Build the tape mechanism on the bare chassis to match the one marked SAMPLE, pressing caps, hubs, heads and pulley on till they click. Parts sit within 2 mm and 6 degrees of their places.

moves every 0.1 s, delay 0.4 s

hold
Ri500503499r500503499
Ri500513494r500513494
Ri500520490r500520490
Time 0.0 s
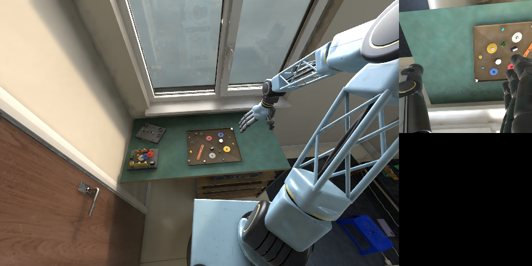C551 R584673405500600500400500504152t500408676i530590678m500590678r470590678e588523323 E502552

Ri500528482r500528482
Ri500522485r500522485
Ri500515489r500515489
Ri500508494r500508494
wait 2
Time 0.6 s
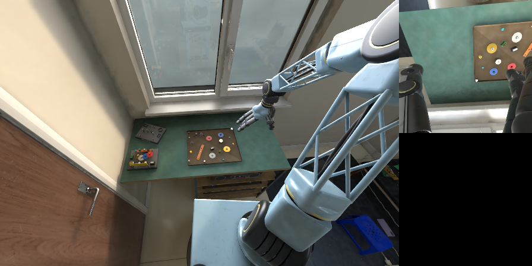C551 R584673405500600500400500504152t500407676i530613666m500590678r470613666e588523323 E502552

R504500496499502500500t500504500m500497500
R510500490499505500500t500507500m500493500
R519500481498510500500t500510500m500490500
R527500473496515501500t500511500m500489500
R535501465494520501500t500510499m500490499
R541502459493524502500t500508499m500496499
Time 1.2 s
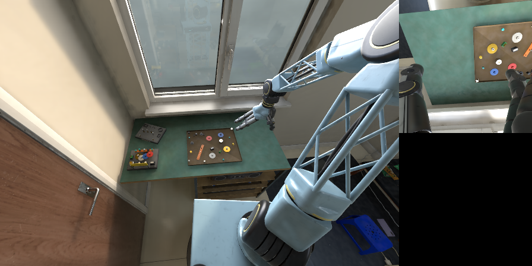C551 R586673403500600500400500507152t500411676i530624658m500587679r470624658e588522322 E502552

R545502455492527503500t500503500m500497500
R546502455492528504500t500503502i500499500m500487502r500499500
R546502455492528504500t500496500i500501499m500498500r500501499
R545502455493528505500t500500499
R545501454494528505500t500501499i500505496r500505496
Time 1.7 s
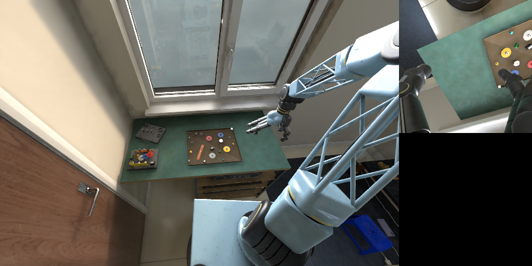C551 R602674387496600492408499538127t500424676i530624658m500574678r470624658e591520316 E502552

R546501454494528506500
R546502455495528507500t500502500i500502498r500502498
R546503455496528507500m500501500
R545502454496528507500
R544502453497527508500
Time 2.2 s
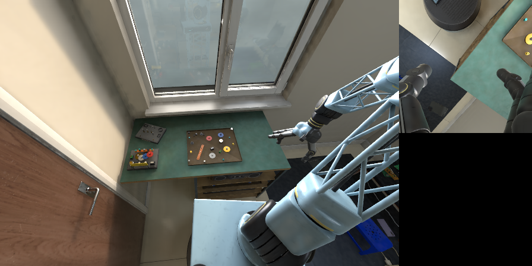C551 R626674364481597486439499579125t500423676i530623658m500572678r470623658e600520307 E502552

R540502459498525507500
R534502465499521506500
R524501475499515504500
R515501483499510503500
R509501491500506501500
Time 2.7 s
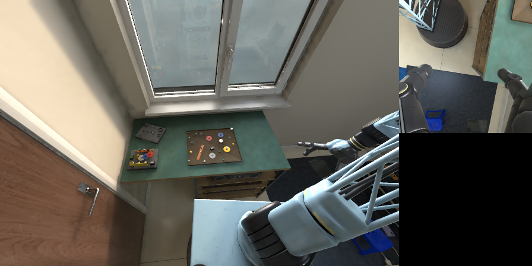C551 R651675338461592496489499599124t500425676i530624657m500573678r470624657e617525295 E502552

R504500496
hold
hold
hold
B500500502
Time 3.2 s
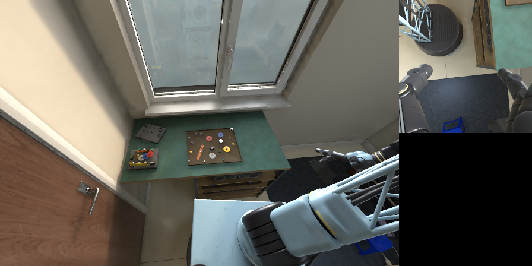C551 R659676330457590503507500600124t500425676i530624657m500573678r470624657e622527290 E502552

B500500506
B500500512
B500500518
B500500524
R499500501 B500500529
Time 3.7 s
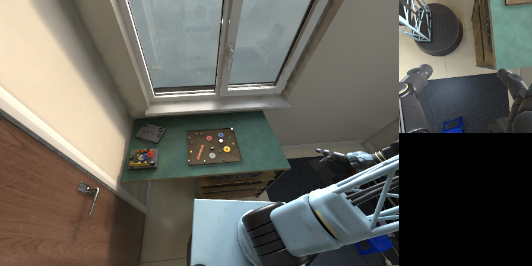C551 R659676330457590503507500600124t500425676i530624657m500573678r470624657e622527290 E502552

B500500535
B500500541
B500500546
B500500551
B500500556
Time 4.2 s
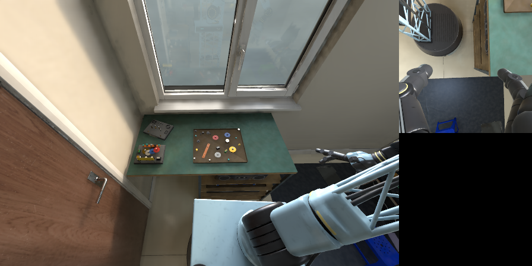C551 R659676330457590503507500600124t500425676i530624657m500573678r470624657e621527290 E502552

R499500501 B500500561
B500500565
B500500568
B500500571
B500500575
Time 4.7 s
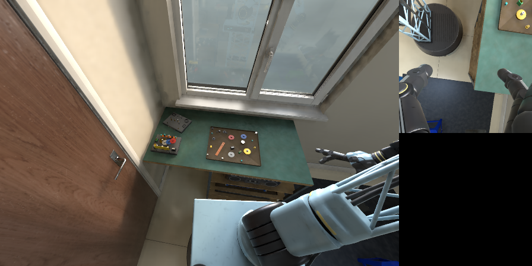C551 R658676331457590503507500600124t500425676i530624657m500573678r470624657e621527290 E502552

B500500578
B500500580
B500500581
B500500583
B500500584
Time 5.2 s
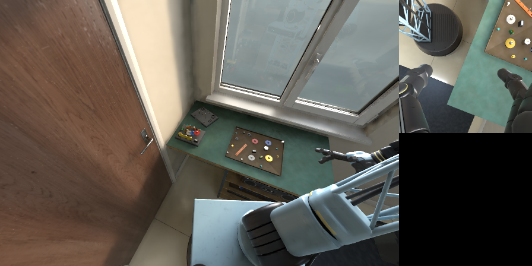C551 R658676331457590503506500600124t500425676i530624657m500573678r470624657e621527290 E502552

B500500585
B500500585
B500500584
B500500583
B500500583
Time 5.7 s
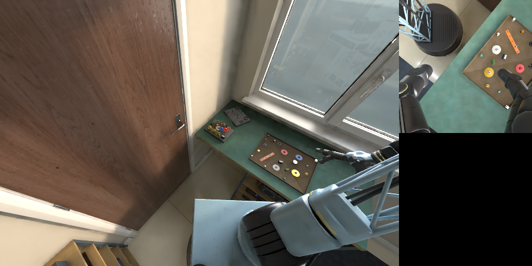C551 R658676331457590503506500600124t500425676i530624657m500573678r470624657e621527290 E502552

B500500581
B500500579
B500500576
B500500574
B500500571
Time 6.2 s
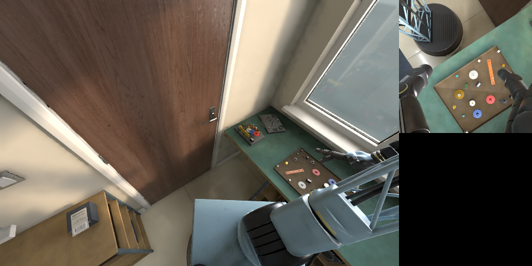C551 R658676331457590503506500600124t500425676i530624657m500573678r470624657e623527288 E502552

B500500567
B500500563
B500500558
B500500554
B500500549
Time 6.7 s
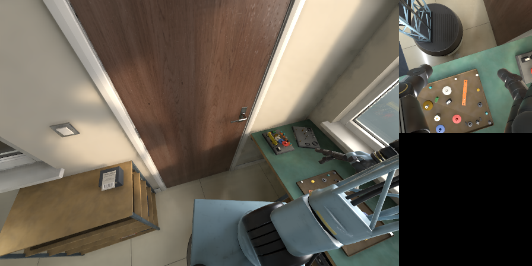C551 R658676331457590503506500600124t500425676i530624657m500573678r470624657e622527288 E502552

R500499499 B500500544
B500500539
B500500533
B500500527
B500500521
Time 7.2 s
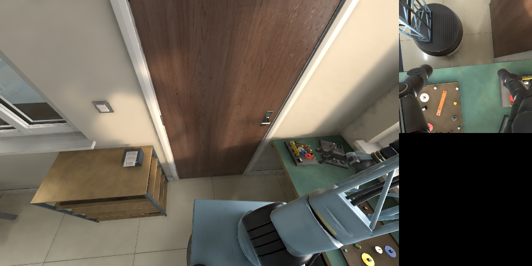C551 R658676331457590503506500600124t500425676i530624657m500573678r470624657e622527289 E502552

B500500516
R501500499 B500500510
B501500503
B508500492
B520500479
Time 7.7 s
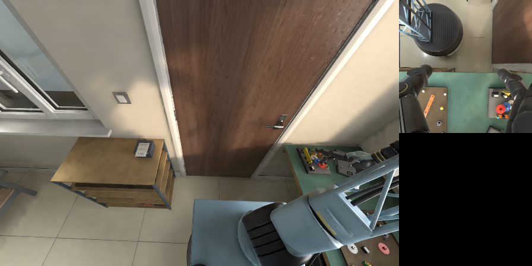C551 R658676330457590503506500600124t500425676i530624657m500573678r470624657e621527290 E502552

B533499464
B545498452
R501500499 B554497442
B561496436
B564496432
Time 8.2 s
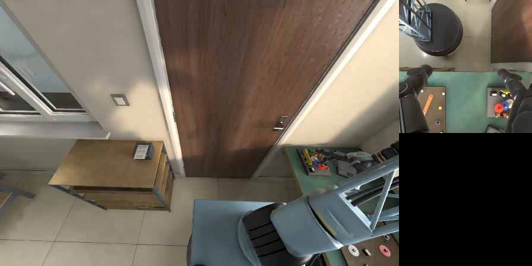C551 R659676330457590503507499600124t500425676i530624657m500573678r470624657e621527289 E502552

B565496433
B563496436
B557497441
B548498450
B537498462
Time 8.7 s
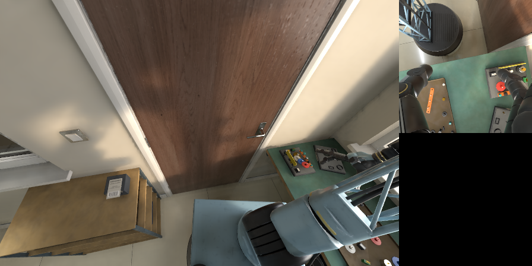C551 R659676330457590503507500600124t500425676i530624657m500573678r470624657e620527288 E502552

B524499475
B511499489
R499500500500500500500 B502499492
R499500500 B499499484
R500500500 B499499472
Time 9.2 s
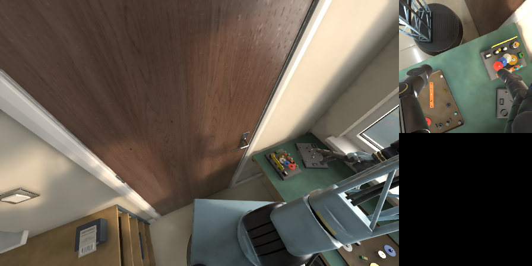C551 R659676330457590503507500600124t500425676i530624657m500573678r470624657e621527289 E502552

B500499460
B500499450
R501500498 B500499442
B499499435
B499499429
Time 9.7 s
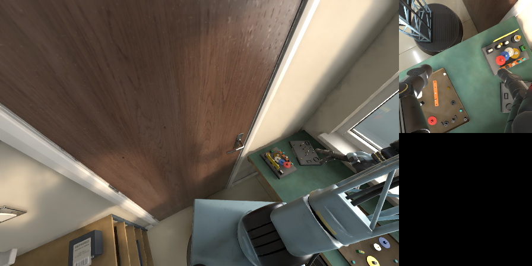C551 R659676330457590503506500600124t500425676i530624657m500573678r470624657e622527290 E502552

B500499425
B500499423
B500499423
B499499425
B499499429
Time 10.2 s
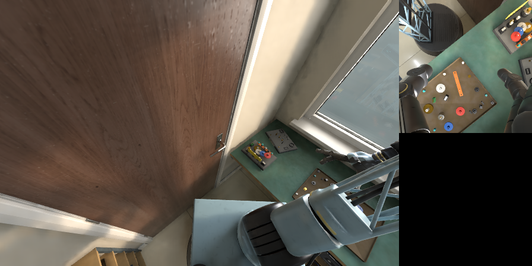C551 R659676330457590503507500600124t500425676i530624657m500573678r470624657e622527290 E502552

B499499434
B500499441
B500499450
B499499460
R499499501 B499499471
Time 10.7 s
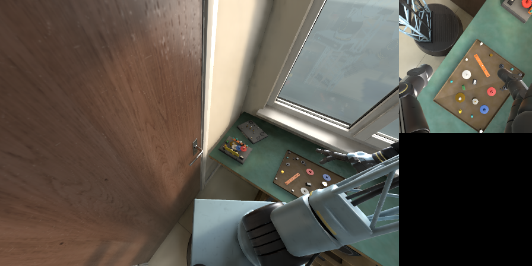C551 R659676330457590503507500600124t500425676i530624657m500573678r470624657e622528290 E502552

B499499482
R499500501
hold
R499500501
hold
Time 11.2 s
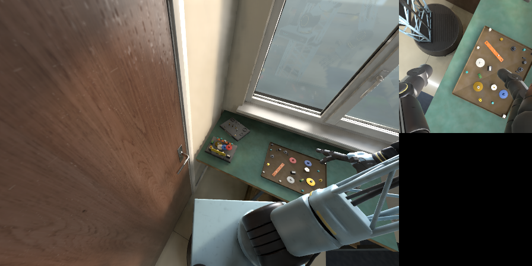C551 R659676330457590503507500600124t500425676i530624657m500573678r470624657e622527290 E502552

hold
hold
B500500500 E496500
E476502
E446505
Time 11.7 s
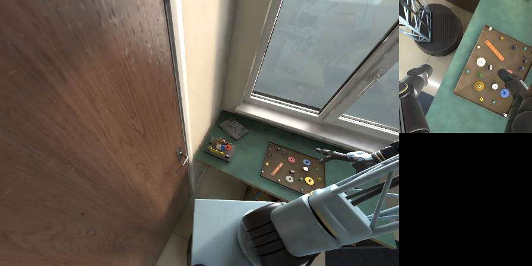C551 R659676330457590503507500600124t500425676i530624657m500573678r470624657e622527290 E502552

E417508
E403510
E412509
E439506
hold
hold
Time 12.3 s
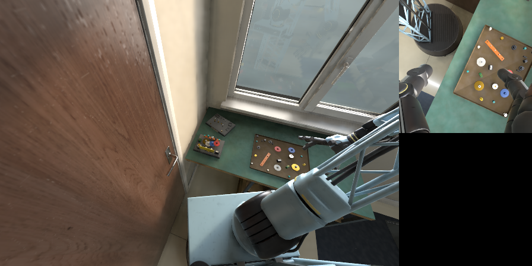C553 R634675364457590493484500599124t500425676i530624657m500573678r470624657e607527316 E489553

hold
hold
hold
hold
R497501509500503500500
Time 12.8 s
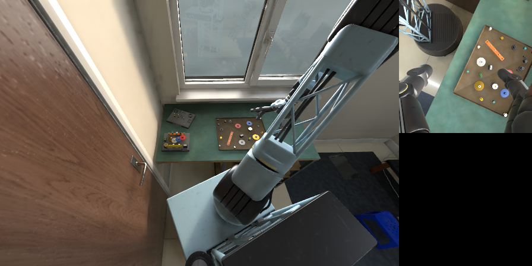C554 R597675395460590483459500591124t500425676i530624657m500573678r470624657e583527342 E474554

R494503519500506500500
R490505532500510500500
R488506542500514500500
R484507551500519500500
R483508557501522500500
R484507552501521500500
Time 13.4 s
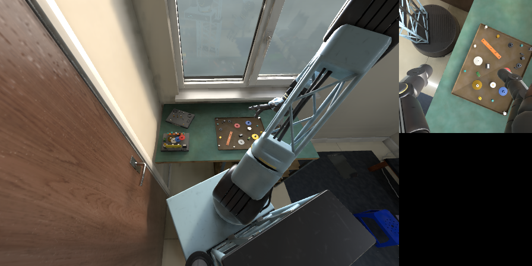C554 R594676403459590486467500594124t500425676i530624657m500573678r470624657e582529346 E474554

R487505542501517500500
R491503529501512499500
R495502519501508499500
R498502509501505500500
hold
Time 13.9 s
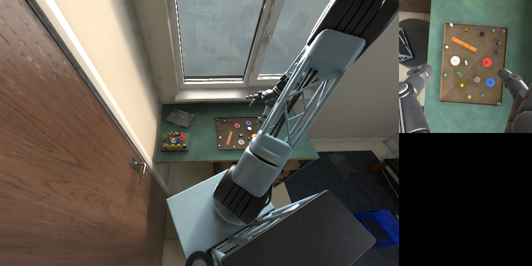C554 R586680429456590499500501600125t500425676i530624657m500573678r470624657e581535356 E474554

hold
hold
R503501494501502498500t500501500m500498500
R508504487500504497500t500505500m500495500
R512514479500507495500t500508500m500491500
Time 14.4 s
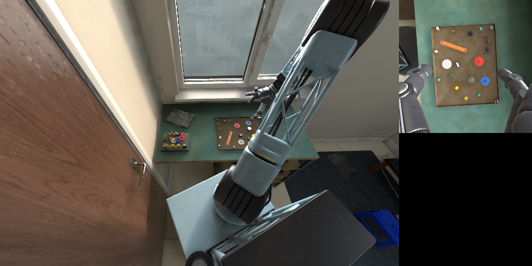C554 R584680434457590503508501600125t500425676i530624657m500573678r470624657e580536358 E474554

R514526477500510492500t500511500m500489500
R512539477499513489500t500509500m500488500
R510548480498515488500t500507500m500488500
R507554485497516487500t500505500m500488500
R505556489496516486500t500506500m500489500
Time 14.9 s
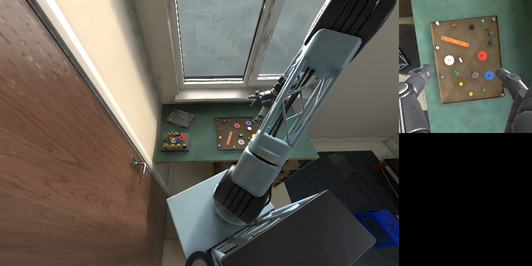C554 R588685428462592506515500599114t500430676i530624657m500567678r470624657e580534356 E474554

R502556493495516486500t500507500m500489500
R500555495495516487500t500509500m500488500
R500548498495514489500t500509500m500488500
R500539499496511490500t500509500m500488500
R499527500497507493500t500509500m500488500
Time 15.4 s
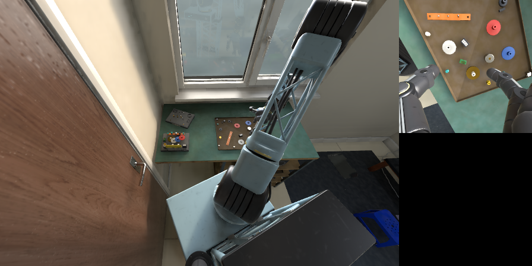C554 R593711420484598509542499591087t500439676i530624657m500550678r470624657e577540365 E474554

R499518500498505495500t500510500m500490500
R500509501t500512500m500495500
Rt500512500m500497500
Rt500512500
Rt500504500
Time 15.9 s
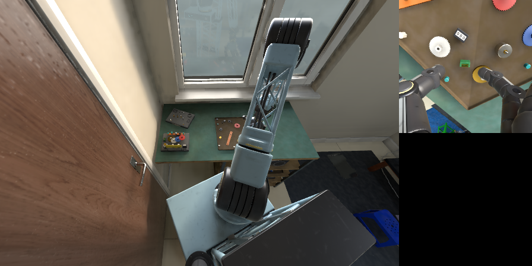C554 R594732419501600503560498580055t500452676i530624657m500531678r470624657e564556385 E474554

Rt500507498i500497502m500487497r500497502
Rt500502499i500500499m500499500r500500499
R500504499500502500500t500505500i500501499r500501499
R501511498500505500500t500507499i500500501m500495499r500500501
R501516498500506500500t500514496i500497503m500482493r500497503
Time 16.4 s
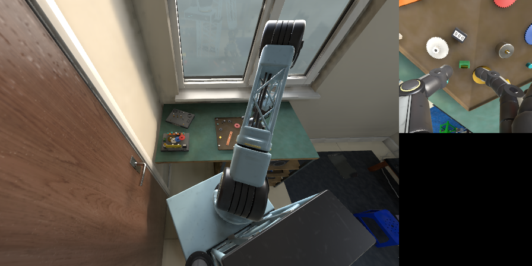C554 R594733419502600502560497580040t500464676i530624657m500528678r470624657e563557386 E474554

R500515500t500501500i500501500m500503500r500500501
R499511500t500501501m500506502
R500507500t500500502m500509504
R501504500i500501499m500504502
Rt500503501r500501499
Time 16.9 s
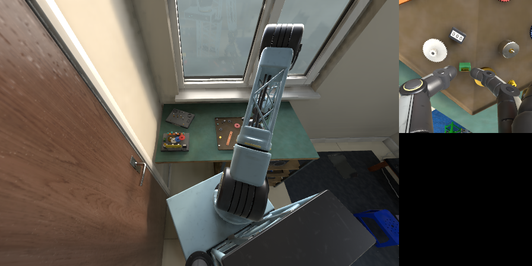C554 R594738418502600502565497576015t500475673i530622659m500514674r470622659e564561388 E474554

R500501500t500504500
Rt500504500
Rt500505500
Rt500504500
Rt500504500
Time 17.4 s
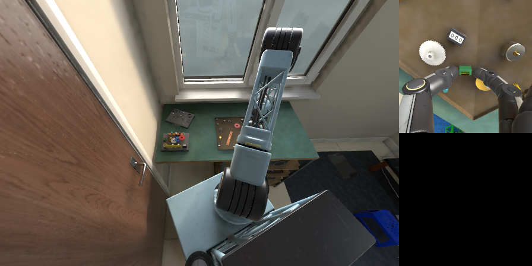C554 R594741419502600502565497576026t500476676i530625657m500524678r470624657e566563389 E474554

R500498500t500501500m500498500
R500495500t500503499i500497503m500492498r500497503
R500491500t500506498i500493506m500486496r500493506
R500487499t500507497m500486495r500493506
R495483501t500509497i500492506m500486496r500492506
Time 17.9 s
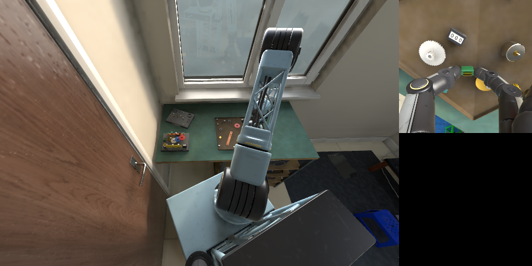C554 R594741419502600502565497576022t500480676i530625657m500525678r470624657e566563389 E474554

R486480504i500492506r500492506
R471479510500498500500i500492506m500487496r500492506
R456480515500497500500i500492505r500492505
R445483519499496500500i500492505r500492505
R439487521499496499500i500492505r500492505
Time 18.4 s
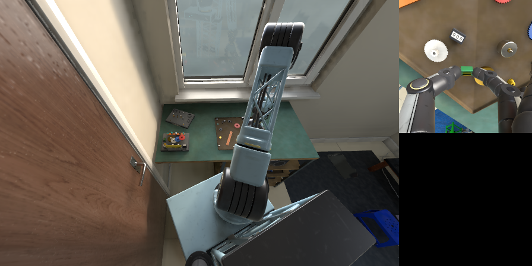C554 R593735419502600503565497576019t500480676i530617664m500523678r470616664e563559387 E474554

R437490522500495499500i500492505r500492505
R436491522500495500500i500492504r500492504
R436493522500495500500
R436495522500495500500
R436496522500494500500i500496502r500496502
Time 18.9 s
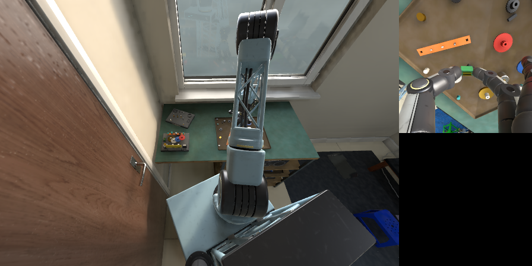C554 R564725429502600503560497580019t500481676i530604672m500523678r470603672e536551387 E474554

R436496522500494500500
R436497522500495500500
R436499522500495500500e453511495
R436500522500495501500e455513495
R435501522501495501500e458514495
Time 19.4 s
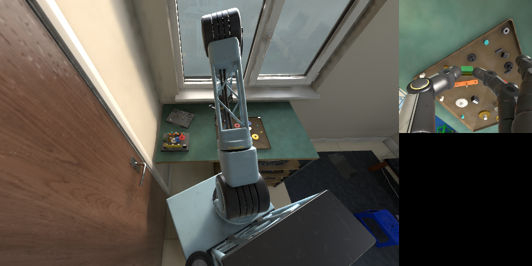C554 R534722439502600502553497585019t500481676i530597675m500523678r470597676e515552386 E474554

R436502522501495500500e461516495
R436505521501495500500
R442507519500495500500
R453508516500496500500
R467509512501497500500
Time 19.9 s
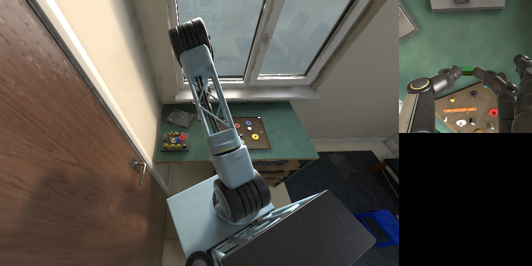C554 R500722450501600503545497589019t500481676i530595677m500523678r470595677e491557384 E474554

R479509508501498501500
R490508503
R497504502
R500501500
hold
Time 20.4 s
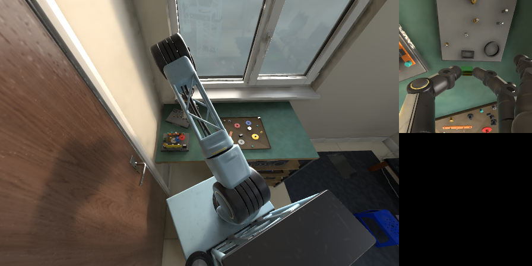C554 R475726458502600503538497592019t500481676i530595677m500523678r470595677e475568382 E474554

hold
R499507502
R498514504500501500500
R499517503500502500500
R499513502
R500507500500501500500
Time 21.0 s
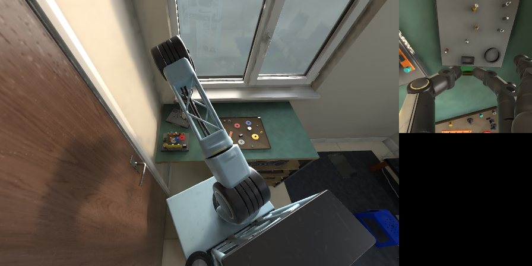C554 R473728459501600503538497592019t500481676i530595677m500523678r470595677e474570383 E474554

hold
hold
hold
hold
R500502501500499500500
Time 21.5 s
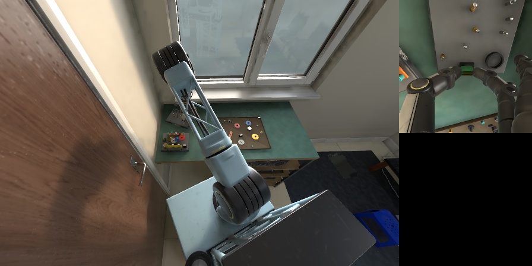C554 R473734460501600503540497592019t500481676i530595677m500523678r470595677e473575386 E474554

R501504501500498500500
R501505501
R501505500
R500505500
R500506500
hold
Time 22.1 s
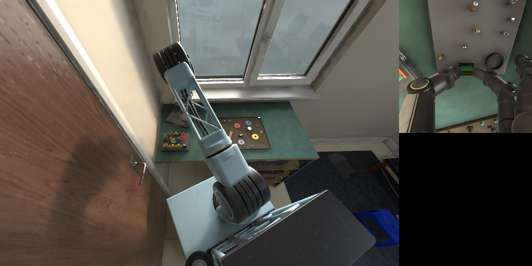C554 R473735460501600503539497592019t500481676i530595677m500523678r470595677e473576386 E474554

R500501500
hold
hold
Rt500506498m500490497
R500500500t500502499m500497499
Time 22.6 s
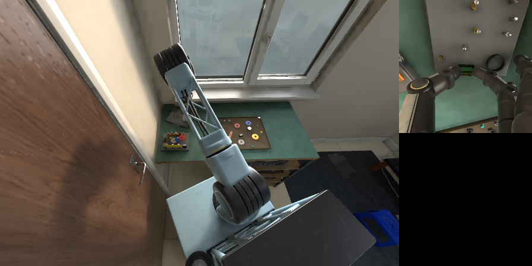C554 R473737461501600503538497592019t500481676i530595677m500523678r470595677e474577387 E474554

Rt500499500m500501500
R500500500
Rt500499500m500501500
Rt500499500
Rt500497500m500503500
Rt500495500m500504500
R500499500t500496500m500503500
Rt500495500i500514493m500501500r500514493
R500496500i500519490m500499500r500519490
R500492500i500518489m500498500r500518489
R500487500i500513491r500513491
R503484499t500502500i500514489r500514489
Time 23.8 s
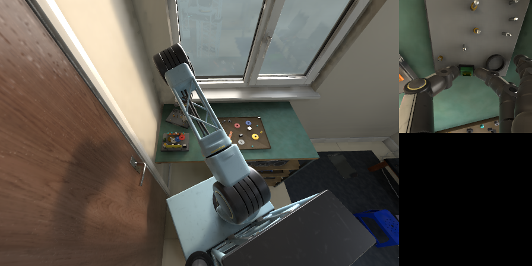C554 R473737460501600503538497592030t500475676i530595676m500528678r470595677e474577387 E474554

R514485495500498500500t500504500m500496500
R528488490500496500500t500506498i500505496m500491497r500505496
R545491485500494500500t500501500i500503497m500499500r500503497
R556493482500493500500t500502499i500501499m500497499r500501499
R561495480499490500500t500508498i500498502m500490497r500498502
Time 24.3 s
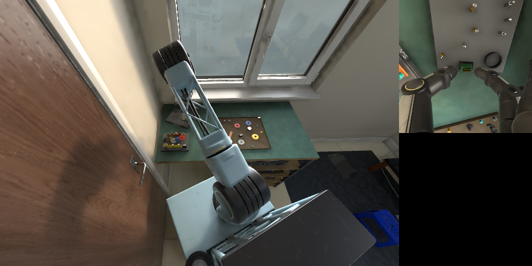C554 R474731460501600503538497592030t500473676i530620661m500526678r470620661e475572385 E474554

R561497479499488500500t500500501i500502498m500501501r500502498
R561499479499487500500t500503500i500502498m500497500r500502498
R561499479499487500500t500496501i500503497m500506502r500503497
R561499479499487500500i500503497r500504497
R561500479500487500500i500504496
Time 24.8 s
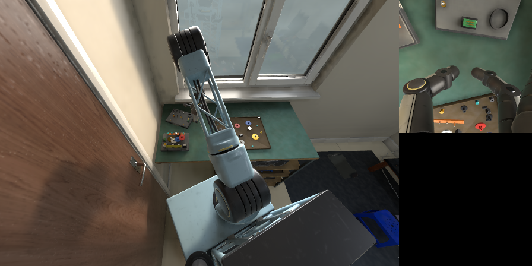C554 R496727453501600504527496596019t500477675i530622659m500520677r470622659e490562387 E474554

R561501479500487500500m500502501r500503497
R562502479499487500500r500501499
R561502480499487500500
R561504479499487501500
R561504480500487501500
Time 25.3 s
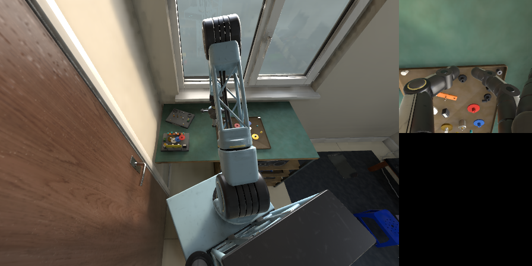C554 R532727441500600504501496600022t500476676i530622660m500521677r470624657e524554389 E474554

R559506480500488500500
R549507482500489500500
R539508486500491500500
R526509491500494500500
R516509495500497500500
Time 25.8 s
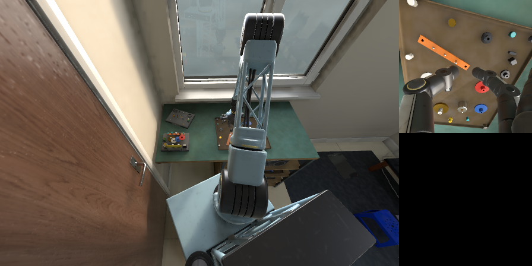C554 R563729431499600503476497597023t500476676i530622659m500522678r470625657e554553386 E474554

R506505498
hold
hold
hold
R500508500500499500500
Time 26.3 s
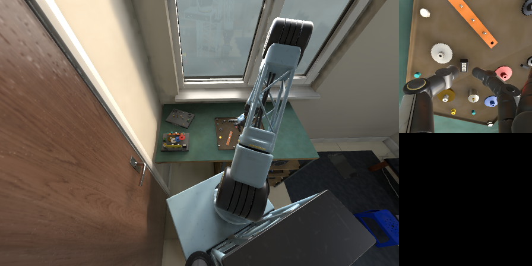C554 R579733425499600503465496594023t500476676i530622660m500522678r470625657e566556384 E474554

R500514501500498500500
R500517501
R500513501t500501500i500503497m500498500
R500509500t500504500m500495500
R500505500m500495500
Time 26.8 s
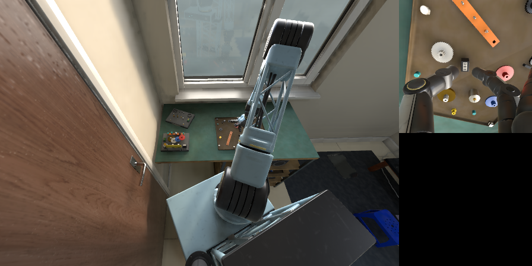C554 R579735425499600503464497593023t500476676i530622660m500522678r470625657e568559386 E474554

R500502500t500504500m500495500
R500501500t500504500m500495500
Rt500501500m500498499
Rt500503499i500502498m500493497r500497503
Rt500507497i500498502m500488495r500493506
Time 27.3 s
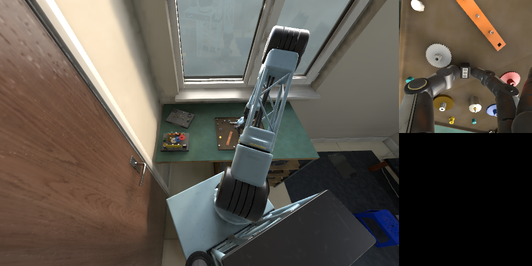C554 R579741426499600503463497593018t500478676i530621660m500519678r470625657e569562388 E474554

Rt500508497i500494505m500487495r500493506
Rt500509497i500492506m500487495r500492506
R499497499t500508497i500492506r500492506
R499493499i500493505r500492506
R500488500i500494504r500492505
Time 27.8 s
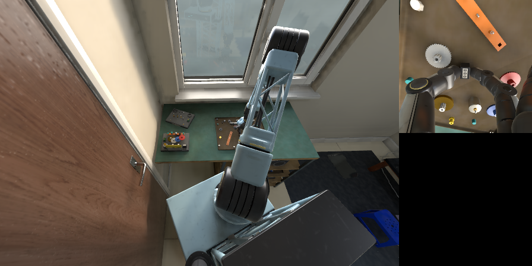C554 R579741426499600503463496593014t500479676i530620661m500517678r470623659e569563388 E474554

R499484501500499500500i500495503r500492505
R494480503499496500500i500496502r500492505e486484495
R485476508499493500500i500496502r500492505e480482495
R469474515500488500500i500495503r500492504
R455477521500482500500i500494503r500495502
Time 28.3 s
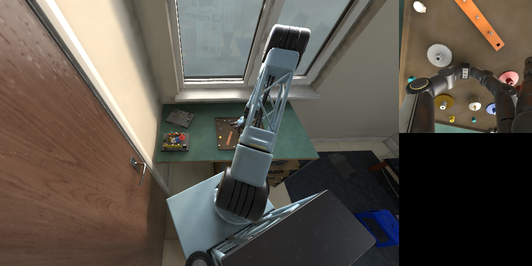C554 R579737425499600503463496593013t500480675i530609670m500516678r470609669e568559386 E474554

R445481526500476500500
R441485529500472499500r500496502
R441488529500470500500i500497501
R440491528499470500500i500496501
R440494529500470500500
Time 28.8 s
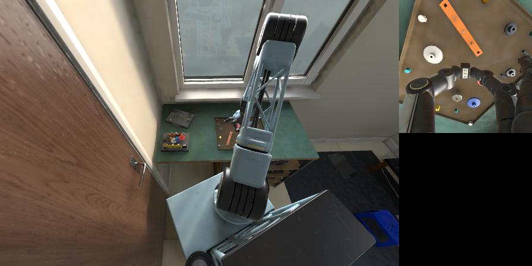C554 R567727431498600503447497585013t500480675i530602673m500516678r470599675e558552384 E474554

R438496530500471500500
R439496529500471501500
R439497529500470501500
R439499529501470501500
R438500530501470500500
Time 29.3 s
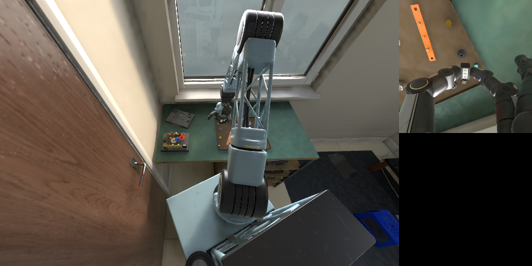C554 R533721447498600501409497541013t500480675i530595676m500516678r470595677e539553388 E474554

R438502529500470500500
R439503529500471500500
R440505529501471501500
R439505529501470501500
R439507529501470500500
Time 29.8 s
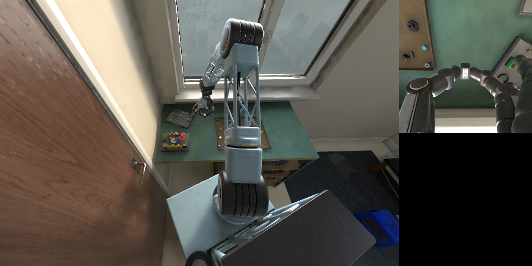C554 R504720461497600500400497494013t500480675i530595676m500516678r470595677e531560393 E474554

R439510529501470500500
R440514528501471501500
R443516527501471501500
R452519522501475500500
R464520516501480500500
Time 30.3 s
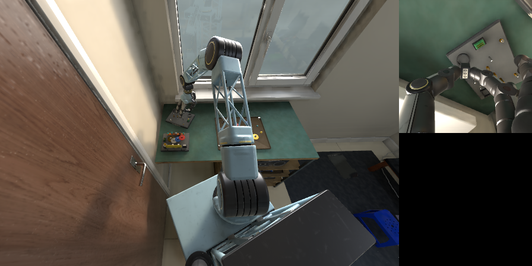C554 R469722477498600498422497438013t500480675i530595676m500516678r470595677e515583403 E474554

R478519510501486500500
R490515506501491501500
R496509502501495501500
hold
hold
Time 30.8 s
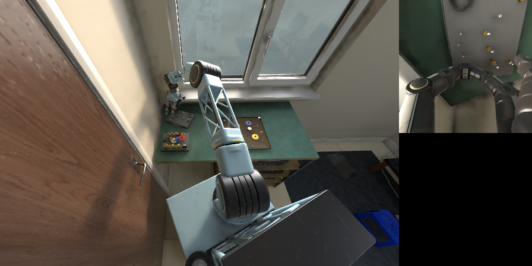C554 R445731489499600497456496410013t500480675i530595676m500516678r470595677e502608407 E474554

hold
R501500504498501500500
R501501505497502501500
R502503505
R502505505
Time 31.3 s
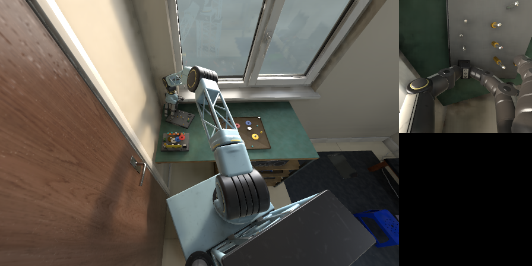C554 R443735489499600499462498408013t500481675i530595676m500517678r470595677e501608408 E474554

R502506505497500500500
R502506504
R502507504
hold
hold
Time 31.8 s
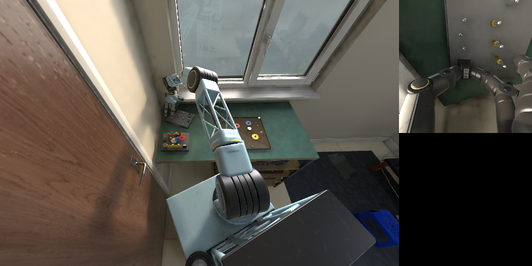C554 R442735490498600499459498409012t500482675i530595676m500518678r470595677e501609408 E474554

R503503504496499500500
R504500505
hold
R504501505497499500500
R503502505
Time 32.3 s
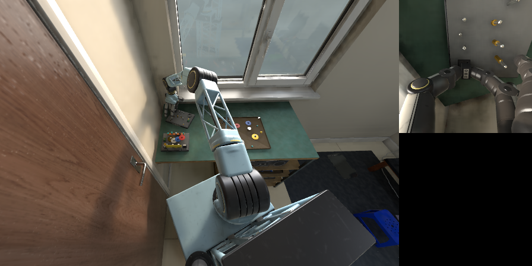C554 R442735490498600499459499409012t500482675i530595676m500518678r470595677e501609408 E474554

R503504505
R503505505
R503506505
hold
hold
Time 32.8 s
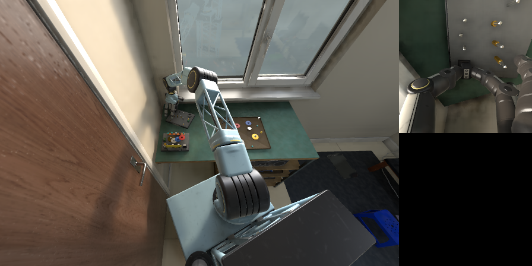C554 R443735490498600499460498409012t500483675i530595676m500518678r470595677e501610408 E474554

R503503505496499500500
R503500505496498500500
hold
R503501506
R502501506
hold
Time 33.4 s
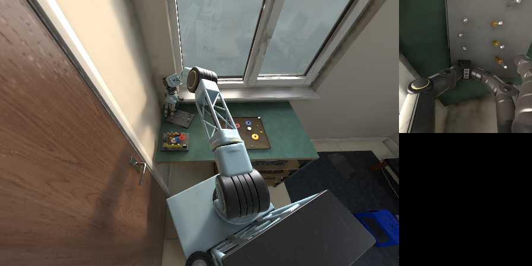C554 R443735490498600499460498408012t500483675i530595676m500518678r470595677e501609408 E474554

R502501505
hold
hold
R503501505
R503502505
R502504505
R502505505
R502506505
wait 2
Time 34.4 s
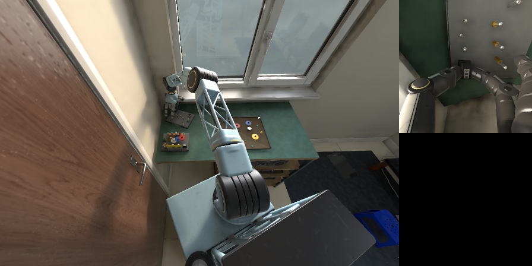C554 R443735490498600499460498408012t500483675i530595676m500519678r470595677e501609408 E474554

R503503505
R503500505
R503500506
hold
R502501506
hold
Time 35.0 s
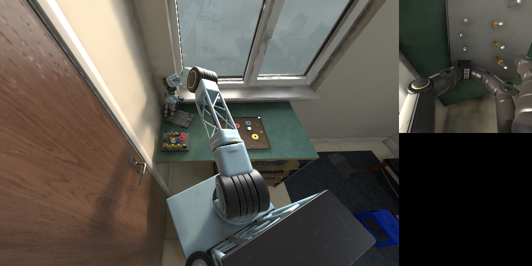C554 R443735490498600499460498408012t500483675i530595676m500518678r470595677e501609408 E474554

R502501505
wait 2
R503501505
R503502505
R503504505
R502505505
R502506505
hold
R503506505
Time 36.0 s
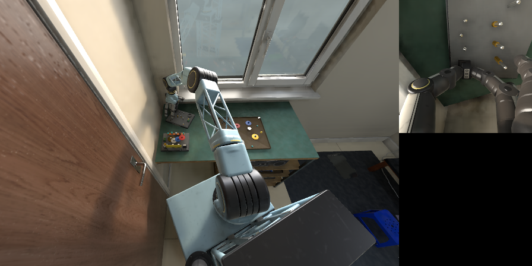C554 R443735490498600499461498408012t500483675i530595676m500519678r470595677e501609408 E474554

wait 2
R502503505496500500500
R502500505
R503500506
R503501506
hold
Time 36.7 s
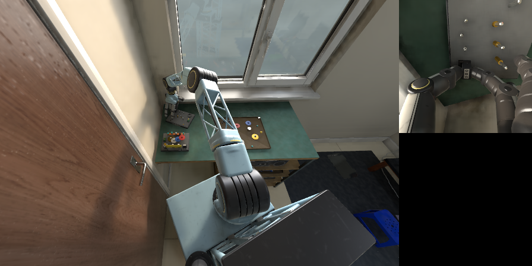C554 R443735490498600499460499408012t500483675i530595676m500519678r470595677e501609408 E474554

R502501506
R502501505
R502501504
R503501504
hold
R503503505
R503504505
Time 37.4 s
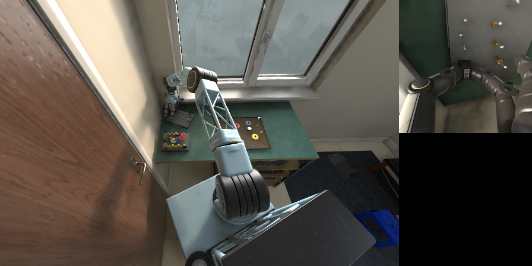C554 R443735490498600499460498408012t500483675i530595676m500519678r470595677e501610408 E474554

R503505505
R502506505
hold
R503506505
R503506505
hold
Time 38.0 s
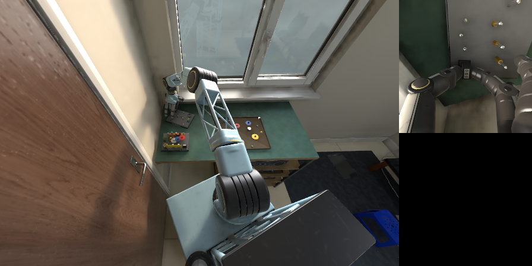C554 R442735490498600499460499408012t500483675i530595676m500519678r470595677e500610408 E474554

hold
R503503505496499500500
R502500505496498500500
R503500506
hold
R502501506497498500500
R501501506
R501501505
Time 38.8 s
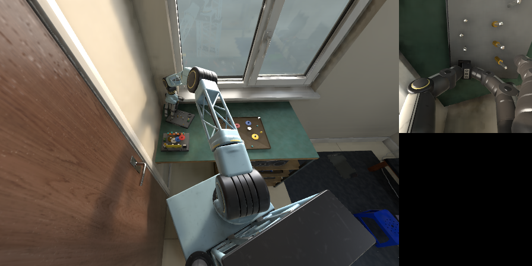C554 R443735490498600499461498408012t500483675i530595676m500519678r470595677e501609408 E474554

R501501504
R502501504
R503501505
R503503505
R502504506
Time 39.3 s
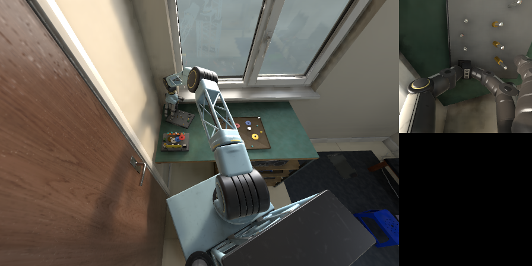C554 R443735489498600499461498408012t500483675i530595676m500519678r470595677e501609408 E474554

R502505505
R502506505
R502506505
hold
hold
R502503505
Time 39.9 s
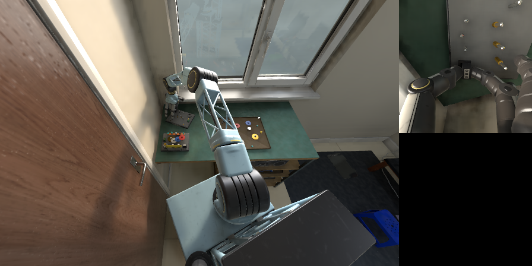C554 R443735490498600499461499408012t500483675i530595676m500519678r470595677e501609408 E474554

R502500505496498500500
R502500506
R502501507
R501501507
R500501506
R501501505
R501501504
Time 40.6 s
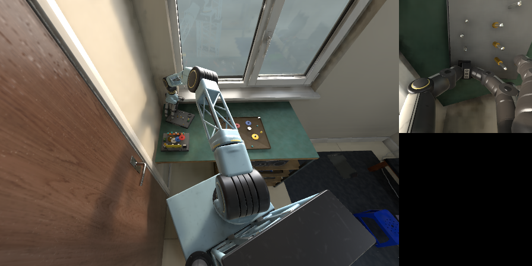C554 R443735490498600499462498408012t500483675i530595676m500519678r470595677e501609408 E474554

R502501504
R503502505
R503504505
R502506506
hold
R501506505
hold
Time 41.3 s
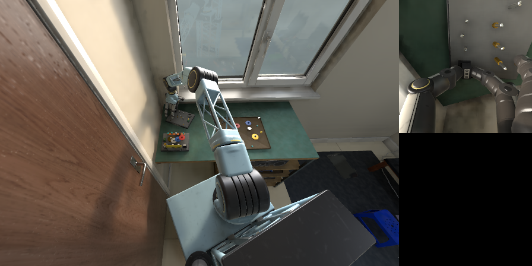C554 R443735490498600499462498408012t500483675i530595676m500519678r470595677e501609408 E474554

hold
R500502502
R499498499
R498493497
R499488495
R506481493
R517477490
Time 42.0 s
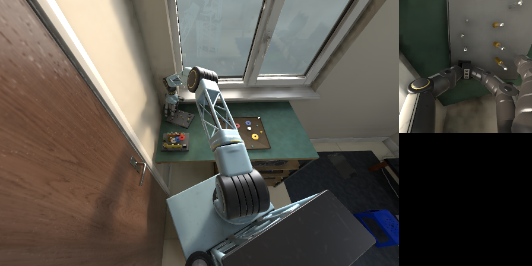C554 R443735489498600499462498408013t500483675i530595676m500518678r470595677e501609408 E474554

R533479484
R548485477
R557492472
R560497471
R561502470
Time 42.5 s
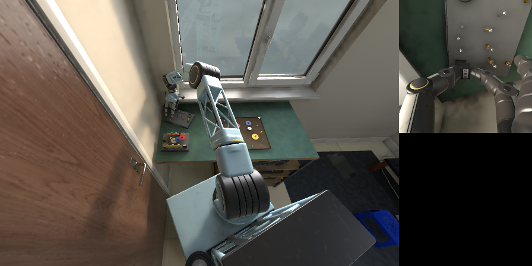C554 R447727485498600497463496407013t500481675i530595676m500517678r470595677e508597406 E474554

R562506470
R561508470
R560510470
R559514471
R557516472
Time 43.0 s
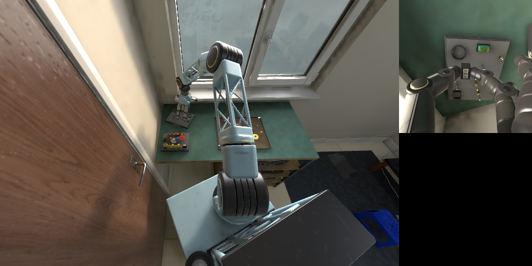C554 R473725473498600497463496407013t500481675i530595676m500517678r470595677e525580403 E474554

R547518476
R536517482499500500500
R523516489
R513514494
R505508497
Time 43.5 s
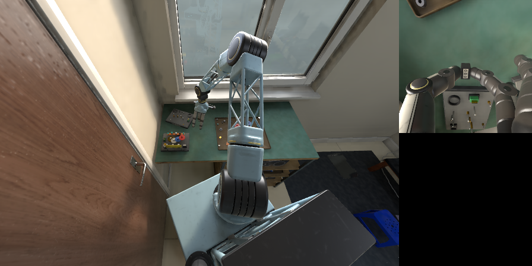C554 R507732456498600497463496407013t500481675i530595676m500517678r470595677e546572398 E474554

hold
hold
hold
R499505501
R500508500
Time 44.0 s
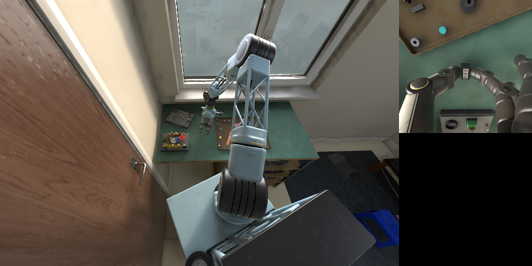C554 R516739452498600496463495407013t500481675i530595676m500517678r470595677e550574399 E474554

R500509500
R500506500
R500505500
Rt500506498i500499501m500490497
R500502499t500502500i500500501m500497499
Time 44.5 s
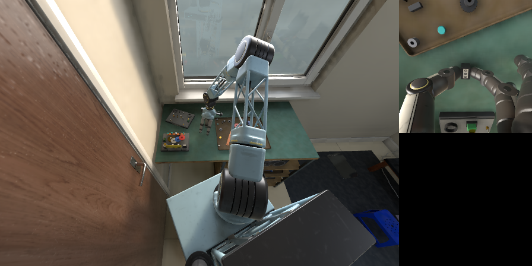C554 R515741452498600496463495407013t500481675i530595676m500517678r470595677e549576400 E474554

Rt500499500i500500499m500500499
Ri500500499m500501500
Rt500498500
Rt500498500i500501500m500501500
Rt500495501i500502499m500503500r500502499
Rt500494501
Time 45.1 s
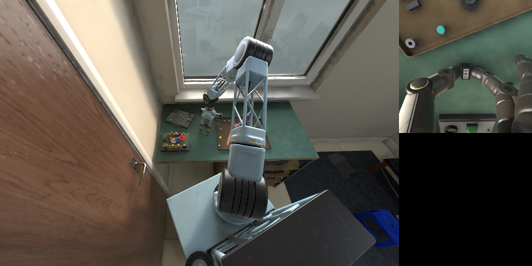C554 R515742452498600496463496407015t500481675i530595676m500519678r470595677e549577401 E474554

Rt500493501m500503500
R501501500t500493501i500501500m500501500
Rt500493501
hold
hold
Rt500495502
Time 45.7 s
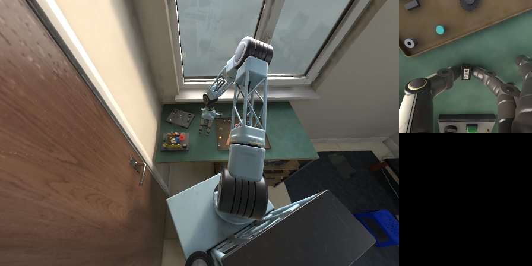C554 R515742452498600496463496407021t500478674i530597674m500522678r470596676e549577401 E474554

Rt500496502
hold
R500497500
R500492500
R500486500t500499501i500506497r500507497
R501483500t500500499i500514492m500502500r500517490
R500488500500504500500t500497500i500517490m500506500r500517490
R500495500500509500500i500515490r500515490
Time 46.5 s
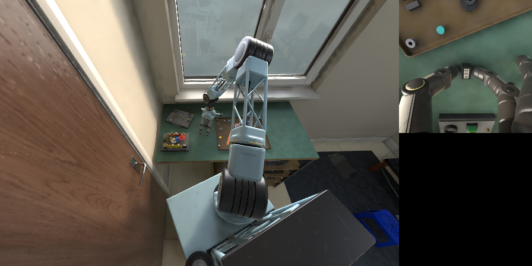C554 R515741452498600496463496407027t500473676i530597675m500523678r470596676e549576400 E474554

R499499500500516500500t500497500i500512492r500514490
R500498500500522500500i500509493r500510492
R500498499500529499500i500507495r500507494
R500498499500534499500i500505496r500504497
R499499499500536500500
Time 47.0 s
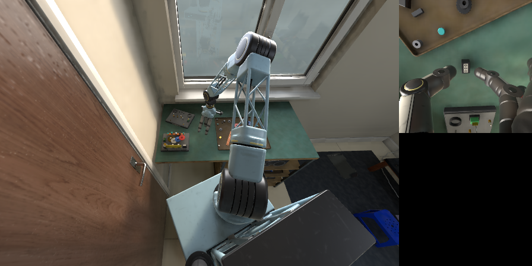C554 R515736452498600496451496413035t500470676i530616663m500528678r470617664e548571398 E474554

R500499499501537500500
R501498500501537499500
R499498499500536499500r500502498
R499498499500536499500
R500499499500536499500
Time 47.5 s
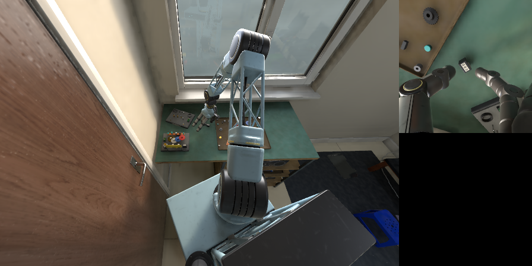C554 R515736452496600498410496456036t500469676i530624658m500529678r470623658e540568397 E474554

R499499499500531500500
R499500499500525500500
R501500499500517499500
R500499499500511499500
R499499499500505500500
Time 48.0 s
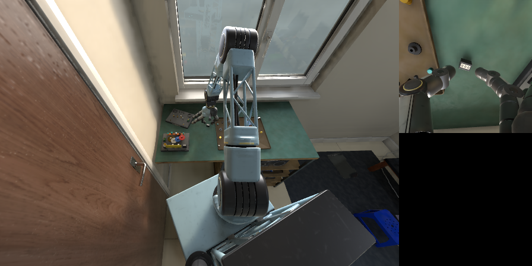C554 R515735451497600501402497519036t500469676i530624657m500529678r470623659e530565396 E474554

R500500500
R500500500500500500500
R500500500
R500501500
R500507501
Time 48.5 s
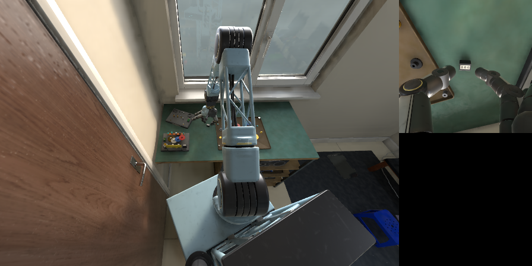C554 R515735451497600501407497537036t500469676i530624657m500529678r470623659e527564396 E474554

R499514502
R499515502
R500513500t500502500m500498500r500502498
R500509500t500505500m500495500
R500505500
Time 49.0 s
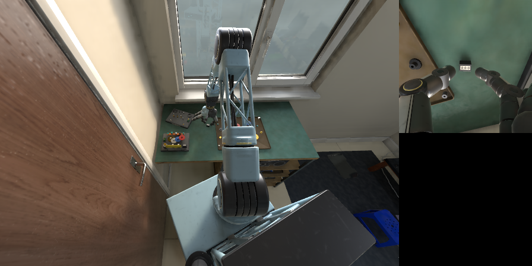C554 R515737451497600501407497537036t500469676i530624657m500529678r470623659e526565396 E474554

R500503500t500505500m500495500
Rt500505500m500495500
Rt500505500m500495500
Rt500502500m500498500
Rt500503499i500499501m500495498r500502498
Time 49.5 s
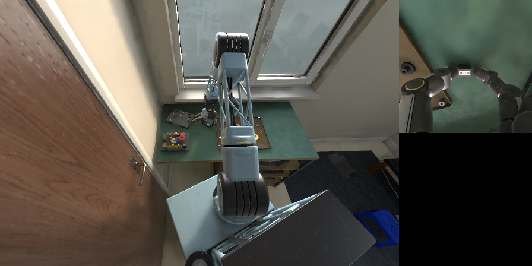C554 R515742452497600501407497537027t500474676i530624657m500524678r470622659e526570399 E474554

Rt500506498i500494505m500489496r500499501
Rt500508497i500493506m500486495r500494505
R500497500i500492506r500492507
R500493500t500509497i500492506m500486495r500491507
R500488500i500492506r500492506
R499484500i500492505
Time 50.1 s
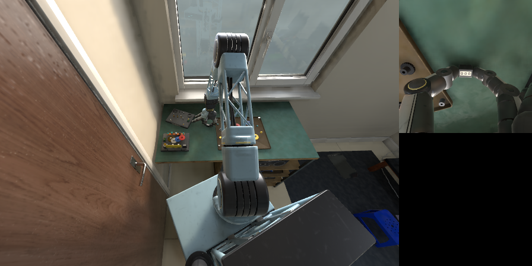C554 R515742452497600501407497537022t500476676i530623659m500521678r470621660e526570399 E474554

R494478503i500492505r500497502
R486473507i500492505
R471471515i500492505
R456474523i500492505r500499500
R445480529e462504498
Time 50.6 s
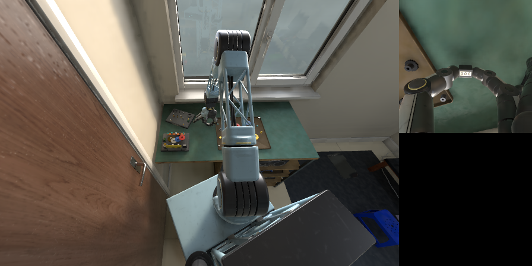C554 R514737452497600501407497537021t500477676i530609669m500521678r470610669e526565396 E474554

R440486532i500497501r500498501e459512501
R438491533500501500500r500494503e462518503
R439496533
R439500533i500497501r500494503
R438504532501500500500r500495503
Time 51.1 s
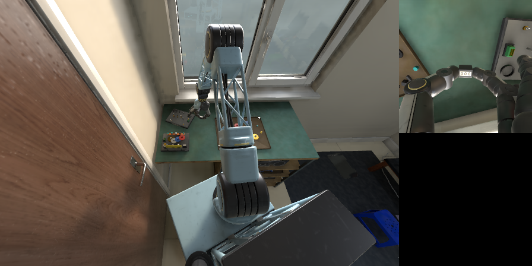C554 R498725460497600501407497537021t500477676i530599675m500521678r470607671e516562394 E474554

R439509532r500495502
R442514530
R452519525
R464521519r500498501
R479520511
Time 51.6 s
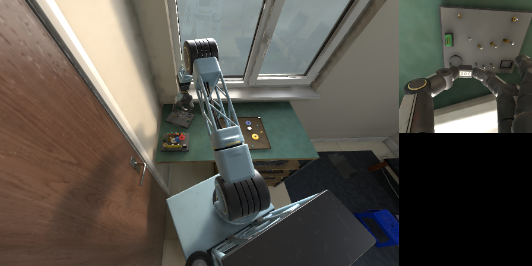C554 R462723479498600500408498538021t500477676i530596676m500521678r470600674e493581398 E474554

R491517506
R498510502
hold
hold
hold
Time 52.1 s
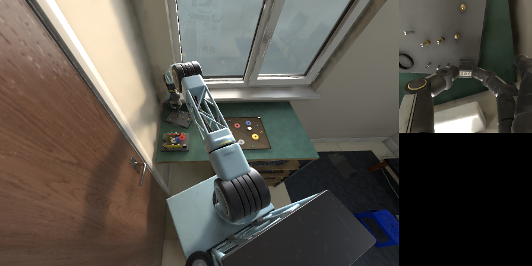C554 R443732489498600500408498538021t500477676i530595676m500521678r470595676e484601400 E474554

R501501501
R502502501500499500500
R502504501
R501505500
R500505500
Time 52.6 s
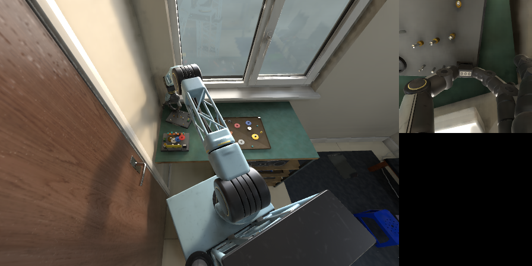C554 R442734489497600501408497538021t500477676i530595676m500521678r470595676e484602401 E474554

R500505500
hold
hold
hold
hold
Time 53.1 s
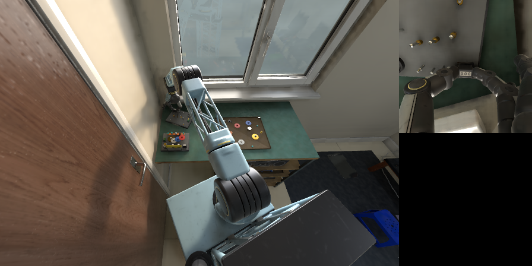C554 R443736490497600501407497537021t500477676i530595676m500521678r470595676e484603401 E474554

Rt500504499m500493498
R500499500t500499500m500499500
Rm500501500
R500498500t500499500
Rt500499500m500501500
Rt500498500
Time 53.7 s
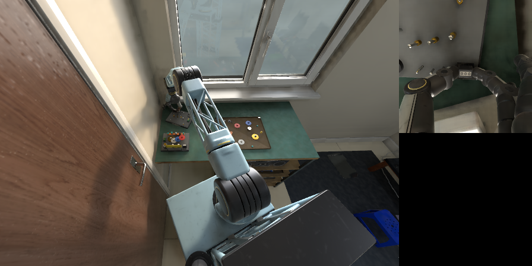C554 R443737490497600501407497537022t500476676i530595676m500521678r470595676e484604401 E474554

Rt500497500m500502500
hold
hold
Rt500497500
R501497500
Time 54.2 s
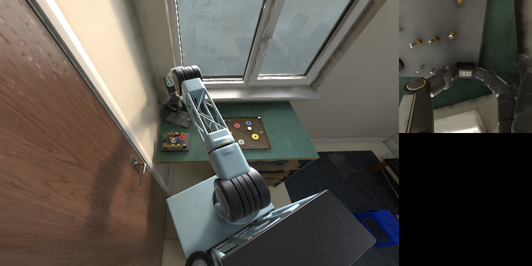C554 R443736490497600501407497537026t500475676i530595676m500523679r470595676e484604401 E474554

R501492500
R501487500
R501482499t500497500i500504498m500502499r500504498
R509477497500499500500t500495500i500515492m500505499r500516491
R521474493i500517491m500506500r500520488
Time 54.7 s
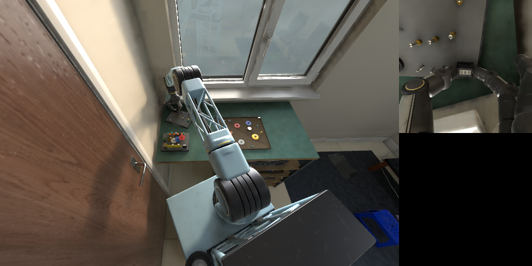C554 R443735490497600501407497537029t500473676i530595676m500525678r470595676e485603401 E474554

R539474489500499500500i500516490r500519488
R553477484500498500500i500516489r500514490
R560482481499497500500i500513490r500511492
R562486480499497500500r500507494
R563491480499497500500i500503497r500504496
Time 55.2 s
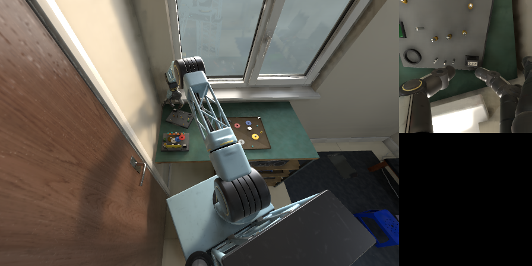C554 R449725488497600501407497536038t500468676i530609669m500529678r470610668e487593400 E474554

R564492479499497500500i500502498r500501499
R563494479499497499500i500503497r500505496
R563495480499497499500r500505496
R563497480499497500500
R564497480499497500500i500504496
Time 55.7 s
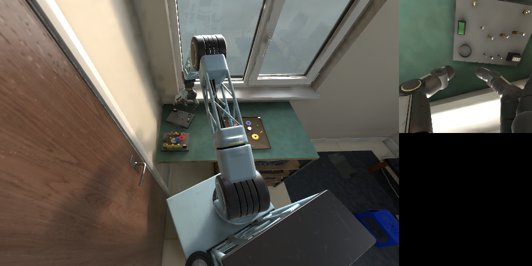C554 R480717478497600502405496531040t500467676i530622659m500531678r470620661e506571396 E474554

R564498479499497500500
R562500479499497500500i500504496
R562501480499497500500
R563502480500497500500
R563503480500497500500e536494491
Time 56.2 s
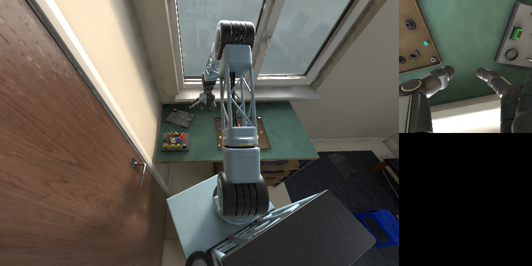C554 R513715468497600501403497525040t500467676i530622660m500531678r470624658e526560393 E474554

R563504479499497499500e536496491
R562505480499497499500e539499491
R563507480500497500500e541501490
R563509480500497500500
R561511480500497500500
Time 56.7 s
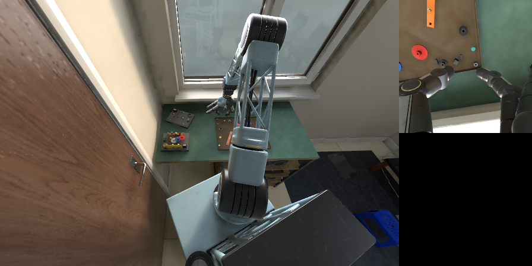C554 R549717456497600501402497519040t500467676i530622660m500531678r470623658e551554387 E474554

R560514480500496500500
R558517481500497500500
R548521484500497500500
R535522488
R520519493500499499500
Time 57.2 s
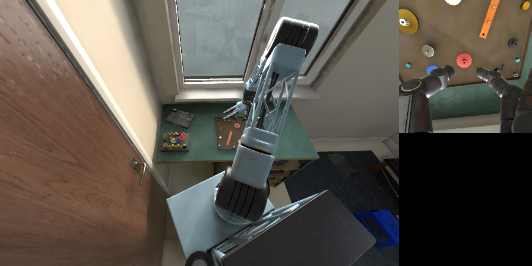C554 R582722446497600501401497513040t500467676i530622660m500531678r470623658e573557382 E474554

R510514497500499499500
R503508499
hold
R500500500
hold
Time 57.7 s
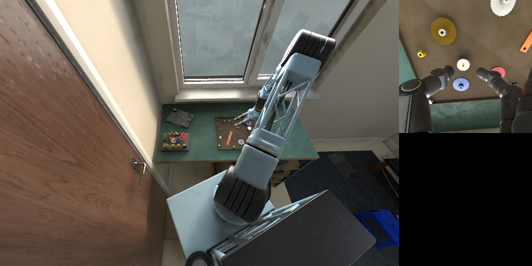C554 R598732441497600500400497509040t500467676i530622660m500531678r470623658e586565381 E474554

R499501500
R500507500
R500513501
R500515501
R499513500t500501500i500503497m500498500
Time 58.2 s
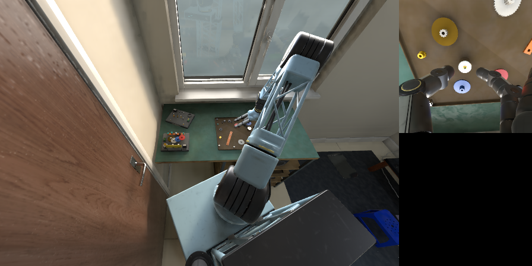C554 R598733440497600500400497509040t500467676i530622660m500531678r470623658e586565381 E474554

R499508500t500505500m500495500
R500505500
R500503500m500495500
Rt500505500m500495500
Rt500504500m500495500
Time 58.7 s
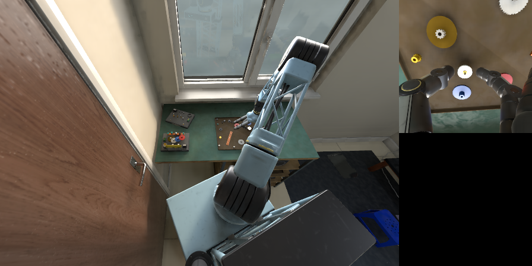C554 R598739441497600500400497509038t500468676i530621660m500529678r470623658e586570384 E474554

R500500500t500501500m500495500
Rt500501500m500497499
Rt500504499i500501499m500493498r500499501
Ri500497502m500492497r500494505
R500497500t500506498i500494504r500492507
R500493500i500495504r500491507
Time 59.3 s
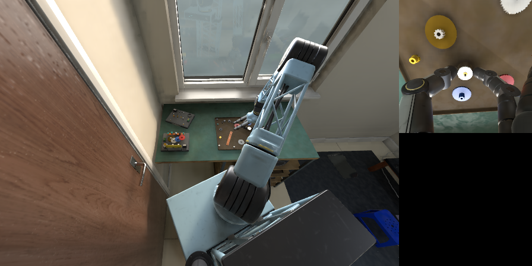C554 R598740441497600500400497509027t500473676i530621660m500523679r470623658e586571384 E474554

R500488500i500498502r500493505
R498485500m500492498r500494504
R489484503t500505499i500500499r500494504
R476485507500499500500i500499500r500494504
R459487512500498500500i500498502r500494504
R447488516500497500500i500493504
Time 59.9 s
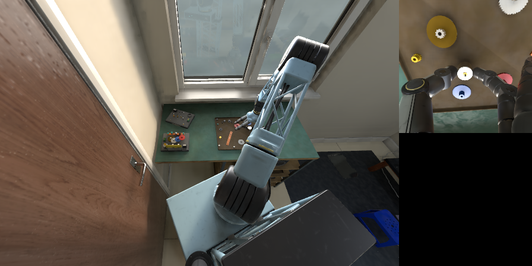C554 R598737441497600500400497509026t500474676i530612668m500523678r470613667e586568383 E474554

R439491518499497500500
R436493518499496500500i500496502
R435494519500496500500i500496502
R436495519500496500500i500496502
R436496519500496500500
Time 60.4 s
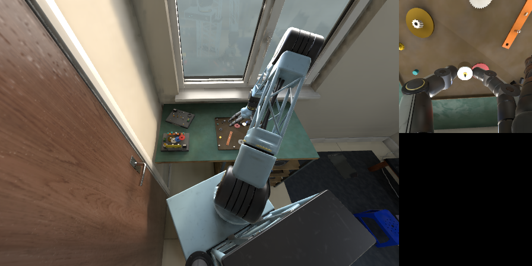C554 R583730445497600501400497507026t500473676i530609669m500522678r470606671e576563385 E474554

R435497519500496500500
R435498518500496500500e457504510
R435498518501496500500e457506510
R435499519501496501500e459508509
R435500519500495501500e461511508
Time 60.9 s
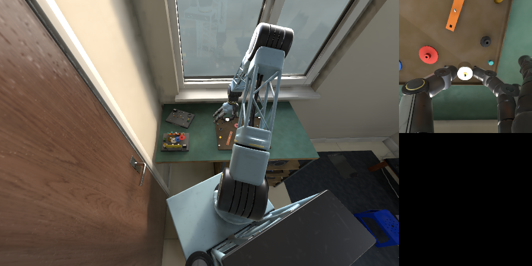C554 R546727456497600500400497499026t500473676i530601673m500522678r470605672e550562393 E474554

R435502518500496500500e461514508
R435502519501496500500
R436504518501496500500
R439505518500496500500
R447508515500496500500
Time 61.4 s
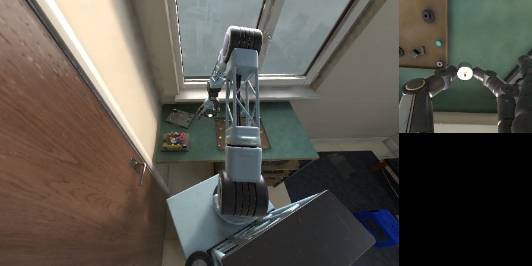C554 R512727465497600499400497491026t500474676i530600674m500522678r470605672e529567397 E474554

R458509512501497500500
R473509508501498501500
R484509505
R494506502
hold
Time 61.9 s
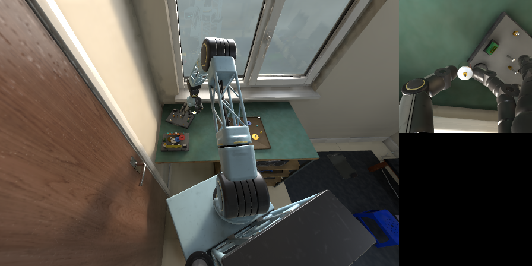C554 R484729473497600499401497485026t500474676i530600674m500522678r470605672e514576400 E474554

hold
hold
hold
R500501500
R500503500
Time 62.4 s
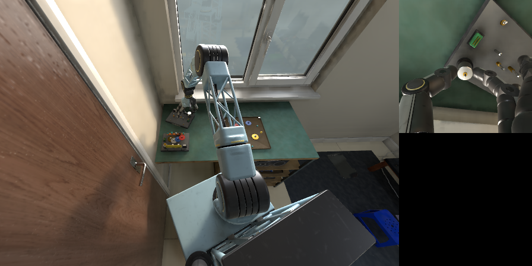C554 R475733476497600500401497484026t500474676i530600674m500522678r470605672e509581402 E474554

R501506500
R500507500
R500506500
hold
hold
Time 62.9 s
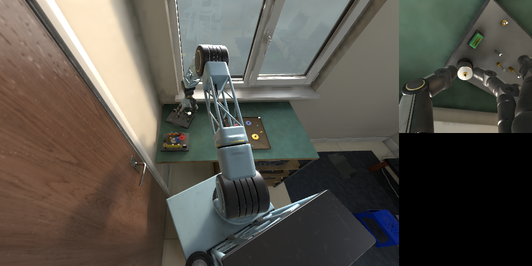C554 R475734476497600500401497483026t500474676i530600674m500522678r470605672e509582402 E474554

hold
Rt500504499m500494498
R500499500t500501500m500498500
Rt500499500m500501500
R500498500
Rt500499500m500501500
Rt500499500
Rt500497500m500503500
Rt500495500i500508496m500505500r500506496
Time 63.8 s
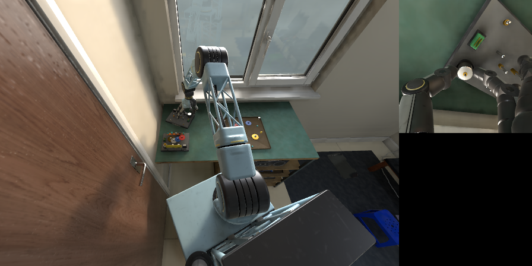C554 R475736476497600500401497483028t500473676i530600674m500524679r470605672e509583403 E474554

Rt500496500i500515491r500513491
Rt500499499i500516490m500503499r500513491
R500498500i500514490r500512491
R500495500t500501500i500511491r500509493
R500490500
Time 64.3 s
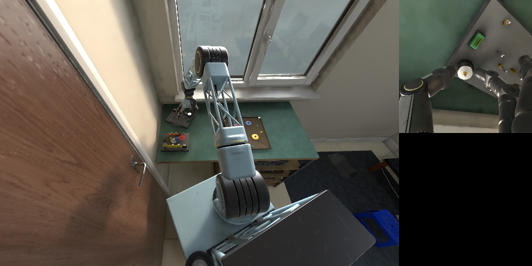C554 R475735476497600500401497483036t500468676i530607670m500528679r470610669e509583402 E474554

R500485500i500505496r500504496
R500482500r500503497
R500482500
R500485500r500505496
R500490500
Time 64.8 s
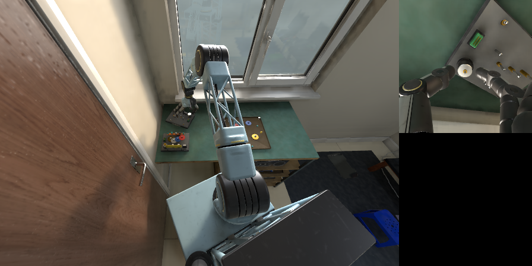C554 R475731476497600500401497483037t500469676i530623658m500529678r470622659e510580401 E474554

R501494500i500502498r500503497
hold
hold
hold
Rt500499500i500503497
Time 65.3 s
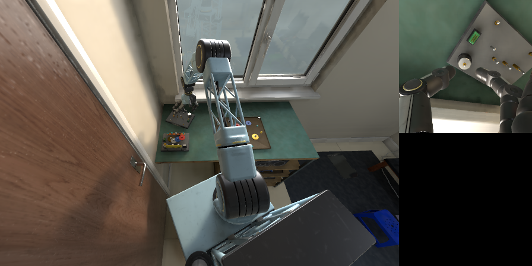C554 R475725476497600500401497483037t500469676i530623659m500529678r470625657e510576400 E474554

Rt500491503m500509503
Rt500471506m500528505
Rt500451503m500546503
Rt500448498m500547499
Rt500461495m500537495
Rt500479495
Rt500490496
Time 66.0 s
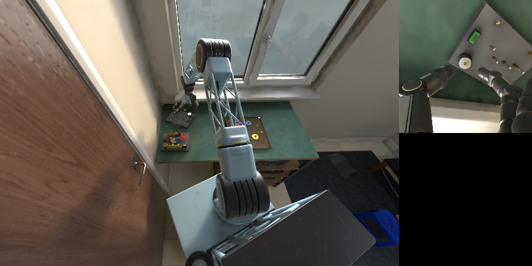C554 R476725476497600500401497483054t500461679i530623659m500538681r470625657e511576400 E474554

Rt500496498
R501499499t500499499i500502498m500499500
R507496497500499499500t500503499m500495499
R517492495500498500500t500507500m500492500
R531491492500496500500t500510499m500490499
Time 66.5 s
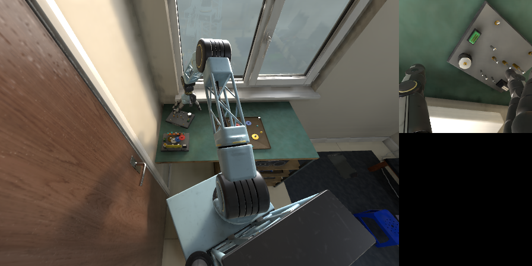C554 R476725476497600500401497483152t500410677i530622659m500589679r470625657e511576400 E474554

R545492488499495500500t500511500m500490500
R556494484499494501500t500509500m500490500
R562495481499493501500t500507500m500490500
R566496480500493501500t500506500m500489500
R566498481500493501500t500506499m500488500
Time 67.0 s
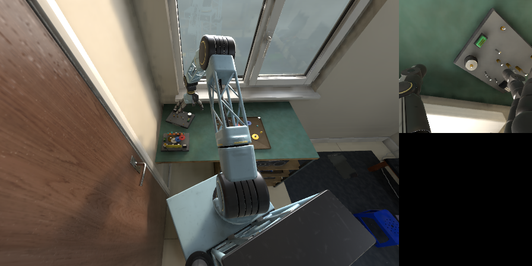C554 R485722473497600500402497479139t500417676i530621660m500580678r470625657e518570398 E474554

R566499481499493501500t500507499m500488500
R566499481499492500500t500507499m500488500
R566500481499492500500t500508500m500489500
R566501480499493500500t500508500m500489500
R566502481499493501500t500509500m500488495e544498487
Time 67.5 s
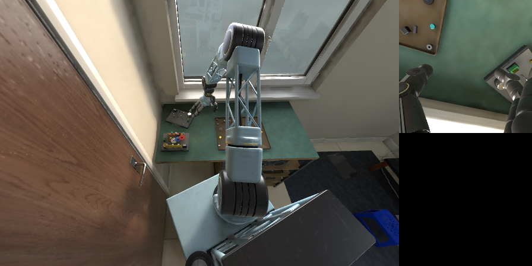C554 R518720464496600500406496467113t500428676i530621660m500564678r470625657e543561393 E474554

R566503481499493501500t500510500m500488490
R565503481499492501500t500510500m500488486
R566505480499492500500t500510500m500490486
R566505481500493500500t500509499m500490491
R565507481500493500500t500510495m500490496
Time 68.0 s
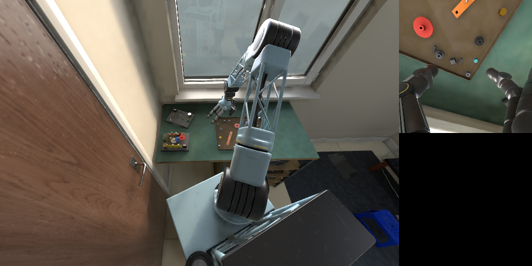C554 R552720454495600498411495454084t500438676i530621660m500545676r470625657e566559386 E474554

R565508481499493501500t500511490m500490499
R565510481499493501500t500511486m500489500
R564512482500493500500t500510486m500495500
R561515482500492500500t500510490m500495500
R551517485500493500500t500508495m500496500
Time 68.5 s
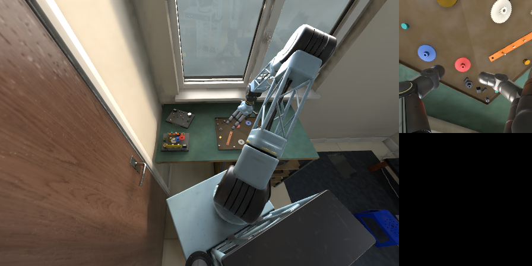C554 R587723444495600497419494442053t500452674i530621660m500529660r470625657e590563377 E474554

R539519488499495500500t500507499m500497500
R523518493500497499500t500506501
R512515497500498499500t500506501
Rt500506500
R501502500t500505500
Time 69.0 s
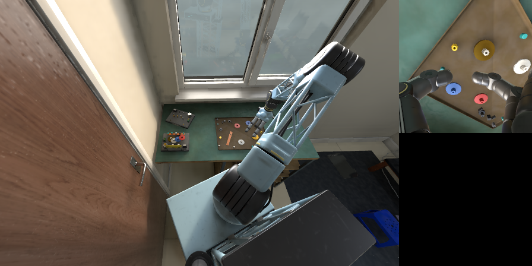C554 R617731436494600495427492432028t500468657i530621660m500519660r470625657e608572369 E474554

Rt500505500
Rt500500499m500498499
R500501500t500501500m500499500
R500508500t500500499m500499499
R500515499t500504499i500501499m500495498r500497503
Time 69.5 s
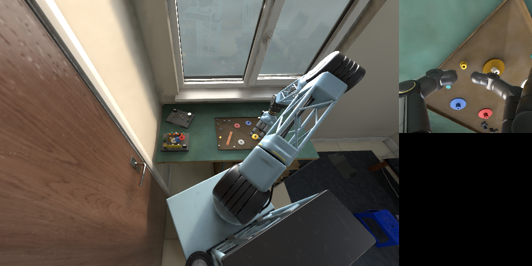C554 R622736434494600494429492430021t500475658i530621660m500519660r470625657e610576369 E474554

R500518499t500502500i500503497m500501500r500500501
R500515500t500502499m500497499r500499501
R499510500t500507497i500501499m500490495r500498502
R499506500t500503500i500504496m500498501r500501499
R500503500t500504501m500497502r500502498
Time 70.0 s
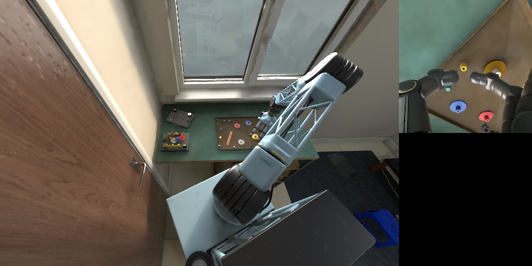C554 R622739434495600494429492430017t500477658i530621660m500517659r470625657e611578370 E474554

R500501500t500503502m500499504
Rt500504501m500498503
Rt500504500m500497502
Rt500502499m500500501
Rt500508495i500502498m500490495r500500499
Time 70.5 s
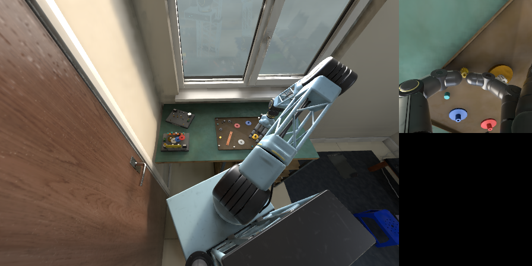C554 R622744434495600494429492430005t500482657i530620661m500511658r470623659e611582372 E474554

Rt500514491i500499501m500481488r500496503
R499499499t500517488i500495504m500477483r500493506
R499494499t500515490i500493505m500480486r500493505
R500489499t500516490i500493505m500478485r500495504
R499485500i500493505r500496503
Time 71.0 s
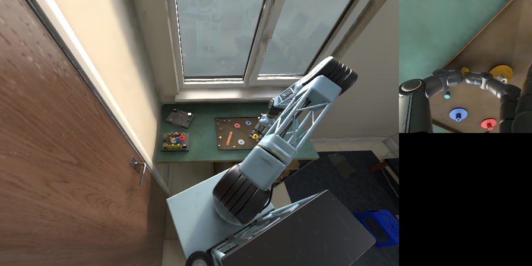C554 R622744434495600495429492430000t500485658i530620661m500507658r470621660e611582372 E474554

R492481503t500516491i500492505r500494504
R482477507t500516490r500497502
R466477511m500477484
R465482511t500516490i500495502r500499501
R479492506t500515491i500494503m500478485r500497502
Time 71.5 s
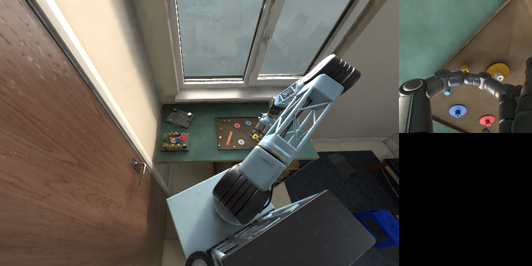C554 R621739434495600495429492430000t500488656i530610669m500505657r470611668e610577370 E474554

Rt500511493i500491504m500483489r500493504
Rt500507495i500491504m500488493r500493504
Rt500503497i500491504m500494496r500492504
Rt500500499i500491504m500500499r500491504
R503500499t500498499i500495502m500502500r500494503
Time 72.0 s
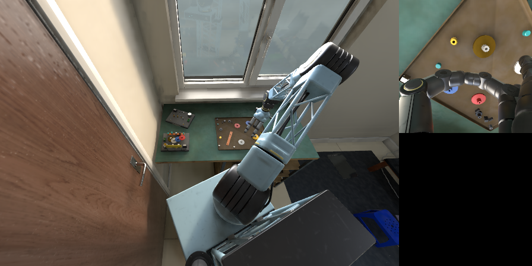C554 R609731438495600494429493430000t500489656i530601674m500505657r470606671e603570372 E474554

R510500496500501500500t500495500i500510495m500507502r500508496
R519501493500503500500t500491501i500522489m500513503r500517490
R526506490500505500500t500491501i500527485m500514503r500523484
R527512490500505500500i500517489m500510502r500516488
R518514493500504500500t500497501i500514489m500504501r500514490
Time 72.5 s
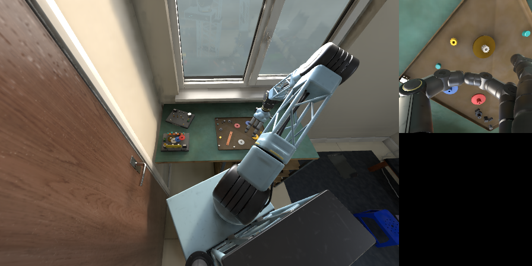C554 R610731438495600494429492430000t500486657i530589679m500507657r470595677e604571371 E474554

R508512497500503500500i500511491
Rt500501501m500499500r500505496
Rt500501500r500506495
hold
Rt500501500m500499500
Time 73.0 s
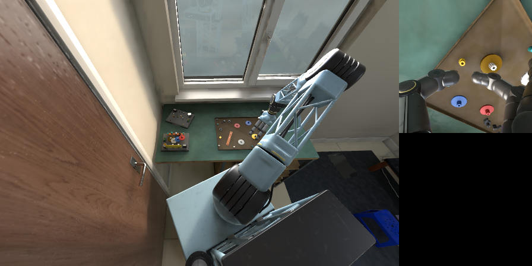C554 R621736434494600494424492435020t500477658i530618662m500521660r470618663e610575369 E474554

R500503500
R501509499t500502500m500499500
R501515499t500501500m500499500
R500515500
R500512500t500502500m500497500
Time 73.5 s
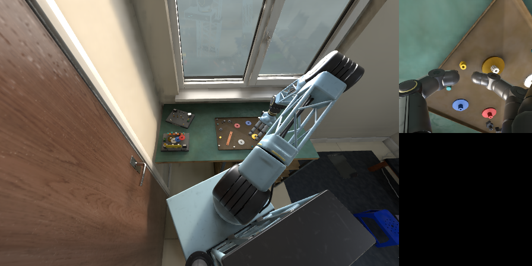C554 R621737434494600495423492436018t500478658i530624657m500520660r470624657e610576370 E474554

R500507500t500504500m500495500
R500505499t500505500m500495500
R500503500m500495500
Rt500504500m500495500
Rt500504500m500498500
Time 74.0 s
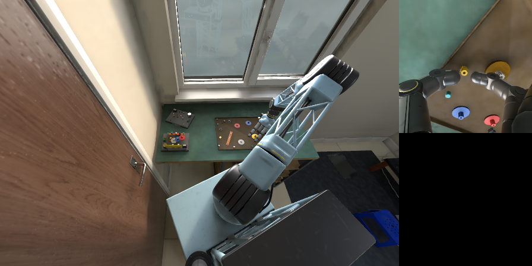C554 R622743433494600494423492436015t500480658i530624657m500518660r470624657e611581371 E474554

Rt500501499i500499501m500496498
Rt500501498i500495504m500495497r500497502
Rt500503498i500493506m500493497r500496504
R500499500i500493506r500495504
R500496500i500493505m500495498
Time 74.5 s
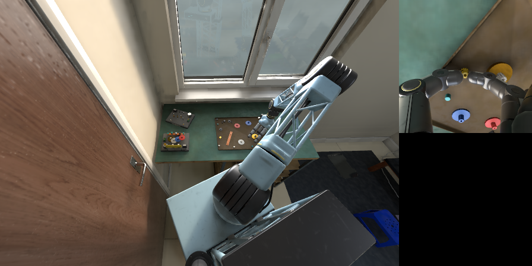C554 R622744434494600495423492436006t500484659i530624657m500513661r470624657e611581372 E474554

R500492500i500495504m500494497r500499501
R500488500t500504498i500495503m500493497r500495504
R497484501t500505497i500494504m500493496r500494505
R489480504m500492496r500496503
R477477507t500506497i500494504m500491495r500498502
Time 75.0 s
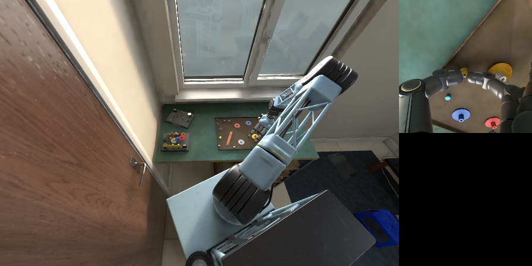C554 R621743433494600495423492436004t500484658i530615664m500511660r470618662e611580371 E474554

R461477512i500494504m500490495
R450478516500499500500t500507496i500494504m500489494r500499500
R443481518i500494503r500499501
R440484519t500508495m500488493r500496502
R439486520500499500500t500509495i500496502m500487492r500493504
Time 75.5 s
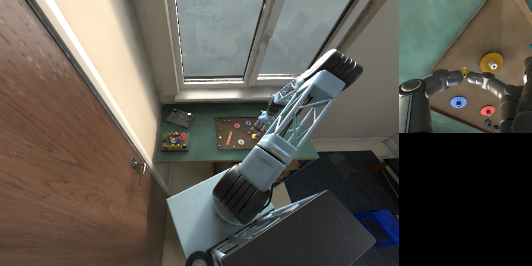C554 R615734435494600495423492436004t500484658i530608669m500511660r470613667e605571371 E474554

R438487520i500495502r500494504
R439488519500499501500i500495503r500492504
R438490519500499501500i500495502r500493504
R438491520
R437492521500499500500r500495502
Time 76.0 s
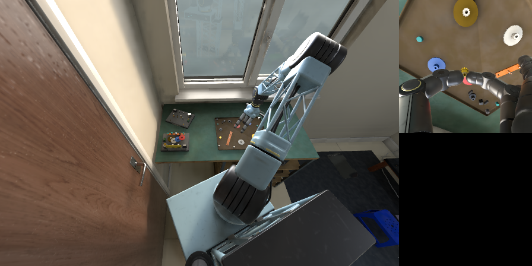C554 R585725445495600495424493435004t500484658i530601673m500511660r470607670e587563379 E474554

R438493520
R438494519500498500500
R438495520r500497501
R438496520
R438497520
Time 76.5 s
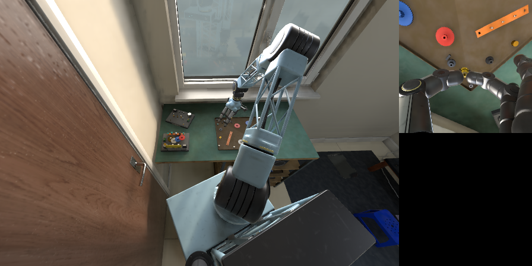C554 R556720454494600495425492434004t500485658i530595676m500511660r470599674e572562386 E474554

R438498519500499500500
R437499520
R437501520501499500500
R438503520501499501500
R438504519
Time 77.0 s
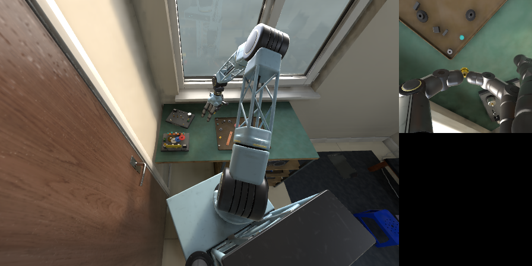C554 R520718465494600494427492433004t500485658i530595676m500511660r470595676e549566395 E474554

R438507520501499500500
R438511520501498500500
R440516519
R447520517500499500500
R459524513
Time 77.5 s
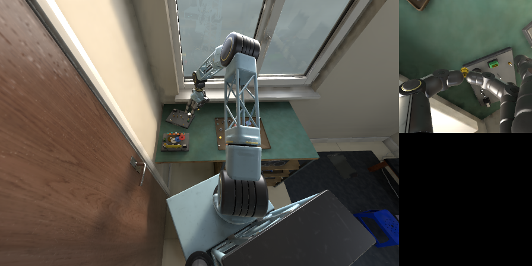C554 R491718475494600494428491432004t500485658i530595676m500511660r470595676e533574401 E474554

R472525508
R486521504
R496514502
R500507501
hold
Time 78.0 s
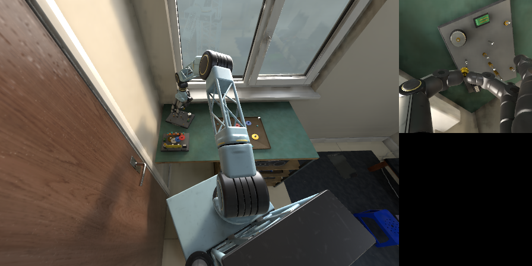C554 R462727484495600493429491430004t500485658i530595676m500511660r470595676e514592406 E474554

hold
R500501499502500499500
R499502499504500497500
R499503499
R500503499
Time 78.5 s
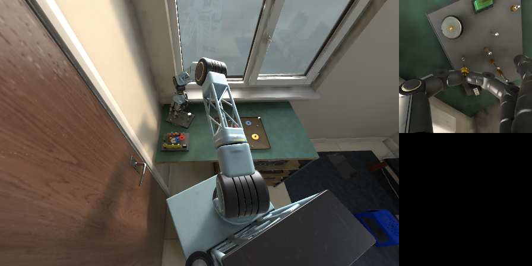C554 R458734485494600494429492430003t500485658i530595676m500511660r470595676e510599407 E474554

R501504501
R500503500
R499502500
hold
hold
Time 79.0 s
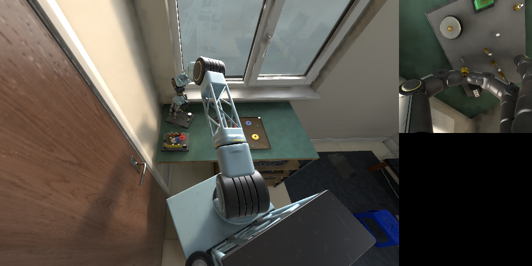C554 R458735485497600497429496430003t500485658i530595676m500511660r470595676e508598407 E474554

hold
R500503499
R500506499
R500509500
R500508500t500507496m500490495
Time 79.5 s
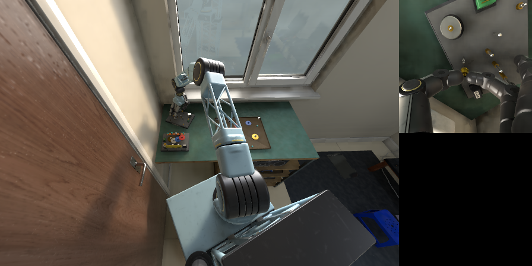C554 R458736485497600497429496430003t500484658i530595676m500511660r470595676e508598407 E474554

R500506499t500502499m500497499
Rt500499500m500501500
hold
R500500500t500498500m500502500
Rm500502500
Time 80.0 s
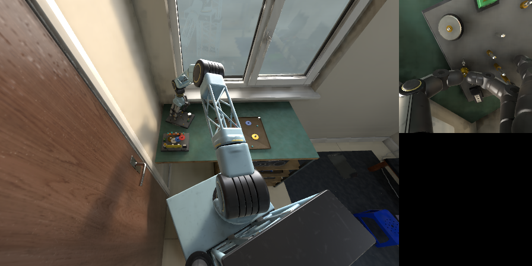C554 R458739485497600497429496430004t500484658i530595676m500511661r470595676e507601407 E474554

Rt500496500m500504500
Rt500495500i500509496m500506500r500509496
Rt500496500i500513493r500513493
Ri500522487r500524486
R500499500i500520487r500520487
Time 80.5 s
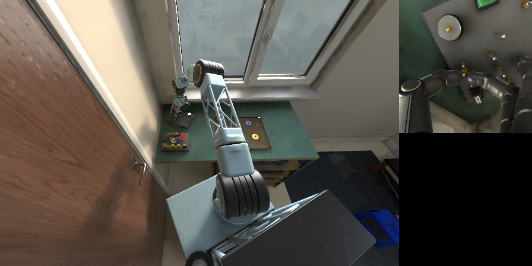C554 R458739485497600497429496430007t500483658i530595676m500513661r470595676e508601407 E474554

R500496500t500500499i500516488r500515489
R500491500i500509493r500507494
R500486500r500505496
R502484499i500503498
R512486494r500504496
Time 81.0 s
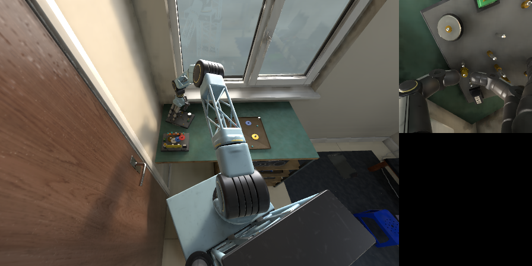C554 R458739485497600497429496430016t500479658i530615665m500518661r470617664e508601407 E474554

R525489487
R541492479499500500500i500501499
R550494475
R554496472i500502498
R555497471499500501500
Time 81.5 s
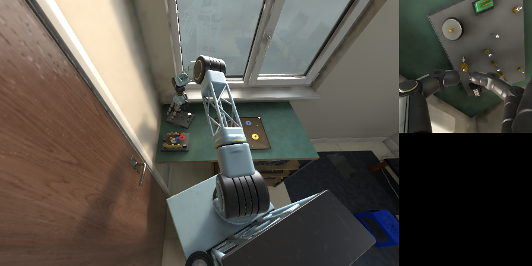C554 R460733484497600498429496430016t500479658i530624658m500518661r470624658e509594406 E474554

R555498472
R555500472498500501500
R554501472e533482491
R554501472i500503497
R554501471499500500500
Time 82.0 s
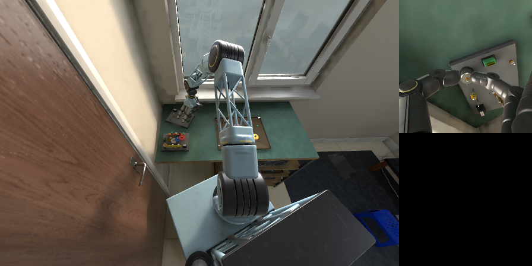C554 R487730470496600497429496430016t500479658i530623659m500518661r470625657e530576402 E474554

R554503471498500501500
R554504472
R552505474
R544506476
R535508481499500500500
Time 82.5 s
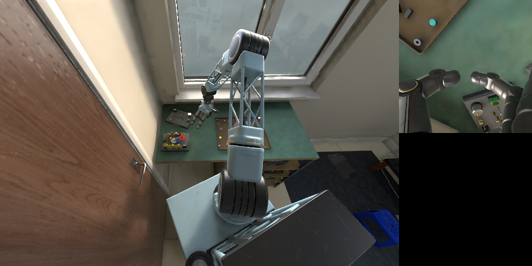C554 R513731456495600497429494430016t500479658i530623659m500518661r470625657e544569397 E474554

R524509488
R514508493
R506505496
hold
hold
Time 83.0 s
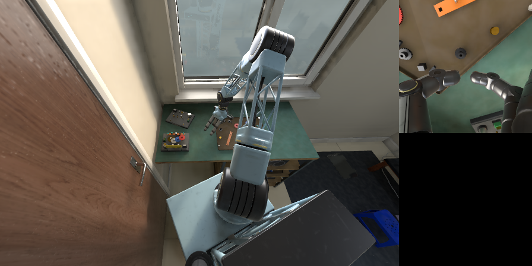C554 R537734444494600495429493430016t500479658i530622659m500518661r470625657e561566392 E474554

hold
R499507500
R499514499
R499517499
R500513500t500502500i500502498m500498499
R500509500t500505500m500494499
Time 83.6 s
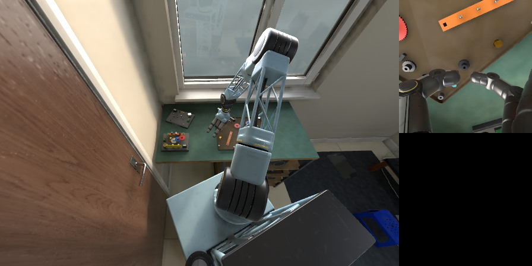C554 R541736442495600495429492430016t500479658i530622659m500518661r470625657e563567392 E474554

R500505500
R500502500t500504500i500503497m500495500
R500501500t500504500m500495500
Rt500499500m500499500
Rt500501499i500502498m500495498r500498502
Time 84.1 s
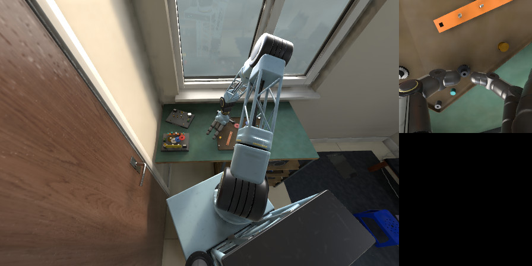C554 R541743442495600494429492430013t500480658i530622660m500517660r470625657e563572395 E474554

Ri500500499r500495505
R500501500t500503499i500499500r500494505
R500500500m500495498r500494505
R500498500i500502499r500497502
R500494500r500496503
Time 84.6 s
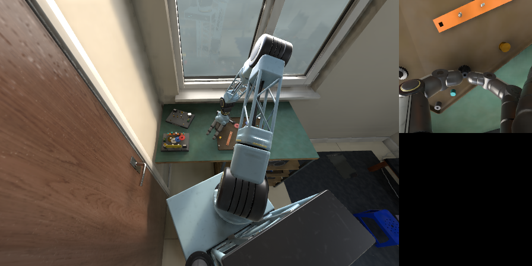C554 R541744442495600495429492430006t500483657i530620661m500512660r470623658e563572395 E474554

R500489500t500504498i500503498m500494497r500495503
R499484501m500493497r500494504
R491481504500499501500t500505497i500498501m500492496r500494504
R481479509i500497502m500491496r500495503
R467480517500498500500t500506497i500498501m500491495r500495503
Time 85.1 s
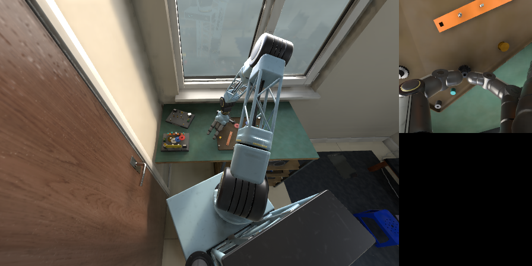C554 R541742441495600495429492430006t500483658i530618663m500512660r470617663e563572395 E474554

R453482524499497499500i500501499m500490495r500495503
R443485528499495500500t500507496i500502499m500489494r500496503
R441488530500495500500t500508496m500488494r500495503
R441491530500495500500i500502499m500487493r500495503
R440493530500495500500t500509495i500499500m500487492r500495503
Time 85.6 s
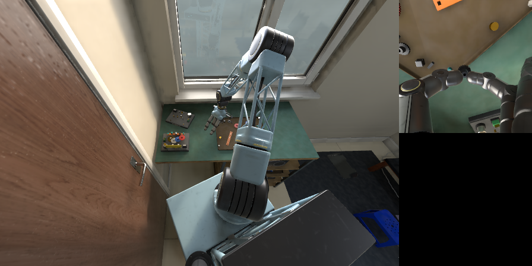C554 R531732447494600495431492428005t500483658i530611668m500512660r470608669e559566393 E474554

R439495530501495500500i500498501m500486492r500495503
R439496530501495500500i500498501m500485491r500495502
R439498531501495500500t500510494i500501499r500495502
R439500531500494500500
R440502530501494500500
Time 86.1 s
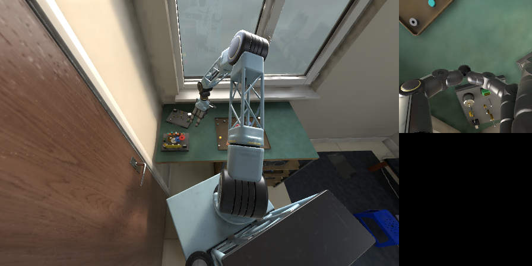C554 R500727462495600493438491422005t500484658i530610669m500512661r470602673e542571398 E474554

R442504529501495500500i500504497r500498501
R450507525501496500500
R460509520501497500500
R475510513501498500500
R486510507501498501500
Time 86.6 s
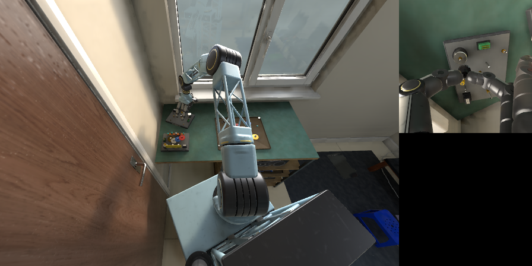C554 R465726479496600492446491416005t500484658i530603673m500512661r470596675e518589406 E474554

R495507503
hold
R500499500501500500500
hold
hold
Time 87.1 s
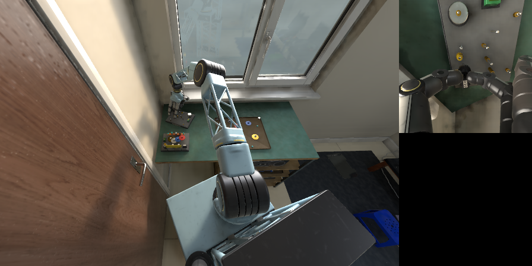C554 R453731485496600492450491414005t500484658i530602674m500512661r470595676e509601408 E474554

R500501500
R500503500
R500506500
R500507500
R500506499
R500506499
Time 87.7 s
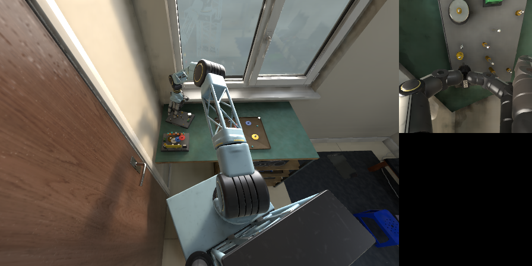C554 R453731485496600493450492414005t500484658i530602674m500512661r470595676e509601408 E474554

R500507500
R500507500
hold
hold
hold
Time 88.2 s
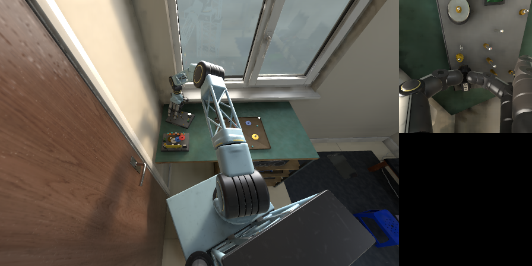C554 R453735485496600493450492414005t500484658i530602674m500512661r470595676e508604408 E474554

hold
hold
R500502500
R500505500
R500507500
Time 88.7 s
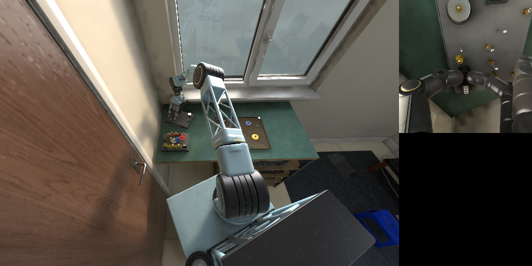C554 R453736485496600493450492414005t500484658i530602674m500512661r470595676e508605408 E474554

R500507500t500507496i500505497m500488493
R500505500t500502499i500502499m500496498
Rt500499500i500501500m500501500
hold
Rt500498500
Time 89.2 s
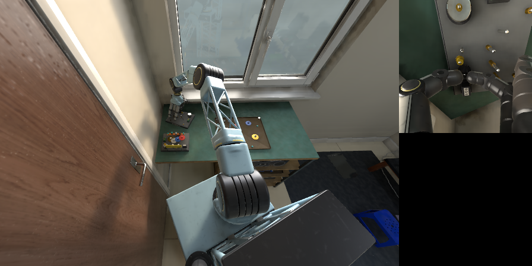C554 R453738485496600493450492414005t500484658i530602674m500512661r470595676e508606408 E474554

R500499500t500497500i500505497m500504500r500507497
Rt500495500i500513491m500507500r500516491
Ri500516489r500517491
Ri500510493r500516490
Rt500499500r500514490
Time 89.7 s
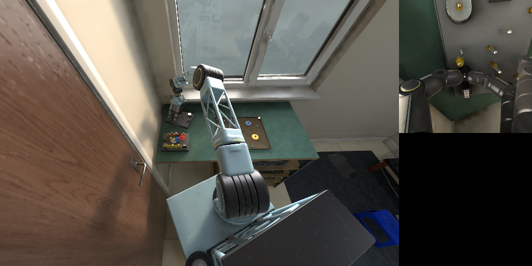C554 R453739485496600493450492414007t500483658i530603674m500513661r470595676e508607409 E474554

Ri500505496r500511491
R500496499i500507494r500508493
R500492499i500507494m500500499r500505496
R500486500i500505495
R502484499
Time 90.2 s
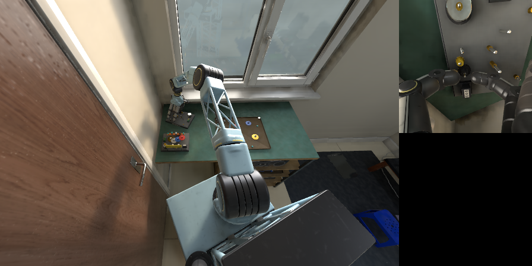C554 R453739485496600493450492414018t500478658i530617664m500519661r470618663e508607409 E474554

R513483495500501500500i500503497
R527485489500502500500i500505496
R544488483500503500500i500505496
R555491478500504500500
R560494475500506500500
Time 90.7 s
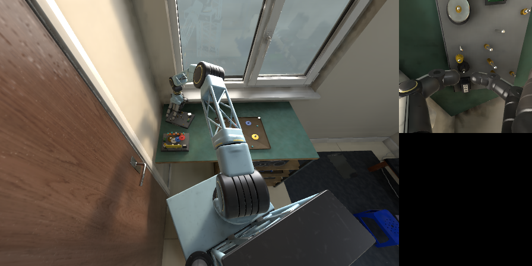C554 R453733485496600493450492414018t500478658i530620661m500519660r470625657e510600408 E474554

R560494475500507499500
R560496475500507499500
R560497476500507499500
R560498475500507500500
R559498475500507500500
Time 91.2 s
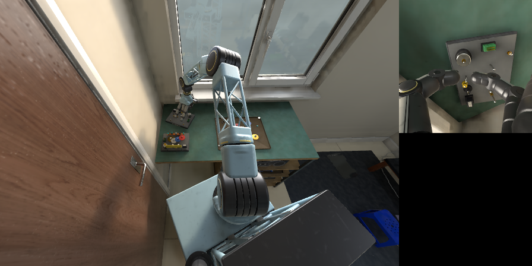C554 R475729476496600495444493417018t500478658i530624658m500519660r470625657e524585405 E474554

R560498475500507499500
R560498476500507499500
R560499475500507499500
R560500475500507499500e529487486
R560501475500507499500e529488485
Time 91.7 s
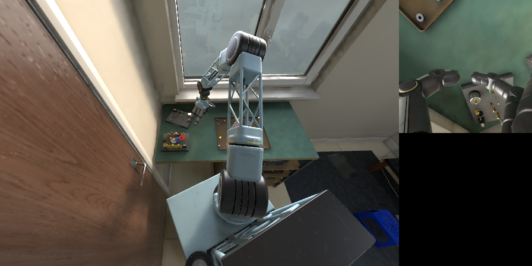C554 R510727462496600497433495426018t500478658i530623658m500519660r470625657e545568397 E474554

R559501475500507499500e530490485
R560501475500507499500e532492485
R560501475500507500500e532493485
R560502475500507500500e532495484
R560503476500507499500e532497484
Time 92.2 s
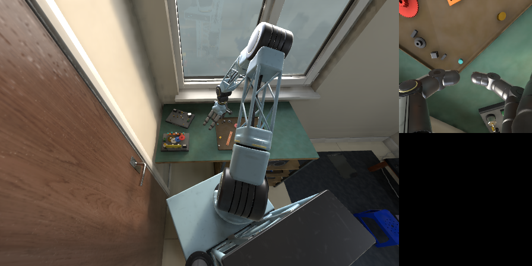C554 R541727449497600498424497435018t500478658i530623658m500519660r470625657e562561389 E474554

R559504475500507499500
R559504476500507499500
R559505476500507499500
R557507476500507499500
R549508479500506499500
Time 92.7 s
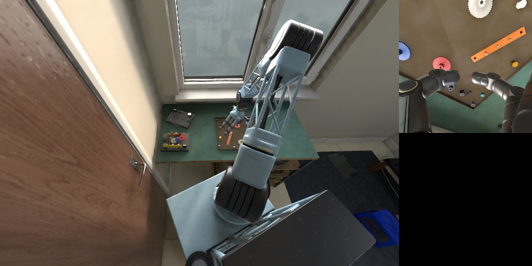C554 R569728438498600499417498444018t500478658i530623658m500519660r470625657e575558382 E474554

R539509484500505499500
R525509490500504499500
R514509494
R506505497
R502502499
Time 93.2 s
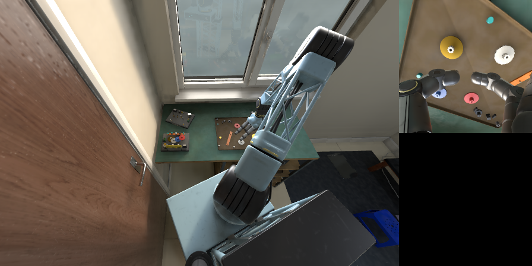C554 R601732425499600500411499455018t500478658i530623658m500519660r470625657e594561372 E474554

hold
hold
R501507501
R502514502
R501517501
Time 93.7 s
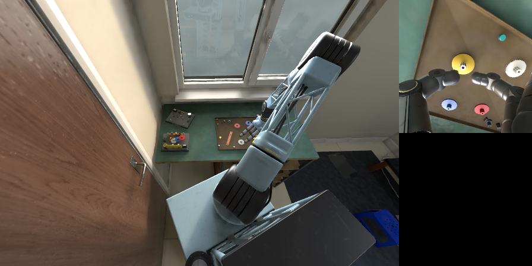C554 R607735423500600500409500458018t500478658i530623658m500519660r470625657e597563372 E474554

R501513501t500502500m500499500
R500508500t500505500m500495500
R500505500
R500503500t500505500m500495500
R500502500t500504500m500495500
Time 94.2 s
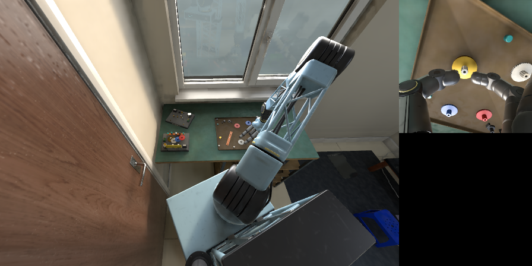C554 R607741423500600499409499458018t500478658i530623658m500519660r470625657e598567375 E474554

Rt500499500m500495500
Rt500499500m500500501
R499501499t500501499i500500499m500497498r500499501
Rt500503498i500497502m500496497r500496503
R500500500t500504498i500496503r500494505
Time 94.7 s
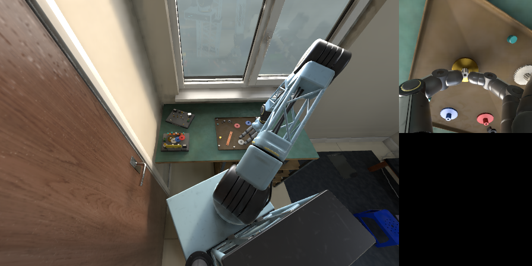C554 R608742424500600500409500458007t500483658i530623658m500514660r470625657e598569375 E474554

R500497500i500498502m500496498r500494505
R500493500t500503499i500500499r500492506
R500488500i500501499m500495498r500493505
R498485500t500504498i500499500m500494497r500493505
R491481502i500499500r500492505
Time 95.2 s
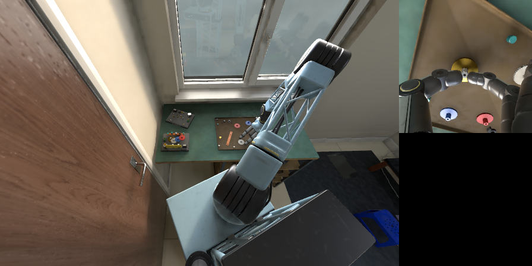C554 R607742423500600500409500458007t500483658i530616665m500513660r470620661e598569375 E474554

R480479505t500505497i500499500m500493496r500492505
R464479510500499500500t500506497i500501500m500492496r500492505
R451482514500498500500i500502499r500492505
R442485517500497500500i500502499r500492504
R438487518500497500500
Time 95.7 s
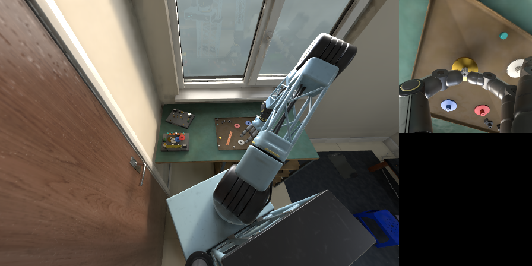C554 R605735424500600500409500458006t500483658i530609670m500512660r470609668e596564373 E474554

R437490518500497500500i500498501m500491495r500496502
R436492517500496500500r500496502
R437493517500496500500
R437494518500497500500e456498514
R436495518500497500500e456500513
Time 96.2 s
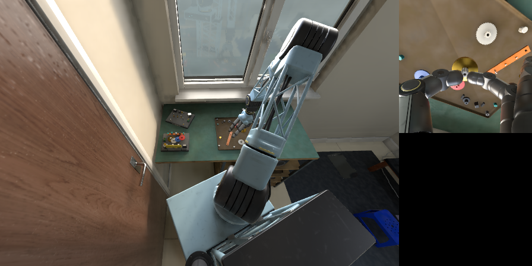C554 R578727432500600500411500454006t500484658i530608670m500513660r470598675e579556378 E474554

R436496518500496500500e458502512
R436496517500496500500e460504511
R437497518500497501500e461505511
R436499518500497501500e461507510
R436499519500497500500e462509509
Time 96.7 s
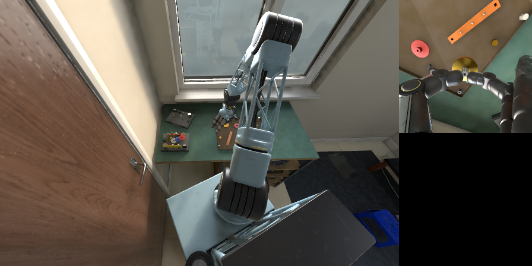C554 R541724441500600500415500448005t500484658i530603673m500512660r470595676e552554386 E474554

R436499518500496500500
R436500517501496500500
R437501517501496500500
R436502518500497500500
R437504518500497500500
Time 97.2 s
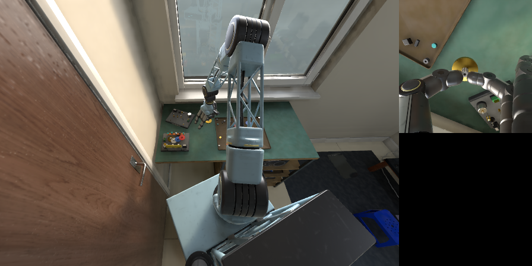C554 R511723450500600500417500444005t500484658i530603674m500512660r470595676e536557391 E474554

R439506517501497500500
R448507514501497501500
R459508511501498501500
R474508508501498500500
R484508504
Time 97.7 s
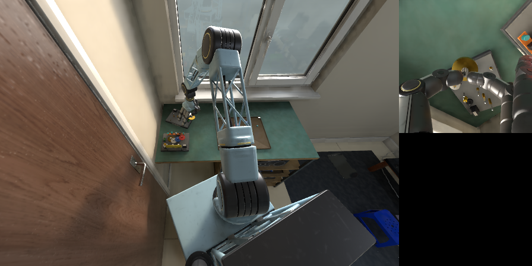C554 R475725460500600500421500438005t500484658i530603674m500512660r470595676e513567396 E474554

R493505502
R498502500500500501500
hold
hold
R501501501
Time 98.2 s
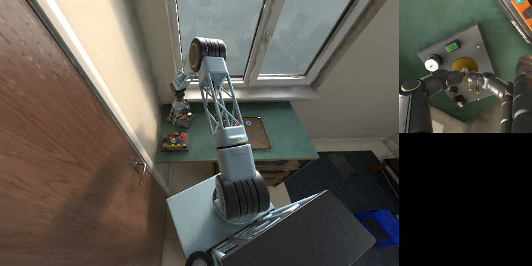C554 R462728463500600500423500436005t500484658i530603674m500512660r470595676e505574398 E474554

R501504502
R501505502
R500504501
R500503500
R500503500
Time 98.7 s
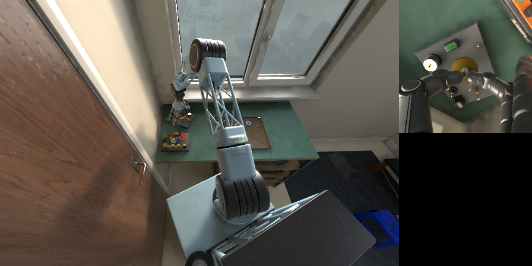C554 R461729464500600500423500436005t500484658i530603674m500512660r470595676e505575398 E474554

hold
hold
hold
R500503500
R500507500
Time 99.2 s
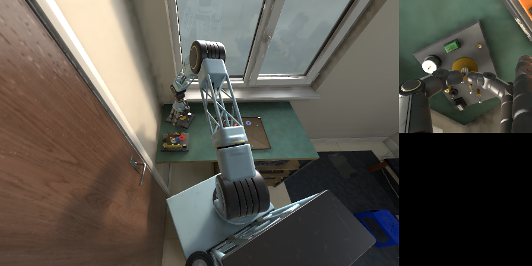C554 R461731464500600500423500436005t500484658i530603674m500512660r470595676e505577399 E474554

R500509499
R500508500
R500508500
R500509500t500504498i500504498m500493497
R500506500t500501499i500501499m500498499
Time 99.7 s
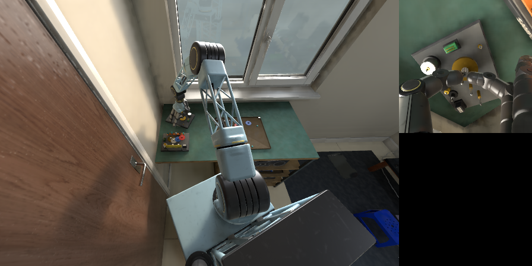C554 R461733464500600500423500436005t500484658i530603674m500512660r470595676e505578400 E474554

R500503500t500499500i500499500m500501500
Ri500499501
R501499500t500498500m500502500
Rt500497500i500505497m500503500r500507497
Rt500495500i500512491m500506500r500517491
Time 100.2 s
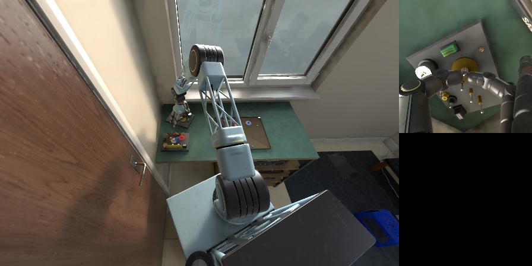C554 R461737464500600500423500436006t500484658i530603673m500512660r470595676e504581401 E474554

Ri500511492r500522486
Ri500512491m500504500r500519487
Ri500512491r500513490
R500496500r500509493
R500492500i500506495
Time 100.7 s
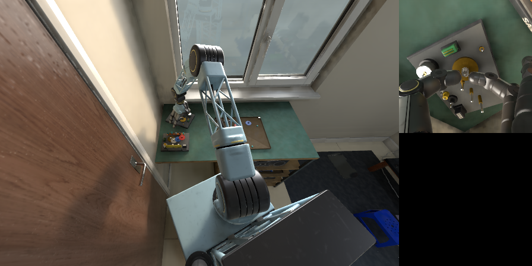C554 R462737464500600500423500436015t500479658i530612667m500518660r470609669e504581401 E474554

R500486500i500503497r500503497
R502484499t500499500m500502500
R514484494500502500500t500498500r500501499
R529488487499505500500
R546491481499509501500
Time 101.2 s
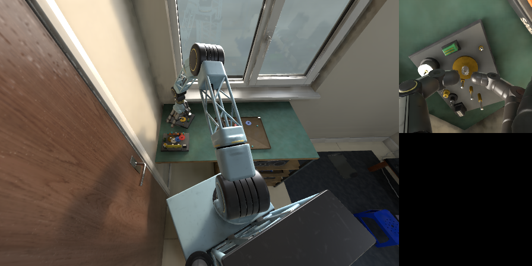C554 R462734464500600500423500436018t500478658i530623658m500519660r470624658e505579400 E474554

R558494476499513501500
R564497473499517502500
R564498472498520502500
R564500473498521502500
R564501473498521502500
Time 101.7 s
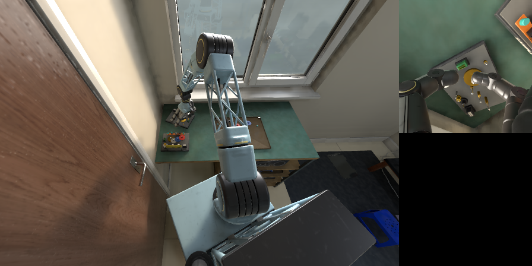C554 R476729458499600500418499443022t500476658i530625657m500521660r470625657e511570397 E474554

R564502473499521502500
R563502473499521503500
R563504473499521503500
R564506472499521502500
R563508472500521502500
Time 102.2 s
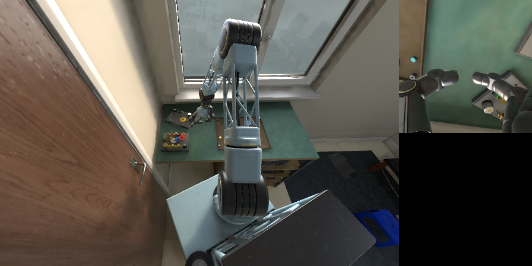C554 R509728444495600499403495477022t500476658i530625657m500521660r470625657e531559393 E474554

R559509474500520502500
R551512478500518502500
R540514483500514502500
R525514488500510501500
R514512493500507500500
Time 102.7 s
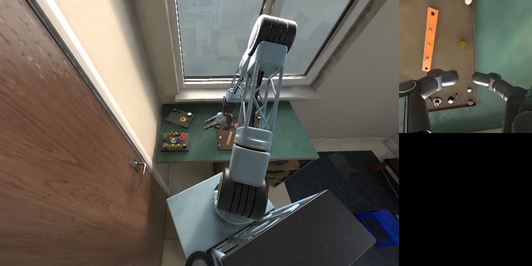C554 R545732429490599502402490518022t500476658i530625657m500521660r470625657e560556386 E474554

R505507498
hold
hold
hold
R499508500
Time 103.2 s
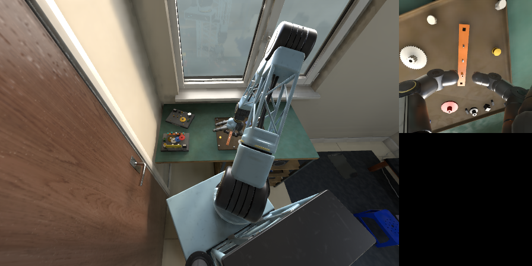C554 R557738424489599504407488535022t500476658i530625657m500521660r470625657e571559385 E474554

R500515500
R500517500
R500513500
R499509499
R499506500
R500504500
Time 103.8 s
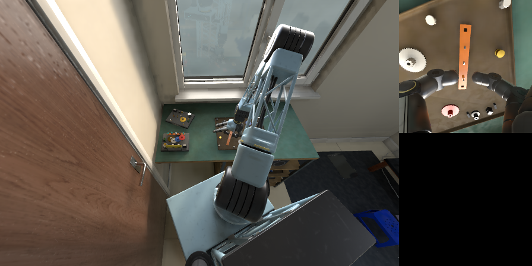C554 R557741424489599504407488535022t500476658i530625657m500521660r470625657e571563387 E474554

hold
R500501500
Rt500502501m500498500
Rt500505501m500495500
hold
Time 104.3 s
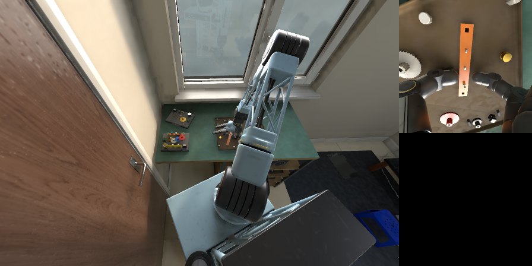C554 R557746424489599504407488535021t500477658i530625657m500521660r470625657e571566389 E474554

Rt500505500m500495500
Rt500504500m500495500
Rm500495500
Rt500499500m500499500
Rt500500499i500497502m500496498r500497502
Rt500501498i500493506m500495496r500493506
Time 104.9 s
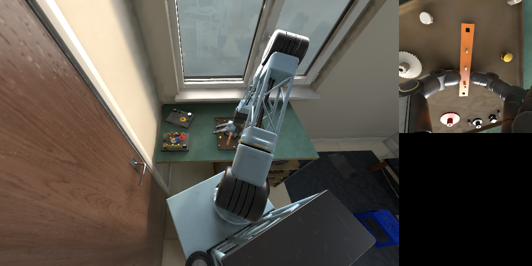C554 R557746424489599504407489535012t500481658i530625657m500516660r470625657e571566389 E474554

Ri500493506r500493506
Rt500503499i500492506m500494497r500492506
Ri500492506r500492506
Ri500492506m500495498r500492506
Ri500492505r500492505
R500498500i500492505r500492505
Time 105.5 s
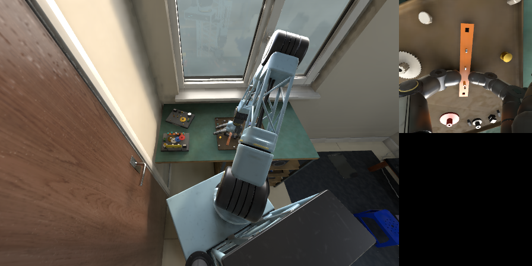C554 R557746424489599504407488535011t500481657i530618663m500515660r470618663e571567389 E474554

R500496500i500492505m500494497r500493504
R500493500i500492504r500493504
R500492500
R500490500
R499487500500501500500
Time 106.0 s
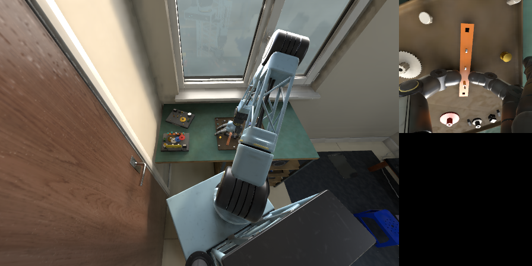C554 R557745424489599504407488535011t500481658i530607670m500515660r470606671e571566389 E474554

R494481502500504500500
R485475505500507501500e482479493
R469472510500512501500e467476496
R454475514500516500500e454479499
R446482516500520500500e446485503
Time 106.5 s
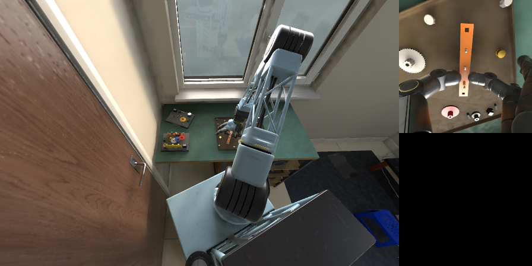C554 R557740424489599504407488536011t500481658i530600673m500514660r470601673e571562387 E474554

R446488516500522500500
R447491516500523500500
R446494517501523500500e449497503
R445496517501523500500e452500502
R445498516501523500500e450503501
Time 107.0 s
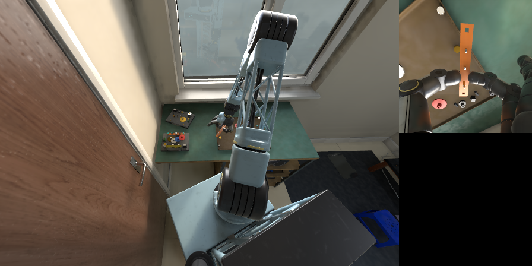C554 R537729430490599508421487560011t500481658i530600673m500514660r470601673e553552385 E474554

R444499517501523500500e446505500
R445501516501523500500e446507499
R446502517501523500500e446509498
R446503517502523500500e447511496
R445504517502523500500e449514495
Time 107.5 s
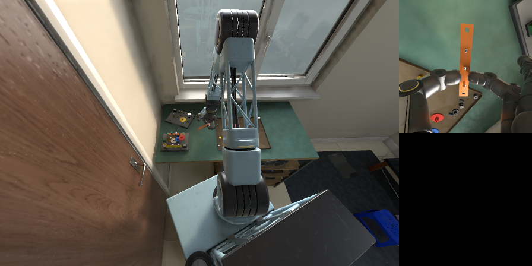C554 R506726439494599512456486589010t500481658i530600673m500514660r470601673e520551387 E474554

R446505516501523500500e449516494
R446507517501524500500e446520492
R446509517502524500500e442524489
R450511515502522499500e445526488
R457512513502519499500e452527490
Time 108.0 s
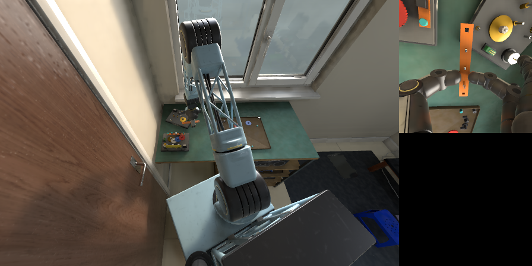C554 R478728448499599515496485599011t500481658i530600673m500514660r470601673e493558385 E474554

R470513509501515500500e465524493
R482512506501510500500e477518495
R492508503501505500500e489511498
hold
hold
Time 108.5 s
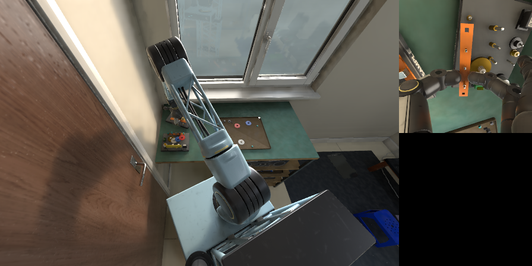C554 R455733455505599515530484594010t500481658i530600673m500514660r470601673e471569381 E474554

hold
R502502500500500500500
R504504500499501501500
R503504500
R502503500
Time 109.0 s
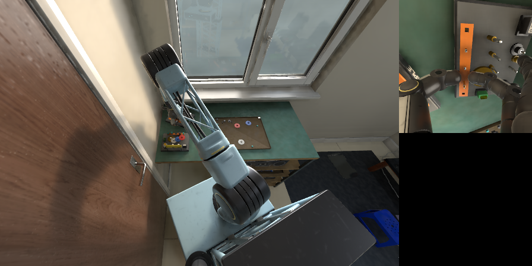C554 R452736456506599515537484592010t500481658i530600673m500514660r470601673e465574380 E474554

R500504499
R500506500
R500508500
R500507500
R500505500
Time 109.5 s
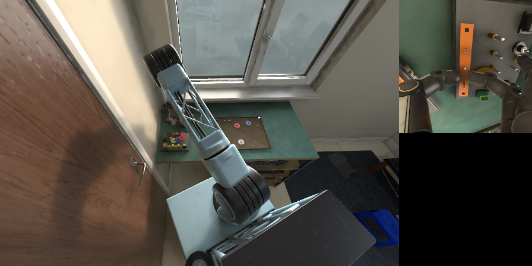C554 R453738456505599514538485591010t500481658i530600673m500514660r470601673e466575381 E474554

hold
hold
hold
R500500500t500502499m500498499
R500499500t500499500m500500501
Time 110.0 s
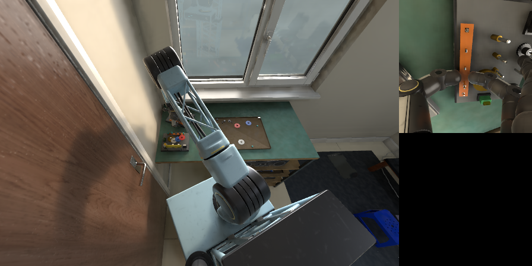C554 R453740456505599514538485591011t500481658i530600673m500514660r470601673e466577383 E474554

Rm500501500
hold
R500499500t500498500m500502500
Rt500498500m500502500
Rt500495500i500502499m500506500r500502499
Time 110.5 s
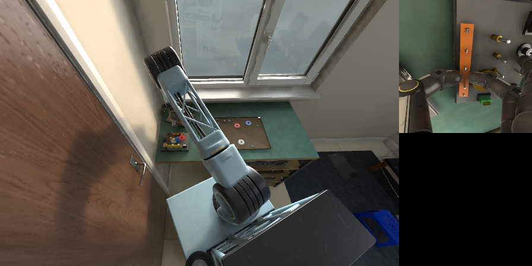C554 R453740456505599514538485591011t500480658i530600673m500514661r470601674e466577382 E474554

Rt500496500i500512493m500506500r500512493
Rt500498500i500515491r500516490
Ri500514491r500509494
R501498500i500511492r500514489
R501495500i500509494
R500491500i500507495r500510492
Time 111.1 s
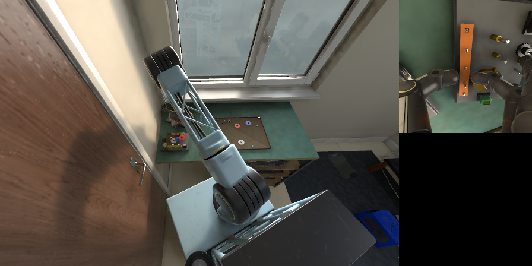C554 R453740456505599514538485591022t500476658i530609668m500521660r470610669e466577382 E474554

R500486499i500505496
R504484497t500503500i500502498m500497500
R515485490499499500500t500503499m500496498
R529490481498497500500t500501500m500499500
R542493473498495500500m500498499
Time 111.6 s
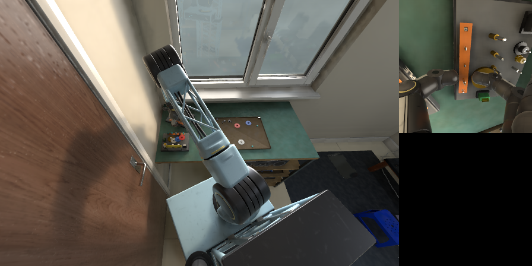C554 R453737456505599514538485591023t500476658i530621660m500522661r470624658e467574381 E474554

R551495467498494501500t500504498i500501499m500493497r500497503
R553496464497492501500t500501500i500503497m500499500r500501500
R554498465497491501500t500503499i500502498m500496499r500499501
R553499465496491501500t500500501i500505496m500503502r500501499
R553500465496491501500r500501499
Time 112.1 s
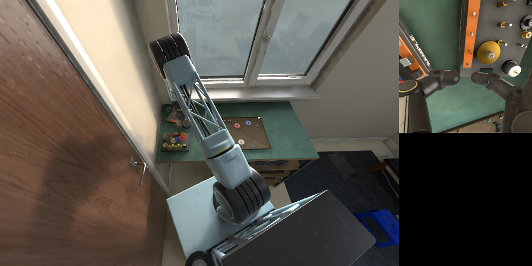C554 R467732447505599513533486593018t500478658i530621660m500519660r470624657e474566380 E474554

R554500465496491501500r500503497
R553501465496491500500
R553502465496490500500
R552503465496490500500r500504497
R553505465496491500500
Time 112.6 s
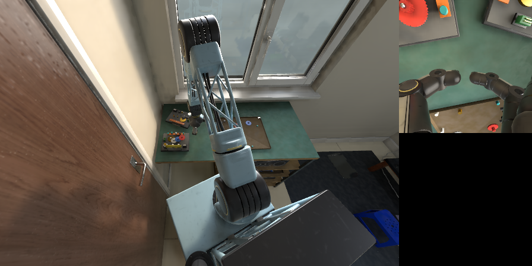C554 R494731429501600509517491598014t500480658i530624658m500517660r470622659e497554384 E474554

R549506468496492500500r500502498
R541507473497493500500
R531507479497494500500
R520508486498496500500
R511507493499498500500
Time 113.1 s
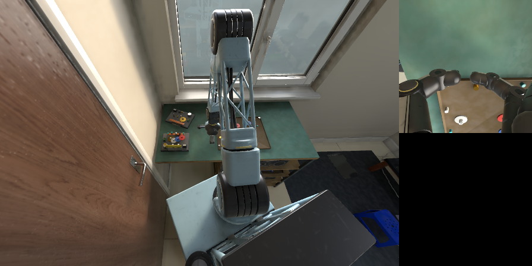C554 R522733411500600504500496600015t500480658i530625657m500518660r470625657e521550386 E474554

hold
hold
R500500500
hold
hold
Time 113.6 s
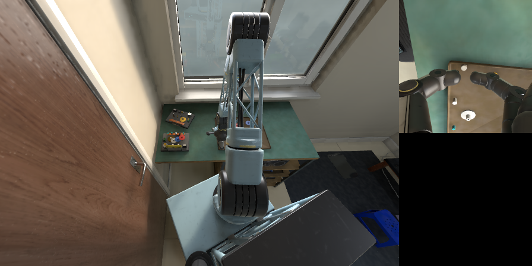C554 R534737402500600501491499600015t500480658i530625657m500518660r470625657e535553388 E474554

R500507499
R500514499
R500517499
R500514500t500502500m500498500
R500509500t500505500m500495500
R500505500
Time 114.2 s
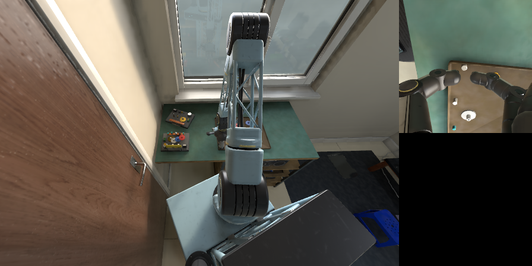C554 R534737403500600500492500600015t500480658i530625657m500518660r470625657e535554389 E474554

R500502500t500505500m500495500
R500502499t500504500m500495500
R500501500t500504500m500495500
Rt500501498i500499501m500496498
Rt500506495i500495504m500489493r500494505
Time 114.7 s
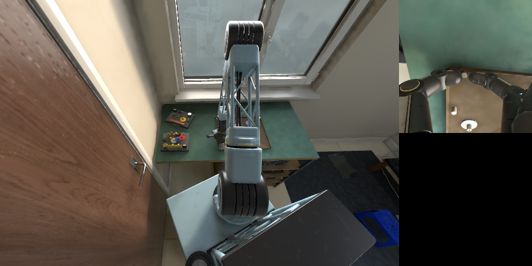C554 R534744402500600500492500600009t500483658i530625657m500515660r470625657e534560393 E474554

Rt500510493i500493506m500482488r500493506
Rt500512492i500493506m500480487r500493506
R500497500t500513492i500492506r500492506
R500493500i500492506m500479487r500492506
R500488500i500492506r500492506
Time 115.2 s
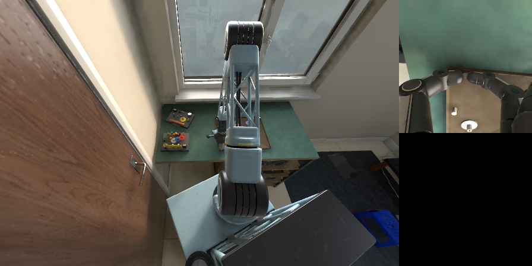C554 R534744402500600500492500600005t500484658i530622659m500512660r470622659e534560393 E474554

R500485500i500492505r500492505
R497479504500497500500i500492505m500480487r500492505
R491474509500495500500i500492505r500493504
R480471520500491500500i500492504r500492504
R469473531499487500500
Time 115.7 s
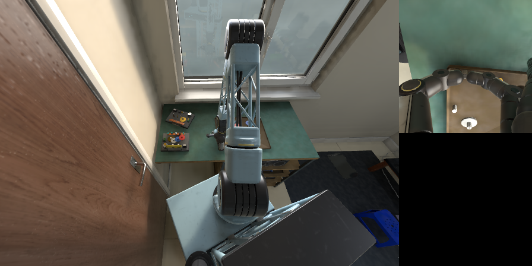C554 R534741402500600501492499600004t500484658i530611668m500512660r470611668e534556390 E474554

R462478540499483500500i500496502r500494503
R458483544500481500500i500495502r500495502
R456488546500479500500e489505504
R455492546500479500500e491511509
R456496546500479500500e492515512
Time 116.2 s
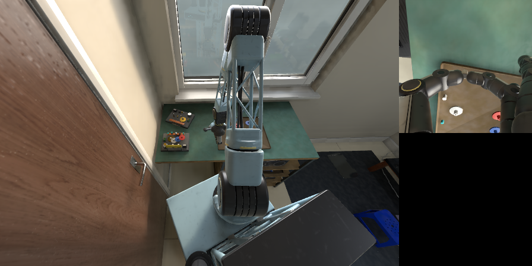C554 R526729410500600500479500598004t500484658i530600674m500512660r470600674e531547384 E474554

R455497546500479500500
R454499546501479500500
R454501546501479501500
R456503545501479501500
R456503546501480501500
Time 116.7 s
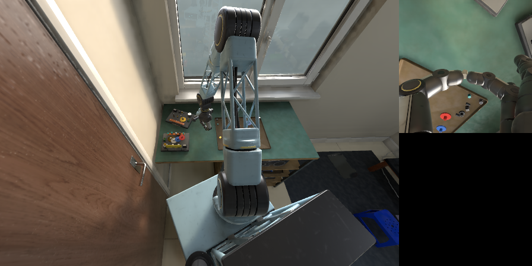C554 R501722436500600499442501581004t500484658i530595676m500512660r470595676e524553388 E474554

R455505546501483500500
R454507545501486500500
R456509545501490500500
R458511543501493501500
R464513537
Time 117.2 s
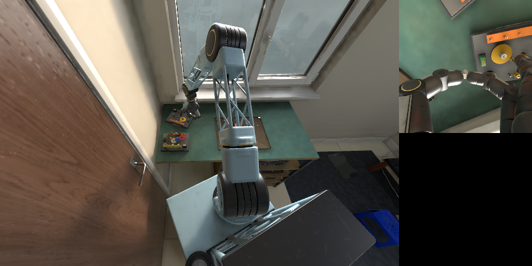C554 R478723460500600499416500555004t500484658i530595676m500512660r470595676e518569397 E474554

R471513528
R481512519
R489510510
R497507504
R500502501501500500500
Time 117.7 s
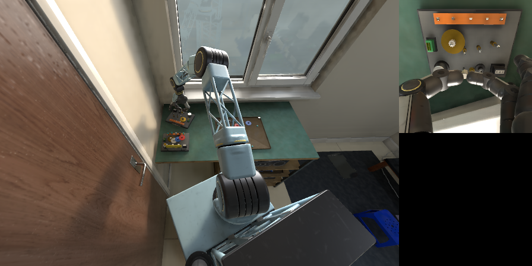C554 R458728479500600499409500542004t500484658i530595676m500512660r470595676e508587404 E474554

hold
hold
R500502501
R500503502
R500504501
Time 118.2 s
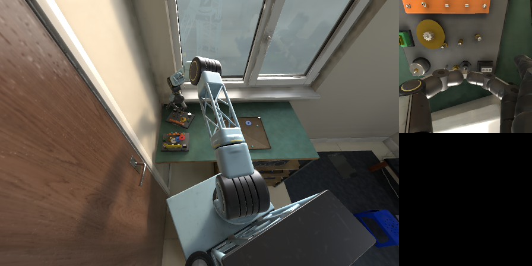C554 R453732485500600500409500542004t500484658i530595676m500512660r470595676e504596406 E474554

R500504500
R500503500
R500503500
hold
R500501500
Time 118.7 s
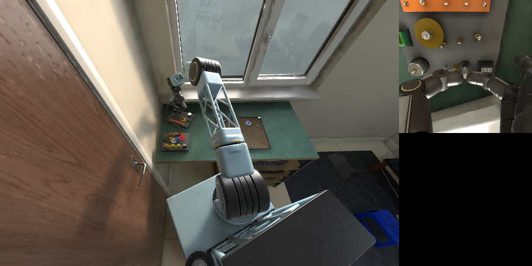C554 R453733485500600500409500542004t500484658i530595676m500512660r470595676e504597406 E474554

hold
hold
R500504500
R500508500e502507502
R500509500
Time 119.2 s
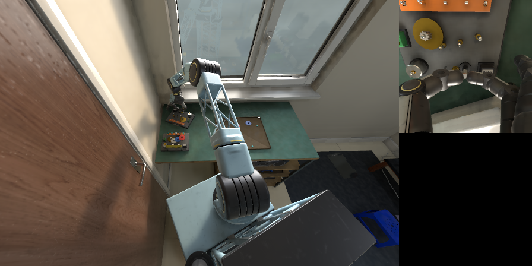C554 R453734485500600500409500542004t500484658i530595676m500512660r470595676e503598406 E474554

R500509500
R500510500
hold
R500505500
R500500500
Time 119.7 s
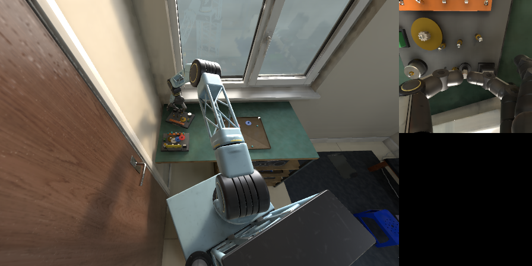C554 R452736486500600500409500542005t500484658i530595676m500512660r470595676e503600407 E474554

R500498500
R500497500
hold
hold
R500498500t500507496m500489494
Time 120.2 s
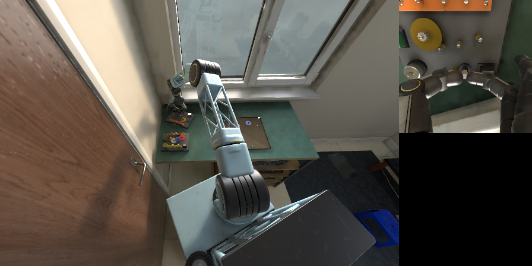C554 R453736485500600500409500542005t500484658i530595676m500512660r470595676e504599406 E474554

R500499500t500500499m500499500
Rt500499500m500501500
hold
Rt500499500m500502500
Rt500498500m500502500
Rt500496500i500508496m500505500r500508496
Rt500497500i500516491r500516491
R500498500i500517491r500517491
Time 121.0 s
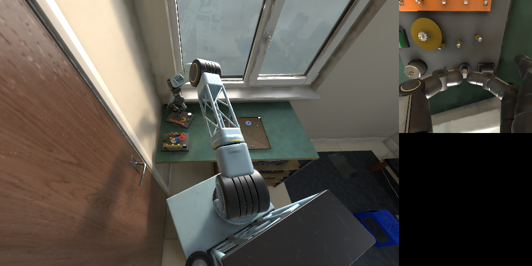C554 R452735485500600500409500542006t500483658i530595676m500513661r470595676e504599406 E474554

R500494500i500516490r500516490
R500489500i500514490r500513490
R501484500i500511491r500511491
R503476499500501500500t500498500i500508493m500502500r500508493
R506467498r500505496
R519460496500503501500
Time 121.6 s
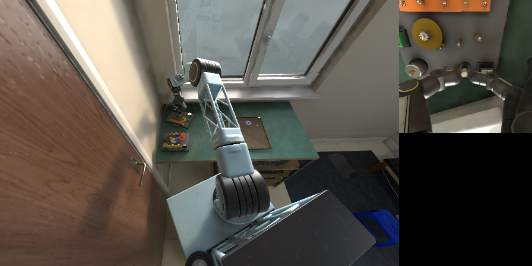C554 R452733485500600500409500542014t500480658i530616664m500517661r470616664e504597406 E474554

R535458493500504501500i500501499
R551466490500505501500
R560479487500506502500
R565494485500507502500e546472491
R566502486500507502500e545480492
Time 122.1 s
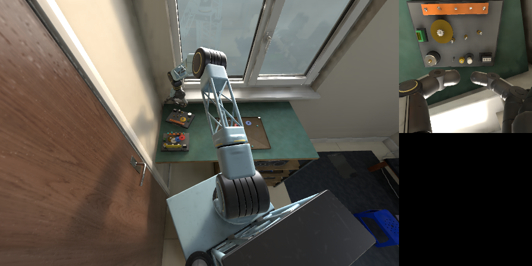C554 R458718484499600501411499545017t500479658i530624657m500519661r470624657e508586403 E474554

R565509486500507502500e542486493
R564514486501507502500e540491494
R563519485501507501500e538496495
R562523485501507501500e537501497
R558527487501507502500e535506499
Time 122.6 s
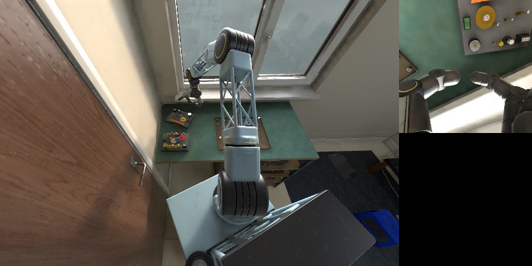C554 R489712478496600503416495555017t500479658i530624657m500519661r470624657e529568398 E474554

R556531488501507502500e534511500
R547532489501507502500
R536530491501505501500
R521525495501504500500
R510520497
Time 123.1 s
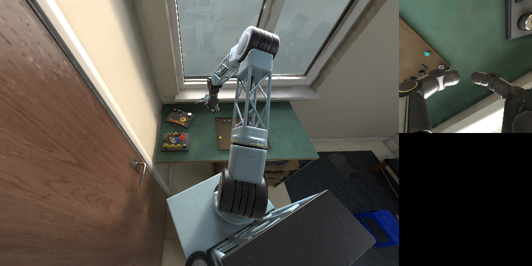C554 R521724471493600506424491565017t500478658i530624657m500519661r470624657e549566396 E474554

R503511499500501500500
hold
hold
hold
R500507501
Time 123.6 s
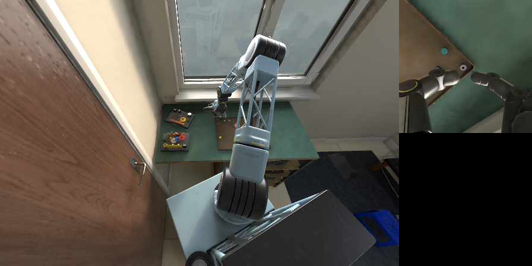C554 R535737468492599508430489570017t500478658i530624657m500519661r470624657e558574397 E474554

R500514502
R500516501
R499513500t500502500m500497499
R500508499t500505500m500494499
R500505500
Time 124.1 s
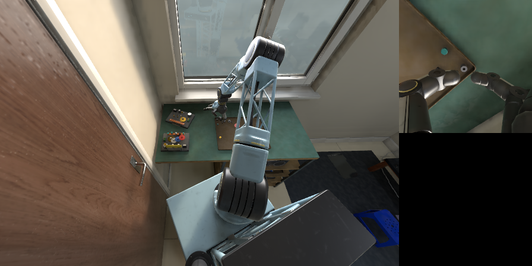C554 R535739468492599507430489570017t500478658i530624657m500519661r470624657e558575398 E474554

R500503500t500505500m500495500
Rt500504500m500495500
Rt500499500m500500501
R500501500t500501498i500498502m500495497r500498502
Ri500496504r500495504
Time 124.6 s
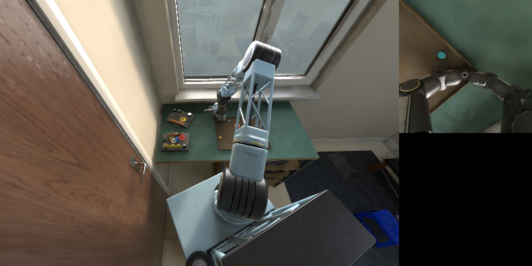C554 R535744468492599507430489570008t500483658i530624657m500514660r470624657e558580400 E474554

Rt500503498i500495504m500494497r500494505
R500500500i500493505m500495498r500493505
R500497500i500494505r500495504
R500493500t500504499i500495504r500495504
R500488500i500496503m500495498r500496503
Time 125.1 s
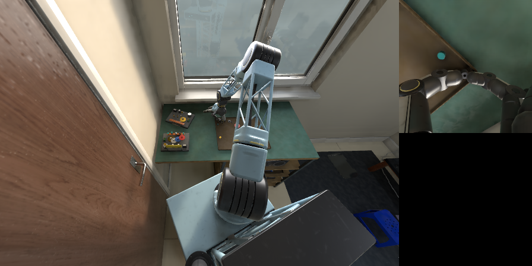C554 R535744468492599508430489570007t500482657i530621660m500513659r470621660e558580400 E474554

R499485500t500505498i500494504m500494497r500495504
R491481499500498500500i500494504m500492496r500494504
R481479496500495500500t500506497i500495504m500491496r500494504
R465478494499490499500i500495503r500494503
R452480492498486498500i500495503m500490495r500495503
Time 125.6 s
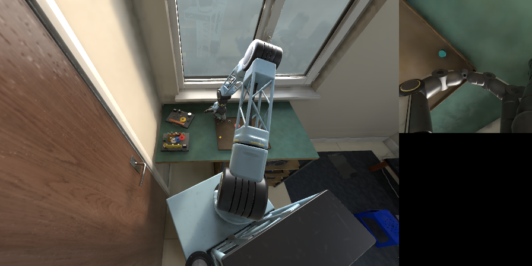C554 R535740468492599508430489570006t500483658i530613666m500512660r470613666e558577399 E474554

R441484491498482498500t500508496m500489494r500495503
R438487490499479498500i500496502m500488493r500496503
R437490489499478498500t500509495i500495503m500487493r500496503
R436492489499477498500i500494503m500486492r500495502
R435495489499477498500e467504504
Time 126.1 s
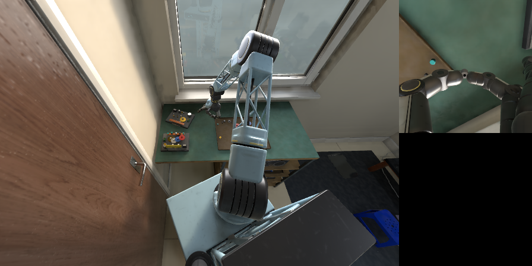C554 R515730465493600505417491555005t500483658i530606671m500512660r470605671e548569397 E474554

R436497489499478497500t500510494i500495502m500485491r500496502e466506504
R437499489499478497500i500496502r500497502
R438502489500478497500
R447506491500481498500
R458508493500485499500i500498501r500498501
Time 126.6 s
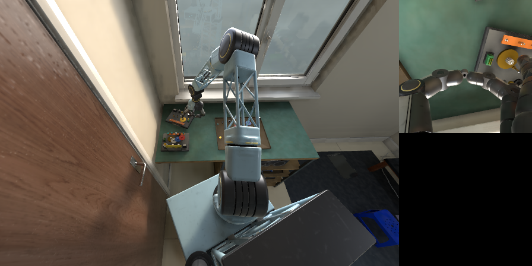C554 R485727459495600501402495521005t500483658i530599674m500512660r470599674e533568398 E474554

R474510496500489499500
R486511497500493500500
R494507499
R499502500500499500500
hold
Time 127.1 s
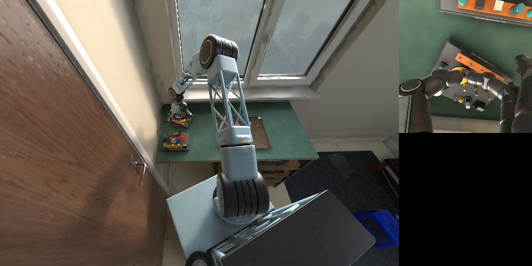C554 R458729454500600500401500488005t500483658i530596676m500512660r470596676e516574400 E474554

hold
R500503500
R501505500
R500507500
R500507500
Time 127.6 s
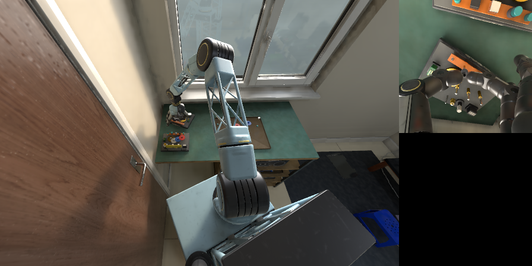C554 R456731454500600500401500483005t500483658i530595676m500512660r470596676e513577401 E474554

R500507500
R501506500
R501505500
hold
R501504500500500500500
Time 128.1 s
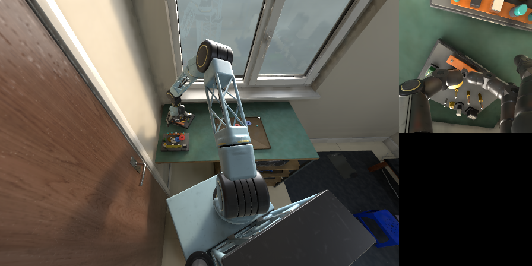C554 R456734454500600500401500483005t500483658i530595676m500512660r470596676e512579401 E474554

hold
hold
R501502499
R501500499
hold
R501501500
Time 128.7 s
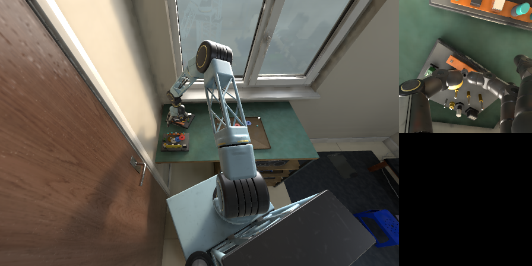C554 R456735455500600500401500483006t500484658i530595676m500512660r470596676e512579402 E474554

R501503500
R500504500
hold
hold
R501502499
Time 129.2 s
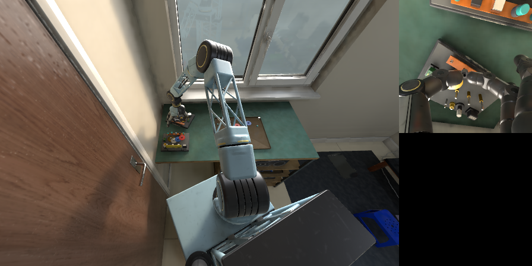C554 R456735454500600500401500483005t500484658i530595676m500512660r470596676e512579402 E474554

R501500499
hold
R501501500
hold
R500500501
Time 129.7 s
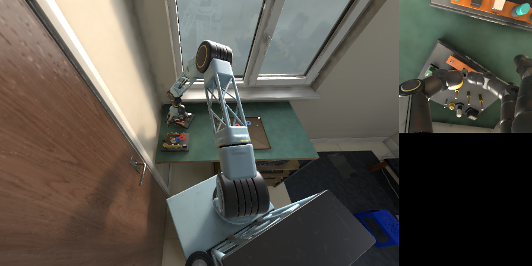C554 R456735454500600500401500483005t500484658i530595676m500512660r470596676e512579402 E474554

hold
R499500500
R499500499
R500500499
R501502499
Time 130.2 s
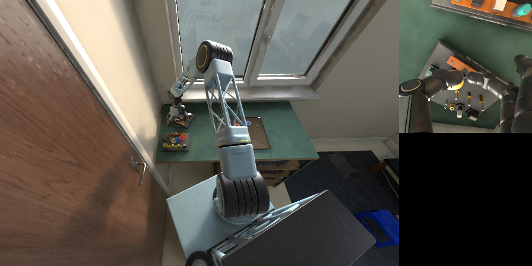C554 R456735454500600500401500483005t500484658i530595676m500512660r470596676e512579402 E474554

R501503500
hold
hold
hold
R500504500
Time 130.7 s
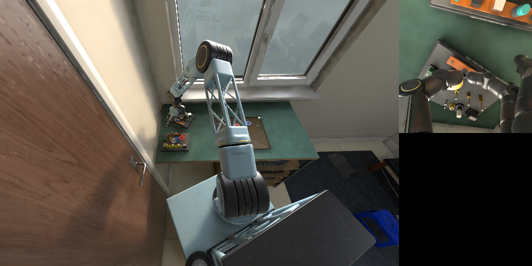C554 R456735454500600500401500483005t500484658i530595676m500512660r470596676e512580402 E474554

R500507500t500507496m500488494r500499500
R500506500t500502499m500496498
R500502500t500499500m500501500r500501500
Rr500501500
Rt500499500m500502500
R499499500t500498500m500502500
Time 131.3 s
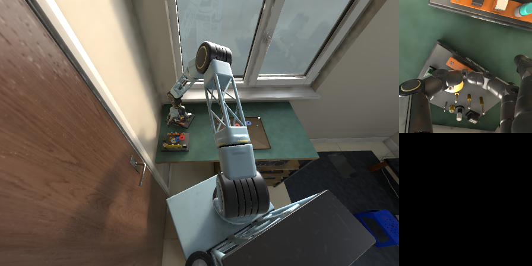C554 R456737454500600500401500483005t500484658i530595676m500512660r470595676e512581402 E474554

Rt500496500m500504500
Rt500495500i500513493m500506500r500513493
Ri500520489r500520488
Ri500522486r500520487
Ri500517488r500515490
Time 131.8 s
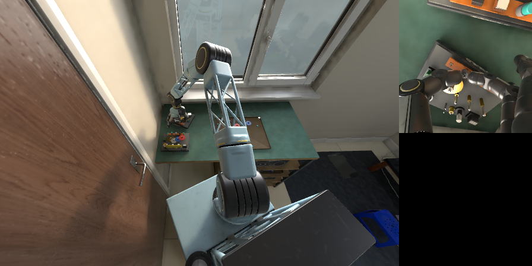C554 R456737454500600500401500483010t500482658i530595676m500514660r470596676e511581402 E474554

R500496500i500511491r500511491
R500492500i500507494r500508494
R501486500i500504497r500505496
R503484499t500501500i500503498m500499500
R515484499500499500500t500502500r500501499
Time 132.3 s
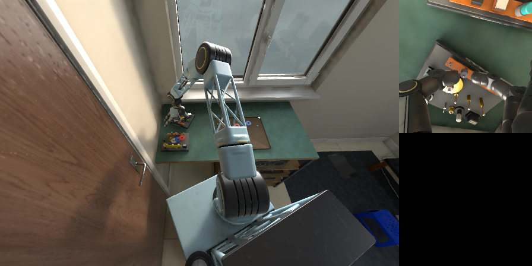C554 R456737454500600500401500483018t500478658i530620661m500519660r470619662e511581402 E474554

R531486499
R551489499500498500500e539484497
R563491499500497501500r500502498e548485496
R568494498499496501500e551487495
R568496498499495500500e550489493
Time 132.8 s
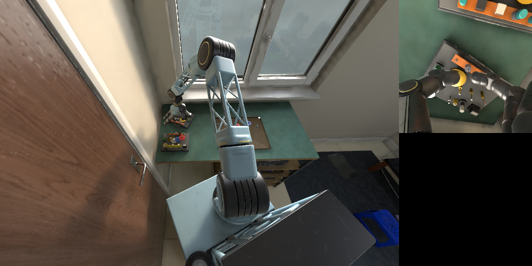C554 R460730454500600500402500482017t500479658i530625657m500519660r470624658e514576400 E474554

R568498498499494500500
R569498498499494500500
R569498498500495500500
R568499497500495500500
R568500497499495500500
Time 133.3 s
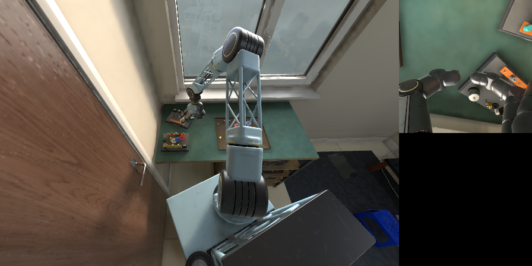C554 R493727453499600500403499475016t500479658i530625657m500519660r470623659e537568398 E474554

R569501498499495500500
R569501498500495501500
R569502498500495500500
R569502498500495500500e549509482
R568503498500495500500
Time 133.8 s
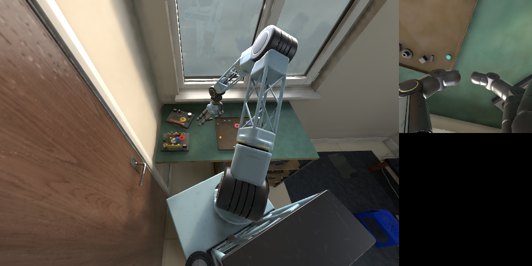C554 R532726452499600500407499465016t500479658i530625657m500519660r470623659e567566390 E474554

R569504498500494500500
R568505497500494500500
R567506498500495500500
R568506498500495500500
R568509497499495500500
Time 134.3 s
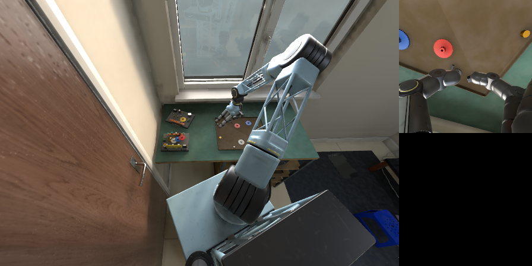C554 R568728451498600499411498455016t500479658i530625657m500519660r470623659e592570381 E474554

R565510498500495500500
R555512499500496500500e529524485
R543513499500497500500
R527513499500497499500
R515512499
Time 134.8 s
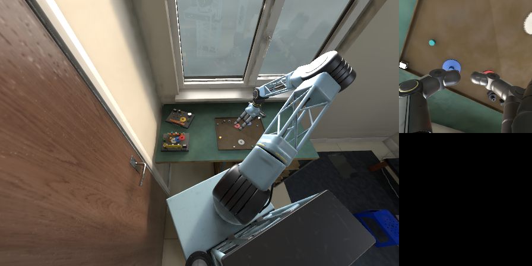C554 R600731450497600498415497447016t500479658i530625657m500519660r470623659e608578372 E474554

R505507500
hold
R500499501501500500500
R499499500
hold
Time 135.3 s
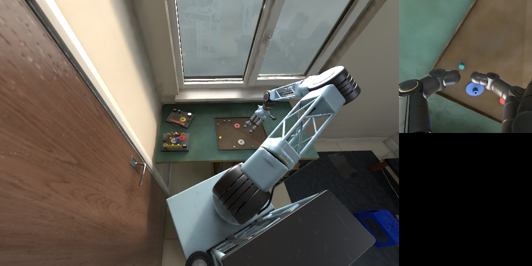C554 R618738449497600498418497443016t500479658i530625657m500519660r470623659e619589368 E474554

R500501500
R501507501
R502514502
R502516502
R500513500t500502500m500498500r500502498
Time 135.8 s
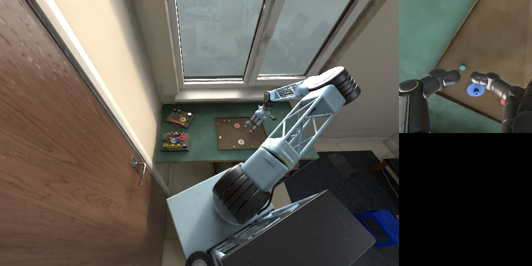C554 R617738450497600499418497443016t500479658i530625657m500519660r470623659e619588368 E474554

R499508500t500505500m500495500
R499505500m500495500
R500503500t500505500m500495500
R500502500t500504500m500495500
Rt500504500m500495500
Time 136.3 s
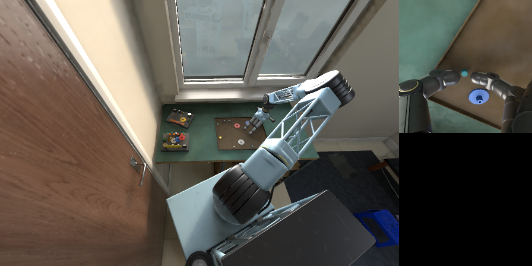C554 R618744450497600498418497443015t500480658i530625657m500518660r470622659e619593369 E474554

Rt500501498m500496498
Rt500501498i500497502m500495497r500501499
Ri500496503r500499500
R500500500t500502498i500496503r500499501
R500497500m500496498
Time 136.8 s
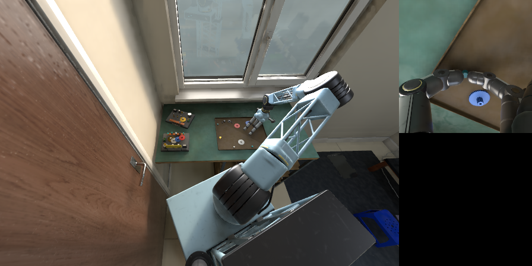C554 R618745451497600499418497443005t500485659i530625657m500513661r470622660e619594370 E474554

R500493500
R500488500t500504498i500504497m500495497r500501499
R498485500
R489483500i500503497m500493497r500498501
R477482500t500505497i500501499m500492496r500497502
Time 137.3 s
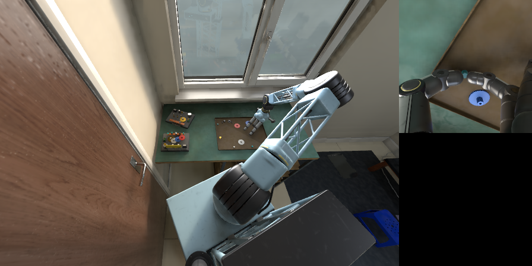C554 R618744450497600499418497443005t500484658i530615665m500512660r470620661e619593369 E474554

R460483501499501500500i500499501r500495503
R446485500t500506497i500495504m500491495r500493505e477479512
R437489500500502500500t500507497i500495503m500490495r500493505e472478515
R435491500500502500500t500507496i500498501m500489494r500494504e468479517
R433492501500502500500t500508496i500498501m500488494r500496503e465481519
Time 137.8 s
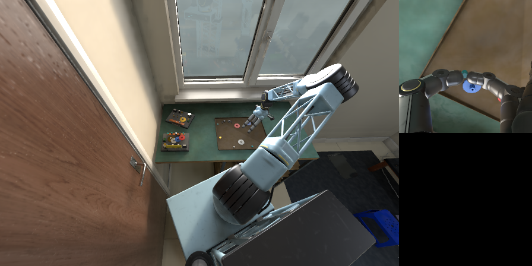C554 R609735451497600499418497444005t500484658i530618663m500512660r470617663e614584370 E474554

R433494501500502500500i500494504m500487493r500496502e463484519
R433495500500502500500e462486519
R433495500500502500500t500509495i500493504m500486492r500497502e460489519
R432496500500502500500t500510494i500495503m500485491r500497502e459491519
R433497501500502500500e458493518
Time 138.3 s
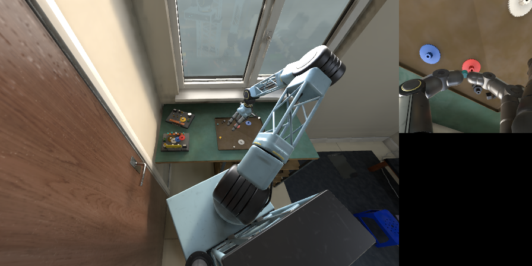C554 R575731451498600499416498447004t500484658i530612667m500512660r470608669e597574379 E474554

R433498500500502500500t500511493i500496502m500484490r500496502e457495518
R433499500500502500500e456497517
R433499501500502500500t500512493i500496502m500482489r500497502e455498516
R433499501500502500500i500497502r500497502e454500514
R433500501500502500500t500513492i500497502m500481488r500496502e454502513
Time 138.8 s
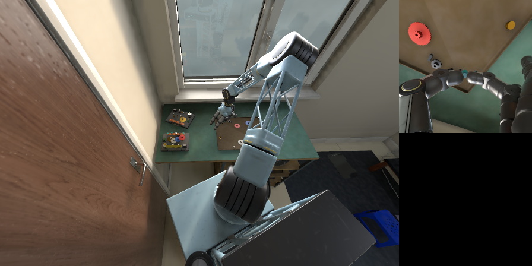C554 R540729451499600500413499450004t500484658i530604672m500512660r470604672e575569389 E474554

R433501500500502500500i500497502m500480488r500496502e454504512
R433501500500502500500t500514491i500496502m500479487r500496501e454505511
R433503500501502500500e453508510
R433505501501502500500i500497501r500497501e453510509
R435506500500502500500e454513508
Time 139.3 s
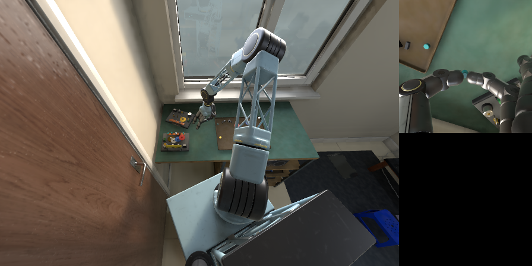C554 R508729451499600499412499453004t500484659i530600674m500512660r470599674e555568395 E474554

R445507501500502500500e461513506
R457508500e469513505
R472509500501501500500e479511504
R483508500
R493506500
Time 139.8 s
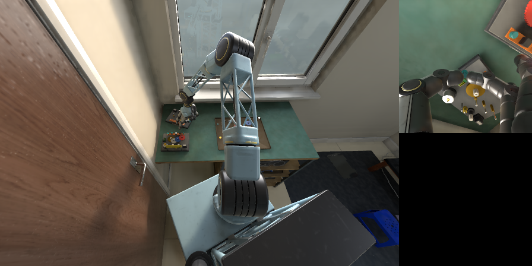C554 R474731451500600499410499457004t500484659i530595676m500512660r470595676e531573400 E474554

hold
hold
hold
hold
R501502501
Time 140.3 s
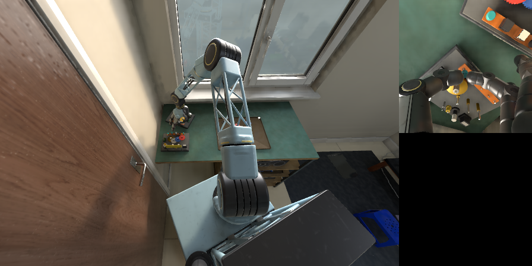C554 R463735451500600500409500458004t500484659i530595676m500512660r470595676e520579402 E474554

R501505501
R501507501
R500506500
hold
hold
hold
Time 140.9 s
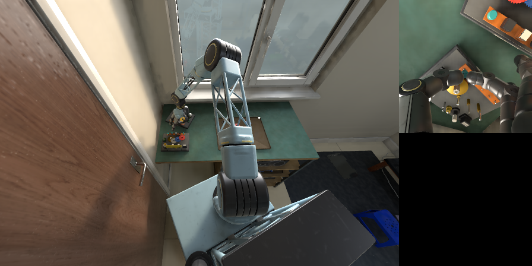C554 R463736452500600500409500458004t500484659i530595676m500512660r470595676e520579403 E474554

R500500500
R500501500
R500503500
R500504500
R500505500
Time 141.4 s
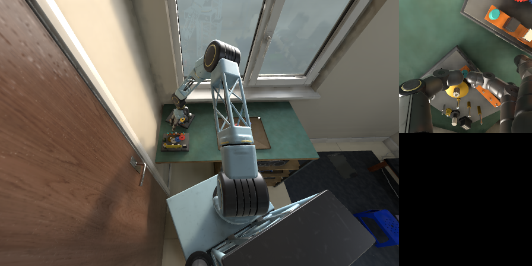C554 R463738452500600500409500458004t500484659i530595676m500512660r470595676e520580403 E474554

R500507500
R500507500
hold
R500504500
R500501500
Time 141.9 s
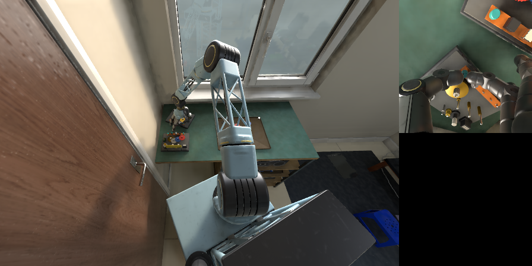C554 R463738452500600500409500458004t500484658i530595676m500512660r470595676e519581403 E474554

R500499500
R500498500
R500497500
hold
hold
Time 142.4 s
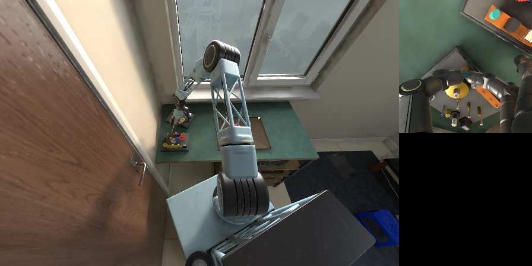C554 R463738451500600500409500458004t500484659i530595676m500512660r470595676e520580403 E474554

R500499500t500511493i500499500m500484490
R500500500t500504498i500499500m500494497
Rt500499500i500501500m500501500
Ri500501500
Rt500499500
Rt500498500m500502500
Rt500496500i500514492m500505500r500514493
Rt500497499i500519489r500517491
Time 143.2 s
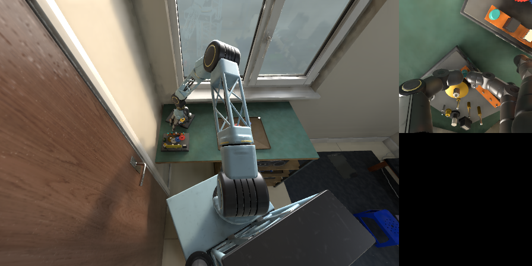C554 R463738451500600500409500458005t500484659i530596676m500512661r470595676e520580403 E474554

R500498500i500520488m500504499r500521488
R500495500i500517488r500517488
R500490500i500511491r500513490
R500485500i500507494
R507483497t500499500i500504497m500501500
R520485492500501500500r500505496
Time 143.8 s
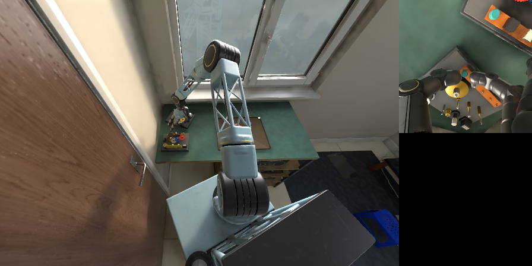C554 R463737451500600500409500458013t500481658i530617664m500517660r470617663e520580403 E474554

R538489486i500501499r500504496
R552491481500502500500t500499500r500503497
R560493477499503500500r500501499
R563495476499503500500
R563497477499503501500e541482487
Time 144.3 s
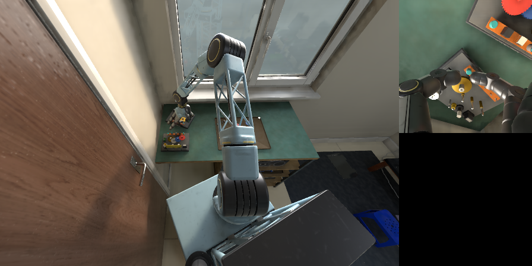C554 R469731449500600501409500459015t500480658i530625657m500518660r470623659e523574400 E474554

R562498476499504501500e541485486
R563499476499504500500e539486485
R563499476499504500500
R562500476499504500500
R562500476499504500500
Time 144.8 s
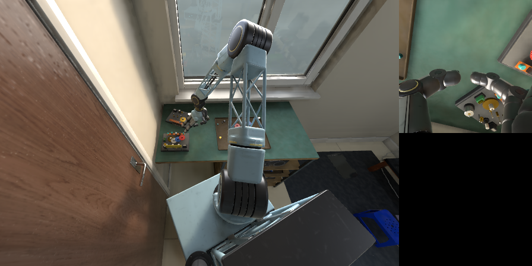C554 R503728436499600500407499464015t500480658i530624657m500518660r470625657e545560392 E474554

R562501475499503500500
R562502476500503500500
R563503476500504500500
R562503476499504500500
R562504476499504501500
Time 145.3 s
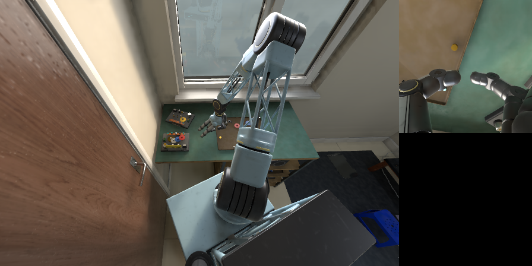C554 R533728425498600500405498470015t500480658i530624657m500518660r470625657e560555385 E474554

R562505477500504500500
R562507477500504500500
R561508477500504500500
R556510478500503500500
R546511482500503500500
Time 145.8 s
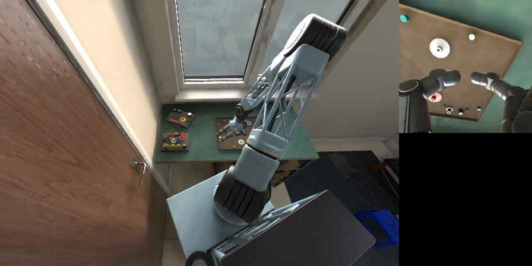C554 R569730412497600500403497477015t500480658i530624657m500518660r470625657e585553372 E474554

R531512488
R519512492
R510509497500501500500
hold
hold
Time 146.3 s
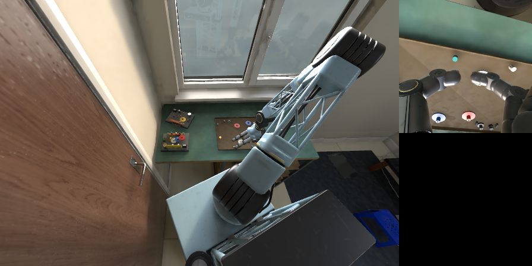C554 R595735402497600500402497482015t500480658i530624657m500518660r470625657e604558362 E474554

hold
hold
R501507499
R501514499
R501517499
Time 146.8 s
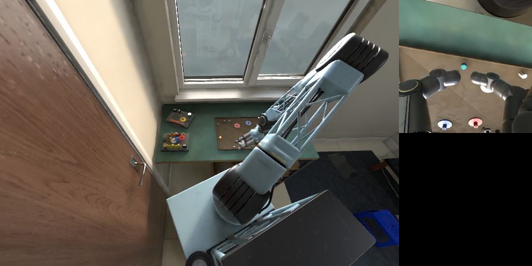C554 R597737401496600500402496483015t500480658i530624657m500518660r470625657e606560361 E474554

R500513500t500502500m500498500
R499509500t500505500m500495500
R500505500
R501503500t500504500m500495500
Rt500504500m500495500
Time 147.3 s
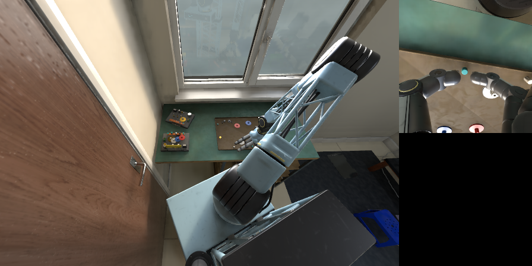C554 R598743401496600500402496483015t500480658i530624657m500518660r470625657e606563364 E474554

Rm500495500
Rt500499500m500499500
Rt500503497i500497503m500492495r500497503
Rt500508494i500493506m500485490r500493506
Rt500512492i500493506m500480486r500493506
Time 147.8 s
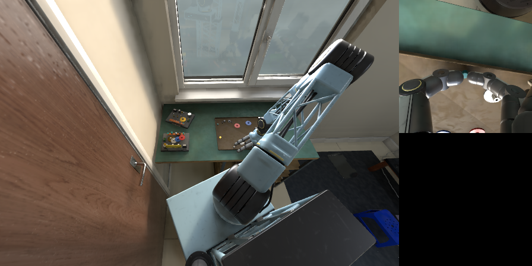C554 R598745401497600500402497483004t500485658i530624657m500512661r470625657e606566367 E474554

R500497500i500492506m500481487r500492506
R500493500t500513492i500492506m500479487r500492506
R500488500i500492506r500492506
R498485500i500492505r500492505
R491482503500498500500i500492505m500480487r500492505e497486492
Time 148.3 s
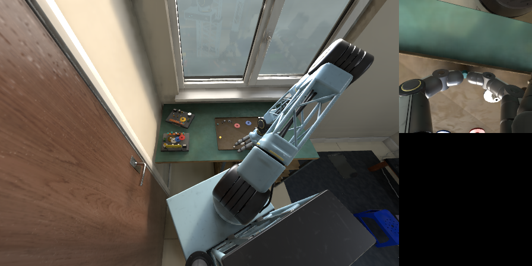C554 R598745401497600500402497483004t500484658i530619662m500512660r470619662e606566367 E474554

R479479507500496500500t500514491i500492505r500492505e490484496
R463479514500494500500i500492505r500492505e478484506
R449482520500491500500i500492505r500493504e469487515
R440486524500488499500e464490521
R438489524499486499500e464494523
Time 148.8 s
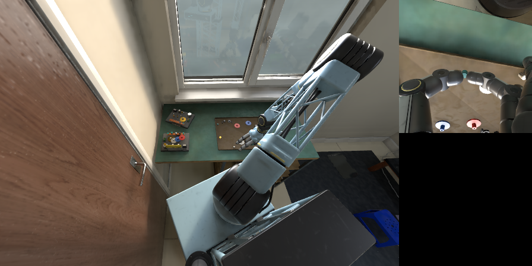C554 R595738402497600500402497481004t500484658i530607670m500511660r470607670e605561363 E474554

R436491524500485500500i500499500
R436492525500485500500
R435494525500485500500
R435495525500485500500i500498500r500499500
R435497525500485500500
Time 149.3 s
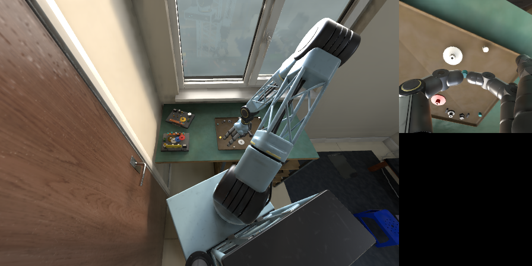C554 R564729414498600499409498460004t500484658i530598676m500511660r470599675e585554373 E474554

R435497525501484500500i500497501r500498500
R435498525501484500500r500497501
R435498525500485500500
R435499525500485500500e473519520
R435500525501485500500
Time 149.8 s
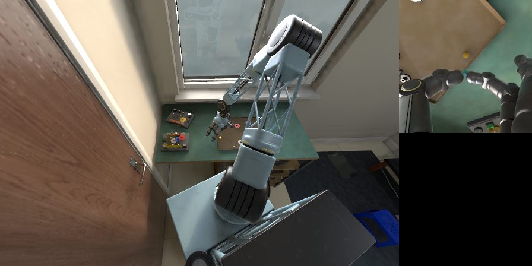C554 R533727425499600499421498438004t500484658i530596676m500511660r470598675e571556382 E474554

R435501525501485500500
R435501525501485500500
R435503525501485500500
R435503525501485501500
R435504524501485501500
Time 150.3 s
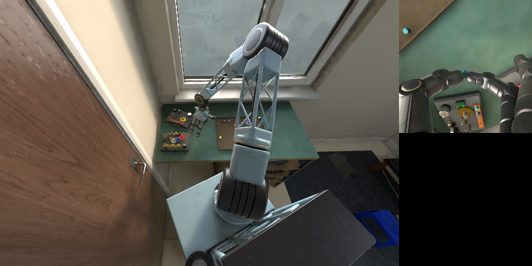C554 R496726440500600499444499417004t500484658i530594676m500511660r470595676e551566395 E474554

R436505525501485500500e464533515
R436507525501485500500
R438509524501485500500
R447510520502487500500
R458511515502490500500
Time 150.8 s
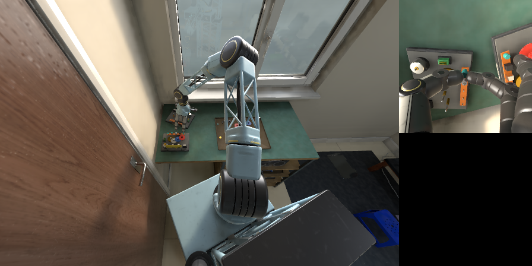C554 R465728451500600499466499406004t500484658i530594676m500511660r470595676e536578402 E474554

R473511510502493501500
R485510506501495501500
R495507503
hold
hold
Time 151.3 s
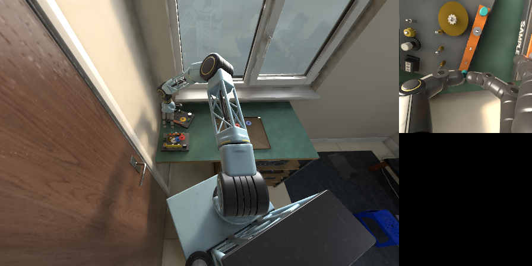C554 R437733461501600499489499401004t500484658i530594676m500511660r470595676e515598408 E474554

hold
R500499500
hold
R500499500
hold
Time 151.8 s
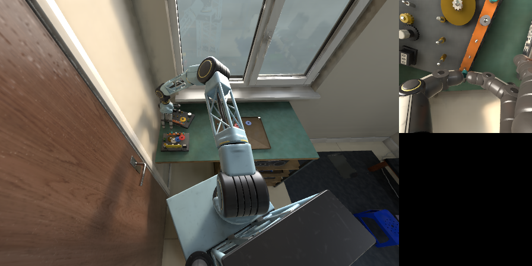C554 R435735462500600500491500400004t500484658i530594676m500511660r470595676e514600408 E474554

hold
R501502500
R502504500
R501506500m500480488
R500506500
R500504500
hold
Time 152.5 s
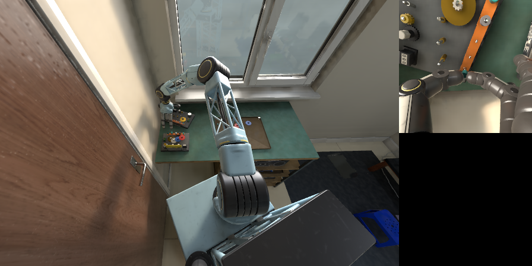C554 R436735462500600500491500400004t500484658i530594676m500511660r470595676e514600408 E474554

hold
hold
hold
hold
R500502500
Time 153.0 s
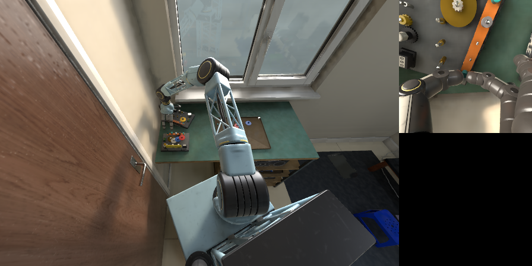C554 R436737463500600500491500400004t500484658i530594676m500512661r470595676e513601408 E474554

R500504500
R500505500
R500506500
R500507500
hold
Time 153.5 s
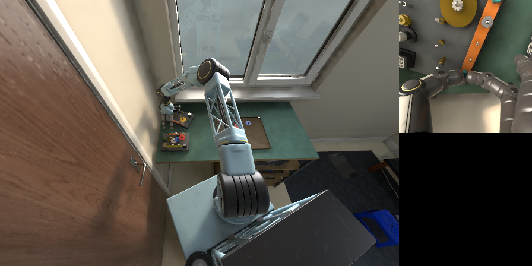C554 R436737463500600500491500400004t500485658i530594676m500512661r470595676e513601409 E474554

R500503500
R500500500
R500498500
R500497500
hold
hold
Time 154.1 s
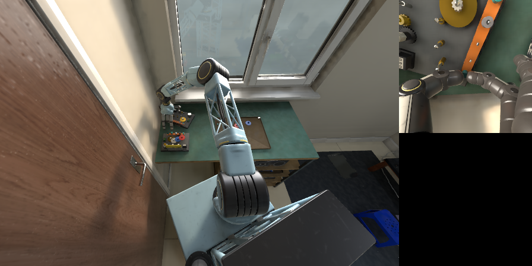C554 R436738463500600500491500400004t500485658i530594676m500512661r470595676e513602409 E474554

R499498500t500507496m500489494
R499499500t500500499m500499500
Rt500499500m500501500
hold
R500500500t500498500m500502500
Rt500497500i500509496m500504500r500508496e504503501
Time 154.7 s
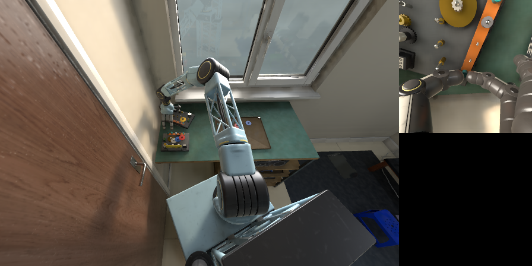C554 R436738462500600500491500400004t500485659i530594676m500512661r470595676e513602408 E474554

Rt500496500i500517491m500505499r500519490
Ri500517491r500520488
Ri500516489r500516489
Ri500515489r500511491
Ri500512491r500512490
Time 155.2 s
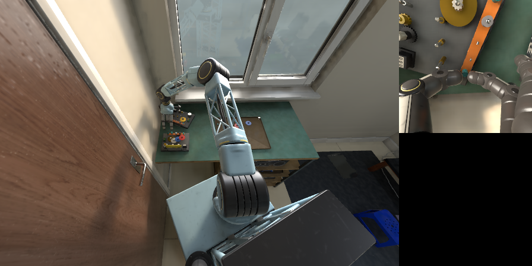C554 R436738463500600500491500400010t500482658i530602673m500515661r470603673e514602409 E474554

hold
Ri500503497
hold
Rt500501500
Ri500504496
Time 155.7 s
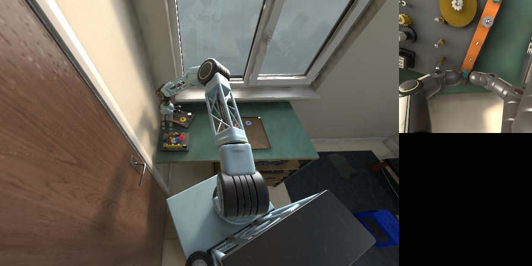C554 R436738463500600500491500400014t500480658i530623658m500517660r470622660e514602409 E474554

R500498500
R500495500
R500490500
R501486499
R506485497500503500500t500497500m500503500
R516487493500507500500
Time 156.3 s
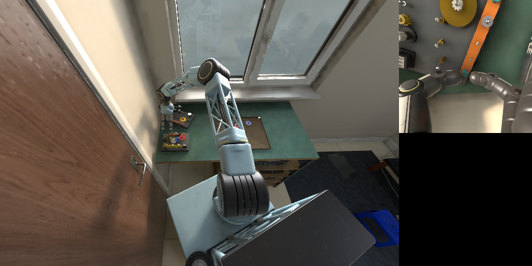C554 R436737463500600500491500400013t500481658i530622660m500517660r470624658e514602409 E474554

R529490489500513500500
R540493484500520500500
R546494481499528500500
R548496480499535500500
R548497481499539500500e521470489
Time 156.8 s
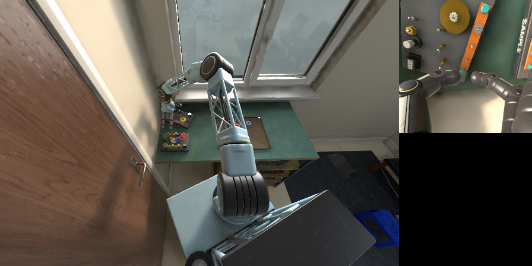C554 R440731461500600500484500401017t500479658i530622660m500520660r470624658e517595408 E474554

R548498481499540500500
R548499480499540501500
R548499480499540501500
R548500480499540500500
R548500481499540500500
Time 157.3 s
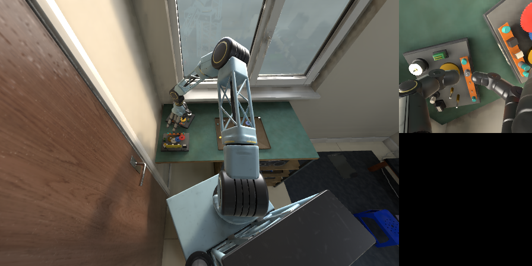C554 R467728450499600500427500431019t500478658i530622660m500520660r470624658e530575401 E474554

R548501480499539500500
R549501480499539500500
R548502480500540500500
R548502480500540500500
R547503480500540500500
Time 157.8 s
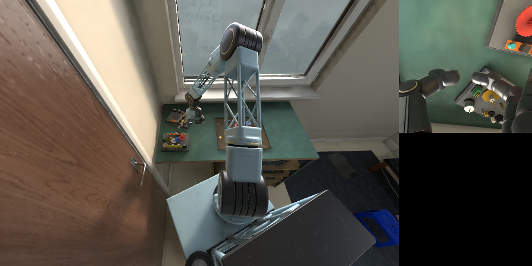C554 R489729441498600501400498491019t500478658i530622660m500520660r470624658e534564396 E474554

R548504480499540500500
R547506480499539500500
R547507480500539500500
R542509483500536499500
R535510486500531499500
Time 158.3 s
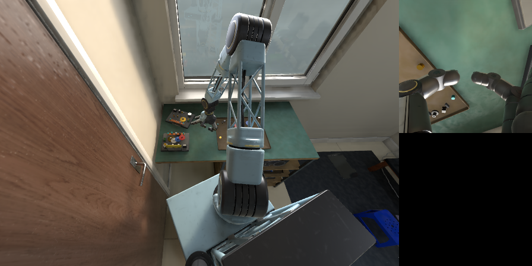C554 R517730430498600502425497566019t500478658i530622660m500520660r470624658e537554389 E474554

R524510490500523500500
R515510494500515500500
R507507497500508499500
R501504499500504499500
hold
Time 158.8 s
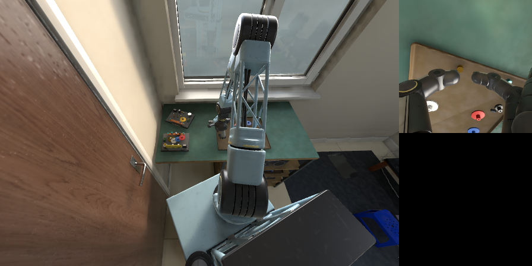C554 R537735422499600503475497597019t500478658i530622660m500520660r470624658e542555389 E474554

hold
hold
R500507501
R499514501
R499517501
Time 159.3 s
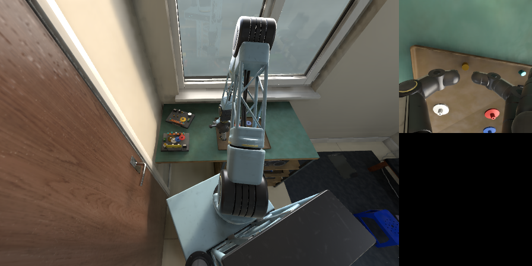C554 R538737421500600503484497599019t500478658i530622660m500520660r470624658e541556390 E474554

R500514501t500503500i500503497m500498500r500501499
R500509499t500506500m500494500
R500505500
R500502500t500505500m500494500
R500502500t500504500m500494500
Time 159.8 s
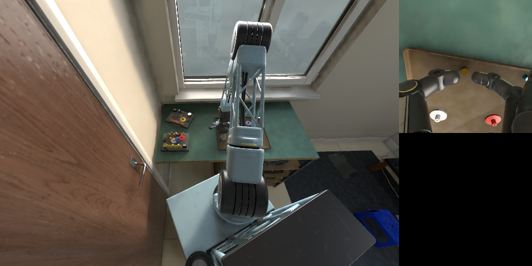C554 R538742421500600503483497599019t500478658i530622660m500520660r470624658e541560393 E474554

Rt500498500m500494500
Rt500501498i500503497m500495497r500501499
Ri500501499r500499501
Rt500503498r500498501
R500500499i500501499r500498501
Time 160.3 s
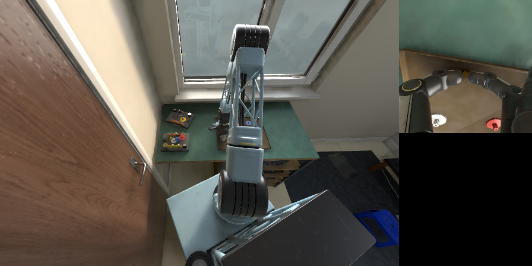C554 R538744422500600503483497599007t500483659i530621660m500513661r470623659e540563394 E474554

R500497499i500501499r500499501
R500493500m500495498r500496503
R500488500
R499485501i500502498r500497502
R493480506500502500500r500498501
R486477512500506500500
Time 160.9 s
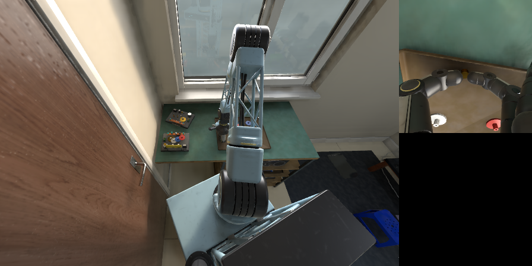C554 R538744421500600503483497599007t500483658i530618663m500513660r470621660e540562394 E474554

R473476524500511500500
R461479533499515500500
R453482541499519500500e463499500
R450486543499522500500e459505502
R450489544500524500500e456510504
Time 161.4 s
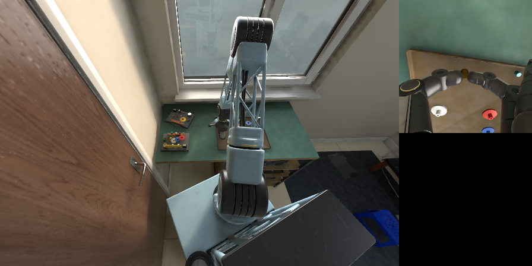C554 R534734425500600503489497599007t500483658i530615665m500513660r470615664e536554389 E474554

R449492544500525500500e455514504
R449494545500524500500e456518505
R449497544500524500500e457523506
R449499544500524500500
R451502542500524500500
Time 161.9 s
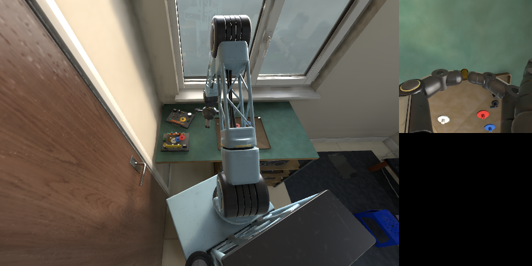C554 R510726446500600501527499596007t500483658i530615665m500513660r470615664e515557390 E474554

R458506537501521500500
R467509529501516500500
R479510518501511500500
R489510510501507501500
R496507504501504501500
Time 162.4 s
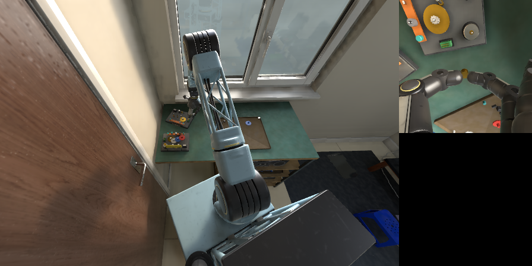C554 R486725466500600499563500578007t500483658i530615665m500513660r470615664e497569393 E474554

hold
hold
R500499500501499500500
hold
hold
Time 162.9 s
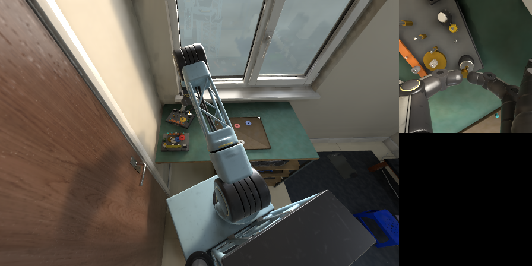C554 R475730475500600499577500564007t500483658i530615665m500513660r470615664e489580395 E474554

R502502501
R503503501
R503504501
hold
R500502500
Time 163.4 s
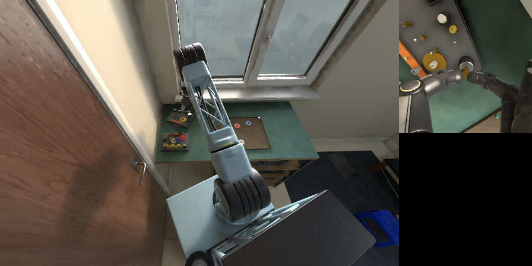C554 R475730476500600500577500564007t500483658i530615665m500513660r470615664e489579395 E474554

R500503500
R500504500
R500504500
hold
hold
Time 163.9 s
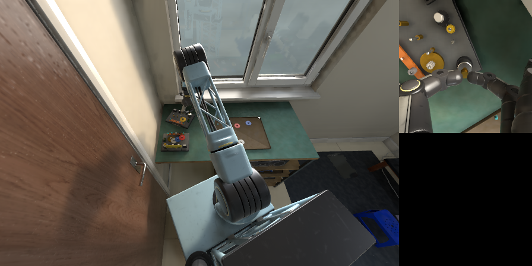C554 R476732476500600500576500564007t500483658i530615665m500513660r470615664e489580396 E474554

hold
R500503500
R500507500
R501508500
R501509499
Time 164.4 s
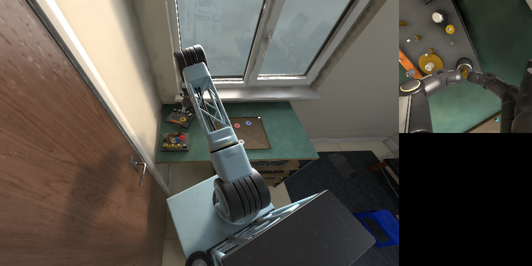C554 R476733476500600500576500564007t500483658i530615665m500513660r470615664e489581396 E474554

R501510500
R500508500
R500504499
R500499499
R500496500
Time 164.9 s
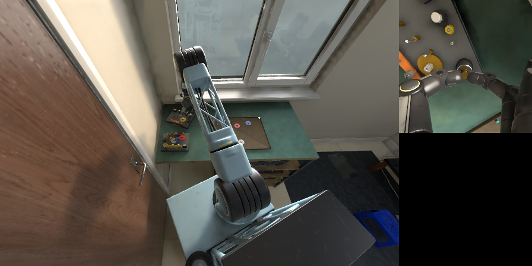C554 R476734477500600501576500564007t500483657i530615665m500513659r470615664e489582397 E474554

R500494500
hold
hold
R501499500
hold
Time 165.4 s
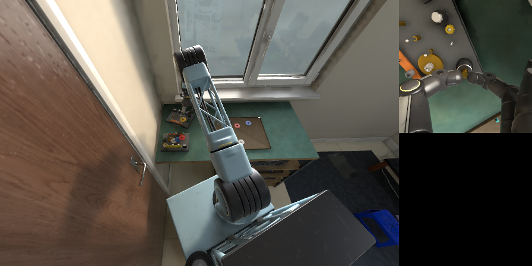C554 R476733476500600500576500564007t500483658i530615665m500513660r470615664e489581396 E474554

hold
hold
R500500500
hold
hold
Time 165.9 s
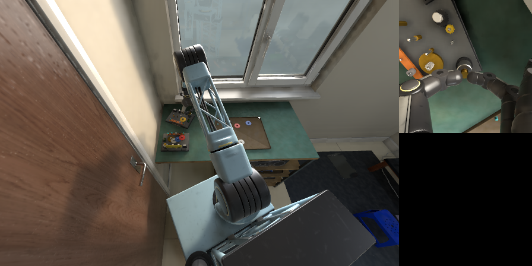C554 R476732476500600500576500564007t500483658i530615665m500513660r470615664e489581396 E474554

R500502500
R500504500
R500505499t500501499i500502499m500498499
R500504499t500499500i500501500m500501500
hold
R500501500t500499500
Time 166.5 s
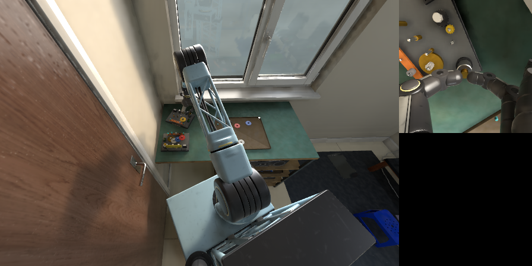C554 R476733476500600500576500564007t500483658i530615665m500513660r470615664e489582396 E474554

R500500500t500498500m500502500
R500499500t500496501m500504501
Rt500493500i500503498m500509500r500502499
Rt500492500i500506495m500513500r500506496
Rt500495500i500507494m500509500r500507495
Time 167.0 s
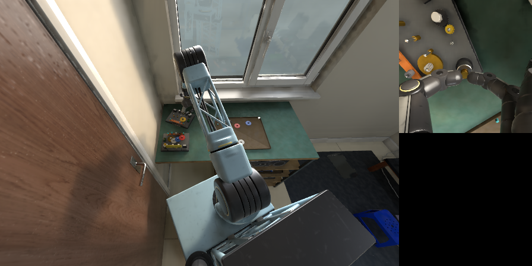C554 R476734476500600500576500564007t500482657i530615665m500513660r470615664e489582397 E474554

Ri500507494m500504500r500506495
Ri500505495
R500497500m500499500r500502498
R500492500i500502498
R500487500r500501499
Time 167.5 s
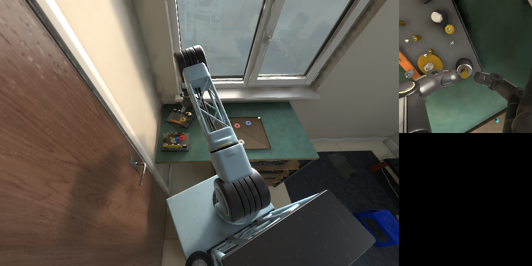C554 R476734476500600500576500564027t500475658i530620661m500524660r470622660e489582396 E474554

R501484499t500501500
R512485498t500505500m500496500
R527488496t500503499i500499501m500495498r500499501
R546493493499499500500t500500501i500501500m500500501r500501500
R559495492500498500500t500502500m500498500
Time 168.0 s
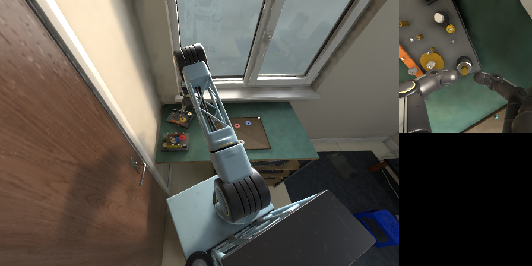C554 R476730476500600500576500564026t500474658i530625657m500524660r470624657e489580396 E474554

R565498490500497500500t500503498i500498502m500493497r500498502
R565499489499496500500t500499500i500499501m500499500r500499500
R565501489499496500500t500500499m500499500
R566502490500496500500t500505498i500499501m500494498r500499501
R566503490500496500500t500500501i500501499m500501501r500503497
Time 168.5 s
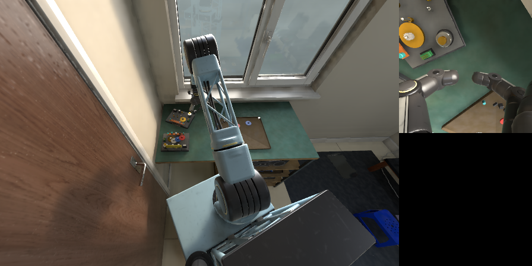C554 R500725473500600501575499567018t500478658i530624657m500519659r470624657e503570395 E474554

R565505489499496500500t500500501r500503497
R564508490499496500500r500505496
R563511490500496500500r500503497
R555513491500497500500i500502498
R543515493500497500500r500505496
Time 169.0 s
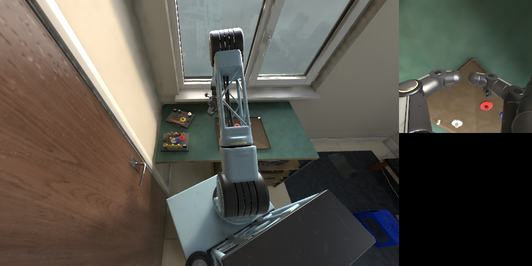C554 R534727467500600500569500572014t500479657i530623658m500517659r470620661e526567397 E474554

R527514496r500503497
R515513497
R506508498r500504496
R501503500500499499500r500503497
Rr500503497
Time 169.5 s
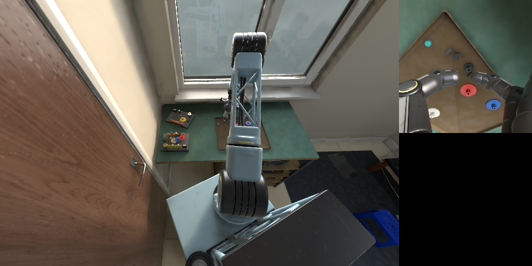C554 R559734464499600500565500576017t500478658i530623659m500519660r470621660e544571398 E474554

R500500500500500500500r500503497
R500500500r500503497
R500500500r500503497
R500506501r500503497
R501513501r500503497e505510504
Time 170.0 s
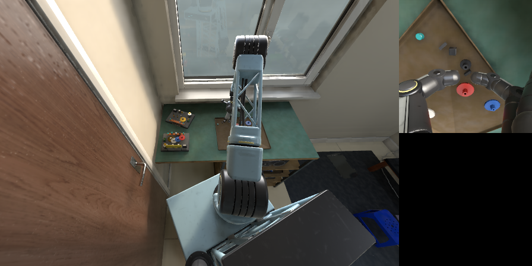C554 R561736463500600500564500577017t500478658i530623659m500519660r470618662e545572399 E474554

R501517501r500504496
R501515500t500501500i500502498m500499500r500509492
R500511499t500505500m500496500r500509492
R500506499
R500503500t500505500m500496500
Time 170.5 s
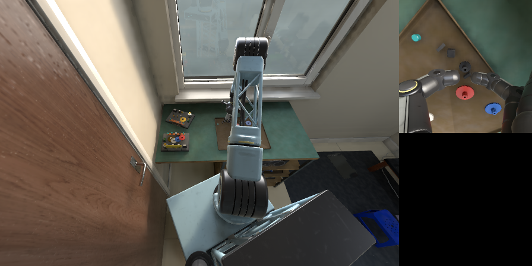C554 R561739464500600500565500576017t500478658i530623659m500519660r470616665e546574400 E474554

R500502500t500504500m500495500
Rt500503500
Rt500503500m500495500
Rt500501499i500502498m500497498r500504496
Rt500501498i500499500m500496497r500502498
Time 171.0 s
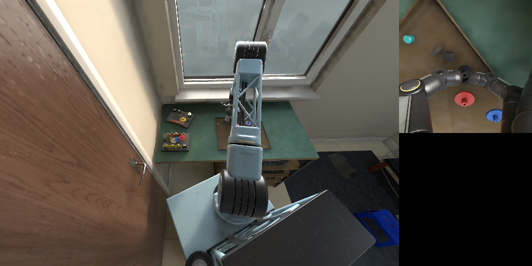C554 R561744464500600500565500576008t500483658i530622659m500514660r470620661e546579402 E474554

Rt500503498i500498501m500494497r500501499
R500498500i500499501m500495498r500501499
R500494500i500501499r500501499
R500489500
R500486499t500505498i500499500m500494497r500501499
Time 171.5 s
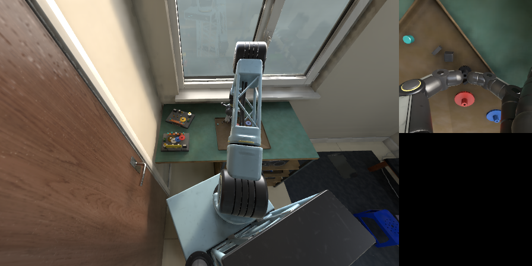C554 R561744464500600500565500576006t500484658i530619662m500513659r470618663e546578402 E474554

R496480500i500496503m500493496r500501500
R491474502500502500500t500506497i500493505m500492496
R477470505500503500500i500492505m500491496r500500499
R462470507500504500500t500507496i500493504m500490495r500497502
R448476509500506500500i500493504m500489495r500493505
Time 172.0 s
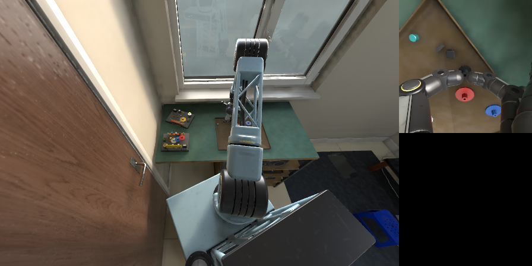C554 R561738463500600500565500576005t500484658i530617664m500512660r470614666e545574399 E474554

R442482511500507500500t500508496i500493504m500488494r500492505
R439488511499507500500t500508495i500494504m500488493r500493505
R439491512500507499500t500509495i500494504m500487493r500494503
R438494512500508499500i500495503m500486492r500494503
R438497511500508500500t500510494i500495503
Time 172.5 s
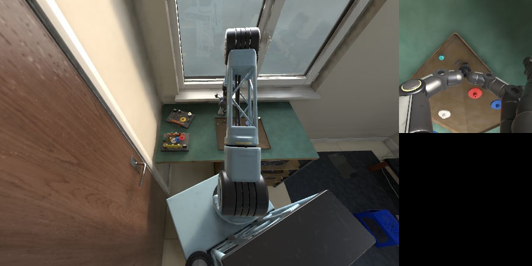C554 R540725467500600501571500570005t500484658i530606670m500512660r470610669e530565396 E474554

R438500511500507500500r500494503
R438502511500507500500i500497501r500493503
R437503512501507500500
R438505512501507500500
R440508511501507500500i500498501
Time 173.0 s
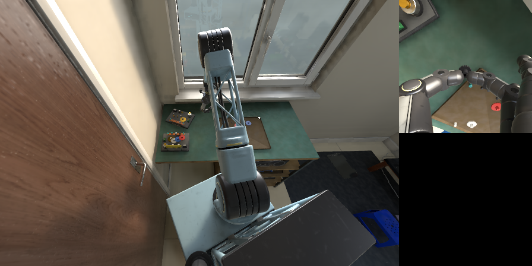C554 R511722472500600500580500561004t500484658i530599675m500512660r470602673e512566395 E474554

R440510511501508501500
R447512509500507501500
R459513507500505500500
R473513505501503500500
R484511503501502500500
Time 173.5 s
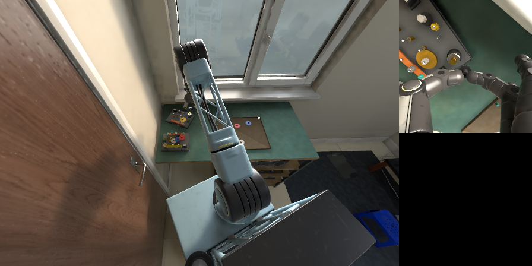C554 R476725479500600500588500548004t500485658i530595676m500512660r470595676e487578394 E474554

R494507501
R499503501500501501500
hold
hold
R501502500
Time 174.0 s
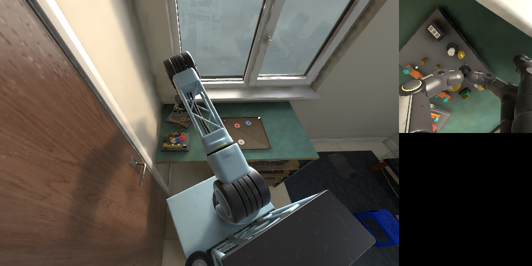C554 R463731481501600500590499543004t500485658i530595677m500512660r470595676e479588394 E474554

R501505500
R501507500
R501507500
R501506500
R500506500
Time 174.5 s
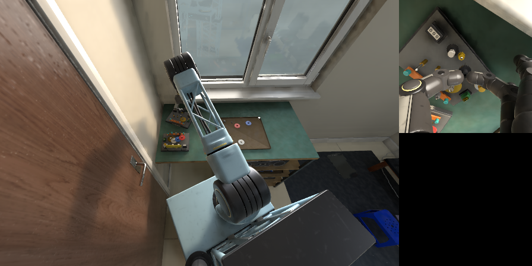C554 R463732481500600500591500542004t500485658i530595677m500512660r470595676e480588395 E474554

R500506500
R500506500
R500505500
hold
hold
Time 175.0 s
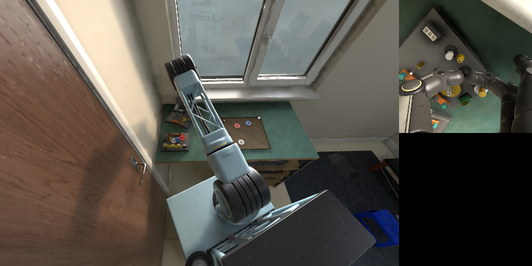C554 R463735481500600500591500542004t500485658i530595677m500512660r470595676e479590395 E474554

R500502501
R500500501
hold
R500501501
R500502500
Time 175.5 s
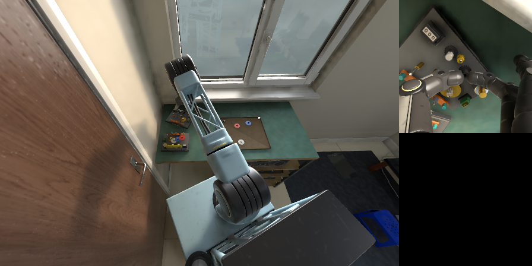C554 R463735482500600500591500542005t500485658i530595677m500512660r470595676e479591396 E474554

R500503500
hold
R500501500
hold
hold
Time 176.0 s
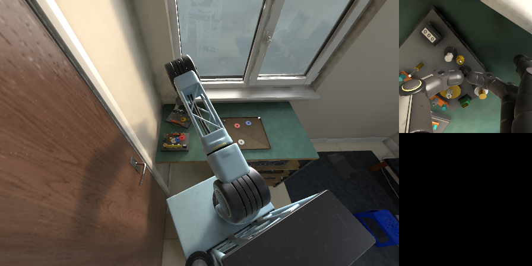C554 R463736482500600500591500542004t500485658i530595677m500512660r470595676e479592396 E474554

R500503500
R500505500
R500507500
R500506500t500507496m500489494
R500504500t500502499m500496498
R500502500t500499500m500501500
R500500500
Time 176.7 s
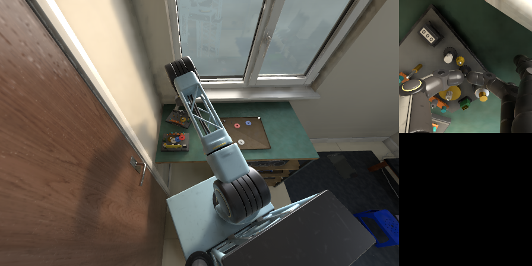C554 R463738482500600500591500542004t500485658i530595677m500512660r470595676e479593396 E474554

Rt500498500
Rm500502500
Rt500496500m500504500
Rt500495500i500510495m500506500r500510495
Ri500517491r500516491
Ri500517490r500517491
R500499500i500516489r500515490
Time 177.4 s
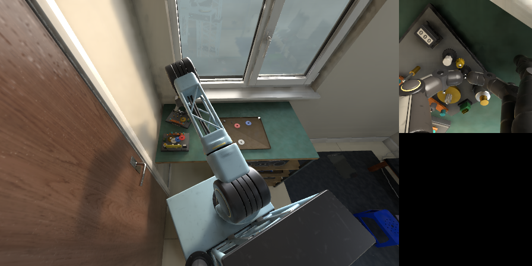C554 R463739482500600500591500542007t500483658i530595677m500513660r470595676e479594397 E474554

R500496500i500514490r500512491
R500491500i500512491r500511491
R500486500r500508494
R502483499t500499500i500503497m500501500e504486497
R508476499t500497500m500503500r500502498e507480496
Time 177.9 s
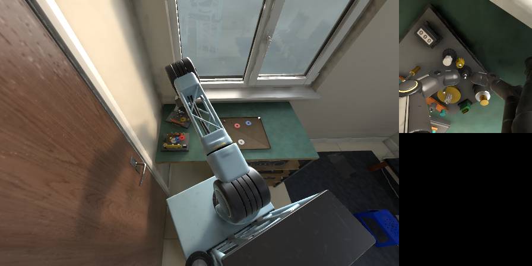C554 R463739482500600500591500542017t500479658i530614665m500519660r470614665e479594396 E474554

R517469500i500501499e511474495
R535468498i500504496e520469496
R551473496e529468499
R563480496i500504496
R565486496500499499500
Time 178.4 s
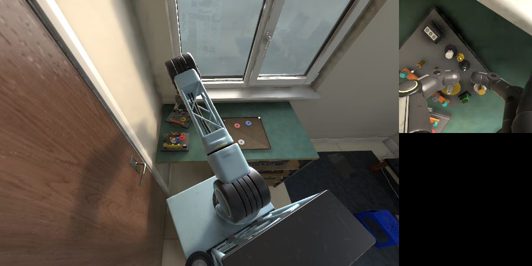C554 R464732481500600500591500542019t500478658i530622659m500520660r470624657e481587395 E474554

R565491495500497499500i500504496
R565494496500496499500
R567496496500496499500
R567499496500495498500
R566500495500494498500
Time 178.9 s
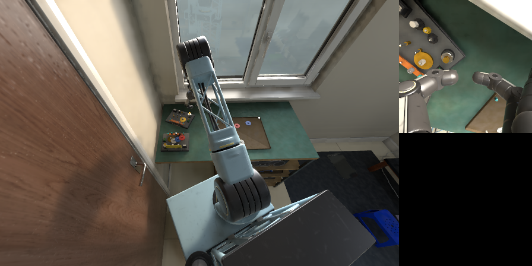C554 R490719480500600501590500543023t500476658i530622659m500522660r470624657e495572394 E474554

R566501495500494498500
R567503495500495499500
R566504496501495499500
R566505495501494499500
R566506495501494498500
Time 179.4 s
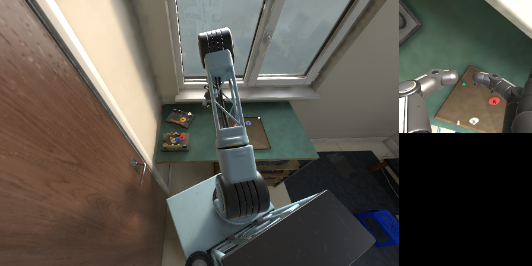C554 R524718478502600502586497551023t500475658i530622659m500522660r470624657e514567396 E474554

R566507496501494498500
R565508496501495499500
R566509495501495499500
R566510495501494499500
R565511496501494498500
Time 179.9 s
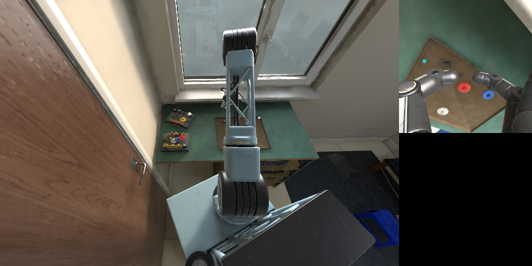C554 R563720476504600504580494560023t500475658i530622659m500522660r470624657e539568397 E474554

R564513496501494498500
R564515496502495499500
R562517495502495499500
R553517496502495499500
R539517497501496499500
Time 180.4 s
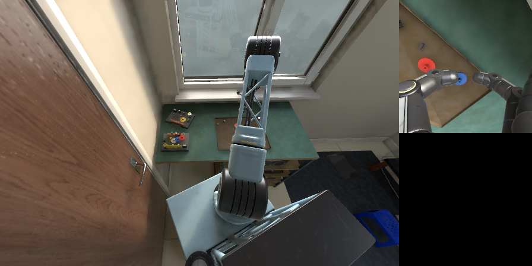C554 R597726474506600505573492568023t500475658i530622659m500522660r470624657e561575397 E474554

R524515498501497499500
R513512499
R505507500
hold
hold
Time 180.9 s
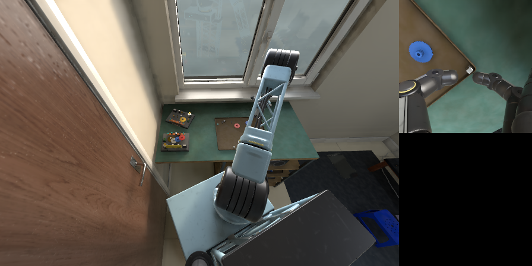C554 R622734472506600507567490574023t500475658i530622659m500522660r470624657e577584395 E474554

hold
R501507501500499500500
R502514502500498500500
R502517501
R501514500t500502500i500503497m500498500
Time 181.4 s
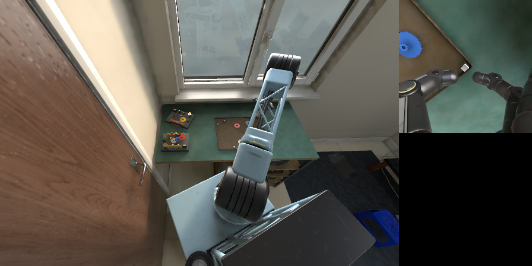C554 R626737472507599508566489575023t500475658i530622659m500522660r470624657e580587395 E474554

R499509500t500505500m500495500
R499506500t500505500m500495500
R500503500t500505500i500503497m500495500
R500501500m500495500
R500501500t500499499m500499499
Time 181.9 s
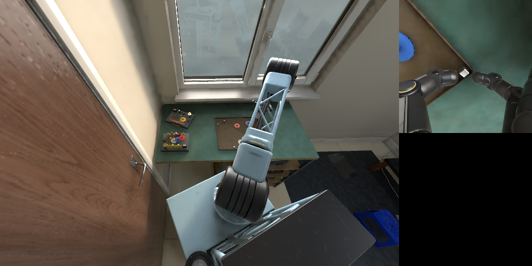C554 R627744472507599508564489576021t500477658i530622660m500520660r470624657e581593397 E474554

Rt500501498i500502498m500495497r500499502
Ri500501499r500498502
Rt500503499m500494498r500496504
Ri500501499r500493506
R500497500i500501499m500495499r500494505
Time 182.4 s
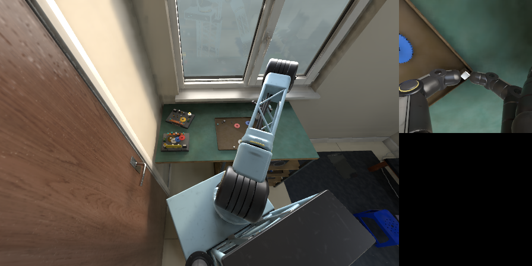C554 R627744473507599508564489576014t500480658i530621661m500517660r470624657e581593397 E474554

R500493500r500495504
R500488500t500503499m500495498
R498485499
R491481499500499500500t500505498i500502499m500493497r500497502
R480478498500497500500e491476495
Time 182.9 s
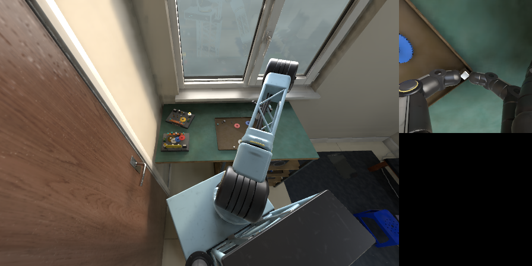C554 R627743473507599508564489576013t500480658i530617663m500516660r470617663e581593396 E474554

R464478497500495500500i500501499m500491496r500496503e483471496
R450480495499493500500t500506497i500498501m500490495r500496502e475469497
R440484495499490500500i500496503m500489494r500496503e469470499
R436487495499489500500t500507497i500495504m500488494r500497502e468474499
R434490494499488501500i500494504m500488493r500497502e468477499
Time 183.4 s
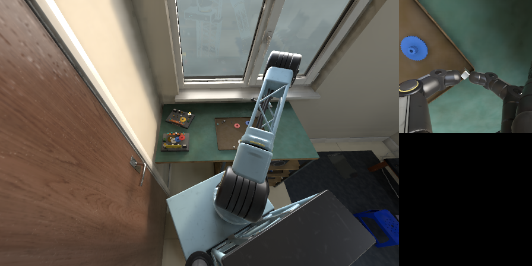C554 R619734472507599509561489578012t500480658i530618663m500516661r470614665e577582394 E474554

R434492494499488501500t500508496m500487493r500497502e468480499
R434494494499488500500e467483500
R434494495499488500500t500509495i500496502m500486492r500497502e467486500
R434496495499488501500i500495503m500485491r500496502
R434496495499489501500
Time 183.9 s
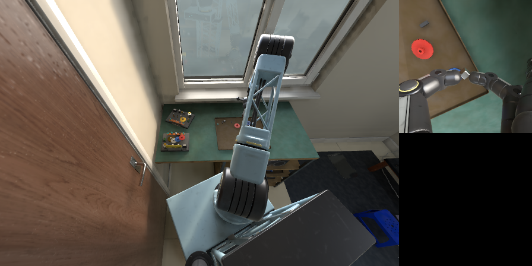C554 R589727469505599510547489588012t500480658i530612667m500516661r470609668e564570394 E474554

R434497493499489500500t500511494i500495503m500483490r500496502
R434497494500488500500
R434498495500488500500i500496502m500482489r500497502
R435499494499488501500
R434500494499488501500t500512493i500496502m500480488r500496502
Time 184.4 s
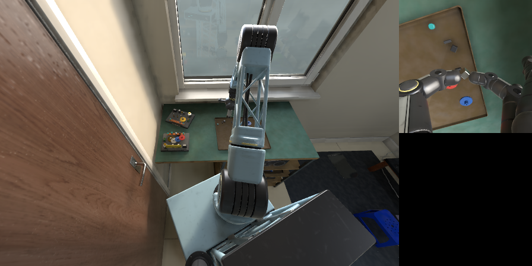C554 R555725466503600510527490596012t500480658i530606671m500516661r470604671e546562393 E474554

R434500494499488500500
R434501494499488500500t500513493i500496502m500479487r500496502
R434501495500489500500
R435502494500489500500t500514492i500496502m500478486r500497502
R434503494500488500500
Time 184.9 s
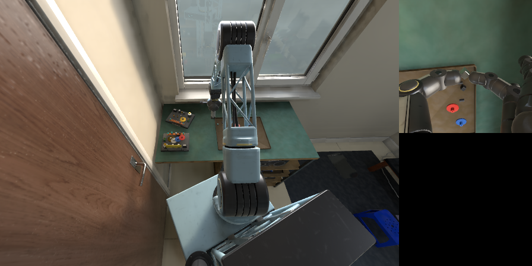C554 R520724463500600509506491599012t500480658i530601673m500516661r470600674e527559393 E474554

R434504494500488501500
R434505495500488501500i500498501r500498501
R435506495500488500500
R436509495500488500500
R446511495500490500500
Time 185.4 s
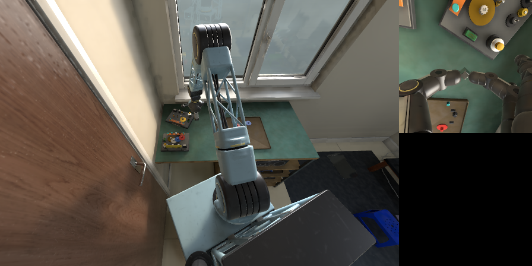C554 R486726460499600509484491598012t500481658i530596676m500516661r470597676e508561391 E474554

R459511497500492500500
R474511497500495500500
R484510499500496501500
R494506499
hold
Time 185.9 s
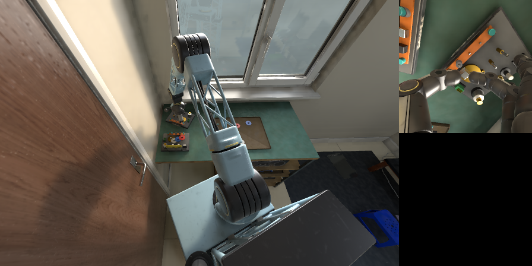C554 R453731457497600508464492593012t500481658i530595676m500516661r470595676e488570390 E474554

R500499500
hold
hold
R501502502500501500500
R501504503
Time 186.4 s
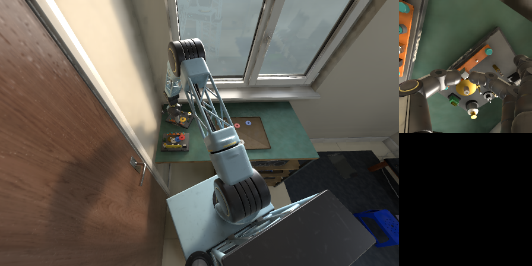C554 R449733456497600508461492592012t500481658i530595676m500516661r470595676e486572391 E474554

R501504503
R501503501
R500503500
R500505499
R500506500
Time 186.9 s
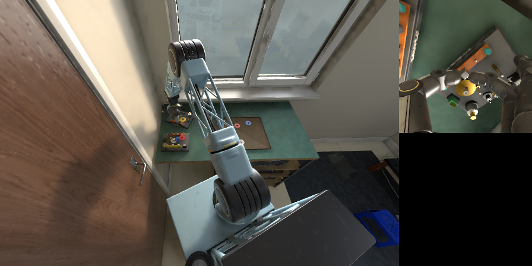C554 R449734457497600507462492592012t500481658i530595676m500516661r470595676e486574391 E474554

R500506500
hold
hold
R501501500
R501496499
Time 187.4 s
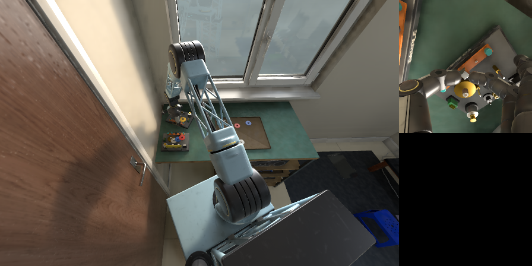C554 R449736458496600508462491592012t500481658i530595676m500516660r470595676e486575392 E474554

R500495500500496500500
R500496500500491499500
R500499500499484499500
R500500500499478499500
R501499500498471499500
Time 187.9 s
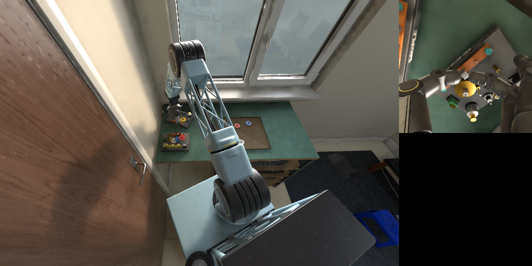C554 R449735457497600508461492592012t500481658i530595676m500516661r470595676e486574392 E474554

R501498500498466499500
R500499500498464499500e526507512
R499499499499463499500
R499499499499463499500
R499500499499464498500
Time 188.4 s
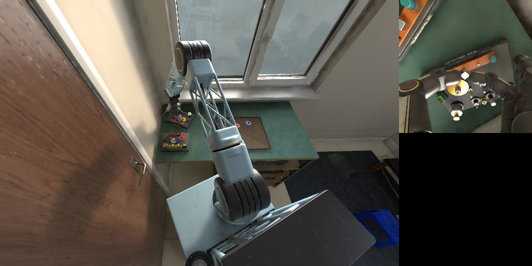C554 R449734457496600504429494570012t500481658i530595676m500516661r470595676e492575394 E474554

R500500499499464498500
R499499499500464498500
R500499500500469499500
R500500499500475499500
R500501499500483499500
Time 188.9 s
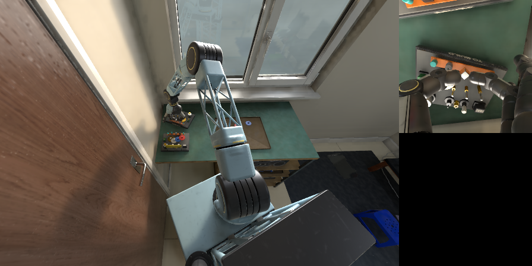C554 R449734457498600501401498511012t500481658i530595676m500516661r470595676e502579399 E474554

R499500499500489499500
R500500500500495500500
R501500500500498500500
hold
hold
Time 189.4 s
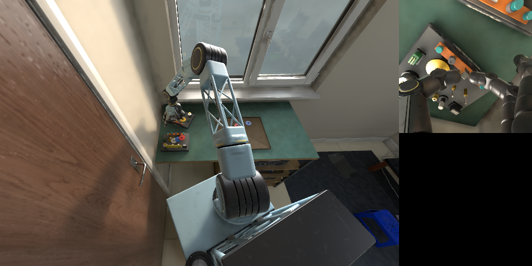C554 R448734456500600500407500463012t500481658i530595676m500516661r470595676e507581401 E474554

R500502501498500504500
R501504502497499508500
R503506503
R501505501499499503500
R498506499
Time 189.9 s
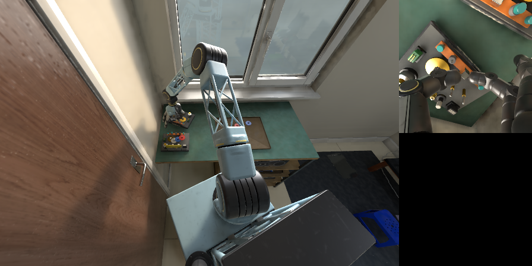C554 R449734457498600499408498461012t500481658i530595676m500516661r470595676e509582402 E474554

R500506500
R500506500
hold
hold
hold
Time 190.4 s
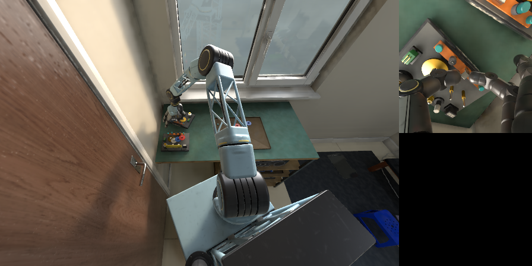C554 R449736457492600497409492460012t500481658i530595676m500516660r470595676e514585404 E474554

R500505500
R500507500
R500508500
R500509500
R500507500
hold
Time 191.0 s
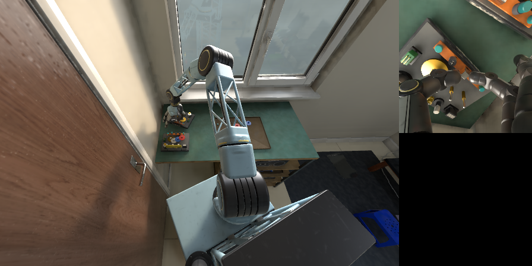C554 R449737457492600497409492460012t500481658i530595676m500516660r470595676e514586405 E474554

R500504500
R500500500
R500498500
R500497500
hold
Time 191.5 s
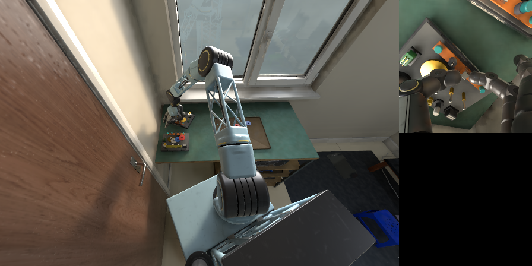C554 R449737457492600497409492460012t500481658i530595676m500516660r470595676e514586405 E474554

hold
Rt500510494m500483490
R500499500t500504498m500494497
R500500500t500499500m500501500
hold
Rt500498500
Rm500502500
Rt500496500i500515492m500505500r500514492
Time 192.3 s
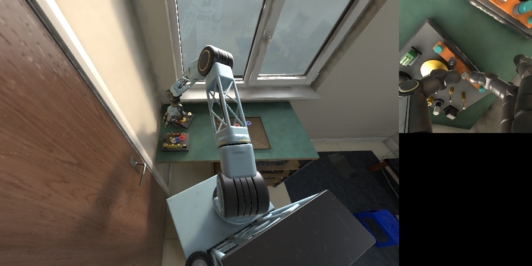C554 R449737457492600497409492460012t500480658i530595676m500516661r470595676e514586404 E474554

Rt500497500i500519489r500517491
R500497500i500524485r500519489
R500494500i500516489r500515489
R500489500i500511491r500512490
R500485500t500502500i500507494m500499499
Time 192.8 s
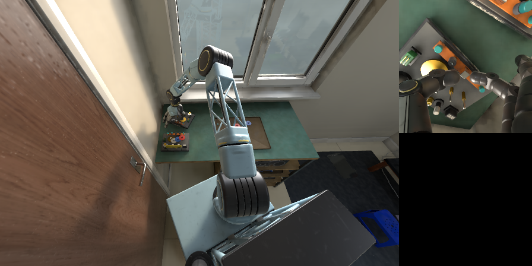C554 R449737457492600497409492460018t500478658i530601673m500519661r470601674e514586404 E474554

R508485499500503500500i500504496m500498499r500508493
R521488499500507500500t500505498i500499501m500494497r500505496
R537492499500513499500t500501499i500501499m500498499r500505495
R550495499500520499500t500503499i500497502m500495498r500502498
R556496498500527500500t500500501i500502498m500501502r500503497
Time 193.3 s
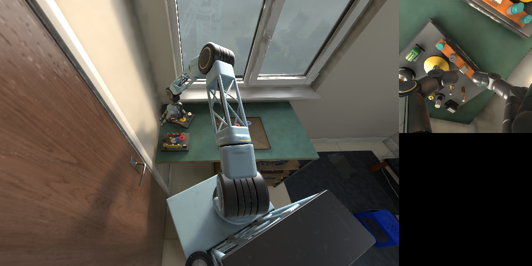C554 R450731457492600497408492461020t500478658i530624658m500520660r470619662e515581403 E474554

R559498498500534499500t500501500i500501500m500498500r500501499
R558499498499537499500t500499501i500503498m500502502r500502498e517483492
R556500498499538499500
R558501498499538499500
R558502498500538499500m500501500
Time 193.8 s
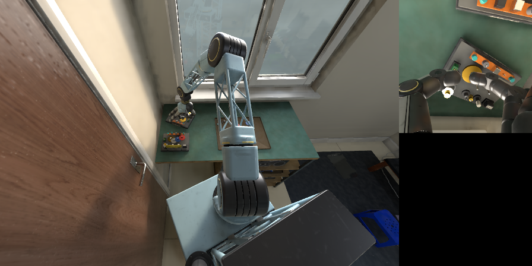C554 R472729457492600500400492494013t500480658i530623658m500517659r470623658e523572400 E474554

R557504498499538498500
R557504498499537498500
R556506498499537499500
R556508499499538499500
R550511499499534499500
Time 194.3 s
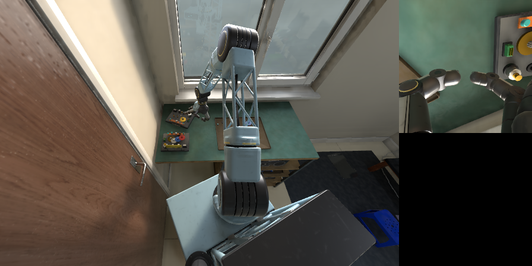C554 R502729456495600504420494560015t500479658i530625657m500518660r470625657e531564396 E474554

R540512499499528499500
R527512499500521499500
R516511500500514499500
R507508500500507499500
R502504500500503500500
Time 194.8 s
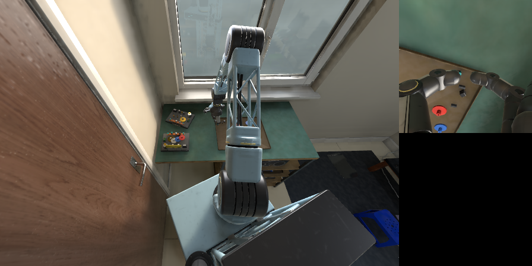C554 R531734455499600503478497597016t500479658i530625657m500518660r470625657e537565396 E474554

hold
hold
R499501499
R499507499
R499514499
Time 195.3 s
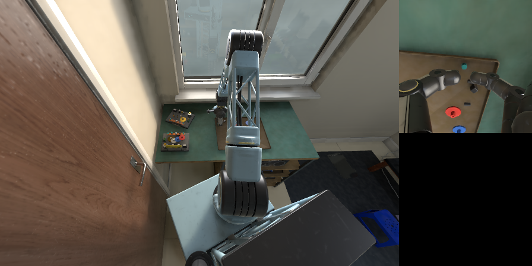C554 R536738455499600503492497600016t500479658i530625657m500518660r470625657e537568397 E474554

R499517500
R499514500t500502500m500498500
R500509500t500506500m500495500
R500505500
R500503500m500495500
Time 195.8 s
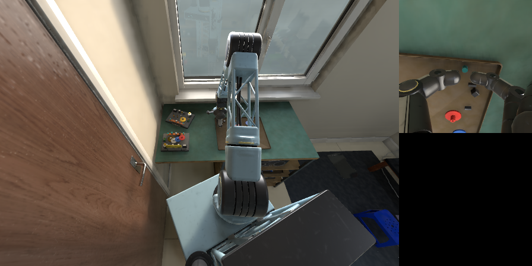C554 R535742455500600503492497600016t500479658i530625657m500518660r470625657e537571399 E474554

Rt500504500m500495500
Rt500499500m500499500
R500501500t500501498i500498502m500495497r500498502
Ri500497503r500496504
Rt500503498i500496503m500494497r500495505
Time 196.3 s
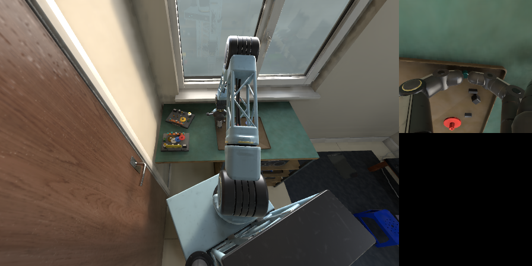C554 R535745455500600503492497600005t500485658i530625657m500513661r470625657e537573400 E474554

R500500500i500497503m500495498r500494505
R500497500i500498502r500497502
R500493500i500496503r500499500
R500488500t500504499i500497502r500498502
R499485500
R494480500500499500500
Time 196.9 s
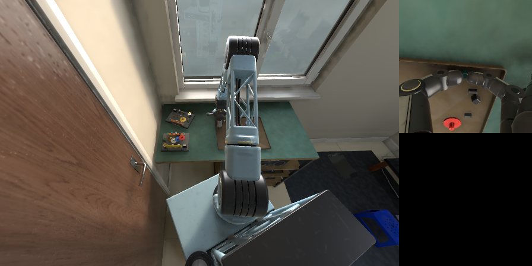C554 R535745455500600503492497600005t500484658i530621660m500512660r470619662e537573400 E474554

R486476499500497500500i500506496r500500499
R472472500500495500500
R459472500499493500500
R449474500499492499500t500503498i500501499m500494497
R444477499499491499500t500504498i500497502m500493497
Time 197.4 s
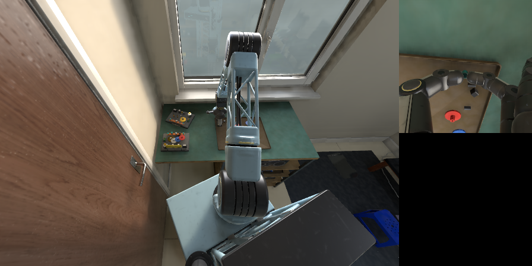C554 R534738455499600503491497600004t500485658i530613667m500512660r470617664e535566396 E474554

R441481499499490500500
R441484500499489500500t500505497i500496503m500492496r500505496
R441487500499489500500t500506496i500495503m500491495r500504497
R440490500499489500500
R440495500499490500500t500507496i500496503m500489494r500503498
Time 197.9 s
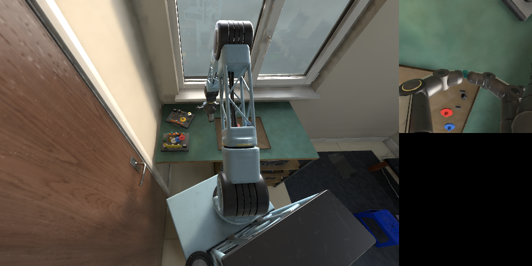C554 R510724455500600503477497597004t500485658i530617664m500512660r470613667e520558391 E474554

R440500500499490500500i500497502m500488494
R440507499500489500500
R444514500500489500500t500508495i500496502m500487492r500499500
R457522500500491500500
R472526500500493500500t500510494i500497502m500485491r500498502e486525510
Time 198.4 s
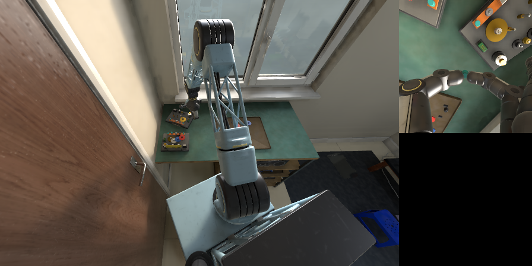C554 R479719454500600501459499591004t500485658i530611667m500512660r470615665e503559389 E474554

R486523499500495500500i500497502r500493504e494520509
R495516500i500497502m500484490r500492505e498513506
R499508501501499501500t500511494i500496502m500483490r500494504e499506503
Rt500511493m500482489r500493504
Rt500512493i500496502
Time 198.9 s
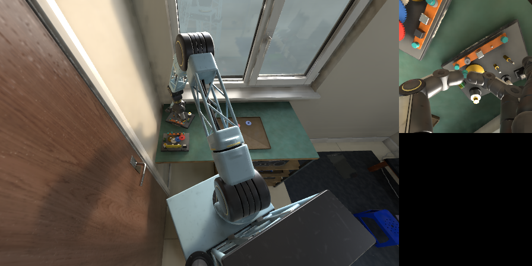C554 R456729454500600500444500583004t500485658i530606670m500512661r470614666e493570392 E474554

Ri500497502m500481488
R501500500t500513492i500497502m500480487r500495502
R502502500i500497502r500495502
R502505501i500496502m500479486r500495502
R501507501
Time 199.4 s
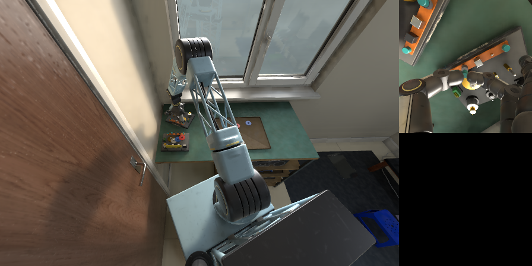C554 R456732454500600500443500582004t500485658i530601673m500512661r470603672e492572393 E474554

R500506501t500514491i500497501r500497502
R500504500
hold
hold
hold
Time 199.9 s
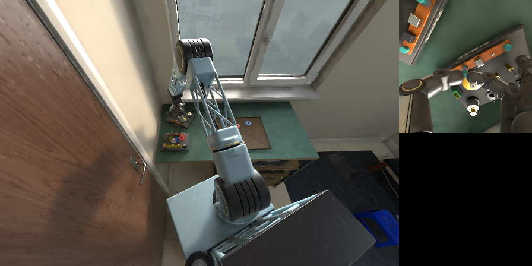C554 R456734454500600500443499582004t500485659i530597675m500512661r470597675e492573394 E474554

R500502499
R500504500
R500505500
R500506500
R500506500
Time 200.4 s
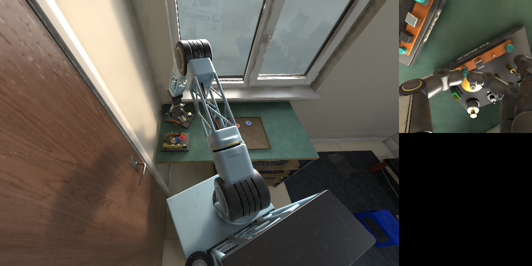C554 R456735455500600501443499582004t500485659i530595676m500512661r470595676e492574394 E474554

hold
R500503500
R500500500
R500498500
R500497500
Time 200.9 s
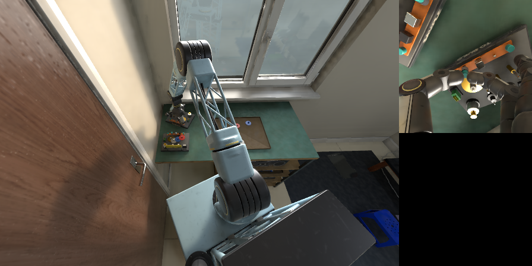C554 R456735455500600501443499582004t500485658i530595676m500512660r470595676e492574395 E474554

R500497500
hold
hold
R500499500t500507496m500488494
Rt500499500m500499500
Rm500501500
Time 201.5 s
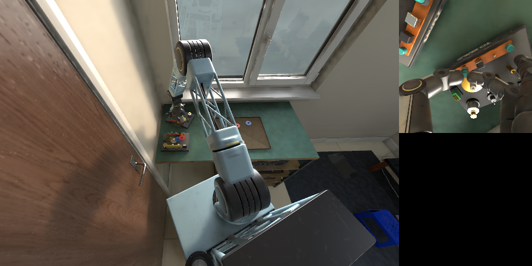C554 R456735454500600501443499582004t500485659i530595676m500512661r470595676e492574394 E474554

R500500500t500499500
Rt500499500m500502500
Rt500498500m500502500
Rt500494500i500502499m500505500r500502499
Rt500494499i500515492r500515492
R500498500t500496499i500520489m500503499r500517491
R500494500t500500499i500520488r500516490
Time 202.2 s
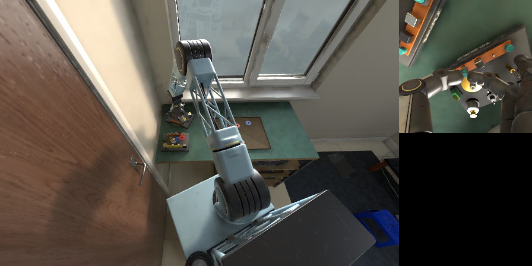C554 R456735455500600501443499582006t500484659i530595676m500513661r470595676e492574394 E474554

R500490499i500516489r500515490
R501485499i500510492r500512491
R507483501t500498500i500507494m500503500r500511492
R519482502500502500500t500495500m500505500
R536485503500504500500
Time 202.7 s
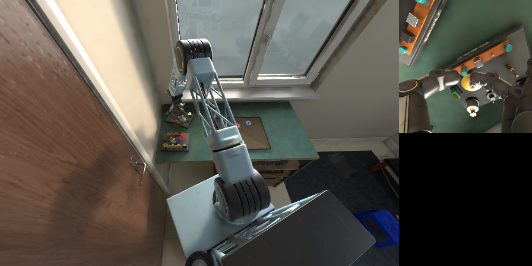C554 R456733454500600501443499582014t500480658i530618663m500517660r470614666e492572393 E474554

R552488505500506500500t500497500r500502498
R562493505500508501500r500502498
R564496506501509501500
R564498505501510501500
R563499505501511501500
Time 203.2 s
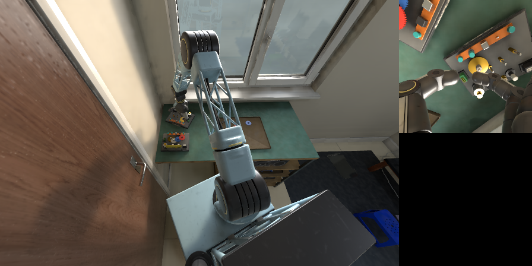C554 R467725456500600501446499584022t500476658i530624658m500521660r470623659e498566392 E474554

R564501505501512500500
R564503505501512500500
R563505505502511500500r500503497
R563506505502511500500
R563509505501511501500
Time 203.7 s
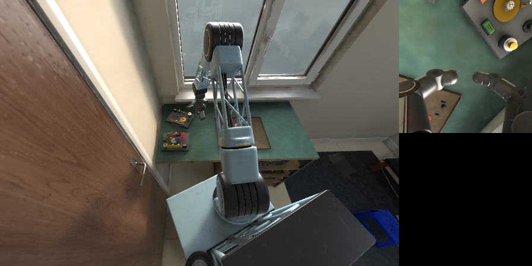C554 R503724459499600503464496593023t500475658i530624657m500522660r470623659e520560393 E474554

R561512505501511501500
R555516504502510500500
R543518504502508499500
R529518502501506500500
R516516501501505500500
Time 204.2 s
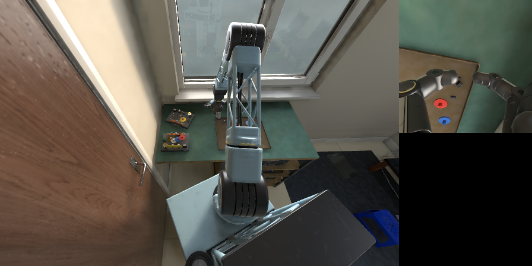C554 R533727461498600506482494598023t500475658i530624657m500522660r470623659e536561394 E474554

R507511500
R501505500
hold
hold
hold
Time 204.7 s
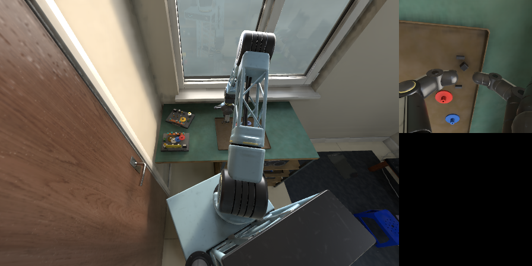C554 R549736463499600508494492600023t500475658i530624657m500522660r470622659e547568397 E474554

R500507501500498500500
R501514501500496500500
R501517501
R501514500t500502500m500498500r500502498
R500509500t500505500m500495500
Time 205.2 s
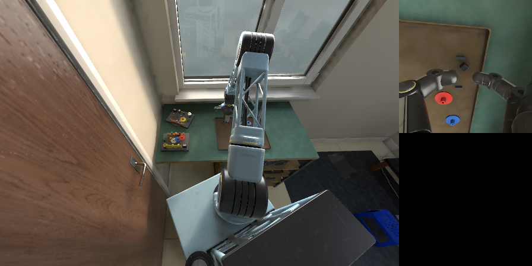C554 R550737463499600508493492599023t500475658i530624657m500522660r470622659e548570398 E474554

R500505500
R500502500t500504500m500495500
R500501500t500503500m500495500
Rt500503500m500495500
Rt500501499m500496498
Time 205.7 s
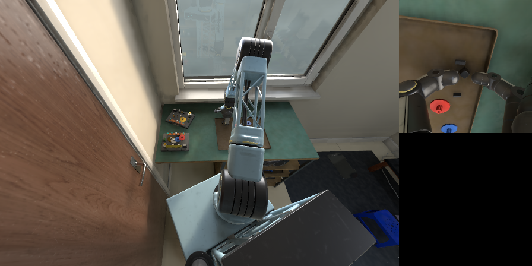C554 R550744463499600508491492599017t500479658i530624657m500519660r470621660e548575400 E474554

Ri500498502m500496497r500501499
Rt500501498i500497503r500499500
Rt500503499i500496503m500495498
R500497499
R500493499
R500489500t500503499i500496503m500495498r500504497
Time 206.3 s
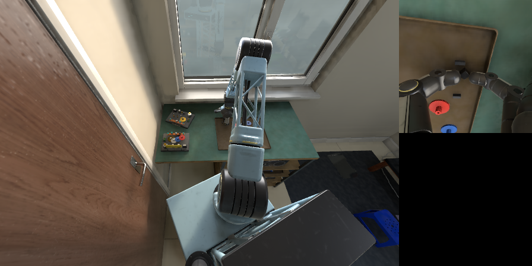C554 R550744463499600508491492599013t500480658i530623658m500516659r470620661e549575400 E474554

R498486500t500504498i500495504m500494497r500504497
R490483500500503500500
R479481499500506500500t500505498i500495504m500492497r500501499
R462482499500509500500
R448484499500513500500t500506497i500496503m500491496r500498501
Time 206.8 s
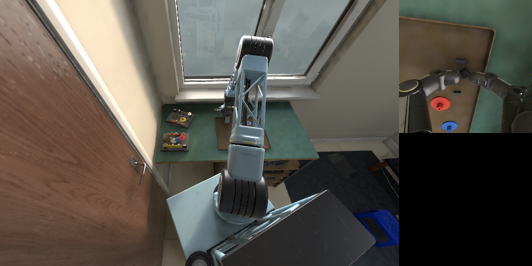C554 R550741463499600508491492599012t500480658i530619662m500515660r470616664e548573399 E474554

R439487499499517499500t500507497i500497502m500489495r500497502
R436489498499520499500t500508496i500497502m500488494r500495503
R435491499500521499500i500497502r500493505
R435493499500522500500i500497502m500487493r500493505
R435495499500522500500t500509495i500497502m500486492r500493504
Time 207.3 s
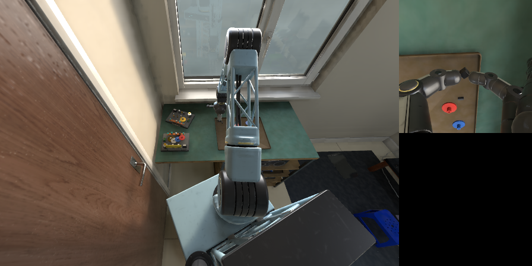C554 R530732463500600508511492599012t500480658i530612667m500515661r470616664e529565396 E474554

R435496498500522499500
R435497498500522499500t500510494i500497502m500484491r500496502e442508485
R434498499501521500500r500497502
R436500499501521500500
R435501498500521500500t500511494i500498501m500482490r500496502
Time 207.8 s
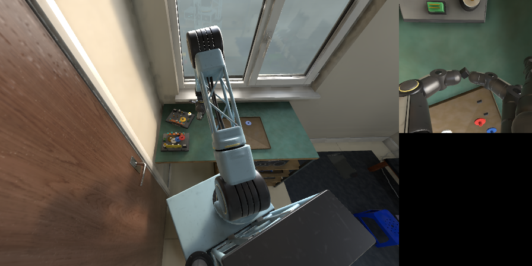C554 R496728462504600507549492587012t500480658i530608670m500515661r470607670e495565390 E474554

R434502499500522500500
R438505499501521500500t500512493i500497501m500481488r500496502
R447507499501518500500t500513493i500496502m500480488r500497502
R458509499500514500500i500495502r500497502
R473510500500510500500t500514492i500494503m500479487r500497502
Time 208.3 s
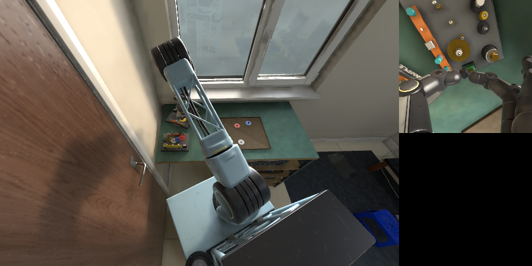C554 R465728461506600505576492564012t500480658i530605671m500515661r470603672e474571384 E474554

R485510500501507500500
R494506500i500496502r500497501
hold
hold
hold
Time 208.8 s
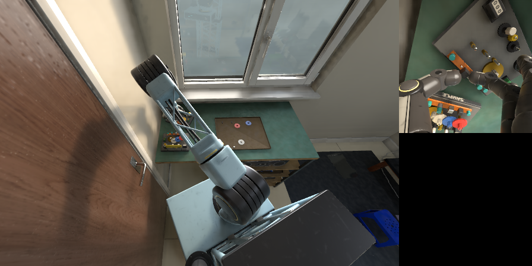C554 R442733460508600503591492540012t500481658i530598675m500515661r470598675e455584377 E474554

hold
R500503499500496500500i500498501m500478486r500499501
R501506499500492500500
R501507499
R500506499
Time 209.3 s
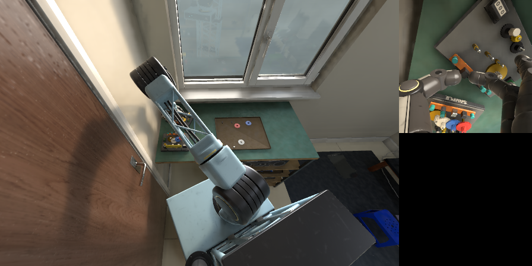C554 R442733460507600504591492540012t500481658i530596676m500515661r470596676e454584377 E474554

R499506499
R500506499
R500507500
R500507499499500500500
hold
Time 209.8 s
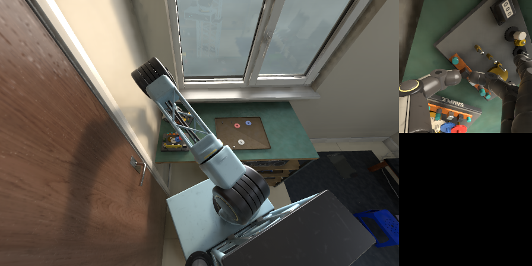C554 R442736460507600504588492546012t500481658i530595676m500515661r470595677e455585378 E474554

hold
R500501499
R500496499500499500500
R500495500500495500500
R500494500500491500500
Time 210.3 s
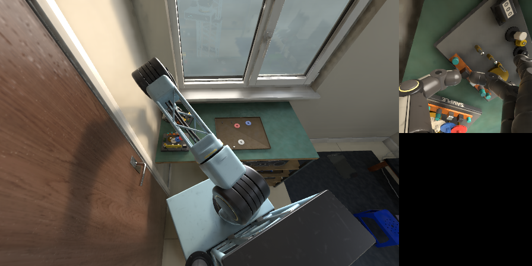C554 R442736460507600504588492546012t500481658i530595676m500516660r470595677e455585378 E474554

R500494500500484500500
R500493500500478500500
R501491500500471500500
R501491499500466500500
R500491499499464500500
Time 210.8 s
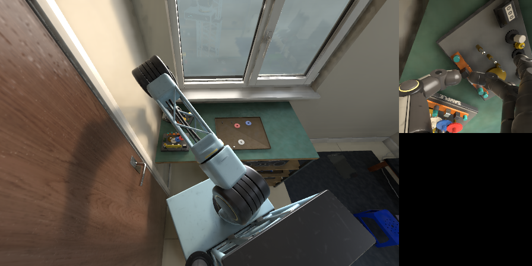C554 R442734460506600505581492557012t500481658i530594676m500516661r470595677e457582378 E474554

R500491499499463500500
R500497499500463500500
R499504499500463500500
R499509498500464500500
R500510499500465500500
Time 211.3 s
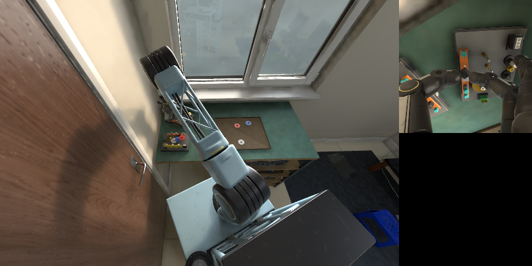C554 R442730460503600508541492591012t500481658i530594676m500516661r470595677e464576380 E474554

R501508499499469500500
R500506500499475501500
R500504500500482501500
R500502500500488501500
hold
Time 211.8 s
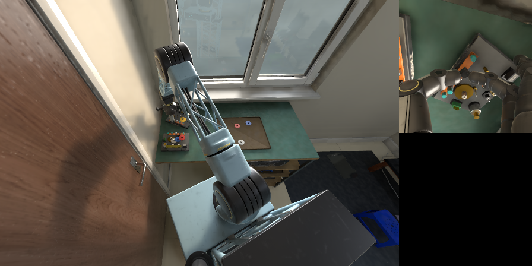C554 R442733459498600509471491595012t500481658i530594676m500516661r470595677e477575388 E474554

R500500500500499500500
hold
R500500499500500500500
R500500500
R501501502
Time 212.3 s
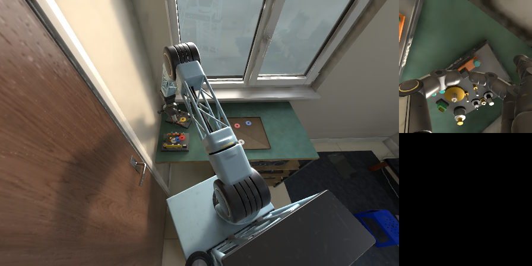C554 R441734459496600508453491588012t500481658i530594676m500516661r470595677e481576390 E474554

R501501504500499500500
R501502503
R501502501
R501504500
R500505500
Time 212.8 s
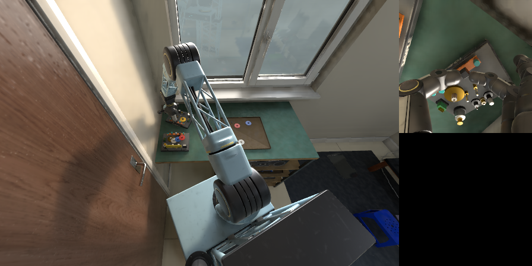C554 R442734460496600508453491588012t500481658i530594676m500516661r470595677e482576391 E474554

R500506500
R500506500
hold
hold
hold
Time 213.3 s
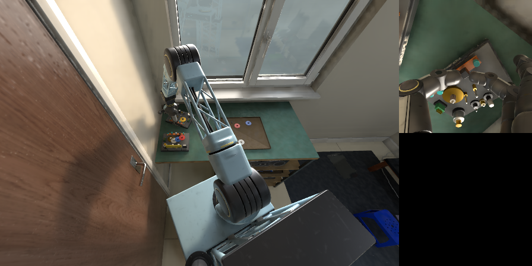C554 R442736460496600508453491588012t500481658i530594676m500515661r470595677e482577391 E474554

hold
R500505500
R500507500
R500508500
R500509500
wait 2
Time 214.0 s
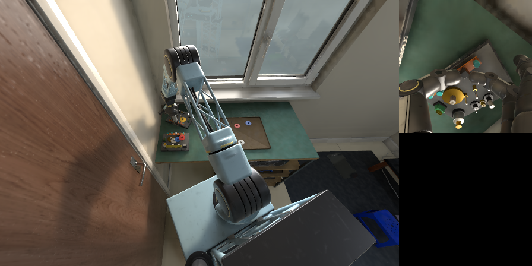C554 R442736460495600508453491588012t500481658i530594676m500516660r470595677e481578392 E474554

R500503500
R500500500
R500498500
R500496500
hold
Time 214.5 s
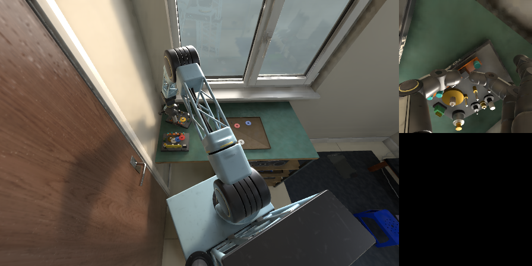C554 R442737460496600508453491588012t500481658i530594676m500516661r470595677e481579392 E474554

hold
hold
R500499500t500507496m500488494
Rt500500499m500499500
R500500499t500499500m500501500
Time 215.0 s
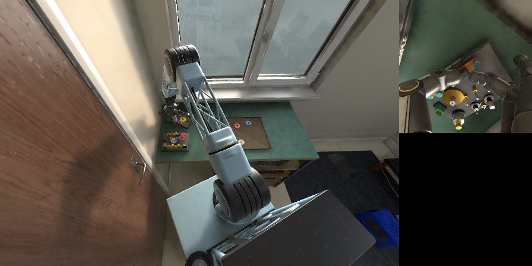C554 R442737460496600508453491588011t500481659i530594676m500515661r470595677e481578391 E474554

hold
Rt500498500m500502500
Rm500502500
Rt500495500i500514493m500506500r500514493
Rt500497500i500517491m500505499r500519490
R500497500i500517490m500503499r500518489
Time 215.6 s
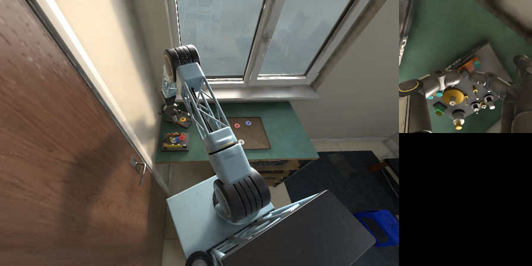C554 R442737460495600508453491588013t500480658i530594676m500516661r470595677e481578392 E474554

R500493500t500500499i500515489r500513491
R500488500i500514489r500510492
R501485500t500502500i500511491m500499500r500510491
R511484497i500507494r500507494
R524486491500502500500r500505496
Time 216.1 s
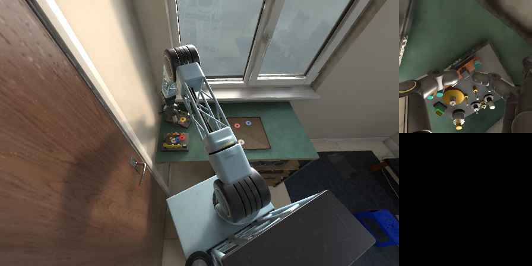C554 R442736460496600508453491588021t500476658i530609669m500521661r470611668e481578391 E474554

R542489485499503500500
R554491480499504500500
R562494478499506499500
R563496477498508499500
R563497477498508499500
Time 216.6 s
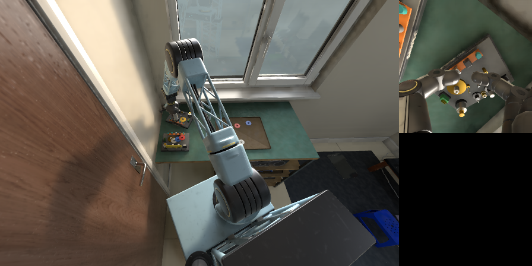C554 R448729458496600508454491588019t500478658i530624657m500520660r470625657e487568389 E474554

R564498477498508499500
R564498477498508499500
R563499477498509500500
R563500478498509500500
R564501477498508499500
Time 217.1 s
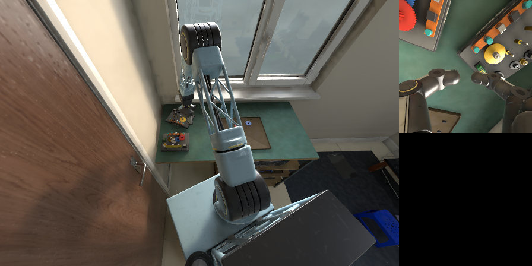C554 R477727447497600507463492593018t500478658i530624657m500520660r470625657e500558388 E474554

R563501477498508499500
R563502477498508499500
R564503477498508500500
R564503477498508500500
R563504477498509500500
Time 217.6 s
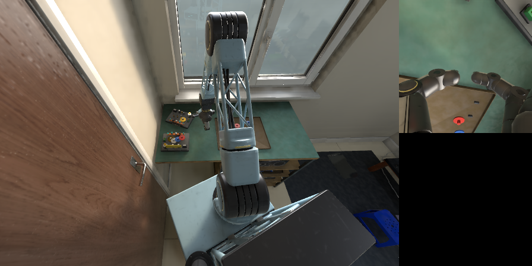C554 R514726434499600505479495598018t500478658i530624657m500520660r470624657e524551386 E474554

R563505477499509500500
R563507477499508499500
R562508477498508499500
R554510480498507500500
R544512484499506500500
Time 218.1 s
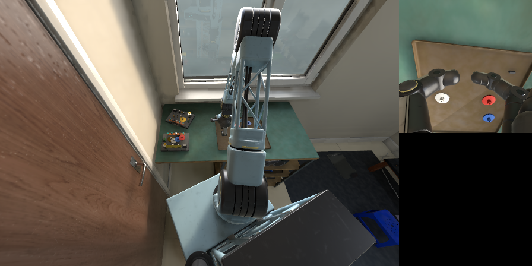C554 R547728423499600502494498600018t500478658i530624657m500520660r470624657e548550384 E474554

R530512489499504500500
R517511494499503500500
R507508497500502499500
R503503499
R500500500
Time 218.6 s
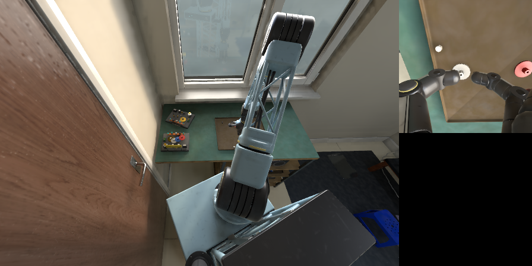C554 R574733413500600500507500600018t500478658i530624657m500520660r470624657e567554382 E474554

R500499500500500500500
hold
R500500501
R500505501
R501513501
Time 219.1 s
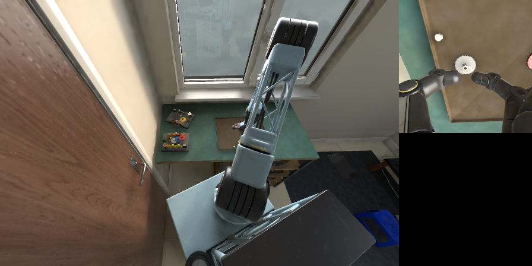C554 R578736411500600500509500600018t500478658i530624657m500520660r470624657e569555383 E474554

R502516501
R501515500m500499500
R500510499t500504500m500495500
R499507499
R500504500t500505500m500495500
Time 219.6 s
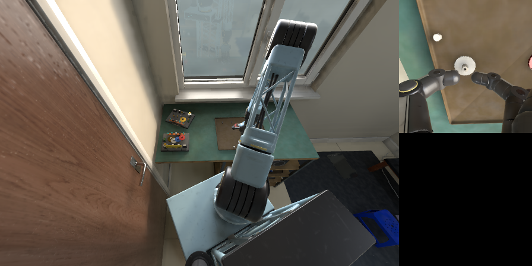C554 R578738412500600500509500600018t500478658i530624657m500520660r470624657e569557384 E474554

R500502501t500504500m500495500
Rt500504500m500495500
Rt500499500m500499500
Rt500501498i500499502m500496497r500499501
Ri500497503m500495496r500496503
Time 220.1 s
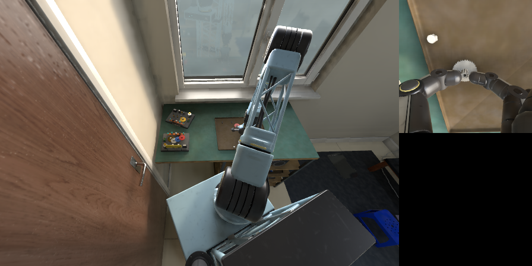C554 R578744412500600500509500600010t500482658i530624657m500515660r470624657e570562387 E474554

Rt500503498i500494505m500494497r500495505
R500498499i500493506r500495505
R500495499i500492506r500493506
R500490500t500504498i500492506r500493505
R499486500t500505498i500492506m500494497r500495504
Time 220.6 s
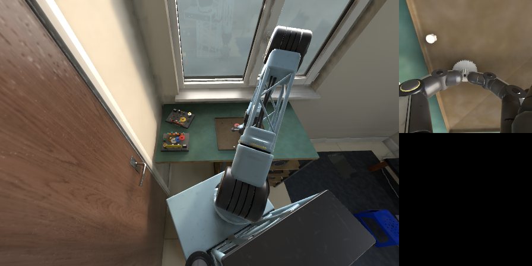C554 R578744412500600500509500600007t500483657i530623658m500513659r470622660e570562387 E474554

R494482502i500492505m500493497r500497502
R486479506500502500500t500506497i500492505m500492496r500494504
R473479514500503500500i500492505r500495503
R459481521500504500500t500506497i500492505m500491496r500494504
R449484526499506500500i500492504r500494504
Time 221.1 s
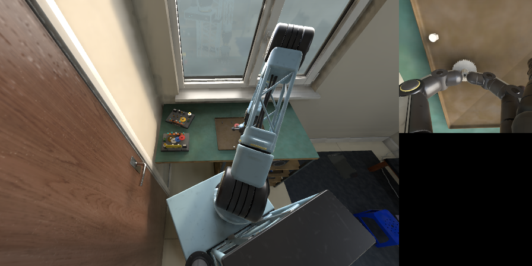C554 R578739412500600500509500600006t500483658i530612667m500512660r470614666e569557384 E474554

R444486528500508500500r500493504
R443489528500509500500i500496502r500496502
R443491528500508500500i500496501
R442493528500508500500i500497501r500497501
R441494528500508500500
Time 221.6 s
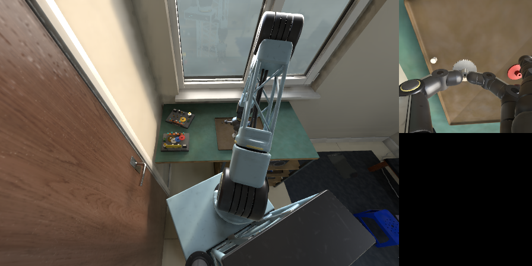C554 R562730420500600500515500599006t500483658i530601674m500512660r470607671e554551384 E474554

R441495528500508500500r500496502
R442496529501508500500r500496502
R442497529501508500500
R442497529501508500500
R442499529500509500500
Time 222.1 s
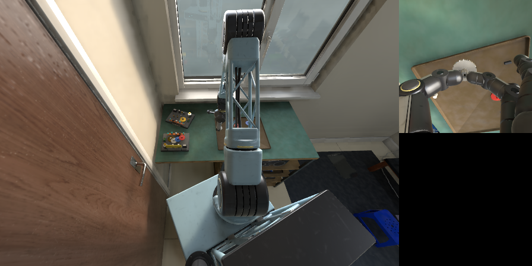C554 R529725436500600500532500595006t500483658i530595676m500512661r470600674e523552387 E474554

R442499529500508500500r500498501
R442501528501508500500
R441501528501508500500e463522501
R442503528501509500500e465526502
R443505529501508500500
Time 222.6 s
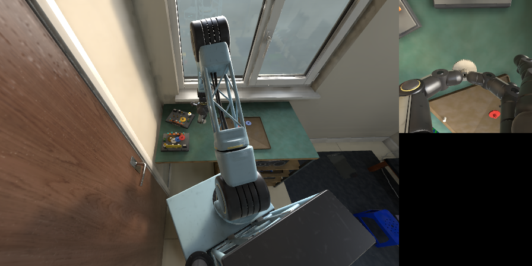C554 R501724449500600500545500589006t500483658i530595676m500512661r470596676e504557388 E474554

R450507525501507500500
R459508520501506500500
R472509514501505500500
R483510509501503501500
R492507504
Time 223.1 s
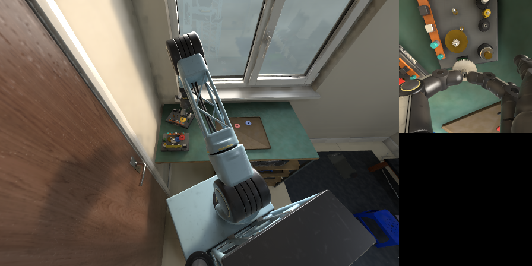C554 R471725464500600500558500581006t500483658i530595676m500512661r470595677e484570388 E474554

hold
hold
hold
R502503501
R503505501
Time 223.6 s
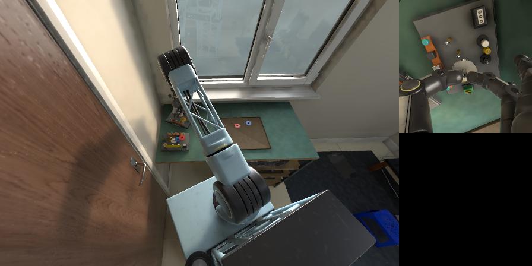C554 R457729471500600500564500577006t500483658i530595676m500512661r470595677e476580389 E474554

R502506501500501500500
R501505500
R500504500
R500503500
R500502500
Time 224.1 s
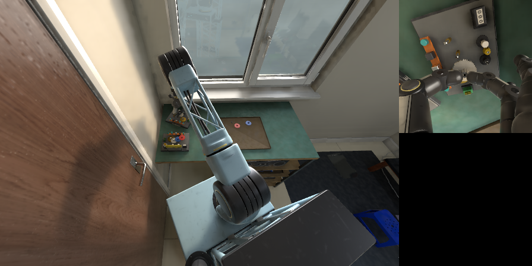C554 R458730471500600500564500577006t500483658i530595676m500512661r470595677e476581390 E474554

hold
hold
hold
R500504500
R500508500
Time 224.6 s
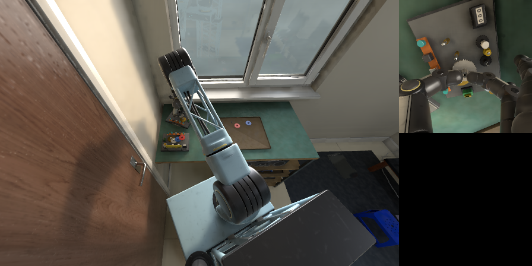C554 R458732471500600500565500576006t500483658i530595676m500512661r470595677e476582390 E474554

R500510500
R500509500t500505498m500493496
R500506500t500502499m500498499
R500503500t500499500m500501500
hold
Rt500498500m500502500
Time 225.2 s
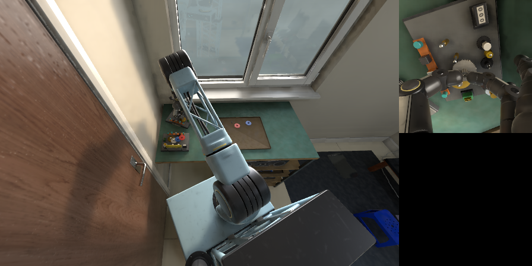C554 R458736471500600500565500576005t500483658i530595676m500512661r470595677e476585392 E474554

R500499500t500498500
Rt500496500i500509496m500505500r500508496
Rt500495500i500519490m500507500r500517491
Rt500497500i500520489m500506500r500522486
Ri500518488r500519487
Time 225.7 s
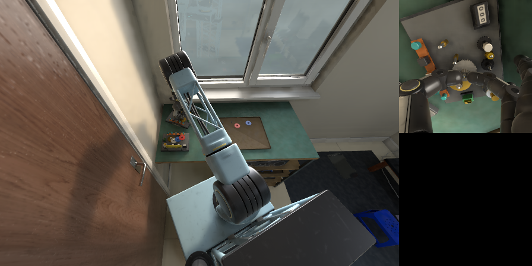C554 R458737471500600500565500576008t500482658i530595676m500513661r470595677e476585392 E474554

Ri500513490r500513489
R500496500r500509493
R500492500i500506495
R501486500r500503497
R503484499
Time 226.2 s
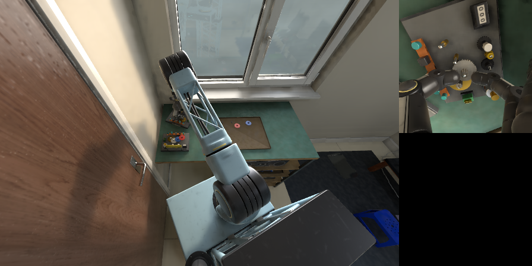C554 R458736471500600500565500576018t500478658i530617664m500520661r470617663e476585392 E474554

R515484499r500501499
R531487497499499500500r500503497
R549490496r500503497
R561492495500498500500r500505496
R566494494500498500500r500503497
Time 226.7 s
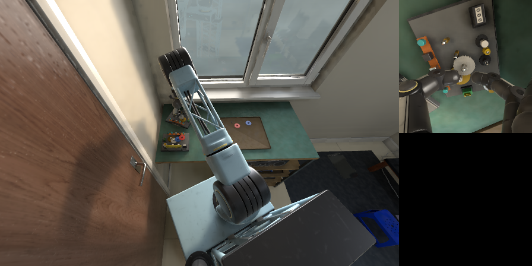C554 R460730471500600501565500576019t500478658i530625657m500520661r470620661e477580390 E474554

R567496494499498500500
R567497494499498500500r500505496
R568499494500498500500r500503497
R567499494500498500500r500505496
R567499493499497499500r500502498
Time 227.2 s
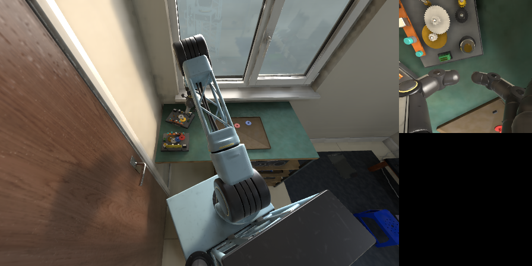C554 R490726468500600500562500578019t500478658i530625657m500520661r470620661e495570393 E474554

R567500494
R567501494500498500500
R567501494500498500500
R567502494500498500500
R566503494500497500500
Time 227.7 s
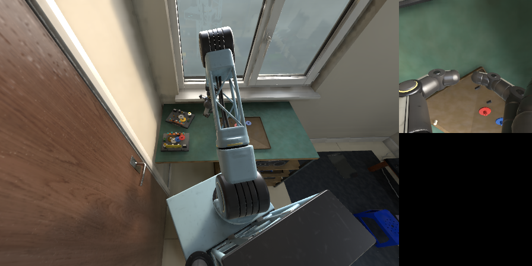C554 R522726466500600500558500581019t500478658i530625657m500520661r470625657e512566395 E474554

R567504494
R567504494500498500500
R566505494500498500500
R566507494500498500500
R563510494500498500500
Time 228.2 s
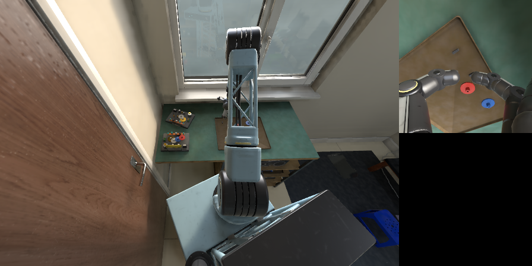C554 R557727463500600500555500584019t500478658i530625657m500520661r470625657e536565396 E474554

R554511495500498500500
R542512496500498499500
R527512497
R515511499
R506507499
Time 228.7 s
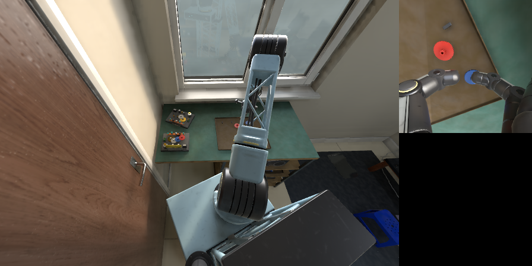C554 R593731460499600500551500586019t500478658i530625657m500520661r470625657e563572395 E474554

hold
hold
hold
R500507501
R500514501
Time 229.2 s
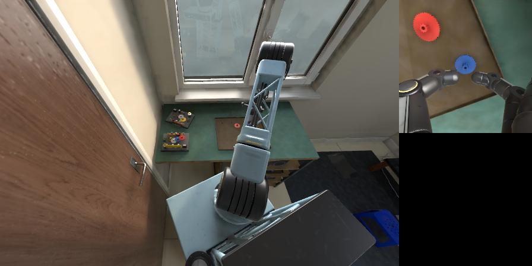C554 R601736459500600500551500586019t500478658i530625657m500520661r470625657e568576395 E474554

R500517501
R500514500t500502500m500498500
R499509499t500505500m500494500
R499506499
R500503500t500505500m500494500
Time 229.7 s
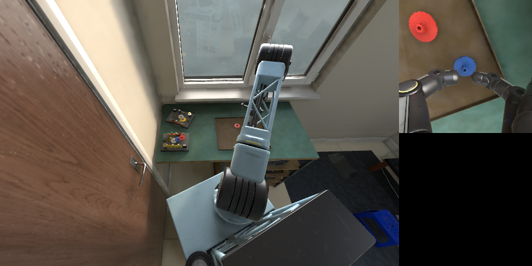C554 R601740459500600500551500586019t500478658i530625657m500520661r470625657e568580397 E474554

Rt500504500m500494500
R500500500t500498500m500494500
Rt500500499m500497498r500499501
Rt500502498i500497502m500495496r500495505
Rt500503498i500495504r500493506
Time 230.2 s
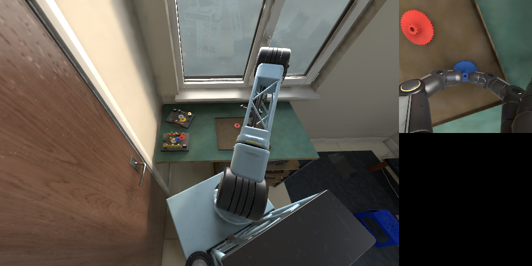C554 R601743459500600500551500586008t500483658i530625657m500514661r470625657e569582398 E474554

Rt500505498i500494505m500495498r500493506
R500497500i500492506r500494504
R500493500i500492506r500495504
R500489500i500492506m500494497r500494504
R499485500t500505498i500492505m500493496r500492505
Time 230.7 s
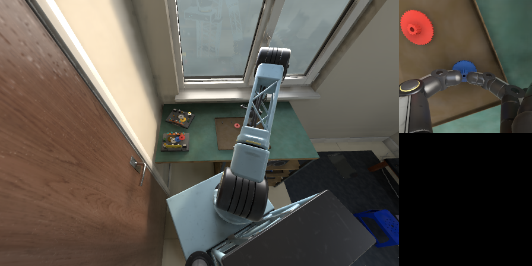C554 R601743459500600500551500586006t500482658i530620661m500512660r470619662e569582398 E474554

R492480500i500492505m500492496r500493505
R481477502t500506497i500492505m500491495r500492505
R463477503i500492505m500490495r500492505
R449479505i500492504
R440483505i500494503r500494503
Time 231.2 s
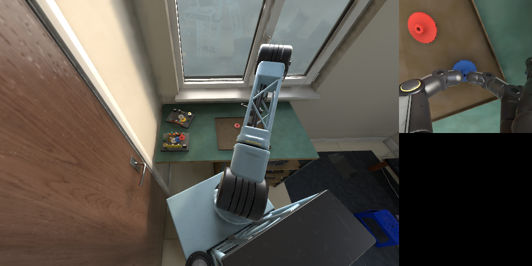C554 R601738459500600500551500586006t500483658i530610668m500512661r470610668e568579396 E474554

R436486505500501500500i500495502r500495502
R434489506i500496502r500495502
R434491506499501500500r500495502
R434492506499501500500
R434493506
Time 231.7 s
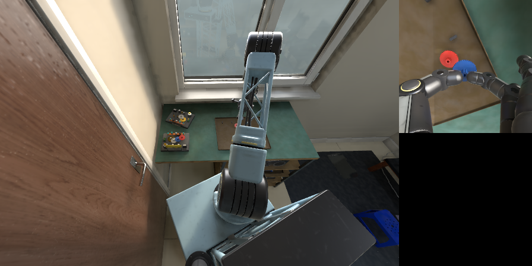C554 R574727461500600501551499586005t500483658i530598675m500512661r470600674e550566395 E474554

R433495505500501501500
R433496505
R434496505500501500500
R433497506500501500500
R433498506500501500500
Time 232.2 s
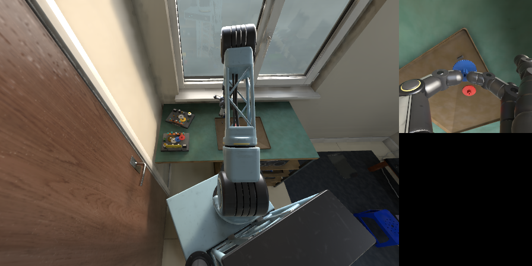C554 R543723464500600500553500585005t500483658i530595676m500512661r470595676e531563395 E474554

R434499506500501500500
R434499506500501500500
R433500506
R433501506501501501500
R434503506
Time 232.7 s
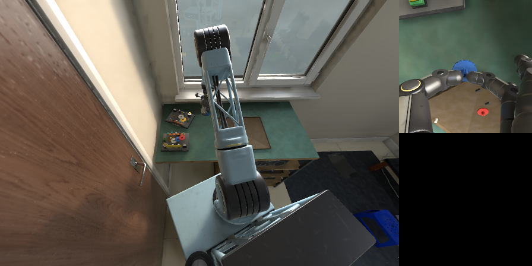C554 R505722467500600500555500584005t500483658i530595676m500512661r470595676e504565393 E474554

R435504505500501500500
R436505505500501500500
R445507505
R457508504501501500500
R472509503
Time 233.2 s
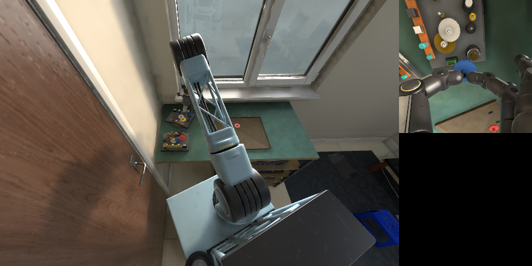C554 R473723470500600500556500583005t500483658i530595676m500512661r470595676e488570390 E474554

R483509501
R494506501
R499502500500500501500
hold
hold
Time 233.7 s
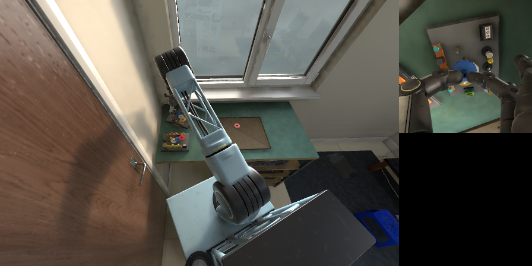C554 R450727472501600500557500582005t500483658i530595676m500512661r470595676e473581388 E474554

R501503501
R501506502
R501506502
R500504501
R500503500
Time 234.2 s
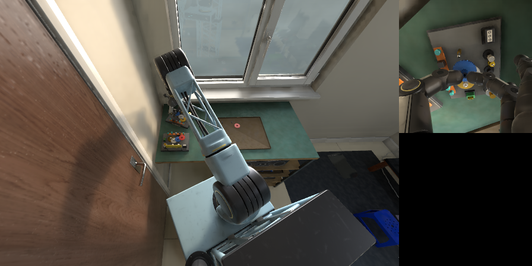C554 R449728472500600500557500582005t500483658i530595676m500512661r470595676e473582389 E474554

R500504500
hold
hold
hold
R500504500
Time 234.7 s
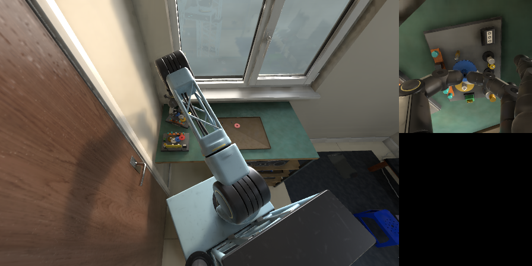C554 R450731472500600500557500582005t500483658i530595676m500512661r470595676e473584390 E474554

R500508500
R500510499
R500509500t500505497m500493496
R500506500t500502499m500497499
R500503500t500499500m500501500
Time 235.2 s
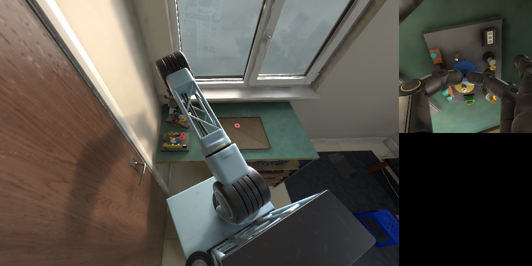C554 R450732472500600500557500582005t500483658i530595676m500512661r470595676e473585390 E474554

hold
R500499500t500498500
Rt500498500m500502500
Rt500496500m500504500
Rt500494500i500514492m500507500r500514493
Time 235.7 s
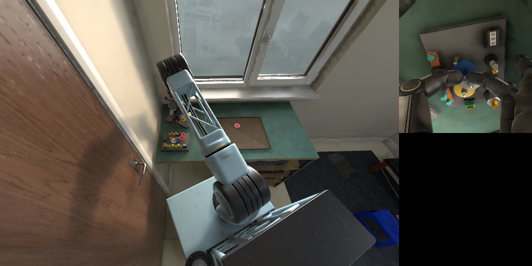C554 R450735472500600500557500582006t500483658i530595676m500512661r470595676e473587391 E474554

Rt500496500i500517491r500520489
Rt500498500i500517490r500522486
Ri500516489r500516489
R500496500i500513490r500511491
R500492500i500510492m500500499r500507494
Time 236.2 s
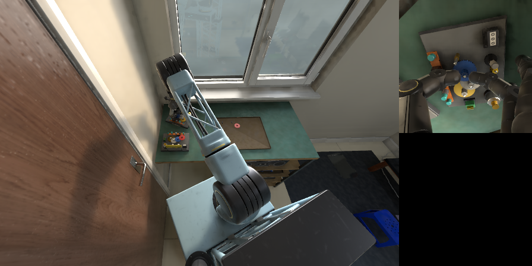C554 R450735472500600500557500582017t500478658i530605671m500518661r470606671e473587391 E474554

R500486500i500506495
R503484499r500505496
R515485497r500505496
R530488495
R548490493500501500500r500503497
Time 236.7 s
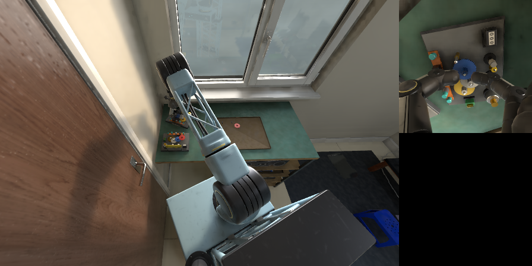C554 R450732472500600500557500582019t500478658i530623658m500519660r470620661e473585390 E474554

R559493490
R565495489499501500500
R566496489499502500500
R566498489
R566499489
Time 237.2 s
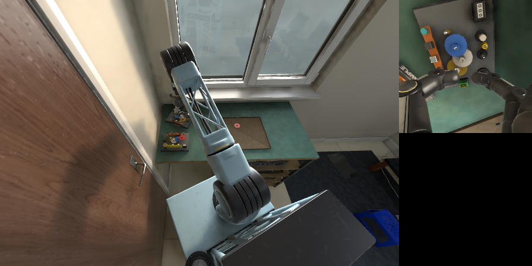C554 R468726469500600501558500581019t500478658i530625657m500519660r470624657e482574390 E474554

R566500489500501500500
R566501489500502500500
R565501489
R565501489499502499500
R566503488
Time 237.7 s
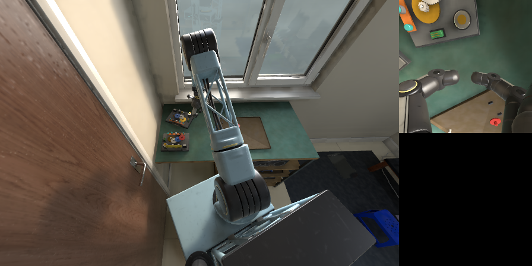C554 R502725464499600501560500580019t500478658i530625657m500519660r470625657e502565392 E474554

R565504489
R565505489500501500500
R565506490500502500500
R565508489500502500500
R562510490500502500500
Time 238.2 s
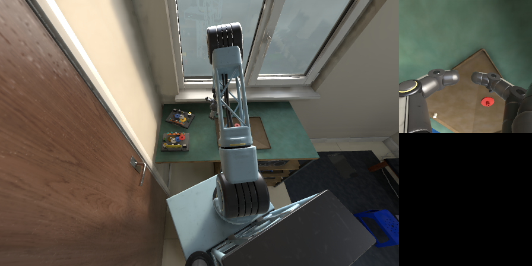C554 R536726458500600500562500579019t500478658i530625657m500519660r470625657e524562394 E474554

R553512491
R541513493
R525513495
R514511497500501499500
R505507499
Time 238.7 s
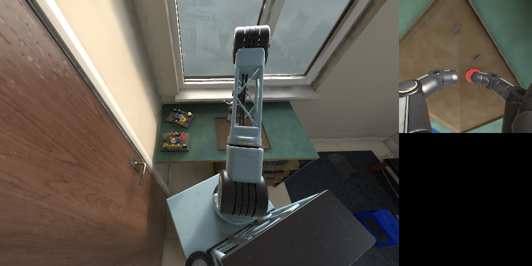C554 R568731453500600500564500577019t500478658i530625657m500519660r470625657e546565395 E474554

R501502500
R500499500500500500500
hold
R500501500
R500508500
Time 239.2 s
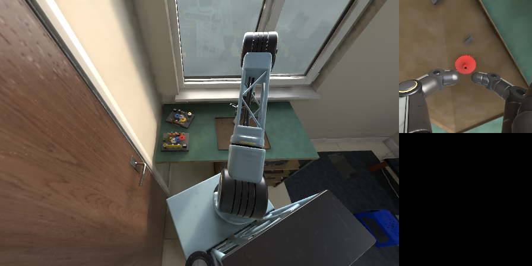C554 R576736452500600500565500576019t500478658i530625657m500519660r470625657e551569396 E474554

R501515500
R501517500
R501514500t500502500m500499500
R500509500t500505500m500495500
R500506500t500505500
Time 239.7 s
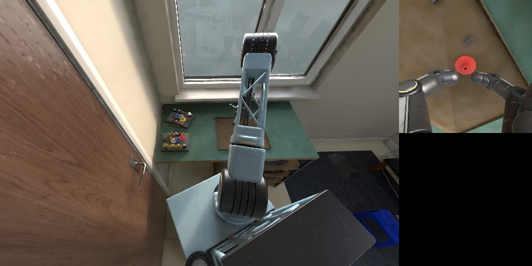C554 R576739452500600500565500576019t500478658i530625657m500519660r470625657e552571397 E474554

Rt500505500m500495500
R499501500t500504500m500495500
Rt500498500m500495500
Rt500499499m500499499
R500501500t500501498i500497502m500496497r500497503
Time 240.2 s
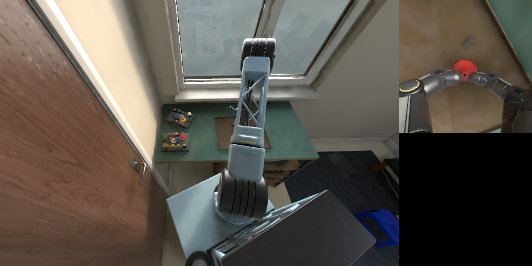C554 R576743452500600500565500576011t500481658i530625657m500516660r470625657e552575399 E474554

Rt500503498i500494505r500493506
Rt500504499i500493506
Ri500493506m500497499r500494505
R500498500i500492506r500494505
R500495500t500503499i500495504r500494504
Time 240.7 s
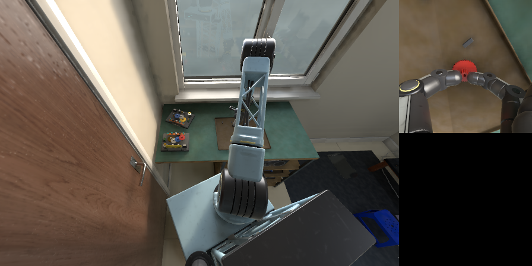C554 R576744452500600500565500576007t500482657i530622659m500513659r470623659e552575399 E474554

R500491499i500496503m500495498r500496503
R500487499t500503498i500496503m500494498
R496483501t500504498m500493497r500495503
R489478503500501500500t500505498i500496503r500494504
R475475504500502500500t500506497i500496503m500492496r500493505
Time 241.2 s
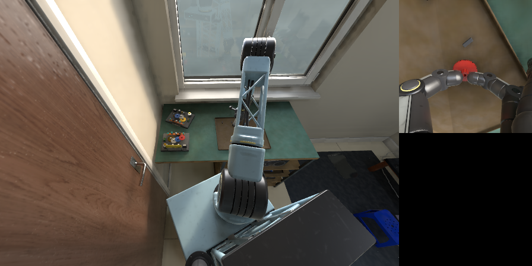C554 R576742452500600500565500576006t500483658i530613666m500513659r470613666e552573398 E474554

R459476506500502500500i500496503m500491496r500492505
R445479508500503500500i500498501
R438483510500504500500i500501500r500497502
R436486510499505500500m500491495r500497501
R436489510499505500500
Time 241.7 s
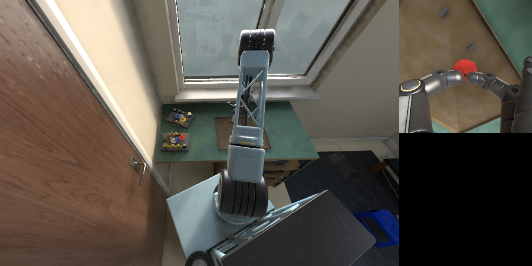C554 R566731454500600500566500575006t500483658i530608670m500513660r470606671e544564395 E474554

R435491510500505500500i500499500r500498501
R435492510500504500500i500496502r500496502
R435493510500504500500i500495503r500496502
R435495510500505500500i500494503r500497501
R435497510500505500500
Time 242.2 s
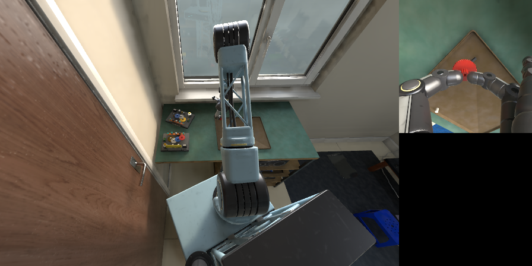C554 R533724458500600500572500569006t500483658i530607670m500512660r470600674e519560393 E474554

R435497511500504500500r500498501
R434497510501504500500i500496502
R434499510501505500500
R435500510500505500500
R435501510500505500500
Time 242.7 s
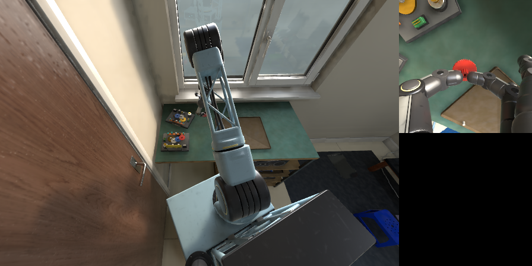C554 R503721463500600500578500563006t500483658i530600674m500512660r470597675e501562390 E474554

R435503510501504500500
R435504510501504500500
R441506509501504500500
R452508508500504501500
R466509505500503501500
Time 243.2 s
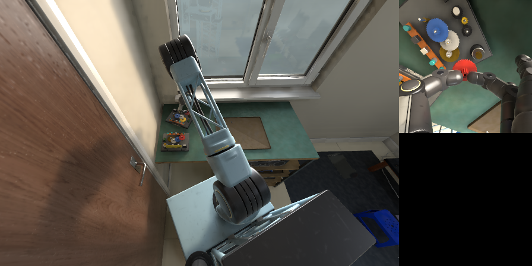C554 R465721469500600500583500555006t500483658i530597676m500512660r470595677e476572386 E474554

R479509503501502501500
R489508502
hold
hold
hold
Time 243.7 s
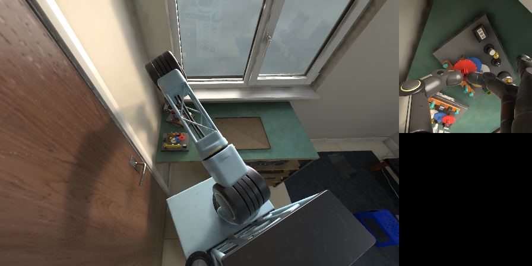C554 R443725472500600499586500550006t500483658i530597676m500512660r470595677e465583384 E474554

R500499499500500500500
R501501500
R502505501
R502506501
R501505501
R500503500
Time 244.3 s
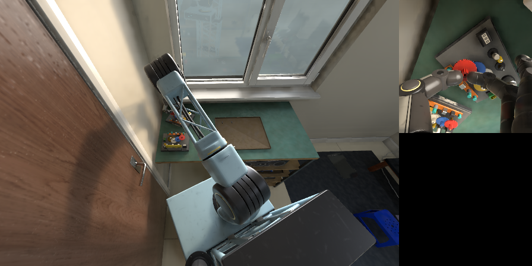C554 R441726472500600500587500550006t500483658i530597676m500512660r470595677e464585385 E474554

R500504500
R500503500
hold
hold
R501504500
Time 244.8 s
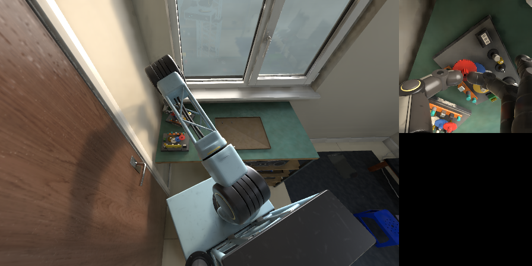C554 R442729472500600500587500550006t500483658i530597676m500512660r470595677e464587385 E474554

R500508500
R500510500
R500509500t500504498i500499500m500493496
R500507499t500501499m500497499
Rt500499500i500501500m500501500
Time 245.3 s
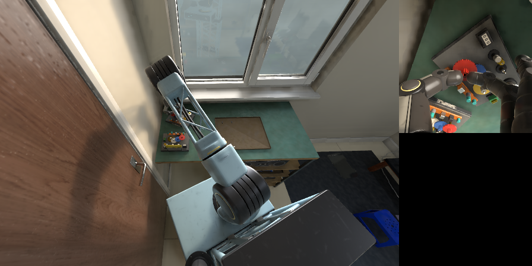C554 R442730472500600500587500550005t500483658i530597676m500512660r470595677e464587386 E474554

Ri500501500
R500499500t500498500m500502500
hold
Rt500496500i500506497m500504500r500507496
Rt500495500i500515491m500506500r500517491
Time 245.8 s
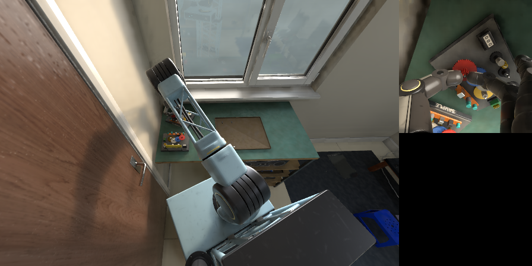C554 R442734472500600500587500550006t500483658i530597676m500512660r470595677e464590387 E474554

Rt500497500i500520487r500519489
Ri500519487r500516489
R500499500i500514489r500508494
R500496500i500508493r500507495
R500492500i500504497
R500487500i500505496r500505496
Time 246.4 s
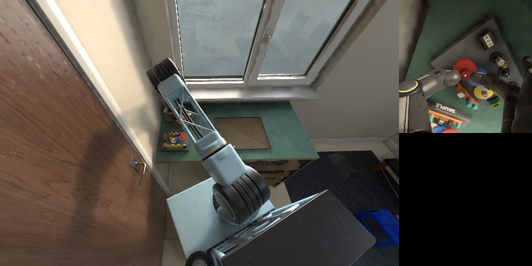C554 R442733472500600500587500550016t500479658i530609669m500518660r470610669e464590386 E474554

R502484498r500507494
R513484492500501500500t500501500m500499500
R526486485500502500500
R542489475499504500500r500502498
R551492469499505500500
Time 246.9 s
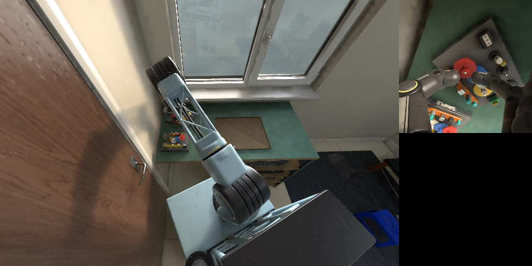C554 R442730472500600500587500550018t500478658i530624658m500519660r470620662e464586385 E474554

R556495466500507500500
R557497465500508499500r500502498
R557498464499509499500
R556499465499508500500
R556499465499508500500
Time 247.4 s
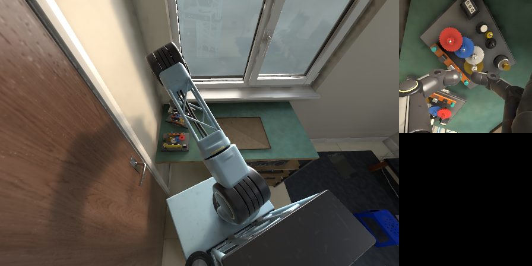C554 R458724463499600500589500546016t500479658i530623658m500519660r470623658e470573383 E474554

R557500465499509500500
R557501465499509499500
R557502465499509499500
R556502466499508500500
R556503465499508500500
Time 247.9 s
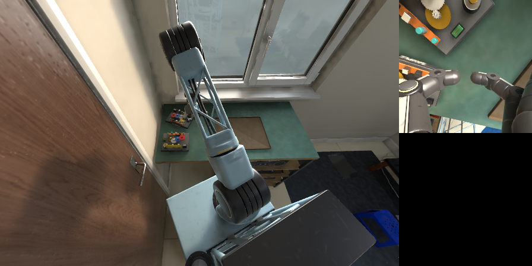C554 R490723443499600501595500530016t500479658i530623658m500519660r470622659e488555381 E474554

R557504466500508500500
R556505465500509500500
R555506466499509500500
R554507466499508500500
R553510467500508500500e550501503
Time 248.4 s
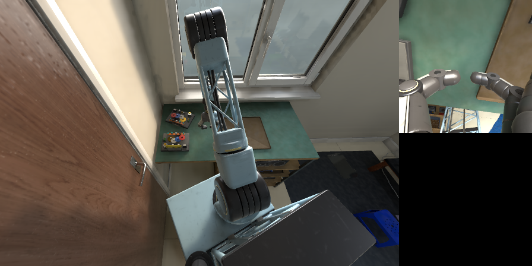C554 R517724427500600500599500517016t500479658i530623658m500519660r470622659e505549382 E474554

R553512467500509500500e549505503
R546514471499508500500
R536515478499506500500
R523515486500504499500
R512514492
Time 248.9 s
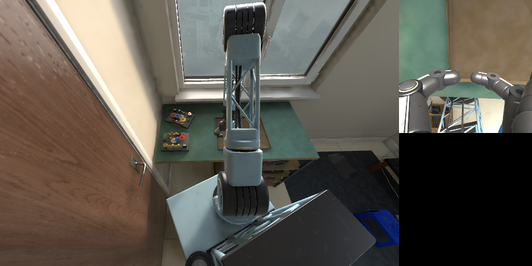C554 R548729408499600501600501500016t500479658i530623658m500519660r470622659e537548384 E474554

R504509497500501500500
hold
hold
hold
R500507500
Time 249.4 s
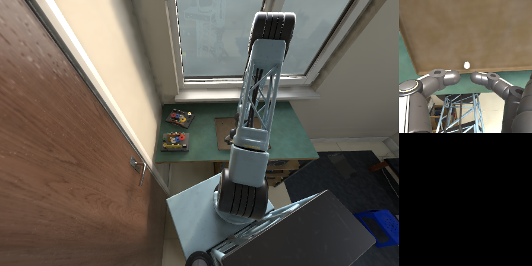C554 R562736399500600500600500492016t500479658i530623658m500519660r470622659e554553386 E474554

R501515500
R501517500
R501514501t500502500m500498500r500502498
R500509500t500505500m500495500
R500505500
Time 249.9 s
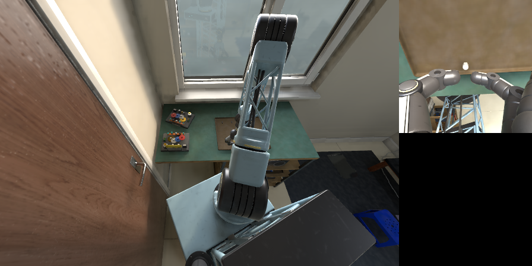C554 R563737399500600500600500491016t500479658i530623658m500519660r470622659e555554386 E474554

R500503500t500505500m500495500
Rt500504500m500495500
Rt500504500m500495500
R500500500t500499499m500499499
Rt500502498i500499500m500495497r500501499
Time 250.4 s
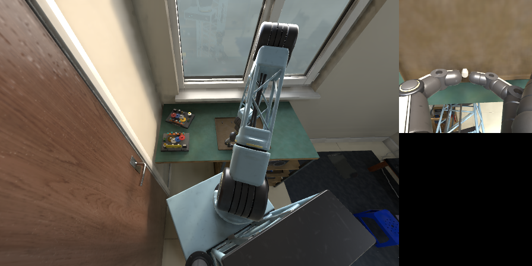C554 R563744399500600500600500491010t500482658i530623658m500515660r470622660e560560389 E474554

Ri500498501
Rt500504498i500498502m500494498r500499500
R500497500m500493497r500499500
R500493500t500505498i500501499r500499500
R500488500t500506497m500492496r500501499
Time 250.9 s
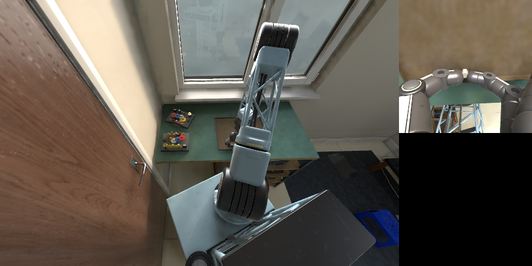C554 R563744399500600500600500491005t500484658i530623659m500512660r470621660e560560389 E474554

R499485501i500498501
R492481506t500507496m500490495r500503498
R483479513i500501499
R472479522m500489494r500502498e447485498
R465481529t500508495i500503498m500488493e445489499
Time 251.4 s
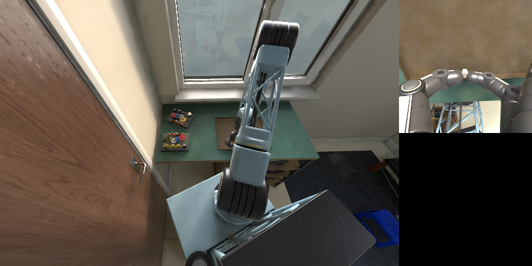C554 R563741400500600500600500491005t500484658i530616664m500512660r470614666e557556387 E474554

R458483535500499499500m500487493r500499500e446492498
R452485540500498499500e449496498
R447487543t500509494i500500499m500486492r500503498e449500498
R447488545500498500500
R446490545t500510494i500498501m500485491r500503498
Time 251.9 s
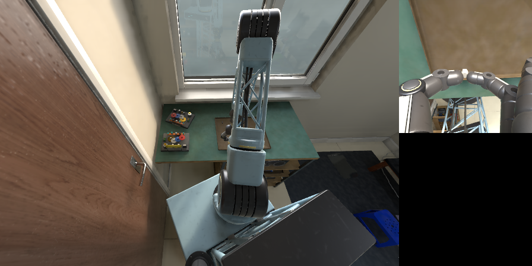C554 R550731410500600500600501491005t500484658i530613667m500512660r470612667e533549385 E474554

R446492544500499500500t500511493i500493505m500484490
R445494544500499500500
R446495545501498500500t500512493i500492505m500482490r500498501
R446496545501498500500
R446497545t500513492m500481488r500498501
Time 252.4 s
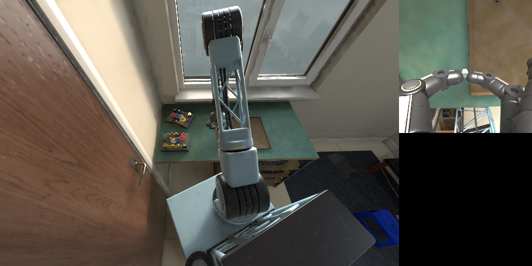C554 R523724432500600500600500494005t500484659i530613666m500512660r470613667e506552384 E474554

R445500544500499500500i500496502m500480487r500495503
R446502545501498500500i500495502r500493504
R446505544t500514491i500495503m500479486r500493504
R447507544501498500500i500495502r500494503
R453512538i500495502r500494503
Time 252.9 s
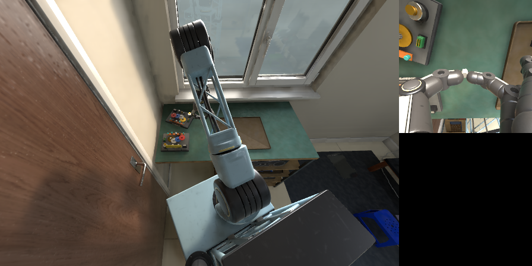C554 R497722453500600500600500496004t500484659i530604672m500512661r470610668e489560385 E474554

R462516531501499501500
R476518520r500494503
R487516512
R495511504
R499505501
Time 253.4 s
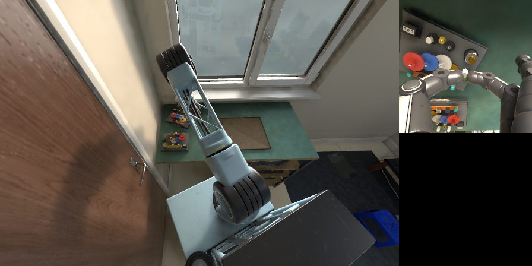C554 R470725475501600499600499499004t500484659i530597675m500512661r470602673e475580389 E474554

hold
hold
hold
R501503501
R502505501
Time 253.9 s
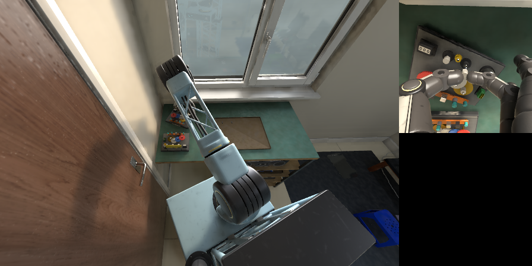C554 R462732481500600500600500499004t500484659i530595676m500512661r470596676e473590392 E474554

R502506501
R501504500
R500504500
R500504500
hold
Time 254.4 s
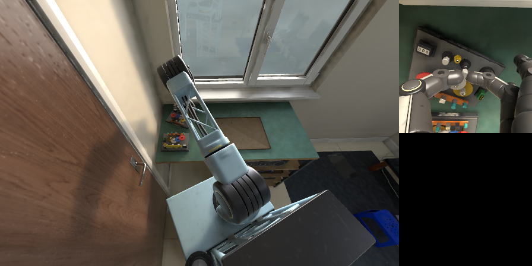C554 R463733481500600500600500499004t500484659i530595676m500512661r470596676e473591392 E474554

hold
R501501500
R501500501
hold
hold
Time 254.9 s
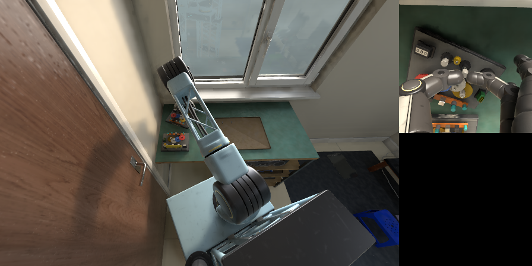C554 R463734481500600500600500499004t500484659i530595676m500512660r470596676e473591393 E474554

R500501500
R500503500
hold
R500501500
hold
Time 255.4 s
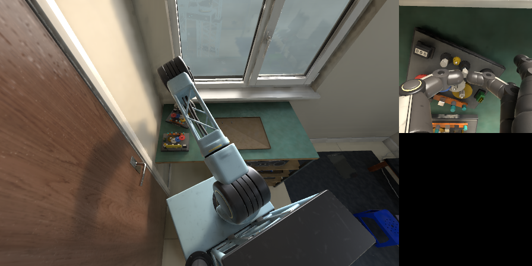C554 R463734482500600500600500499004t500484659i530595676m500512660r470596676e473592393 E474554

hold
R500504500
R500508500
R500509500
R500509499
R500510499
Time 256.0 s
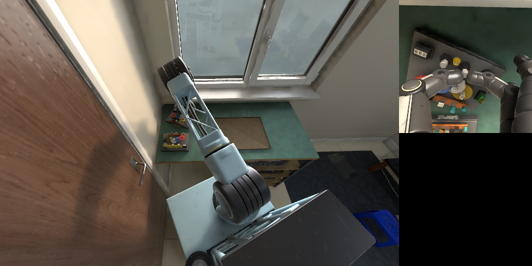C554 R463735482500600500600500499004t500484659i530595676m500512660r470596676e473593393 E474554

hold
R501505499
R501500499
R500498499
R500497500
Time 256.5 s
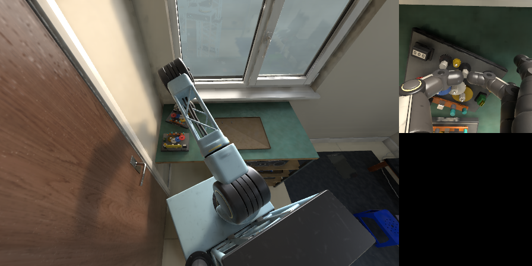C554 R462736482500600500600500499005t500484658i530595676m500512660r470596676e473594394 E474554

hold
hold
R500498500t500507496m500489494
R500499500t500500499m500499500
Rt500499500m500501500
hold
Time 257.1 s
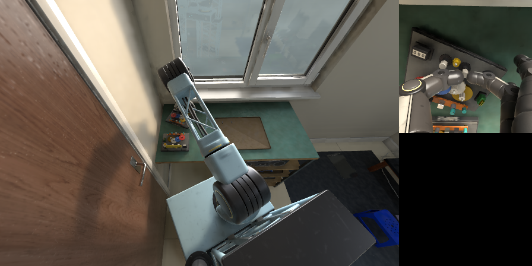C554 R463736481500600500600500499004t500485659i530595676m500512661r470596676e473593393 E474554

Rt500498500m500502500
Rt500497500i500505497m500503500r500505497
Rt500496500i500517491m500505500r500516491
Ri500520488m500504499r500520488
R500498499t500499499i500517489m500502499r500516490
R500495499i500513491r500514489
R500489500i500511492r500510492
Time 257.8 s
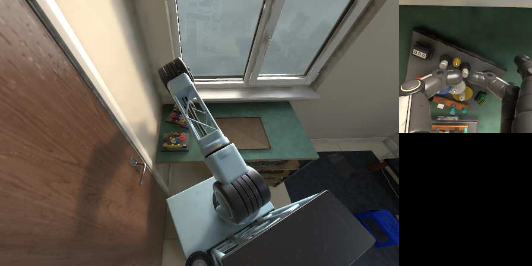C554 R463736482500600500600500499010t500482659i530600673m500515661r470601673e473593393 E474554

R500485500i500508494r500508494
R500480500t500496500m500504500
R500474499t500493500m500507500
R499466498t500490500i500501499m500510500
R497457497t500488501m500511500
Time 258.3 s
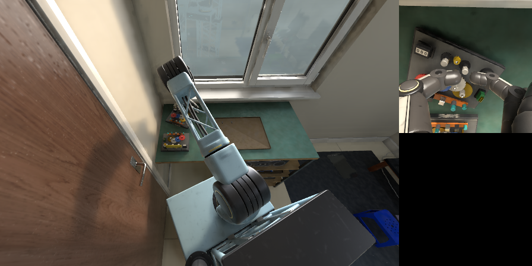C554 R463733481500600500600500499013t500481658i530622659m500517660r470622659e473591392 E474554

R494452494t500488501m500512500
R492452491t500487505m500512505
R490459488t500487510m500512510
R488470486t500489514m500508513
R488482487t500492512m500508512
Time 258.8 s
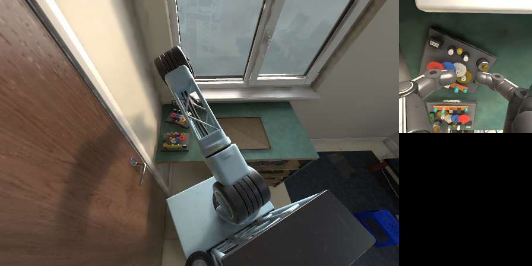C554 R461713480499600500600501499037t500469658i530624657m500529660r470624657e473576386 E474554

R490491490
R494497494
R498500497t500500501
hold
hold
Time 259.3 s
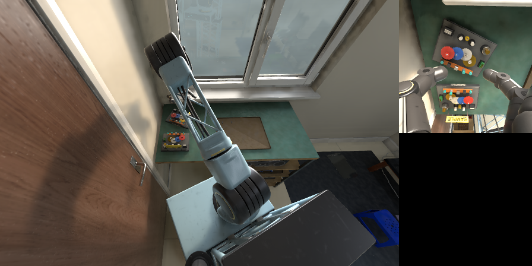C554 R456699474500600500600500499068t500453673i530624657m500545676r470624657e471565379 E474554

Rt500500499
hold
Rt500499500
hold
hold
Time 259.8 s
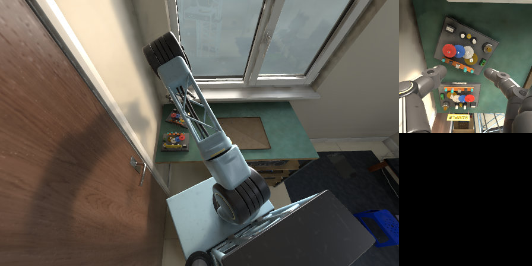C554 R455699473500600500600500499069t500453675i530624657m500546677r470624657e471565378 E474554

hold
hold
hold
hold
hold
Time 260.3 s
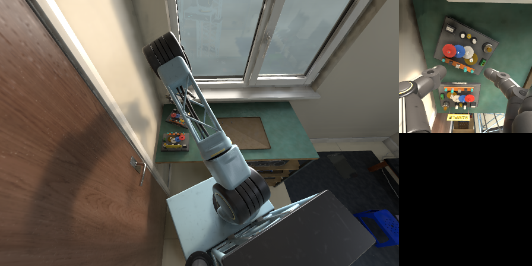C554 R455699473500600500600500499070t500452674i530624657m500546677r470624657e471565378 E474554

hold
hold
hold
hold
hold
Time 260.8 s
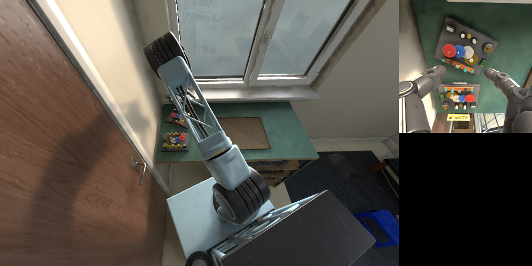C554 R455699473500600500600500499070t500452674i530624657m500546677r470624657e471565378 E474554

done
